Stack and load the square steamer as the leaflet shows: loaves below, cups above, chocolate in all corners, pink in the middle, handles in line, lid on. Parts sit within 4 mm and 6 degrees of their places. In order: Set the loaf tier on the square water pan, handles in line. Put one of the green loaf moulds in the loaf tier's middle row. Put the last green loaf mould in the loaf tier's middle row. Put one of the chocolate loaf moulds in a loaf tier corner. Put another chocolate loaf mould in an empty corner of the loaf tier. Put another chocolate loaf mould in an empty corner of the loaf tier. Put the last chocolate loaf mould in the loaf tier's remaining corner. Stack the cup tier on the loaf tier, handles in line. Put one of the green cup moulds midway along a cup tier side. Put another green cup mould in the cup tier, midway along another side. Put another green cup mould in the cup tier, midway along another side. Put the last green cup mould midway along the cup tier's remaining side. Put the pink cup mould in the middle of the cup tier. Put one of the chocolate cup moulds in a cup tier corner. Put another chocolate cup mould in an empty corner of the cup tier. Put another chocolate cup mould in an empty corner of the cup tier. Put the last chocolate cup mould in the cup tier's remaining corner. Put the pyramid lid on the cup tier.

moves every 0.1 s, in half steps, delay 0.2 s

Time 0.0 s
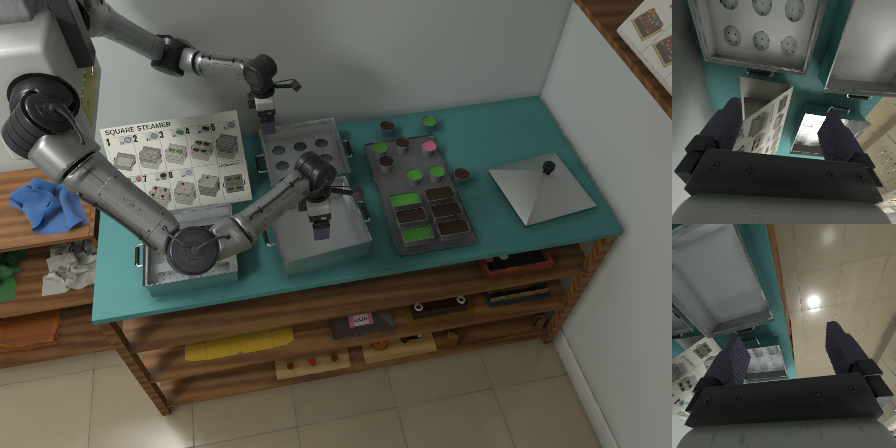C552 R483786474500600500519500402094e419744422 L442795579500600500519500402094e370762615

hold
B499500497
B495500489
B489500477
B483500465
B479499454
B474498445
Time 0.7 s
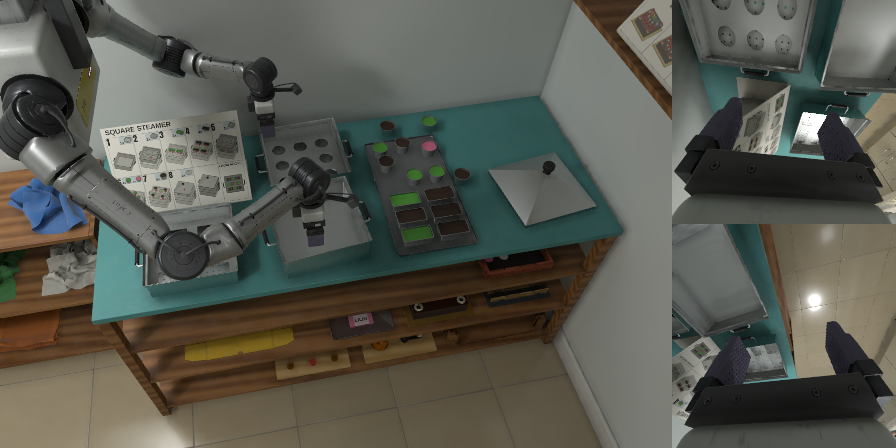C552 R478786467500600500514500401094e414744419 L442795573500600500514500401094e371762614

B470498436
B466496429
B464493424
B463491422
B463488420
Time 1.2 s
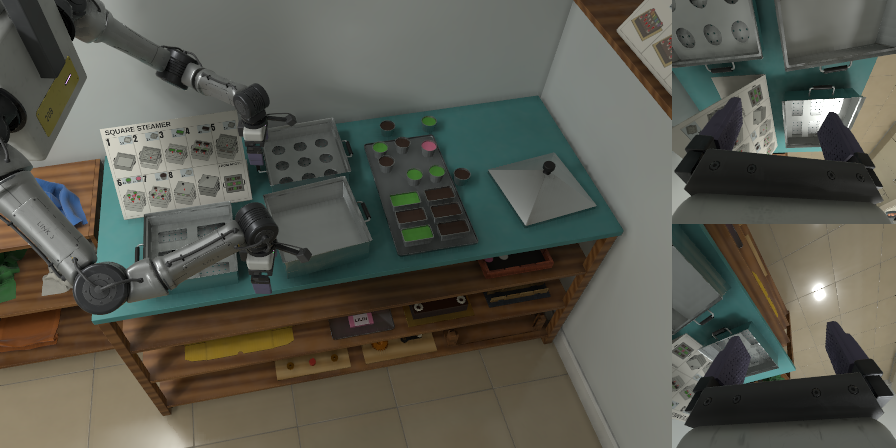C552 R448786432500600500492500400094e379744401 L438795544500600500492500400094e378762600

B464486420
B465485422
B468484426
B472483431
B476484438
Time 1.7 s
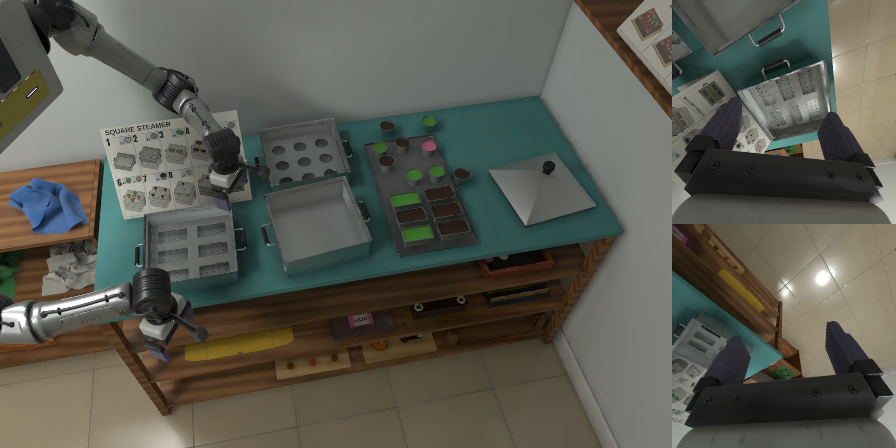C552 R400786392500600500463500407094e324744383 L422795502500600500463500407094e381762574

B480486447
B485488457
B490490468
B493493479
B497497490
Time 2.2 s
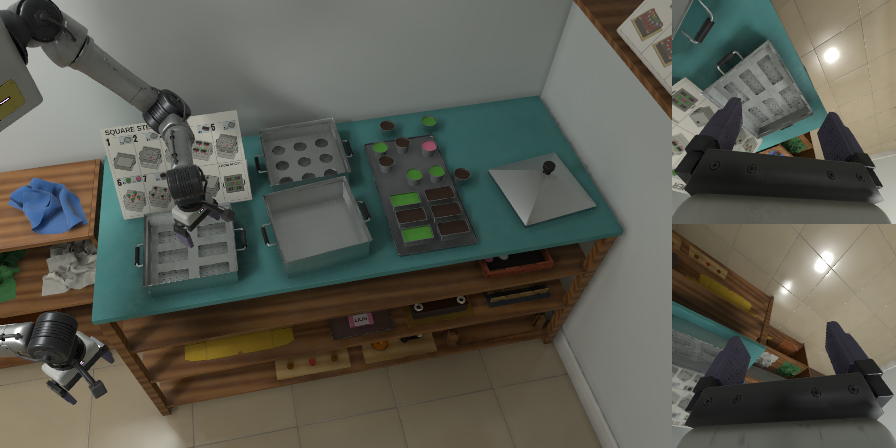C552 R362786370500600500445500416094e283744377 L405795474500600500446500416094e379762551

hold
hold
hold
hold
hold
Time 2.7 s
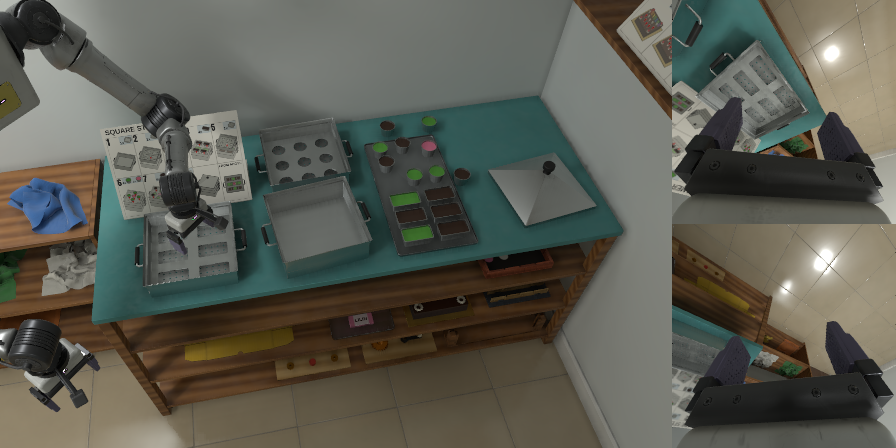C552 R357786368500600500443500418094e276744376 L403795470500600500443500418094e378762547

hold
hold
L477504513501510498460
L452510526502520497460
L432528538504526498460
L427546542504530498500
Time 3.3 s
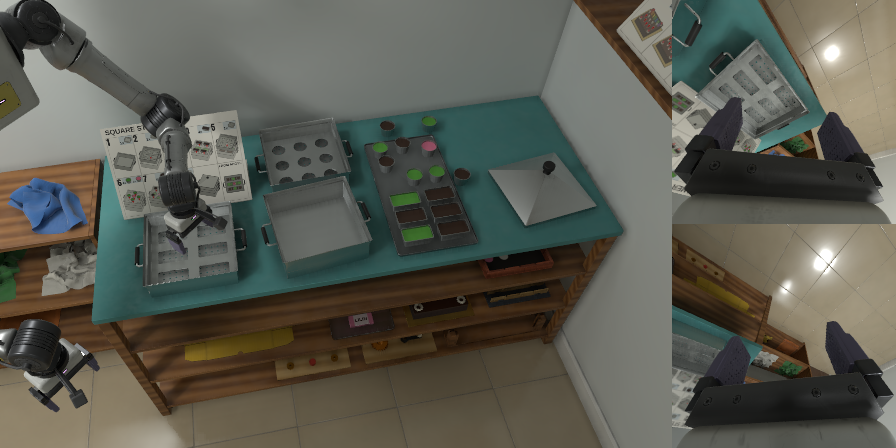C552 R357786367500600500443500418094e276744376 L401795471501600500441501419094e378762548

L427558542504532498460
L428566540502530497460
L432568538502528497460
L432568538502528497460
L433568537502528497465
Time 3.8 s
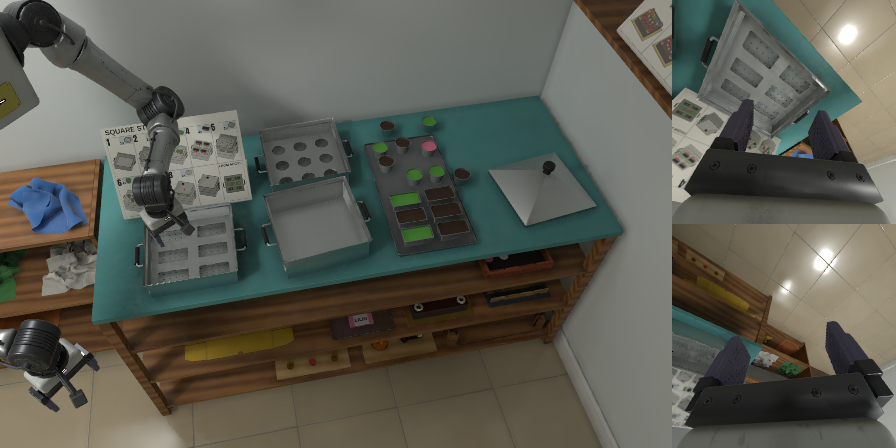C552 R357786368500600500443500418094e276744376 L383807481504600503422505438065e371766561

L433568537502528497500
L433570537502528497500
L432568538501528496500
L432568538501528496500
L434566535501528496500
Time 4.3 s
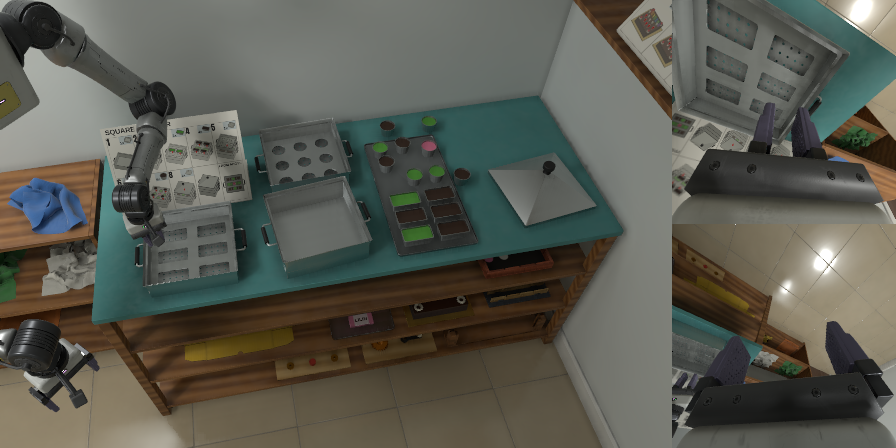C552 R357786368500600500443500418094e276744376 L363828492508600504408509462021e361769572

L448562528500522497500
L464552520500516500500
L481530511500508500500
hold
hold
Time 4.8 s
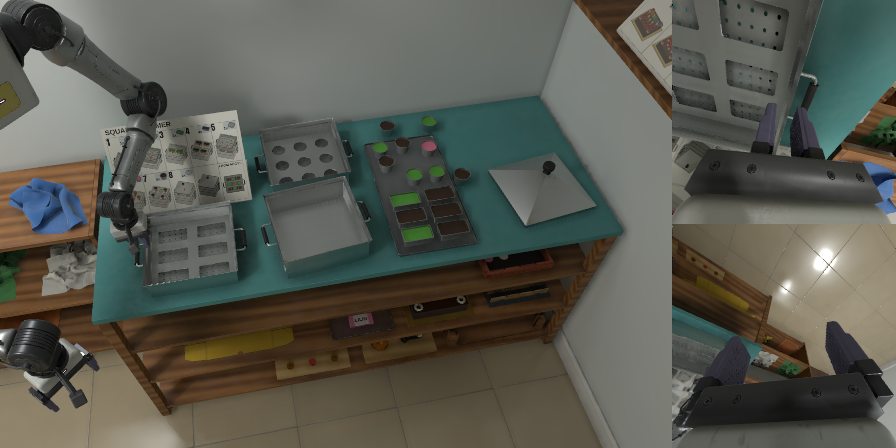C552 R357786368500600500443500418094e276744376 L350843499512599502403512481021e355771575

hold
hold
L503510500
L504524501501500498500
L507540501
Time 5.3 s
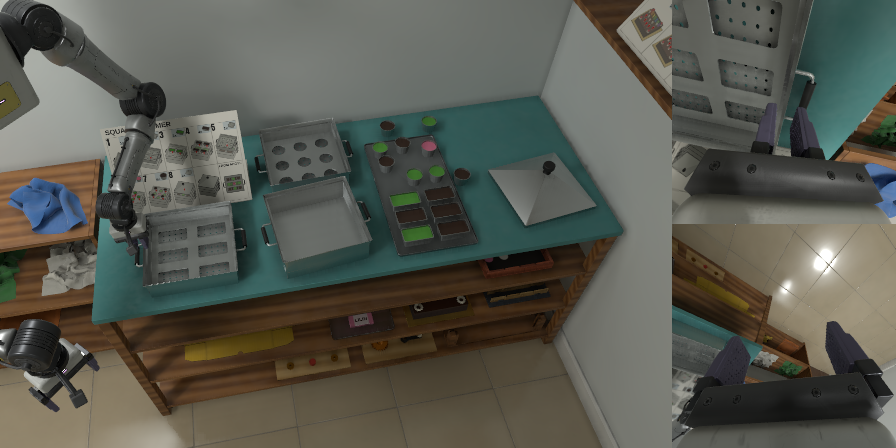C552 R357786368500600500443500418094e276744376 L349844500512599502402512482021e355771575

L507552501e496508482
L507556501e496508482
L506552502e494508482
L503540502
L503528502
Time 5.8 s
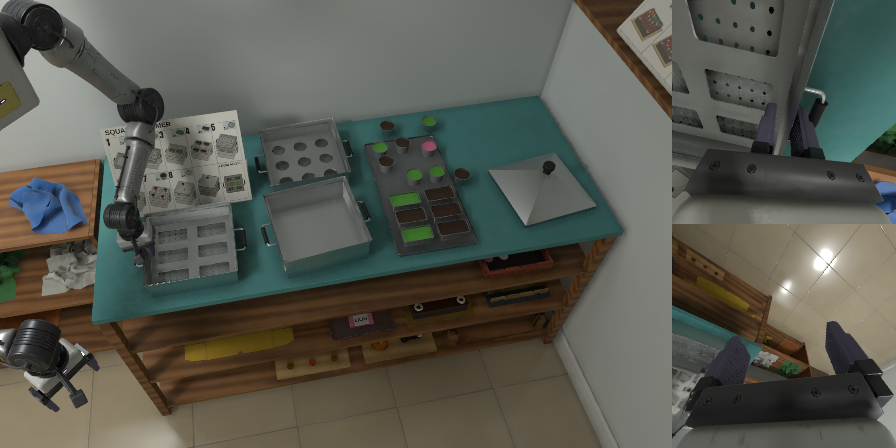C552 R357786368500600500443500418094e276744376 L351857500512599503403513482021e353773570

L503514500
hold
L500500500
hold
L500500500500498500480
hold
L500500500500500500500
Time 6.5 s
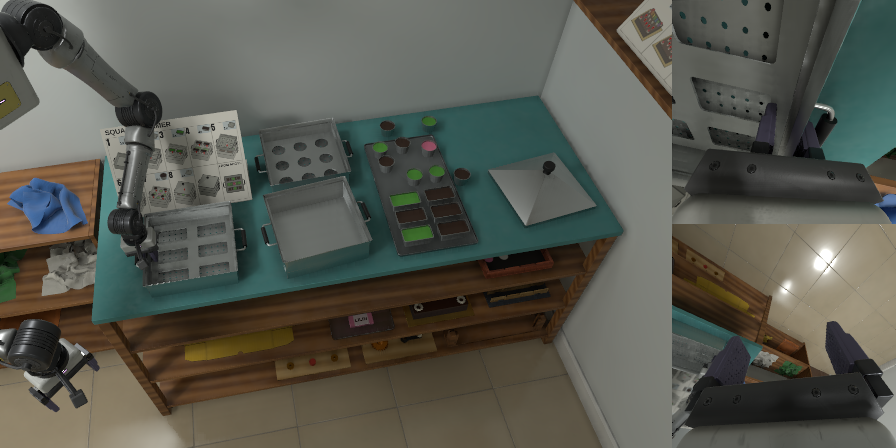C552 R357786368500600500443500418094e276744376 L352861500512599503403513482021e352774569

hold
hold
hold
hold
hold
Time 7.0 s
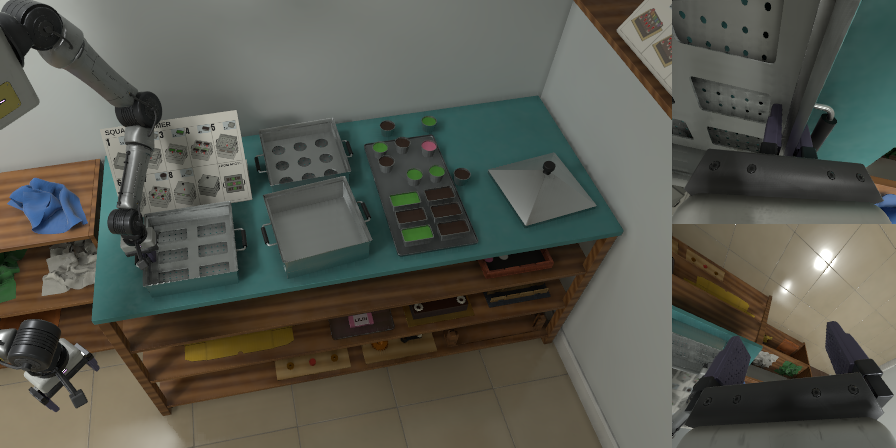C552 R357786368500600500443500418094e276744376 L352861500512599502403512481009e352774569

L500494500
L500468500
L503436500
L514410501
L526398503
L549404505
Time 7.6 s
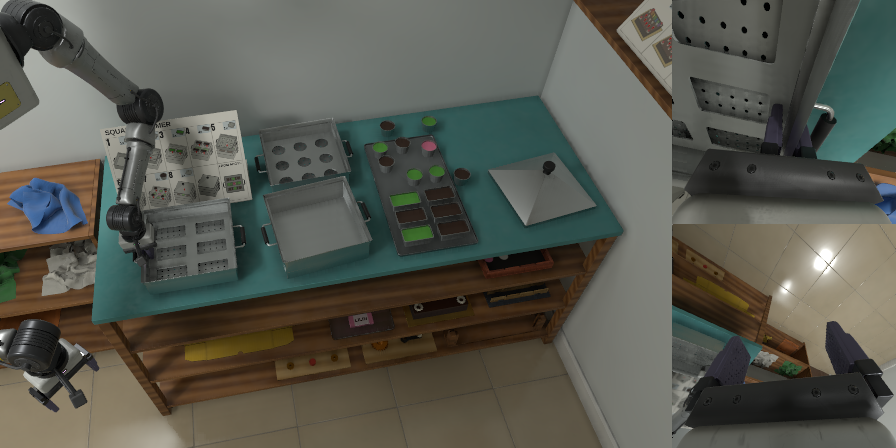C552 R357786368500600500443500418094e276744376 L352853500511599502402511481008e355771574

L574424509500498497500
L594450513
L605468516502496494500e550464511
L607480515
L609484514501496493500
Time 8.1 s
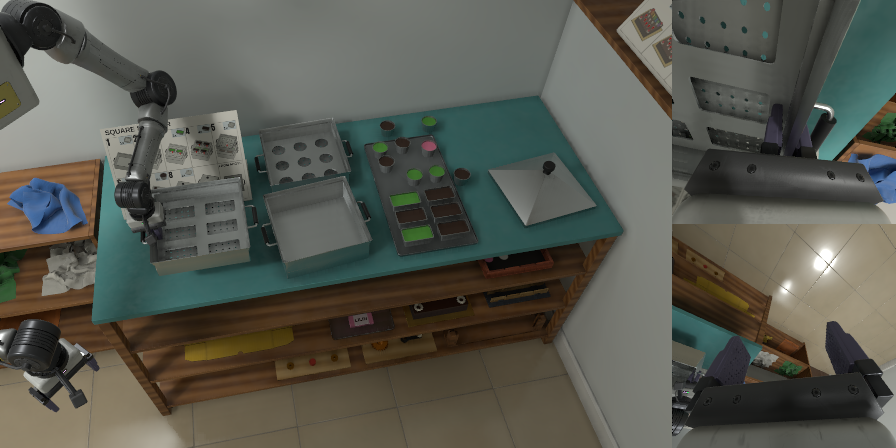C552 R357786368500600500443500418094e276744376 L366834502509600502402509480008e365764579

L610486515501496493500
L609488517502496491500
L609490517502496491500
L609494517
L609496517502496494500
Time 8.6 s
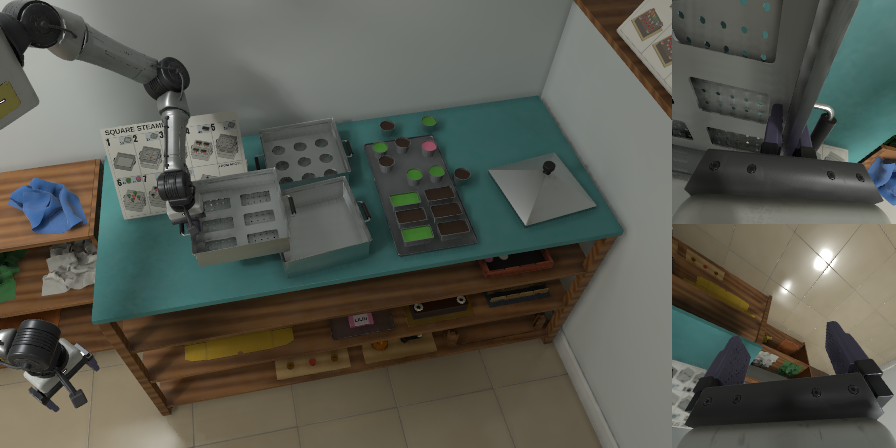C552 R357786368500600500443500418094e276744376 L396831507510599502403510477008e377755580

L610494515
L610494515502496494500
L609494517502496491500
L609496517502494491500
L606498514
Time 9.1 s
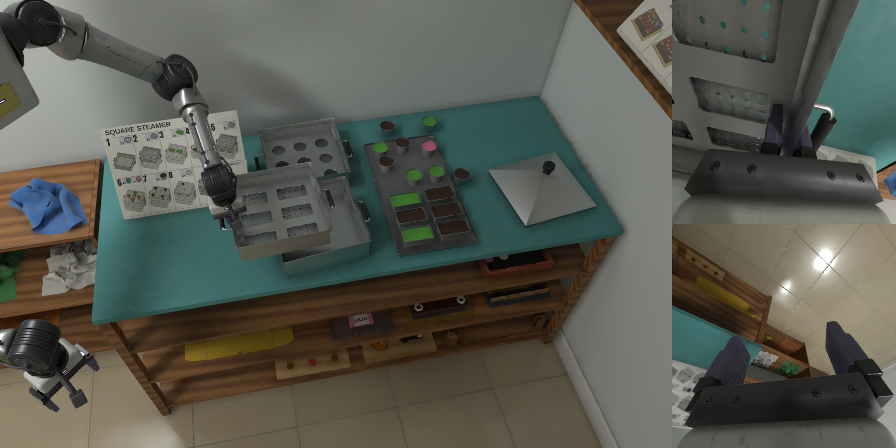C552 R357786368500600500443500418094e276744376 L422831511509600502404509475008e383752575

L587506512
L564512509502498494500
L533512506
hold
hold
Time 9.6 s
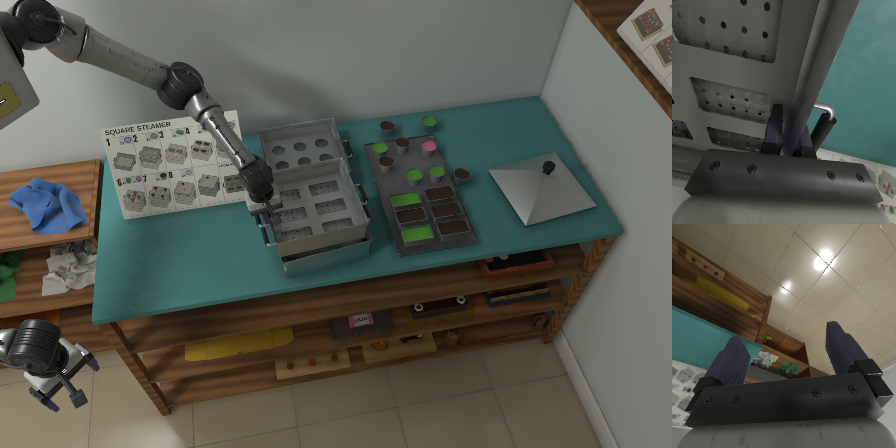C552 R357786368500600500443500418094e276744376 L447833515509600502404510472008e389750562

L502496501502500494500
L503496500
L503496500502500494500
L503498500502500494500
hold
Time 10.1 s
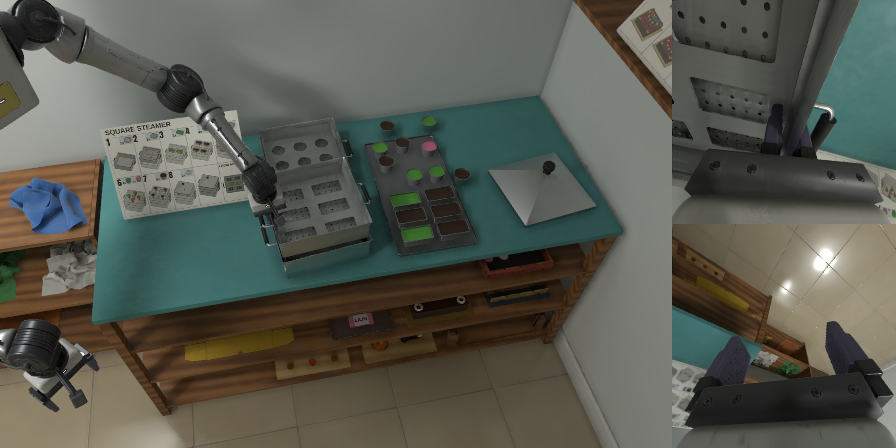C552 R357786368500600500443500418094e276744376 L447833515511599503405511472008e389750563

hold
L504504501502500494500
L509514502502500491500
L507522501
L504524501
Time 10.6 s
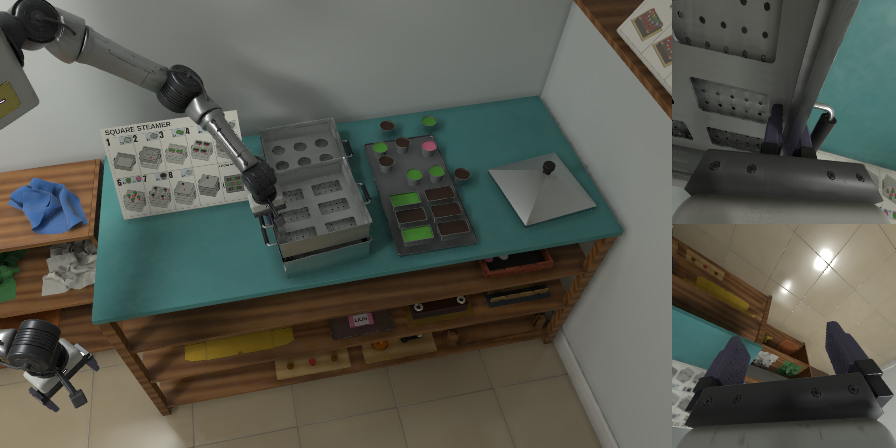C552 R357786368500600500443500418094e276744376 L447834515511599504405512472008e388751562

L503520500
L503512500
L504504501
hold
hold
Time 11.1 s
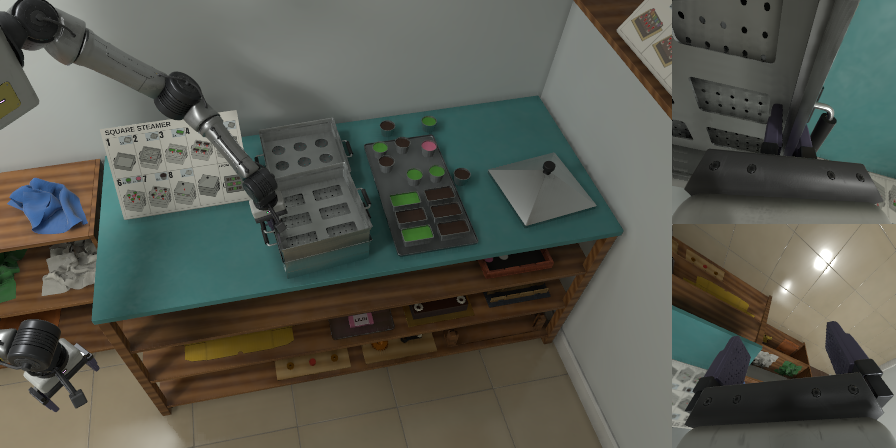C552 R357786368500600500443500418094e276744376 L448840515512599504405513472009e387753558

L502504501501500498512
hold
hold
hold
hold
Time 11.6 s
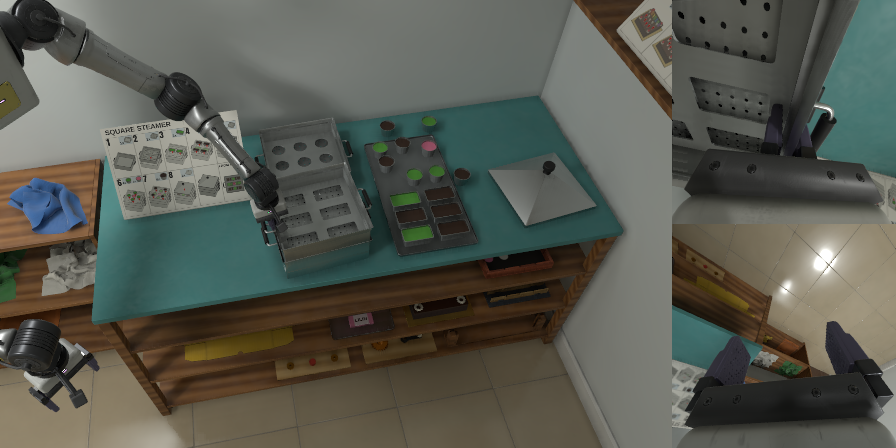C552 R357786368500600500443500418094e276744376 L448840515511599503405512472008e388753557

hold
L500496500
L497480500
L496460499
L493440499
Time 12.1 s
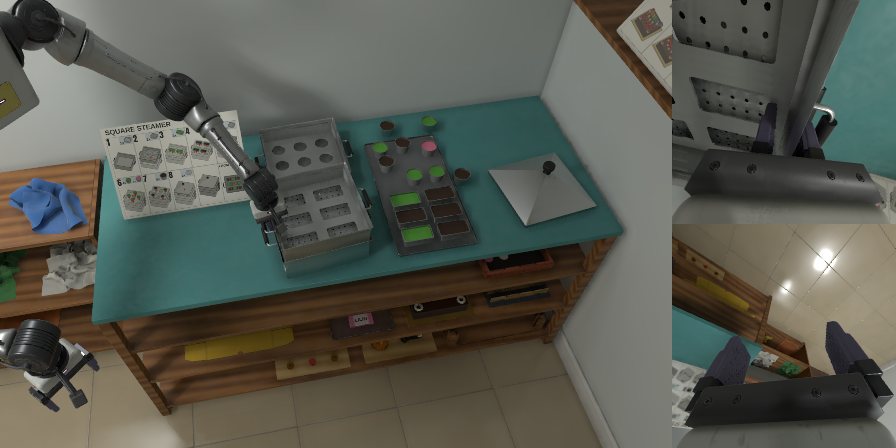C552 R357786368500600500443500418094e276744376 L448840515513599504405514472021e387753557

L492430497e513472548
L492434497e514472541
L494448498
L496472499
L498490499
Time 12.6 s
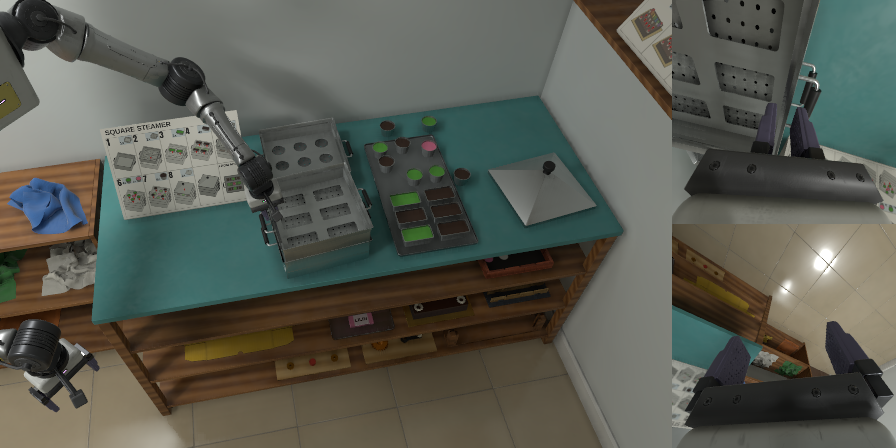C552 R357786368500600500443500418094e276744376 L446825514514599504405514472021e390747568

hold
hold
hold
R500490500e500488500 L500490500e500488500
R500472500e500472500 L500474500e500472500
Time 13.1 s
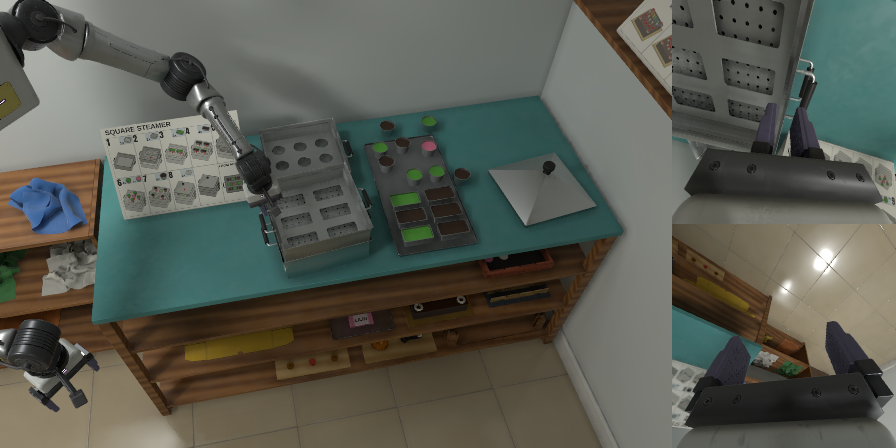C552 R357786368500600500443500418094e276744376 L446822514513599504405514472021e390746570

R501456498e500460500 L500458500e500460500
R500452500e500456500 L500452500e500456503
R499454502e500456500 L499452502e500454503
R500460500e500458500 L500460500e500458497
R500476500e502468501 L500476500e499470494
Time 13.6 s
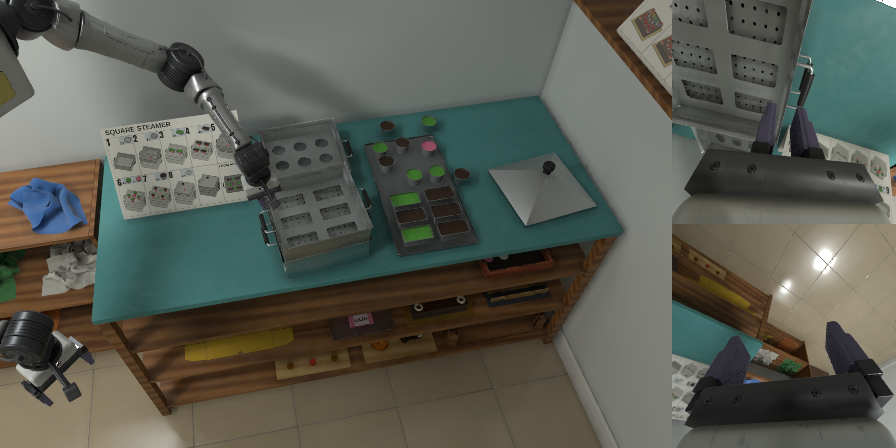C552 R357775368500600500443500418094e276734376 L446811514513599504405514472021e390736570

hold
hold
hold
hold
hold
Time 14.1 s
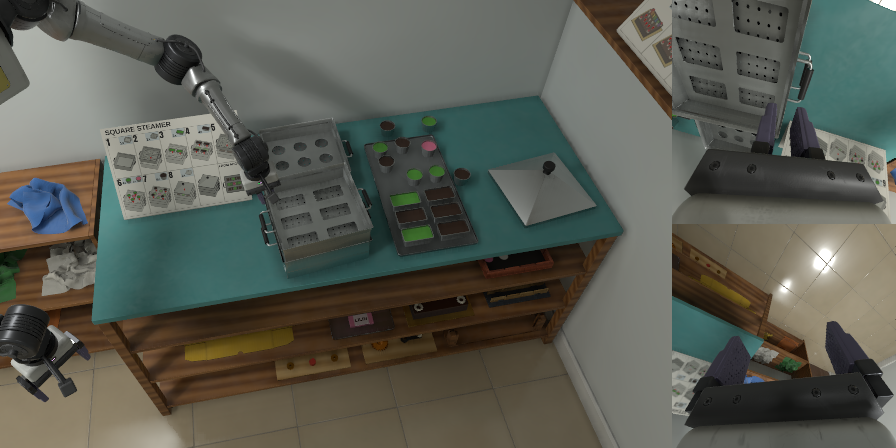C552 R357773368500600500443500418094e276730376 L445808514513599504405514472021e390732570

B501501500
B503504498
B507508496
B512512494
B516516491
B520520489
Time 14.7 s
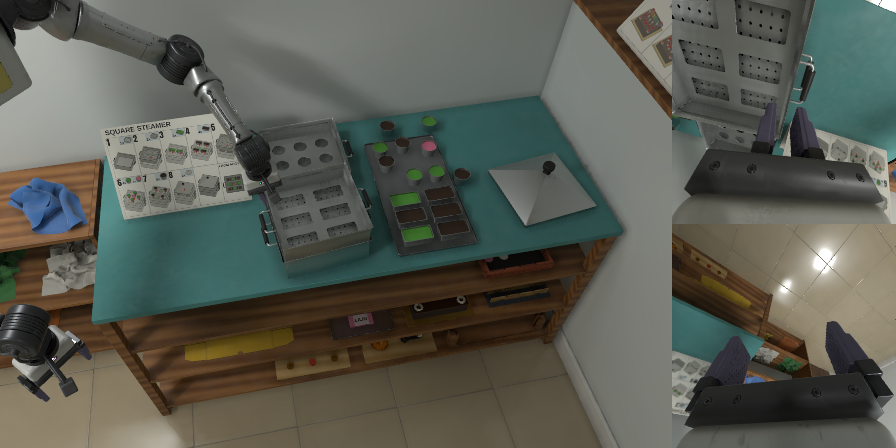C552 R358772368500600500443500418094e277730377 L447808514513599504405514472021e392732570

B524525487
B527529486
B530532484
B532536482
B534540480
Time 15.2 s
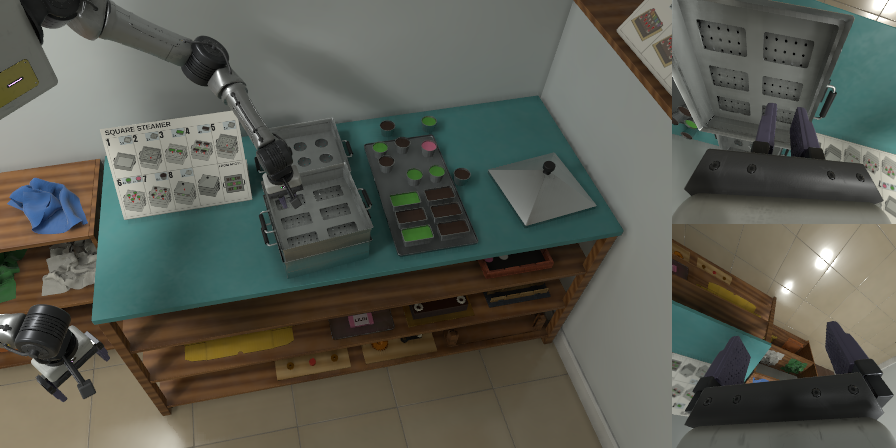C552 R368772368500600500439500420094e287730380 L464808510513599504404514476021e411732568

B538543478
B540546477
R502498497 B540551476
B541554475
B542556474
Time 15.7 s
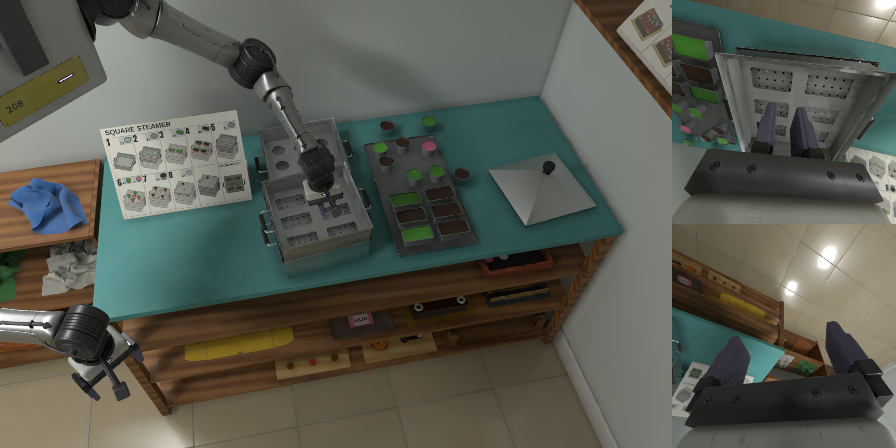C552 R385772367500600500434500425094e306730386 L492808502514599503402514484021e443732564

B542559473
B542561473
B542563472
B540564472
B539565472
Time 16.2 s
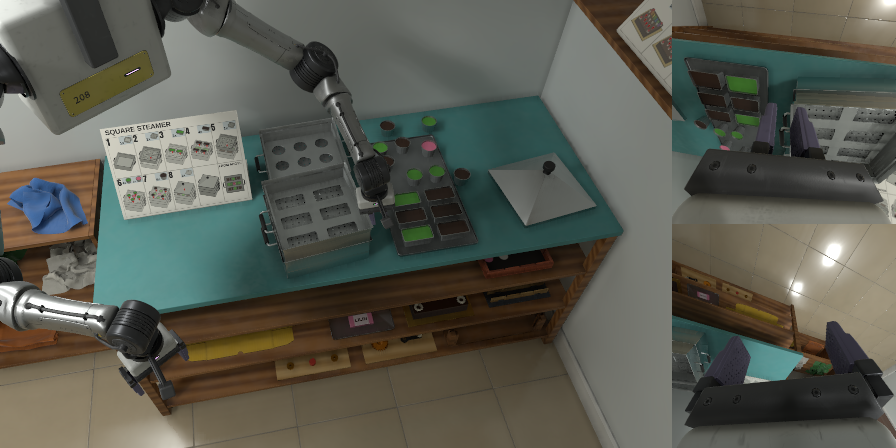C552 R408773369500600500427500432094e331730395 L527808493514599501401514493021e485732559

B538565473
B536565473
B533565473
B531564473
B530562474
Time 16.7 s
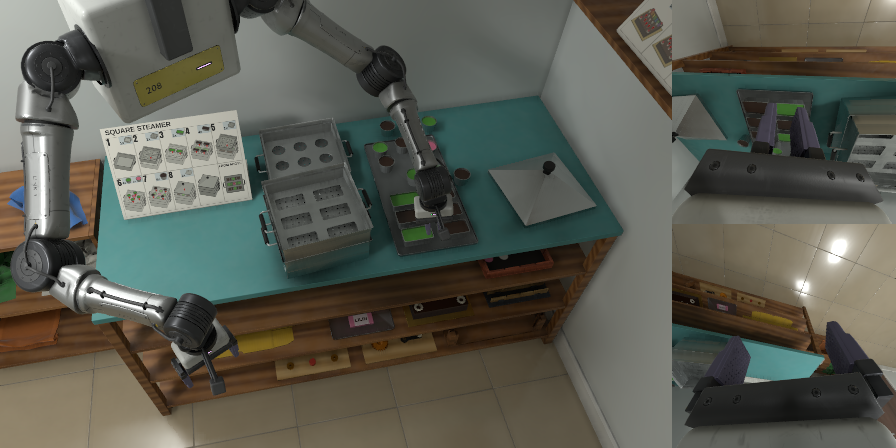C552 R432772372500600500420500440094e358730406 L563808483514599500401514503021e528732554

B527560476
B524558477
B522555478
B520551479
B518547481
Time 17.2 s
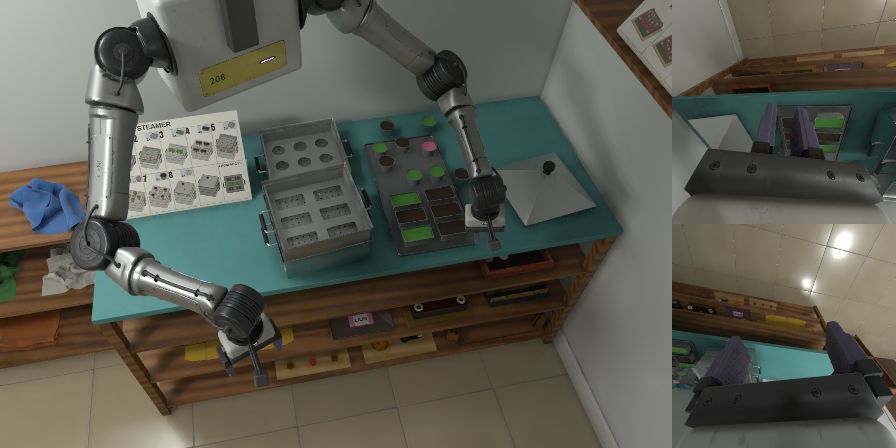C552 R453772377500600500415500448094e382730418 L594808476514599499402514512021e565732549

B515544483
B512539485
B511534486
B509529488
B507524490
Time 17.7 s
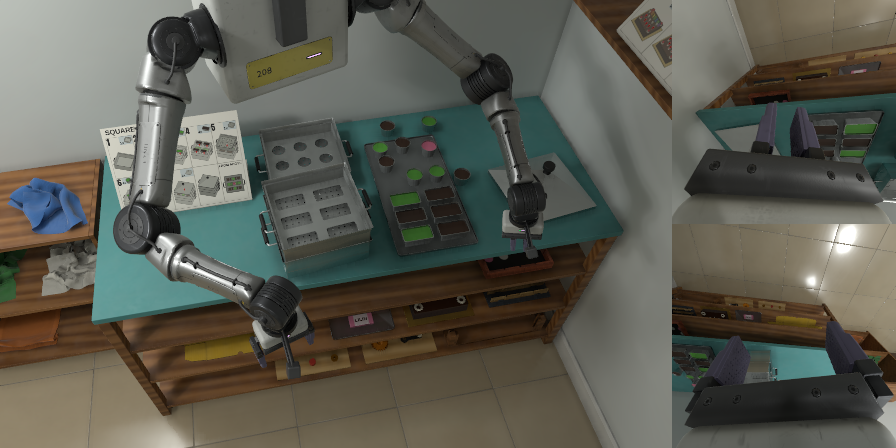C552 R470773382500600500411500454094e403730428 L617808469514599498403514520021e596732544

B506519493
B504513495
B502507497
hold
hold
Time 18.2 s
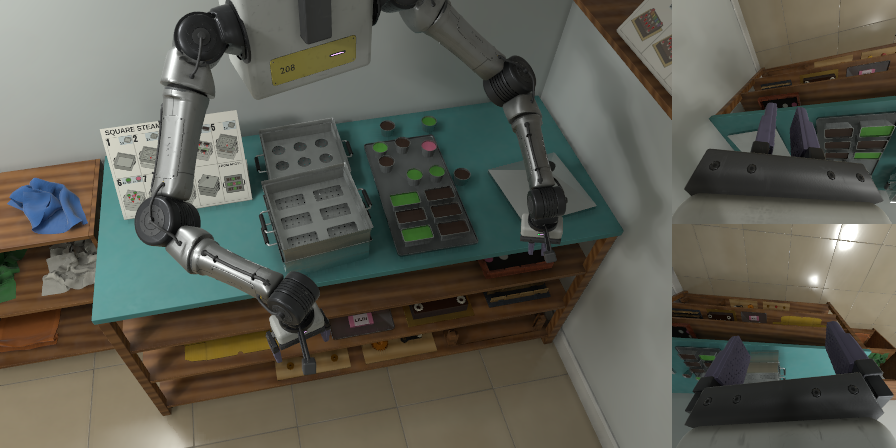C552 R476772383500600500410500456094e409730431 L625808466514599497404514522021e604732542

hold
hold
hold
L476502517502510501540
L452508536500522503500
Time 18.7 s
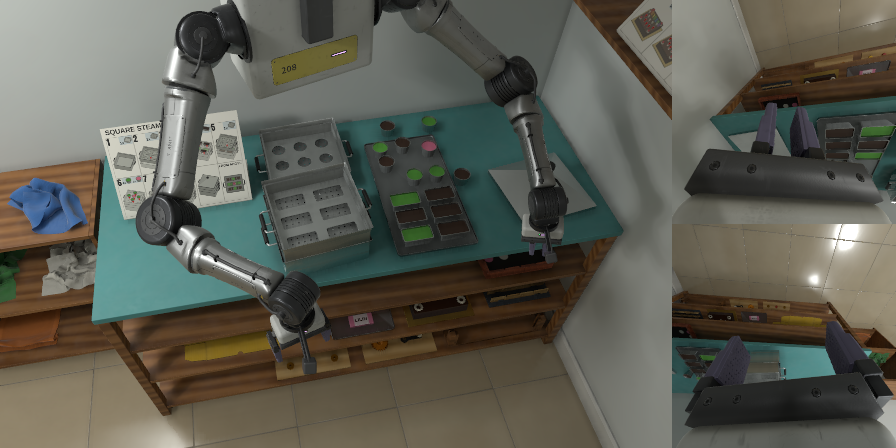C552 R476772383500600500410500457094e409730431 L625808466514599497404514523021e605732542

L434522552500532503500
L427534555502536504500
L422544558502538504500
L420550560502538504500
L422554561503538505500
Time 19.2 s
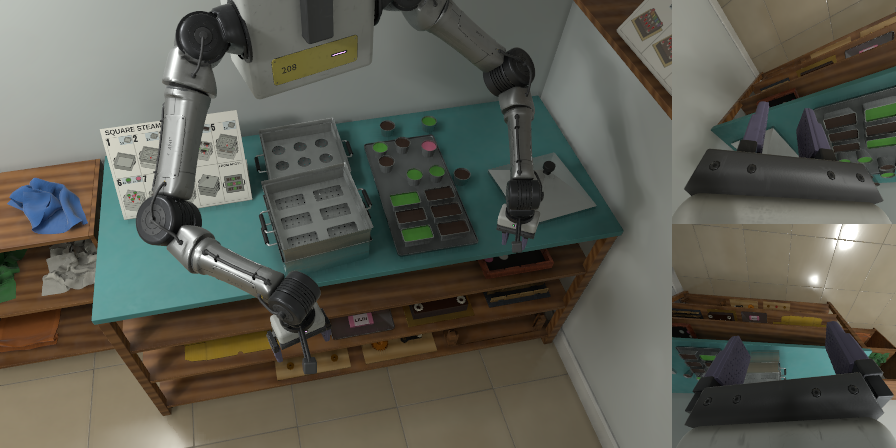C552 R476772383500600500410500457094e409730431 L608815479510599495413511549046e605733555

L422556558503538505500
L422556558502538504500
L419554558502538504500
L420554560505538504500
L420554560505538504500
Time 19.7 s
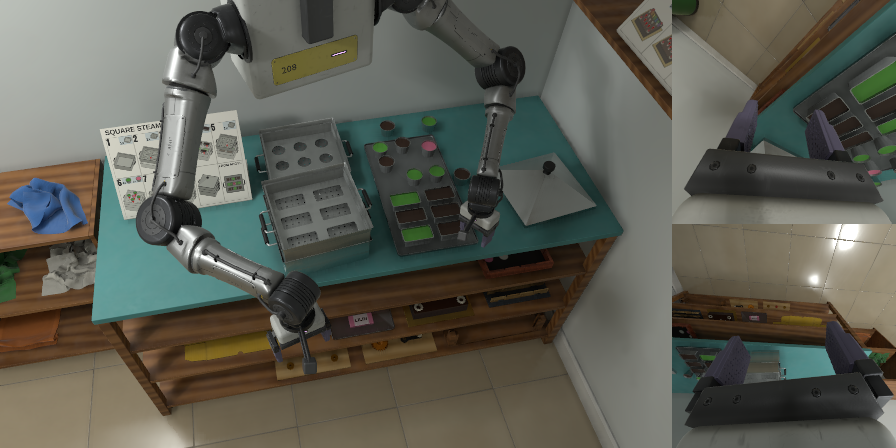C552 R476772383500600500410500457094e409730431 L590828493505600495433507573061e602737561

L420556560503536502500
L422556561503536502500
L423554559506538502500
L426554556504536501500
L435552548503530502500
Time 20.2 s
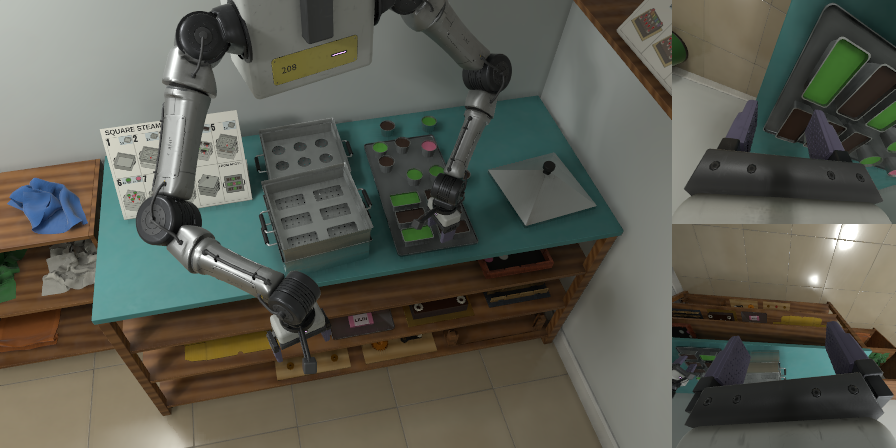C552 R476772383500600500410500457094e409730431 L568843509501600497462503592061e596743566

L453546537503522502500
L477526520503512500500
L492508507
L500500500500500500500
hold
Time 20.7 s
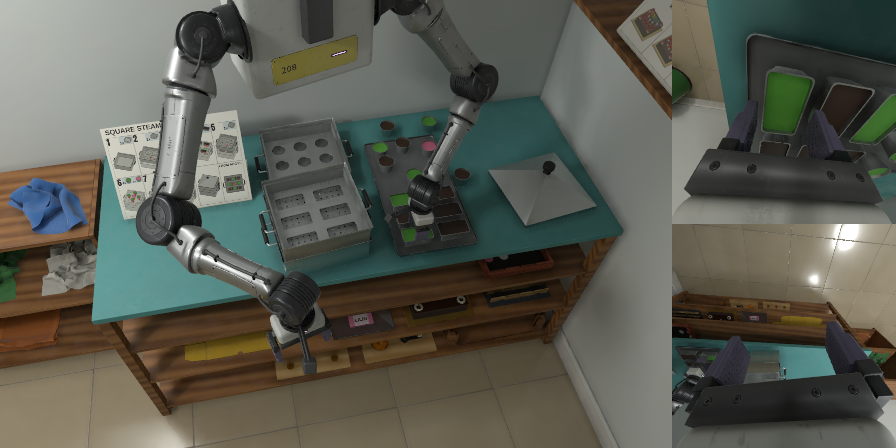C552 R476772383500600500410500457094e409730431 L556853518500600500482500598061e588749566

L501502498
L501508498
L502518497
L501528498
L500532500
L499528502
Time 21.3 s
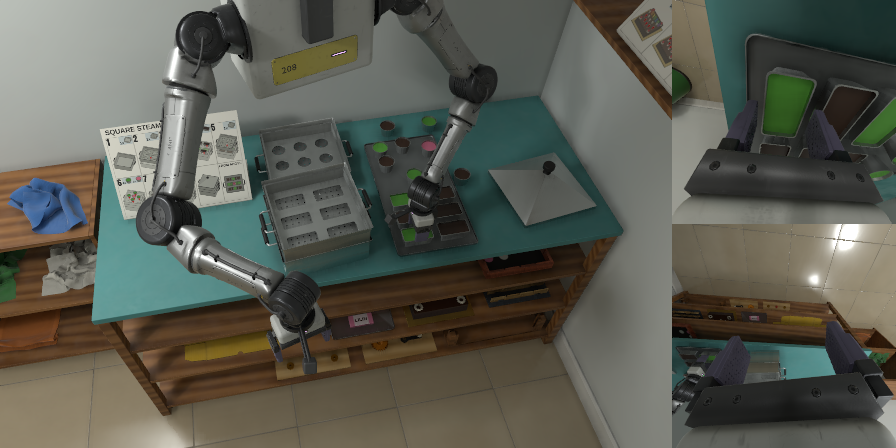C552 R476772383500600500410500457094e409730431 L556855518500600500481500598061e587750565

L500520500
hold
hold
L502500501
hold
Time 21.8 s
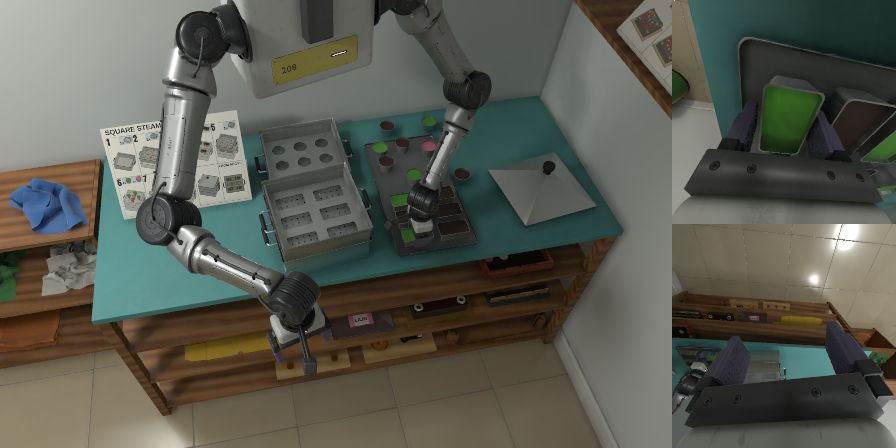C552 R476772383500600500410500457094e409730431 L556861518500600500481500598061e584753563

L500500500498500499487
hold
hold
hold
hold
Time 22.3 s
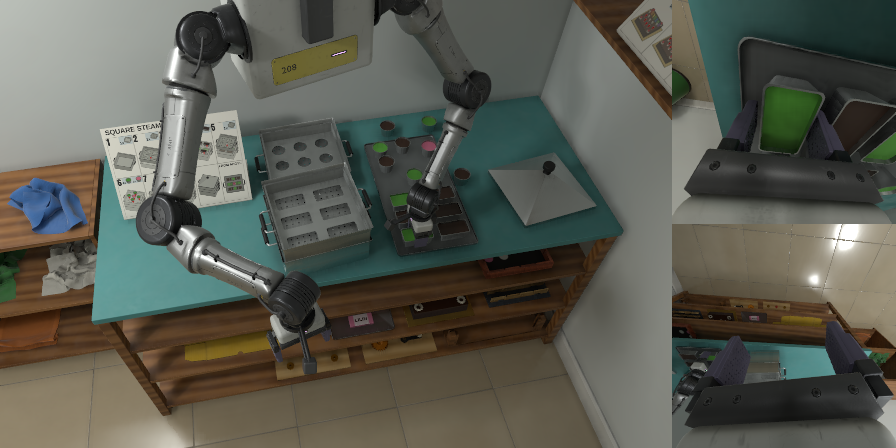C552 R476772383500600500410500457094e409730431 L556861518500600500481501598061e584753563

hold
L500494500
L500468500500500500496
L497436500
L487412500
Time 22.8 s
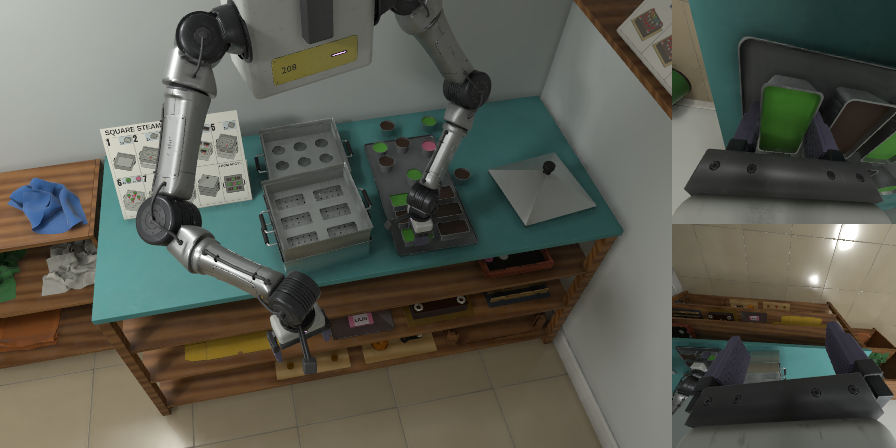C552 R476772383500600500410500457094e409730431 L556861518500600500481501598051e584753564

L472400501e541464519
L459400501
L450404499502498501500
L436412501
L426420501500498500500
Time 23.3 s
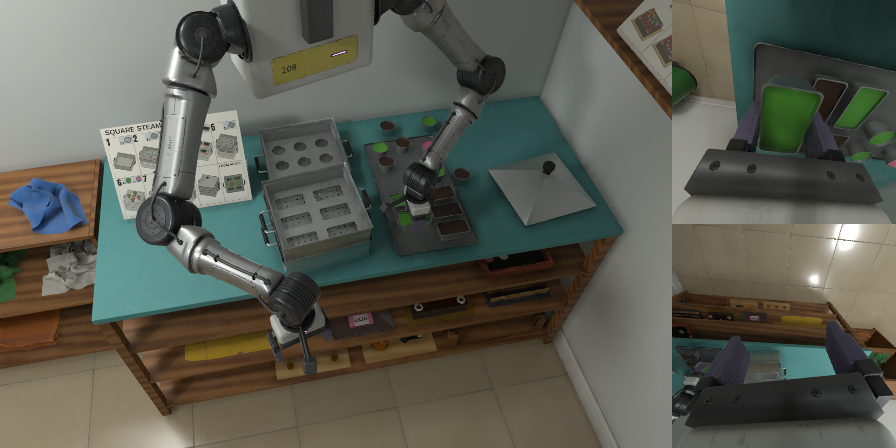C552 R476772383500600500410500457094e409730431 L551838518501600499481501598050e593745569

L413436501499498502500
L402454502500496500500
L394474503502496501500
L389488502502496501500
L390496501500496500500
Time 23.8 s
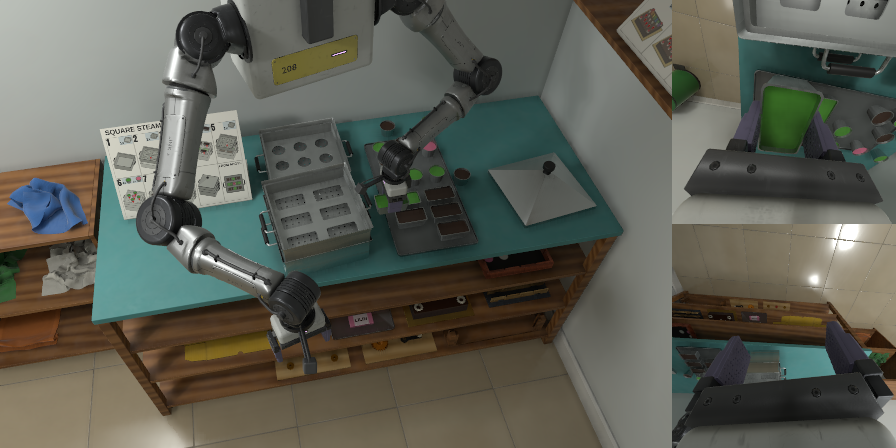C552 R476772383500600500410500457094e409730431 L531820518500600499479501598050e589748569

L389498502500496500500
L391500503
L391502503500496500500
L390504501
L389504502500496500500
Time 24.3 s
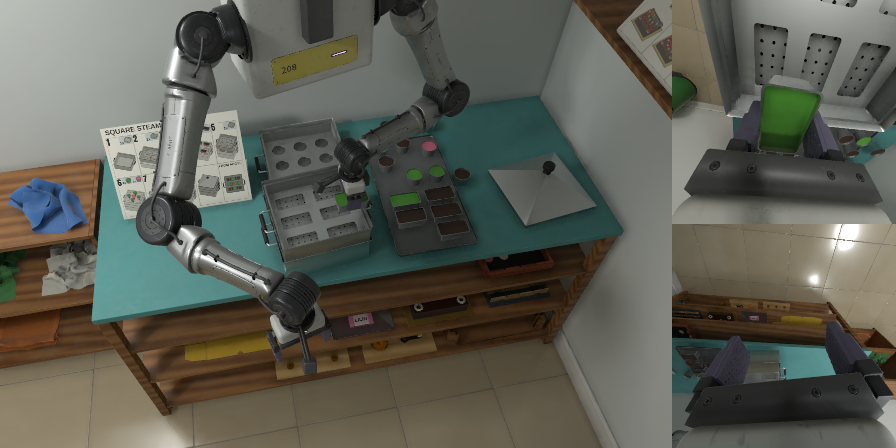C552 R476772383500600500410500457094e409730431 L499818519500600500475500597050e563763564

L389506502
L395508504500496500500
L410510501
L430510501500498503500
L462506500
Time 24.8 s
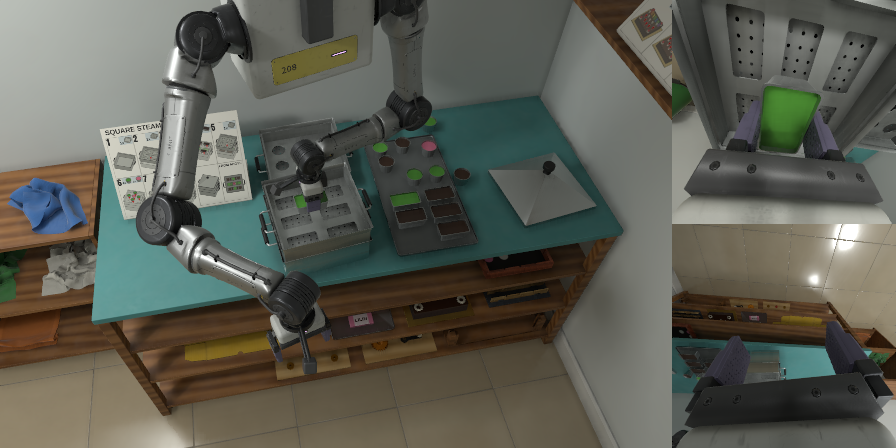C552 R476772383500600500410500457094e409730431 L473820519501600500472500596050e543768560

L487502500
hold
hold
L502526501
L502552501500498497500
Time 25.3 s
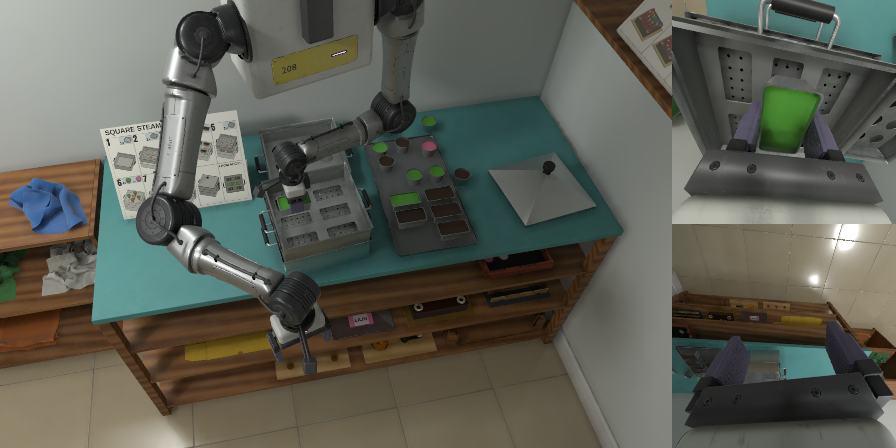C552 R476772383500600500410500457094e409730431 L463822519499600500471500596050e534769559

L502564501
L500560500
L503548500
L500534500
L498522499
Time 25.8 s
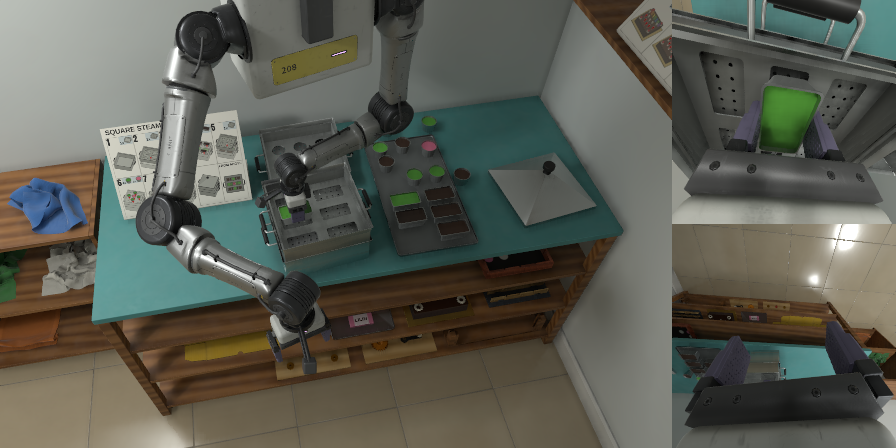C552 R476772383500600500410500457094e409730431 L463834519501600500471500596050e532769558

L500514500
L500506500
L500502500
hold
hold
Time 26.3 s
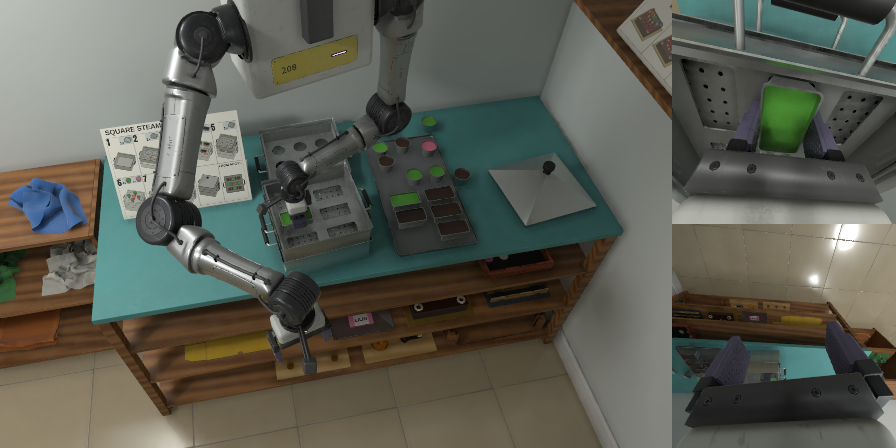C552 R476772383500600500410500457094e409730431 L463840519501600500471500596050e531769558

L502500501500500500511
hold
hold
hold
hold
hold
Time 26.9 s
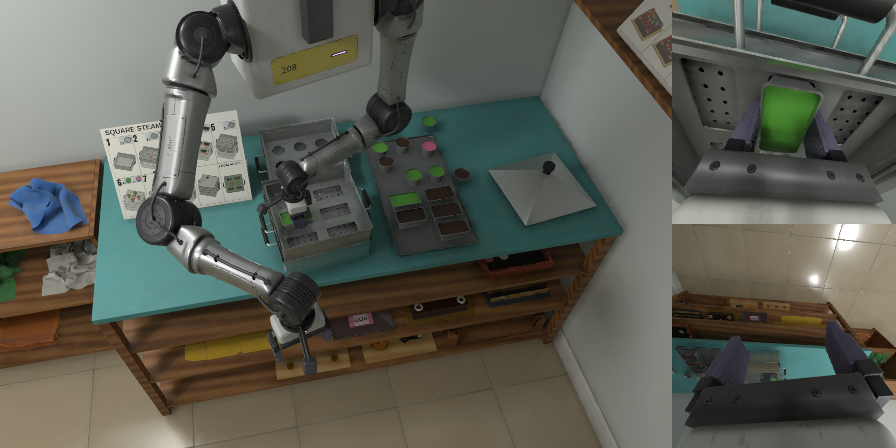C552 R476772383500600500410500457094e409730431 L464840519500600500471500596057e531769558

L500484500
L500454500e516500500
L512428504
L531418512500502500500
L558430523
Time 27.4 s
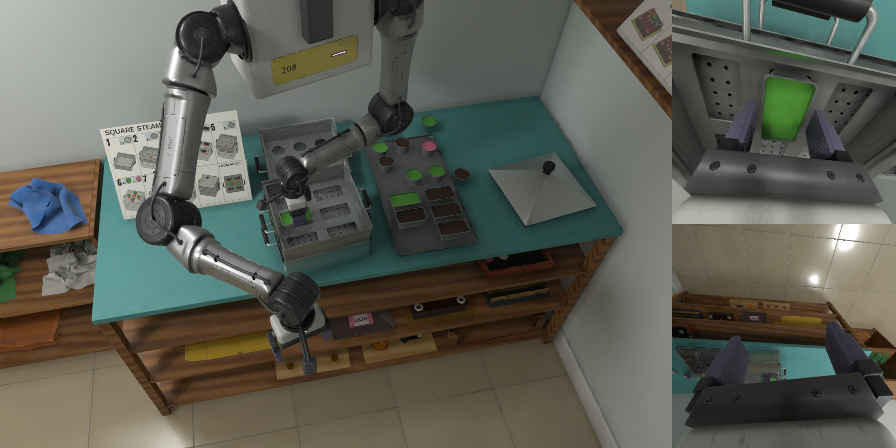C552 R476772383500600500410500457094e409730431 L464831519500600500470500596061e534769558

L581456533500504500500
L596480537
L600496540501504498500
L600500540
L602500539500502500500
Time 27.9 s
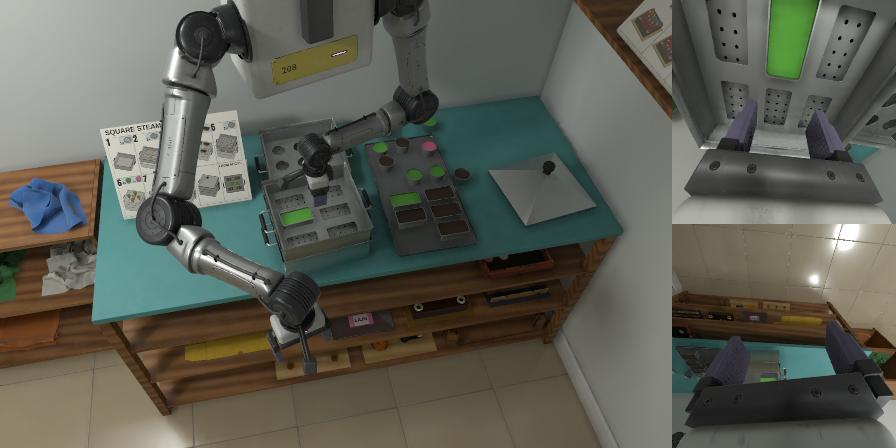C552 R476772383500600500410500457094e409730431 L482820527500600500473500596061e550767566

L602500539500502500500
L599502539500504500500
L596506540500504500500
L599514539500504500500e580442527
L597524538e571442523
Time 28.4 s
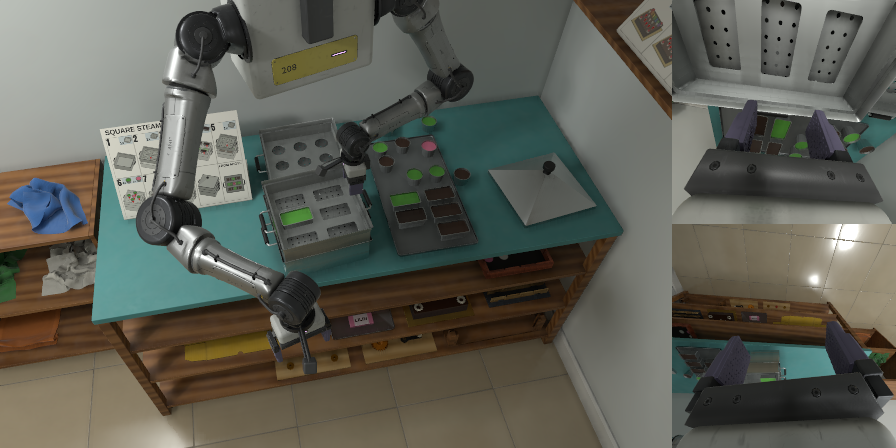C552 R476772383500600500410500457094e409730431 L508821537500600500476500597061e574756577

L591536536500502500500
L584550535500502500500
L579562532500504500500
L573568529
L572572528500502500500
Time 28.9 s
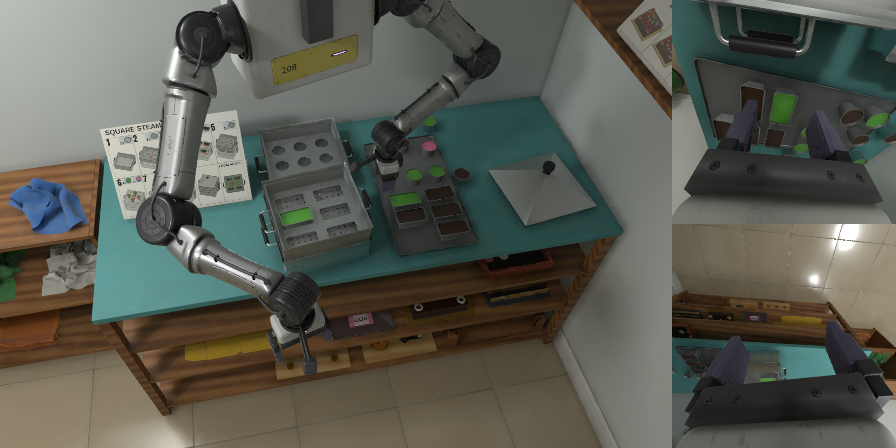C552 R476772383500600500410500457094e409730431 L533830547500600500478500598061e591742583

L563570526500502500500
L550562521
L529544512
L512520504
hold
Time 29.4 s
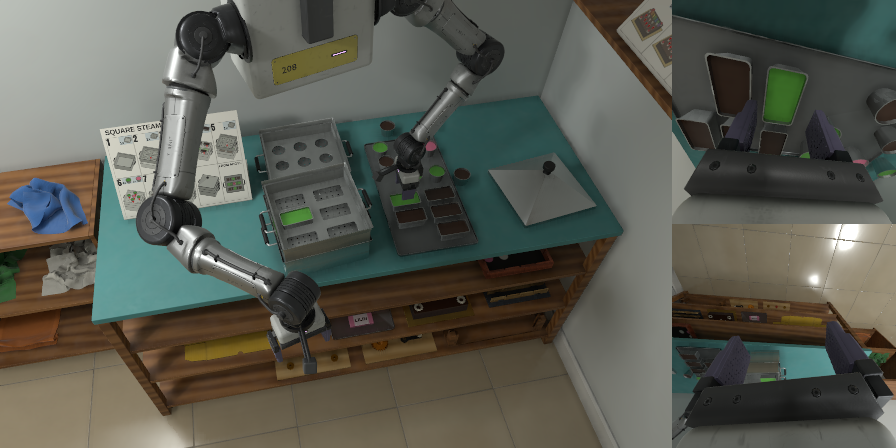C552 R476772383500600500410500457094e409730431 L549848554500600500480500598061e593740584

hold
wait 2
L498524496500502500500
L498546493500504500500
L497550495
L501540498
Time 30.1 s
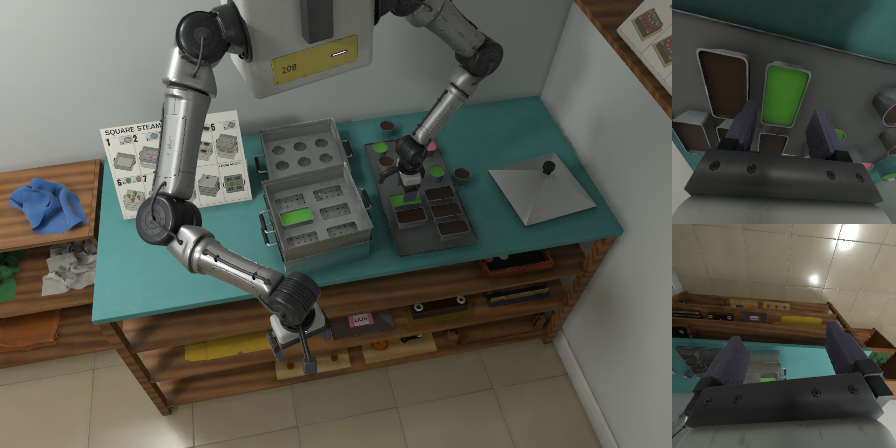C552 R476772383500600500410500457094e409730431 L549853554500600500481500598061e591743582

L502528501
L500518500
L500510500
hold
hold
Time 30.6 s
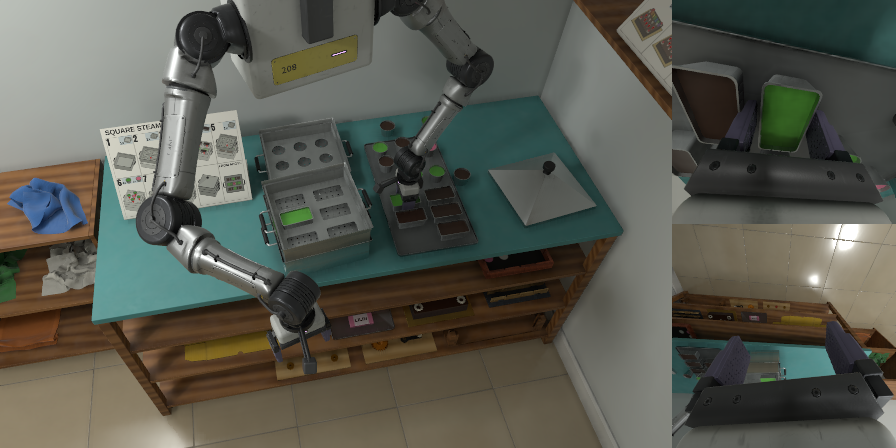C552 R476772383500600500410500457094e409730431 L549861553500600500482500598061e587747580

hold
L500500500500500500486
hold
hold
hold
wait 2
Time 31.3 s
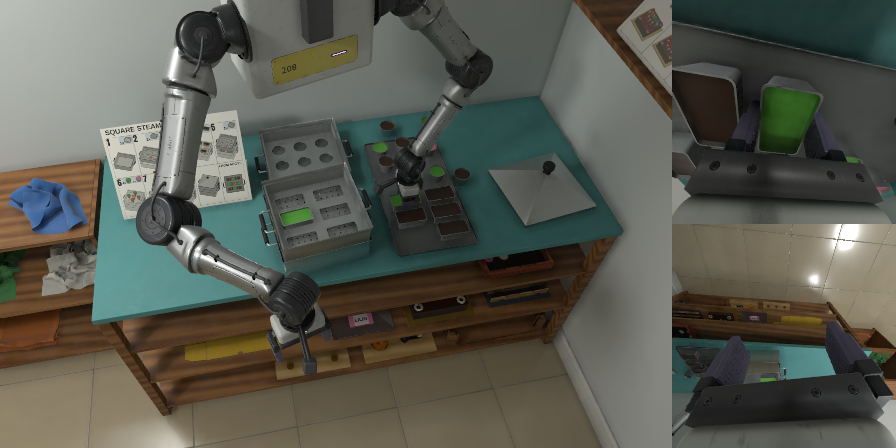C552 R476772383500600500410500457094e409730431 L549861553500600500482500598051e587747580

L498480499
L498448499500500500496
L492418497
L479402491
L462398483500498500500e531466509
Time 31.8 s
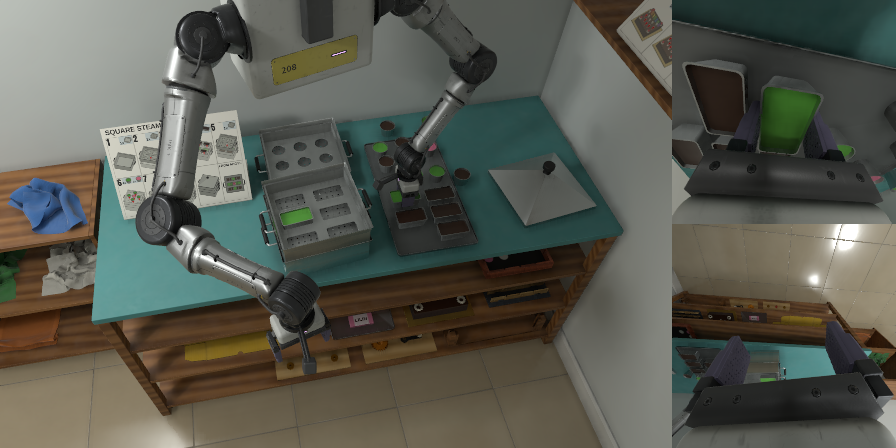C552 R476772383500600500410500457094e409730431 L549854553500600500482500598050e589745581

L452400480
L441406474500496500500
L431416471
L419432464500496500500
L408450459500494500500
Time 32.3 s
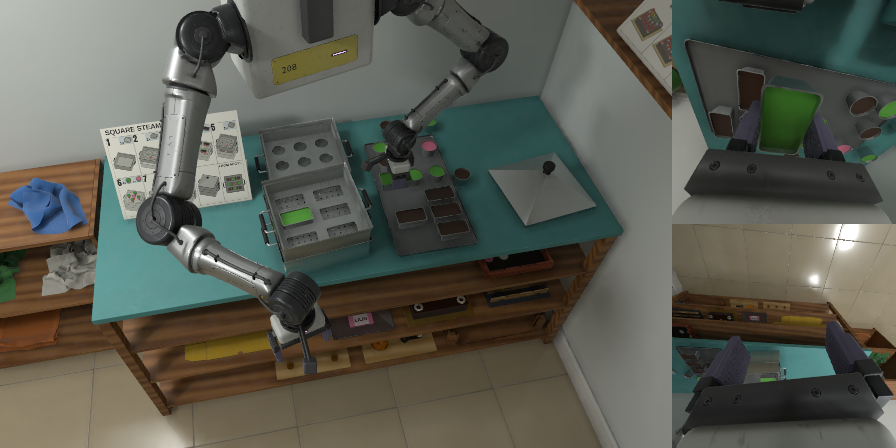C552 R476772383500600500410500457094e409730431 L536826547500600500479500598050e595738584

L398470456500494500500
L396488454500494500500
L396500454500494500500
L396504454500494500500e413562455
L405506459499496502500
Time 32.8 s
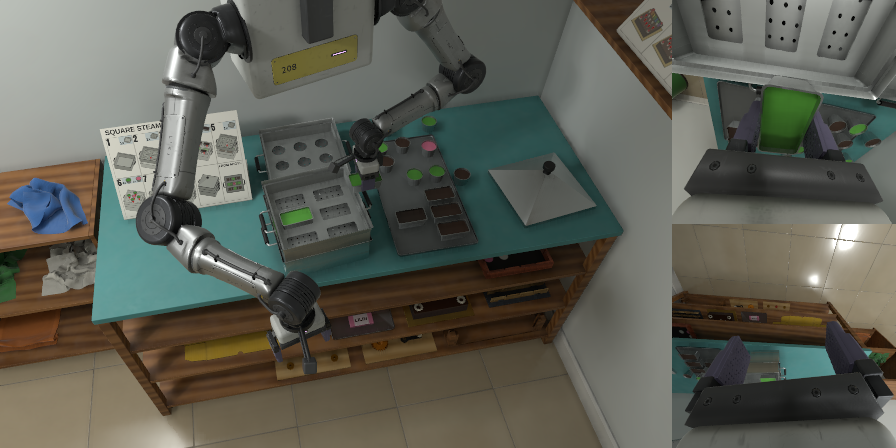C552 R476772383500600500410500457094e409730431 L510819535500600500474500597050e578754577

L423512465499496502500
L450512479
L477506490
hold
hold
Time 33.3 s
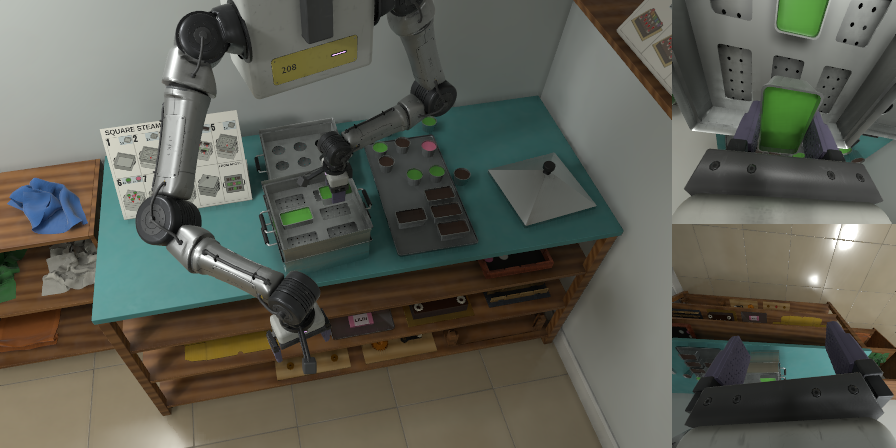C552 R475772383500600500410500457094e409730431 L493822528500600500471500596050e563763569

hold
L500526500
L500554500
L499564502503498500500
L499560502
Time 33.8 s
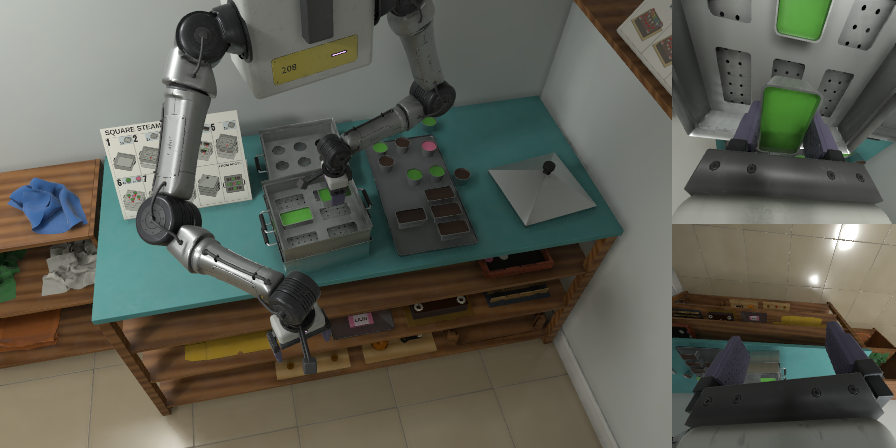C552 R476772383500600500410500457094e409730431 L493825528500600500471500596050e562763569

L500548500500500500500
L500534500
L500522500
L502514501
L500506500
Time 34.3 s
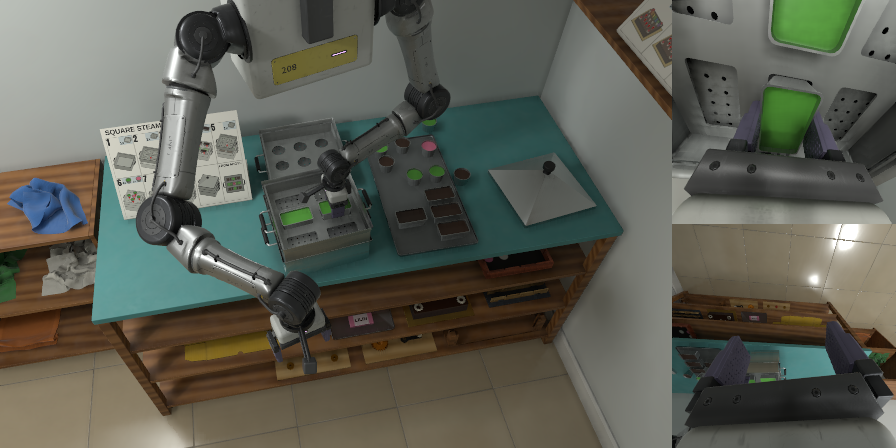C552 R476772383500600500410500457094e409730431 L492839528500600500471500596050e558765567

L500502500
hold
hold
L502500501500500500511
hold
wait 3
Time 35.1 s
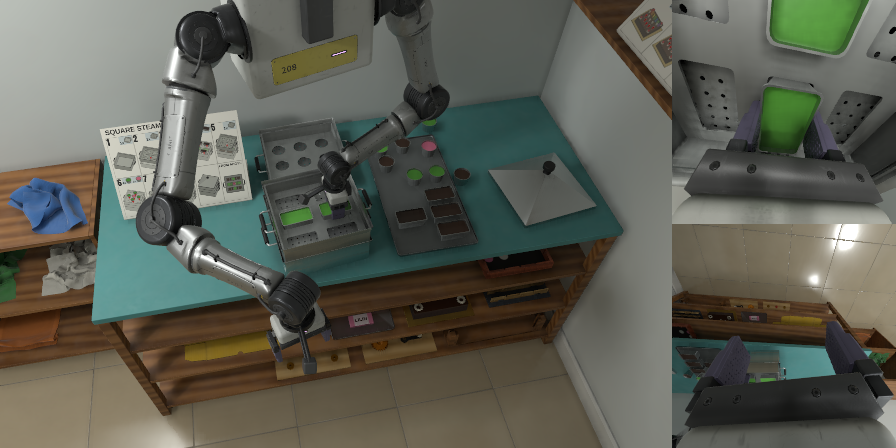C552 R476772383500600500410500457094e409730431 L493840528500600500471500596050e558765567

hold
L500482500
L500452500
L514430501
L540426504500502500500
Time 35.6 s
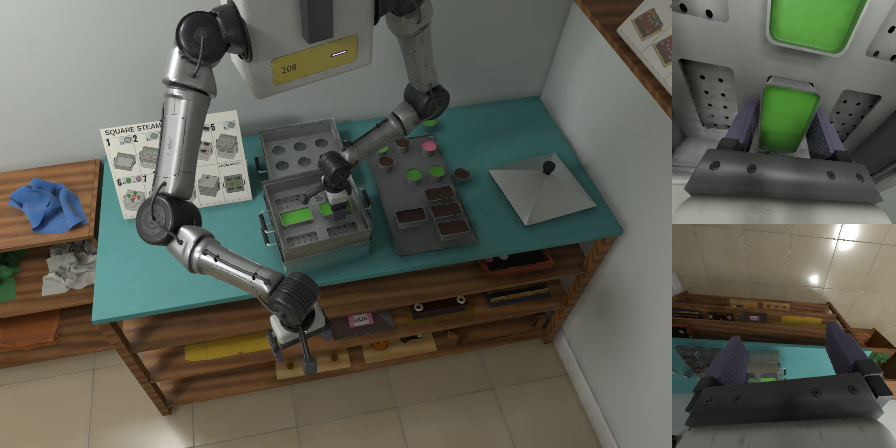C552 R476772383500600500410500457094e409730431 L493839528500600500471500596061e558764568

L572440508500504500500
L595466511500506500500e587458515
L605490511500506500500e590450515
L608506511500506500500e583448517
L605522511500504500500e572448518
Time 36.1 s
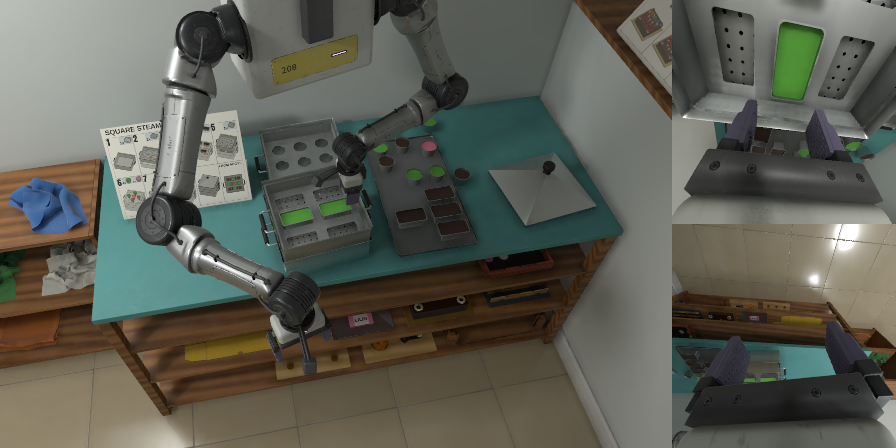C552 R476772383500600500410500457094e409730431 L509823530500600500474500597061e578755573

L603538512500504500500
L594552513500504500500
L585564511500504500500
L578574510500504500500
L575578508500504500500
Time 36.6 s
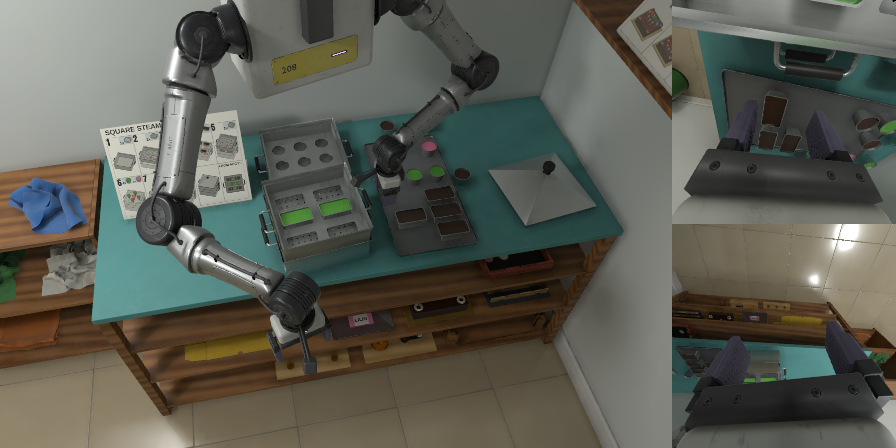C552 R476772383500600500410500457094e409730431 L533830533500600500478500597061e591745576

L565574508498504499500
L551566507
L530546503500502500500
L513520500
hold
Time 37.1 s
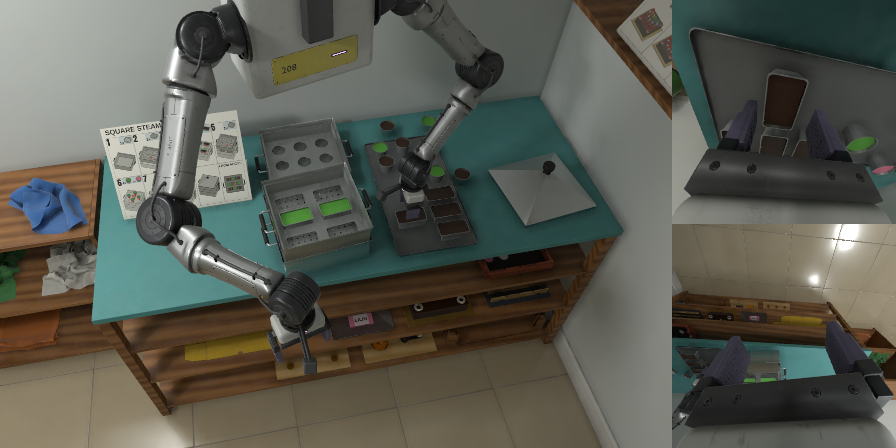C552 R476772383500600500410500457094e409730431 L551850535500600500481500598061e592745575

L499500502
hold
hold
L500512500
L499524502
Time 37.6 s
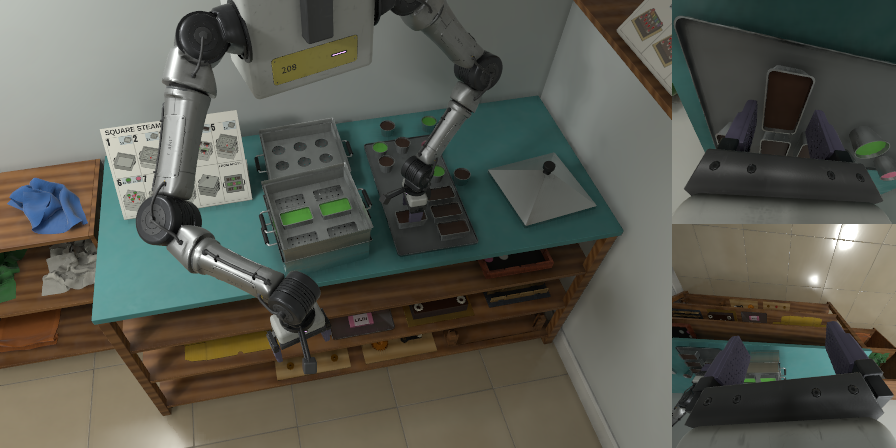C552 R476772383500600500410500457094e409730431 L553853536500600500481500598061e591745574

L497532500
L500532500
L500526500
L500518500
L500510500
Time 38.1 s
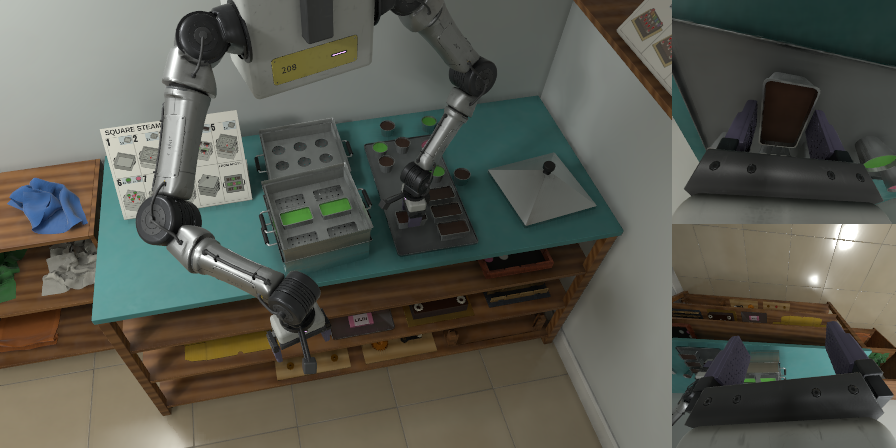C552 R476772383500600500410500457094e409730431 L553860536500600500481500598061e587749572

hold
hold
hold
L500500500500500500486
hold
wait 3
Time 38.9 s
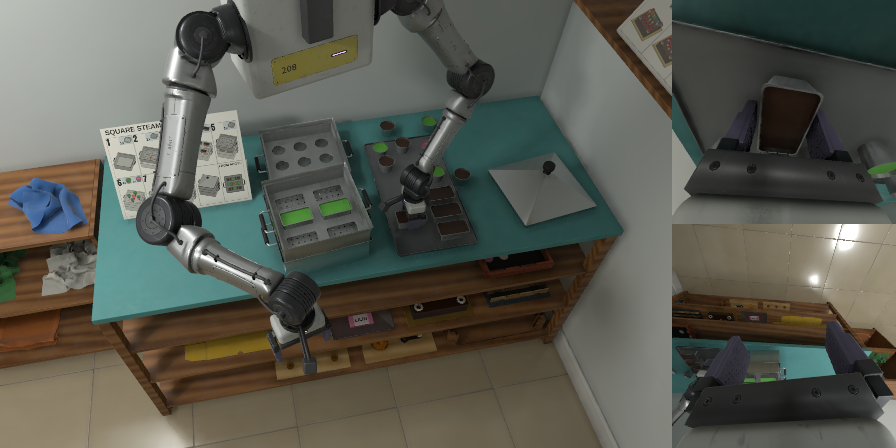C552 R476772383500600500410500457094e409730431 L553861536500600500481500598061e587750571

hold
L500482500
L497450500500500500496
L492420501
L479404501
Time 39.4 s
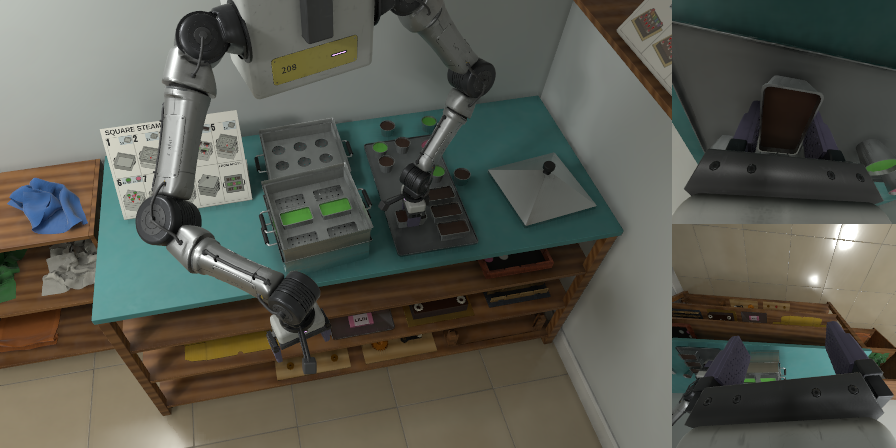C552 R475772383500600500410500457094e409730431 L552859536500600500481500598051e587749572

L464400500
L452402500500498500500
L440408502e511488509
L430416501500498500500
L418428502500498500500
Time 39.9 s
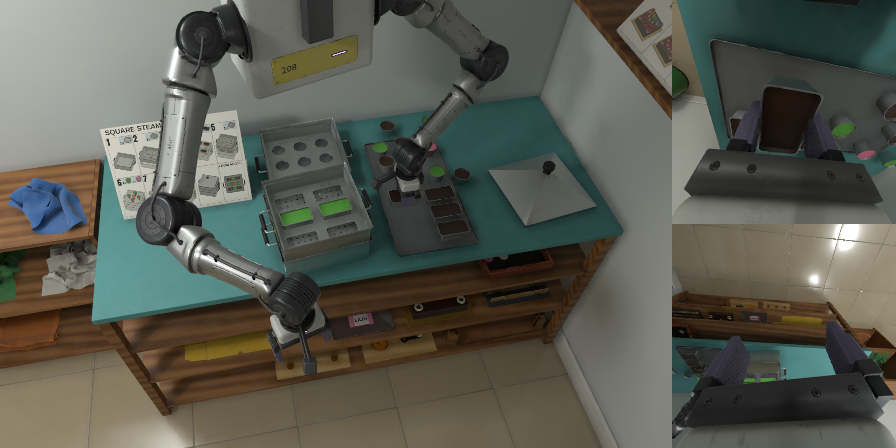C552 R476772383500600500410500457094e409730431 L542831536500600500481500598050e596740578

L404446503500496500500
L395464504
L392482502500496500500
L389494502
L386498503502496501500
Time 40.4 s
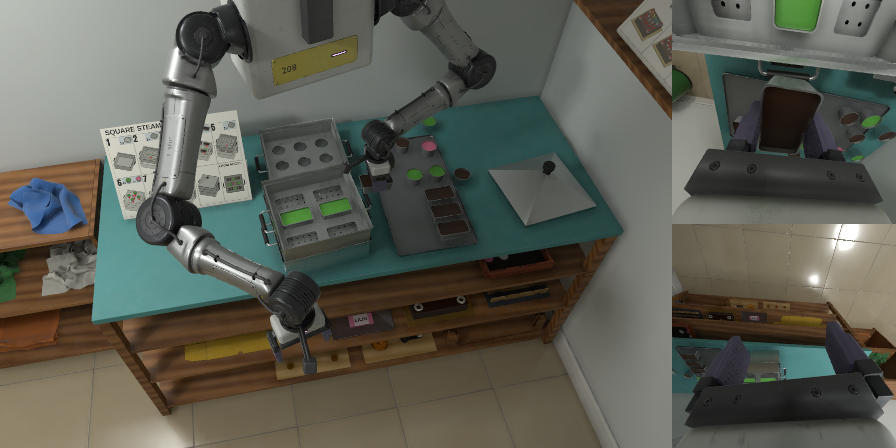C552 R476772383500600500410500457094e409730431 L521818536500600500478500598050e588747578

L388498504
L391500503500496500500
L389504502499496502500
L391504503499496502500
L389504502500496500500e402528482
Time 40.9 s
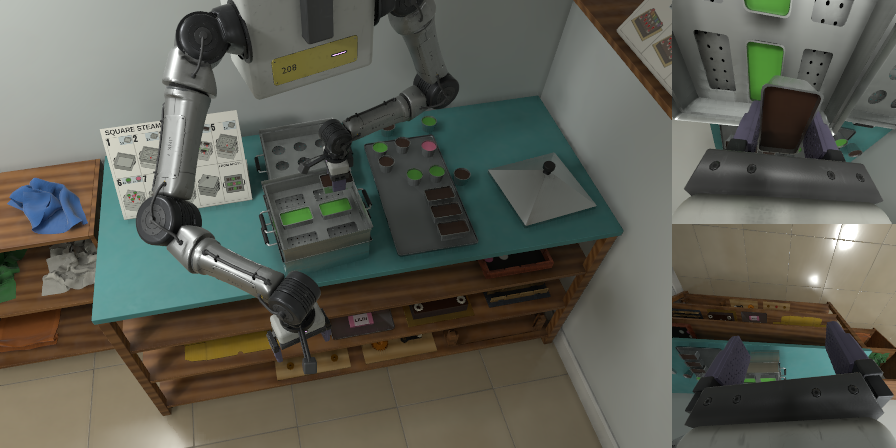C552 R476772383500600500410500457094e409730431 L491818537500600500475500597050e565761575

L389506505
L399510502500498500500
L415510505502496501500
L443508501
hold
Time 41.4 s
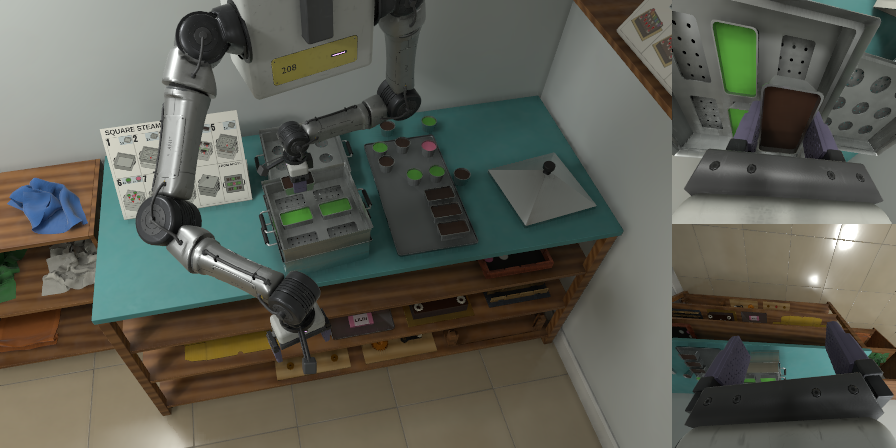C552 R475772383500600500410500457094e409730431 L463821538500600500472500596050e539768571

hold
hold
L498500499
L498504499
L498526499498500499500
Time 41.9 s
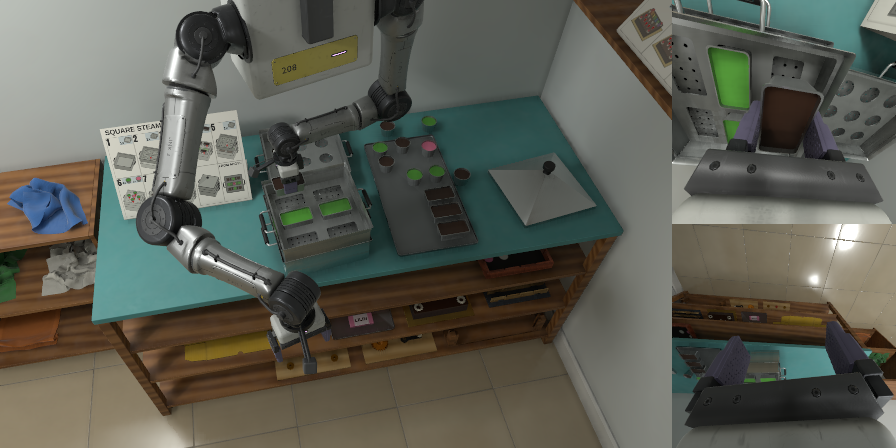C552 R476772383500600500410500457094e409730431 L458822538500600501471499596050e532768571

L500550500
L500562500
L500562500
L500550500499500502500
L500534500
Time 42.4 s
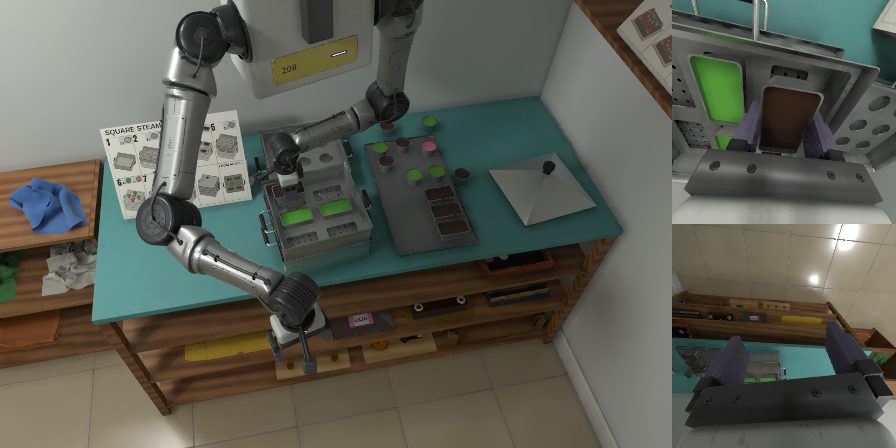C552 R476772383500600500410500457094e409730431 L458834538501600500471500596050e530768569

L500522500
L500514500
L500506500
hold
hold
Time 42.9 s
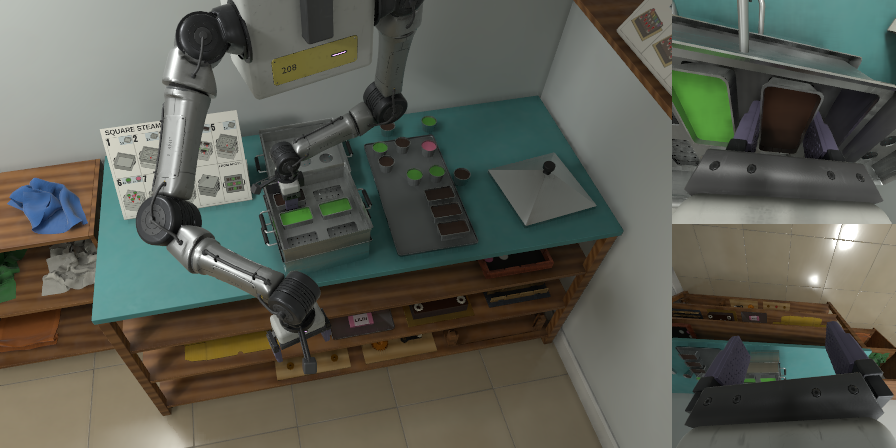C552 R476772383500600500410500457094e409730431 L458840538500600499471501596050e529768568

L500502500500500500511
hold
hold
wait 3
L500480500
L500448500
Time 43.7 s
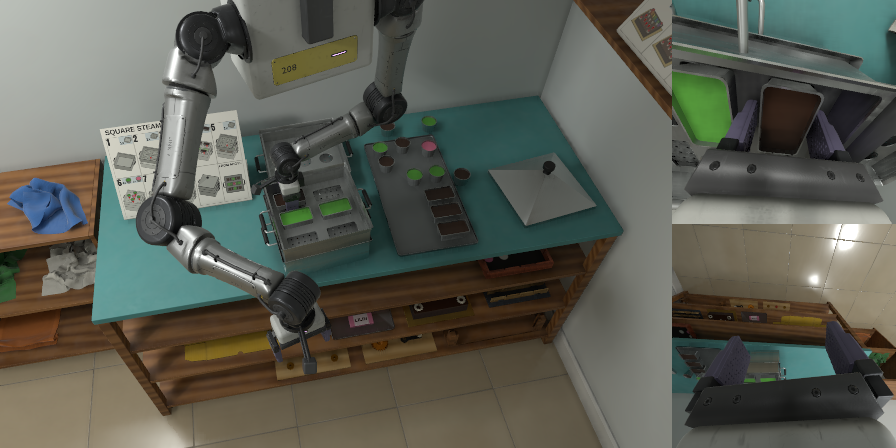C552 R476772383500600500410500457094e409730431 L458840538500600500471500596061e529768568

L516426500e529498508
L541420496
L573438491500502500500
L595468488
L609492487501504498500
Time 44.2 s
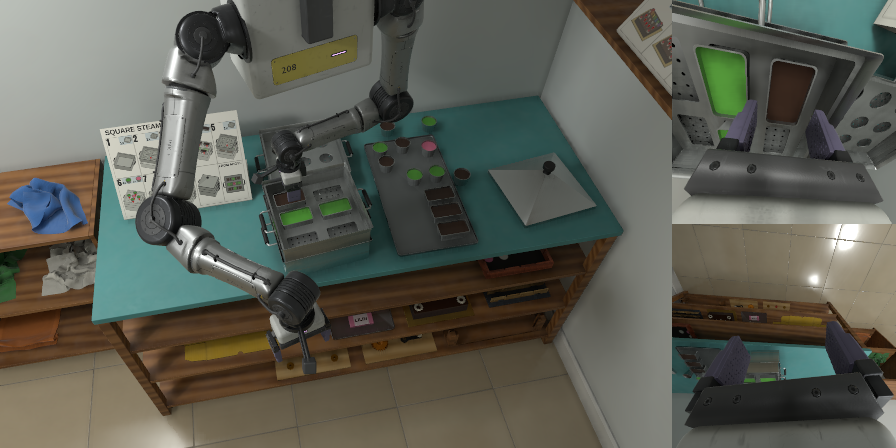C552 R475772383500600500410500457094e409730431 L461827537500600499471501596061e535768570

L615500486
L615502486500502500500
L614502487500502500500
L612500486
L612500486500504500500
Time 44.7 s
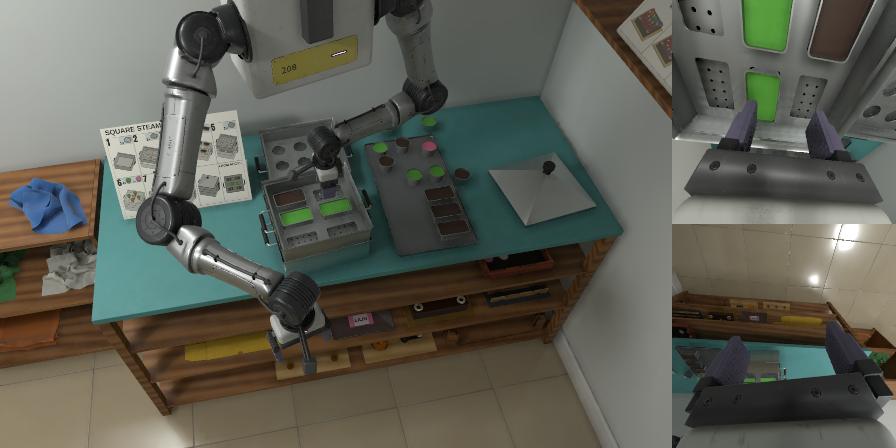C552 R476772383500600500410500457094e409730431 L489822534500600500473500596061e560763573

L612504486
L612508486e582450498
L609518487500502500500
L607530487500504500500
L604540487
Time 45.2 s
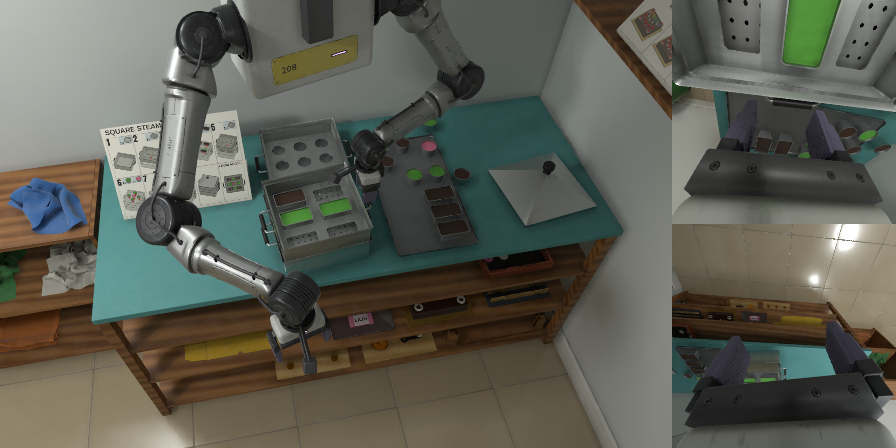C552 R476772383500600500410500457094e409730431 L522824530500600500476500597061e587749574

L604546487501502498500
L604546487
L600546489500502500500
L600546489
L603546489498504499500
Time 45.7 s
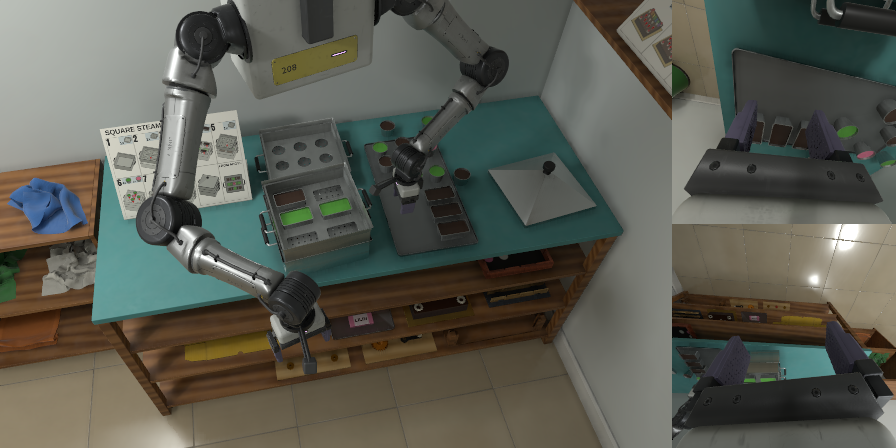C552 R476772383500600500410500457094e409730431 L547834527500600501478500598061e596741574

L602546486
L601546488500502500500
L591546490500502500500
L573544491
L545534494
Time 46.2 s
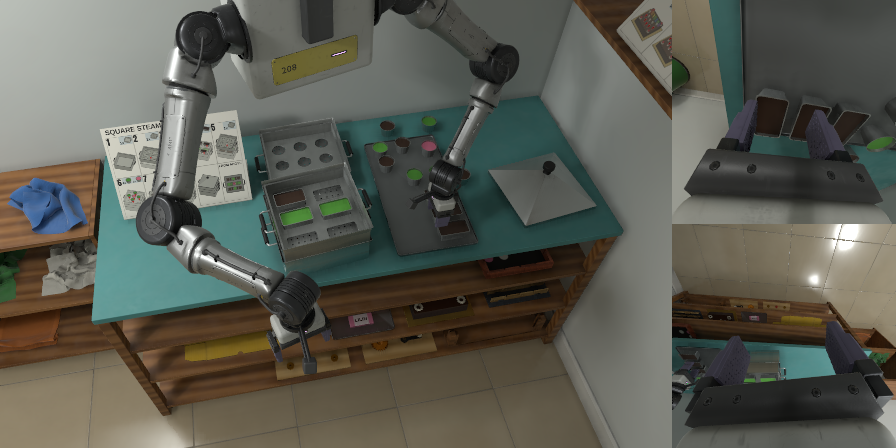C552 R476772383500600500410500457094e409730431 L574846524500600500480500598061e601738570

L520516498
L504504501
hold
hold
hold
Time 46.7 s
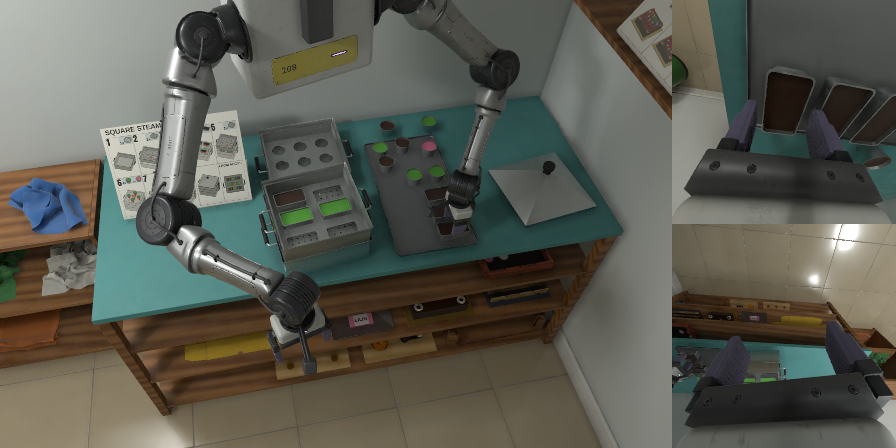C552 R476772383500600500410500457094e409730431 L585853523500600500481500598061e600739566

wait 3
L499510502500502500500
L499520502
L498528499
L500530500
L500526500
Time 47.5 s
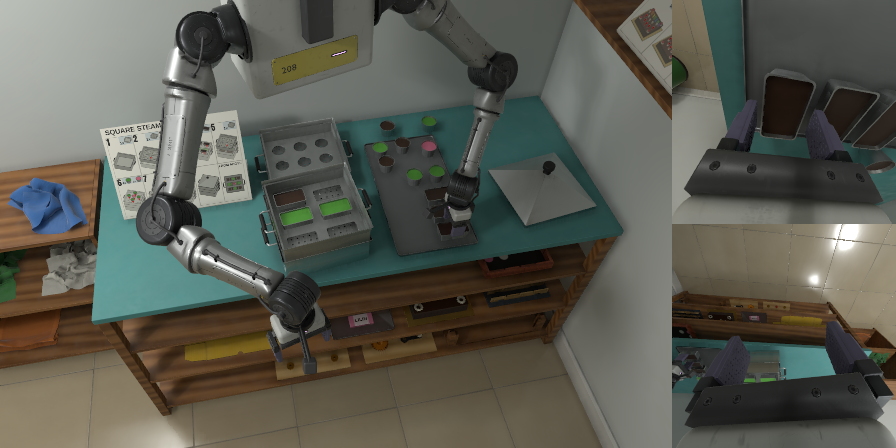C552 R476772383500600500410500457094e409730431 L584856523500600500482500598061e599740565

L500520500
hold
L500502500
L502500501
hold
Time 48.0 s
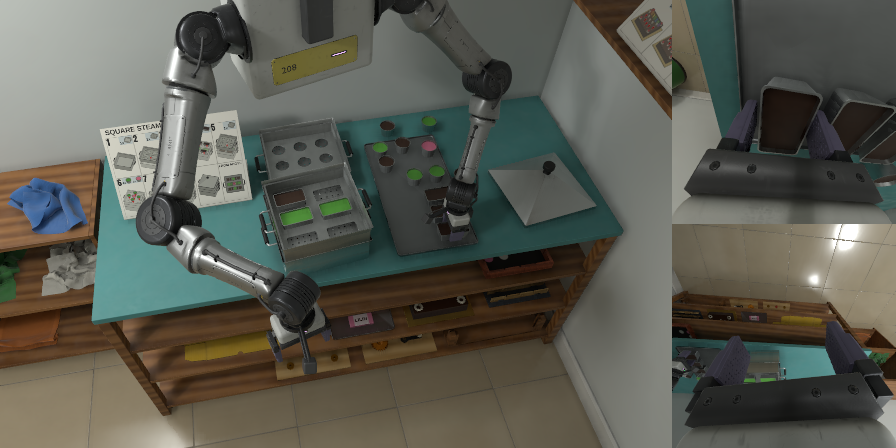C552 R476772383500600500410500457094e409730431 L584861523500600500482500598061e595744562

L500500500500500500486
hold
hold
hold
hold
hold
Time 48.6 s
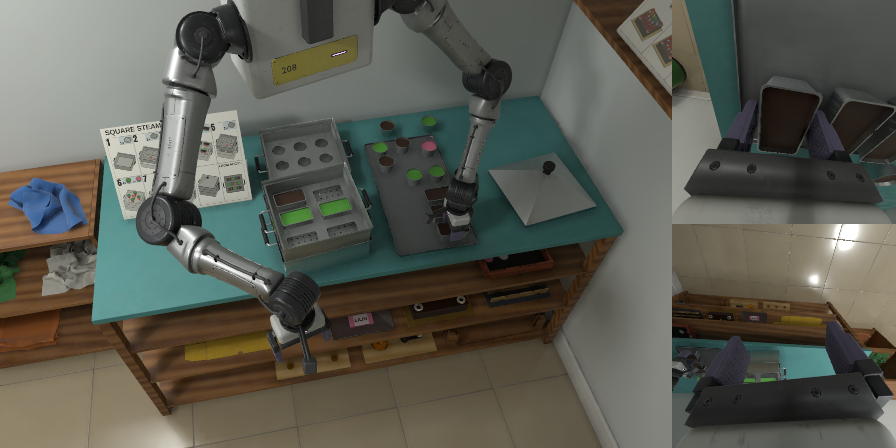C552 R476772383500600500410500457094e409730431 L584861523500600500482500598056e595744562

L500494500
L498466499502500501496
L491434498
L472414493500500500500
L445414490
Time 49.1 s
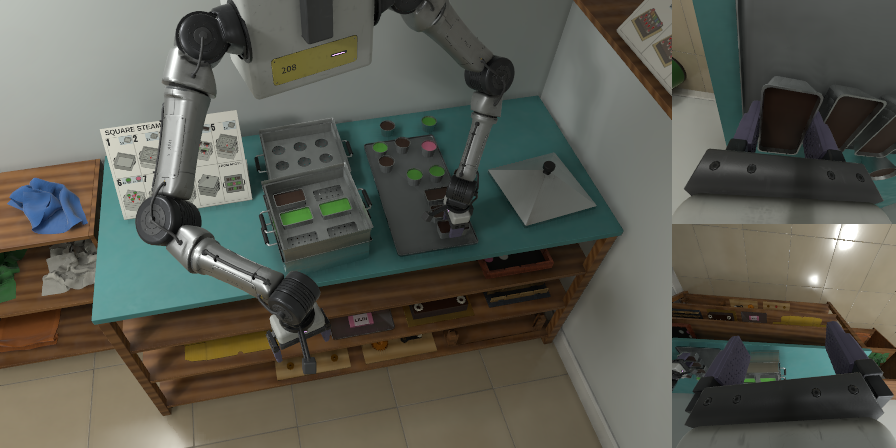C552 R475772383500600500410500457094e409730431 L584856523500600500482500598050e597742564

L423420485500498500500
L412430482
L407434483499498502500
L405434482499496502500
L405440482e487518485
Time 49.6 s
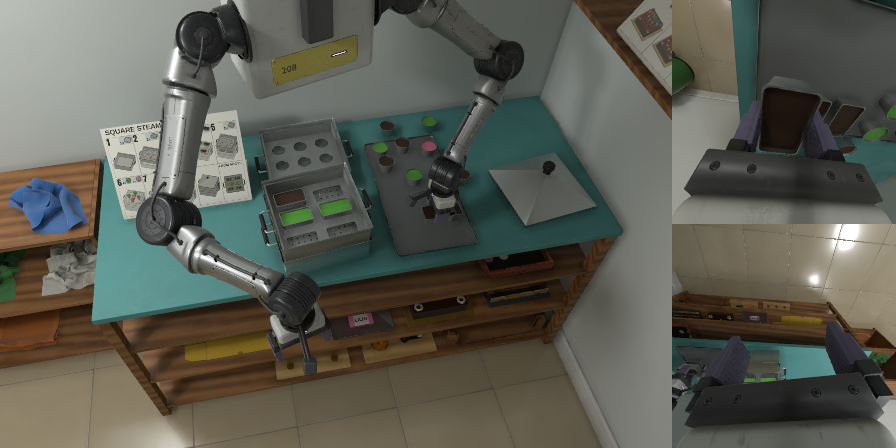C552 R476772383500600500410500457094e409730431 L564833519500600500481500598050e602735570

L402448479502498501500
L398458478500498500500
L392468479500496500500
L389482479
L389492479500498500500
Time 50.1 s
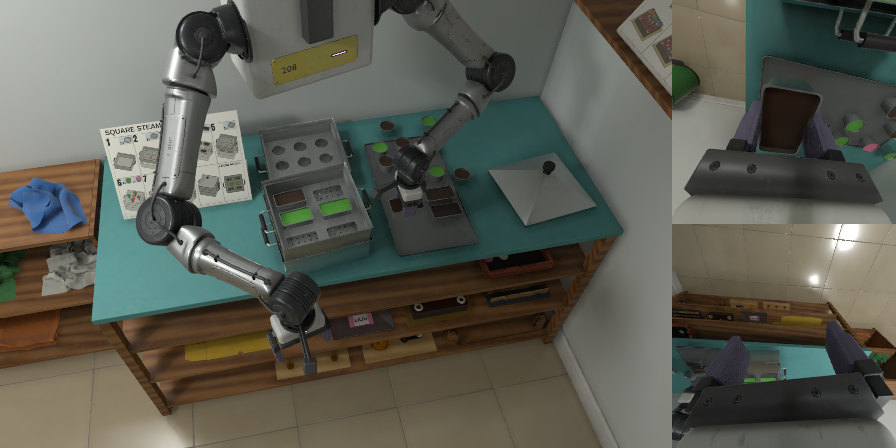C552 R476772383500600500410500457094e409730431 L541821515500600500478500598050e598741566

L389496479500496500500
L389498479
L388500478500498500500
L388500478500498500500
L386500480502496501500
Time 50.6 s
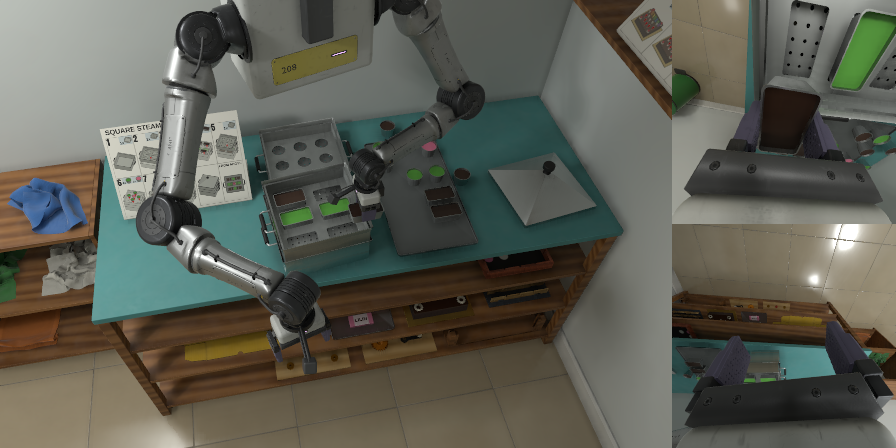C552 R476772383500600500410500457094e409730431 L512820509500600500475500597050e579756557

L389502477
L389502477499496502500
L392502479
L405506485500498500500
L425508485500498500500
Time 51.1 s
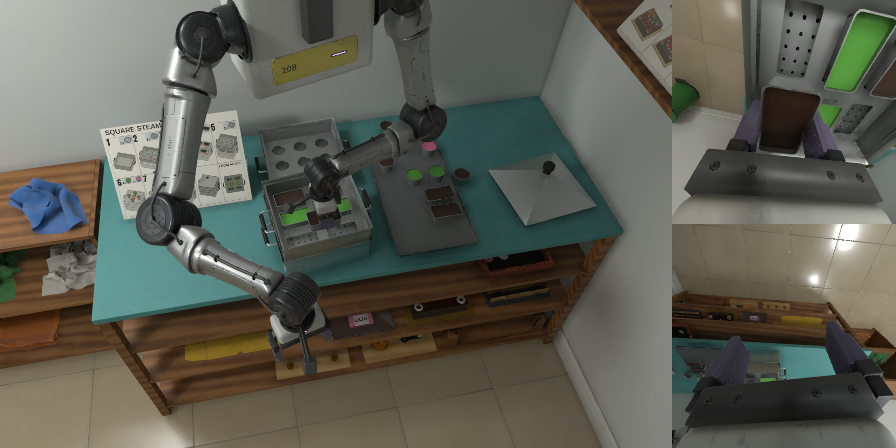C552 R476772383500600500410500457094e409730431 L482820503500600500472500596050e554766547

L459504491
hold
L502500501
hold
L500504500e502498494
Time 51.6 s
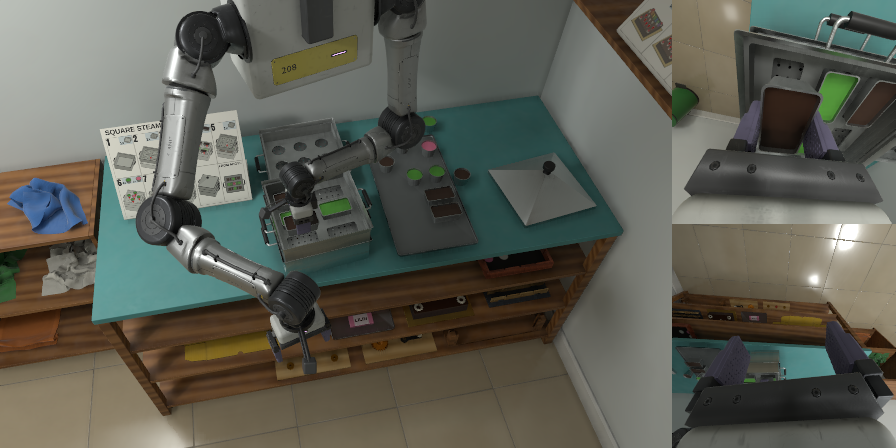C552 R476772383500600500410500457094e409730431 L469821500500600500471500596050e539768542

L500526500e499498494
L500550500e494500498
L499562502
L500562500
L500548500
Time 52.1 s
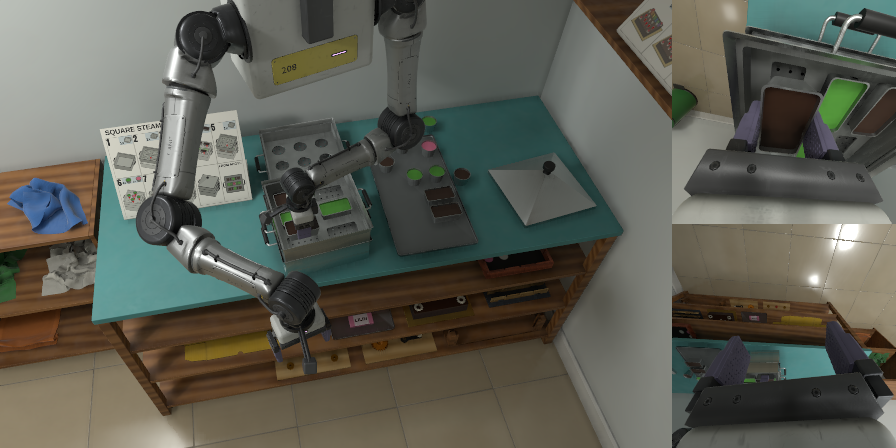C552 R476772383500600500410500457094e409730431 L469831501500600500471500596050e538768541

L500534500
L500522500
L502514501
L500506500
L500502500
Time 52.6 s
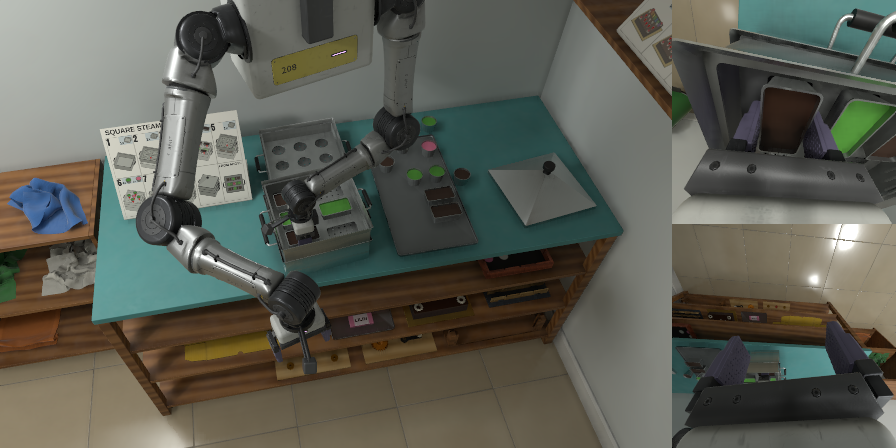C552 R476772383500600500410500457094e409730431 L469839501500600500471500596050e535768541

hold
hold
L500500500500500500511
hold
hold
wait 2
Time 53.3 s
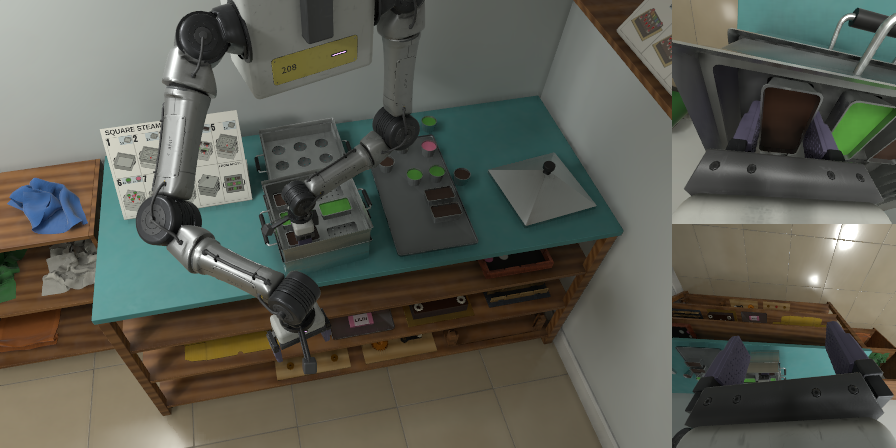C552 R476772383500600500410500457094e409730431 L469840501500600500471500596050e535768541

hold
L502484501
L503454500
L515428504
L533416510
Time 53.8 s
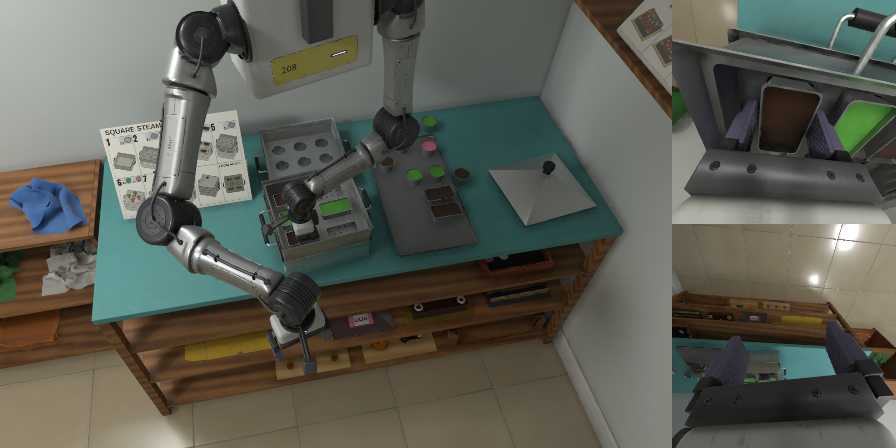C552 R476772383500600500410500457094e409730431 L469839501500600500471500596061e535768541

L558428523500502500500
L581458530
L597482535500502500500
L604494536501504498500
L604500536e596470537
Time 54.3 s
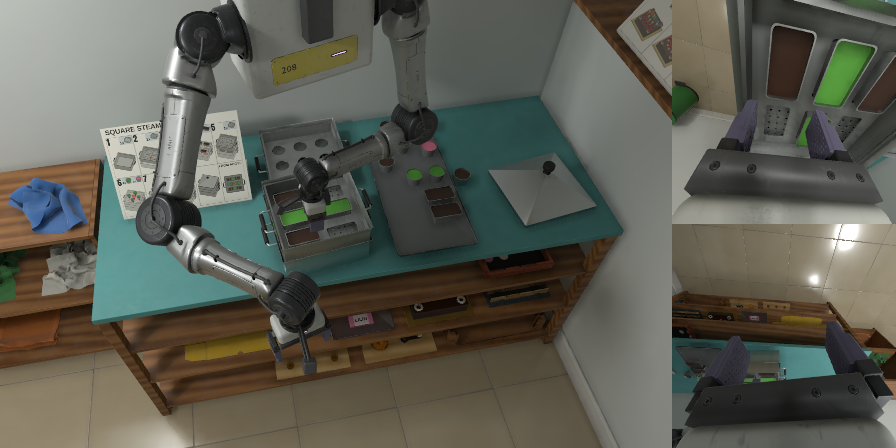C552 R476772383500600500410500457094e409730431 L480821505500600500472500596061e550767547

L603502534500502500500
L603500537500502500500
L603500537500502500500
L601504536500504500500
L600512535
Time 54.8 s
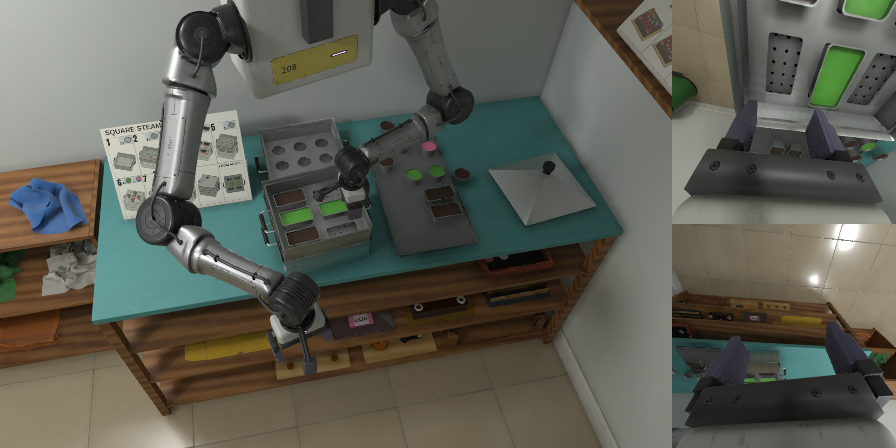C552 R476772383500600500410500457094e409730431 L507820514500600500474500597061e575759558

L598520536
L597526535500502500500
L595534534500504500500
L594542533
L589548532500502500500
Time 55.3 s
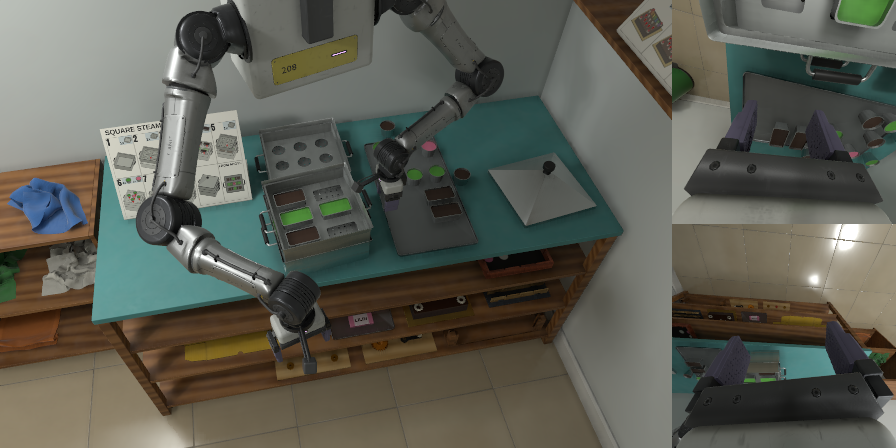C552 R476772383500600500410500457094e409730431 L534824524500600500477500597061e593745569

L588552533500502500500
L589552532
L589552532500502500500
L589550532
L588550531500504500500
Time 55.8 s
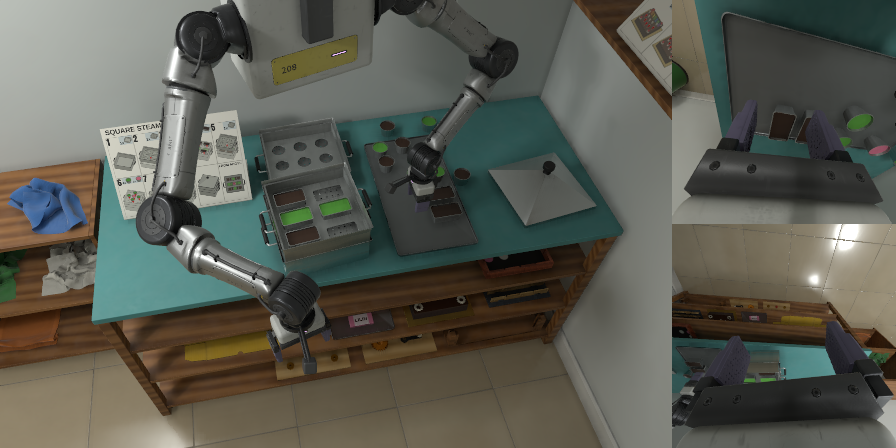C552 R476772383500600500410500457094e409730431 L558837533500600500479500598061e601736575

L579550529
L562548521
L539534512
L516516505
hold
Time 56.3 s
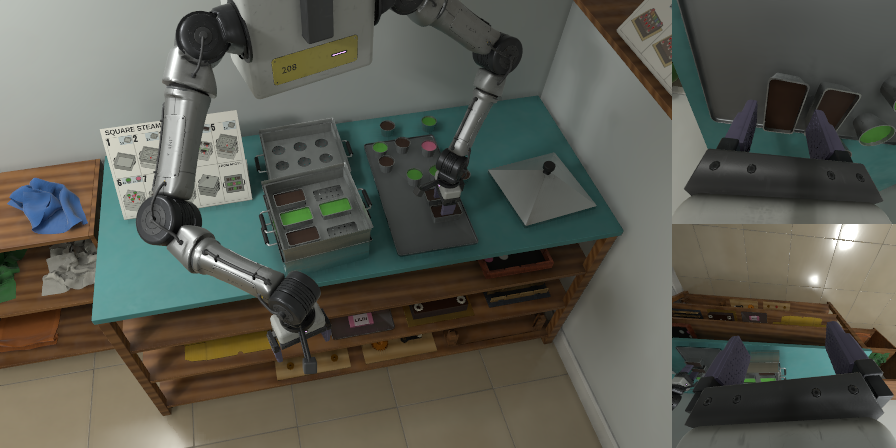C552 R476772383500600500410500457094e409730431 L579851540499600500481500598061e602734575

hold
hold
L498510499501502498500
L498522499
L498532499e486520482
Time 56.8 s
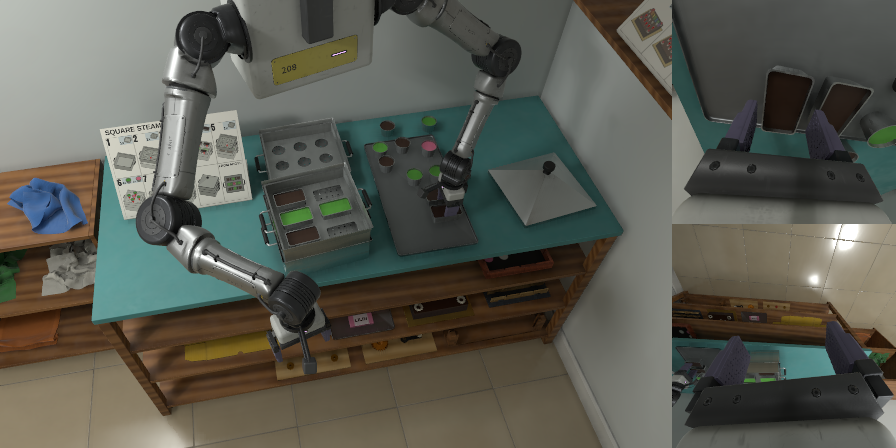C552 R476772383500600500410500457094e409730431 L581853541499600500481500598061e602735575

L500534500e486520482
L500528500
L500518500
L502508501
hold
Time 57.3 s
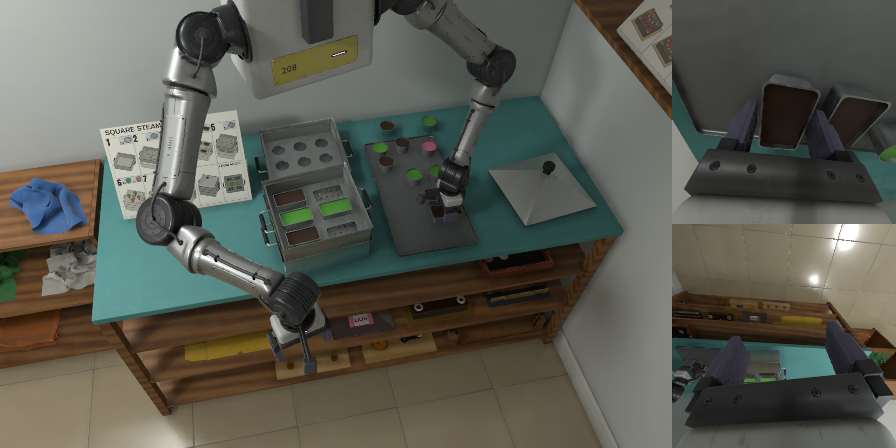C552 R476772383500600500410500457094e409730431 L581860541500600500482500598061e598740571

L500500500
hold
L498500499498500499486
L500500500
hold
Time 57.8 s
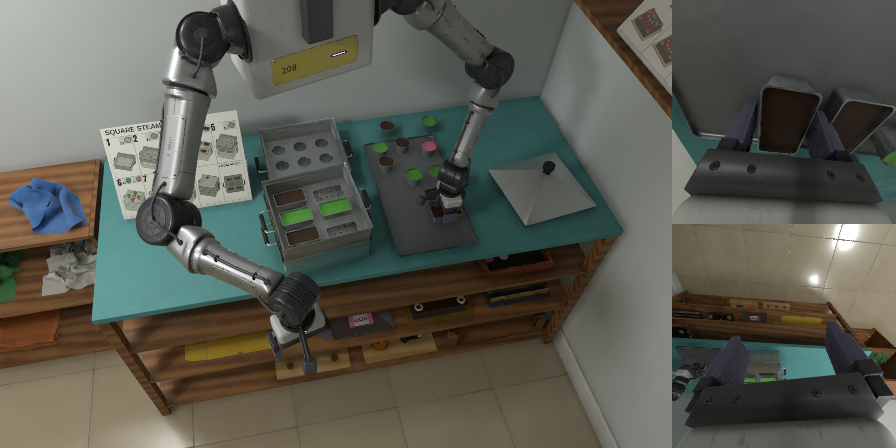C552 R476772383500600500410500457094e409730431 L581861541500600500482500598061e598741570

hold
hold
hold
L500494500
L497466500500500500496
L492432501
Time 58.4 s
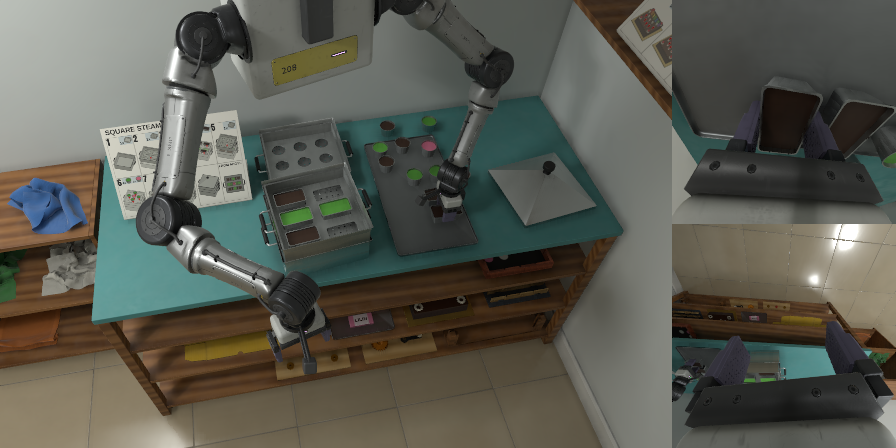C552 R476772383500600500410500457094e409730431 L581861541501600500482500598051e598741571

L469414504
L444412504502498501500
L418422504
L408430504499496502500
L402436505499496502500
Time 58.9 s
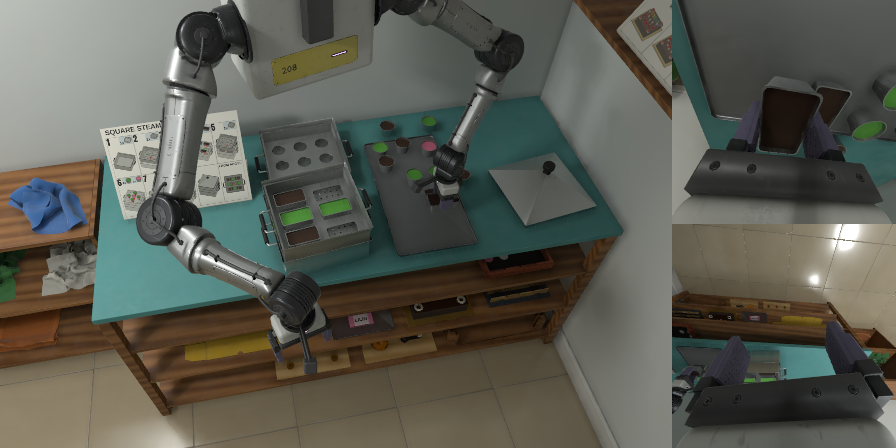C552 R476772383500600500410500457094e409730431 L573842542501600500481500598050e604730579

L404436506500496500500
L402438505
L398444507500496500500
L393454507
L391466506500496500500e454550494
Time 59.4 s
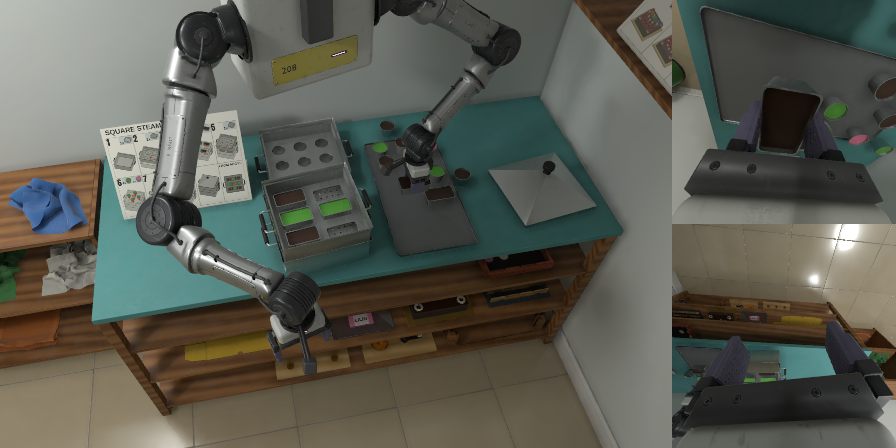C552 R476772383500600500410500457094e409730431 L550827543501600500479500598050e602732583

L385478507500496503500
L384488506500496503500
L384496509500496500500
L384500509500496500500
L384502509500496500500
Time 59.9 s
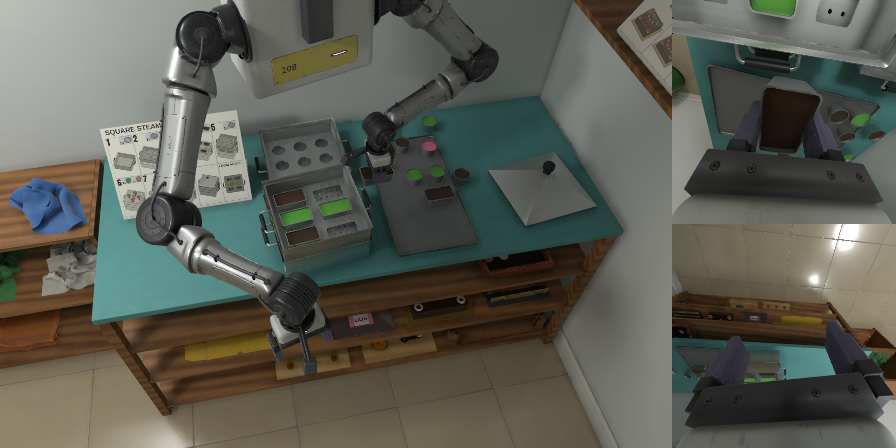C552 R476772383500600500410500457094e409730431 L521819545500600500475500597050e588745582

L388504507
L407510506500498500500
L432516505
L465514503500498500500
hold
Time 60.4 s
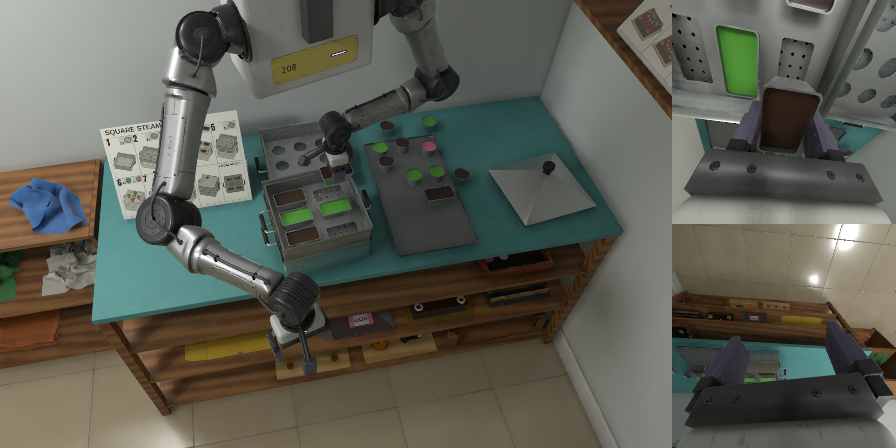C552 R475772383500600500410500457094e409730431 L492820546500600500472500596050e564760581

L500500500
hold
L499502502
L500526500
L500550500502500501500
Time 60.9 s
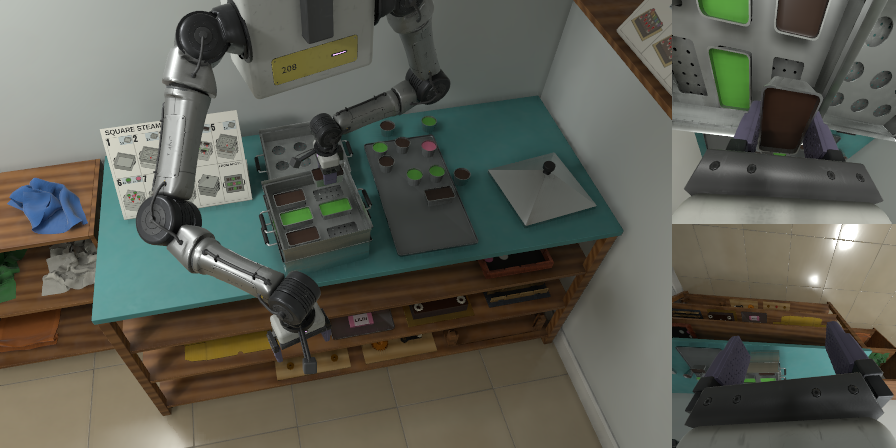C552 R476772383500600500410500457094e409730431 L487822547500600500471500596050e560761581

L498562499e492508484
L498560499
L500548500
L500534500
L500522500
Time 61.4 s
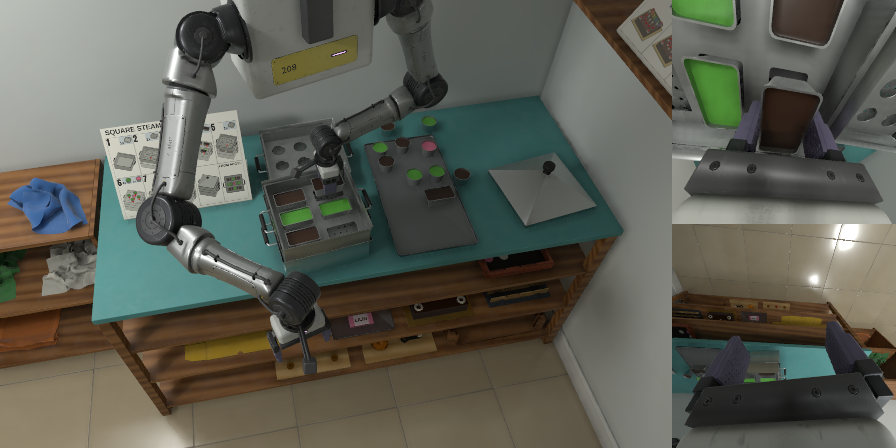C552 R476772383500600500410500457094e409730431 L487834547500600500471500596050e558763578

L501514498
L502506501
hold
L500500500
hold
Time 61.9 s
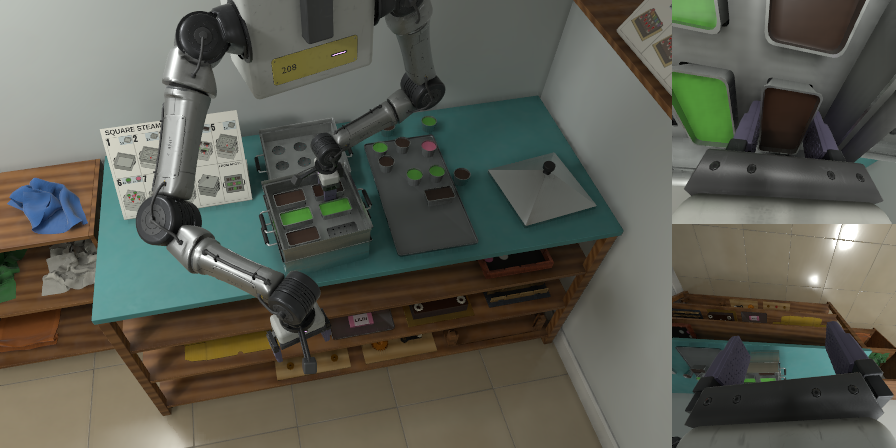C552 R476772383500600500410500457094e409730431 L487840547500600500471500596050e556763577

L500502500500500500511
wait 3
L500500500
hold
L500494500
L500466500
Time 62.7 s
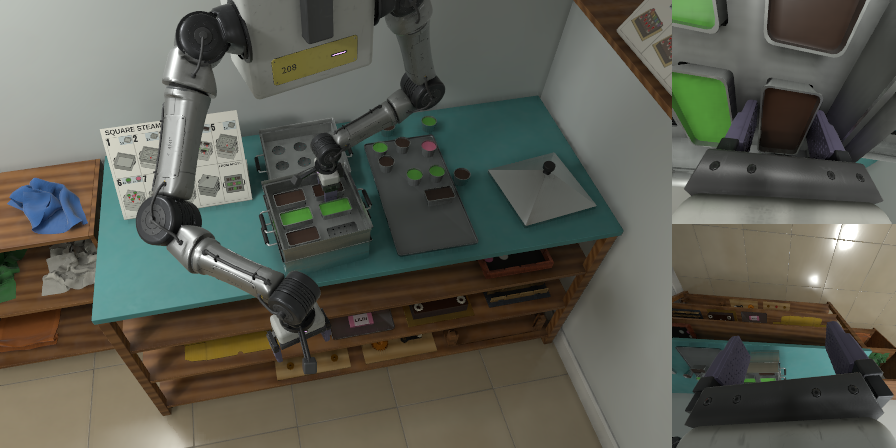C552 R476772383500600500410500457094e409730431 L487840547500600500471500596061e556763577

L504436501
L528422504
L555430507500502500500
L585454511500504500500
L604482513500504500500
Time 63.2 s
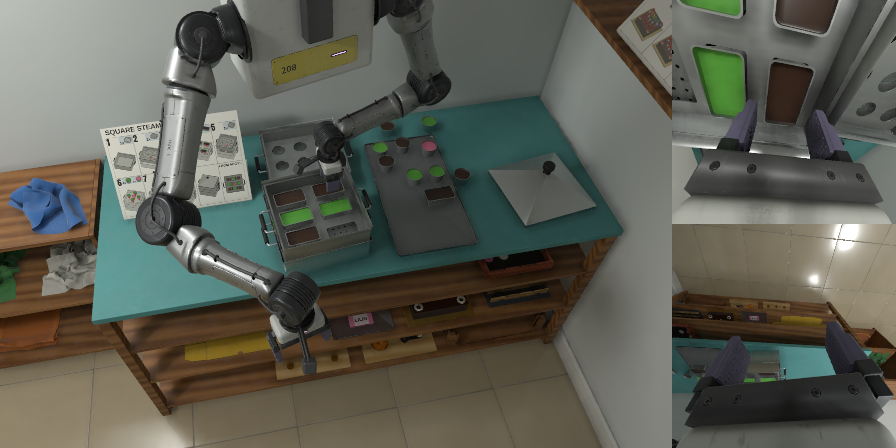C552 R475772383500600500410500457094e409730431 L490827547500600500471500596061e561761580

L614502513e594444510
L613512515500504500500
L610522512
L607530515500504500500
L606538514
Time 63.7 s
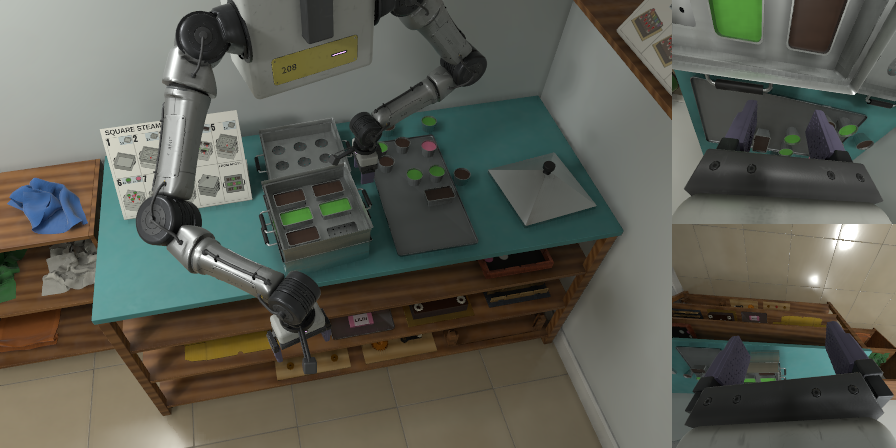C552 R476772383500600500410500457094e409730431 L521825551499600500475500597061e587745585

L604544513498504499500
L603546512
L601546513500504500500
L601548513
L601548513500504500500
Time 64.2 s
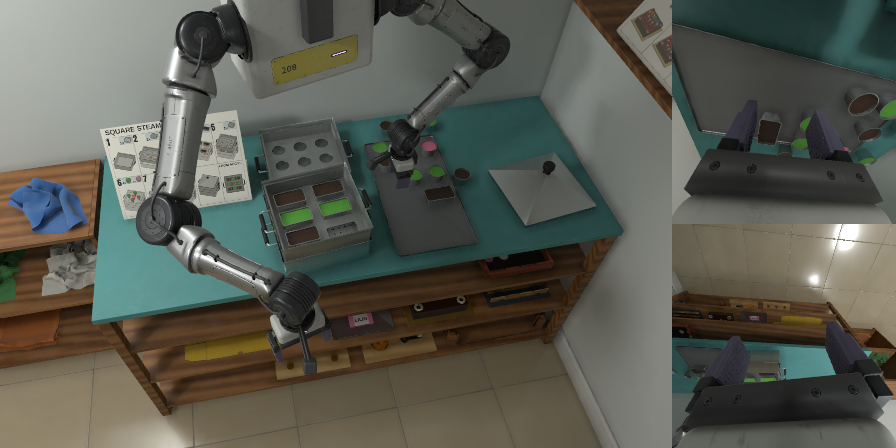C552 R476772383500600500410500457094e409730431 L548837555500600500478500598061e598734586

L601546513
L600546512500504500500
L583546511
L561540507
L530524503
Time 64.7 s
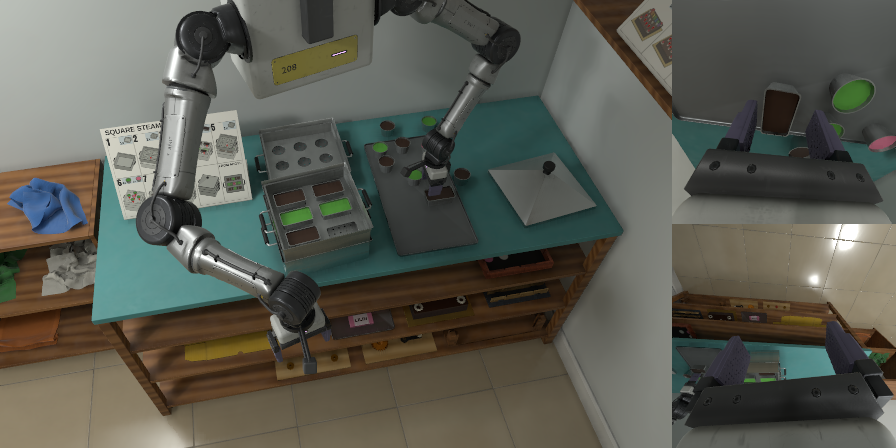C552 R476772383500600500410500457094e409730431 L574849558499600500481500598061e602731583

L510508500
hold
hold
L500512500500502497500
L501524498
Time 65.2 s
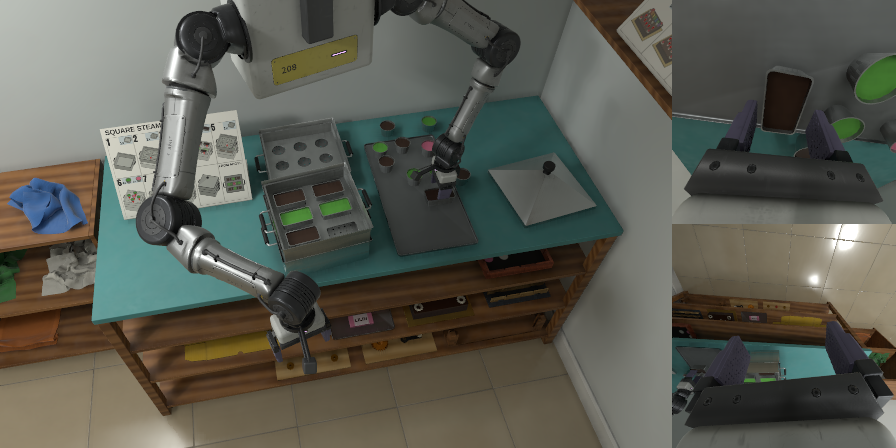C552 R476772383500600500410500457094e409730431 L578853559499600500481500598061e602732582

L498532499
L501532498
L500528500
L500520500
hold
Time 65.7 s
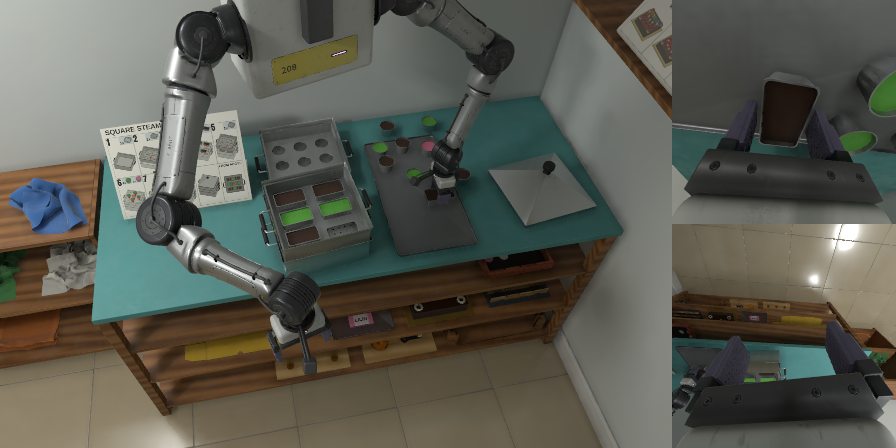C552 R476772383500600500410500457094e409730431 L578859559500600500482500598061e599736580

L500502500
hold
hold
L500500500500500500486
hold
hold
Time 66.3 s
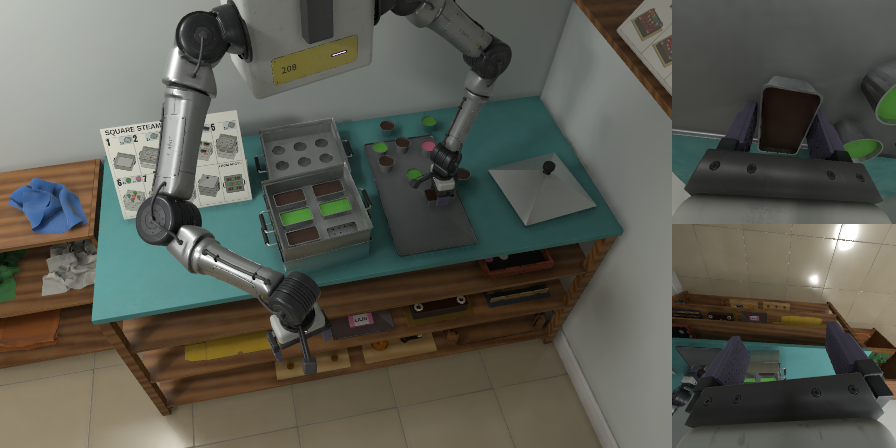C552 R476772383500600500410500457094e409730431 L578861559501600500482500598061e597738579

hold
hold
hold
L498482499500500500496
L497448498
L485422490e539448515
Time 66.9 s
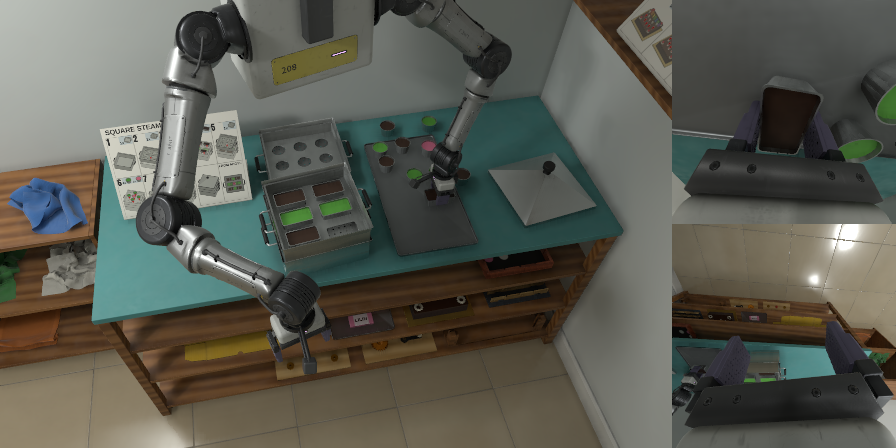C552 R476772383500600500410500457094e409730431 L578861559501600500482500598051e597738579

L464414477500498500500
L438420462
L423430455500498500500
L418436449500496500500
L417440448
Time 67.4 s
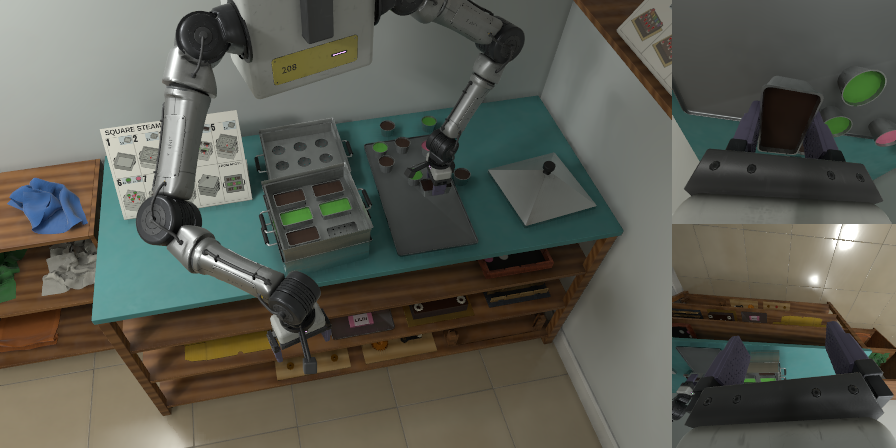C552 R476772383500600500410500457094e409730431 L571843554501600500481500598051e604728582

L415442449500496503500
L415444449
L413448445500496500500
L409458444
L405470443500496500500
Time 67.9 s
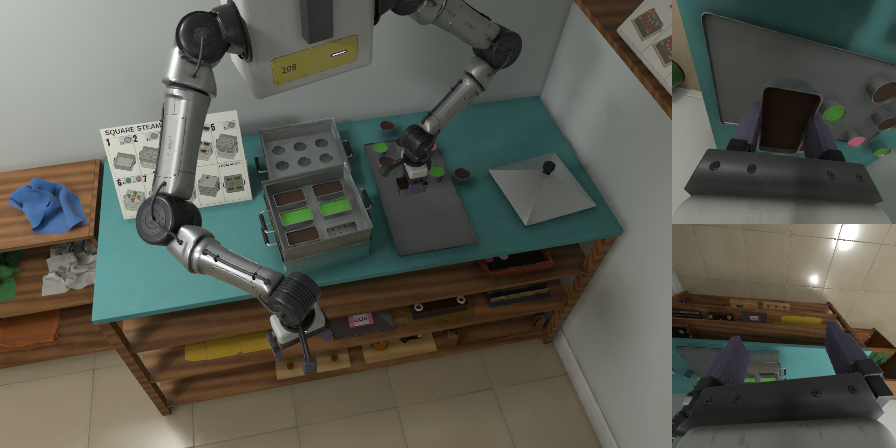C552 R476772383500600500410500457094e409730431 L549827541500600500478500598051e602733579

L404482440e446564445
L404490440500496500500e439564442
L403496439500496500500e429564442
L403498442499496502500e422560444
L402498441499496502500e419554442
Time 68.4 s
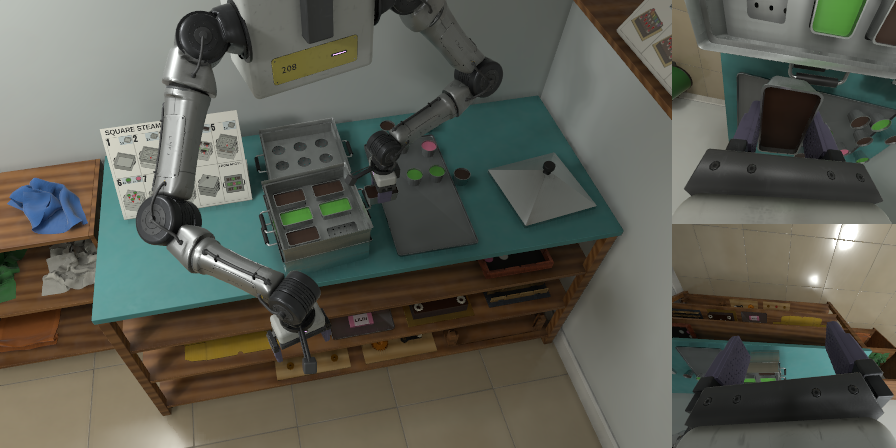C552 R476772383500600500410500457094e409730431 L521820524500600500474500597050e585752564

L413504445
L430510456500498500500
L457512474500498500500
L480506490
hold
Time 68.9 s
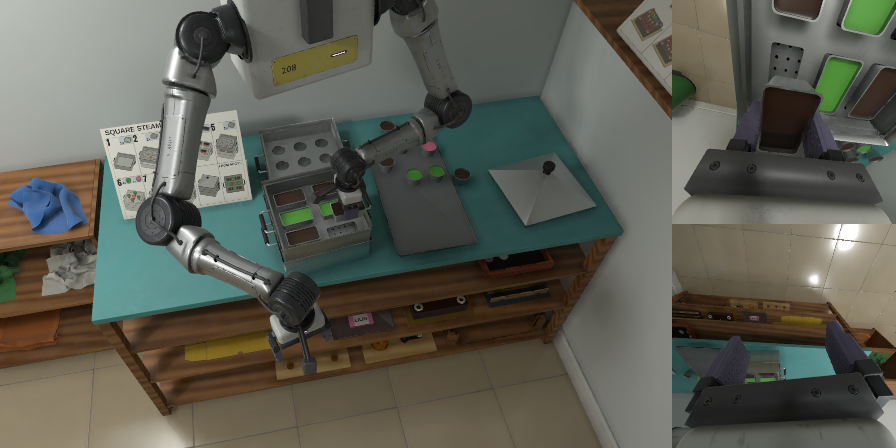C552 R475772383500600500410500457094e409730431 L501821511500600500472500596050e569761553

hold
hold
hold
L503526500
L503554500
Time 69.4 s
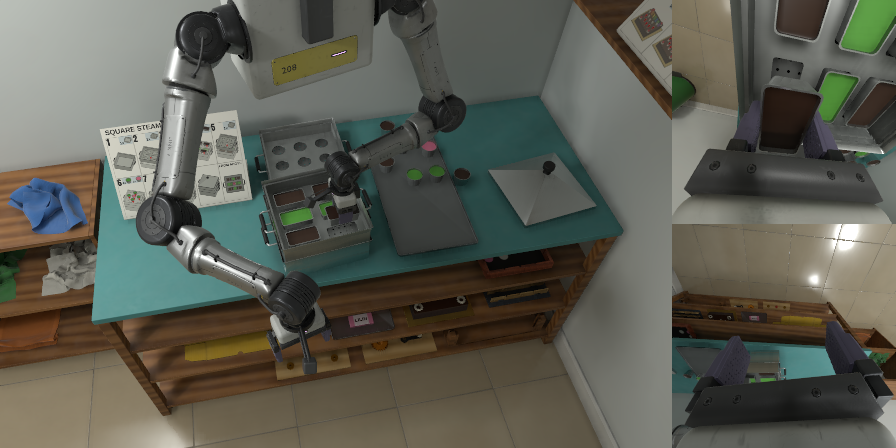C552 R476772383500600500410500457094e409730431 L498822509500600500471500596050e567762552

L500566500
L500562500
L500548500
L499532502
L499522502
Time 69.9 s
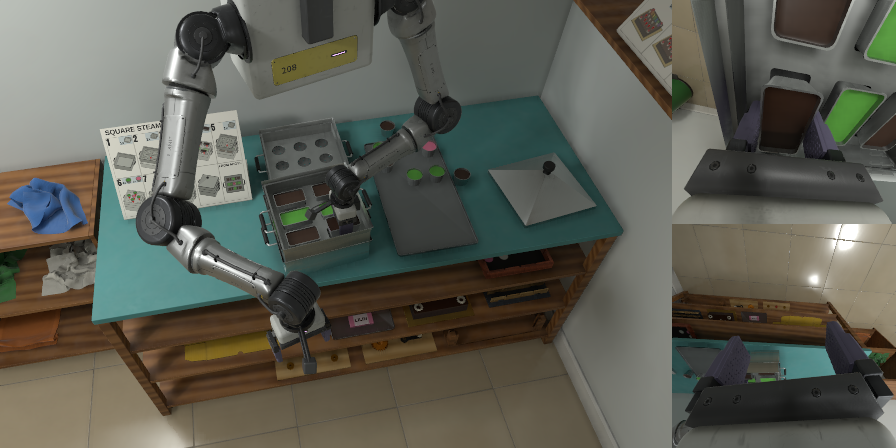C552 R476772383500600500410500457094e409730431 L498836509500600500471500596050e564763552

L500516500
hold
hold
L500500500500500500511
hold
hold
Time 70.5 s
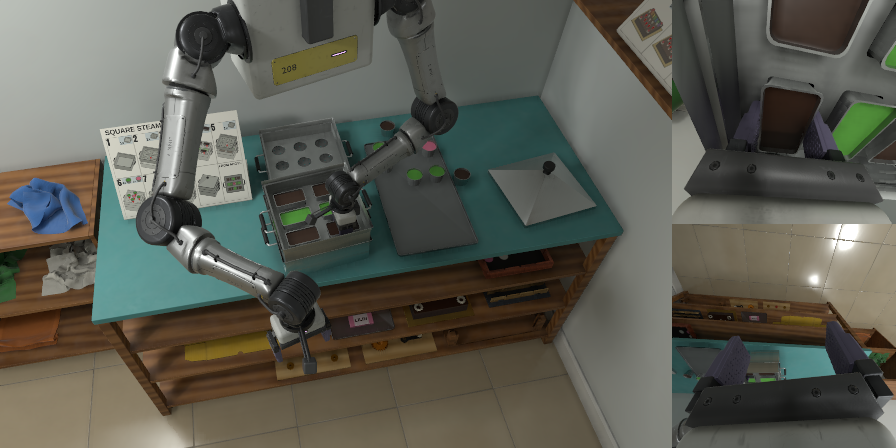C552 R476772383500600500410500457094e409730431 L498840509500600500471500596050e562764551

hold
L500498500
L500480500
L500460500
L503440500
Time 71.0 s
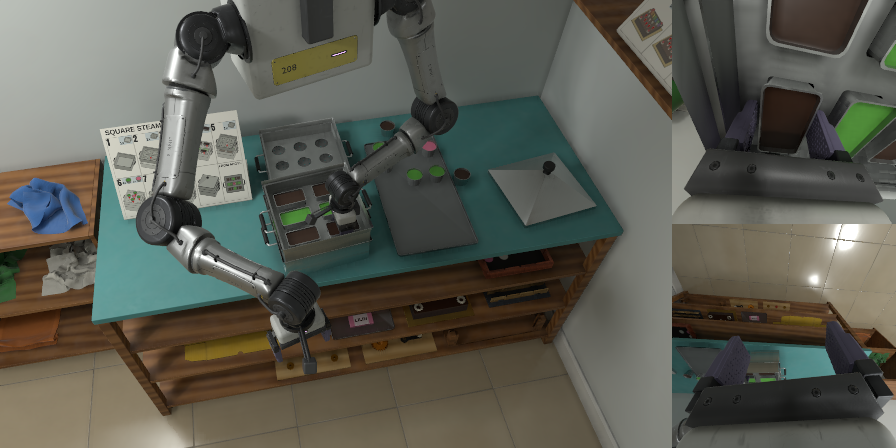C552 R476772383500600500410500457094e409730431 L498839509500600500471500596061e562764551

L503430500
L500434500
L500450500
L500472500
hold
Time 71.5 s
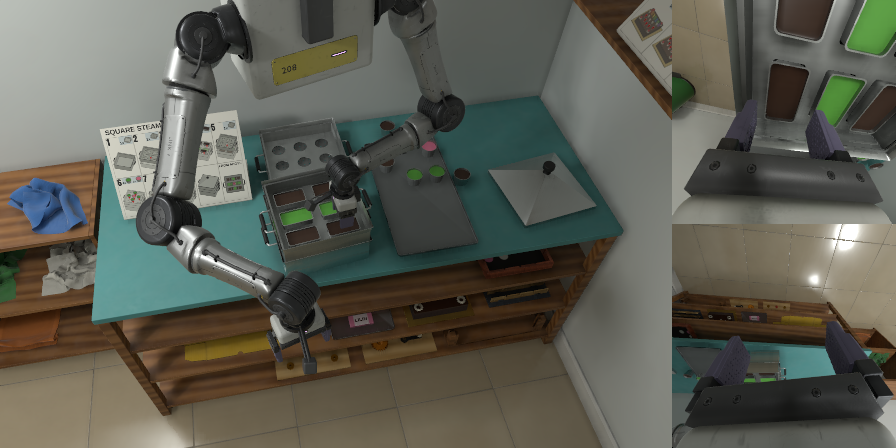C552 R476772383500600500410500457094e409730431 L498824509500600500471500596061e566763552

hold
hold
L500498523500512500460
L500496548498522499460
L501498570497530500460
L499500576497536500500e528488522
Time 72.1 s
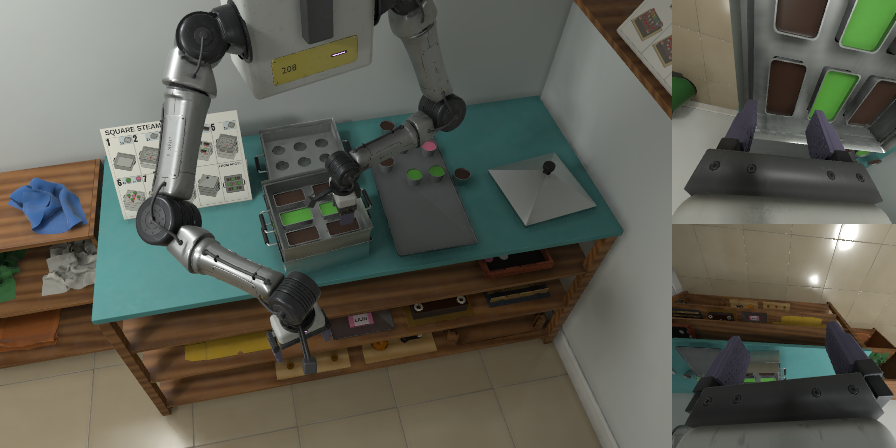C552 R476772383500600500410500457094e409730431 L498821511500600500474500597061e567762553

L500500578497538500463
L500500578497538500500
L502500582498538499500
L500500581498538499500
L498500580497536500500
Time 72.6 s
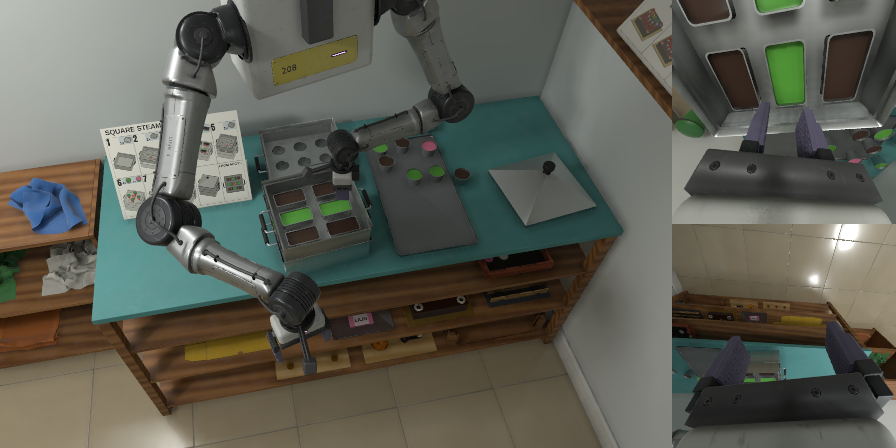C552 R476772383500600500410500457094e409730431 L498821530499600497506503600030e574759560

L500502578499536502500
L501504580499538502500
L501506580497538500500
L499506583497538500500
L498508580498538503500e507494513
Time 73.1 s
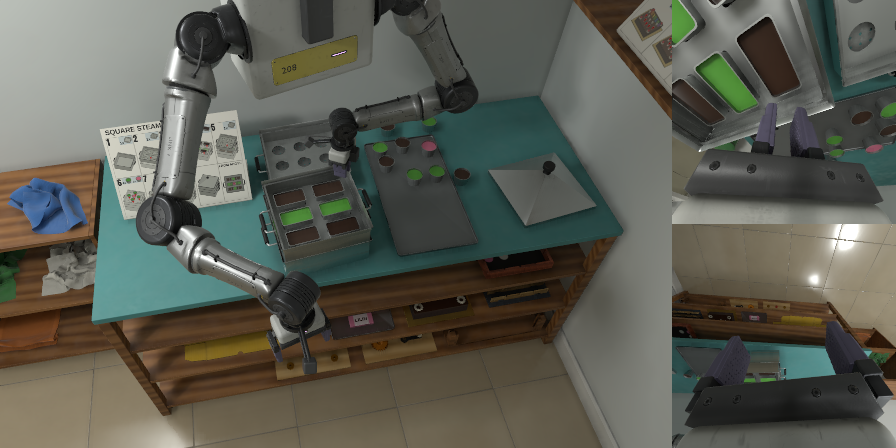C552 R476772383500600500410500457094e409730431 L498821552498600495539505592020e578757566

L500510578498538503500e504494511
L502512578499536502500e502496514
L499512583499536502500
L500512581499538502500e497496530
L498512580499538502500e496490550
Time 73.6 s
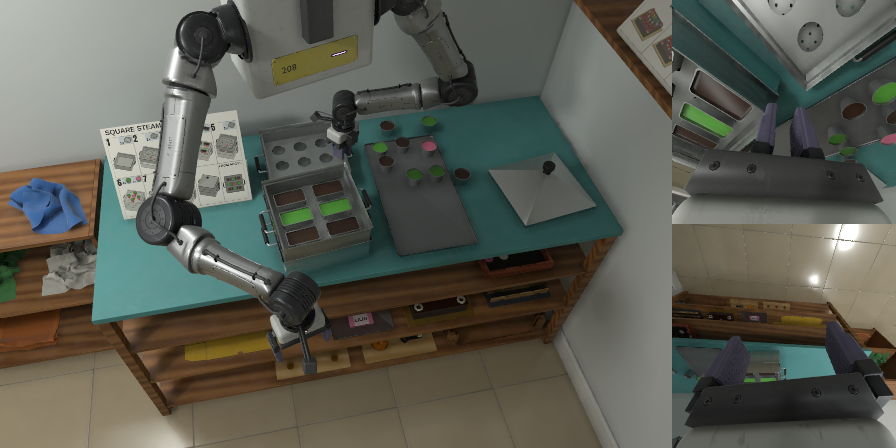C552 R476772383500600500410500457094e409730431 L498823573494600494568508573020e579755571

L500512581499538502500e494486559
L500516581500538503500e492488552
L501522580499536504500e490490545
L499540576498534503500e481500531
L499558570499532502500e470506525
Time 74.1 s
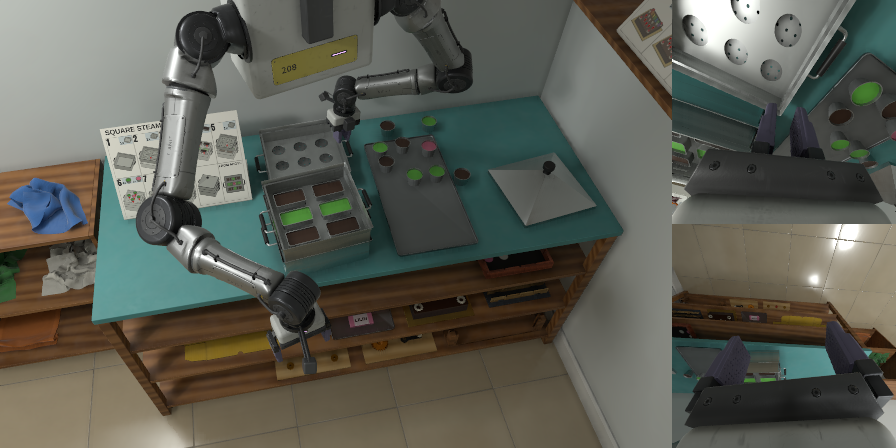C552 R476772383500600500410500457094e409730431 L498828597490599496590511542020e577752585

L498570544502522501500e466510521
L500566523502512501500
L501542508
hold
hold
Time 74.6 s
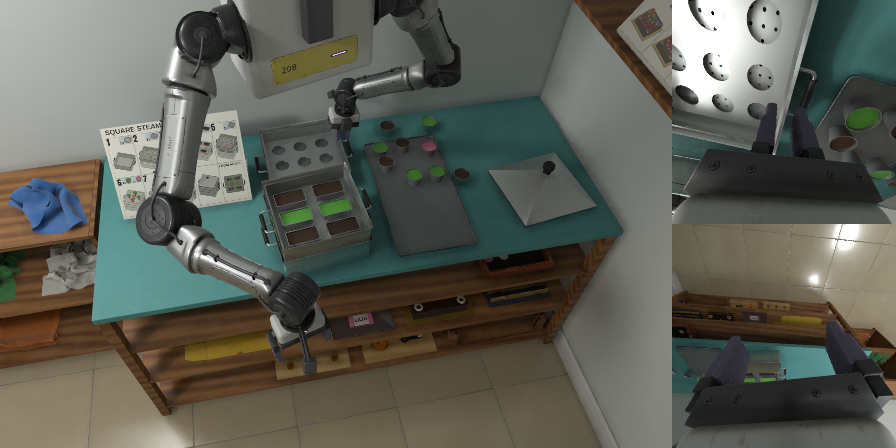C552 R476772383500600500410500457094e409730431 L498842609488599497597512522020e570754589

hold
hold
hold
L502510497
L502522497
L498540496
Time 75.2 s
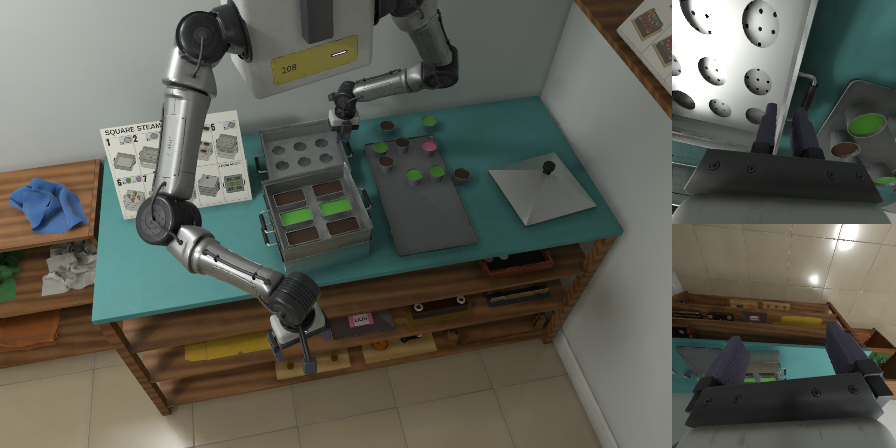C552 R476772383500600500410500457094e409730431 L498844610488599497597512522020e569755589

L492554497
L491558498
L493552499
L496540499
L498528499
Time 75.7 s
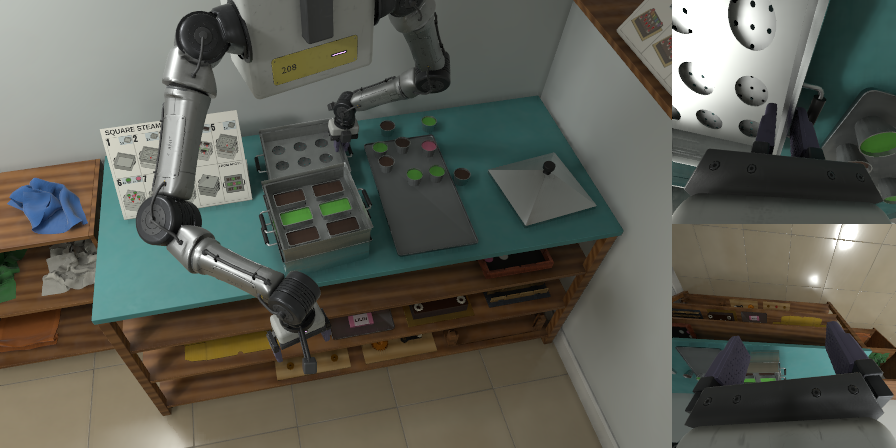C552 R476772383500600500410500457094e409730431 L497855609488599497597512522020e562758588

L498514499
hold
hold
L500500500500500500480
hold
hold
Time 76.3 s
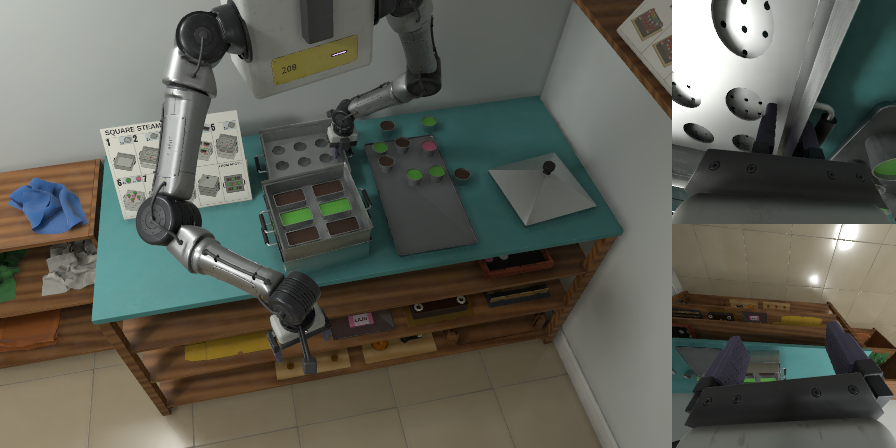C552 R476772383500600500410500457094e409730431 L496861609488599497597512522020e557760587

hold
hold
hold
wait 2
L500494500
L500468500
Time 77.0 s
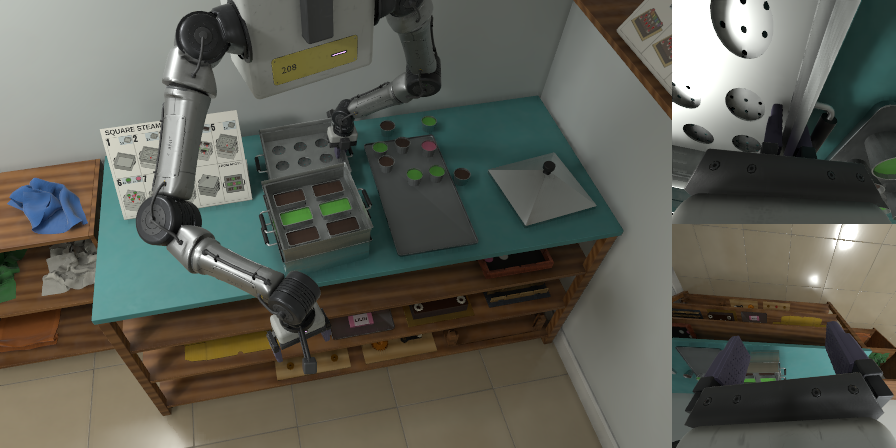C552 R476772383500600500410500457094e409730431 L496861609489599498597512522008e557760587

L500436500
L496408502e559474508
L499390502e561470510
L498386499
L500390497
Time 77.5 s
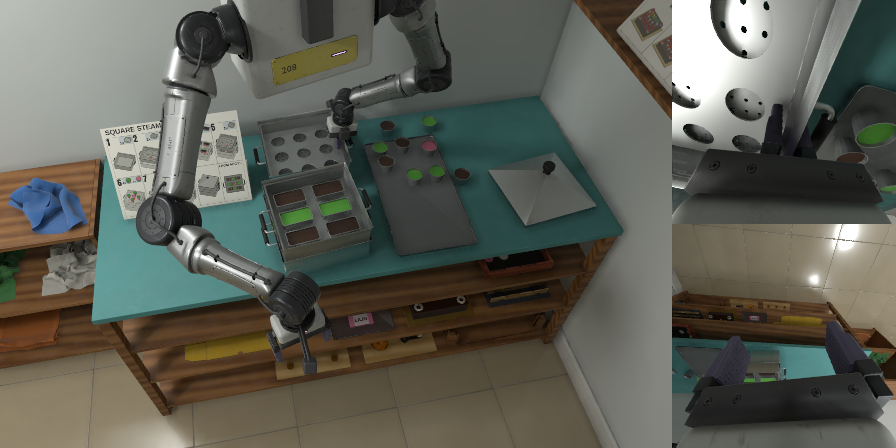C552 R476772383500600500410500457094e409730431 L496847609490600498597510522008e564757588

L501394486
L502400468
L506422441498498503500
L510448416498496503500e536492470
L513472399
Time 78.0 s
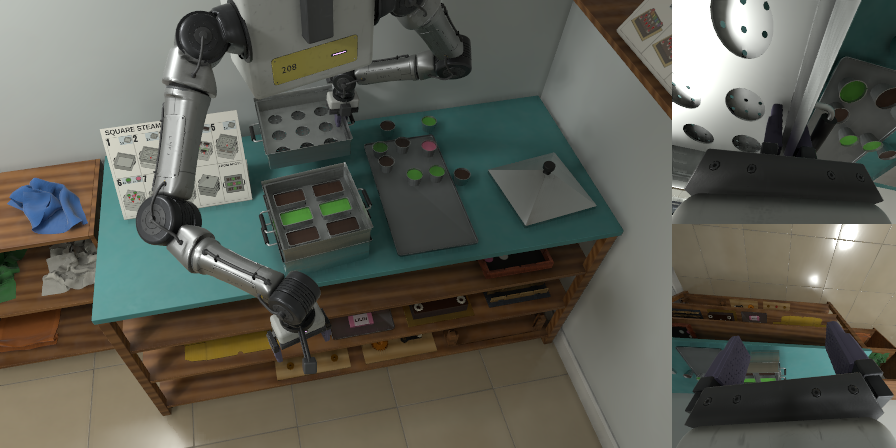C552 R476772383500600500410500457094e409730431 L497819604490599498597510522008e578749592

L514488394498498506500
L514496394498496506500
L513498393
L514498391
L515498393498496506500
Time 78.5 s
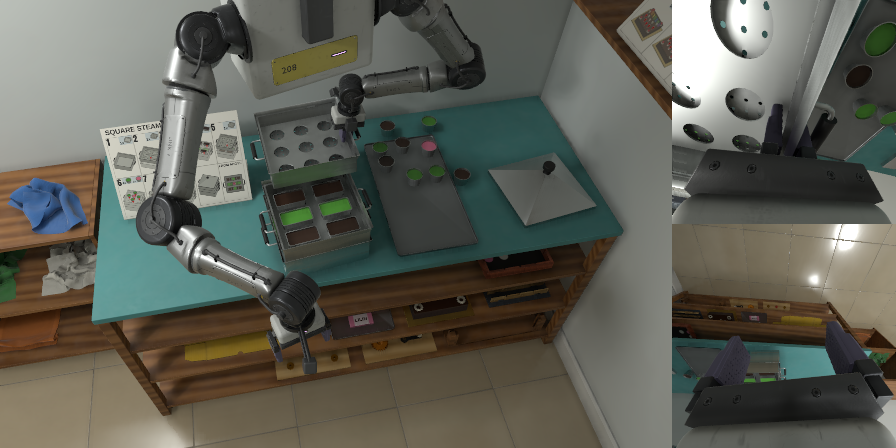C552 R476772383500600500410500457094e409730431 L501815578490600498596510525008e585749581

L515496393497494508500
L515496393e515496433
L515496393495498506500e511496430
L514498394e508494438
L512508416498496506500e502496456
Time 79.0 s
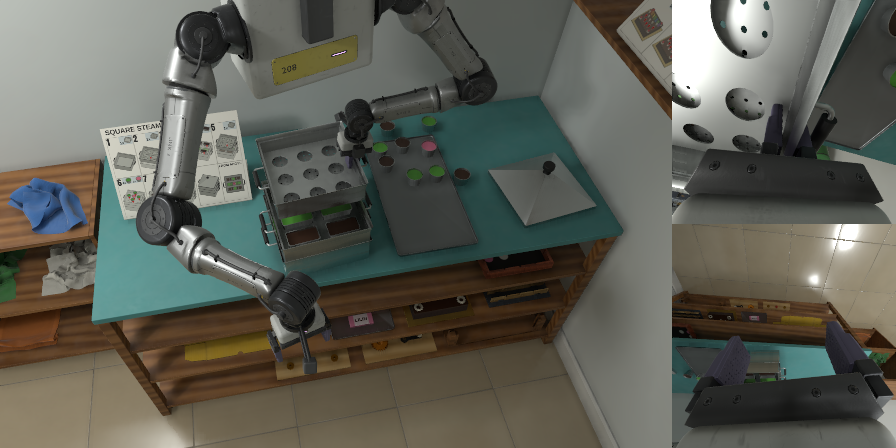C552 R476772383500600500410500457094e409730431 L506815549489599497596511527008e589749565

L510516439e499498469
L503510470e498500483
L500500490e498498496
Le500498503
hold
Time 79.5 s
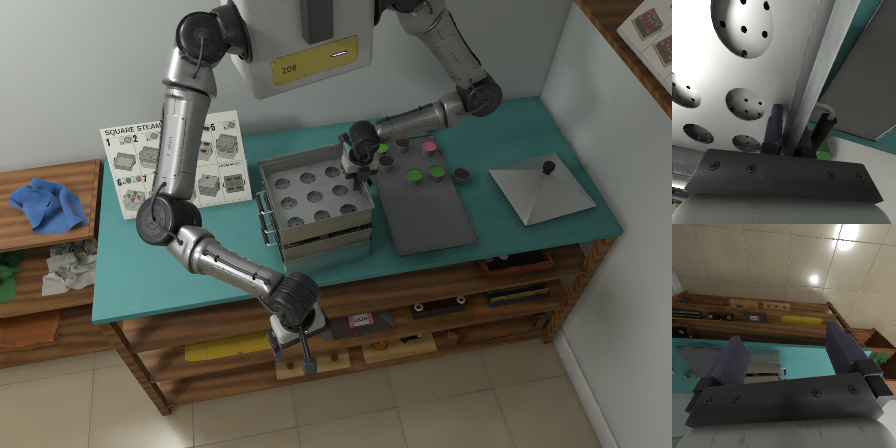C552 R476772383500600500410500457094e409730431 L508818533489599496595512529008e590749553

L500498500
L500508500
L500518500499500507500
L497524500
L497524500
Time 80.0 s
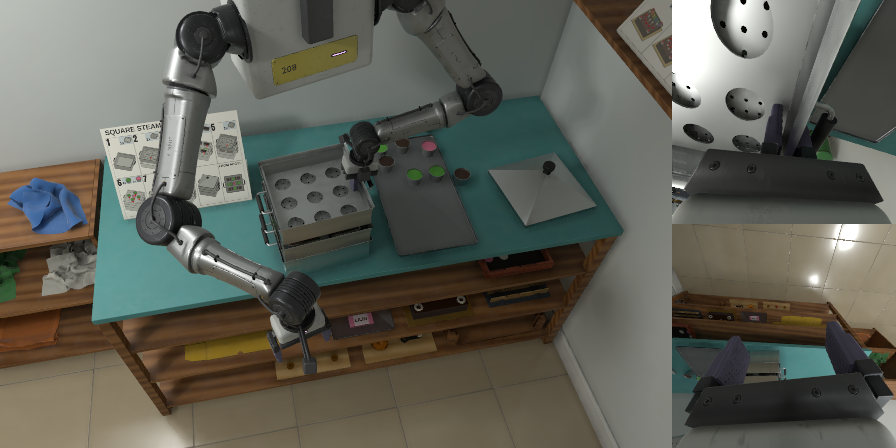C552 R476772383500600500410500457094e409730431 L508819533488599496595512529008e590749553

L500518500
L500512500
hold
hold
hold
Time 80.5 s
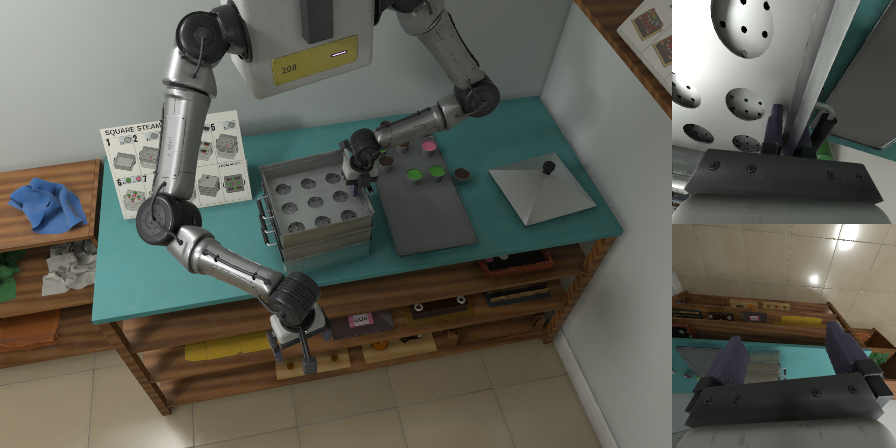C552 R476772383500600500410500457094e409730431 L508825533488599497595513529009e588750553

L500496500
hold
hold
hold
L498500499500500500512
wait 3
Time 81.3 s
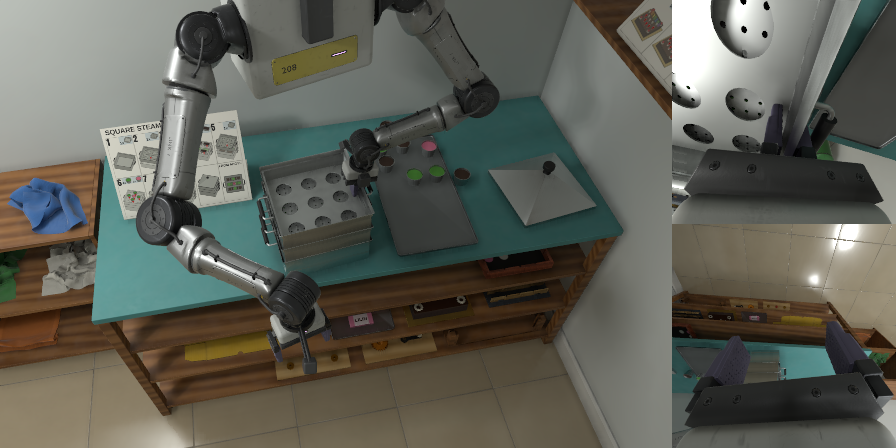C552 R476772383500600500410500457094e409730431 L508825533489599497595511529008e588750553

hold
hold
L502494501
L502476501
L504456501
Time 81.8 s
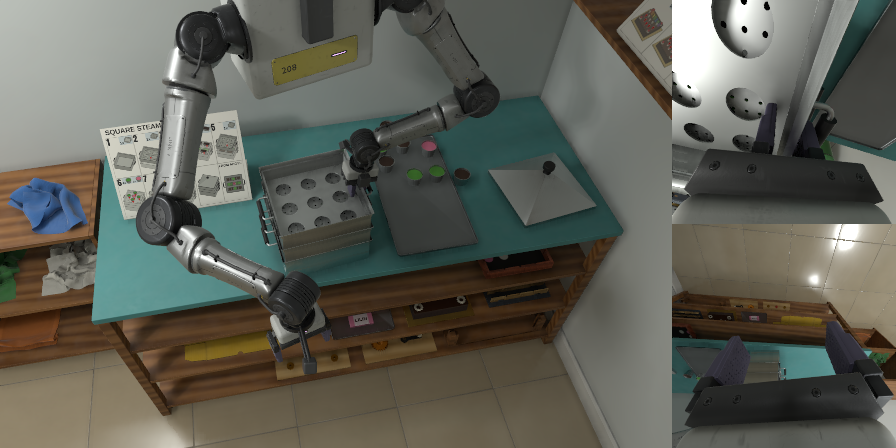C552 R476772383500600500410500457094e409730431 L508824533488599497595513529020e588750553

L507438501
L509432502
L508438503
L506454502
L502478501
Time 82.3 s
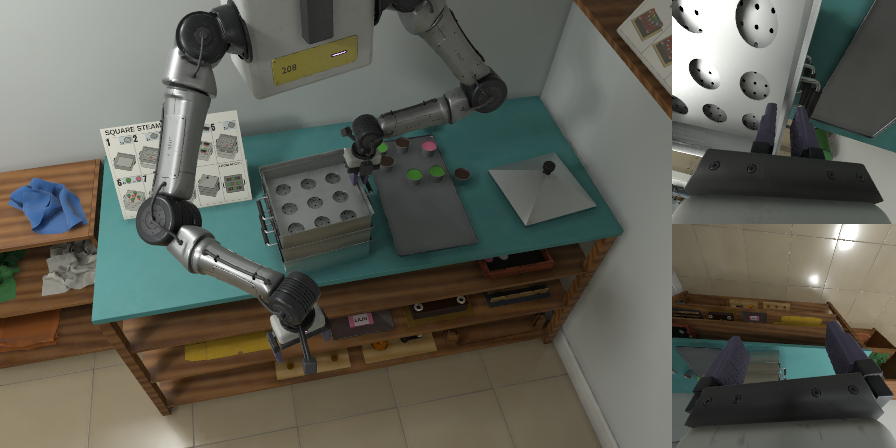C552 R476772383500600500410500457094e409730431 L510811533487599496595513529020e592747554

hold
hold
L519498518501500498540
L540498536501500496540
L558516556501500496540
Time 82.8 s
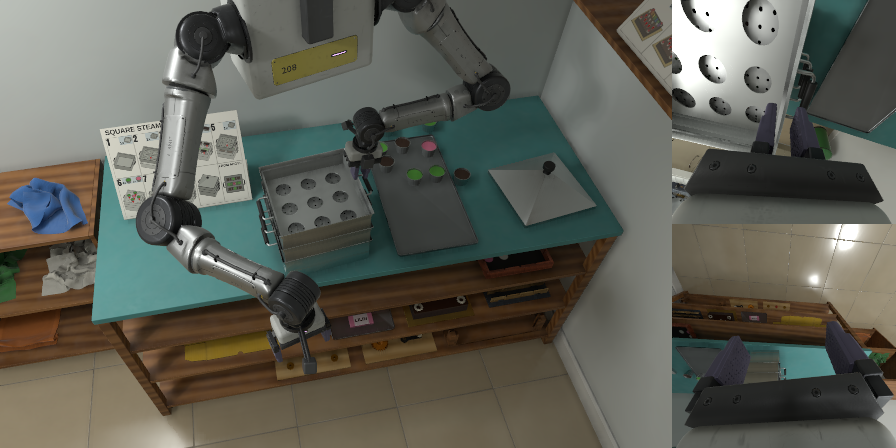C552 R476772383500600500410500457094e409730431 L510806533488599497595513529020e594745554

L564538560501500496540
L568556563501500496536
L564562560501500496500
L562564561501500496500
L563564559501500496500
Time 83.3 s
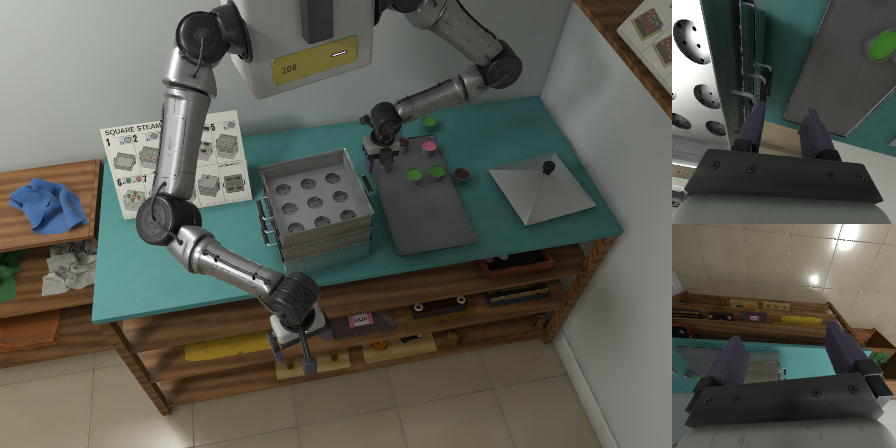C552 R476772383500600500410500457094e409730431 L526815548492600498595509529049e602737566

L563566559501500496500
L562566556502500494500
L561566558
L561564558501500496500
L564564560501500496500
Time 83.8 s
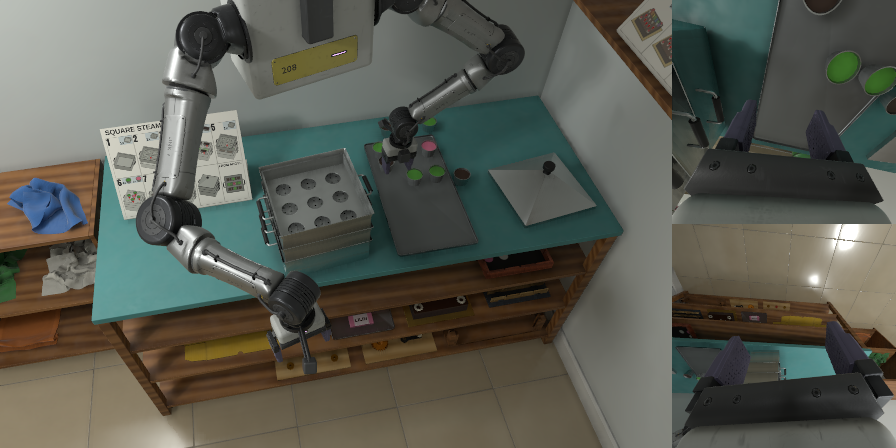C552 R476772383500600500410500457094e409730431 L543832564496600499596504529063e604732575

L561564555501500496500
L550560547501500496500
L534550534
L518528516501500498500
L506510505
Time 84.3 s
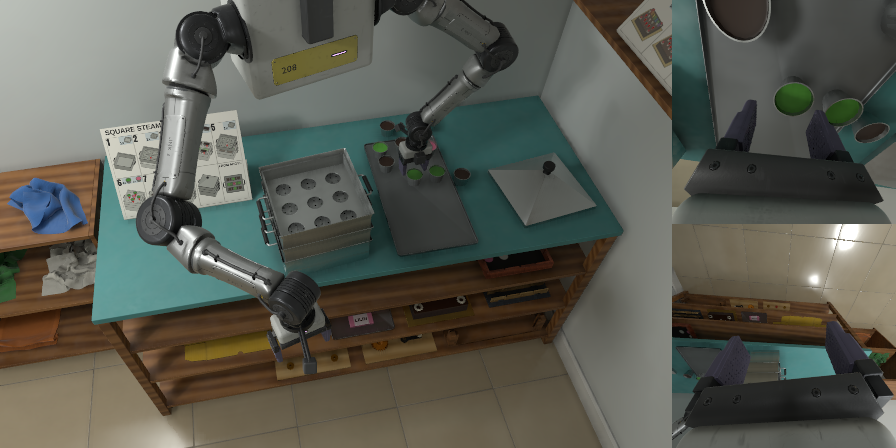C552 R476772383500600500410500457094e409730431 L557849578499600500596501529063e602733580

L501500498
hold
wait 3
L501500498
hold
hold
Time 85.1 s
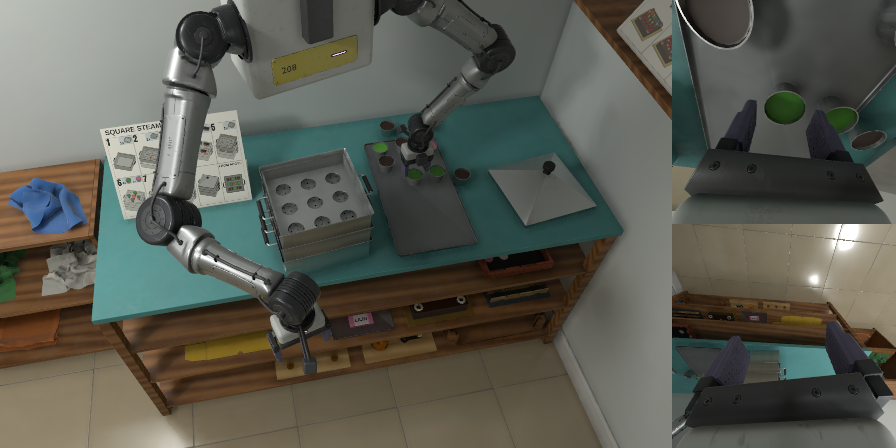C552 R476772383500600500410500457094e409730431 L559851579500600500596500529063e600735580

hold
L502510501
L503520500500502500500
L501530498
L498532499
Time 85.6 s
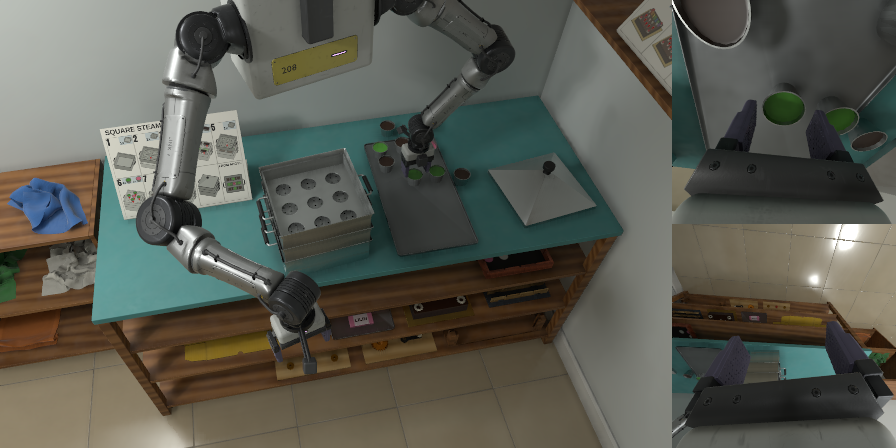C552 R476772383500600500410500457094e409730431 L559853579500600500596500529063e600735580

L500528500
L500520500
hold
hold
L499500502
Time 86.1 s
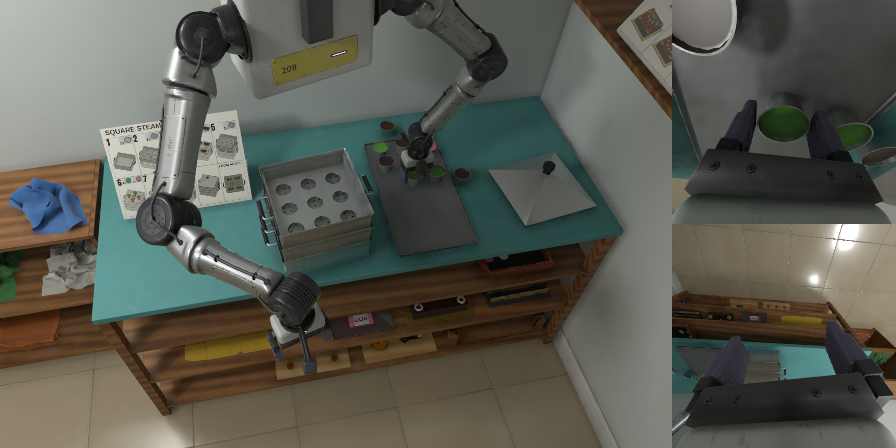C552 R476772383500600500410500457094e409730431 L559860579500600500596500528063e596740579

hold
hold
hold
L500500500500500500489
hold
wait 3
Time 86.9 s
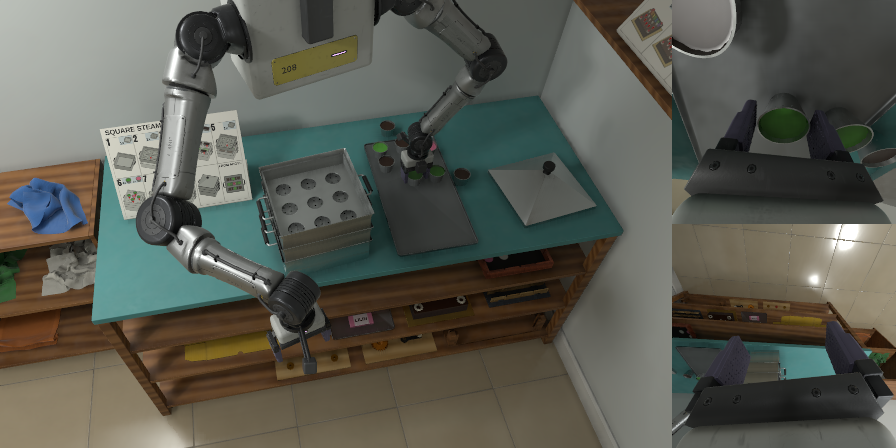C552 R476772383500600500410500457094e409730431 L559860579500600500596500528059e596740579

hold
L500482500
L498450499500500500496
L492420494
L480404487
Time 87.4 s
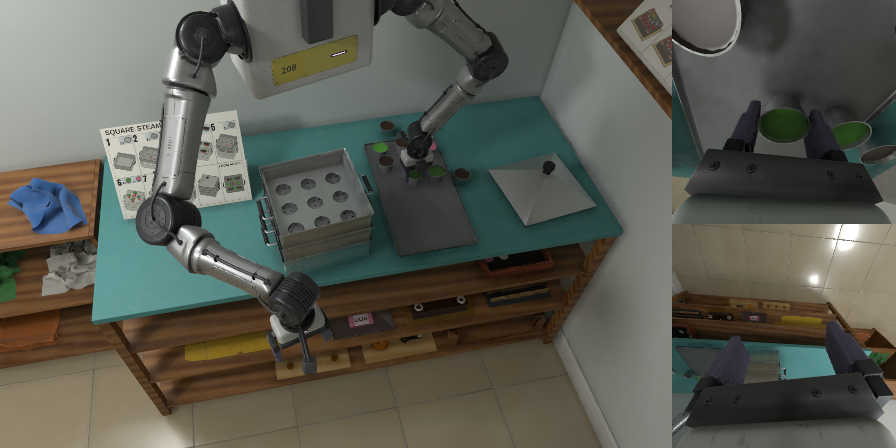C552 R475772383500600500410500457094e409730431 L559857579500600500596500528054e596739579

L463402476e534454501
L446408468
L437414461
L432420460
L432420460
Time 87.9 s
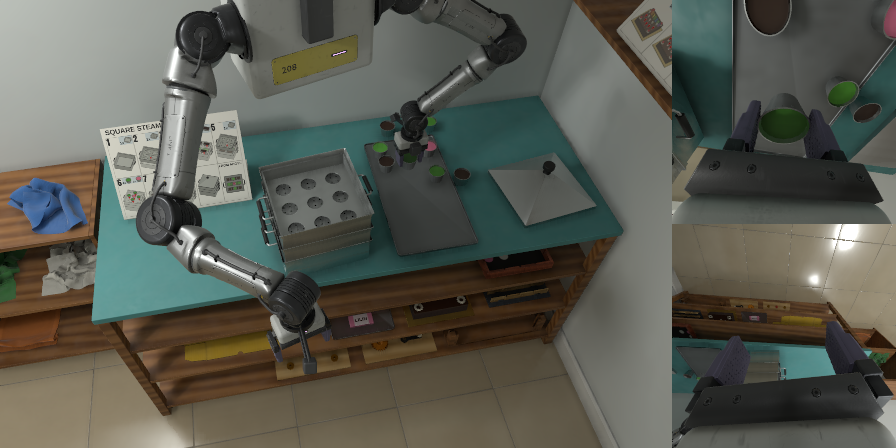C552 R476772383500600500410500457094e409730431 L550833574500600500596500528054e606727580

L434420458
L430424456
L425430454
L418442449
L411454445
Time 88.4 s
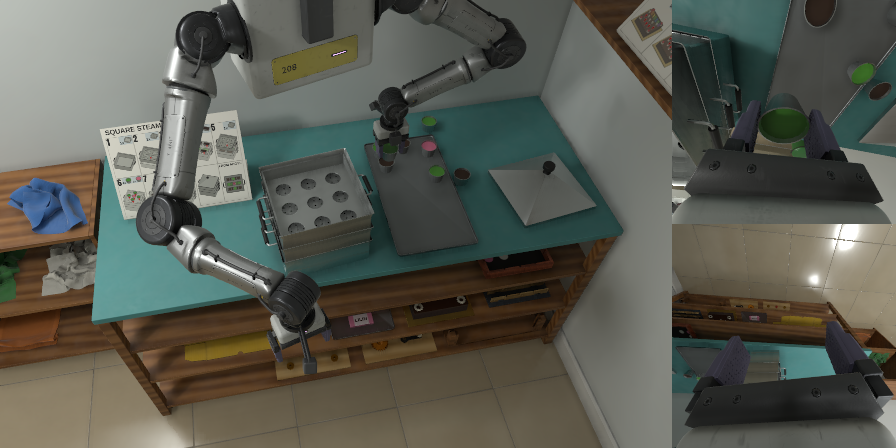C552 R476772383500600500410500457094e409730431 L533812563500600500596500528054e605729578

L406470442
L403484442e422582437
L403494442e415578434
L404498440
L406500442
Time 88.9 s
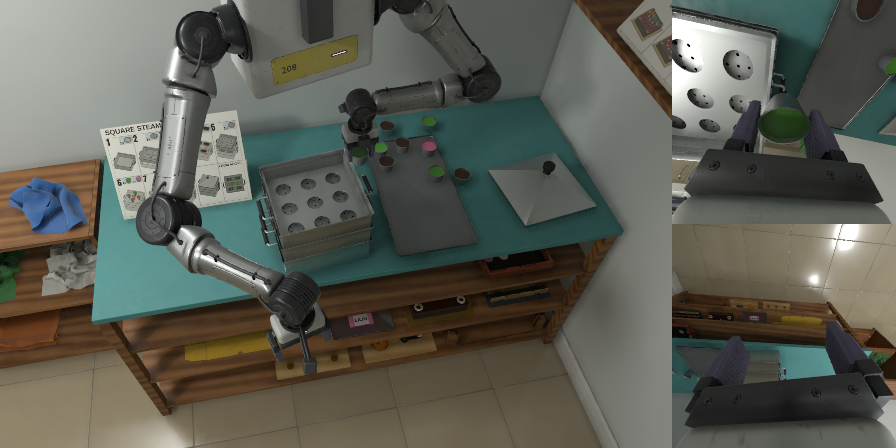C552 R476772383500600500410500457094e409730431 L506803546500600500596500528054e586752562

L403500442
L403502442
L403502442
L404502440
L404502440
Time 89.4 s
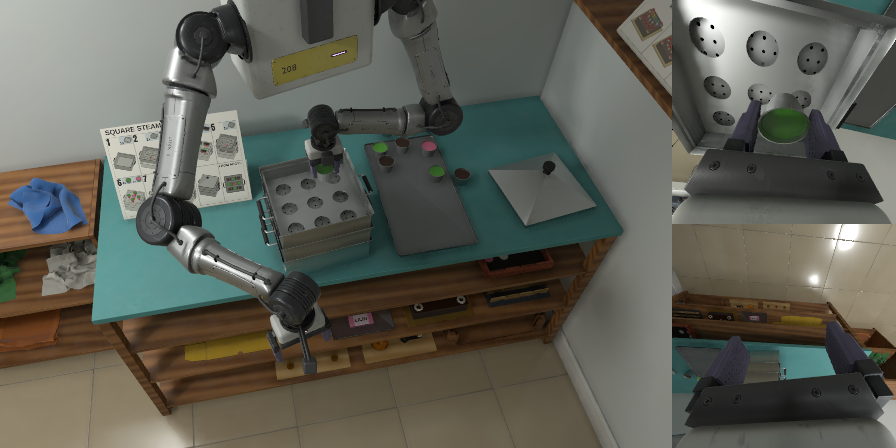C552 R476772383500600500410500457094e409730431 L483803532500600500596500528054e566763550

L412504447
L426506455
L452506470
L478502486
hold
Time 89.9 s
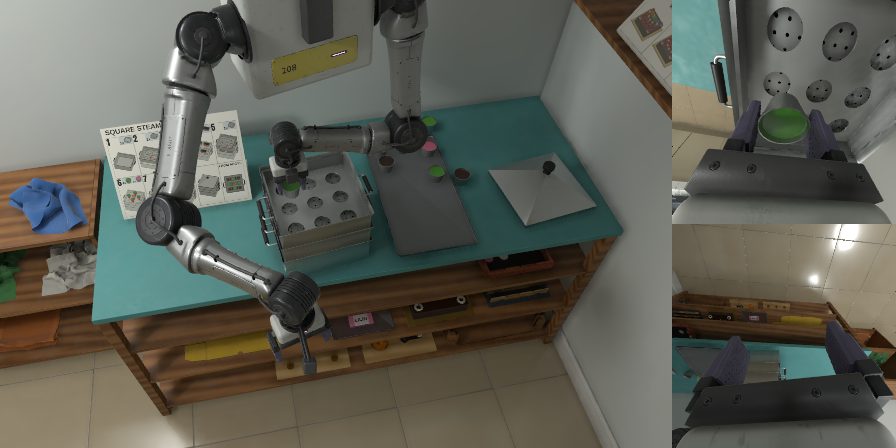C552 R476772383500600500410500457094e409730431 L461805519500600500596500528054e541767538

L502500501
hold
hold
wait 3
L500528503500498500500
L500554503
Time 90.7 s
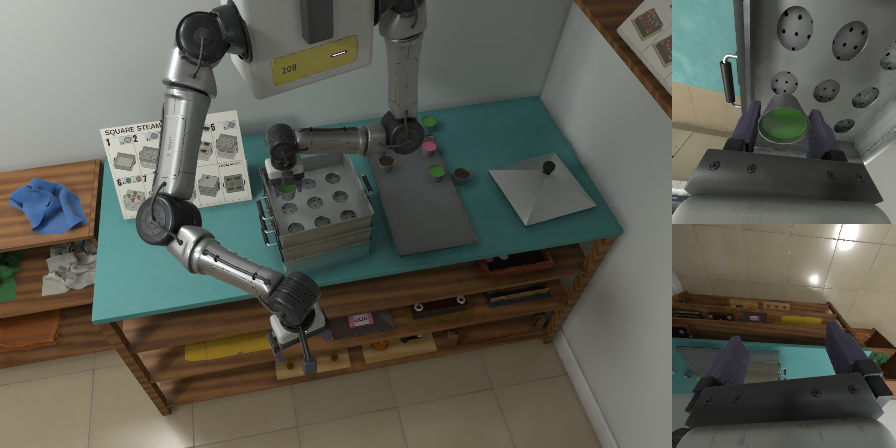C552 R476772383500600500410500457094e409730431 L459805518500600500596500528054e539767536

L500566503
L499560502
L499548502
L500534500
L500522500
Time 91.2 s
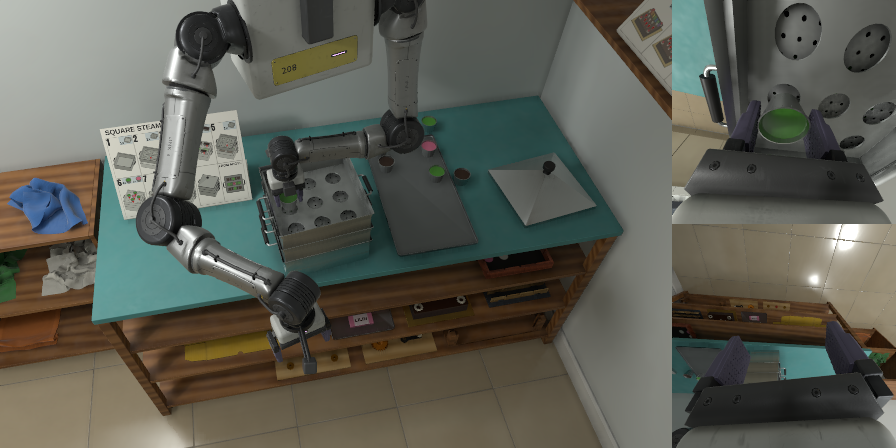C552 R476772383500600500410500457094e409730431 L459817518500600500596500529054e539767538

L500516500
hold
hold
L500502500500500500510
L500502500500500500509
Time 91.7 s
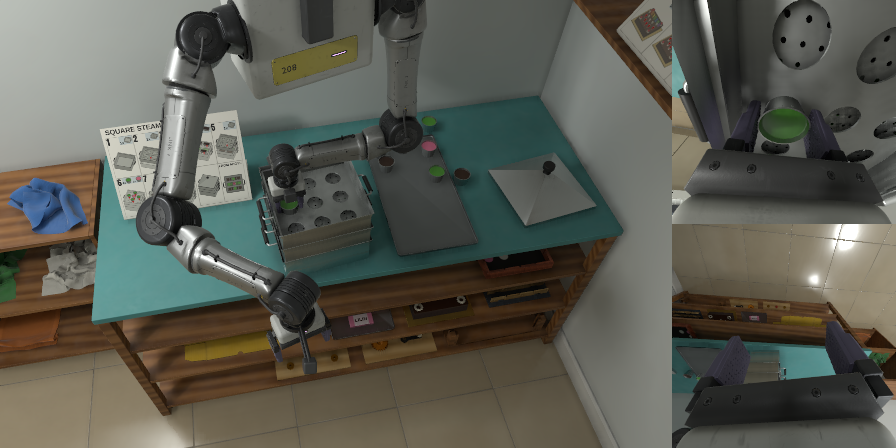C552 R476772383500600500410500457094e409730431 L459823518500600500596500529054e538767538

hold
hold
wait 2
L500494500
L500464500
L503432502e506500502
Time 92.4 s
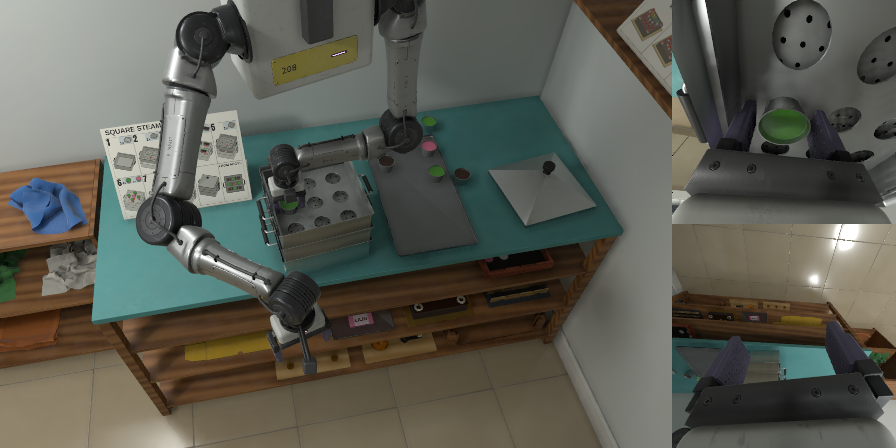C552 R476772383500600500410500457094e409730431 L459823518500600500596500529063e538767538

L517416521
L534424544
L555452569
L566482585
L573498592
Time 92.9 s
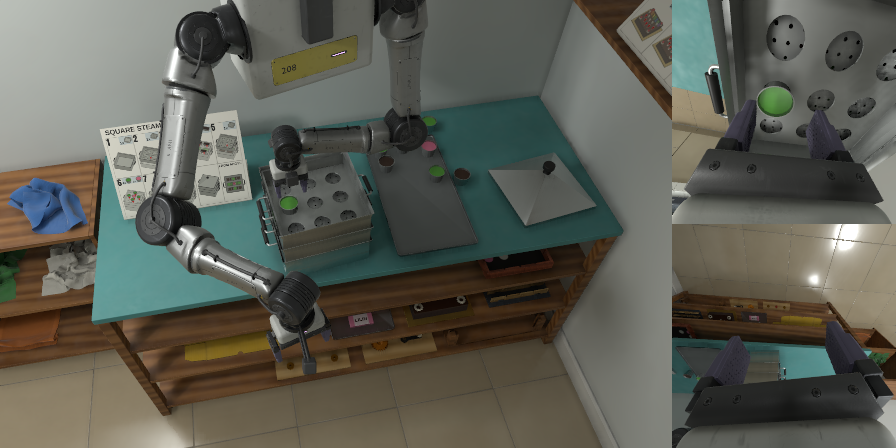C552 R476772383500600500410500457094e409730431 L463808523499600500596501529063e542767541

L573500595
L573500592
L573502592
L571502591
L571500594
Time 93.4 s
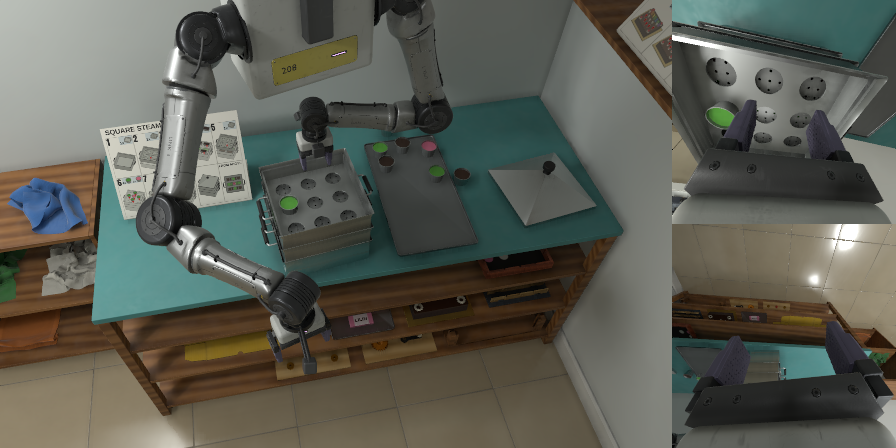C552 R476772383500600500410500457094e409730431 L481805546500600500596500529063e562764556

L570500593
L571506591
L569522587
L566538585
L558558576
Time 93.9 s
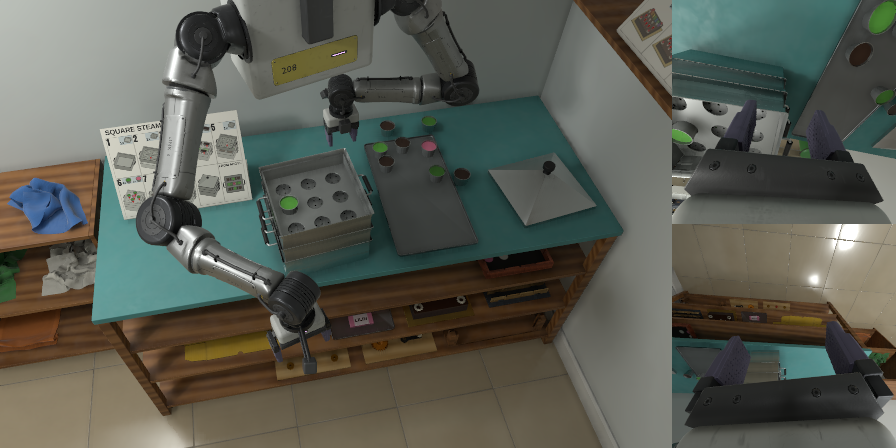C552 R476772383500600500410500457094e409730431 L502806573500600500596500529063e585750575

L554574567
L550582562
L551582565
L551580565
L551582565
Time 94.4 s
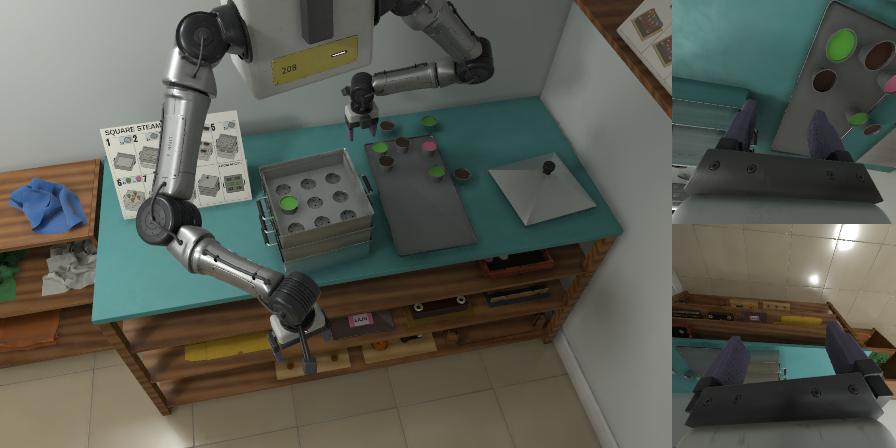C552 R476772383500600500410500457094e409730431 L515822590500600500596500529063e590744582

L550582562
L546580561e478514508
L539572551
L530560536
L517534521
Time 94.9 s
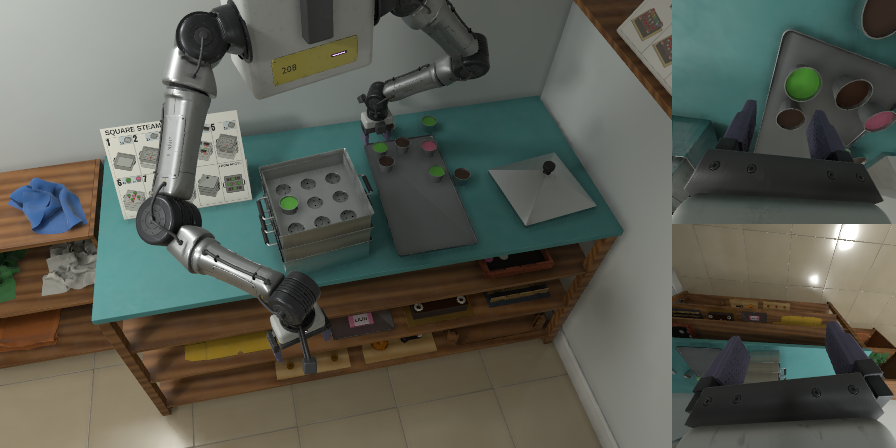C552 R476772383500600500410500457094e409730431 L529846609500600500596500529063e586746586

L505512507
hold
hold
hold
hold
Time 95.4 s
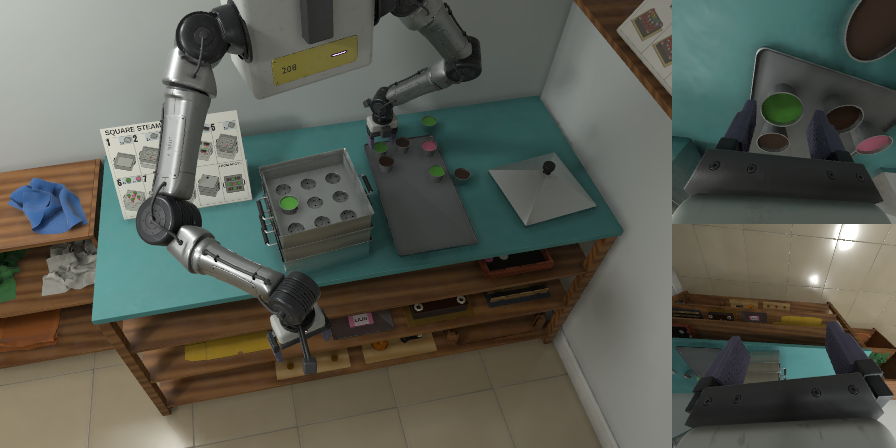C552 R476772383500600500410500457094e409730431 L532852613500600500596500529063e583747587

L500506497
L498516496500502500500
L498526496
L498530499
L500528500
L499520502
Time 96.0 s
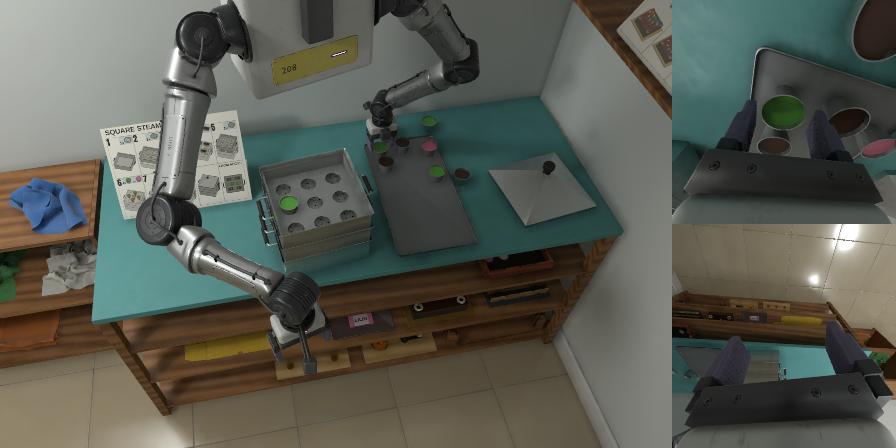C552 R476772383500600500410500457094e409730431 L532855612500600500596500528063e581749586

L500510500
hold
hold
hold
L500500500501500498488
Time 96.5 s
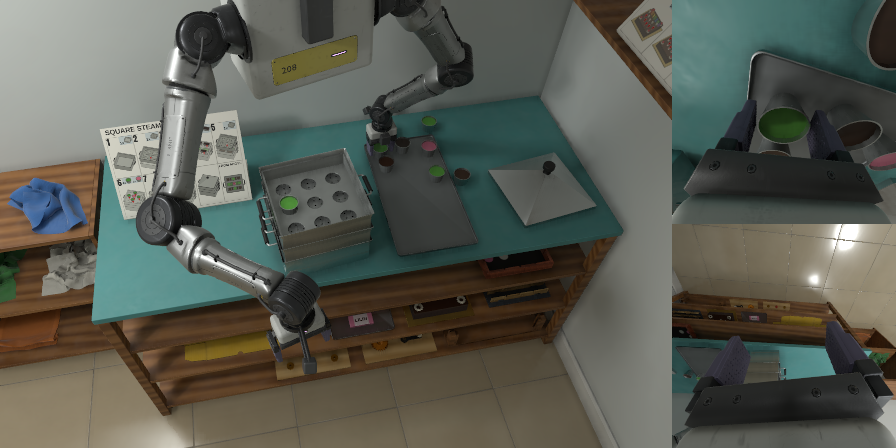C552 R476772383500600500410500457094e409730431 L532860612500600500596500528063e578751586

hold
hold
hold
hold
hold
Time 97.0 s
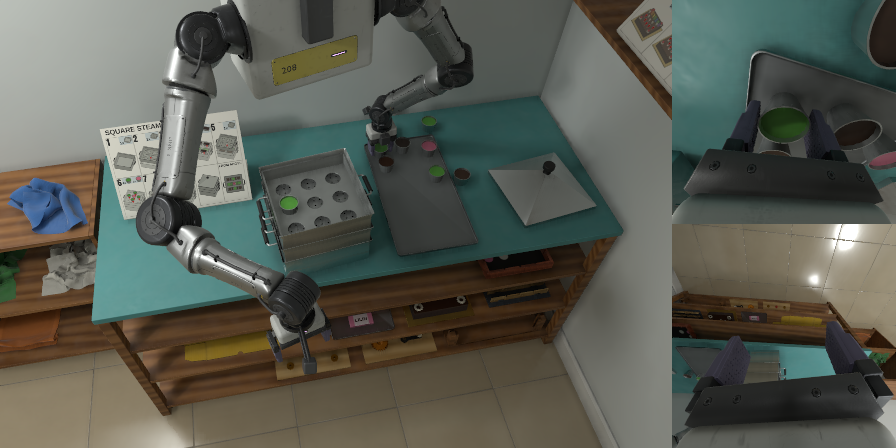C552 R476772383500600500410500457094e409730431 L532860612500600501596499528054e578751586

L500494500500500500496
L498466499
L498434496
L495410486
L488402470e553450516
L478404450
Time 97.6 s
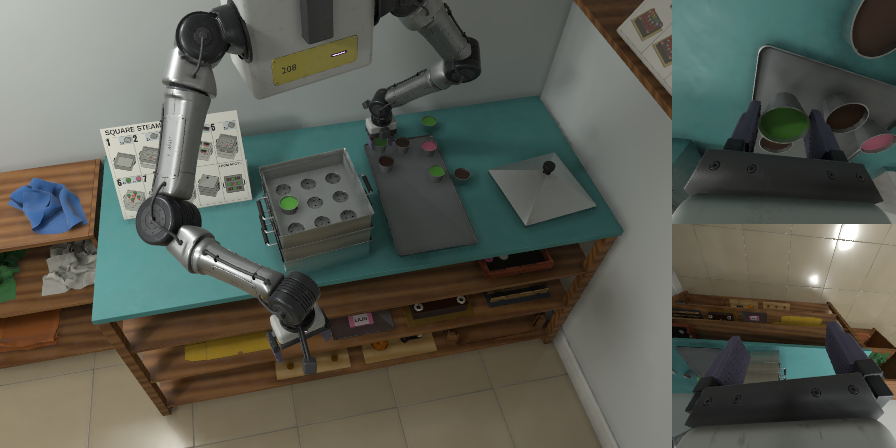C552 R476772383500600500410500457094e409730431 L531847611501600501596499528054e586745587

L471410439
L469416430497500500500
L467418429
L467418429
L467420426
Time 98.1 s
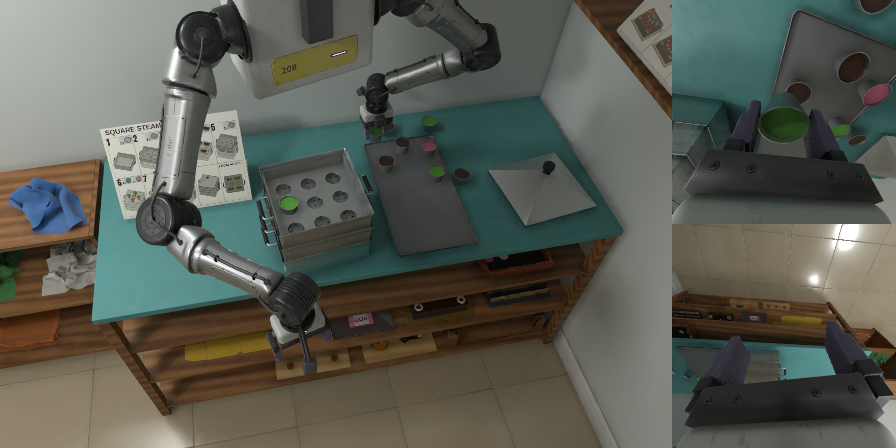C552 R476772383500600500410500457094e409730431 L525826597500600500596500528054e594738587

L465428422
L461436416
L457450408e481538452
L457464403
L455480399
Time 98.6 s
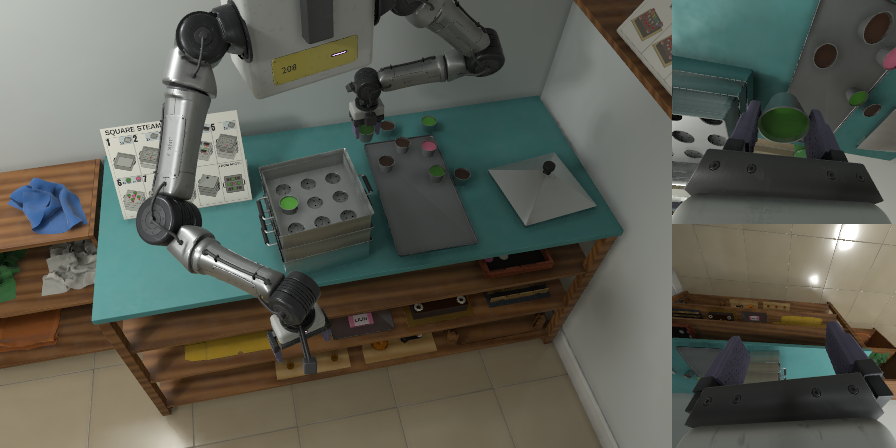C552 R476772383500600500410500457094e409730431 L515805574500600500596500528054e594741580

L453492397
L452498396
L452500396
L453500397e452534419
L453500397e453526407
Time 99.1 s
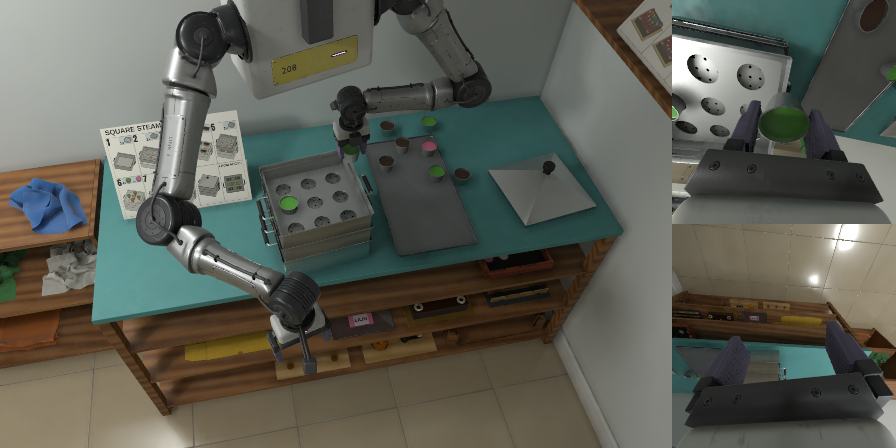C552 R476772383500600500410500457094e409730431 L504803550500600500596500528054e585752565

L453502397
L452502396
L453502397
L455504399499498502500
L461506414
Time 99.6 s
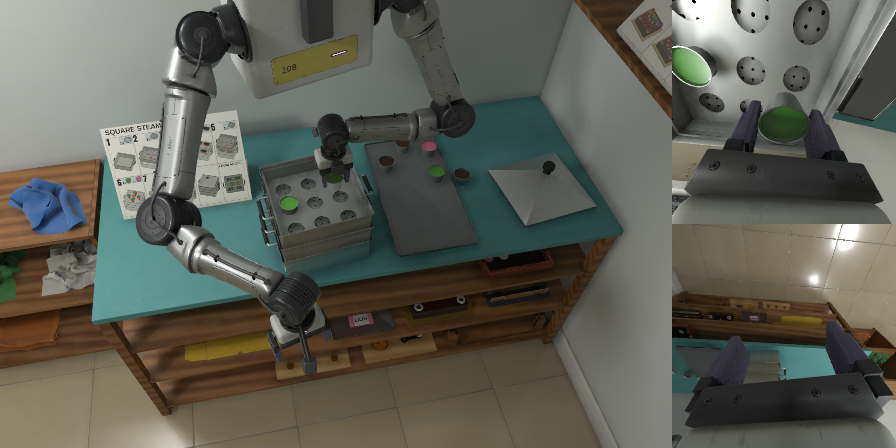C552 R476772383500600500410500457094e409730431 L490803519501600500596499528054e569760539

L469508433
L484506462
hold
hold
hold
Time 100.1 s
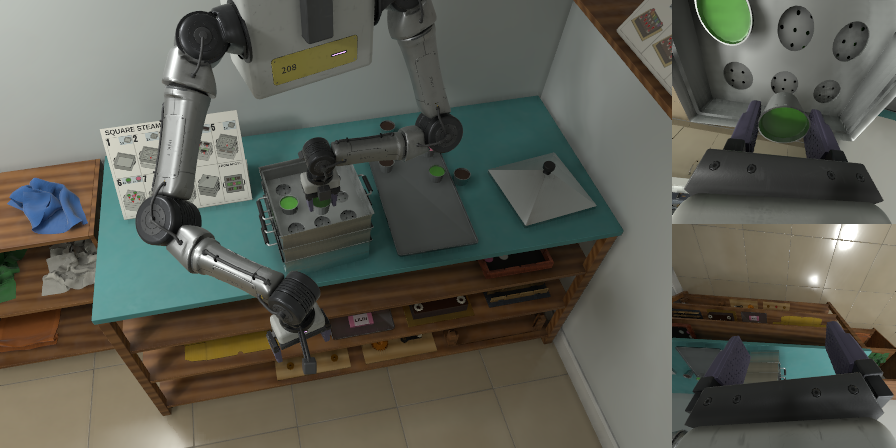C552 R476772383500600500410500457094e409730431 L484805505500600500596500529054e562760530

L499524502
L499552502
L499564502
L498560499500502500500
L500548500
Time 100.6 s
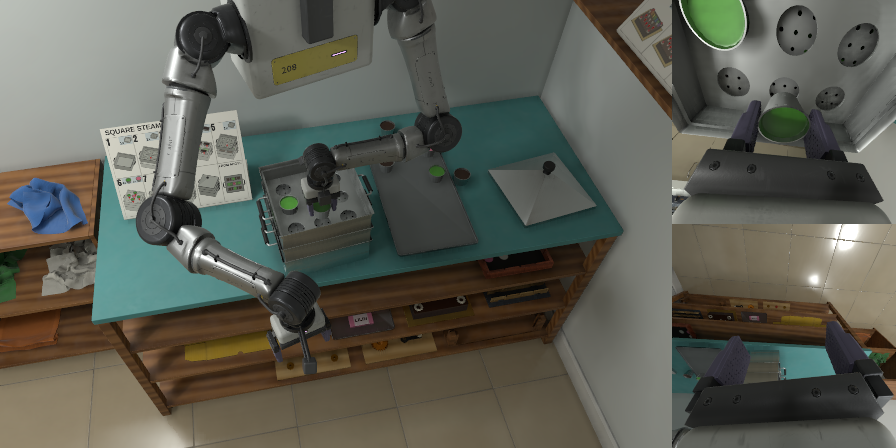C552 R476772383500600500410500457094e409730431 L484812505500600500596500529054e561761531

L500534500
L502522501
L500514500
L500508500
hold
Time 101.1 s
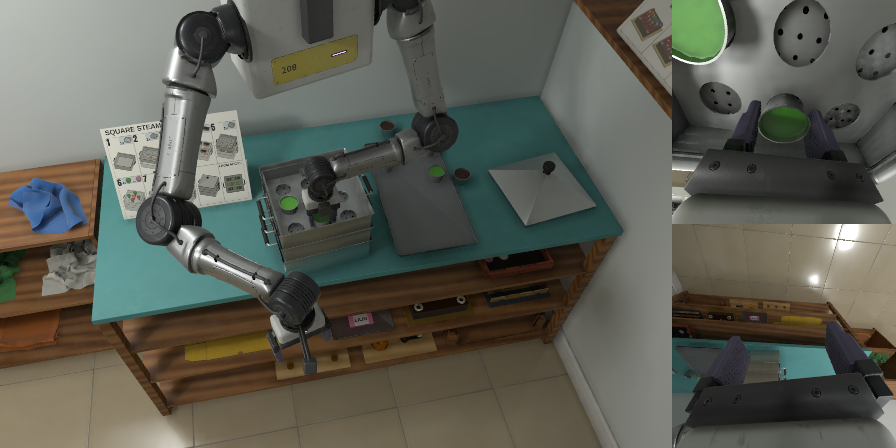C552 R476772383500600500410500457094e409730431 L483822505500600500596500528054e559762532

hold
L500500500
hold
hold
hold
L500500500500500500510
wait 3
L500488500
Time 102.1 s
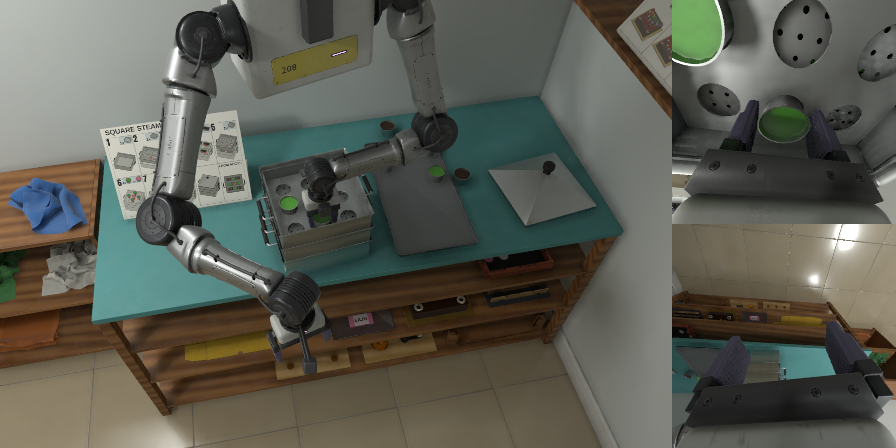C552 R476772383500600500410500457094e409730431 L484823505500600500596500528062e559762532

L500456500
L509432507
L532430525
L557444544
L576470562
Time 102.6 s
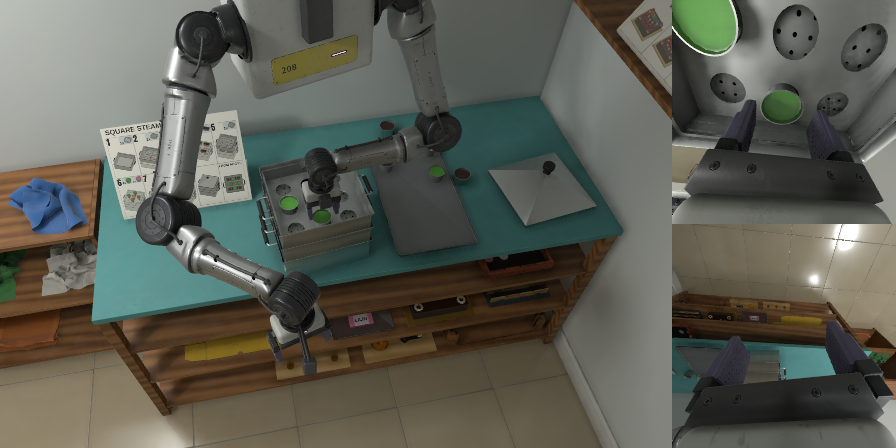C552 R475772383500600500410500457094e409730431 L486811507500600500596500528064e564760532

L585490569
L587500573
L589502572
L589502572
L589502572
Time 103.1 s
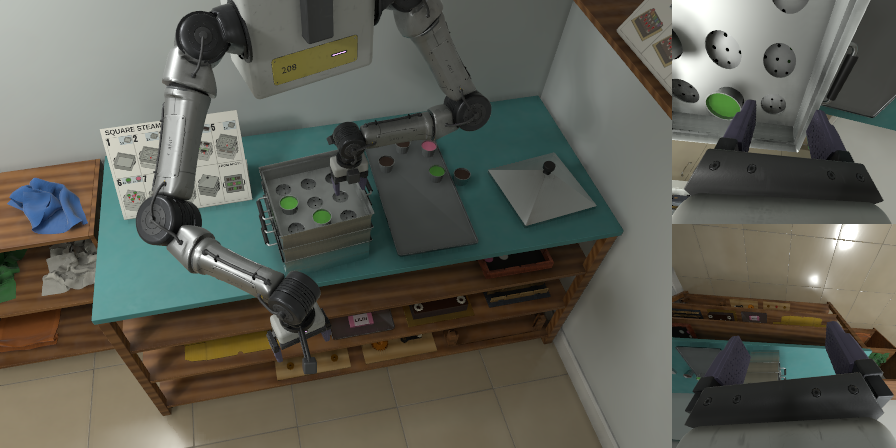C552 R476772383500600500410500457094e409730431 L508807525500600500596500528064e586751547

L586508572
L584520568
L581538566
L576552562
L574558561
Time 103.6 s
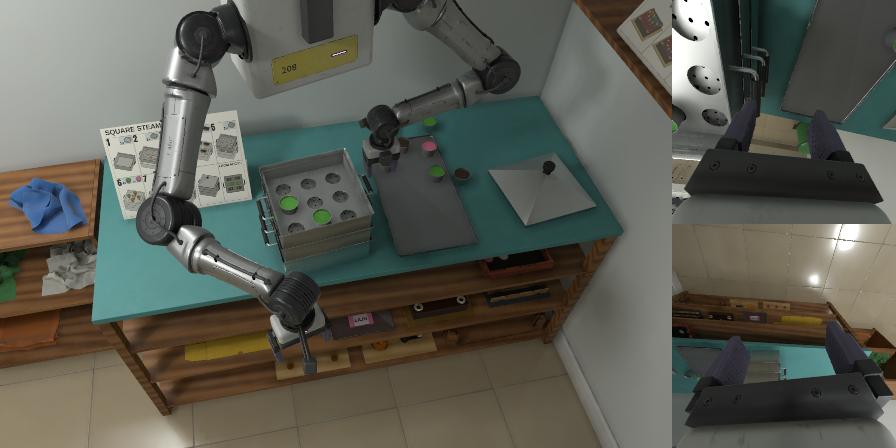C552 R476772383500600500410500457094e409730431 L528810541500600500596500528064e600739563

L576558562500498500500
L577558560
L576558562
L574558561
L574556561
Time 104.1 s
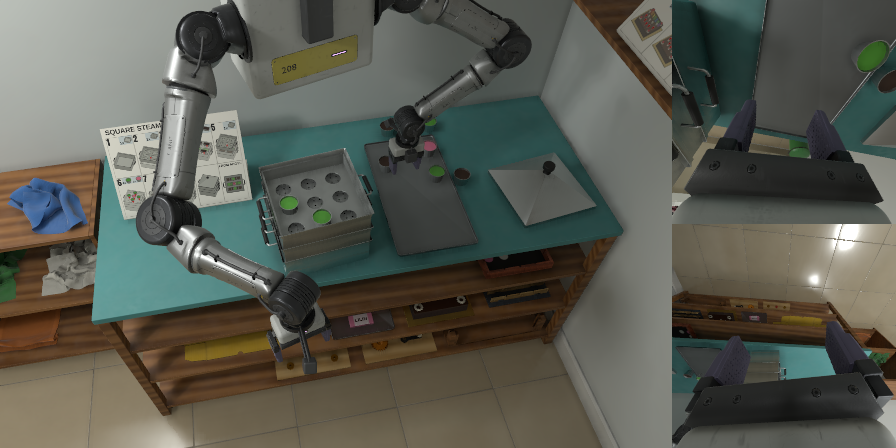C552 R476772383500600500410500457094e409730431 L548826558500600500596500529064e607727575

L574556561
L574558561
L574558561
L570556557
L557552544
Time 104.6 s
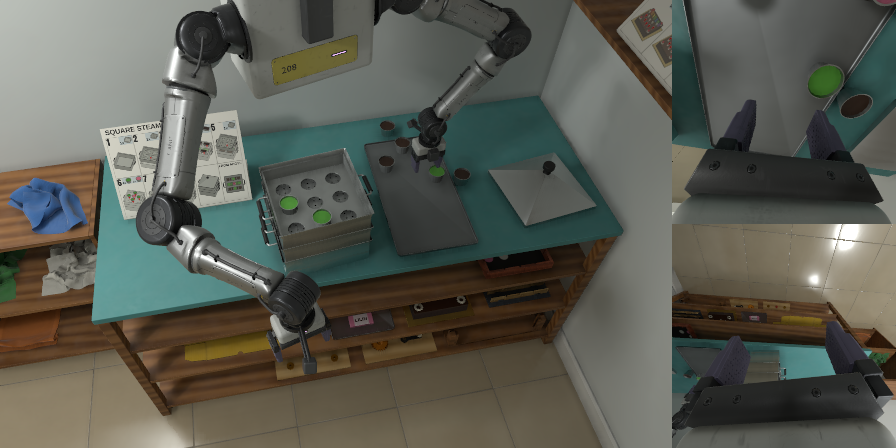C552 R476772383500600500410500457094e409730431 L568841574500600500596500529064e608724582

L537540531
L517520514
L505506504
hold
hold
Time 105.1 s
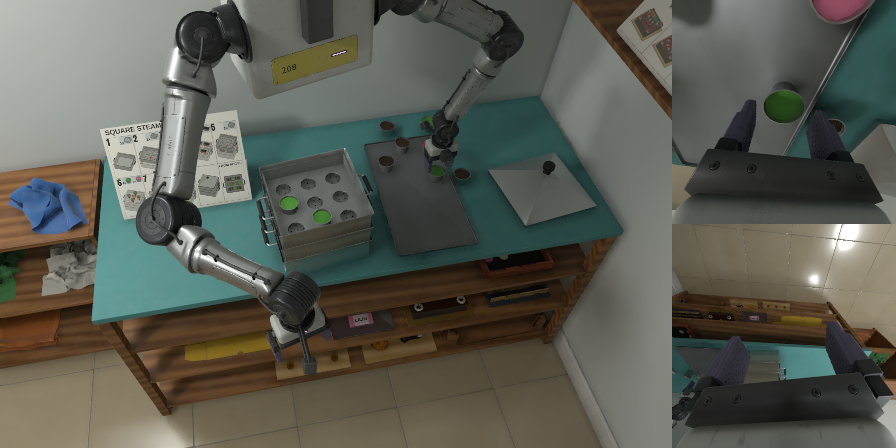C552 R476772383500600500410500457094e409730431 L579851583500600500596500529064e604727584

hold
hold
hold
L501500498
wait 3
L499510502
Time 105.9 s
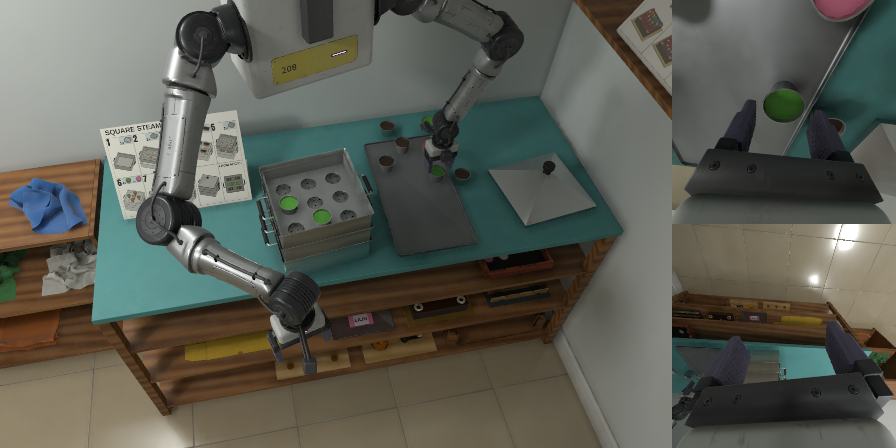C552 R476772383500600500410500457094e409730431 L579851583500600500596500529064e604727584

L497522500
L497532500
L498534499
L500528500
L500518500
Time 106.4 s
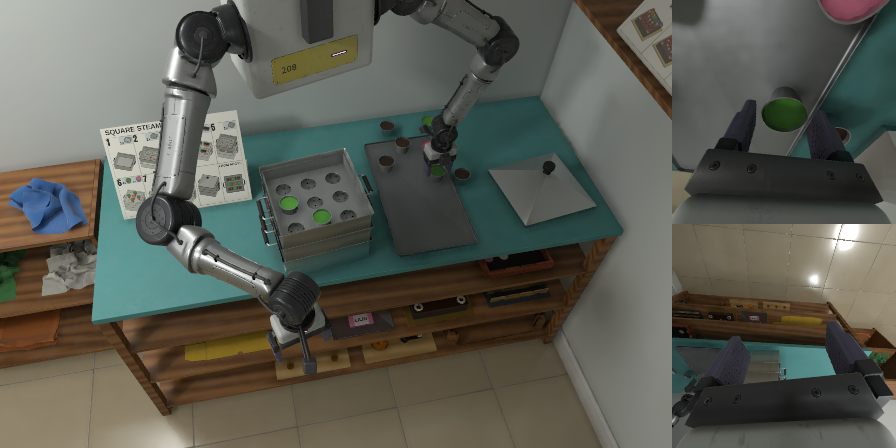C552 R476772383500600500410500457094e409730431 L578857583500600500596500529064e601732583

L502508501
hold
L500500500
hold
L500500500500500500487
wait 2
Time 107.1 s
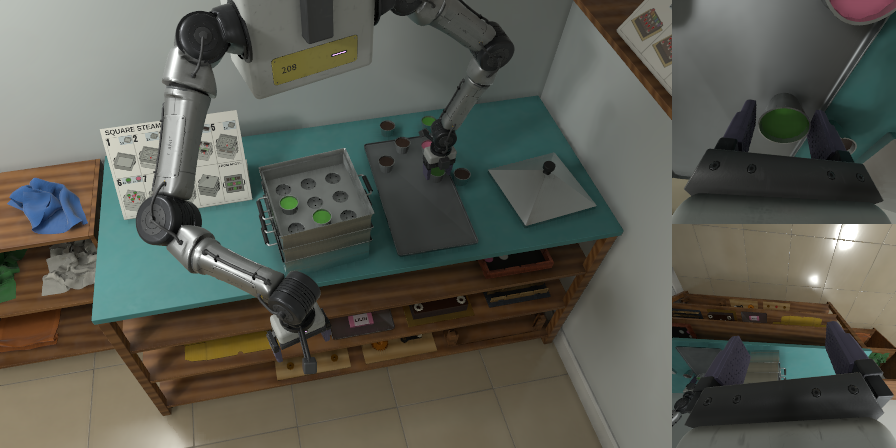C552 R476772383500600500410500457094e409730431 L578860583500600500596500529064e599734583

hold
L500494500
L498466499
L495432496
L479408491
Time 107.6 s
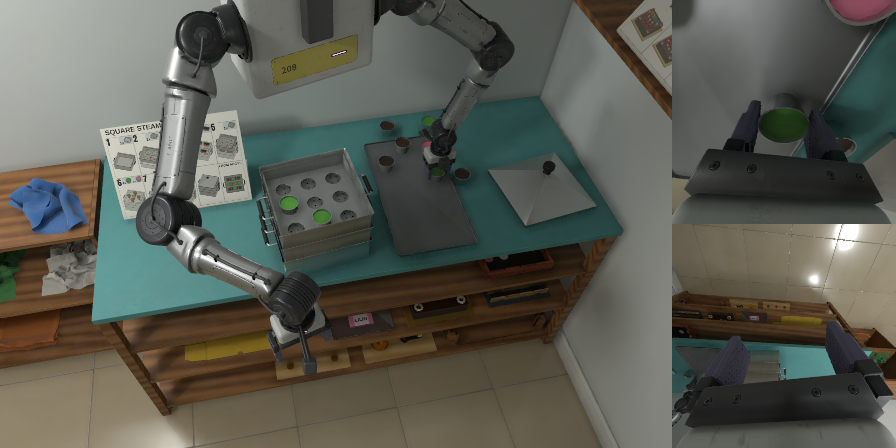C552 R476772383500600500410500457094e409730431 L578859583500600500596500529054e600734583

L458402485
L434412477
L422422470
L415428466
L412430467
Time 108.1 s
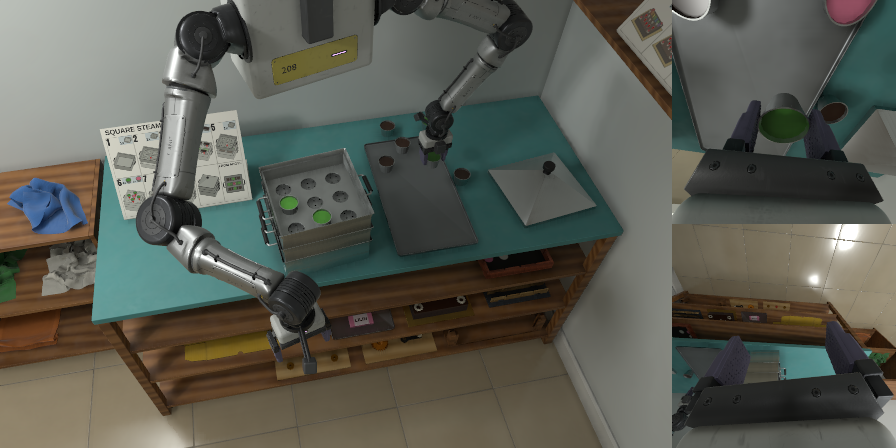C552 R476772383500600500410500457094e409730431 L570837580500600500596500529054e609720586

L410432465
L410432465
L410432465
L410434465
L404442463e470558474
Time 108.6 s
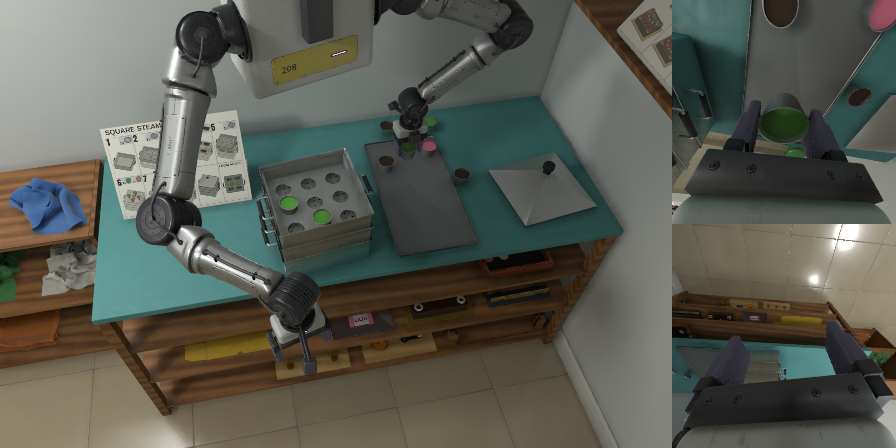C552 R476772383500600500410500457094e409730431 L547819571500600500596500529054e609720586

L402452464
L397464460
L394476460
L391488458
L390496459
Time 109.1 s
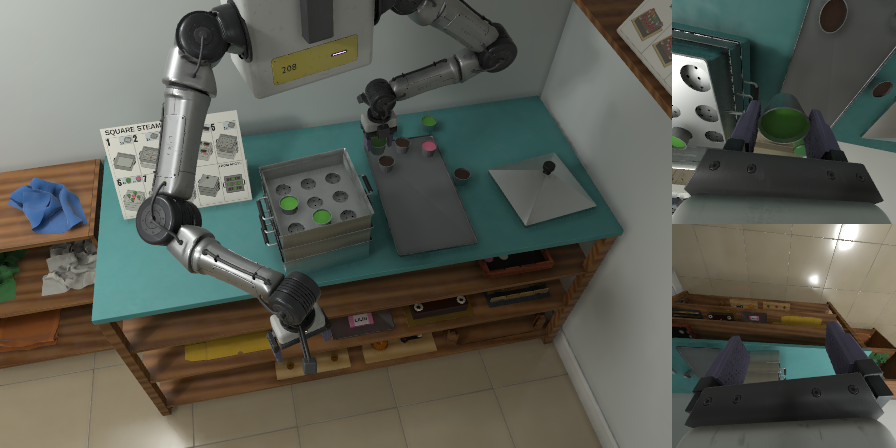C552 R476772383500600500410500457094e409730431 L522804561500600500596500529054e599736579

L390500459
L392500459
L392502459
L395504459
L407508466
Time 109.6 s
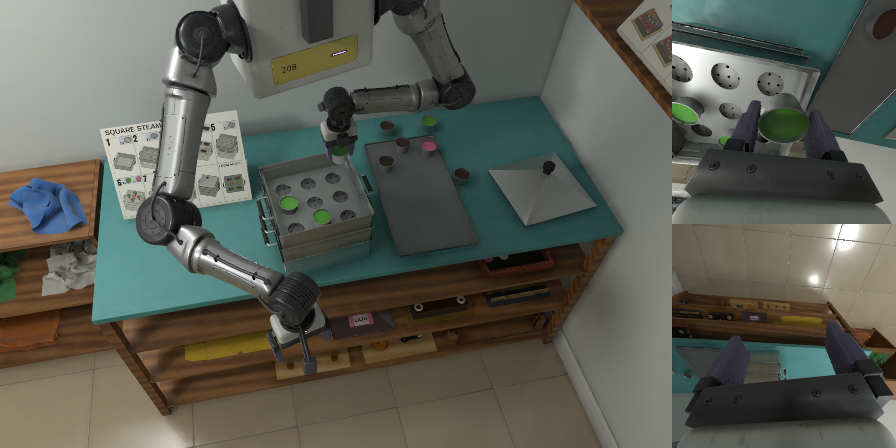C552 R476772383500600500410500457094e409730431 L491803549500600500596500529054e567761566

L428510472
L461506485
L487502495
hold
L502500501
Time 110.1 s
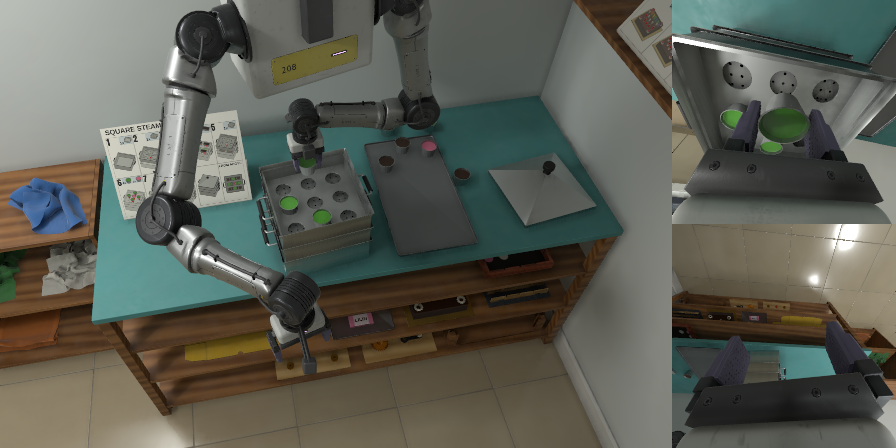C552 R475772383500600500410500457094e409730431 L472805542500600500596500529054e551767560

hold
hold
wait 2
L502500501
hold
hold
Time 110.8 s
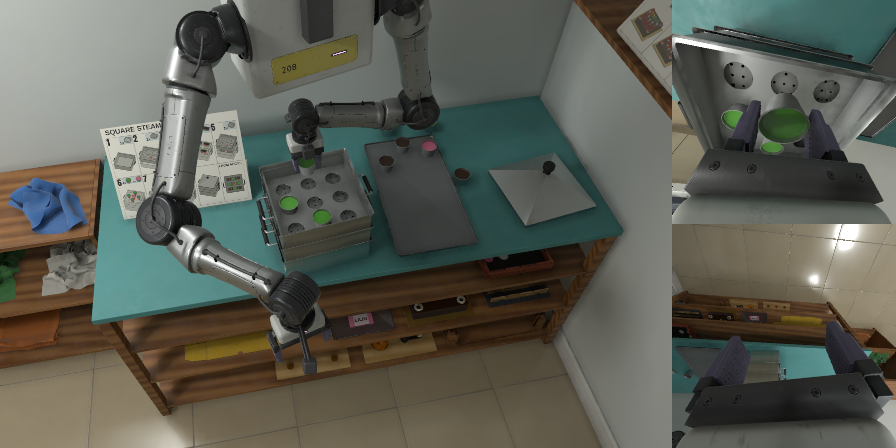C552 R476772383500600500410500457094e409730431 L473805542500600500596500529054e552767561

hold
L497526500
L496552502
L499562502
L500560500
L500550500
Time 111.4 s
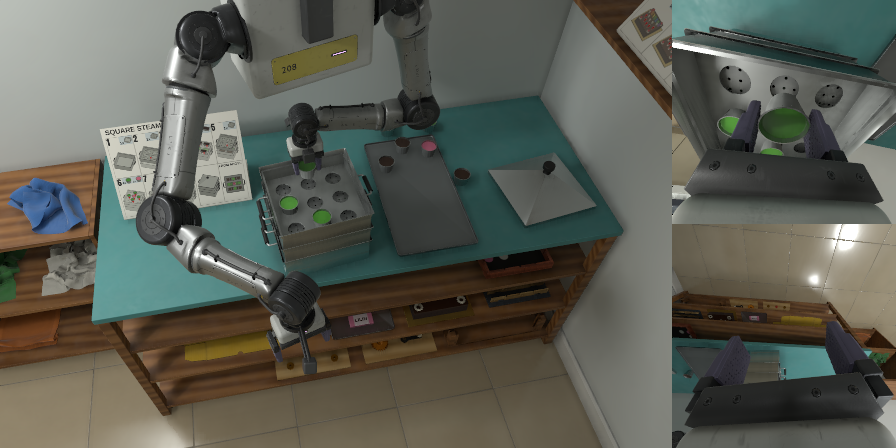C552 R476772383500600500410500457094e409730431 L472812542500600500596500529054e552767561

L500534500
L500522500
L500514500
L500506500
L500502500
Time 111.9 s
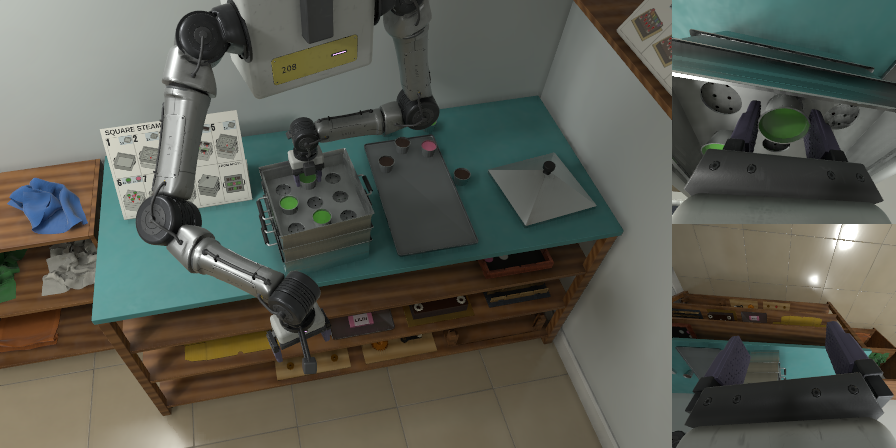C552 R476772383500600500410500457094e409730431 L472822543500600500596500529054e551767560

hold
hold
L500502500500500500510
L500502500500500500509
hold
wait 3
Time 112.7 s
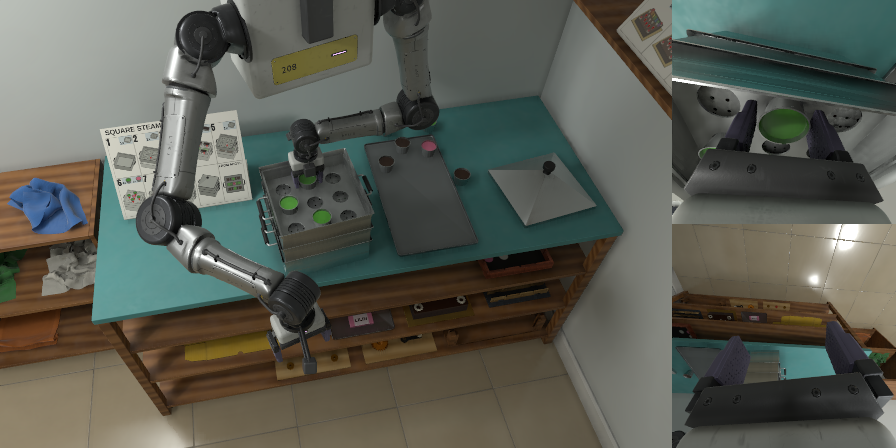C552 R476772383500600500410500457094e409730431 L472823542500600500596500529064e551767560

L500482500
L500450500
L511430511
L531430532
L553448552
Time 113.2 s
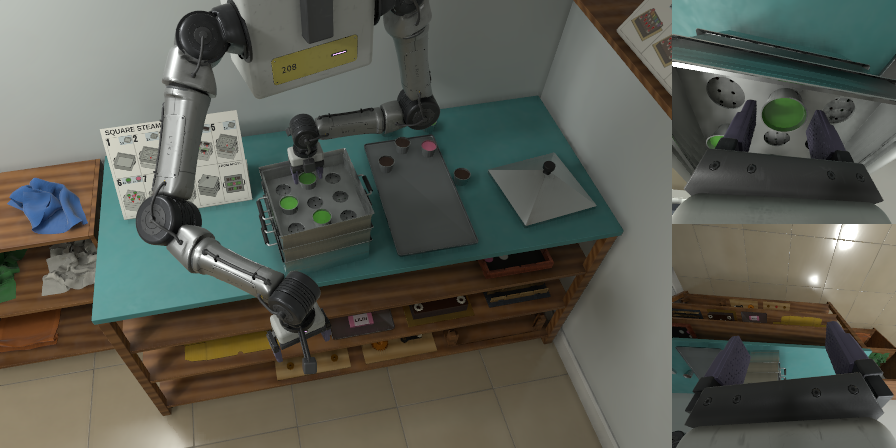C552 R476772383500600500410500457094e409730431 L473814543500600500596500529063e553766561

L569472567
L578492576
L580500580
L578500579
L579500577
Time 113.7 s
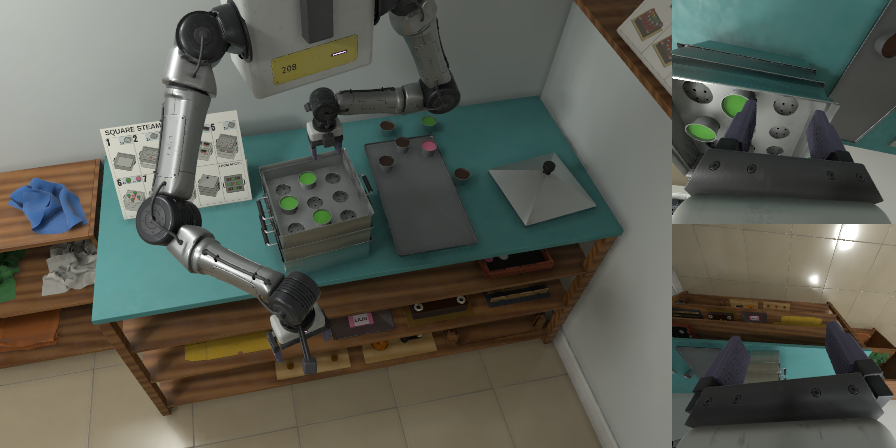C552 R476772383500600500410500457094e409730431 L488807558500600500596500529063e567761570

L579504577
L579510577
L576518578
L576524575
L576530575
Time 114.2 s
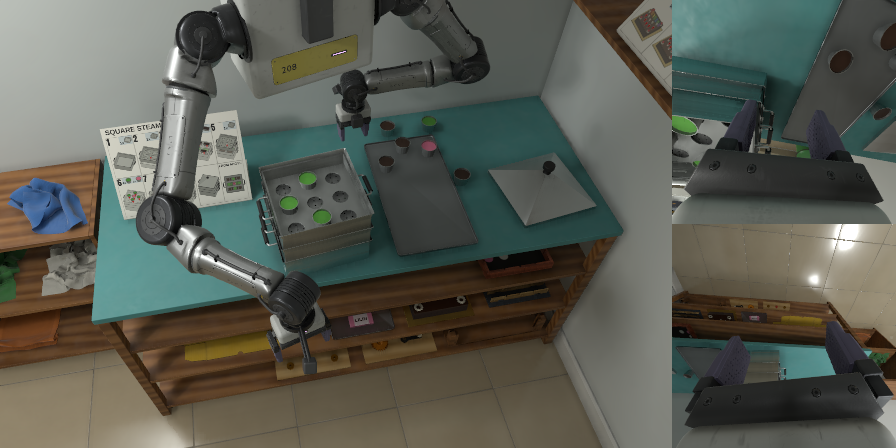C552 R476772383500600500410500457094e409730431 L509808579500600500596500529063e587746584

L576536572
L573540572
L571542571
L571542571
L573542569e513476510
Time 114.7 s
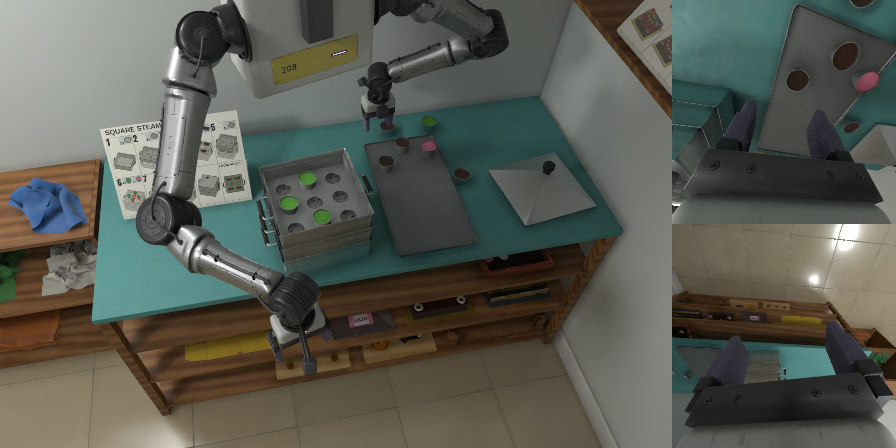C552 R476772383500600500410500457094e409730431 L530819600500600500596500529063e599729593

L573542569e509484507
L573542569
L571542571
L573542572
L573542572
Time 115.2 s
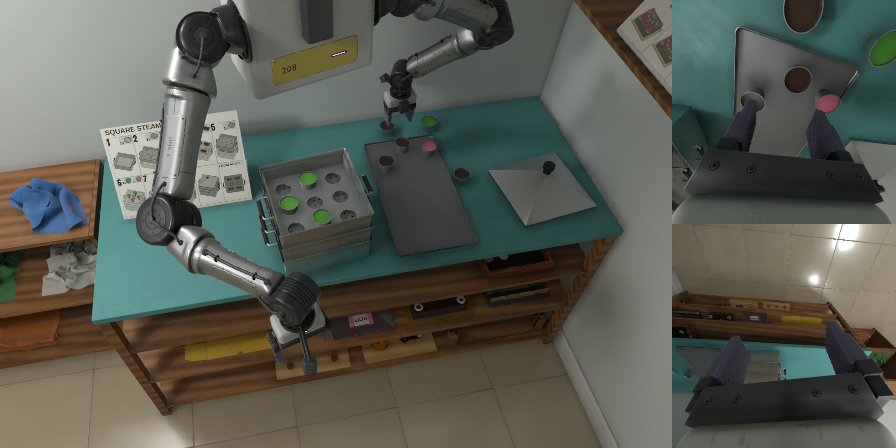C552 R476772383500600500410500457094e409730431 L548829617500600500596500529063e601725595

L571540571
L571542571
L571542571
L563542562e465534509
L550540549e462540503
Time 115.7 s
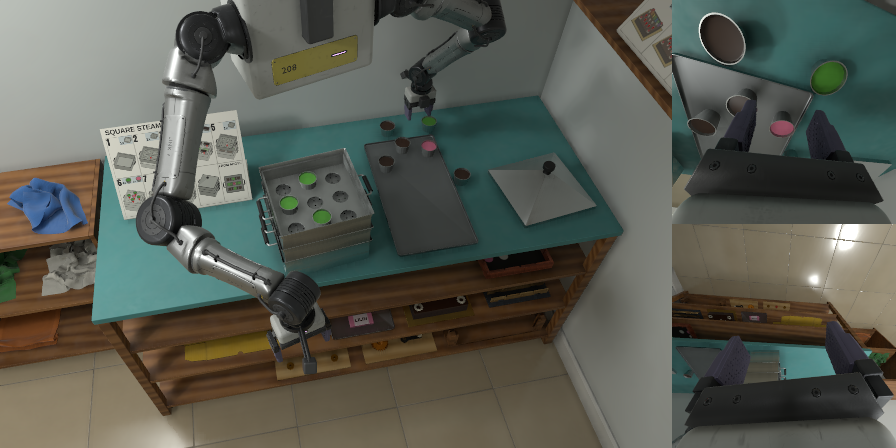C552 R476772383500600500410500457094e409730431 L567841636500600500596500529063e597726600

L532532530e468532503
L513516513e483516502
Le496502499
hold
hold
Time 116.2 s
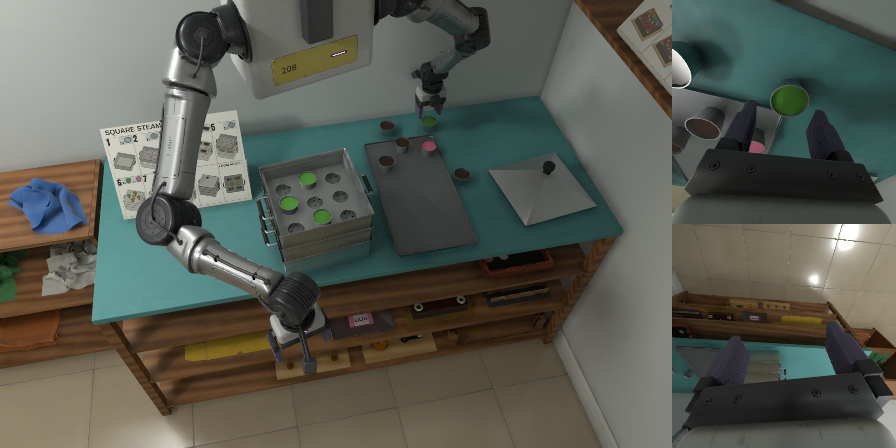C552 R476772383500600500410500457094e409730431 L576848646500600500596500529063e589734602

L500500500
L502502501
L506512502
L510524503
L510530500
L507530501
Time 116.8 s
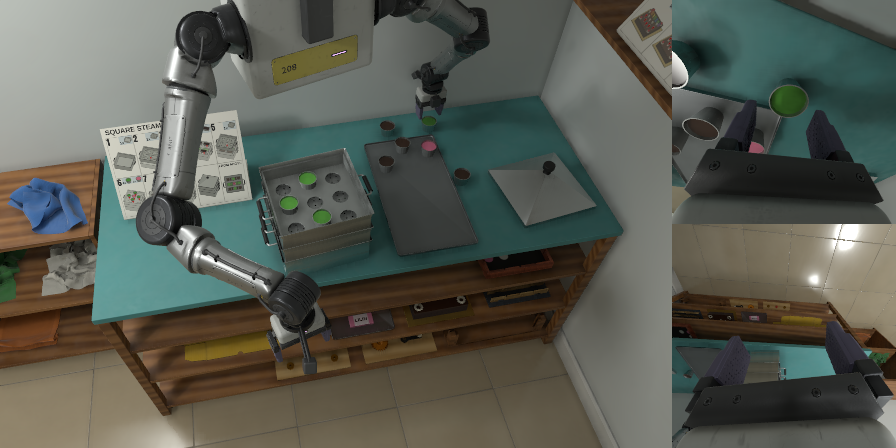C552 R476772383500600500410500457094e409730431 L577849646500600500596500529063e588735602

L503534502
L500536503
L498532499
L501522498
L502512501
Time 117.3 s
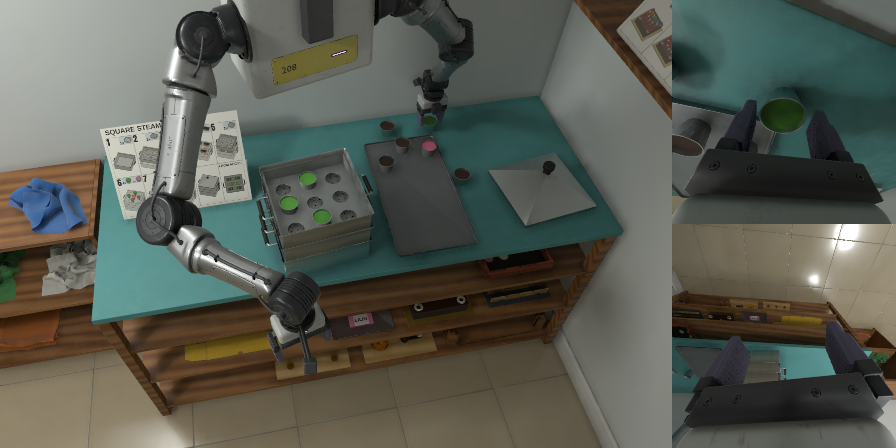C552 R476772383500600500410500457094e409730431 L578858646500600500596501529063e578743601

hold
hold
hold
L501500498500500500488
hold
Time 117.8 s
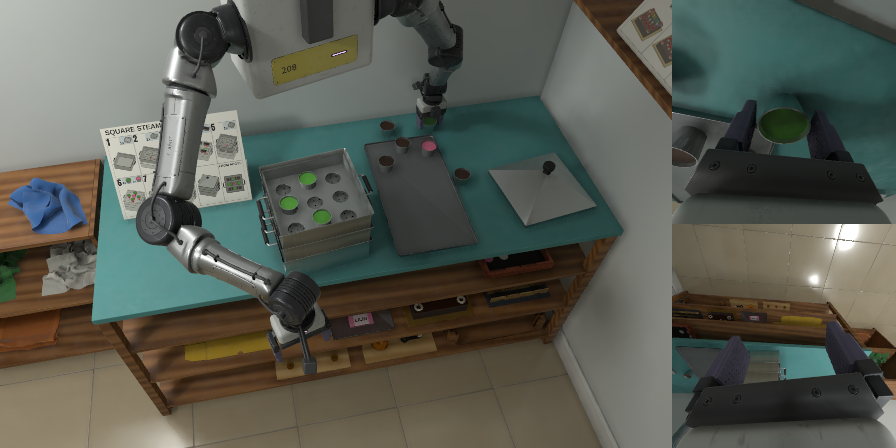C552 R476772383500600500410500457094e409730431 L578861646500600500596500529063e573746601

L500500500
hold
hold
hold
hold
hold
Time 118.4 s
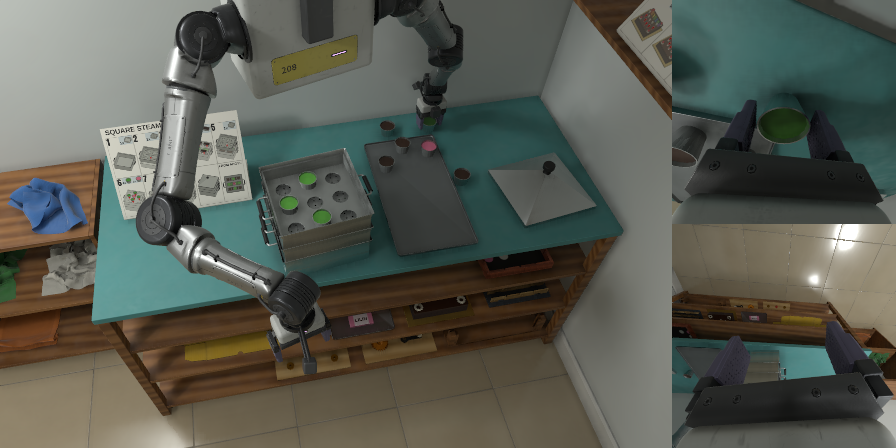C552 R476772383500600500410500457094e409730431 L578861646500600500596500529063e573746601

hold
hold
L500494500500500500496
L500470500
L500442497
L492422484
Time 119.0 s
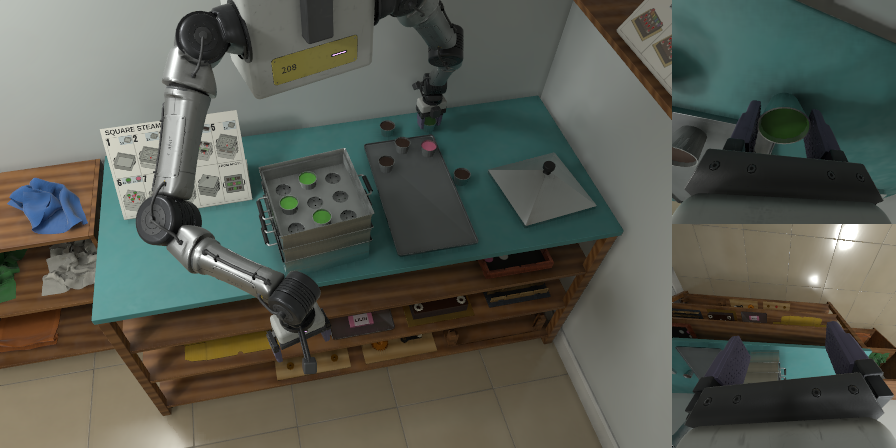C552 R476772383500600500410500457094e409730431 L578860646500600500596500529054e574746601

L477414464
L460422444e577424489
L448434427e559442483
L440446415e544456483
L438450414e535466481
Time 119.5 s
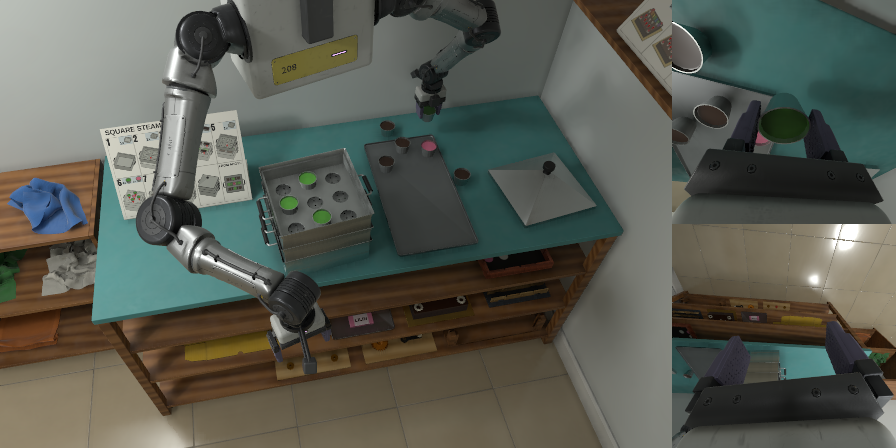C552 R476772383500600500410500457094e409730431 L573840637500600500596500529054e599724600

L438450414
L438450414
L438450414
L438452414
L438452414
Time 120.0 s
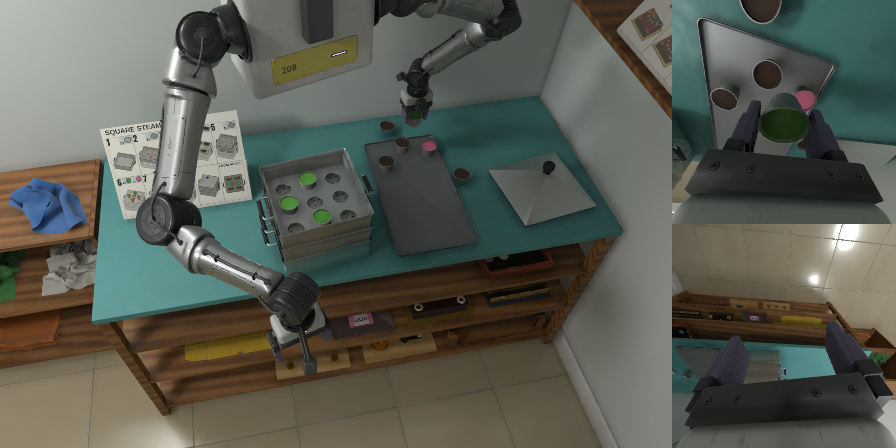C552 R476772383500600500410500457094e409730431 L556827615500600500596500529054e606717595

L438452414
L440452415
L438452414e497528472
L438454414
L438458411
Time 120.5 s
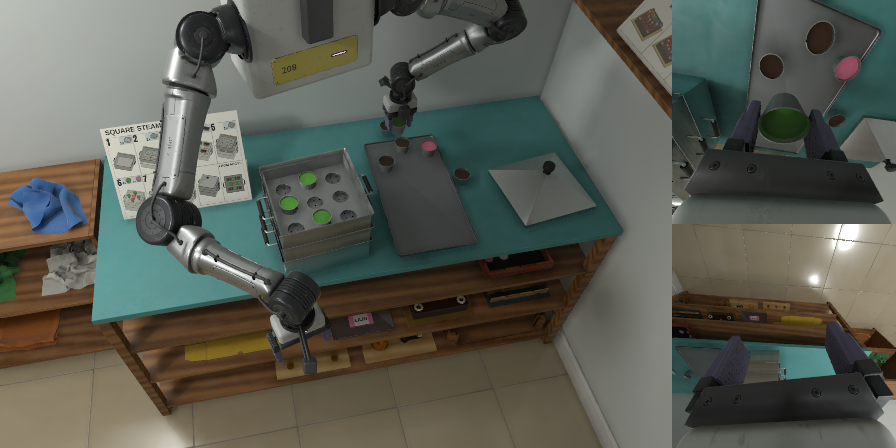C552 R476772383500600500410500457094e409730431 L542815594500600500596500529054e607719592

L438464411
L435472408
L433480407
L433490404
L433496404
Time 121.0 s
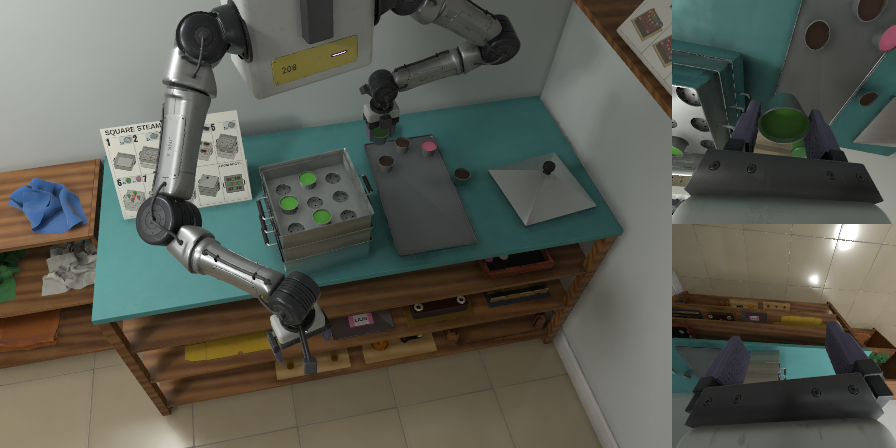C552 R476772383500600500410500457094e409730431 L525805570500600500596500529054e602732582

L433498404
L434500405
L433500404
L438504414
L449508429
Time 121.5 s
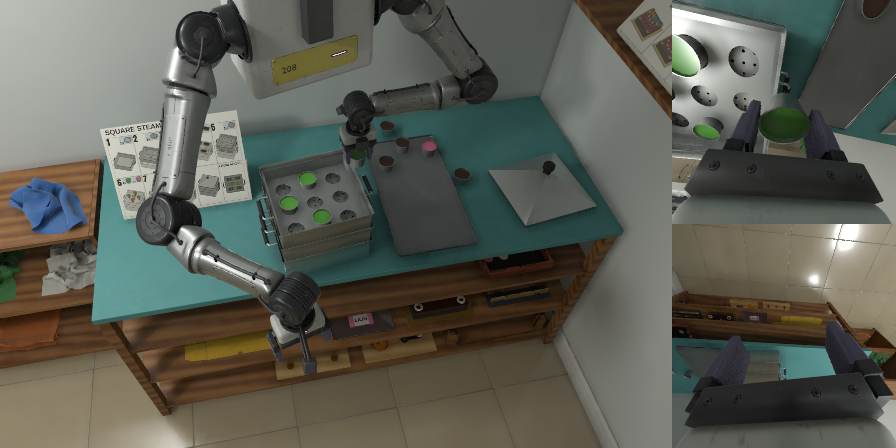C552 R476772383500600500410500457094e409730431 L508803545500600500596500529054e587751564

L467510454
L486506479
hold
hold
hold
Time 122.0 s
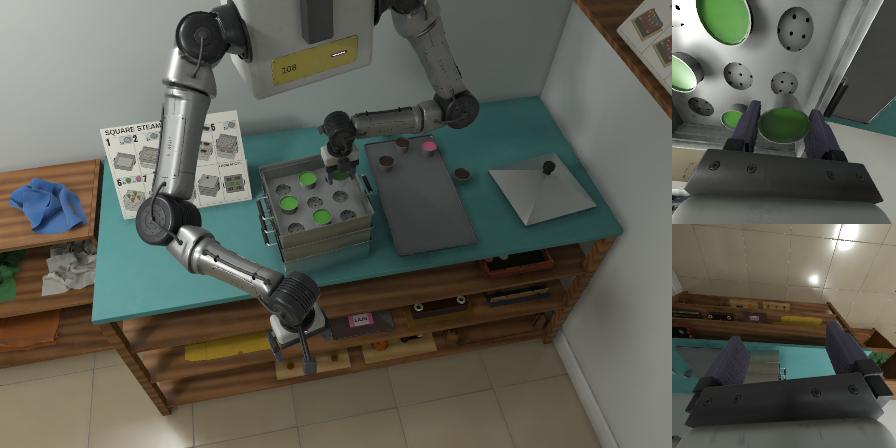C552 R476772383500600500410500457094e409730431 L497805529500600500596500529054e575758551

L502526501
L502552501
L500566503
L499562502500500500500
L500548500
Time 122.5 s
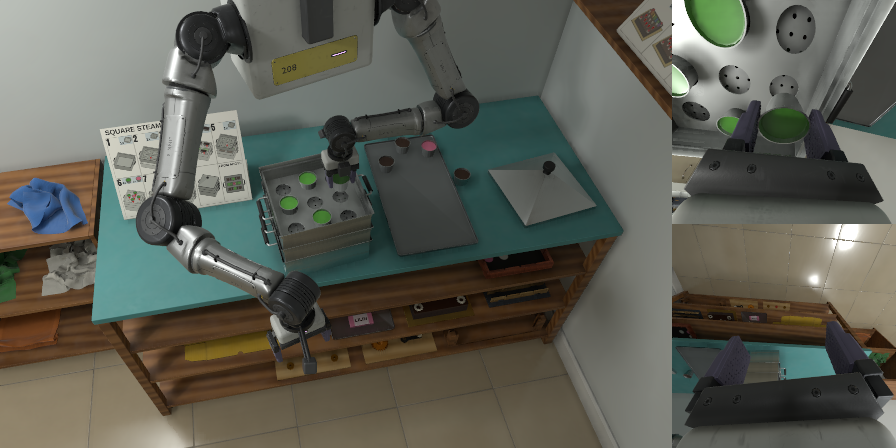C552 R476772383500600500410500457094e409730431 L497810529500600500596500529054e575758552

L501534498
L501522498
L498514499
L498506499
L500502500
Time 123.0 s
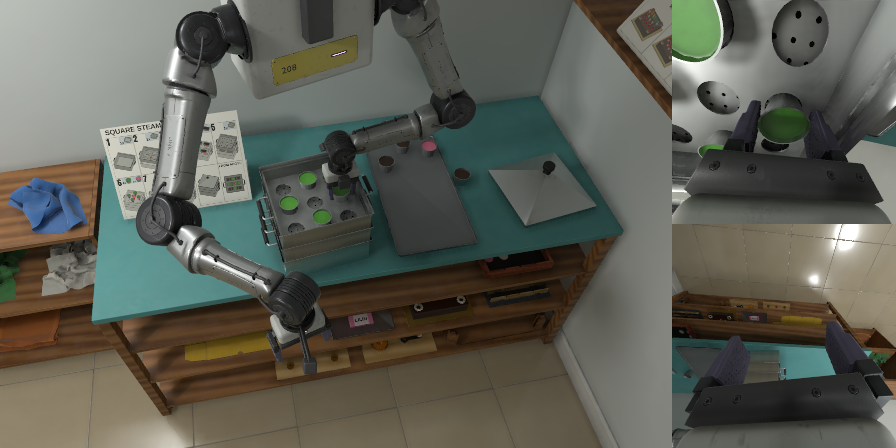C552 R476772383500600500410500457094e409730431 L497822529500600500596500529054e573759552

hold
hold
L500502500500500500510
L500502500500500500509
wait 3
L500500500
L500480500
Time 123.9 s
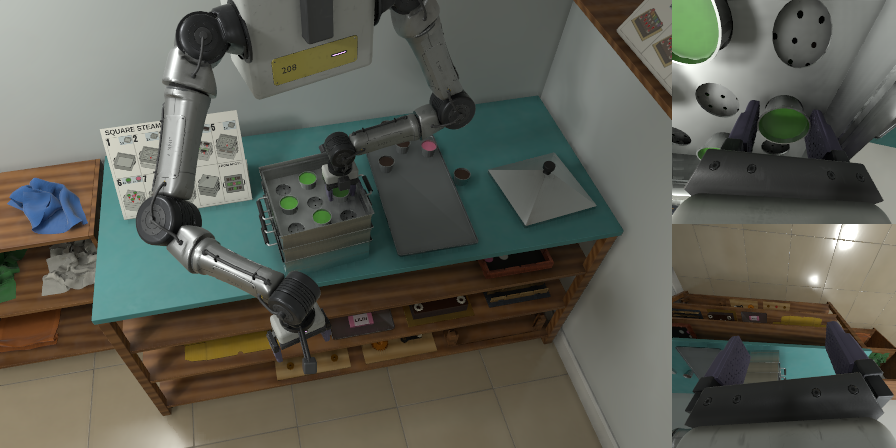C552 R476772383500600500410500457094e409730431 L497823529500600500596500529061e573759552

L500448500
L503418502
L508400506
L523410526
L548440553
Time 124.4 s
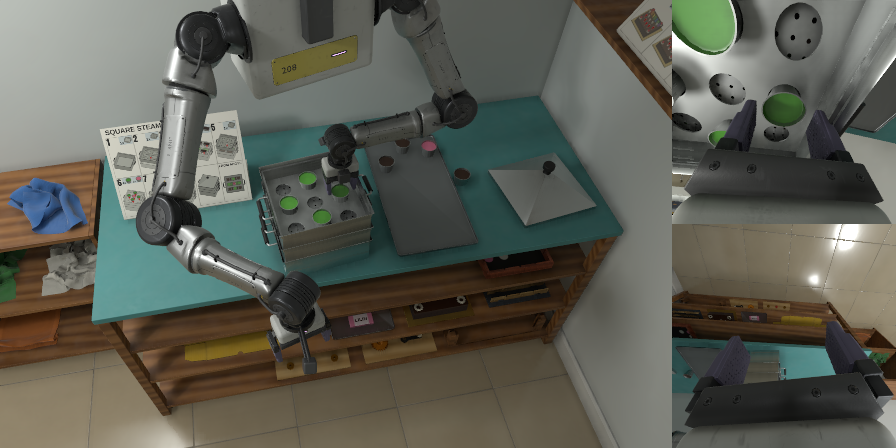C552 R476772383500600500410500457094e409730431 L497811530500600500596500529063e576758552

L569470574
L577488583
L577500583
L577508583
L576518582
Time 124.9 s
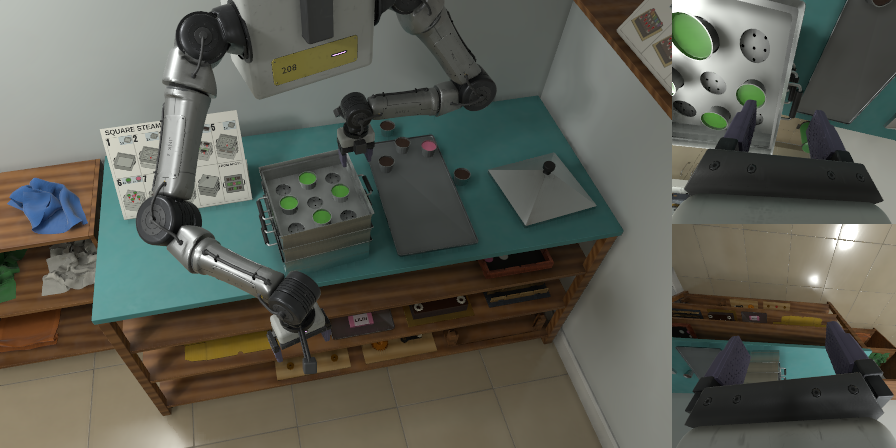C552 R476772383500600500410500457094e409730431 L510799543500600500596500529063e589749563

L574528581
L572538579
L571546575
L567554573
L567558570
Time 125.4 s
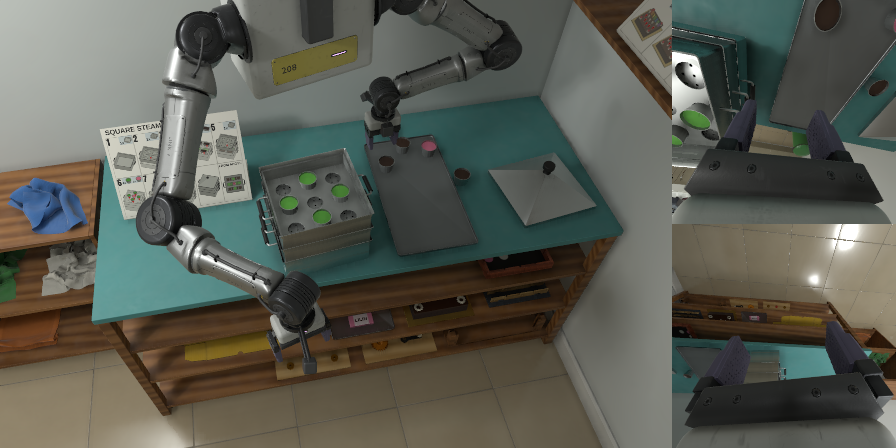C552 R476772383500600500410500457094e409730431 L530805565500600500596500529063e604729581

L565560569
L564560570
L564560570
L567558570
L565560569e494502508
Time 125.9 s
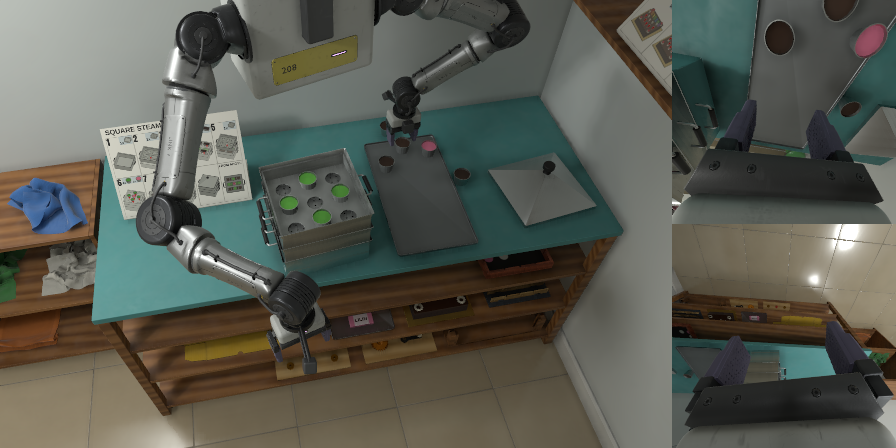C552 R476772383500600500410500457094e409730431 L547820584500600500596500529063e608720589

L564560568
L564560568
L566558572
L559556564
L545552550
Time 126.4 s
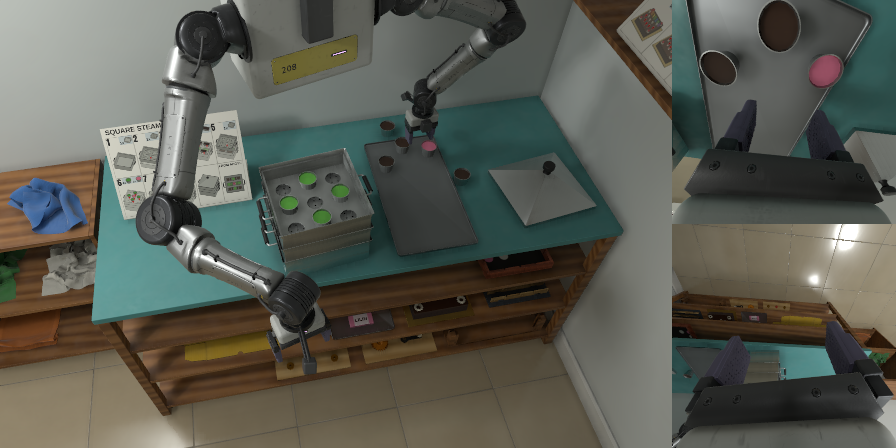C552 R476772383500600500410500457094e409730431 L566838605500600500596500529063e604721593

L528540532
hold
L503504502
L501500498
hold
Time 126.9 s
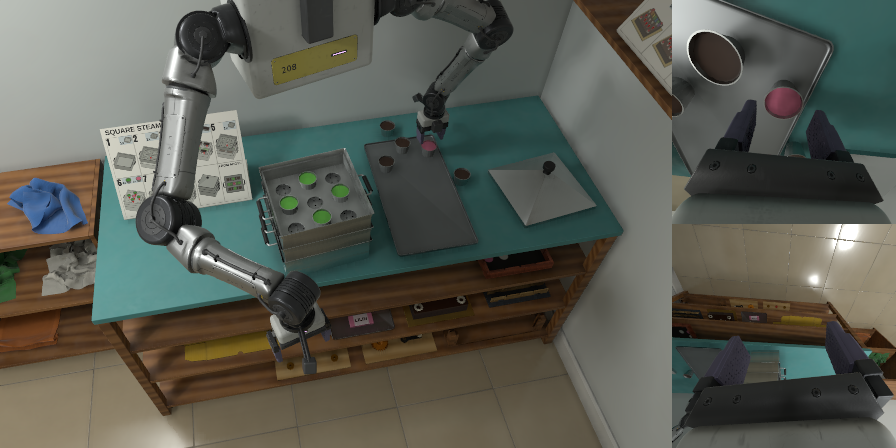C552 R476772383500600500410500457094e409730431 L575848614500600500596500529063e600726596

L500512497
L501534493
L501546493
L500544497
L500534503
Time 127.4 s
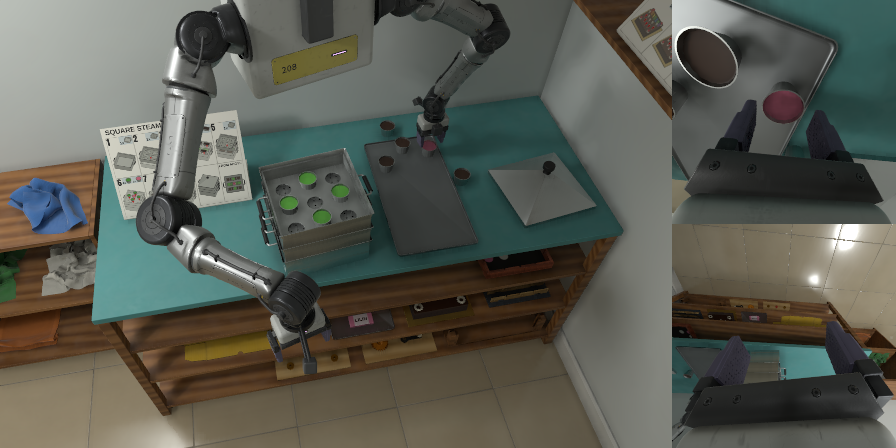C552 R476772383500600500410500457094e409730431 L575853613500600500596500529063e598729595

L499524502
L501514498
hold
hold
hold
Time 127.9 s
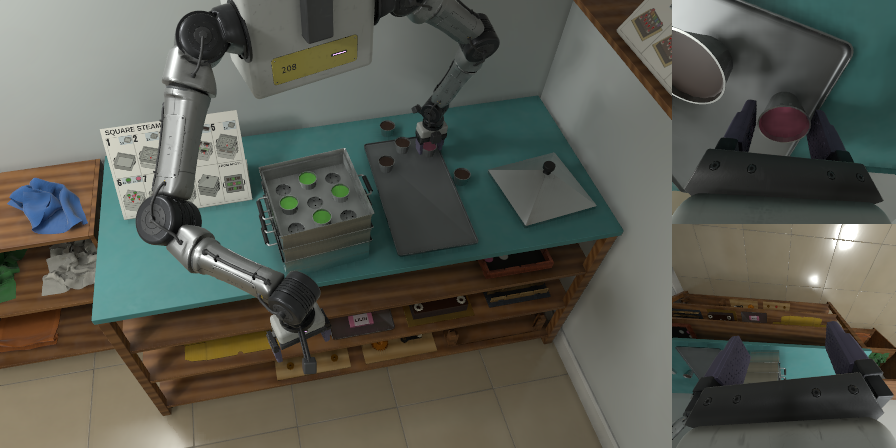C552 R476772383500600500410500457094e409730431 L575860613500600500596500529063e592735595

hold
hold
L498500499
hold
hold
hold
L500500500500500500488
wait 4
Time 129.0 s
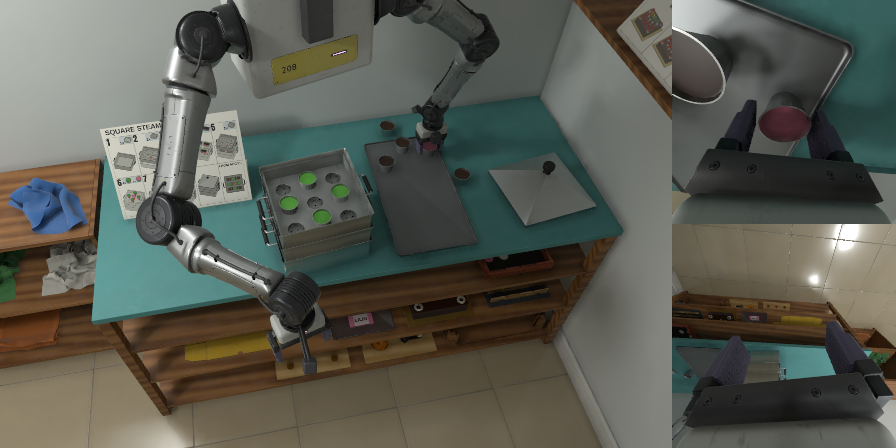C552 R476772383500600500410500457094e409730431 L575860613500600500596500529063e592736594

hold
L500496500500500500496
L498468499
L497436495
L487414485e557438492
L469408471
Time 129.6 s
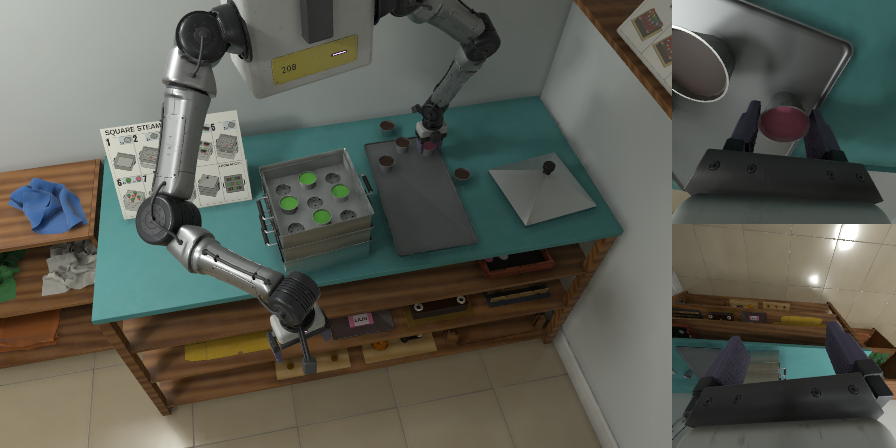C552 R475772383500600500410500457094e409730431 L574855613500600500596500529054e597730595

L449418455
L438430444
L430438437
L431442436
L430442437
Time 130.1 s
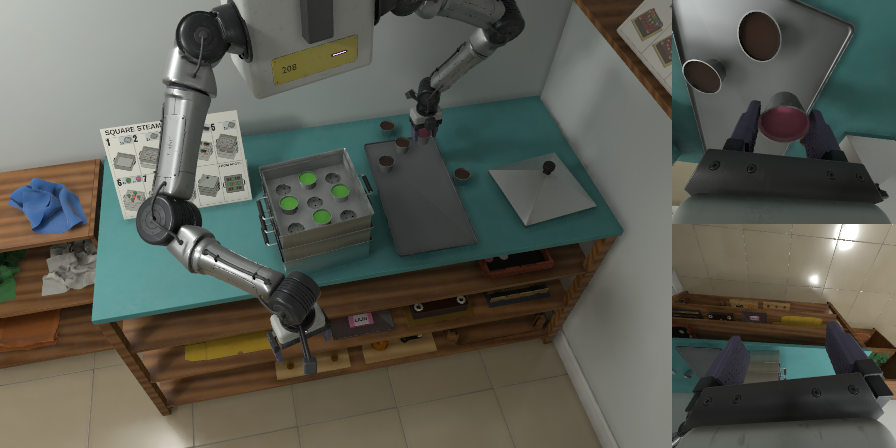C552 R476772383500600500410500457094e409730431 L565836604500600500596500529054e606720592

L429442435
L429442435
L429444435
L429444435
L431446436
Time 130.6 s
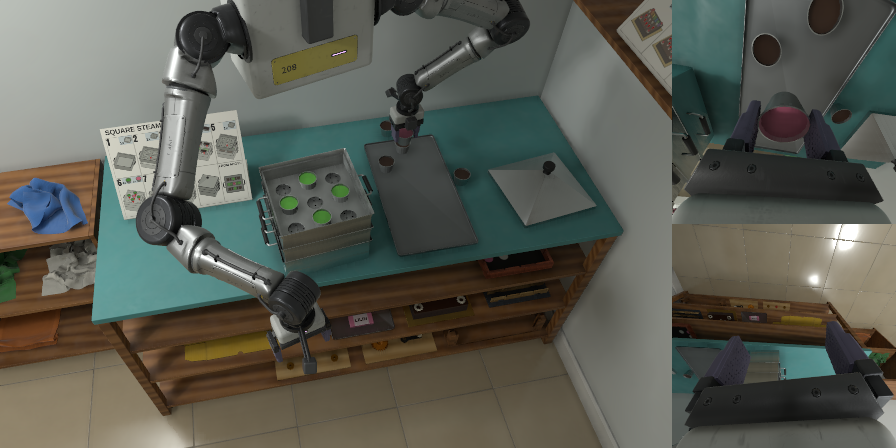C552 R476772383500600500410500457094e409730431 L547820587500600500596500529054e608719589

L429450435e480550467
L426458432
L421468428
L420476427
L418486426
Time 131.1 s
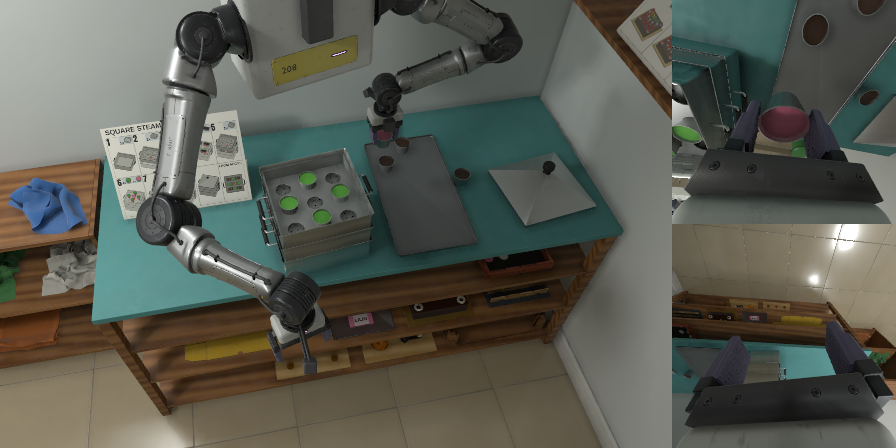C552 R476772383500600500410500457094e409730431 L526805567500600500596500529054e601734580

L418494426
L418500426
L418500426
L418500426
L418502426
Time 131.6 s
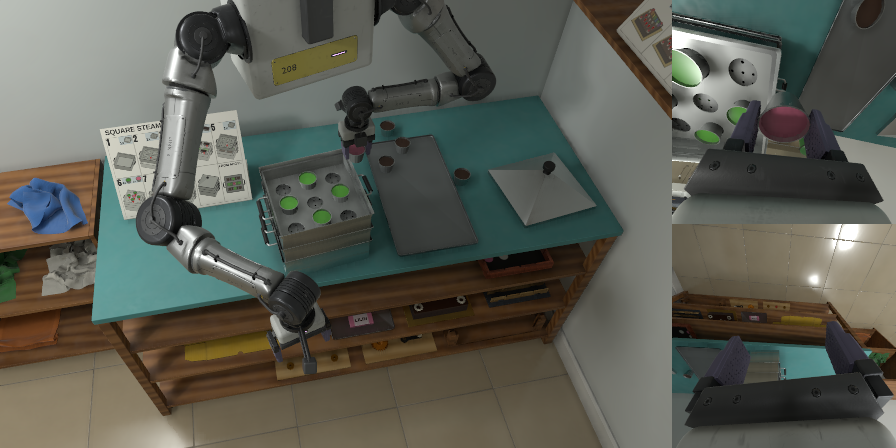C552 R476772383500600500410500457094e409730431 L507803550500600500596500529054e586751568

L419504424
L423504427
L432506437
L447508454
L470506474
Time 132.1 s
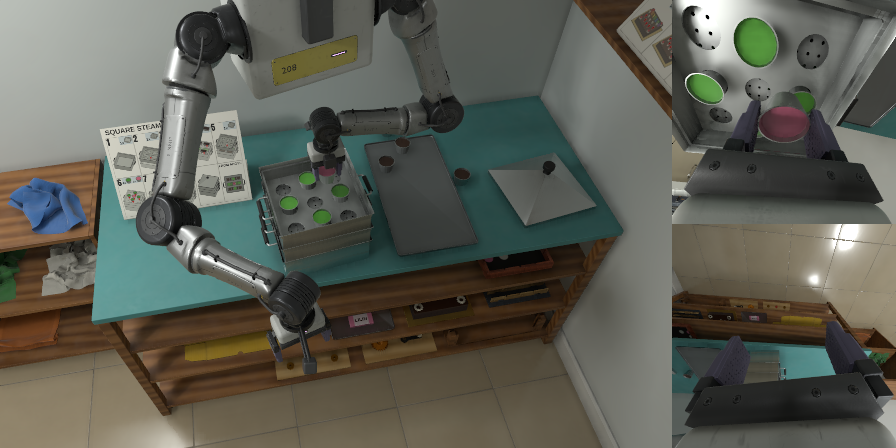C552 R476772383500600500410500457094e409730431 L485804530500600500596500529054e564763551

hold
hold
hold
hold
hold
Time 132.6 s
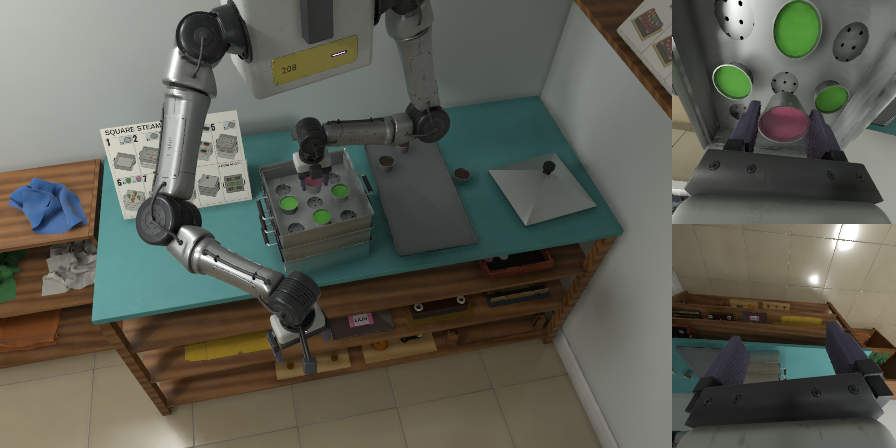C552 R476772383500600500410500457094e409730431 L478805524500600500596500529054e556765545

L501526498
L501552498
L500564500
L500560500
L500548500
L500534500
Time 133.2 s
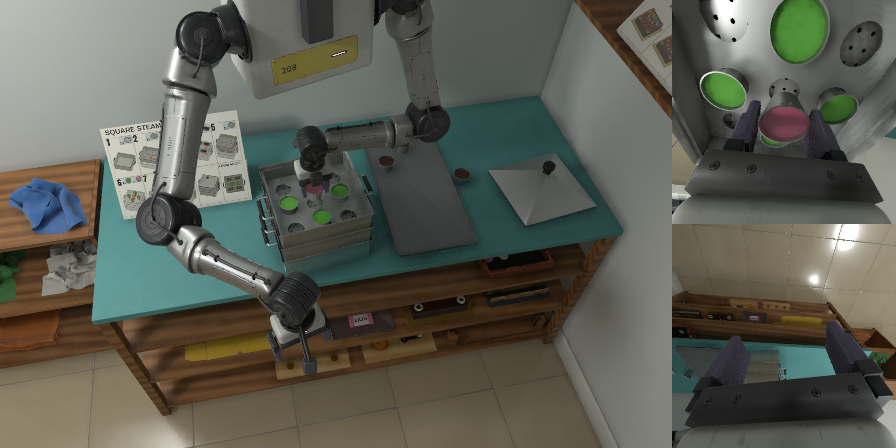C552 R476772383500600500410500457094e409730431 L478814523500600500596500529054e556765546

L500522500
L500516500
hold
L500502500
hold
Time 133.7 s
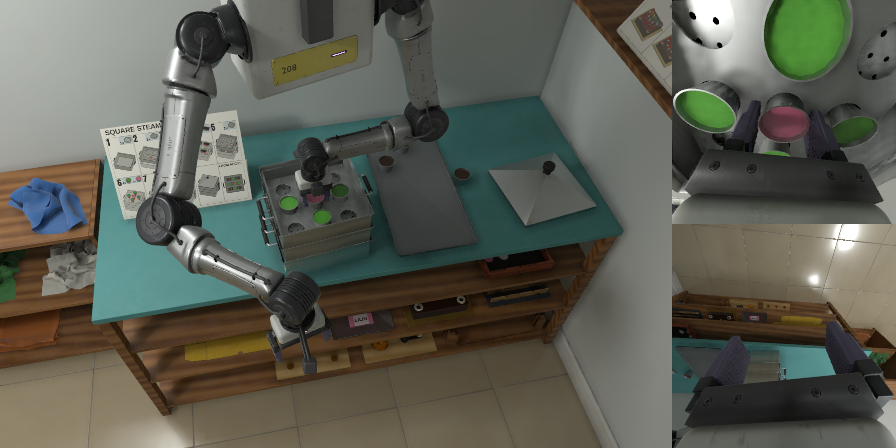C552 R476772383500600500410500457094e409730431 L478823523500600500596500529054e556766547

hold
L500500500500500500510
L500500500500500500509
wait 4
L500484500
L500454500
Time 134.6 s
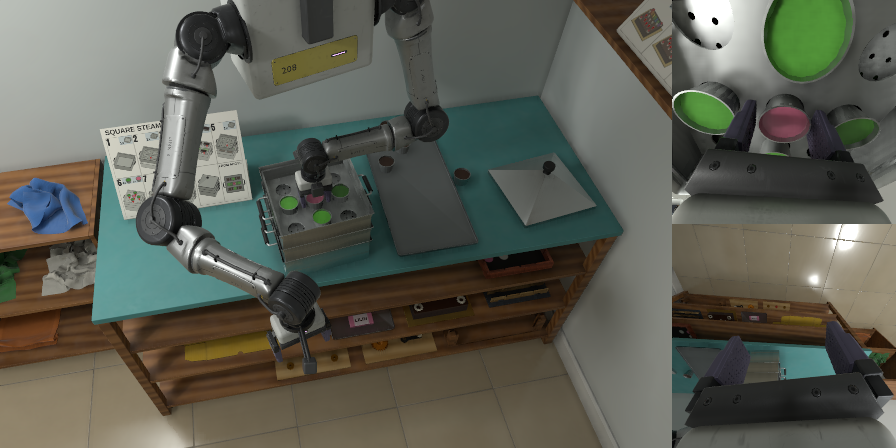C552 R476772383500600500410500457094e409730431 L478823523500600500596500529063e556766547

L510430510
L523424528
L542438550
L555464569
L567484580
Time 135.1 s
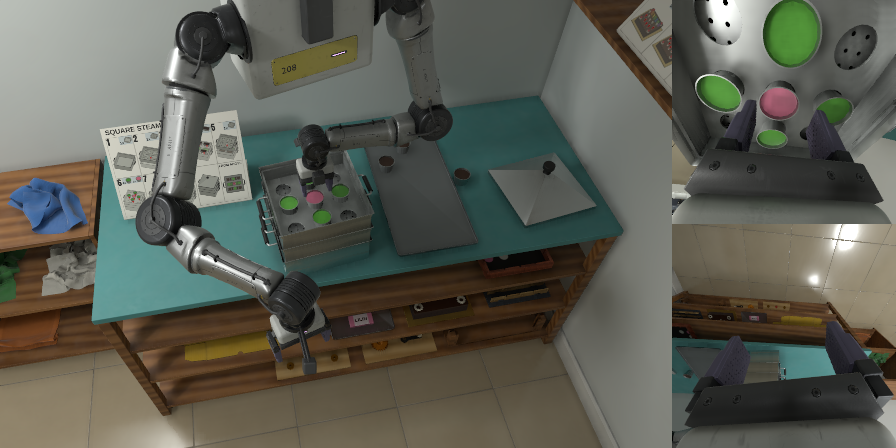C552 R476772383500600500410500457094e409730431 L480810526500600500596500529063e559765548

L569494584
L569498584
L567500583
L569502584
L570502583
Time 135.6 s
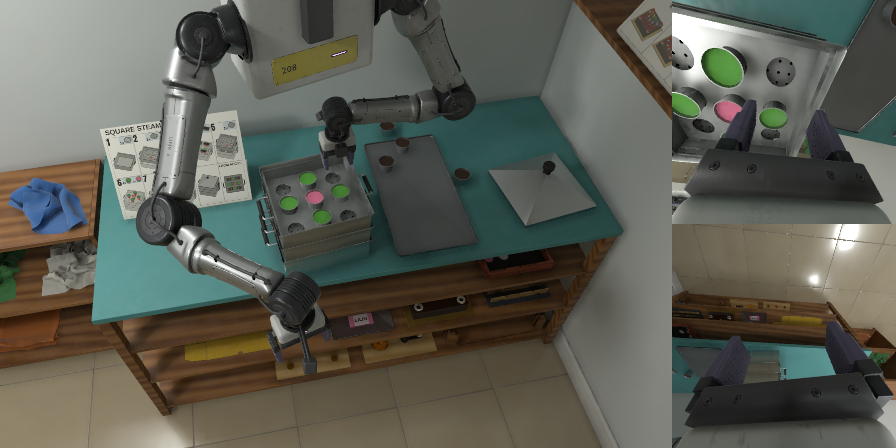C552 R476772383500600500410500457094e409730431 L497805546500600500596500529063e577757562

L568508581
L567518580
L562534576
L557552570
L550568559
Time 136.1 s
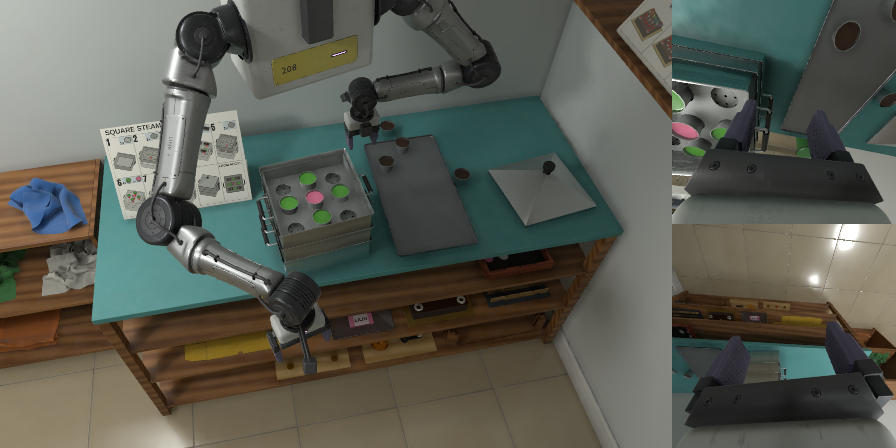C552 R476772383500600500410500457094e409730431 L515807568500600500596500529063e594742578

L542580553
L539588548
L537590544
L536590541
L535590543
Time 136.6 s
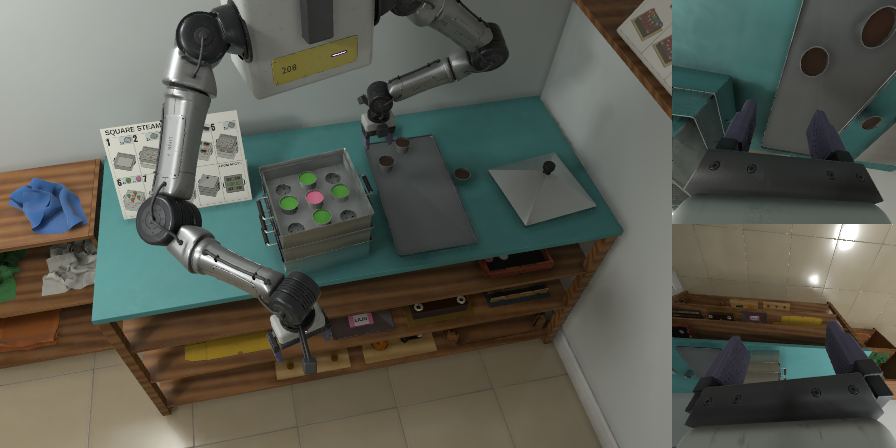C552 R476772383500600500410500457094e409730431 L527826584500600500596500529063e597736584

L530582536
L523572528
L515550517
L507522508
hold
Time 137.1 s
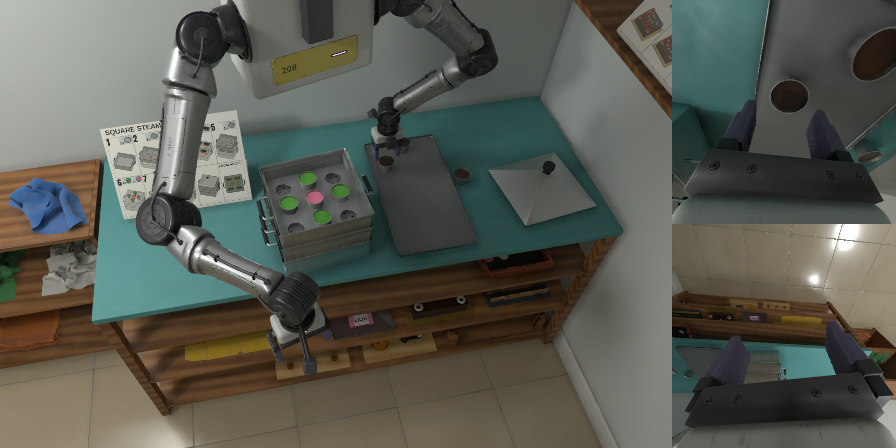C552 R476772383500600500410500457094e409730431 L536848594500600500596500529063e591742586

hold
hold
L500512500
L500524500
L500532500
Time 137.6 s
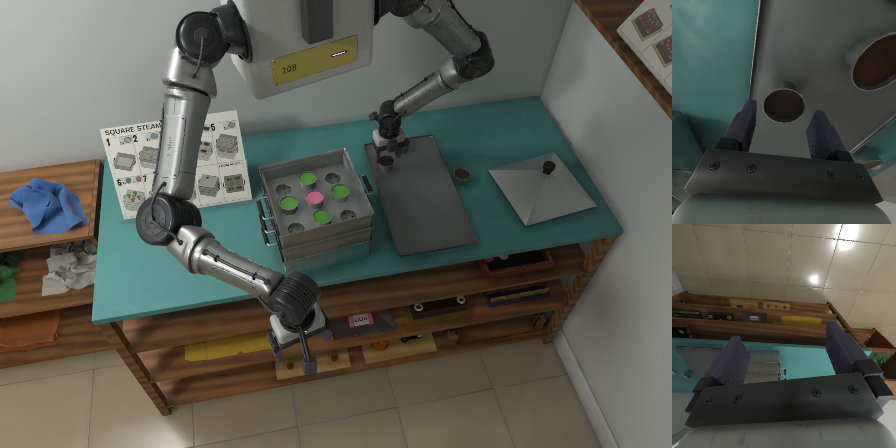C552 R476772383500600500410500457094e409730431 L537851595500600500596500529063e590743586

L500532500
L500528500
L500520500
hold
L500502500
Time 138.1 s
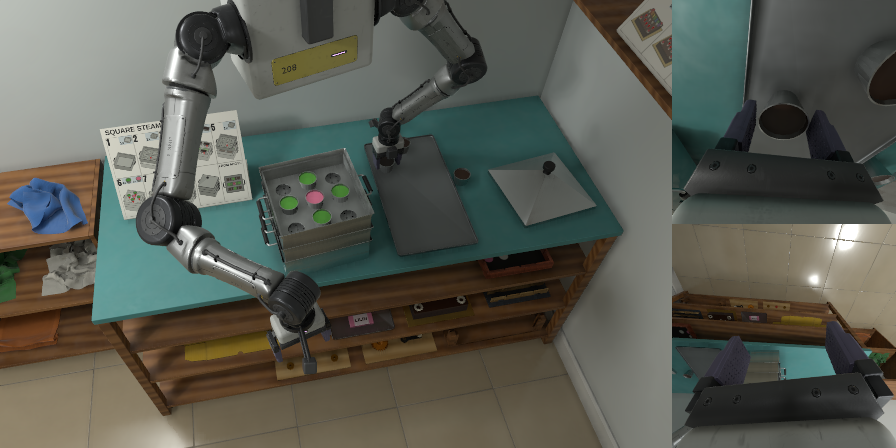C552 R476772383500600500410500457094e409730431 L537859595500600500596500529063e585747585

hold
hold
L500500500501500498488
hold
L500500500500500500500
hold
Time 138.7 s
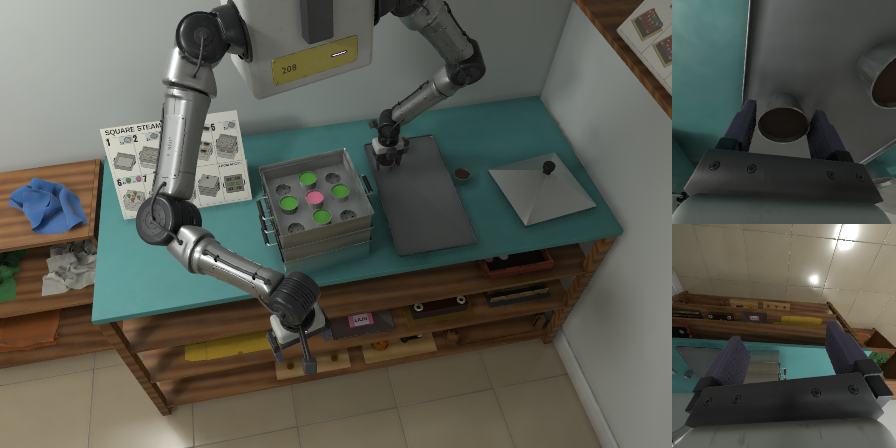C552 R476772383500600500410500457094e409730431 L537860595500600500596499529063e584748584

hold
hold
hold
hold
L498482499500500500497
L498452499500500500497
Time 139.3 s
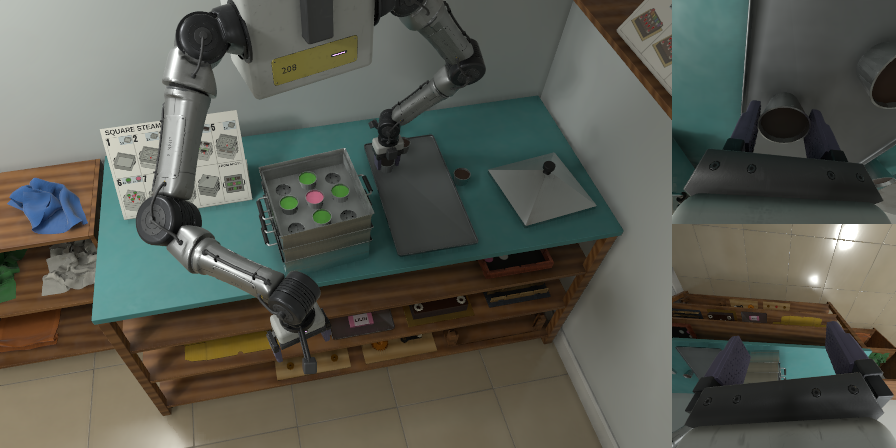C552 R476772383500600500410500457094e409730431 L537860595500600500596500529054e584748584

L497422495500500500497e543462503
L491406485500500500497
L481400472500500500497
L473402463500500500497
L466406456500500500497
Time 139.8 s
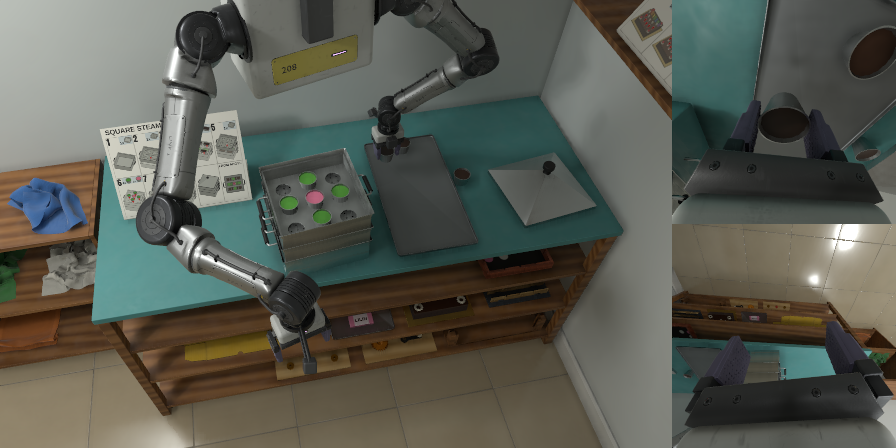C552 R476772383500600500410500457094e409730431 L535843592500600500596500529054e592741585

L461410452500500500497
L461412449500500500497
L461412449
L458418444
L451428436e487528472
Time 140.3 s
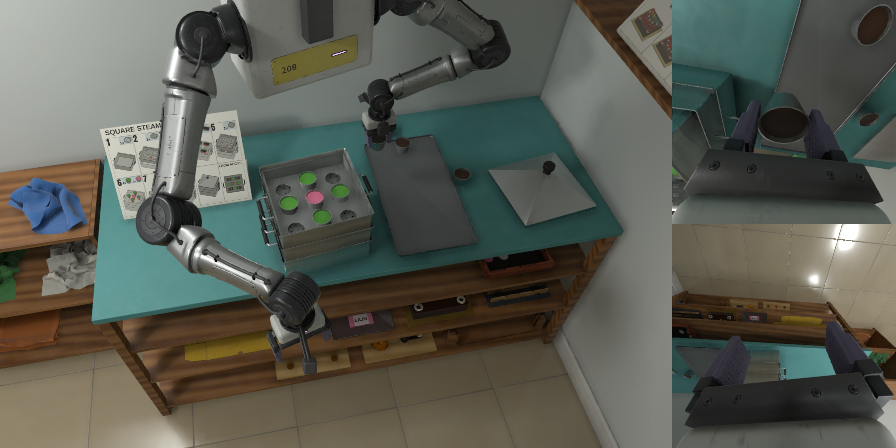C552 R476772383500600500410500457094e409730431 L525816579500600501596500529054e599734585

L445442427e474544459
L439456419
L436474417
L432488414
L434496413
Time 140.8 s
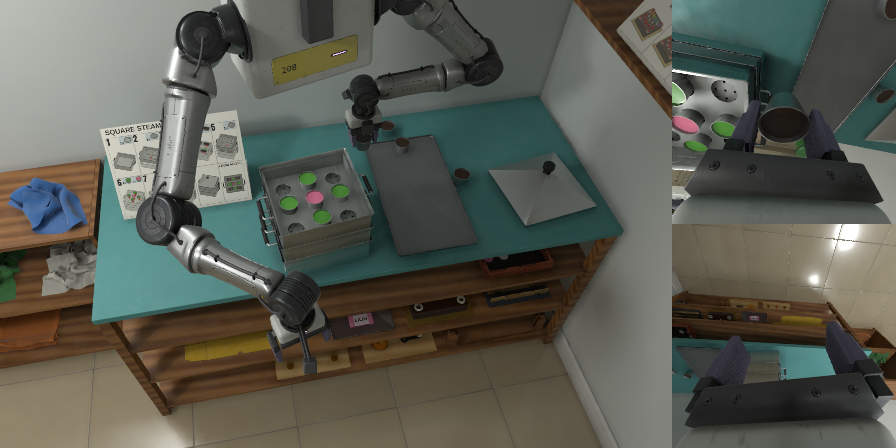C552 R476772383500600500410500457094e409730431 L512802562500600501596500529054e593743577

L435500411497500500500
L434502413
L434502415
L434502413
L435502411
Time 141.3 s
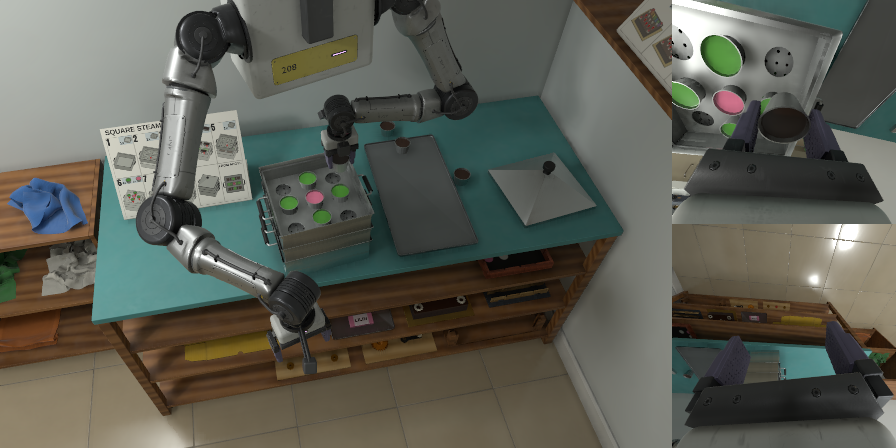C552 R476772383500600500410500457094e409730431 L495802539500600500596500529054e576758560

L434504413
L435506414
L435506414
L435504414
L439506422
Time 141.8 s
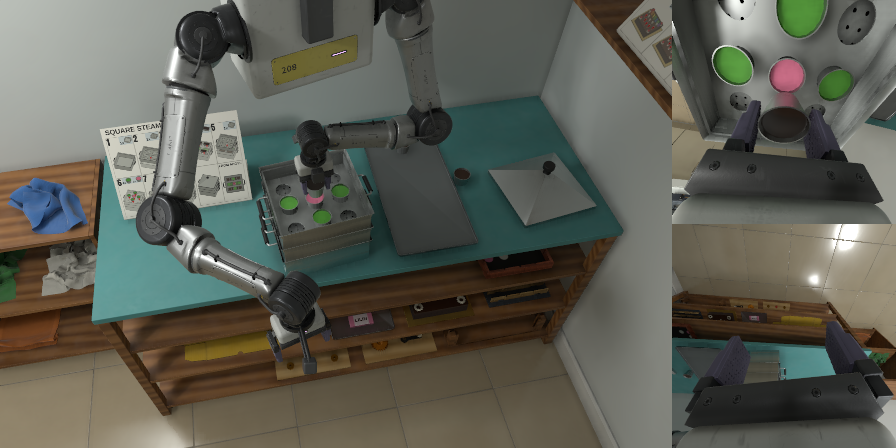C552 R476772383500600500410500457094e409730431 L476803514501600500596499529054e553765538

L449508435
L469506455
L488502480
hold
hold
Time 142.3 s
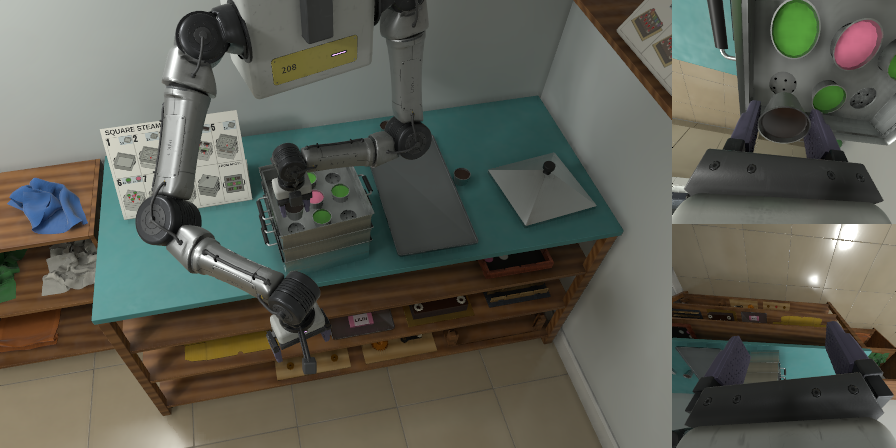C552 R476772383500600500410500457094e409730431 L465805499500600500596500529054e542764528

L500500500
L499504502
L499528502502500501500
L499552502
L500564500
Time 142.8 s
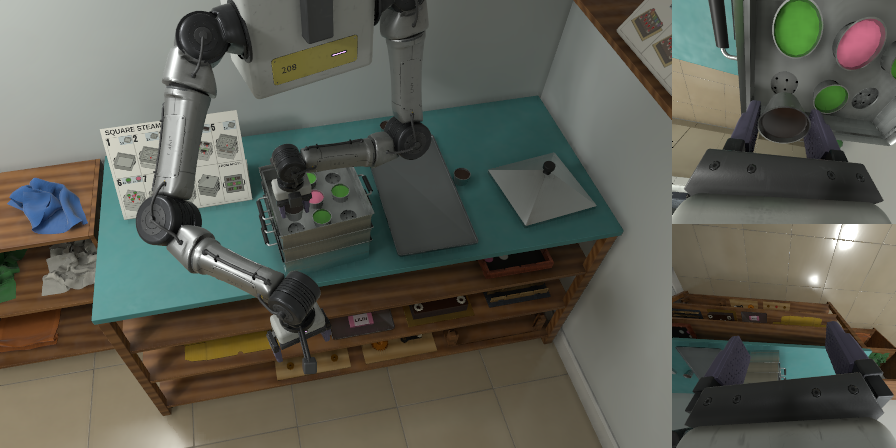C552 R476772383500600500410500457094e409730431 L465807499500600500596500529054e541764528

L500562500
L500548500
L500534500
L500522500
L500514500
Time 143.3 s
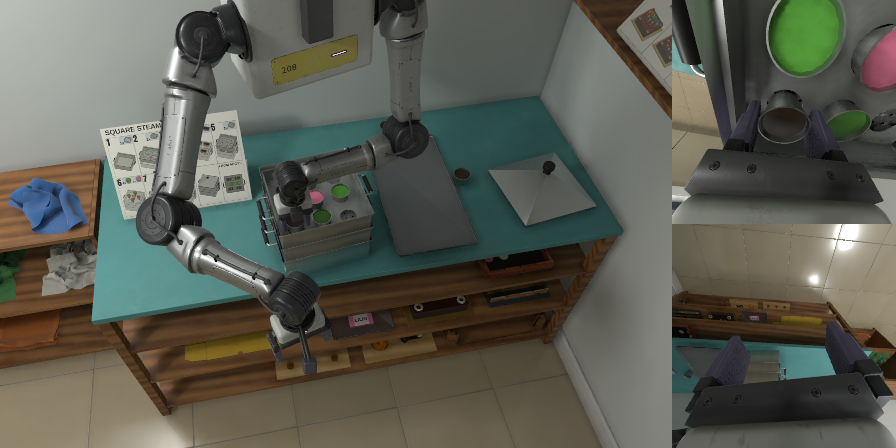C552 R476772383500600500410500457094e409730431 L465820499500600500596500529054e540765530

L500506500
hold
hold
L500502500500500500510
L500502500500500500509
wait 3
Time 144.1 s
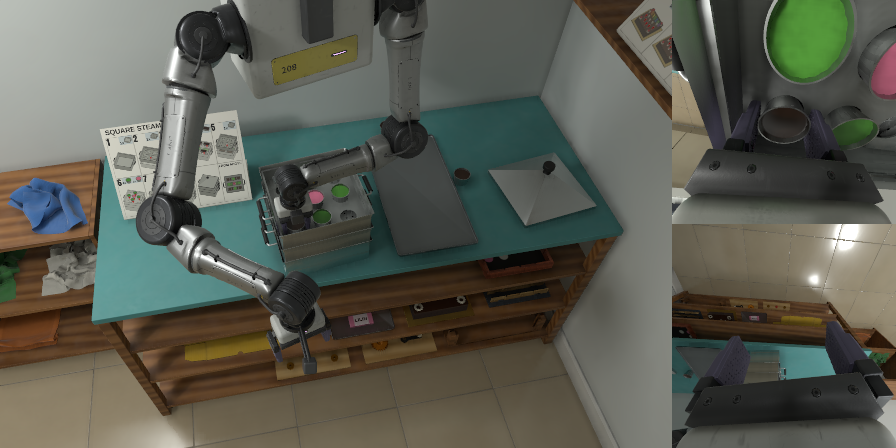C552 R476772383500600500410500457094e409730431 L465823499500600500596500529054e540765530

hold
L500482500
L500448500
L508422509e518500504
L525416530
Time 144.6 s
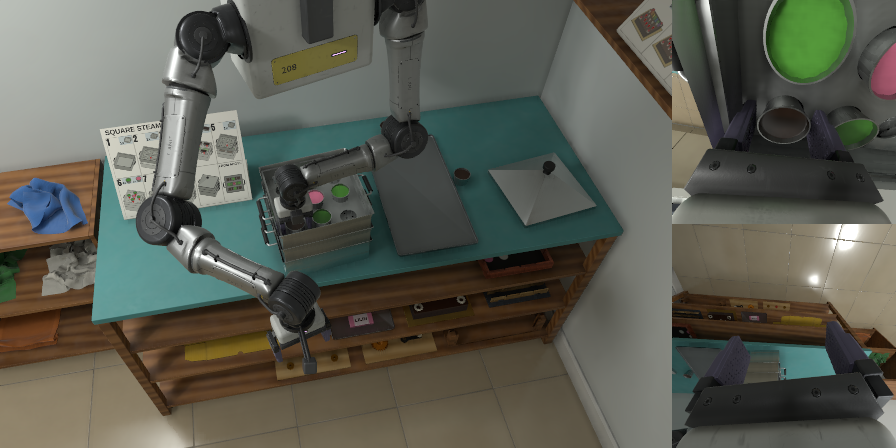C552 R476772383500600500410500457094e409730431 L465821500500600500596500529063e540765530

L543436559
L558468578
L568492589
L570500595
L569500594
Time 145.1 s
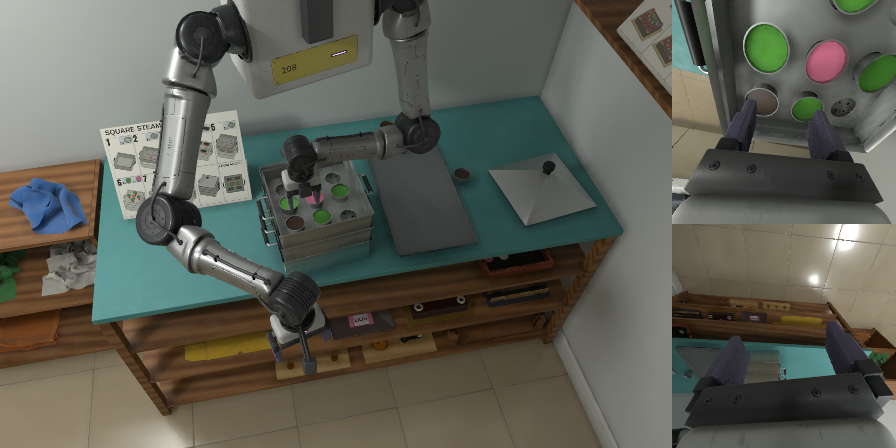C552 R476772383500600500410500457094e409730431 L474805512500600500596500529063e554765539

L569500594
L570502593e575474576
L570502593e574466578
L570500593
L568500591
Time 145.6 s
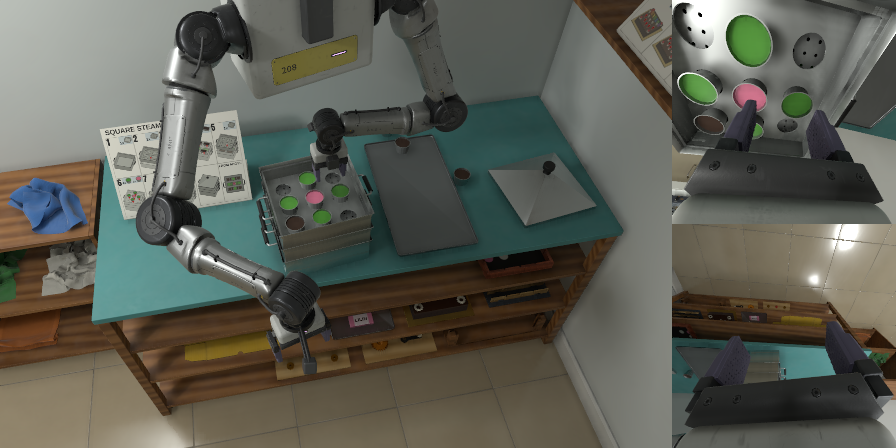C552 R476772383500600500410500457094e409730431 L491805535500600500596500529063e570761554

L570502593
L569504594
L568512591
L566526587
L563542585
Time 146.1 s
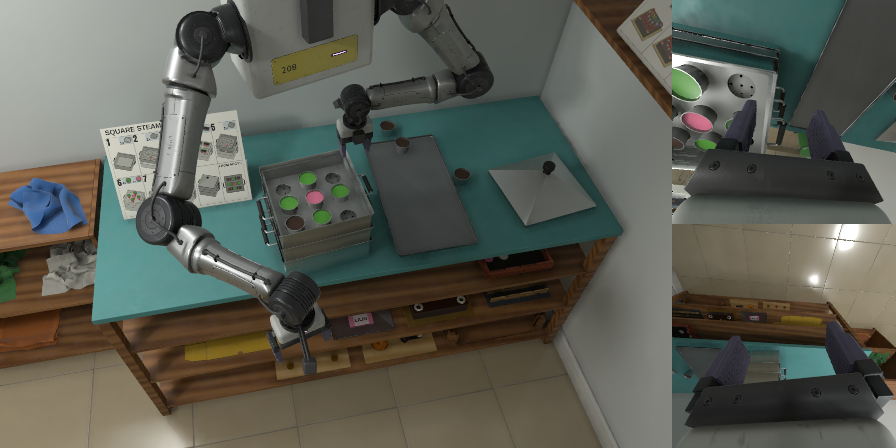C552 R476772383500600500410500457094e409730431 L509805559500600500596500529063e589747574

L560556580
L555564576
L556566574
L556566574
L556566574
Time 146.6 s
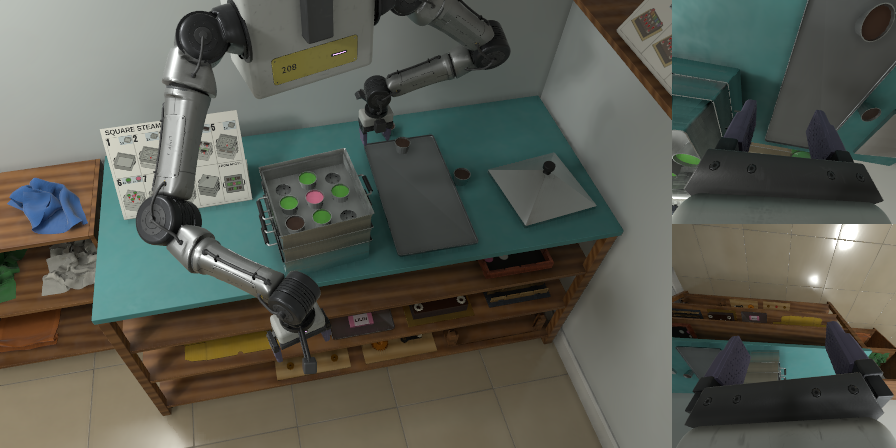C552 R476772383500600500410500457094e409730431 L526817581500600500596500529063e598734586

L555566576
L555566576
L556566574e486510512
L556566574
L551562565
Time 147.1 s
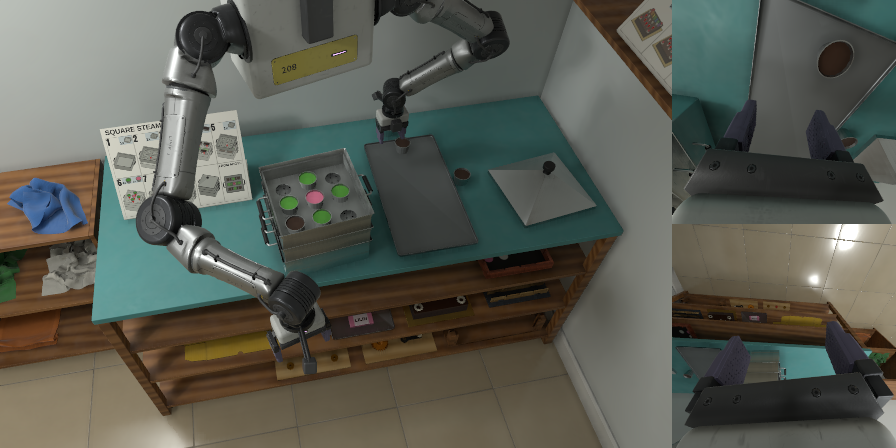C552 R476772383500600500410500457094e409730431 L540835602500600500596500529063e598732591

L539556554
L525542533
L512520514
hold
hold
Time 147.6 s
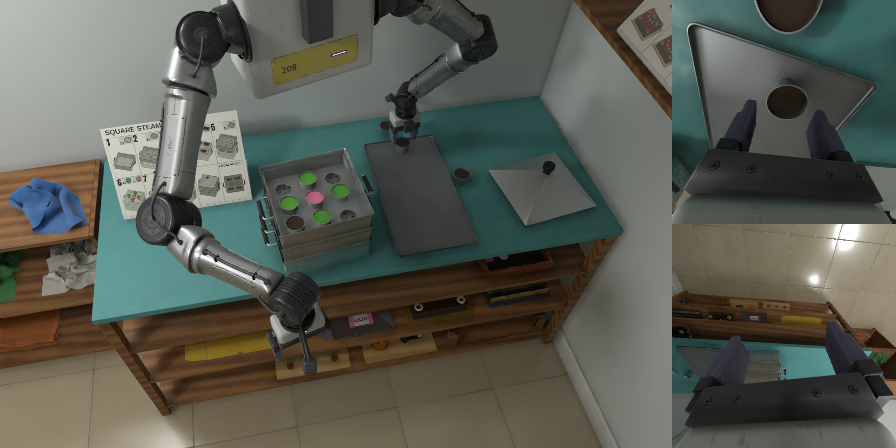C552 R476772383500600500410500457094e409730431 L552851617500600500596500529063e592736595

hold
L500512500
L500524500498500499500
L498532499
L498532499
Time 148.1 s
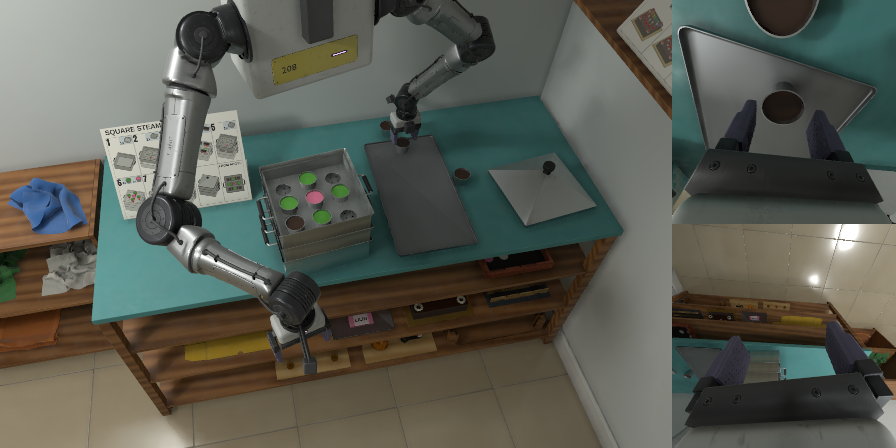C552 R476772383500600500410500457094e409730431 L553853618500600500596500529063e591737595

L500526500
L499518502
L499510502
hold
hold
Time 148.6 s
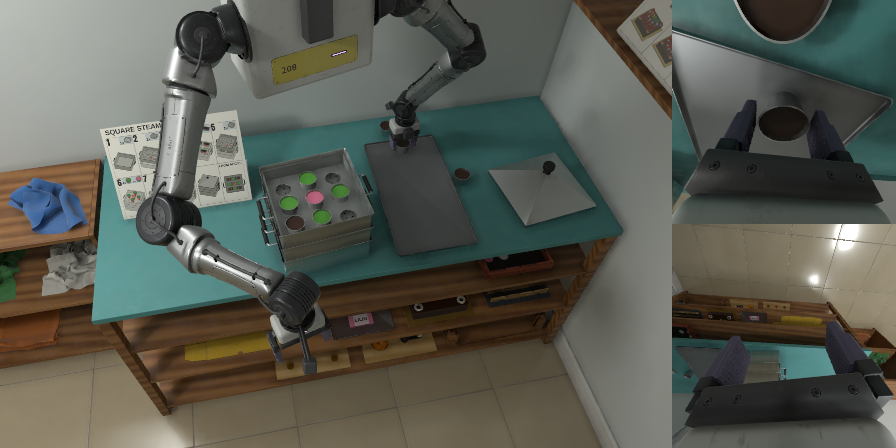C552 R476772383500600500410500457094e409730431 L552859618500600500596500529063e585742594

hold
L502500501500500500488
hold
L500500500
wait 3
L500482500
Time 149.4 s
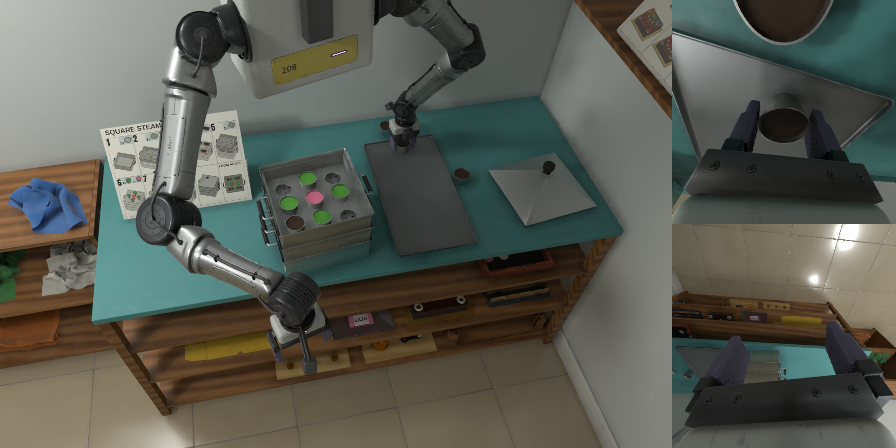C552 R476772383500600500410500457094e409730431 L552860618500600500596500529054e585742594

L498452499500500500497
L492424494500500500497
L479408481500500500497e552450498
L462408468
L448418457
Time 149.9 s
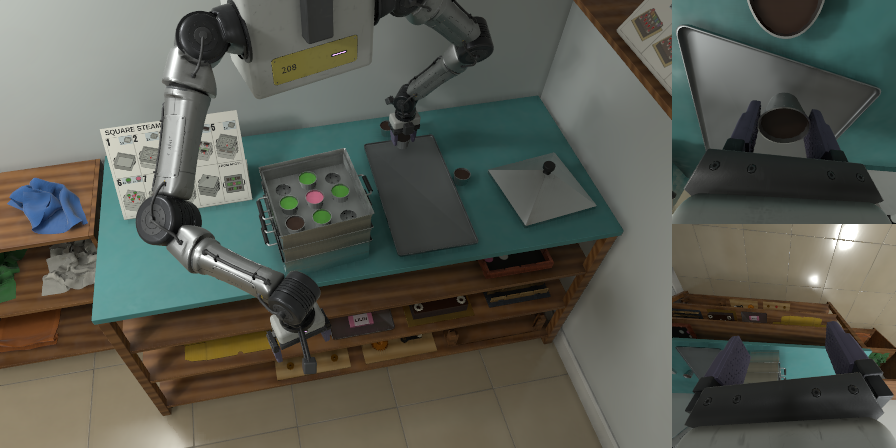C552 R476772383500600500410500457094e409730431 L551851617500600500596500529054e591736595

L437428451
L431430446500500500497
L432432444500500500497
L432432444500500500497
L432434444500500500497
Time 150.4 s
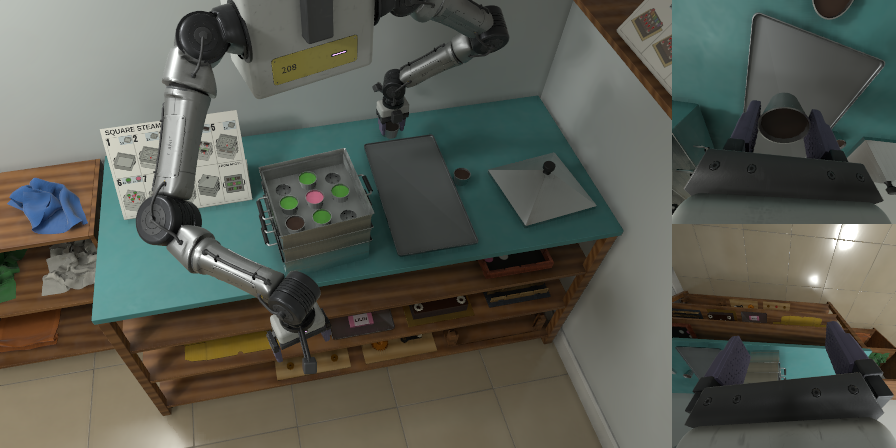C552 R476772383500600500410500457094e409730431 L536827604501600500596499529054e598729594

L432434444
L429438445e478534486
L426444442
L422454437
L421464436
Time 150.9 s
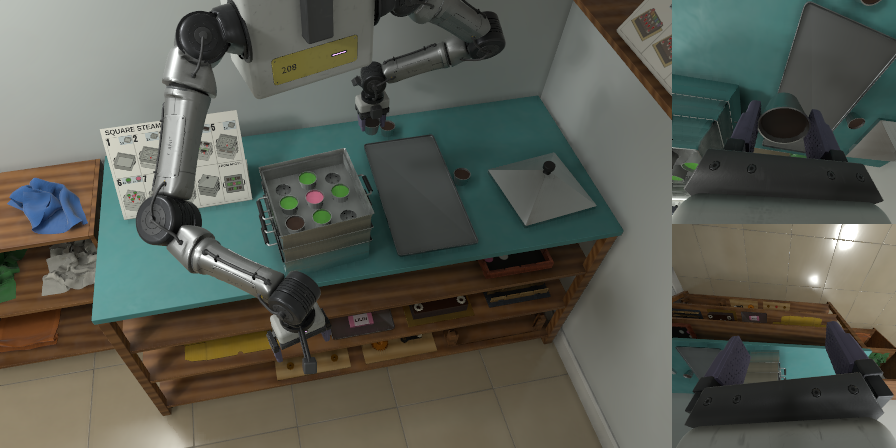C552 R476772383500600500410500457094e409730431 L520811591501600500596499529054e595734592

L418476433
L416488432
L415496431499500502500
L415500431
L415500431
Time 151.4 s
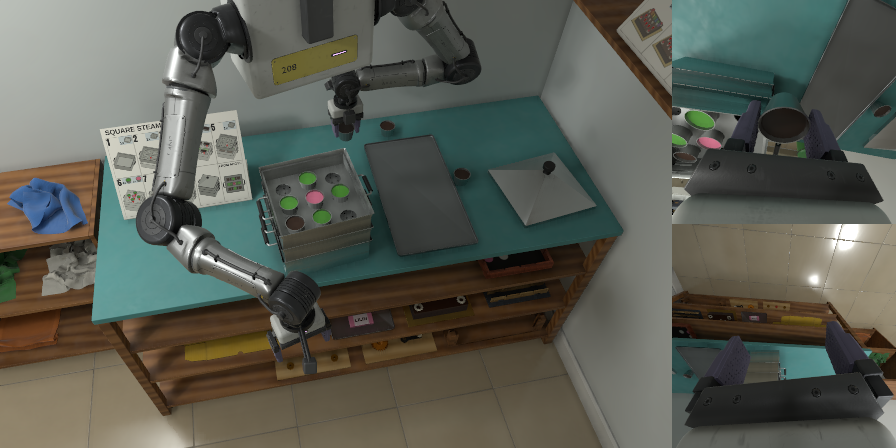C552 R476772383500600500410500457094e409730431 L499803574501600500596499529054e580750585

L415498431
L415498431
L416500432
L417500430
L417500430
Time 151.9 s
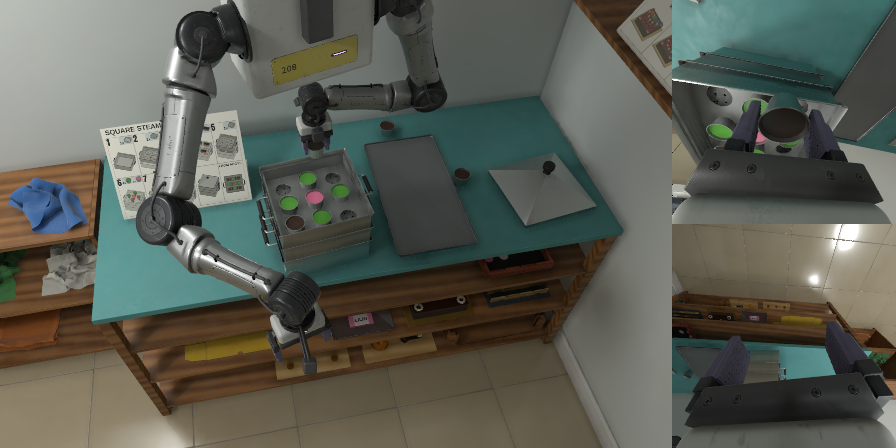C552 R476772383500600500410500457094e409730431 L476803555500600500596500529054e556764573

L422504437
L437510448
L459510468
L483506486
hold
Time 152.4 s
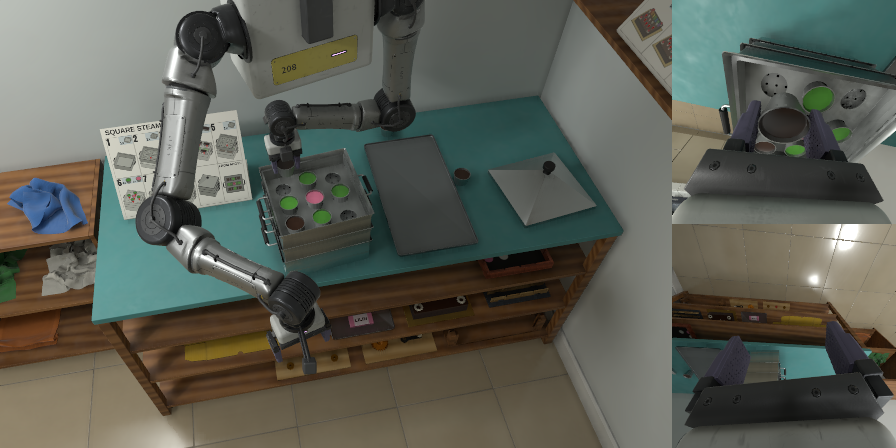C552 R475772383500600500410500457094e409730431 L456804538500600500596500529054e534769561

hold
L500498500
L500512500
L500538500
L500560500
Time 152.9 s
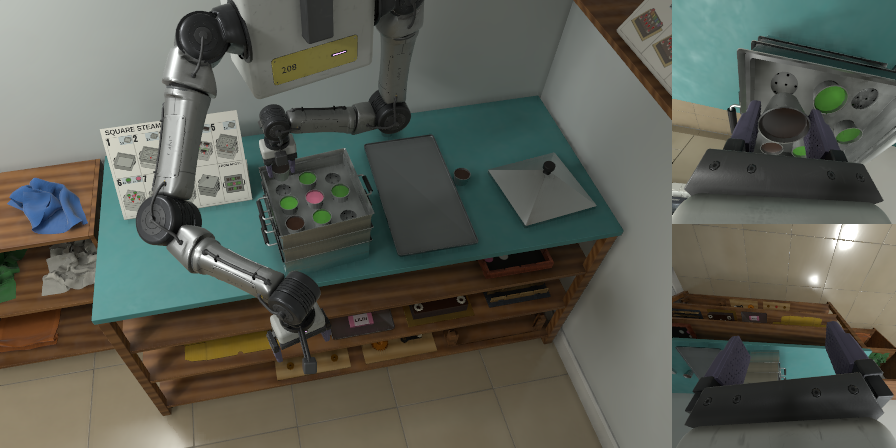C552 R476772383500600500410500457094e409730431 L454805537500600500596500529054e532769559

L500564500
L500554500
L500540500
L500528500
L500518500
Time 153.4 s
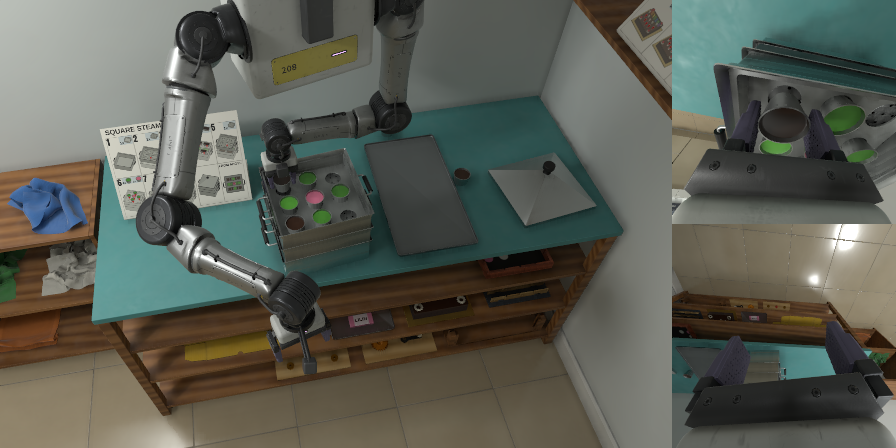C552 R476772383500600500410500457094e409730431 L454818537500600500596500529054e532769559

L500510500
L500504500
hold
hold
L500500500500502500509
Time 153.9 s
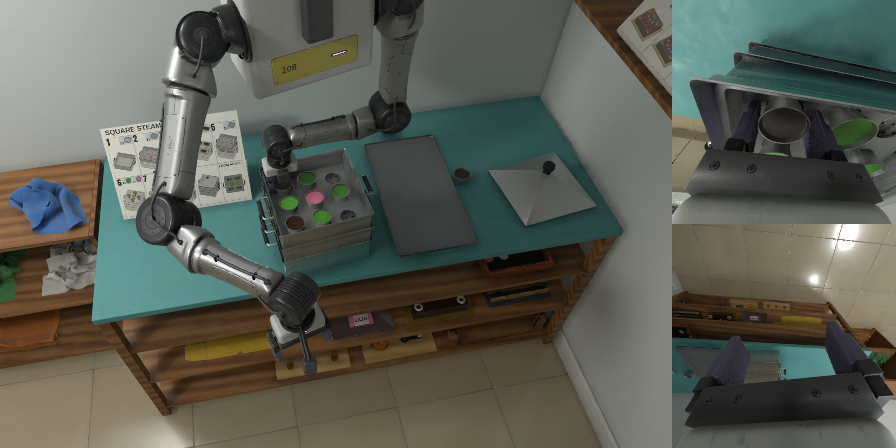C552 R476772383500600500410500457094e409730431 L454823537500600500596500529054e532769559

hold
hold
hold
hold
hold
L500482500
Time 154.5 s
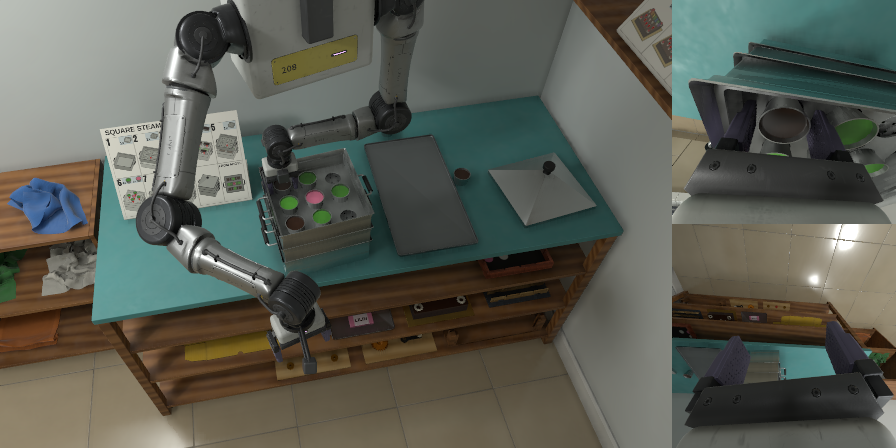C552 R476772383500600500410500457094e409730431 L454823537500600500596500528063e532769559

L500450500
L510426510
L525422530
L545440553
L560466572
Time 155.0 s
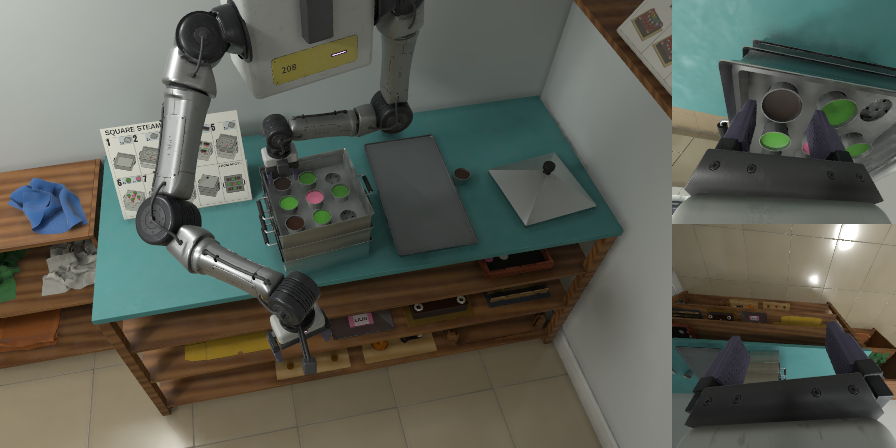C552 R475772383500600500410500457094e409730431 L455812538500600500596501528063e533769559

L570488585
L574498591
L573502588
L575506586
L573514588
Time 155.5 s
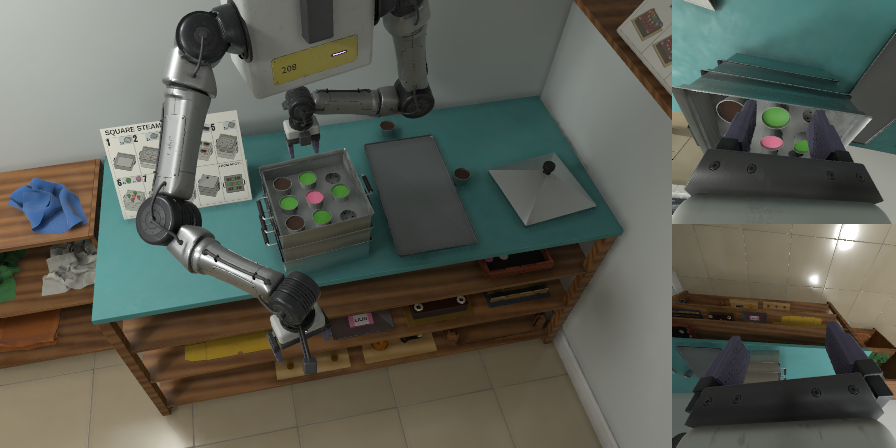C552 R476772383500600500410500457094e409730431 L471805558500600500596500528063e550766572

L572522587
L570530583
L568540579
L566546577
L565550579
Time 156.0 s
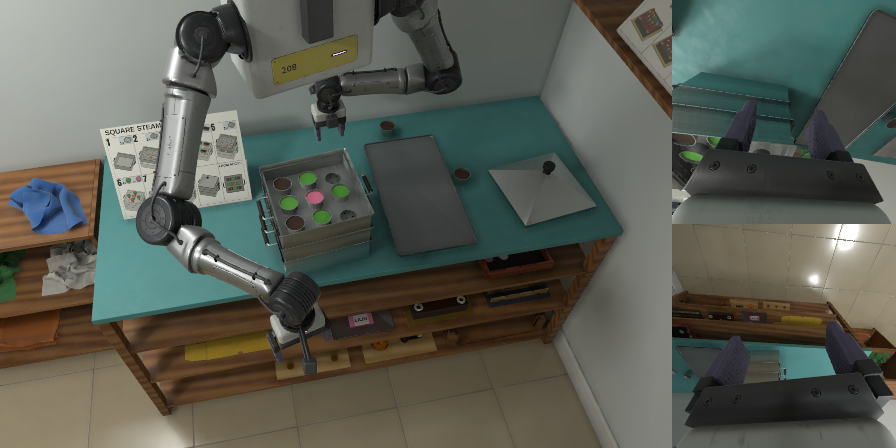C552 R476772383500600500410500457094e409730431 L492812583500600500596500528063e573754587

L565550579
L565550579
L565552576
L565552576
L565550576
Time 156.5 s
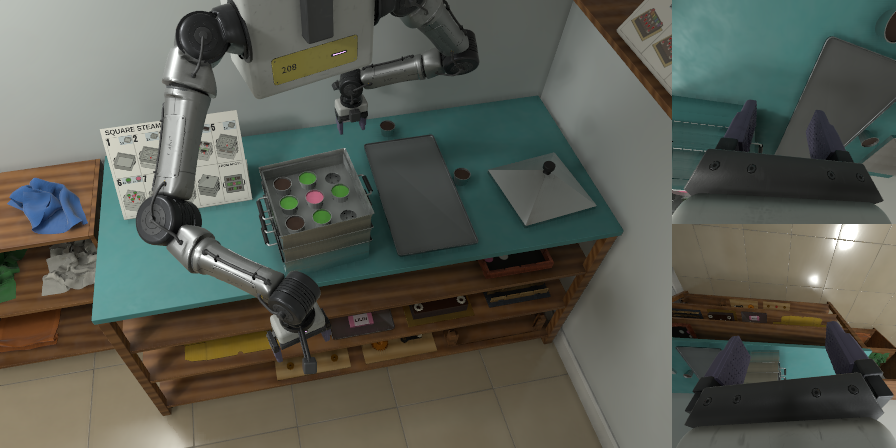C552 R476772383500600500410500457094e409730431 L508824602500600500596500528063e582746593

L564550578
L565552576500498500500
L565552576e496496512
L565550576
L563550575
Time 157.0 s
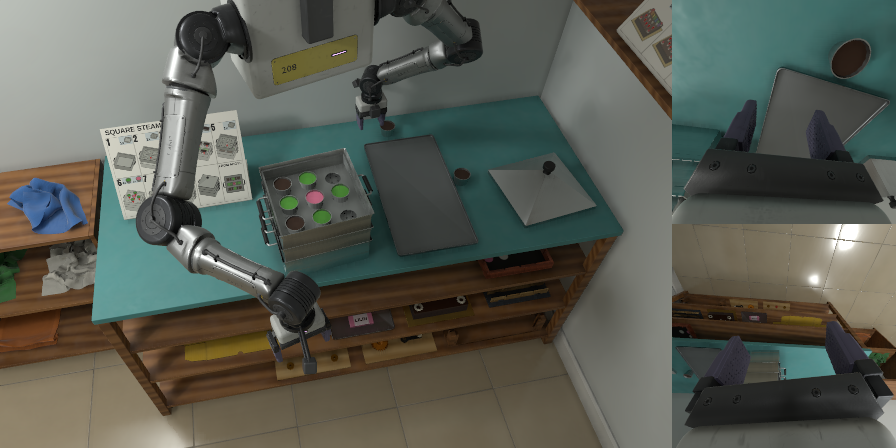C552 R476772383500600500410500457094e409730431 L525838622500600499596500529063e584741598

L557550570
L547548554
L528536532
L512516514
hold
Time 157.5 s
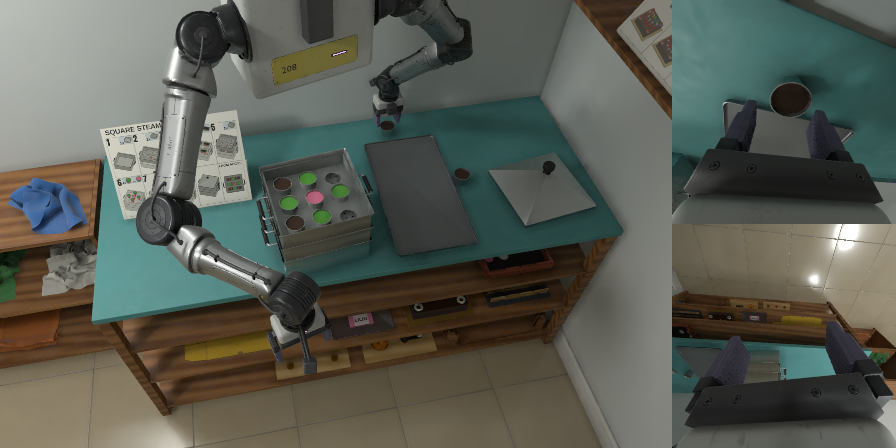C552 R476772383500600500410500457094e409730431 L539851639500600499596501529063e578743602

hold
L500510500501500498500
L500522500
L499532502
L500534500
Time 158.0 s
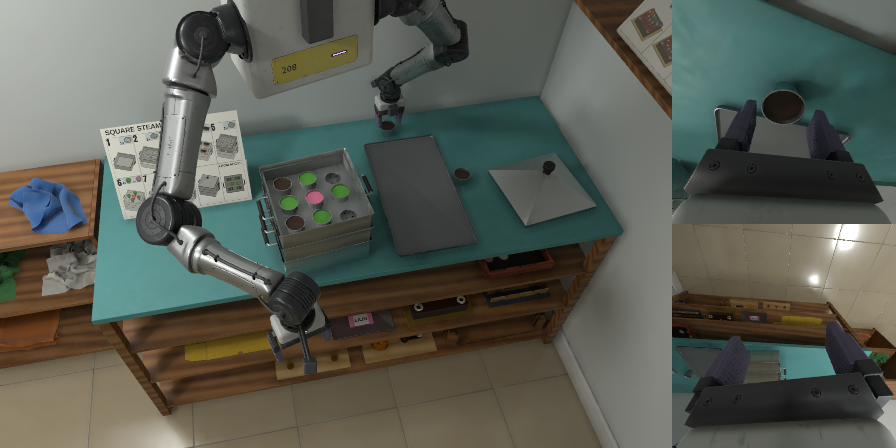C552 R476772383500600500410500457094e409730431 L540854640500600500596500529063e576744602

L500528500
L500518500
L500508500
hold
hold
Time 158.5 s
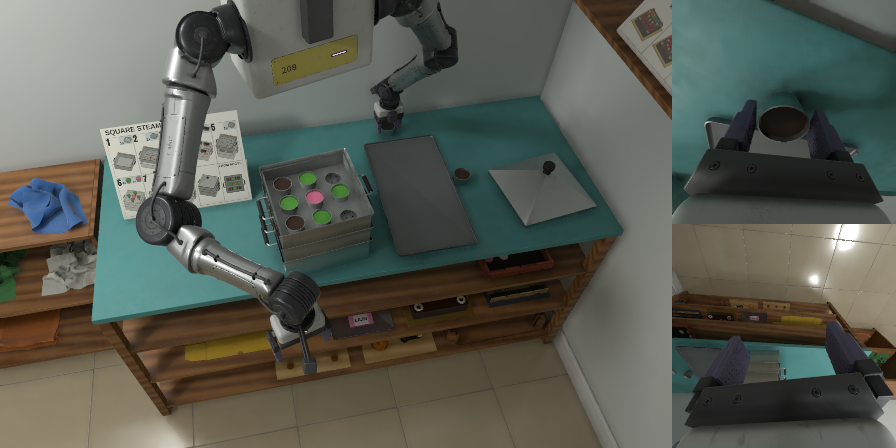C552 R476772383500600500410500457094e409730431 L540860641500600500596500529063e569748602

L500500500
L500500500502502501488
hold
L500500500500500500500
hold
L500494500
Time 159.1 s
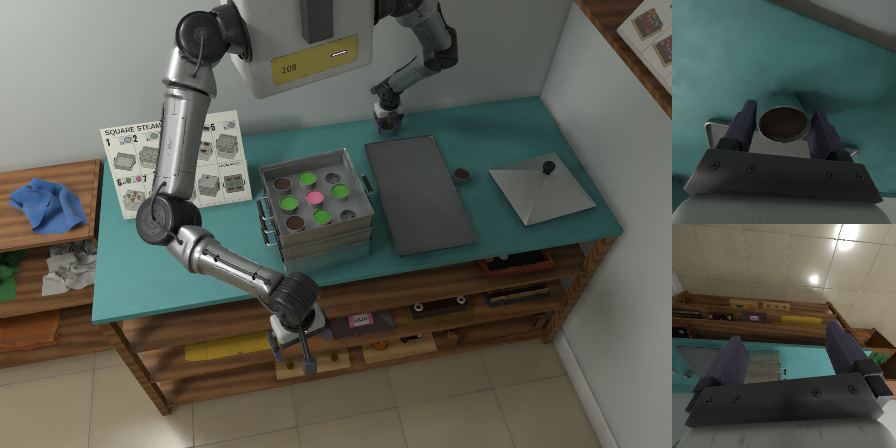C552 R476772383500600500410500457094e409730431 L540861640500600501596500528060e569748601

L500466497
L499434494e561464500
L496414479e576454494
L487410455
L479420430
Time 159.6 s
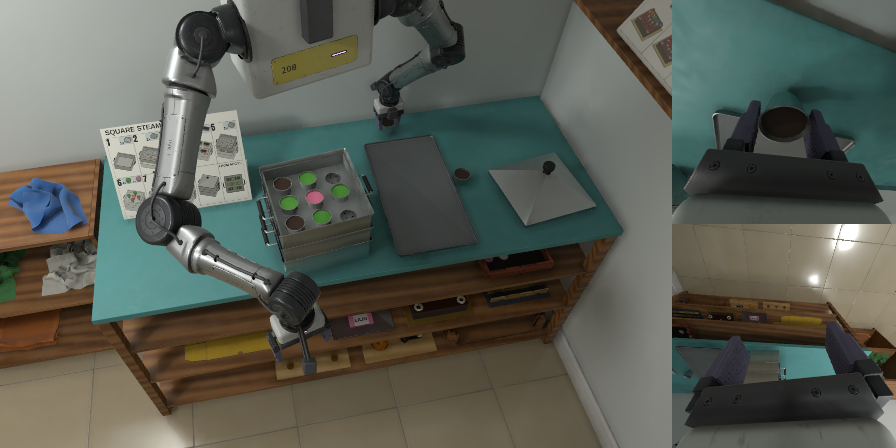C552 R476772383500600500410500457094e409730431 L540851640500600501596500528054e580742601

L474432416
L473442405
L473444405
L471444404
L473444405
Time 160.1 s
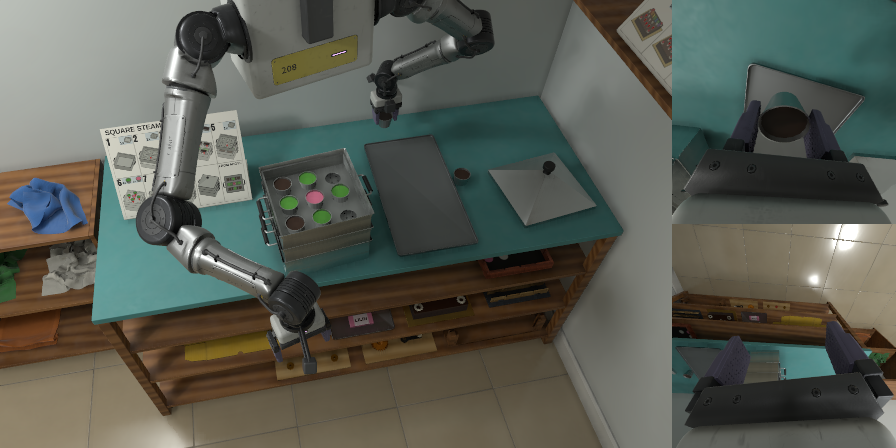C552 R476772383500600500410500457094e409730431 L535833622500600501596500528054e592734598

L471446404
L473446405e513502470
L470446405
L471446404
L471448404
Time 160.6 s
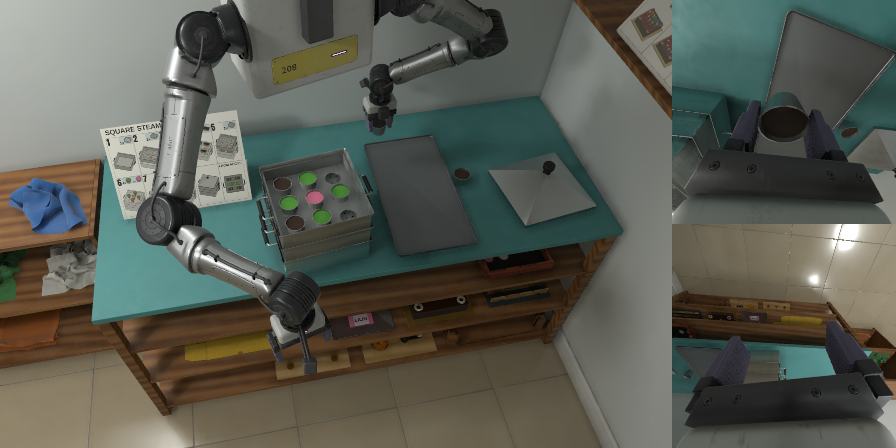C552 R476772383500600500410500457094e409730431 L528819597500600501596500528054e598731592

L472452402
L469462400
L469470397
L468480394
L468490391
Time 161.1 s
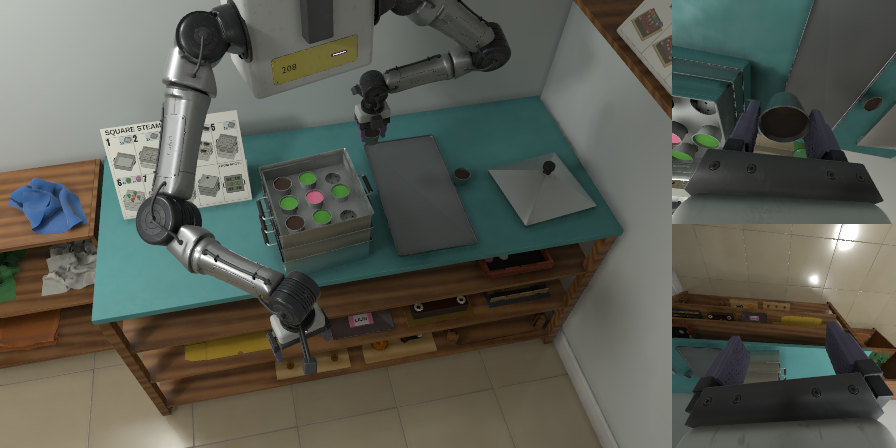C552 R476772383500600500410500457094e409730431 L520806571500600501596500528054e598736582

L468496391
L468498391
L468500391
L468500391
L467500393
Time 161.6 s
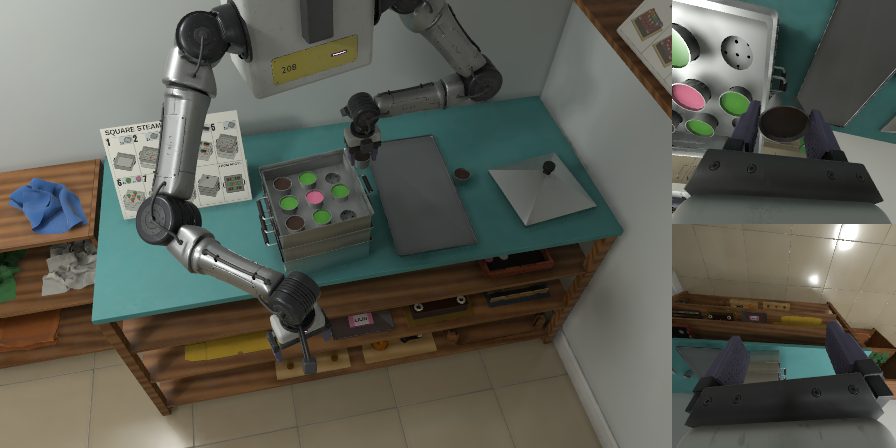C552 R476772383500600500410500457094e409730431 L512803543500600501596500528054e590748564

L469502397497500500500
L473508411
L481512430
L490510461
hold
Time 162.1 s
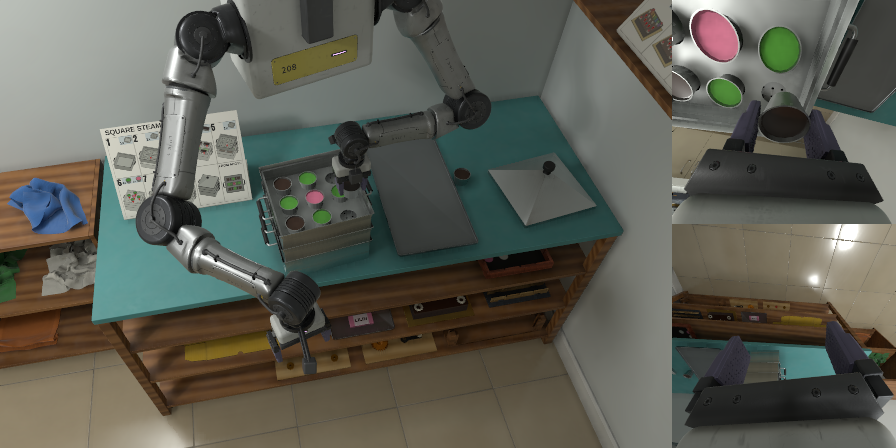C552 R476772383500600500410500457094e409730431 L504804515500600500596500528054e580754544

hold
hold
L498526499
L498552499
L498564499502500501500
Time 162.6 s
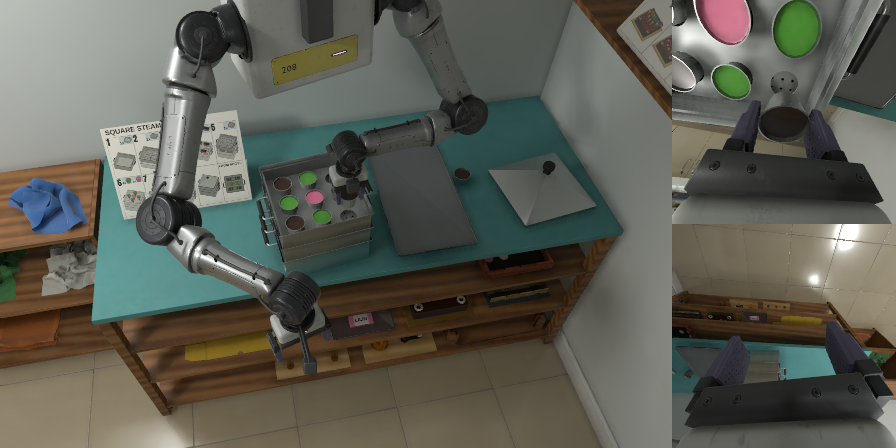C552 R476772383500600500410500457094e409730431 L502805510500600499596500528054e578755540

L501560498
L503548500
L502534501
L500522500
L498514499
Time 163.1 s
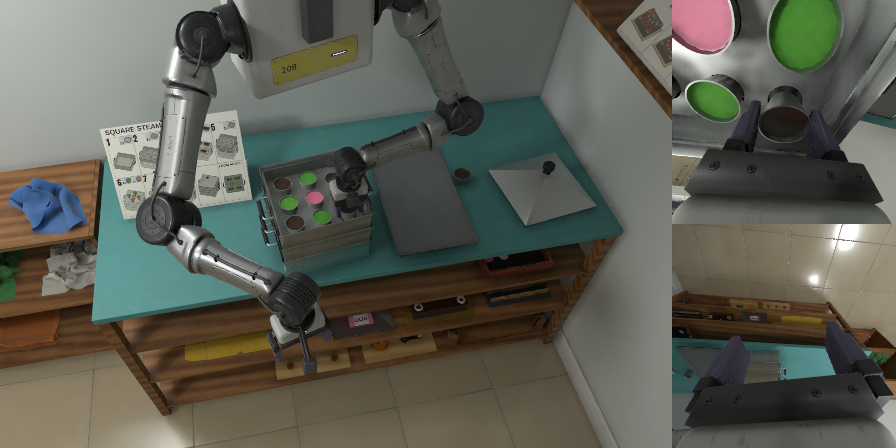C552 R476772383500600500410500457094e409730431 L502819510500600500596500529054e576756542

L500508500
hold
hold
L499500502501500498510
L499500502501500498509
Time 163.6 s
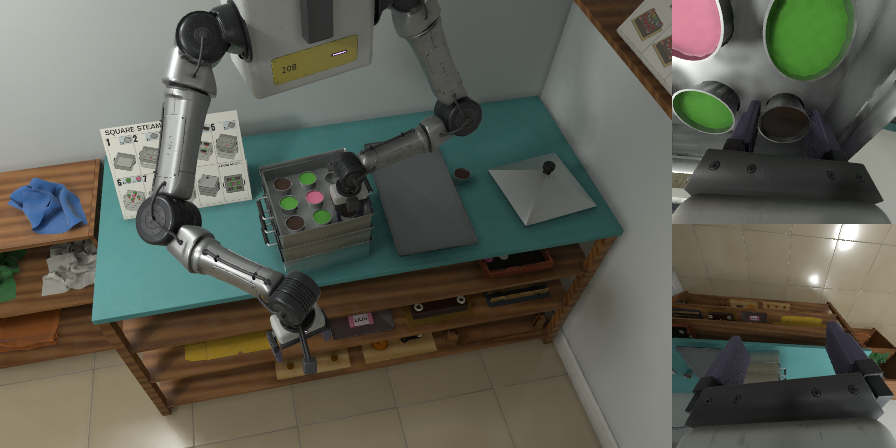C552 R476772383500600500410500457094e409730431 L502823510499600500596500528054e575757542

hold
hold
hold
hold
L501484498
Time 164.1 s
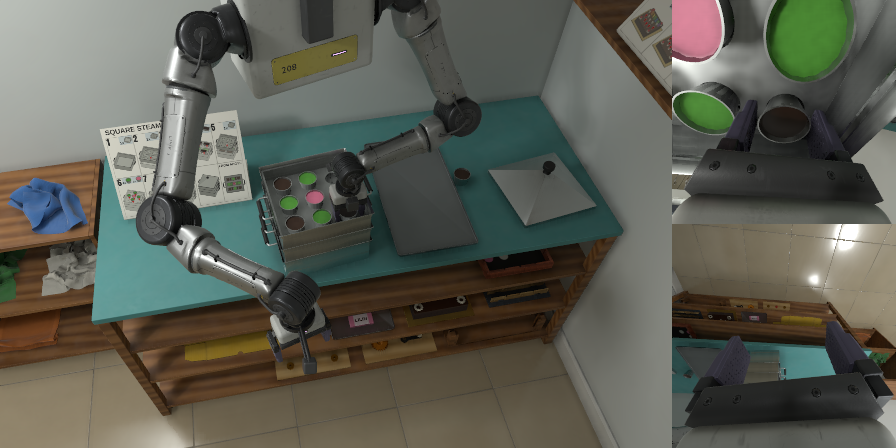C552 R476772383500600500410500457094e409730431 L502823510500600501596500528063e575757542

L501452498
L503422500
L506402505
L525412517
L551438535
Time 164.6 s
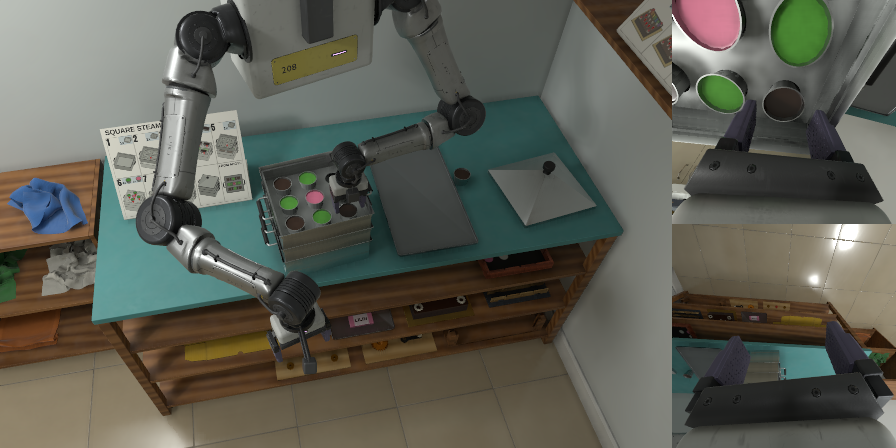C552 R476772383500600500410500457094e409730431 L503808511500600501596500528063e578755540

L575466553
L586486562
L590500563
L590508563
L588518563
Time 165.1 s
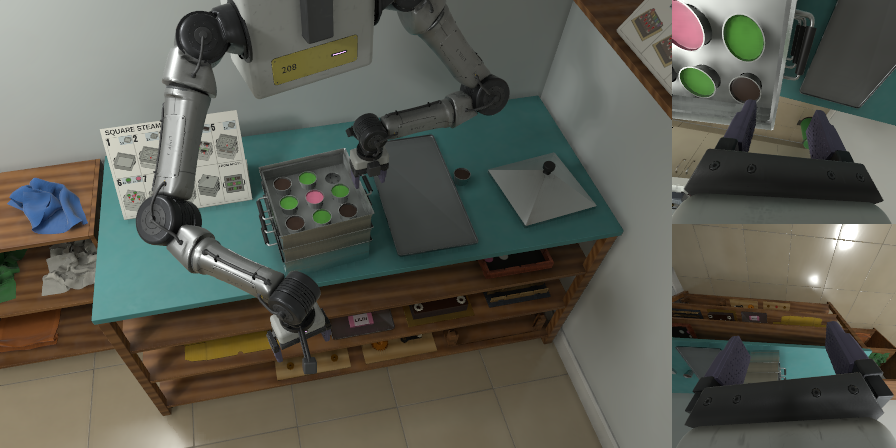C552 R476772383500600500410500457094e409730431 L521799524500600500596500528063e596743554

L586528562
L583538560
L580546557
L579552554
L577556555
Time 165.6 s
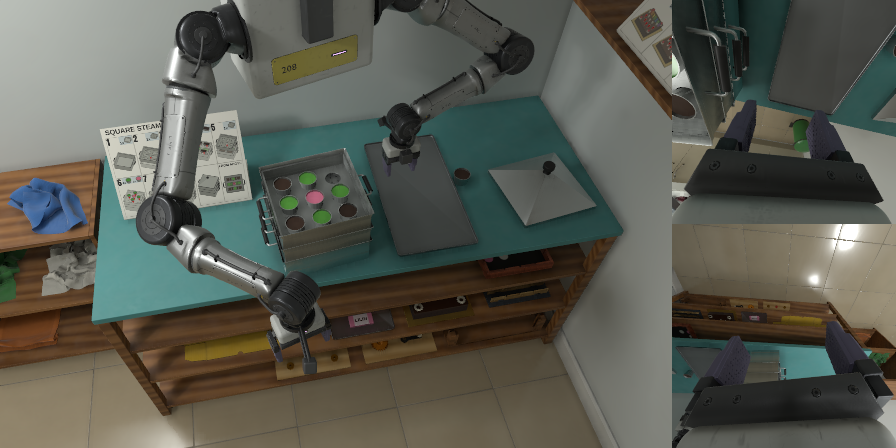C552 R476772383500600500410500457094e409730431 L541806538500600501596500528063e608728569

L575556553
L575556553
L575556553
L577558555
L575558553
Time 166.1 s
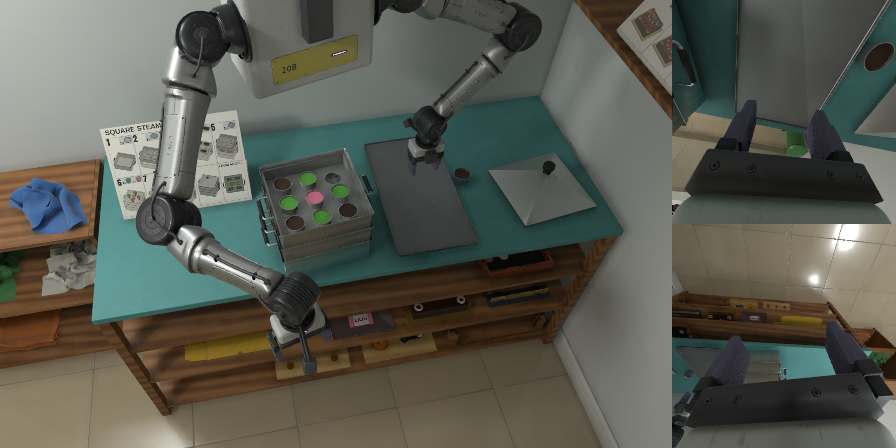C552 R476772383500600500410500457094e409730431 L562821553500600501596500528063e612718580

L575556553
L575556553
L575556553
L575556553497500500500
L575556553
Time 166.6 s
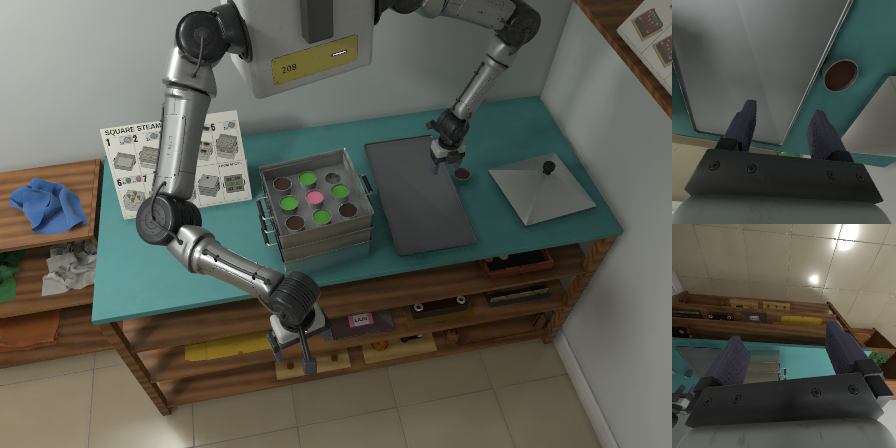C552 R476772383500600500410500457094e409730431 L582837567500600501596500528063e612716583

L569554549
L551550535
L531538522
L514518511
hold
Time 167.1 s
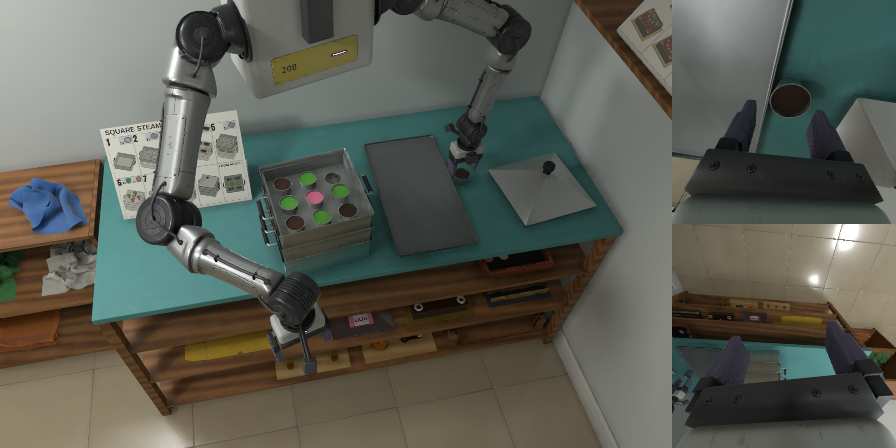C552 R476772383500600500410500457094e409730431 L599852580499600499596501528063e607724584

hold
hold
L498512499501498498500
L498524499
L498532499
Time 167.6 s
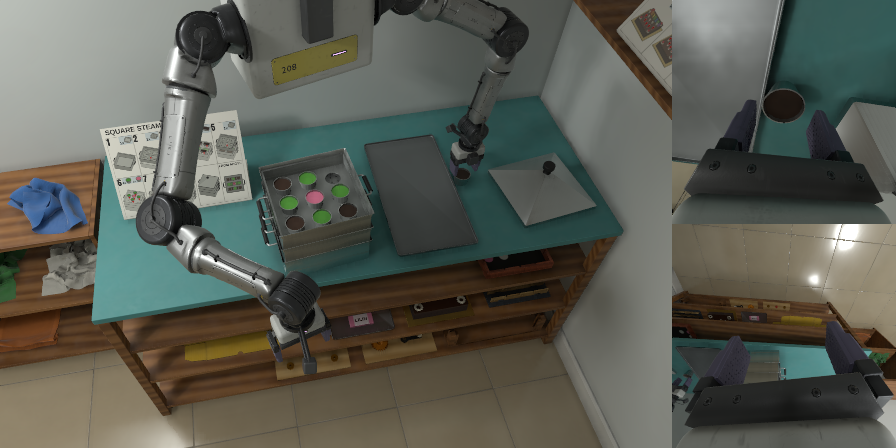C552 R476772383500600500410500457094e409730431 L600852580500600500596500529063e606724584

L500534500
L500528500
L498518499
L500508500
hold
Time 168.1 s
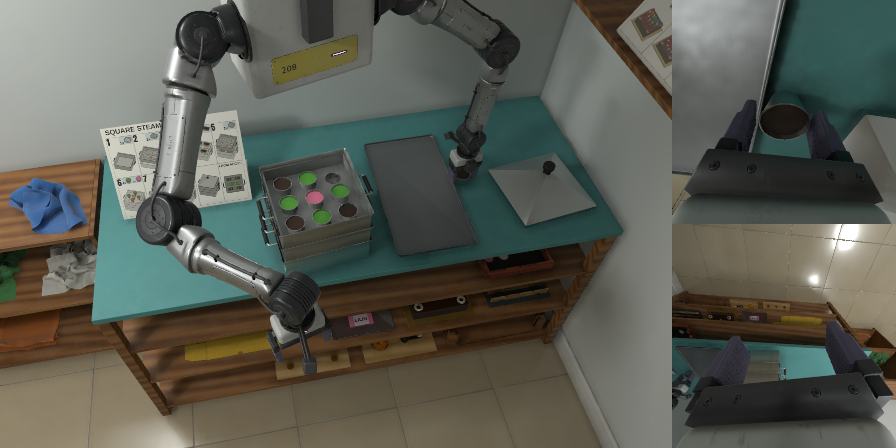C552 R476772383500600500410500457094e409730431 L599860580500600500596500529063e602732581

hold
hold
L500500500500500500488
hold
hold
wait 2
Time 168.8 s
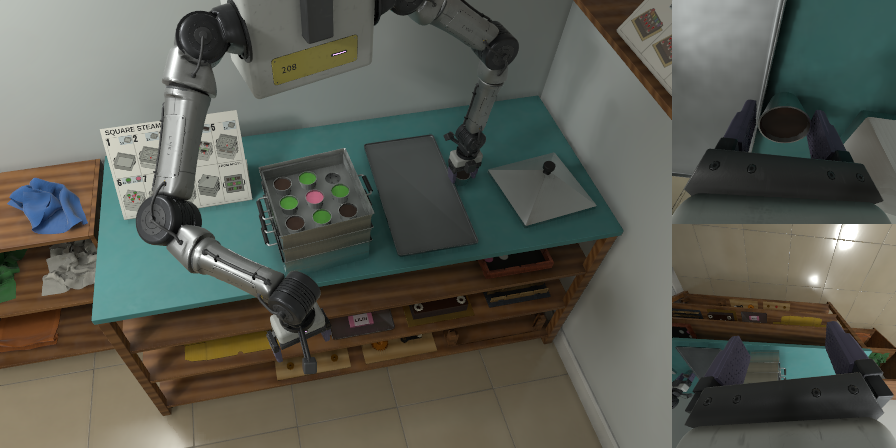C552 R476772383500600500410500457094e409730431 L599861580500600500596500529062e601733581

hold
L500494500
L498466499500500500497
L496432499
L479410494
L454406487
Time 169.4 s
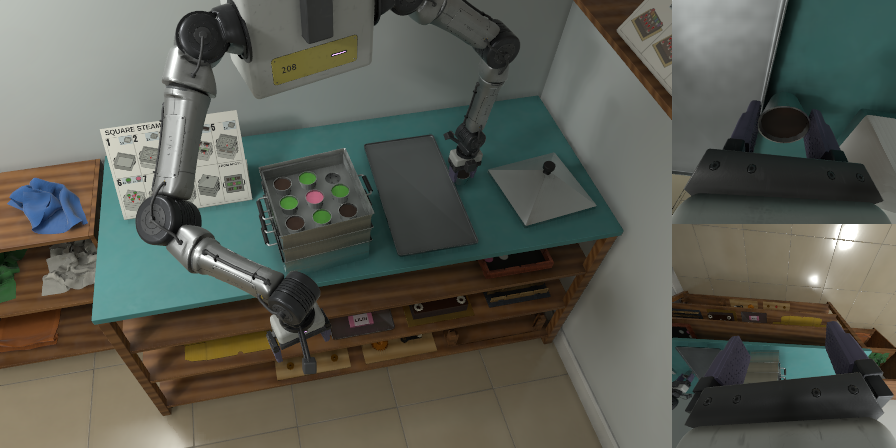C552 R475772383500600500410500457094e409730431 L599856579500600500596500529054e606726583

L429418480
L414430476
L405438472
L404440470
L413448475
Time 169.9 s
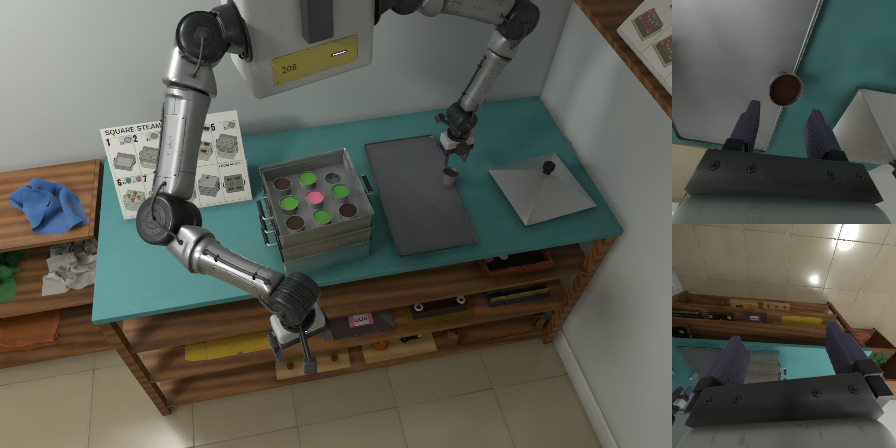C552 R476772383500600500410500457094e409730431 L586836576501600500596499529053e611713588

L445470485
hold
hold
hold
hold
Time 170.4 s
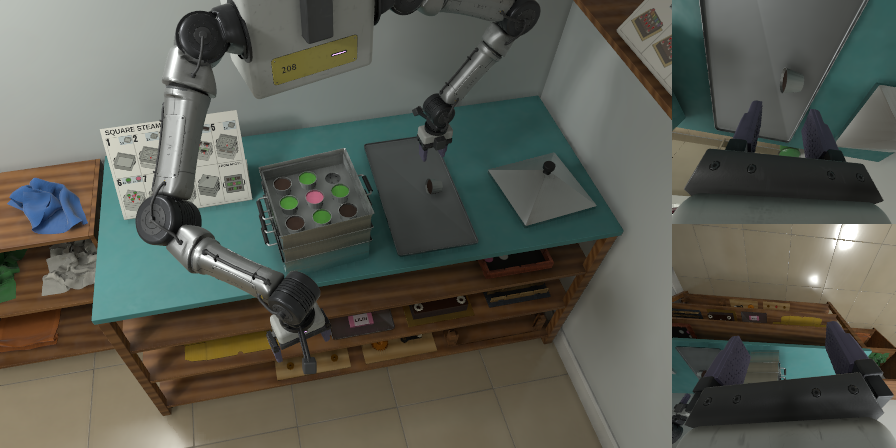C552 R476772383500600500410500457094e409730431 L569825571501600500596499529051e612712589

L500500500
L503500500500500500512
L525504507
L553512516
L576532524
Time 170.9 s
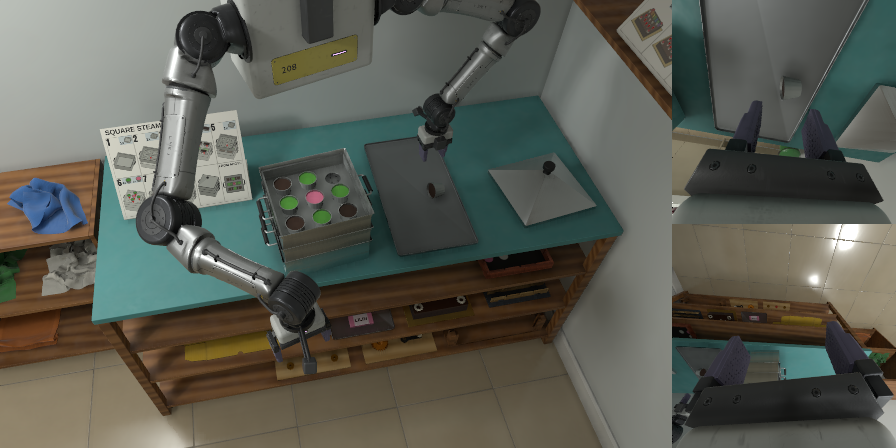C552 R476772383500600500410500457094e409730431 L569825571500600500596500529051e612712589

L584552525
L583566524
L580572524
L565570520500502500500
L549562515
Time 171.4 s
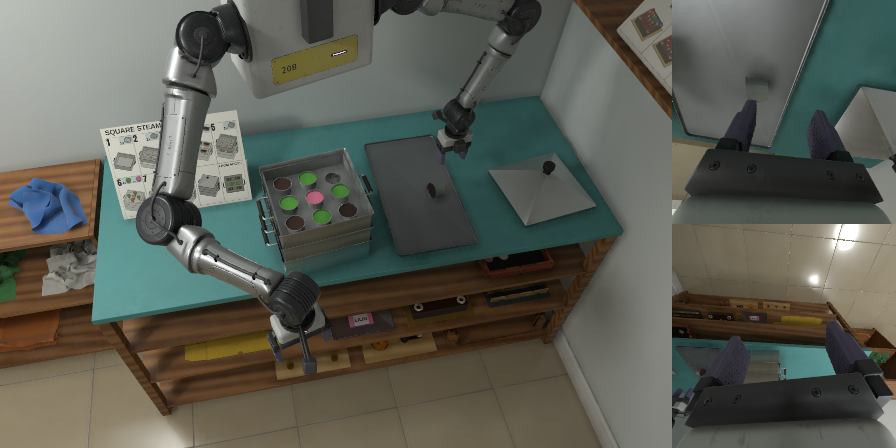C552 R476772383500600500410500457094e409730431 L588836576500600500596500529063e612712588

L527540508
hold
hold
hold
L501480493493500499500
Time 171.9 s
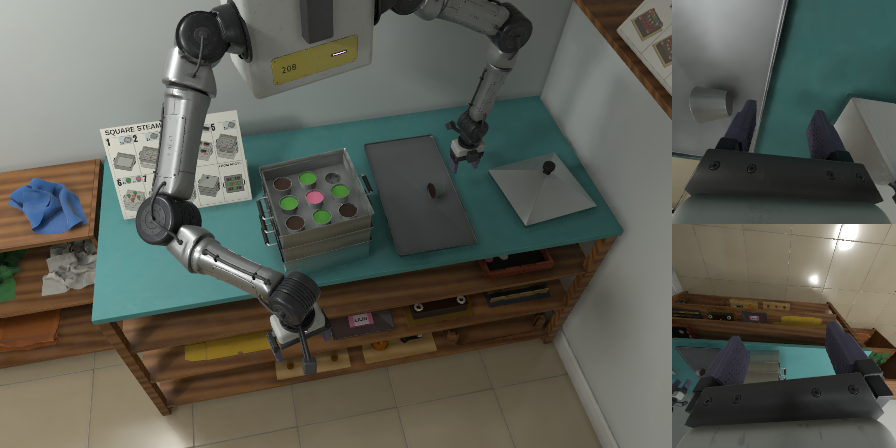C552 R476772383500600500410500457094e409730431 L599849580500600500596500528063e608721585

L504460485485500496500
L509440482478498493500
L510430475472498491500
L509426472471500492500
L509428472472502491500
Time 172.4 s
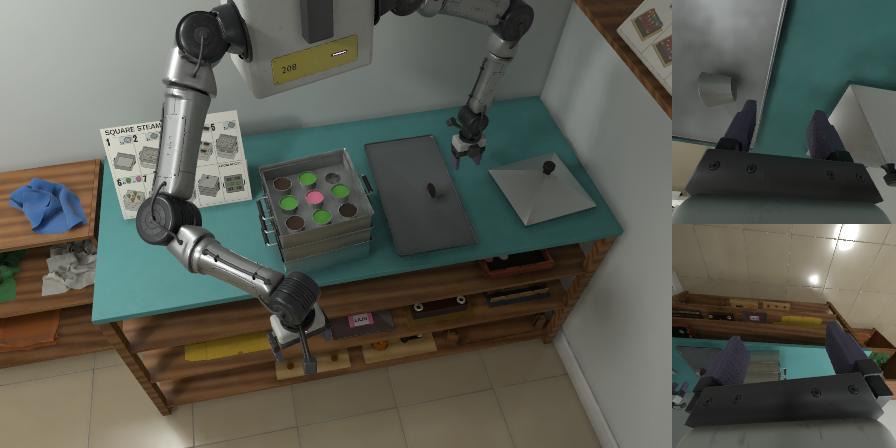C552 R476772383500600500410500457094e409730431 L599841577503600491596500529063e609715592

L508438476475500493500
L504454482481500495500
L501476488
L499492494496500499500
hold
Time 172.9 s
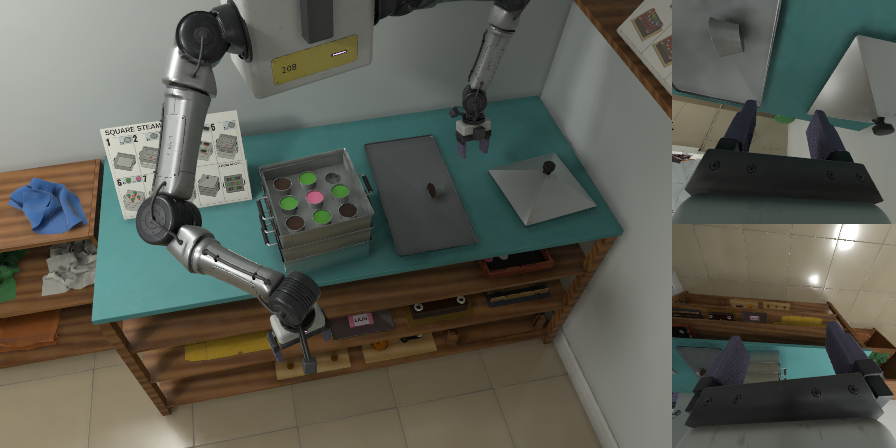C552 R476772383500600500410500457094e409730431 L601824571509595469596500529063e609701602

hold
L499492507509500502500
L496484515516500505500
L497476520522500507500
L493472525527500508500
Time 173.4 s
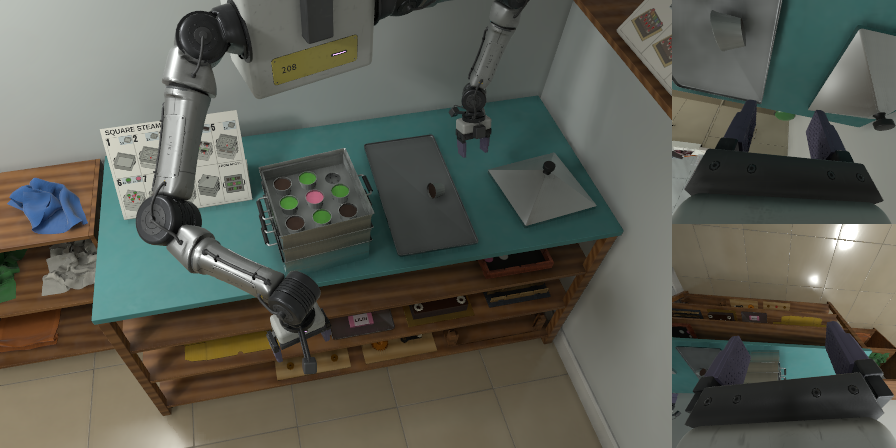C552 R476772383500600500410500457094e409730431 L601823571509595469596500529063e610700601

L492468527529500508500
L492470527528500509500
L493484522522500507500
L495498516516500505500
L495504509510500503500
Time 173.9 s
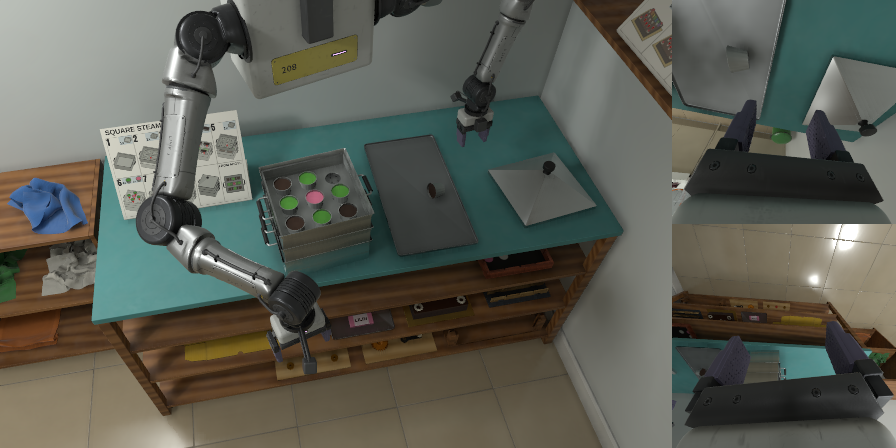C552 R476772383500600500410500457094e409730431 L599815578502600494596500529063e615690597

hold
hold
hold
L517496526
L537492554
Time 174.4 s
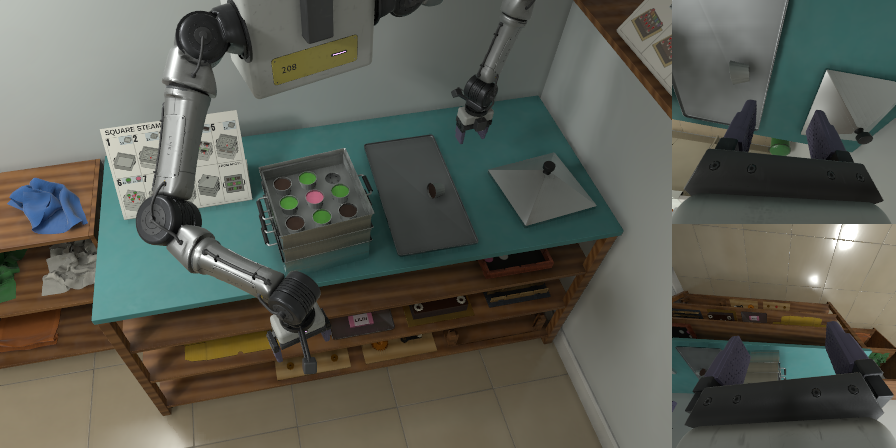C552 R476772383500600500410500457094e409730431 L599815580500600500596500529063e615691596

L552488576
L555490579
L548502568
L535514550
L513514525
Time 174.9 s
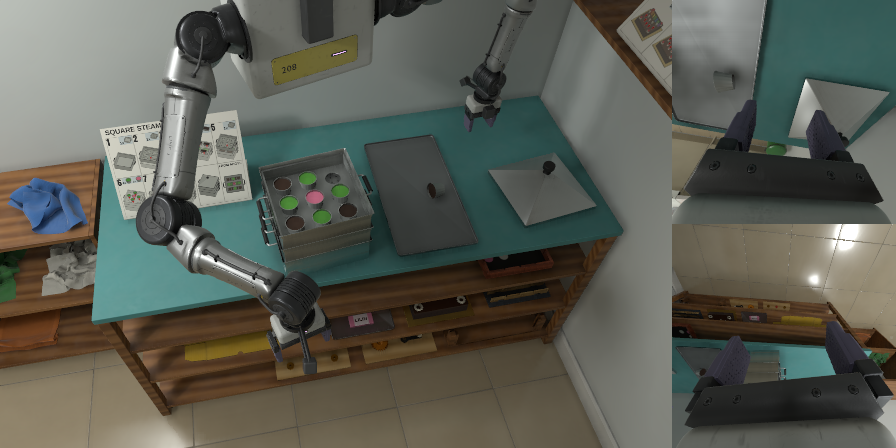C552 R476772383500600500410500457094e409730431 L610813595500600500596500529063e615686597

hold
L502498501
hold
hold
L471498495
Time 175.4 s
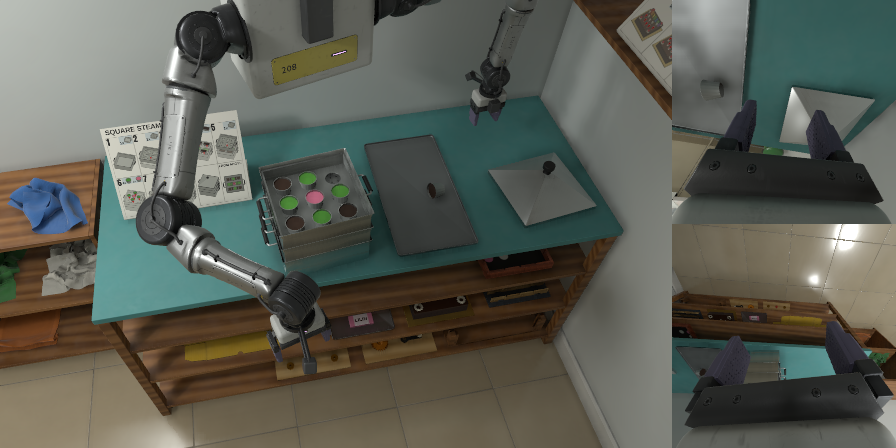C552 R476772383500600500410500457094e409730431 L612815600500600500596500529063e615687598

L439494488
L411492484
L404492483
L398494481
L401496481
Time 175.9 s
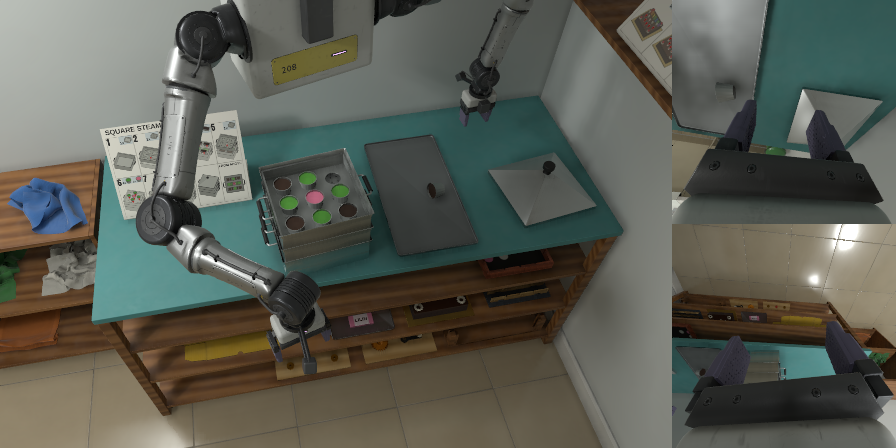C552 R476772383500600500410500457094e409730431 L602814598500600500596500529063e615687598

L418506484
L445514490
L471512495
hold
hold
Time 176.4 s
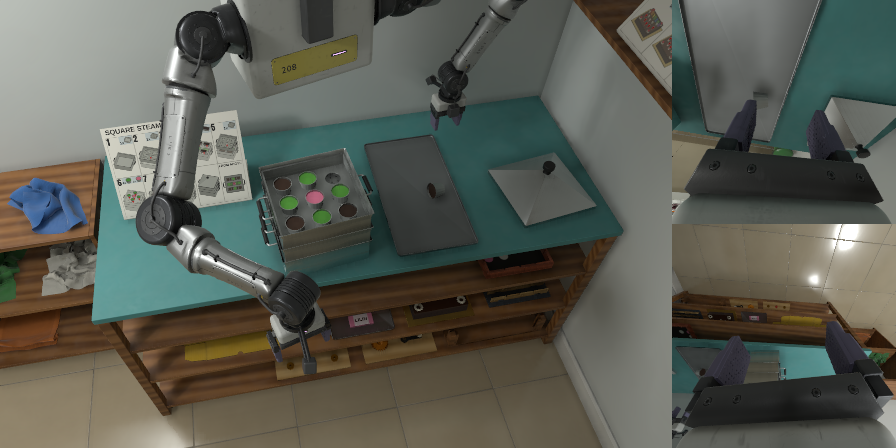C552 R476772383500600500410500457094e409730431 L579814594500600500596500529063e612694600

hold
L506496477491500498500
L510490452481500495500
L513488431473500492500
L515492425472500491500
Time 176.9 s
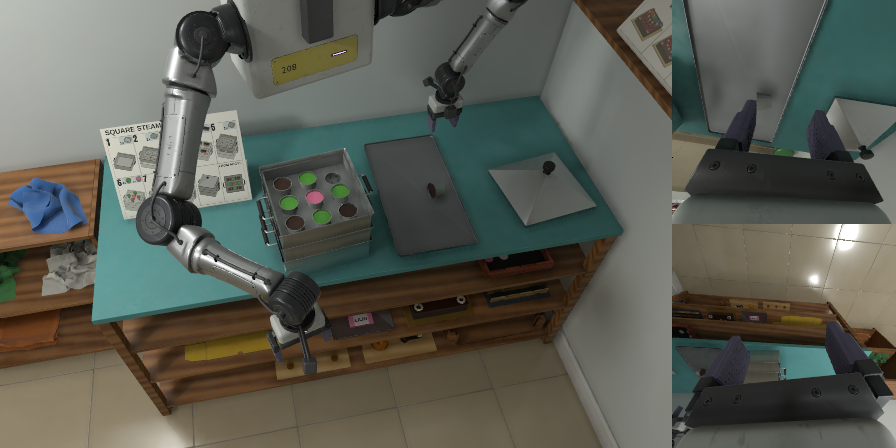C552 R476772383500600500410500457094e409730431 L579814590501600496596500529063e612694600

L512504436475500493500
L507514455481500495500
L504512478
hold
hold
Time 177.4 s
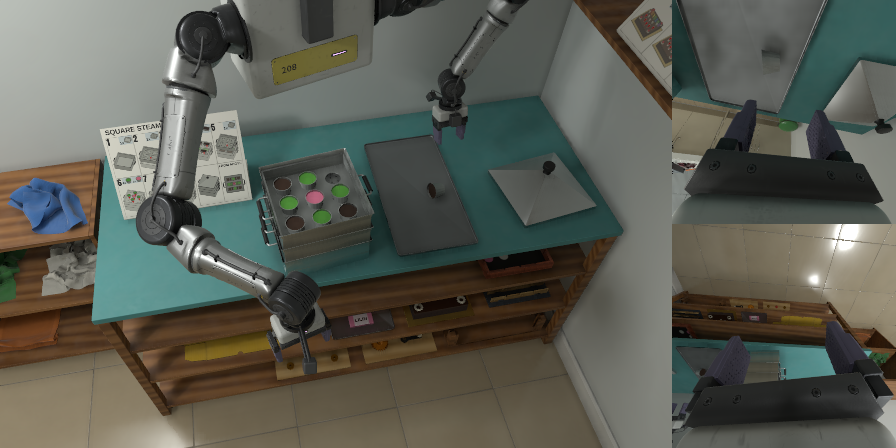C552 R476772383500600500410500457094e409730431 L582814576507597476596500529063e612696600

hold
hold
hold
L497506495496490499513
L490514490492478497500
L487522487491468495500
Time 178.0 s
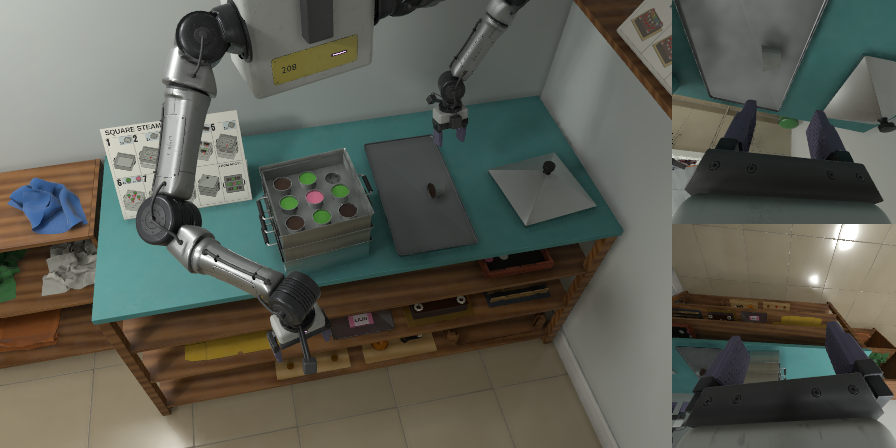C552 R476772383500600500410500457094e409730431 L582815575507597475596500529063e611697600

L488524486491464495500
L490524484489464494500
L488522486491464493500
L487522485491464493500
L487522485491464493500
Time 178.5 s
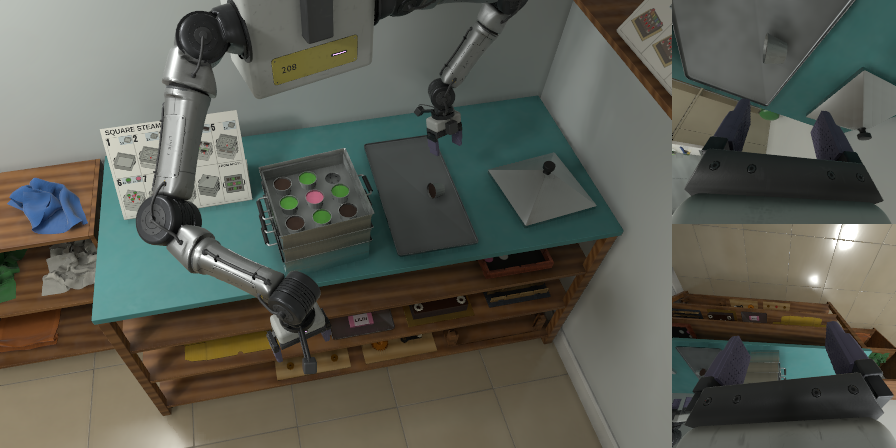C552 R476772383500600500410500457094e409730431 L579821571520594471583500556076e606708604

L488524486492464491500
L490524487492464491500
L487524487492464491500
L487522487495462491500e467548500
L489522489496462489500
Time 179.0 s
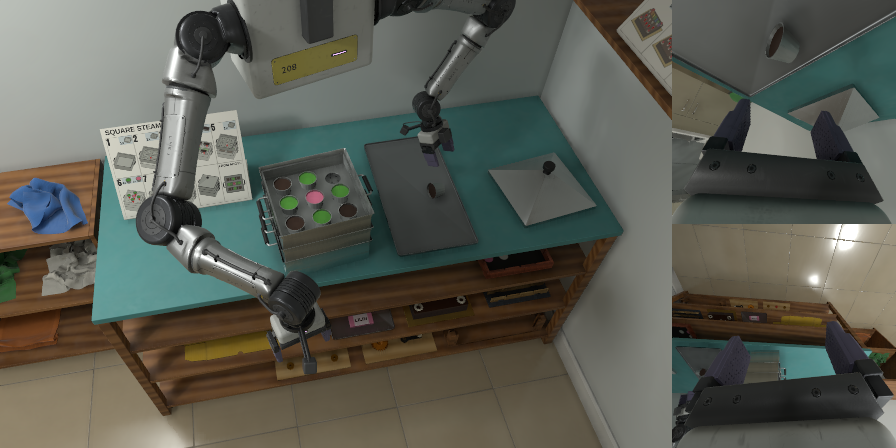C552 R476772383500600500410500457094e409730431 L576827567536589473559500580076e597720606

L490522487496464489500
L487524490496464489500
L486524489496464489500
L486524489497464488500
L486522489497464488500
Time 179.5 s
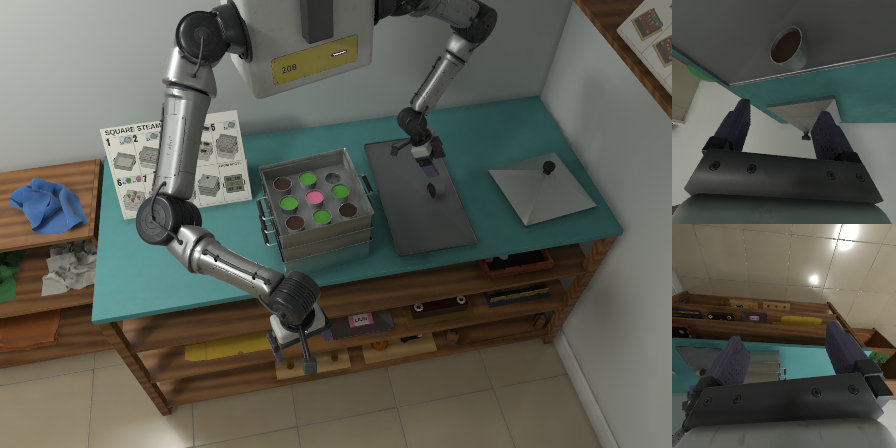C552 R476772383500600500410500457094e409730431 L573832565551584483532500595076e589730606

L487522490499464489500
L489524491500464487500
L489528491501464488500
L486532492501464488500
L489536494501464488500
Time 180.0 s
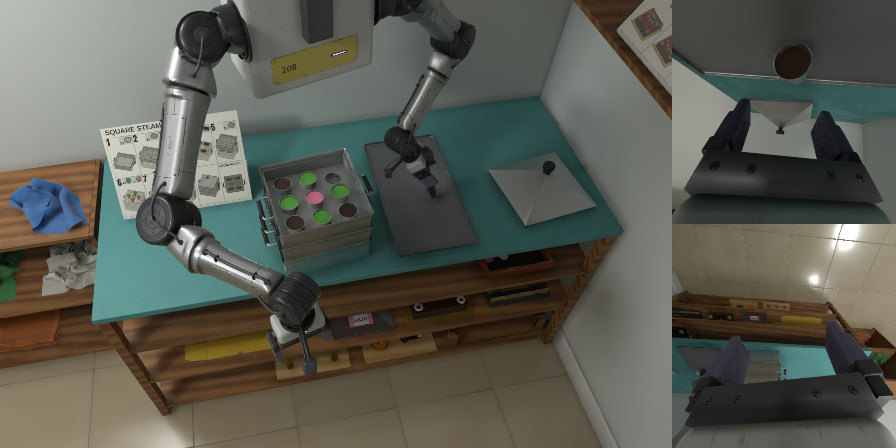C552 R476772383500600500410500457094e409730431 L570839562563578500499500600076e576742604

L491542495501464488500
L494544501503468490500
L497540500503476492500
L499524502502486497500
hold
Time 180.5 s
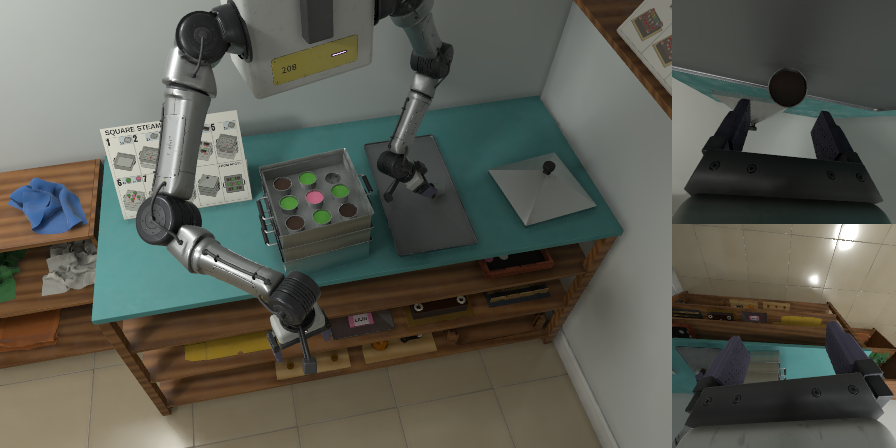C552 R476772383500600500410500457094e409730431 L567849561567571523467500595076e562754597

hold
hold
L513512503
L524524508
L528528509
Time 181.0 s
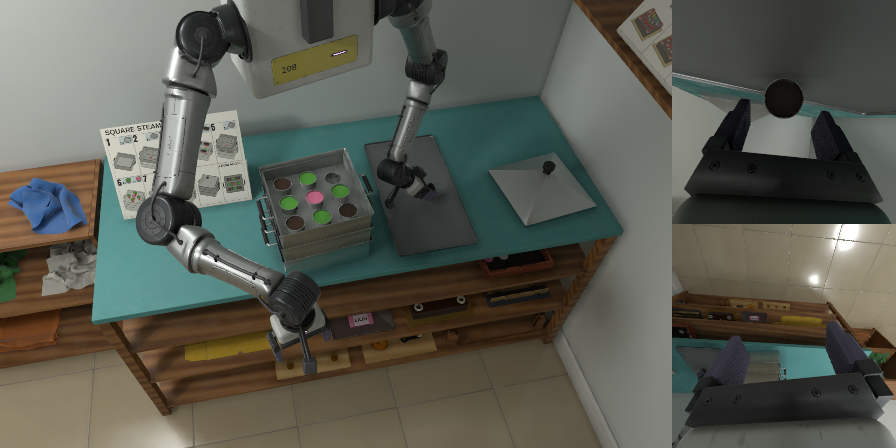C552 R476772383500600500410500457094e409730431 L567852561566570528462500592076e560756594

L524524511
L519520508
L516516505
L510512503
L508506503
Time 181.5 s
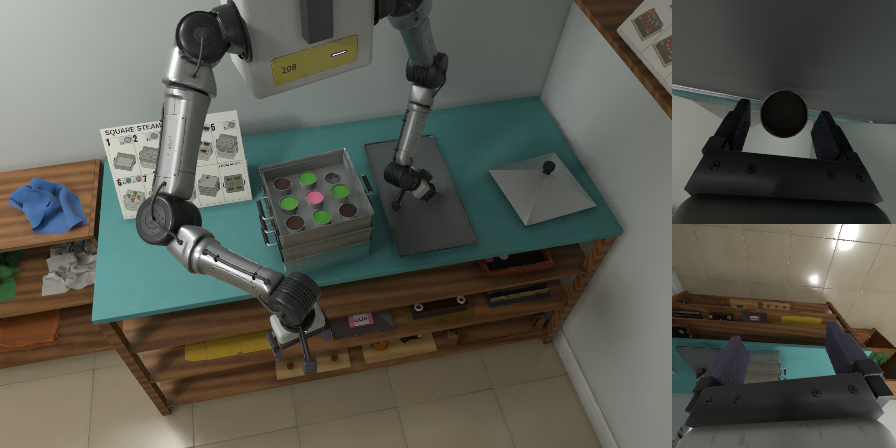C552 R476772383500600500410500457094e409730431 L573858563566569528462500592076e560757591

hold
hold
hold
hold
L500500500498500499474
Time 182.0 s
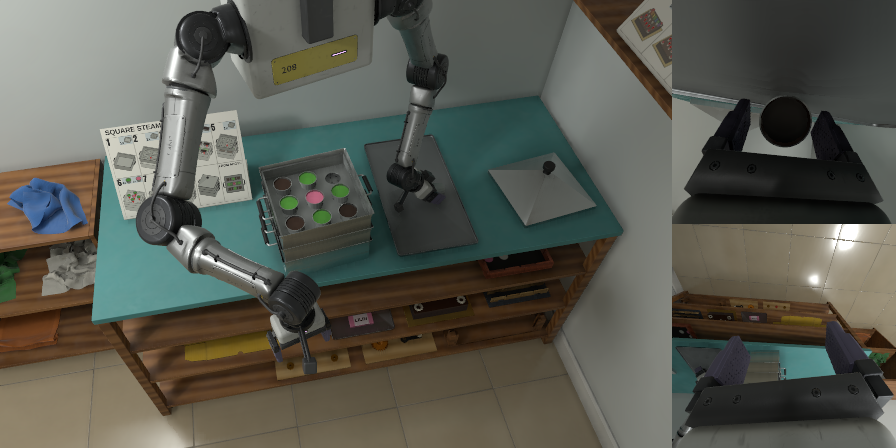C552 R476772383500600500410500457094e409730431 L575860564566570528462500592076e560758590

hold
hold
hold
hold
hold
hold
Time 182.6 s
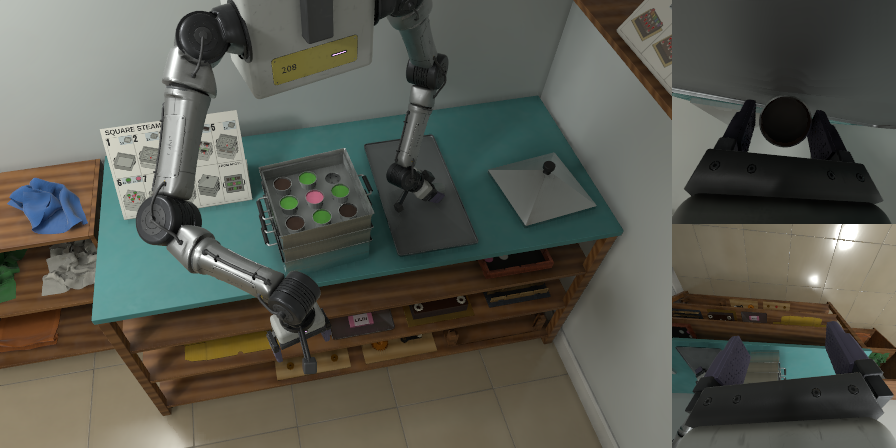C552 R476772383500600500410500457094e409730431 L575860564567569527462501592060e560758590

hold
L500494500499506504500
L501480498497514510495
L501474498495522516500
L501480496494526521500
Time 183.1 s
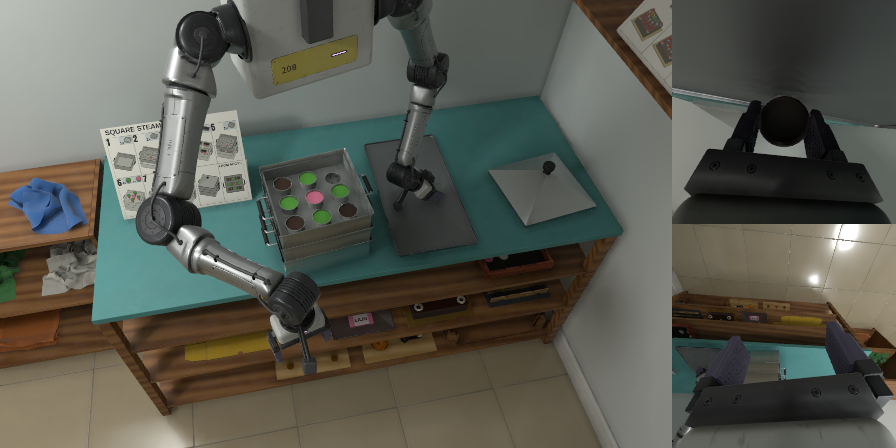C552 R475772383500600500410500457094e409730431 L575858564565572523466500594054e562756593

L498488496496528522500
L498492493496528522500
L498494493496530525500
L498496493497530526500
L498496496499530524500
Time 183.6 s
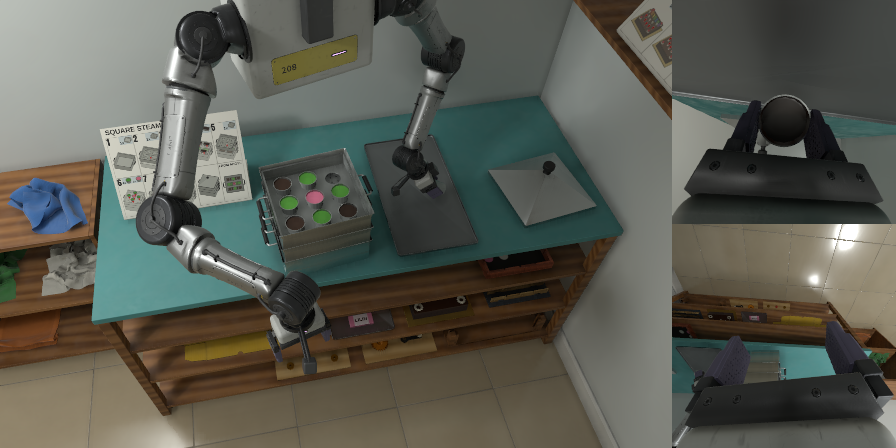C552 R476772383500600500410500457094e409730431 L575855562555583507488500599054e571749598

L497498495502528524500
L495498493502528524500
L496498492503528525500
L497498495504530524500
L497500495506530522500
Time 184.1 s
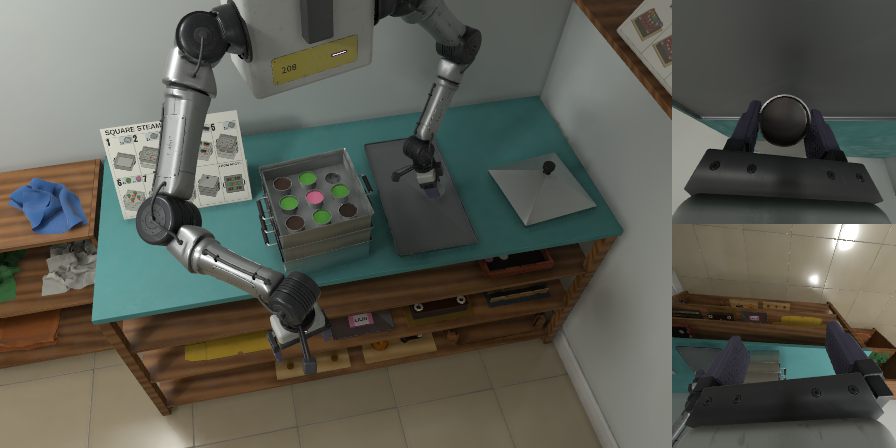C552 R476772383500600500410500457094e409730431 L574854561535594495515500599054e581742599

L497500495507528523500
L497500495509528525500
L497500495510530523500
L495500496511530521500
L495500496512528520500
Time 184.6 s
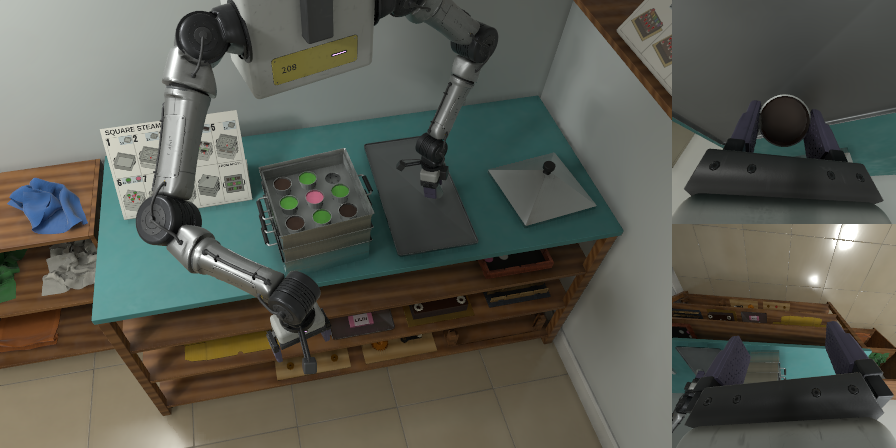C552 R476772383500600500410500457094e409730431 L573854560512599494541500591054e591737594

L495500496514528521500
L495502496514530521500
L497502498515530520500
L497502498516528518500
L495502496518528516500
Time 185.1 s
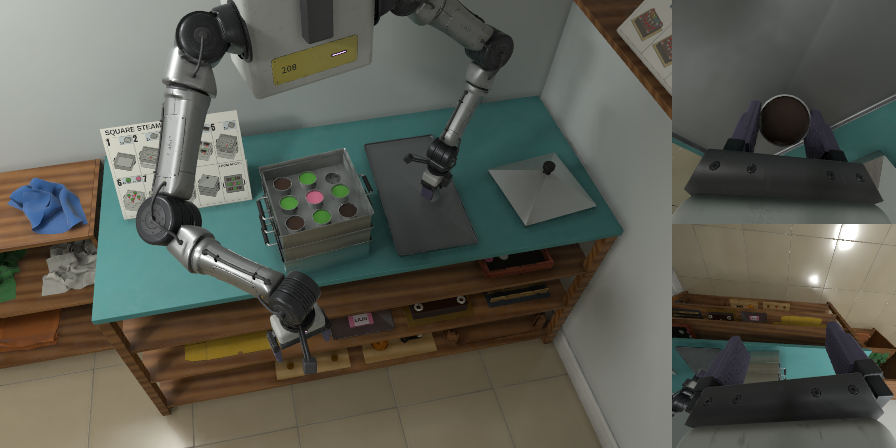C552 R476772383500600500410500457094e409730431 L571855559491599507566500575054e600735581

L495502496519530515500
L494502498519530515500
L496502499520530516500
L496504499522530514500
L497504498521530512500
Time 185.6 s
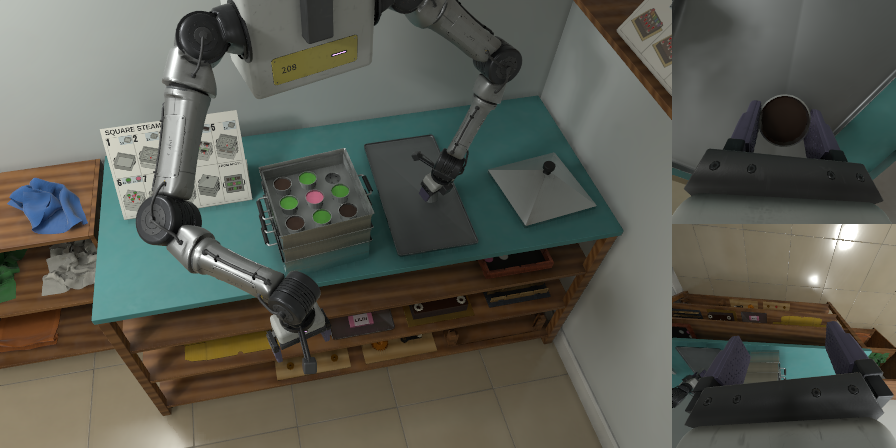C552 R476772383500600500410500457094e409730431 L570855558483595525582500557054e602736570

L495504496523528510500
L497504498521526509500
L497504498518524506500
L499502502513518505500
L500500500
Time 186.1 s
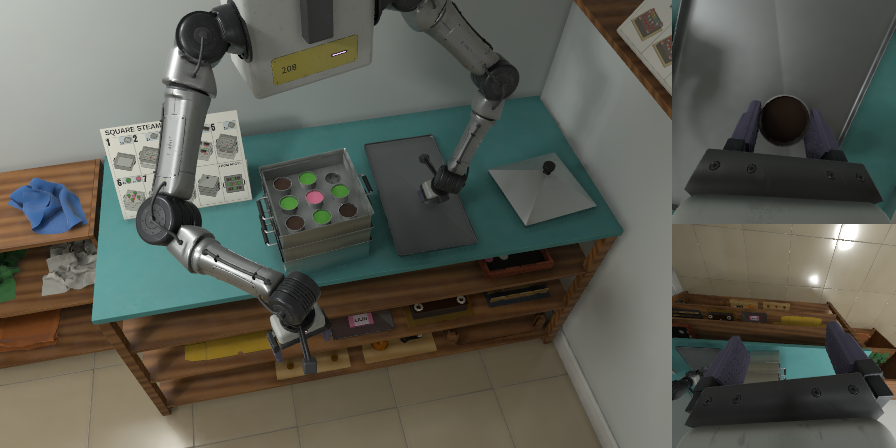C552 R476772383500600500410500457094e409730431 L569856558482586547594500535054e599740559

L503498500503502500500
hold
hold
L499508502
L499514502
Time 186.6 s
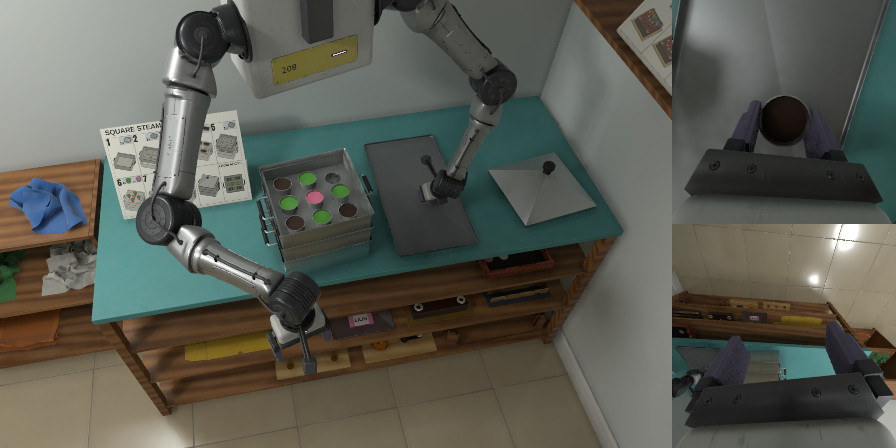C552 R476772383500600500410500457094e409730431 L569856557484584552596500529054e598742555

L498514499
L500510497
hold
hold
hold
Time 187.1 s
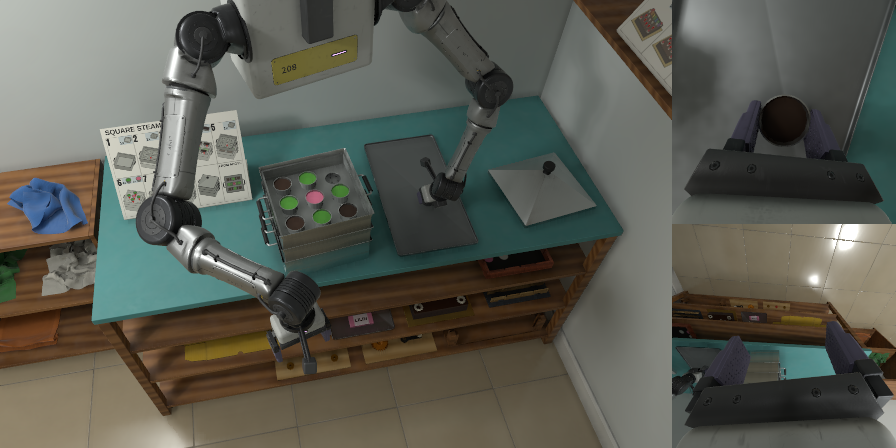C552 R476772383500600500410500457094e409730431 L569859558484584552596500529054e595744555

L500502500498500499511
hold
hold
L500502500500500500500
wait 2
L502500501494500498500
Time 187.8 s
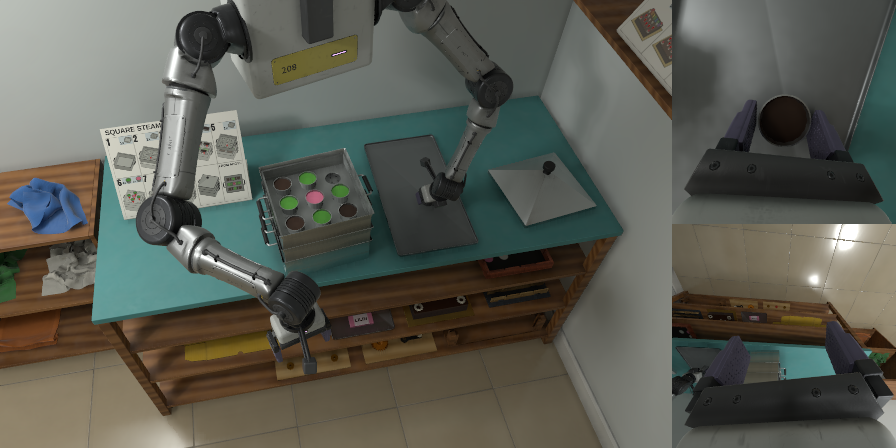C552 R476772383500600500410500457094e409730431 L569859558484584552596500529065e595744555

L502502501485500496500
L502502501476500492500
L500502500470500489500
L498502499466500491500
L500502500465500490500
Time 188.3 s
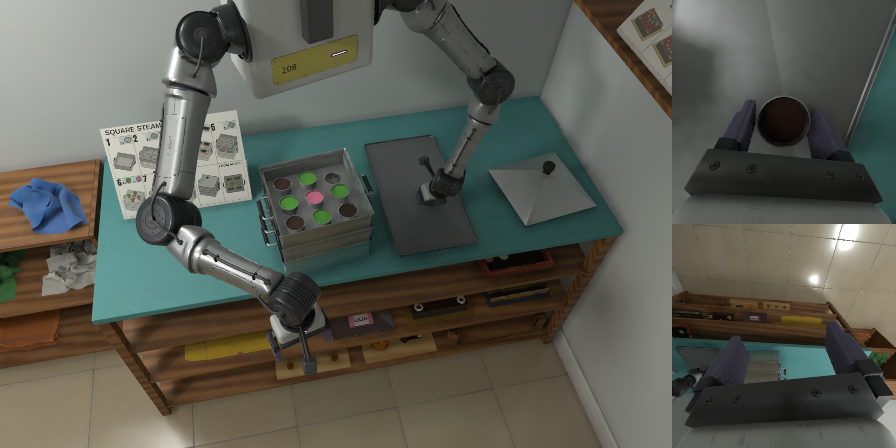C552 R476772383500600500410500457094e409730431 L569860558487589544596500529065e597742558

L501500498465500490500
L498500499465500490500
L500500497469500491500
L498500499473500492500
L501500498481500495500
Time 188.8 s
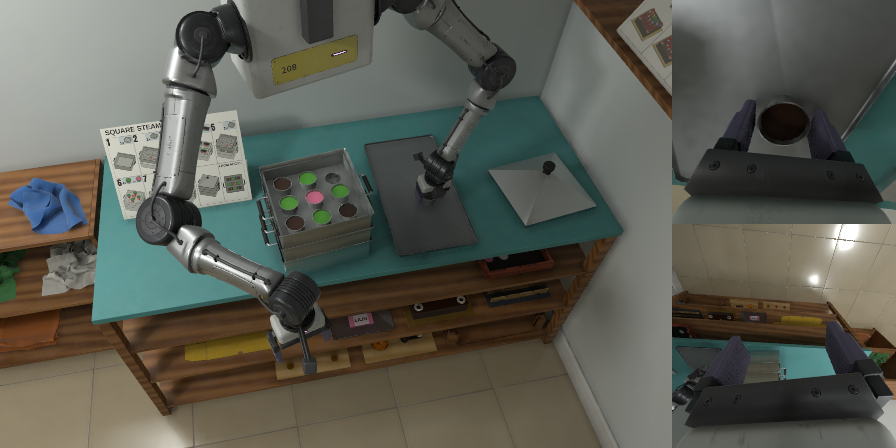C552 R476772383500600500410500457094e409730431 L569860557496599514596500529065e599740570

hold
hold
hold
hold
hold
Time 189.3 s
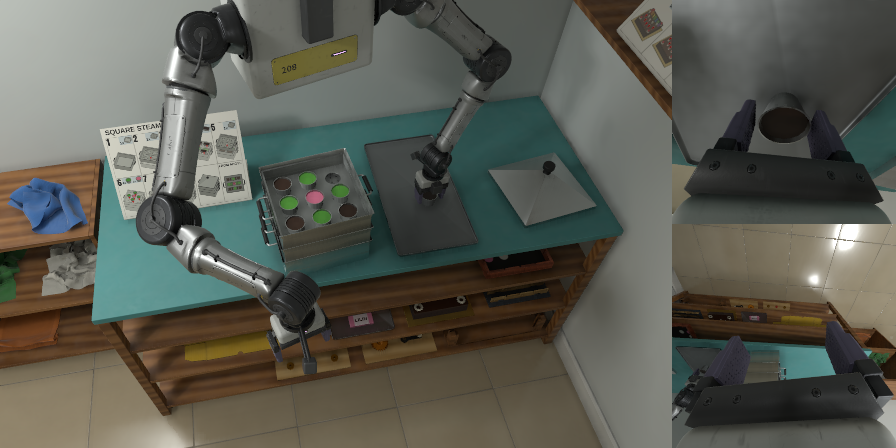C552 R476772383500600500410500457094e409730431 L569860557499600500596501529065e597739577

L500500500498500499486
hold
hold
hold
hold
hold
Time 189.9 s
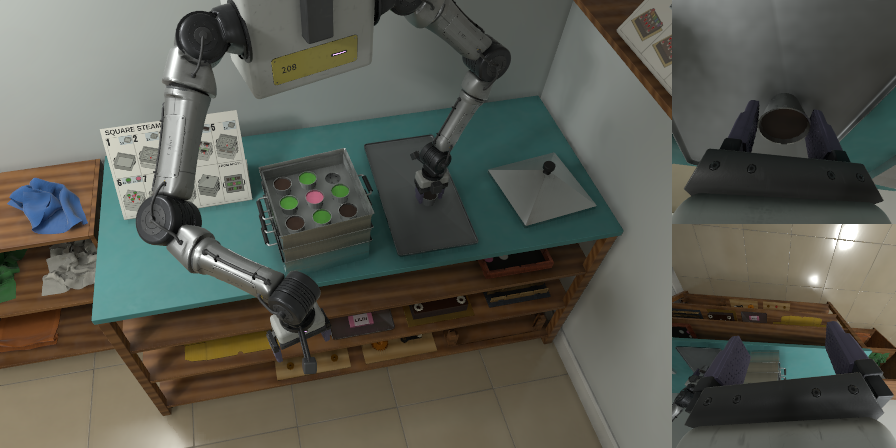C552 R476772383500600500410500457094e409730431 L569860557500600500596500529054e597739577

L500494500500500500496
L498466499
L496436499
L484412498
L467404497
L447406494
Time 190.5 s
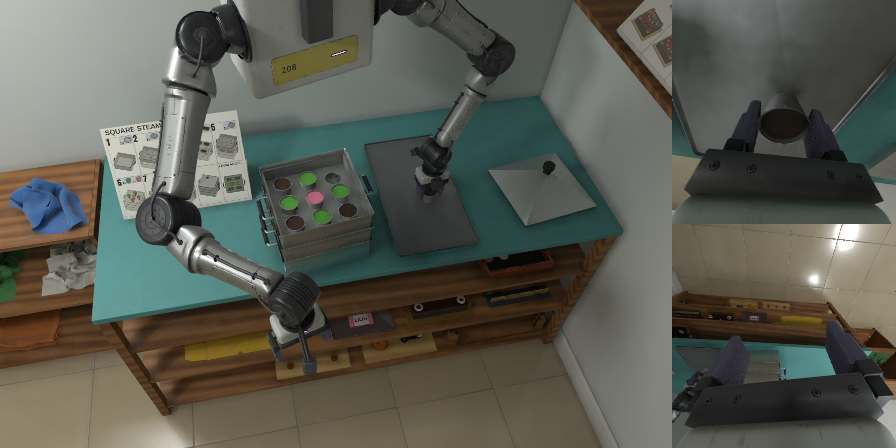C552 R476772383500600500410500457094e409730431 L569851557500600500596500529054e602732581

L434414494
L425420492
L423422491
L422422490
L421424491
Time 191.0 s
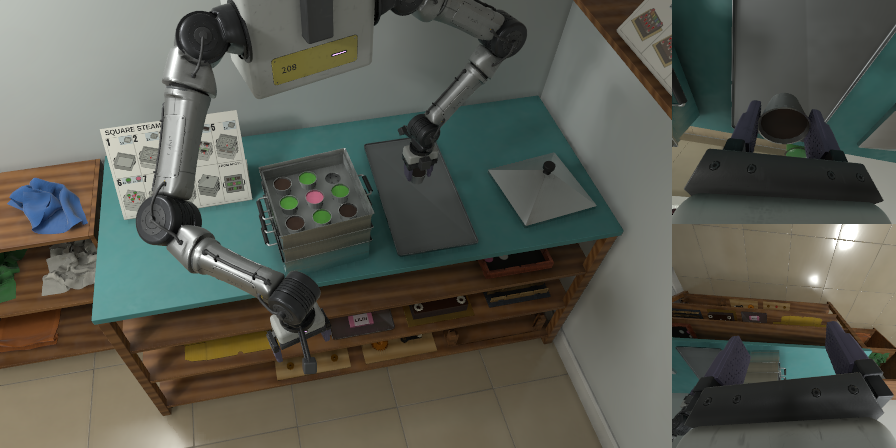C552 R476772383500600500410500457094e409730431 L555829555500600500596500529054e605726584

L416428490
L411434491
L403446490
L397458488e444572477
L393474487
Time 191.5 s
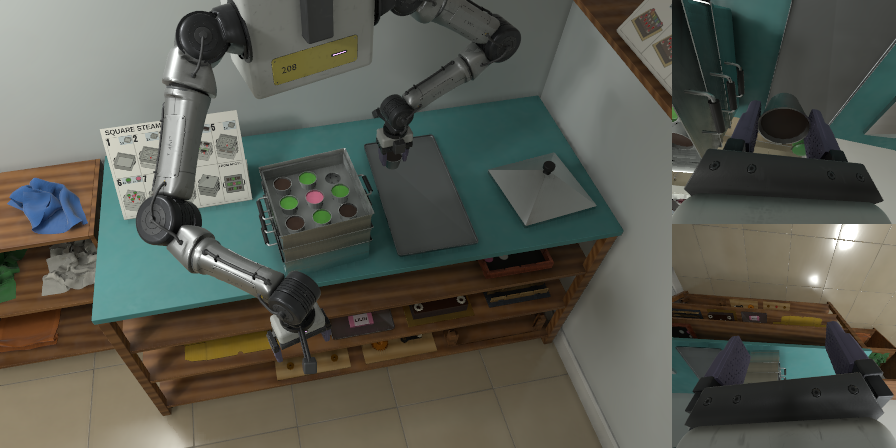C552 R476772383500600500410500457094e409730431 L534810553500600500596500529054e601731585

L391486486
L390496488
L393500487
L409506490
L432510493
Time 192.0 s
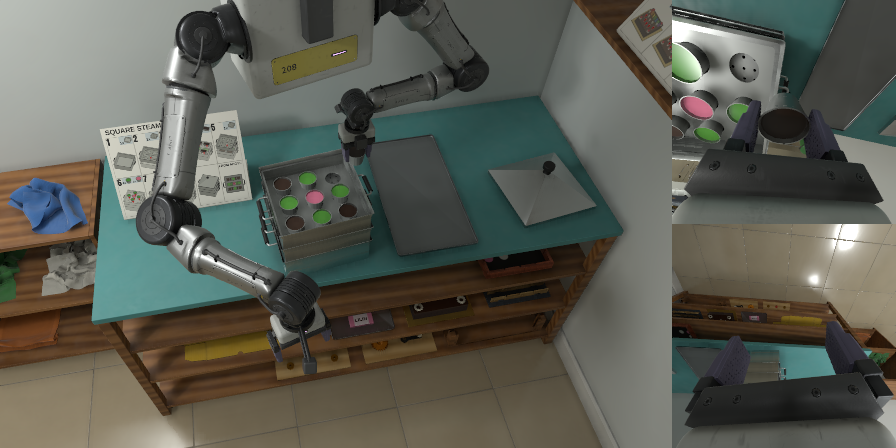C552 R476772383500600500410500457094e409730431 L506803549500600500596500529054e582751579

L464508497
hold
L500500500
hold
L500504500
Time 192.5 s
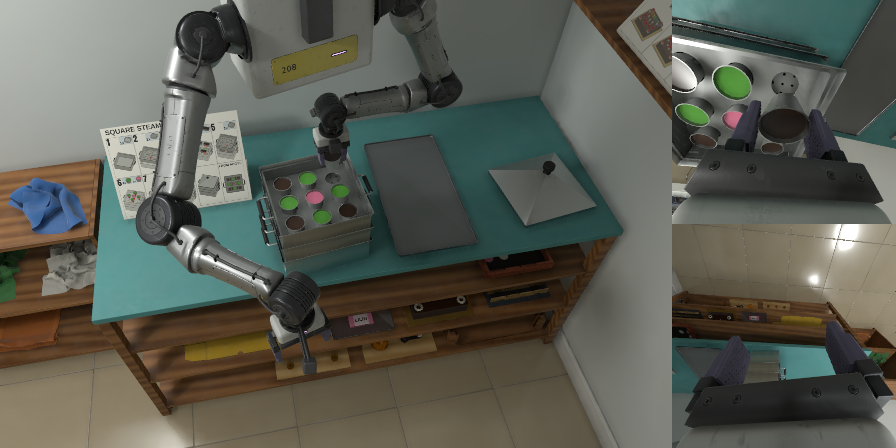C552 R476772383500600500410500457094e409730431 L491805548500600500596500529054e568760575

L501528498
L501552498502500501500
L500564500
L500562500
L500550500500500500500
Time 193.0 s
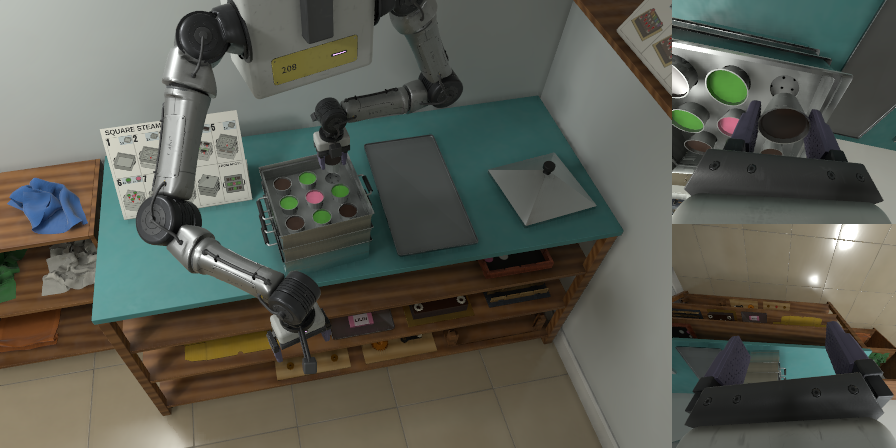C552 R476772383500600500410500457094e409730431 L491811548500600500596500529054e568760575

L500534500
L500522500
L502514501
L500506500
hold
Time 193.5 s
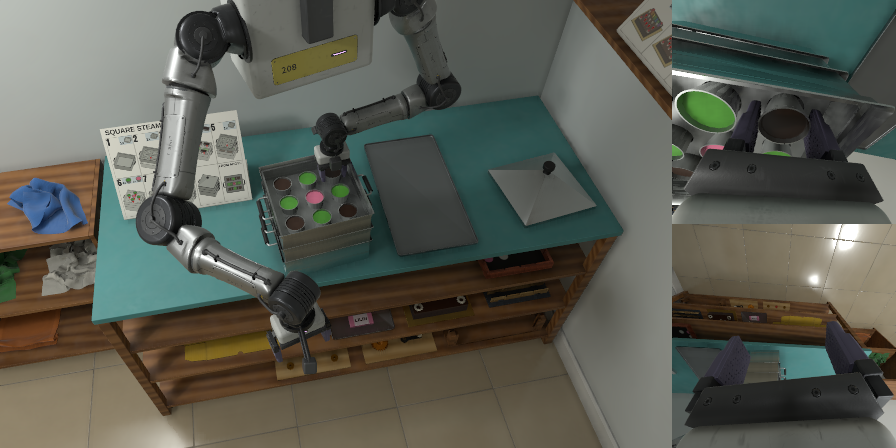C552 R476772383500600500410500457094e409730431 L491823548500600500596500529054e567760574

hold
L500500500
hold
hold
hold
L500500500500500500510
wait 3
L500492500
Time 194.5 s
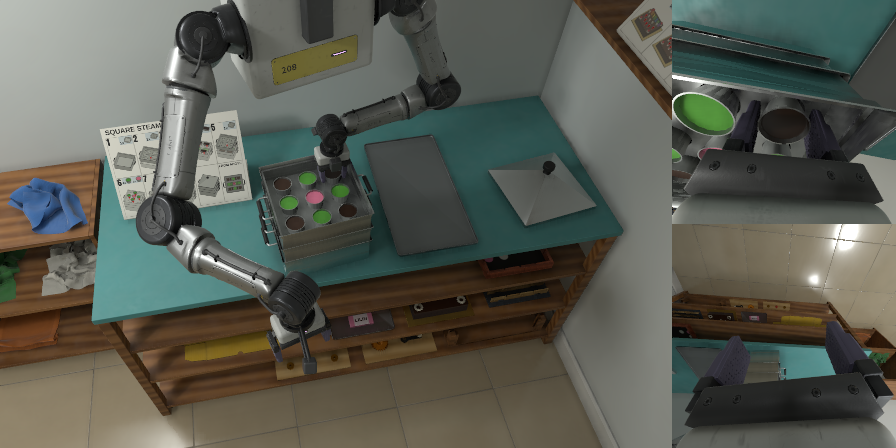C552 R476772383500600500410500457094e409730431 L491823548500600500596500529059e567760574

L500476500
L500456500
L500438500
L500432500
L500438500
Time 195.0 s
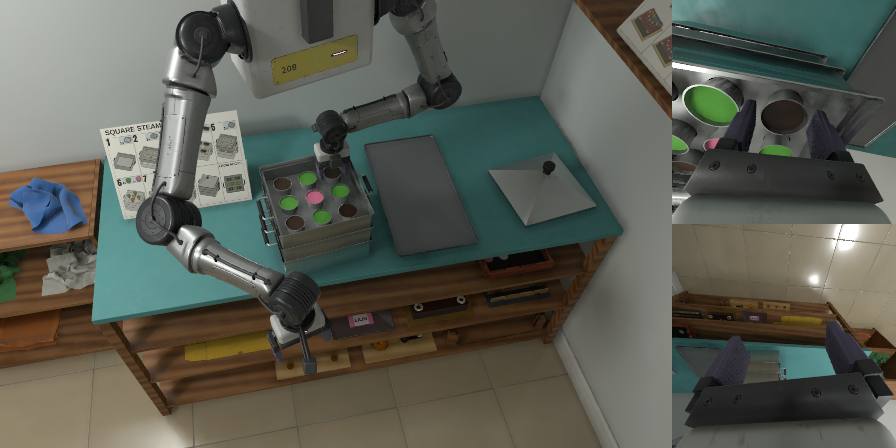C552 R476772383500600500410500457094e409730431 L491818548500600500596500529064e567760574

L500454500
L500478500
hold
L500500500
hold
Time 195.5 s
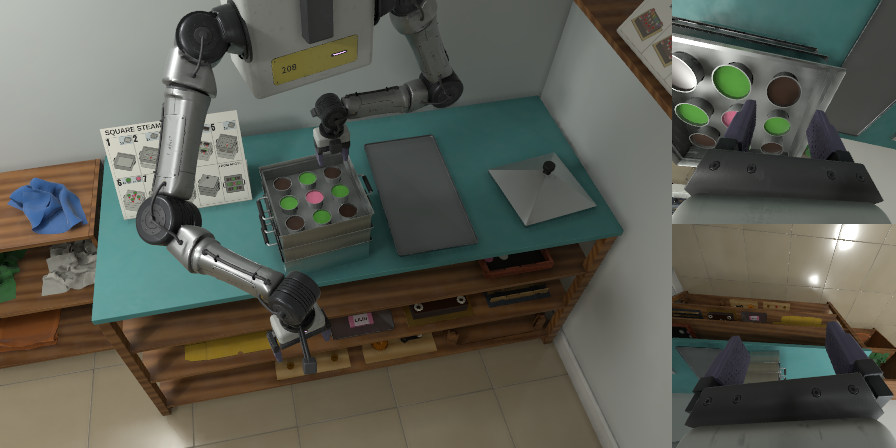C552 R476772383500600500410500457094e409730431 L491805548500600500596500529064e568760575

R500496500 L500496500
R500486500e500486500 L500486500e500486500
R500470500e500468500 L500470500e499468502
R500458500e500456500 L500460500e499456502
R500460500e500458500 L500460500e500458500
R500472500e502470501 L500470500e500468497
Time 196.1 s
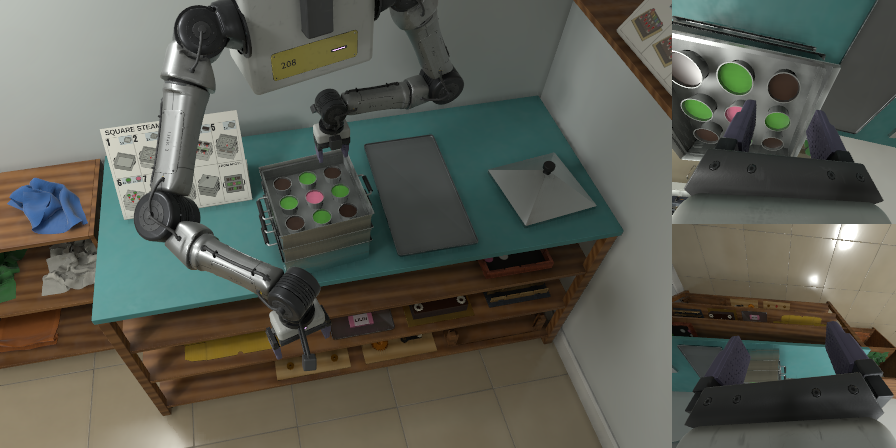C552 R476768383500600500410500457094e409727431 L491800548500600500596500529064e568757575

R500488500 Le498486499
hold
hold
hold
hold
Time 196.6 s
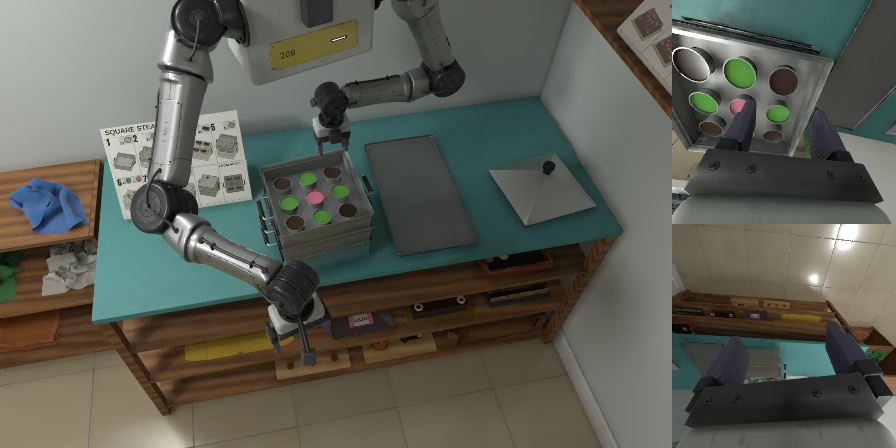C552 R476763383500600500410500457094e409721431 L491795548500600500596500529064e568750575

hold
B500502496
B501504490
B502507482
B503511475
B503514469
B504518463
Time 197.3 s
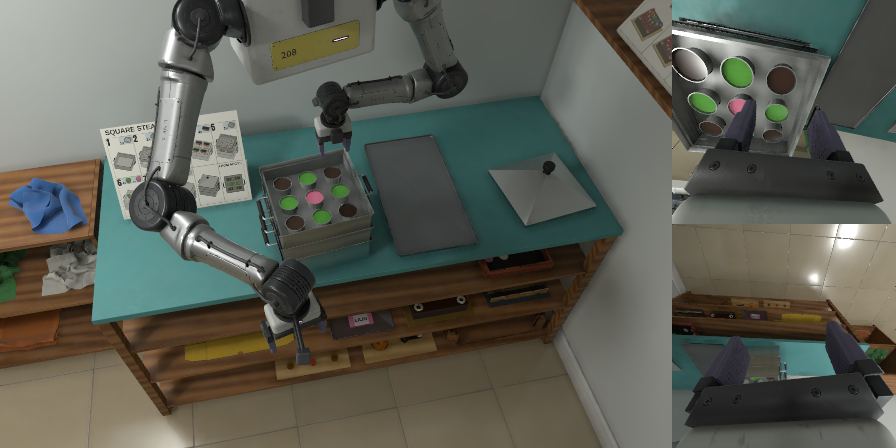C552 R472763384500600500408500460094e407721435 L493795547500600500597500525064e572750571

B504521456
B504524449
B504528444
B503532439
B501535434
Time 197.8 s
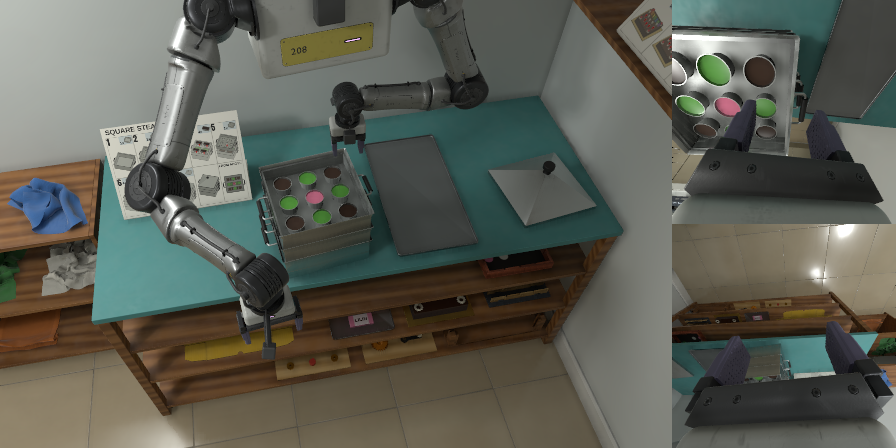C552 R460763388500600500404500473094e403721446 L504795547500600500599500512064e584750561

B500538430
B498542426
B495545422
B492547419
B489549417
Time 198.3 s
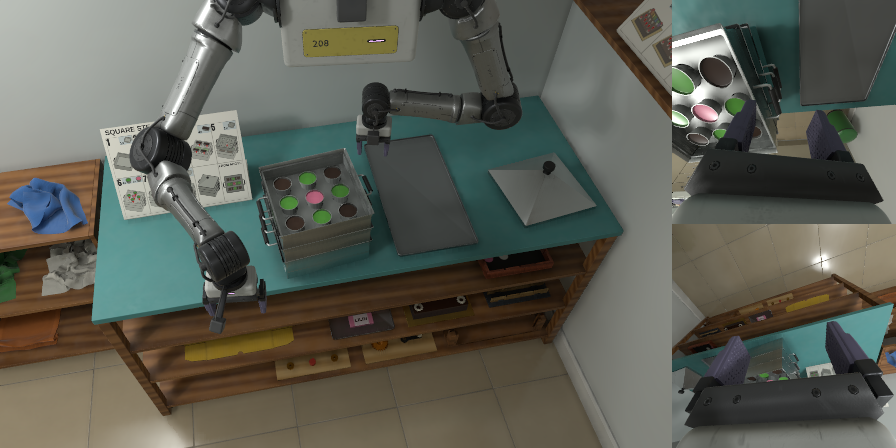C552 R441763402500600500400500497094e401721473 L523795546500600500599500487064e605750539

B486549416
B483550414
R500500500 B479549413
B476547413
B473545414
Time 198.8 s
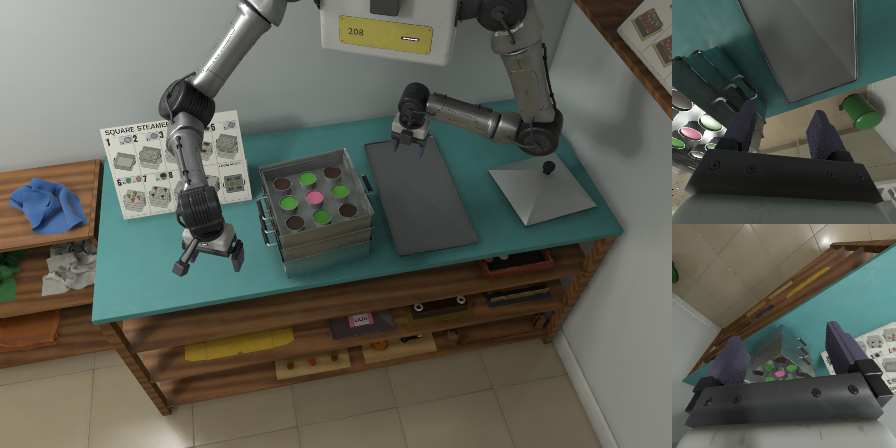C552 R427763433500600500404500528094e410721513 L548795545500600500591500458064e624750514

B471543415
B469540417
B468536418
B468532421
B468528425
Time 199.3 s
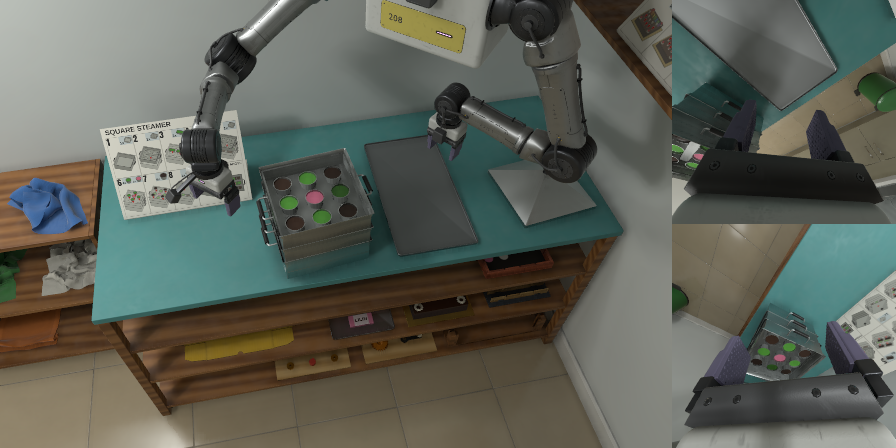C552 R423763481500600500419500559094e437721566 L576795545500600500571500429064e637750488

B469525429
B471521433
B472517438
B474514443
B477512449
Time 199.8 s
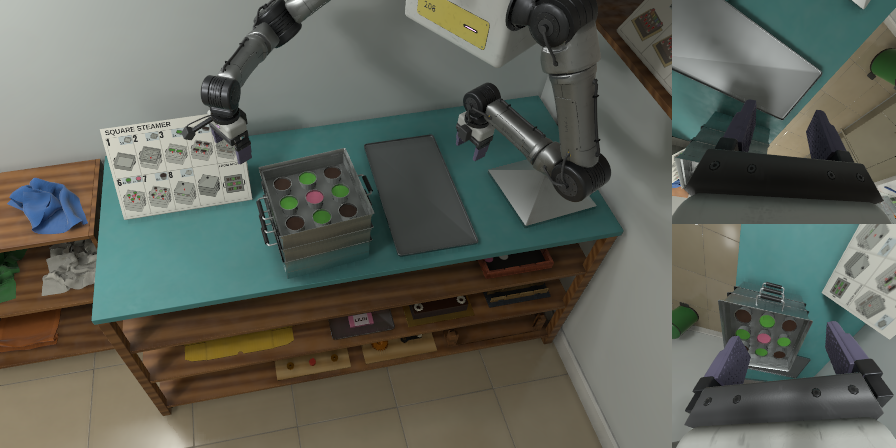C552 R429763524500600500438500578094e464721602 L593795545500600500549500413064e637750476

B480509454
B483507460
B486505467
B489504474
B492503481
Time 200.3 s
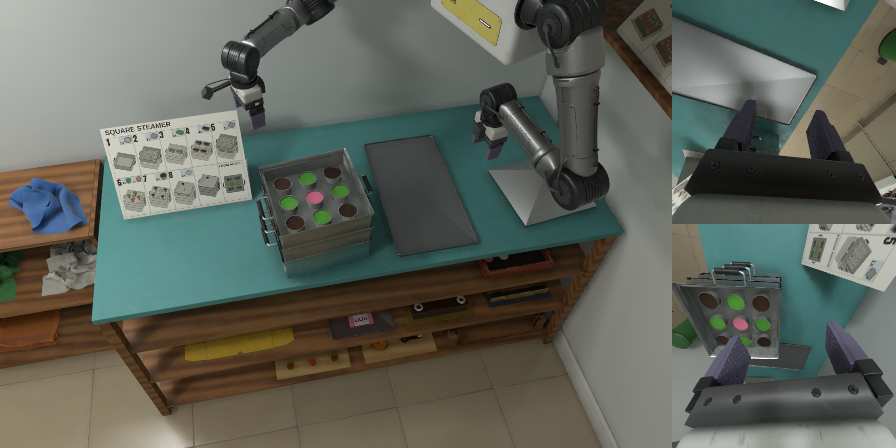C552 R437763551500600500451500587094e480721620 L602795546500600500535500406064e634750471

B494501488
B497500494
hold
hold
hold
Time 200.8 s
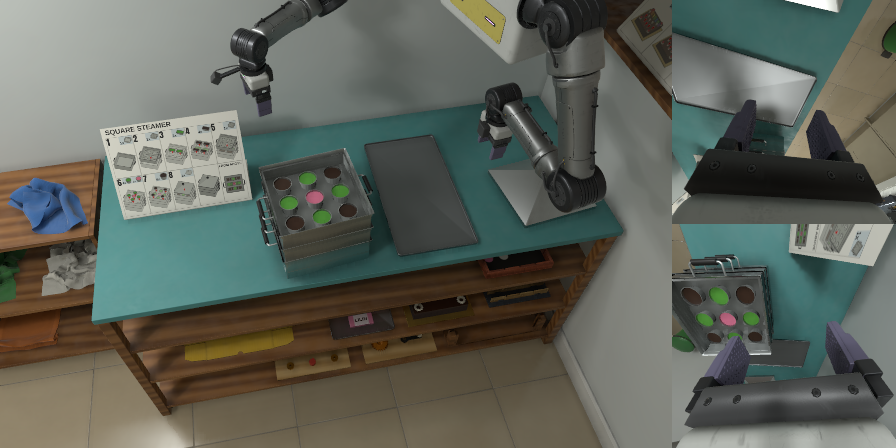C552 R440763562500600500457500590094e488721628 L605795547500600500529500404064e632750469

hold
hold
L530504511
L560510524
L584526532
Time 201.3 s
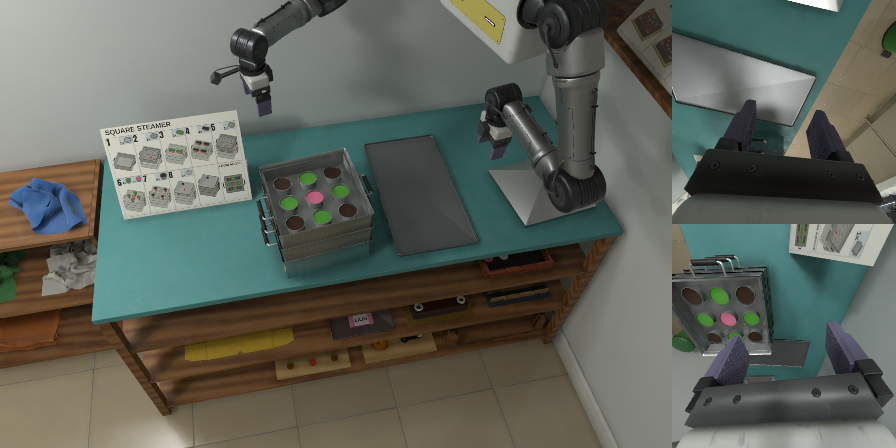C552 R440763562500600500457500590094e488721628 L605795546500600500529500404064e633750470

L588540533
L591550533
L588556533
L587558532
L587560532
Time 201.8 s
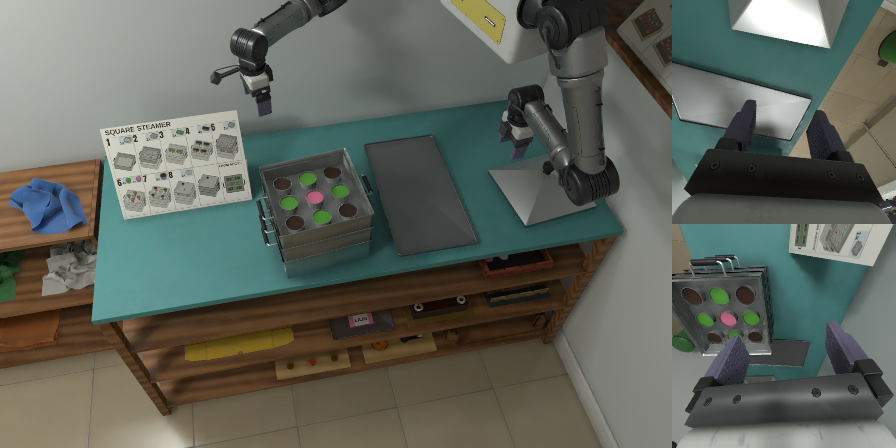C552 R440763562500600500457500590094e488721628 L625803554500600500529500404064e642749474

L588560533
L585558534
L587558532
L583558530500500500500
L569554526
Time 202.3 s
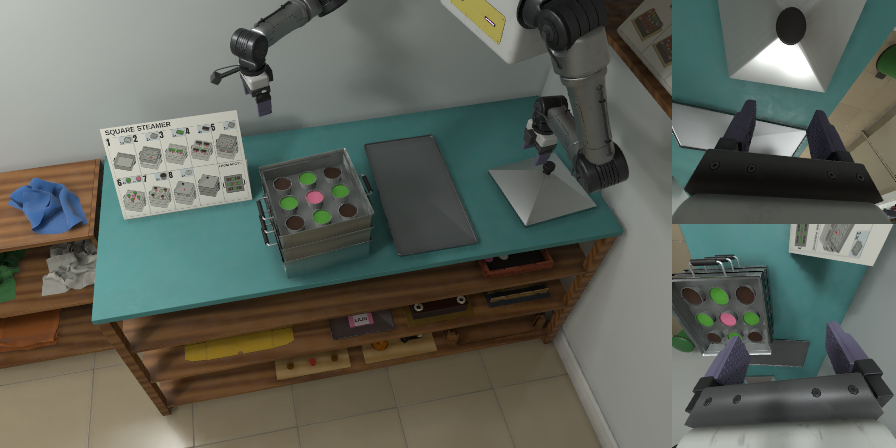C552 R440763562500600500457500590094e488721628 L650821564500600500529500404064e652749487

L551546519
L525528510
hold
L500500500
hold
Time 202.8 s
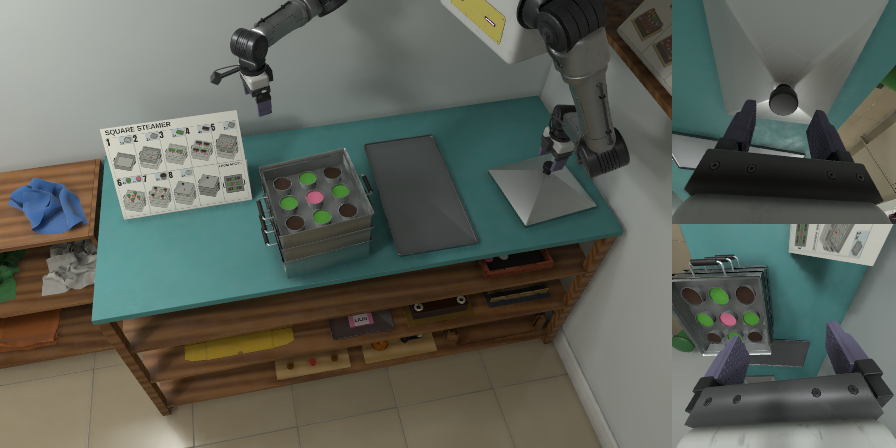C552 R440763562500600500457500590094e488721628 L664832569500600500529500404064e655749496

L500502500
L503510500
L506520502
L505528504
L500534503
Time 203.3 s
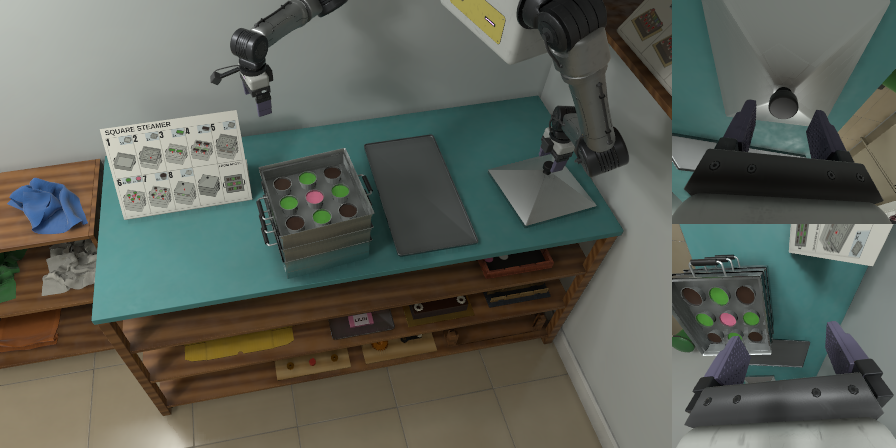C552 R440763562500600500457500590094e488721628 L664834569500600500529500404064e655749497

L498534499
L500532497
L500524500
L499518502
hold
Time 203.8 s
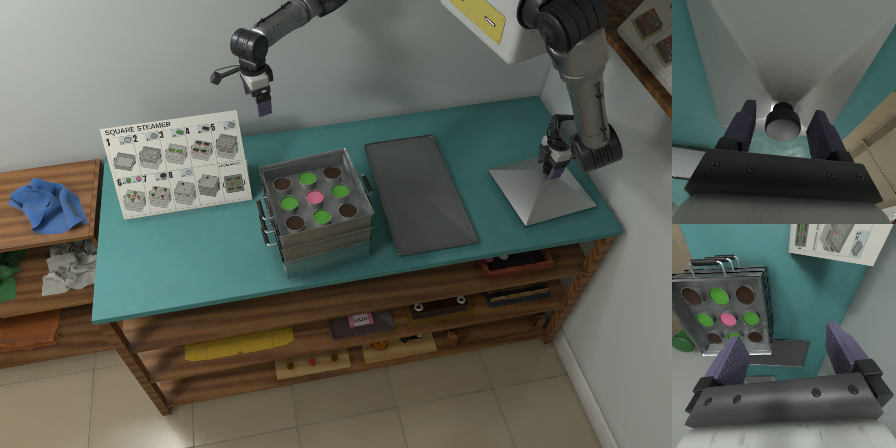C552 R440763562500600500457500590094e488721628 L665842569500600500529500404064e653751501

hold
L500500500
hold
L500500500500500500461
hold
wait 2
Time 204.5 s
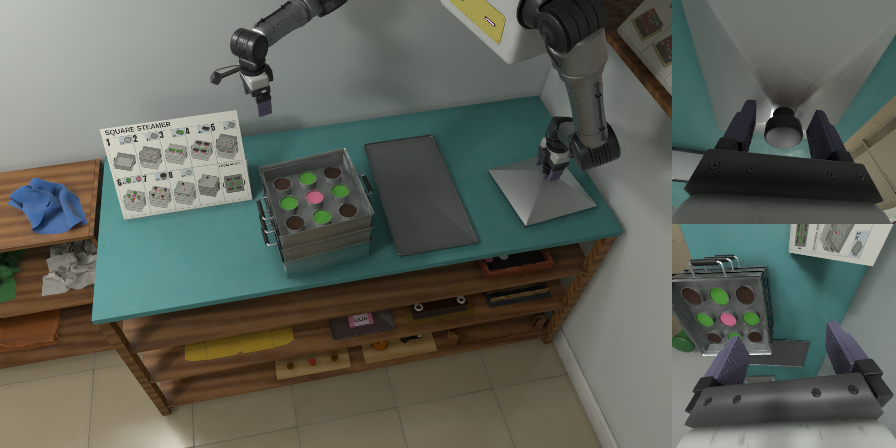C552 R440763562500600500457500590094e488721628 L665844569500600500529500404064e652751503

hold
hold
hold
hold
L500494500
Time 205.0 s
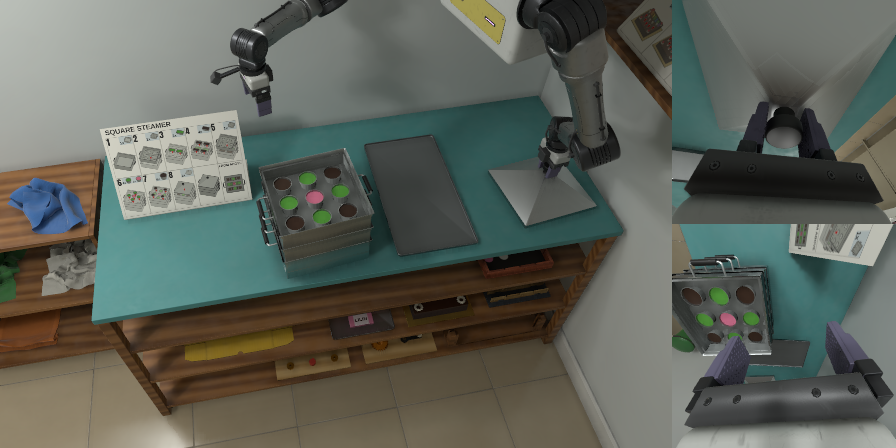C552 R440763562500600500457500590094e488721628 L665844569500600500529500404037e652751503

L500466500
L500432500
L497404498e517486450
L485394496
L462400493
L439412488
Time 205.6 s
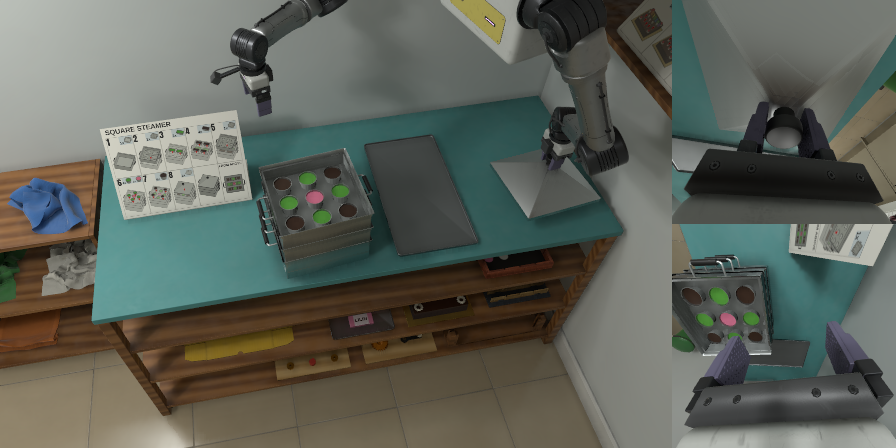C552 R440763562500600500457500590094e488721628 L664831569500600500529500404037e655749496

L416434480
L402454476
L394466476
L393470475
L394470476
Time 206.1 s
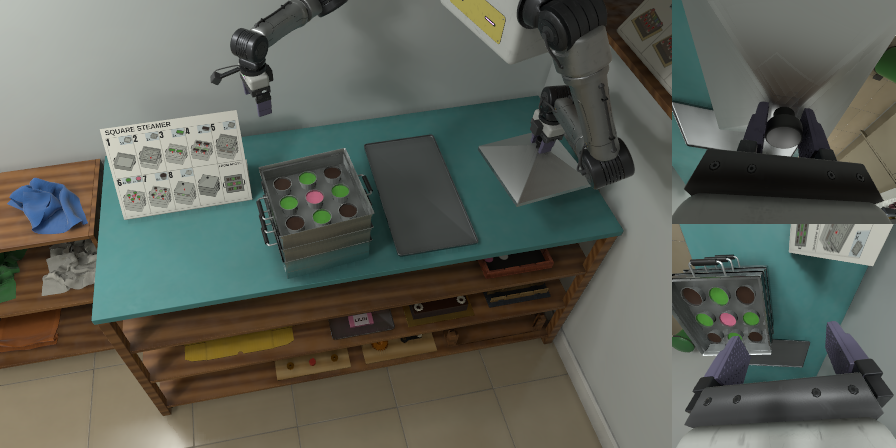C552 R440763562500600500457500590094e488721628 L644810564501600500529500404037e650749483

L393472475
L392472476
L392472476
L393470475
L393470475
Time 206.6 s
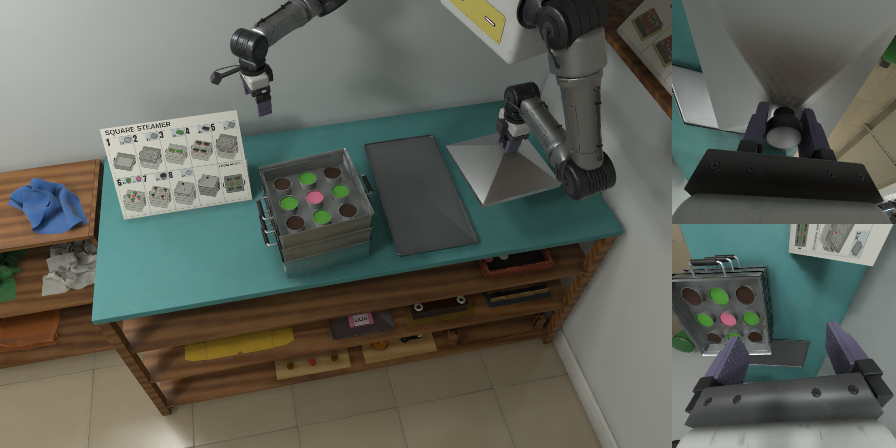C552 R440763562500600500457500590094e488721628 L619803558501600500529500404037e640752479

L393472475499502502500
L393472475
L393470475
L393470475
L393470475
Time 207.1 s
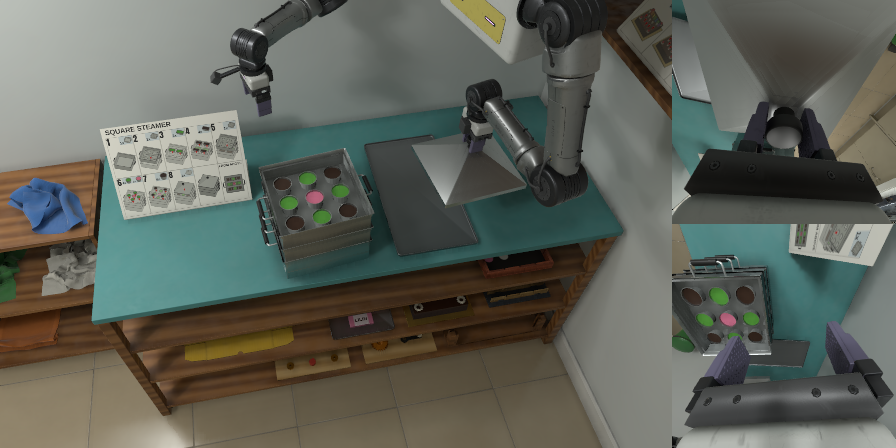C552 R440763562500600500457500590094e488721628 L588795550500600500528500404037e620755476

L393472475
L393470475
L393470475
L393472475
L391474473
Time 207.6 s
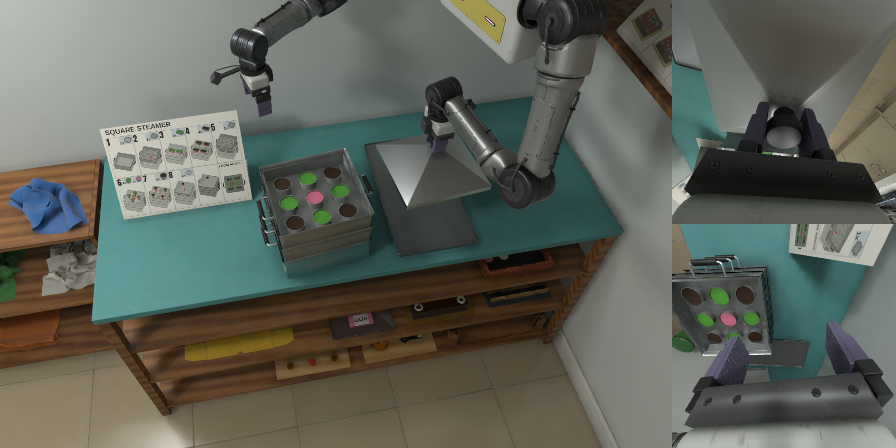C552 R440763562500600500457500590094e488721628 L559788544500600500528500404037e600753475

L391478473e432486503
L391482473e435484505
L391488473e432480505
L388490474500500503500e432474505
L388494474e433472508
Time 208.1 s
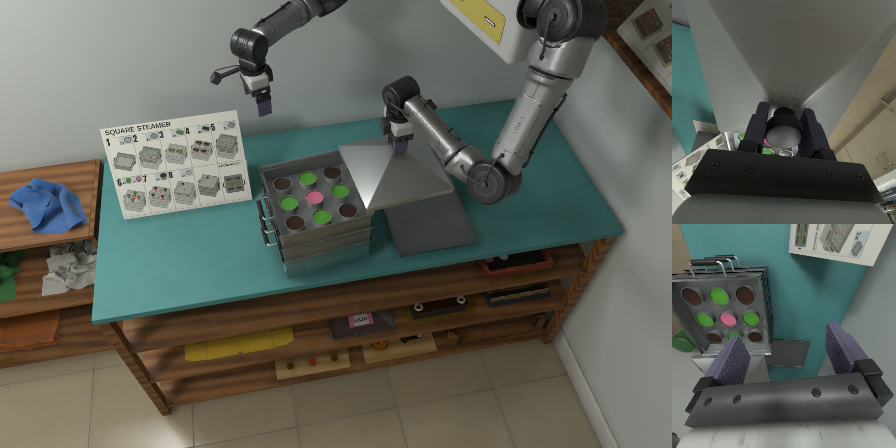C552 R440763562500600500457500590094e488721628 L533783537501600500528500404037e585750476

L391496473e433470511
L391498473e431468514
L390496472e430464519
L390498472e429460523
L393498475e431458527
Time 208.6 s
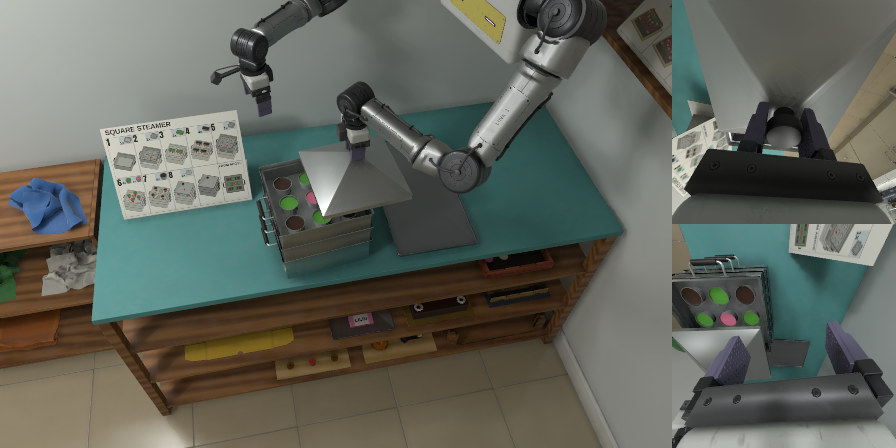C552 R440763562500600500457500590094e488721628 L504782530500600500527500404037e567743478

L412508479499502502500
L434516484
L467514490
L490504497
hold
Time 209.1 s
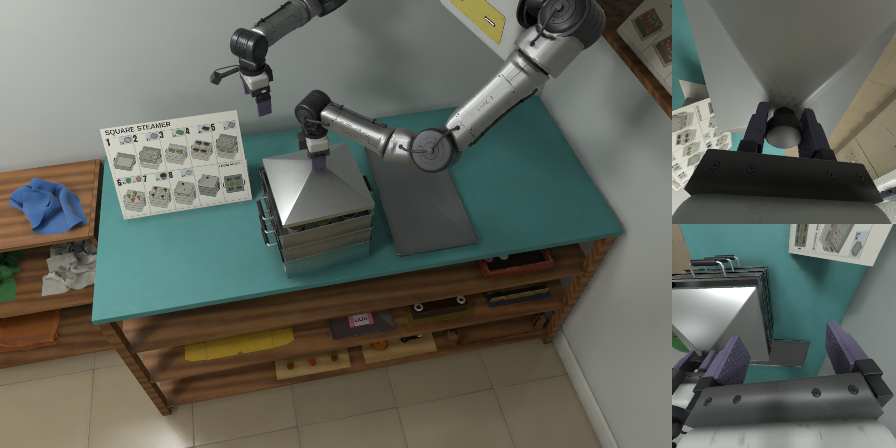C552 R440763562500600500457500590094e488721628 L479784524500600500527500404037e551733485

hold
L500508500501500496500
L500518500503500492500
L499524502502500494500
L500526500
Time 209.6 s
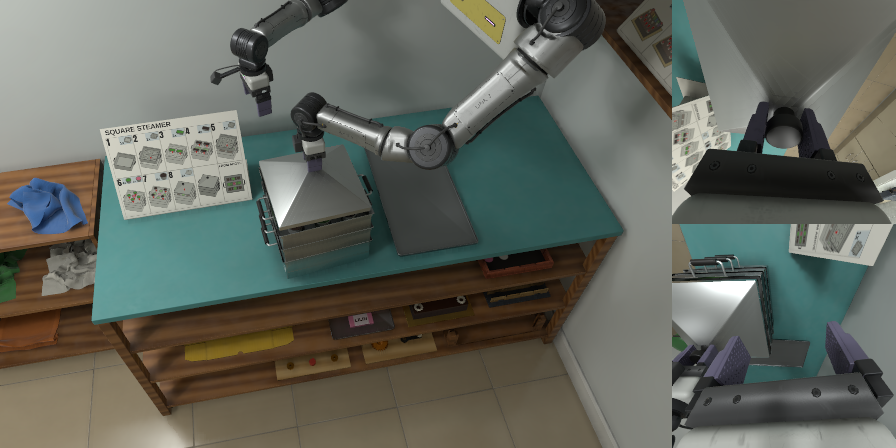C552 R440763562500600500457500590094e488721628 L478786524501600500527500404037e550732486

L500522500
L500514500
hold
hold
hold
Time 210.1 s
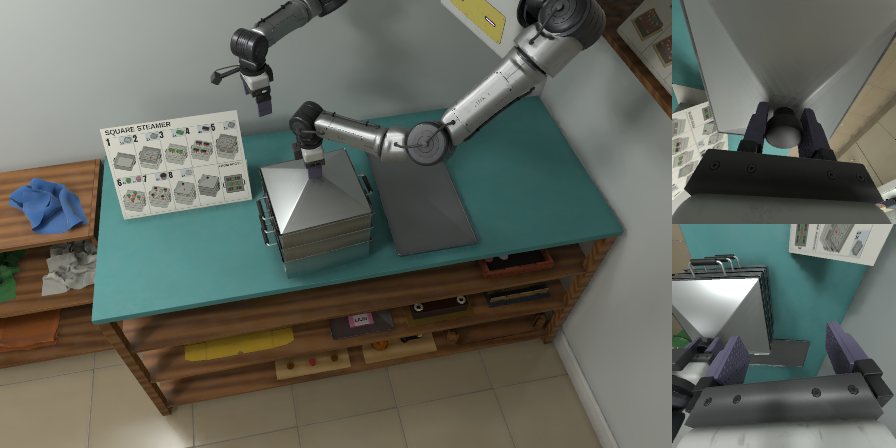C552 R440763562500600500457500590094e488721628 L478791524503600501527500404037e549733489

L500498500
hold
hold
hold
L500500500500500500526
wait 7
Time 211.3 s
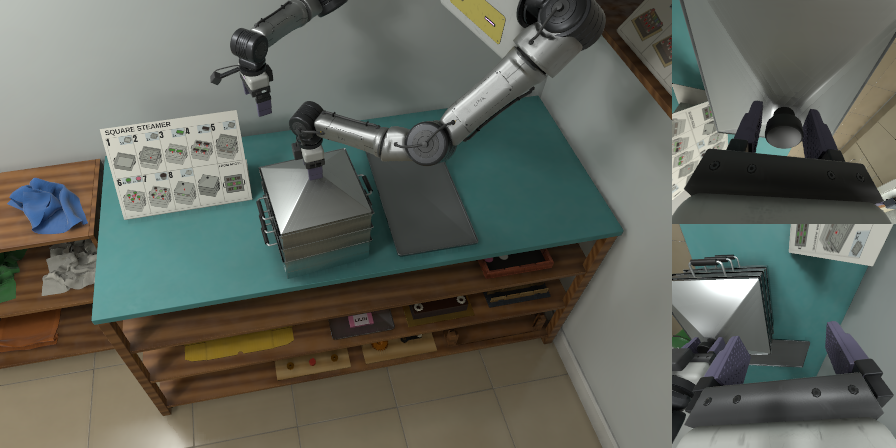C552 R440763562500600500457500590094e488721628 L478791524503600501527500404059e550733489

L500488500
L500462500
L498432499
L498410499
L492402494
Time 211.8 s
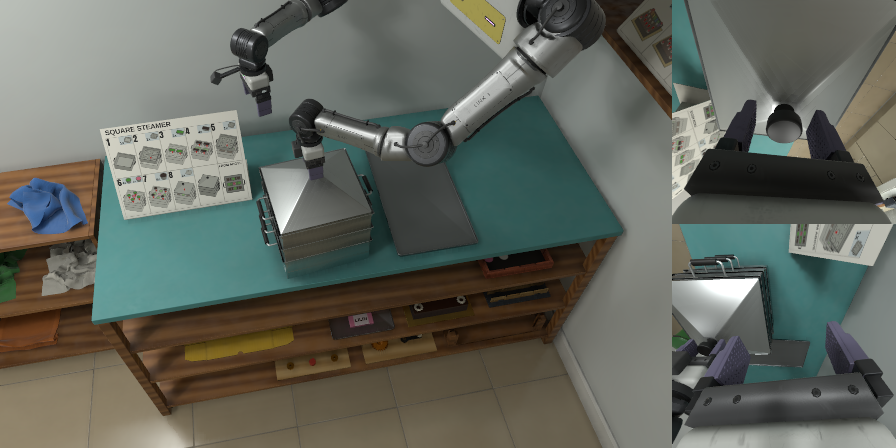C552 R440763562500600500457500590094e488721628 L478788524503600501527500404063e549732488

L478410480
L457430461
L436462445
L422486437
L419494432
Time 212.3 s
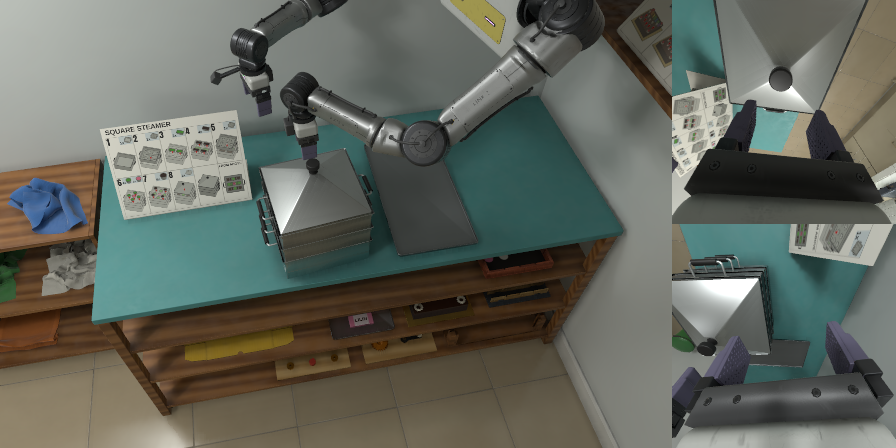C552 R440763562500600500457500590094e488721628 L473766519503600501527500404063e544725482

L424496435
L433496445
L451498462
L476500482
hold
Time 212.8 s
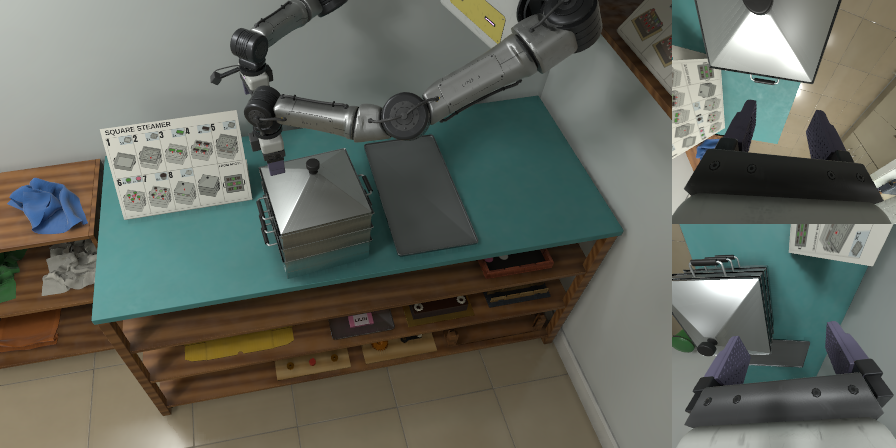C552 R440763562500600500457500590094e488721628 L452763502504600501527500404063e530706489

hold
L500500500
hold
hold
hold
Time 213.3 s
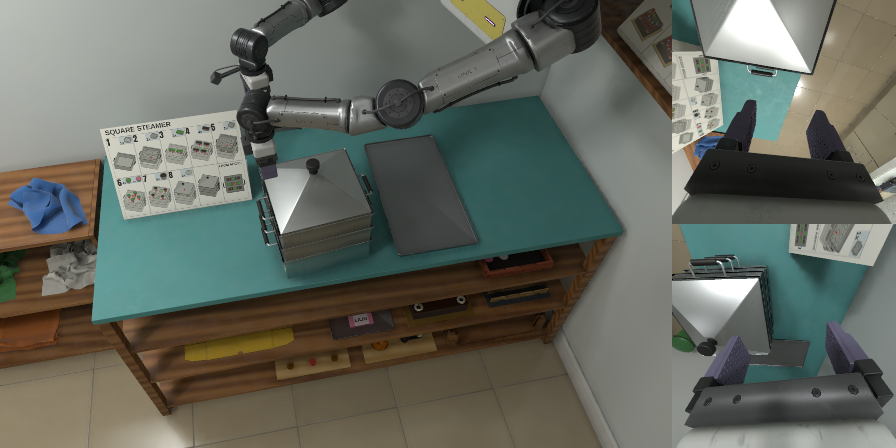C552 R440763562500600500457500590094e488721628 L451763500503600501527500404063e530705489

hold
hold
hold
hold
hold
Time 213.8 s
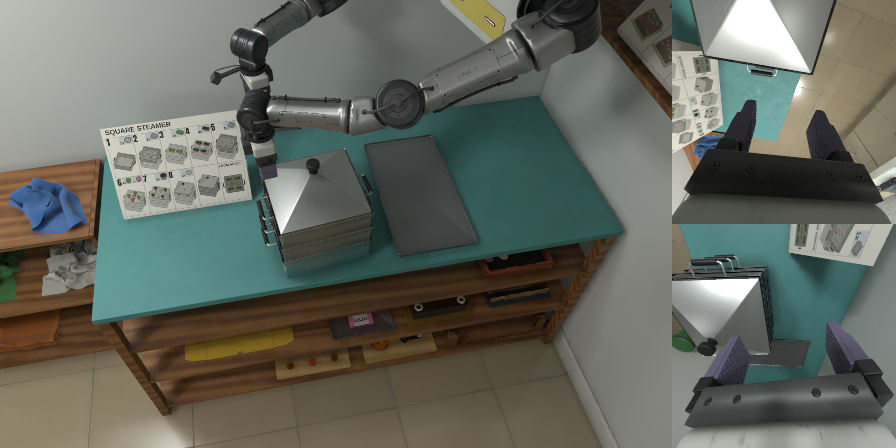C552 R440763562500600500457500590094e488721628 L451763500503600501527500404063e530705489

done
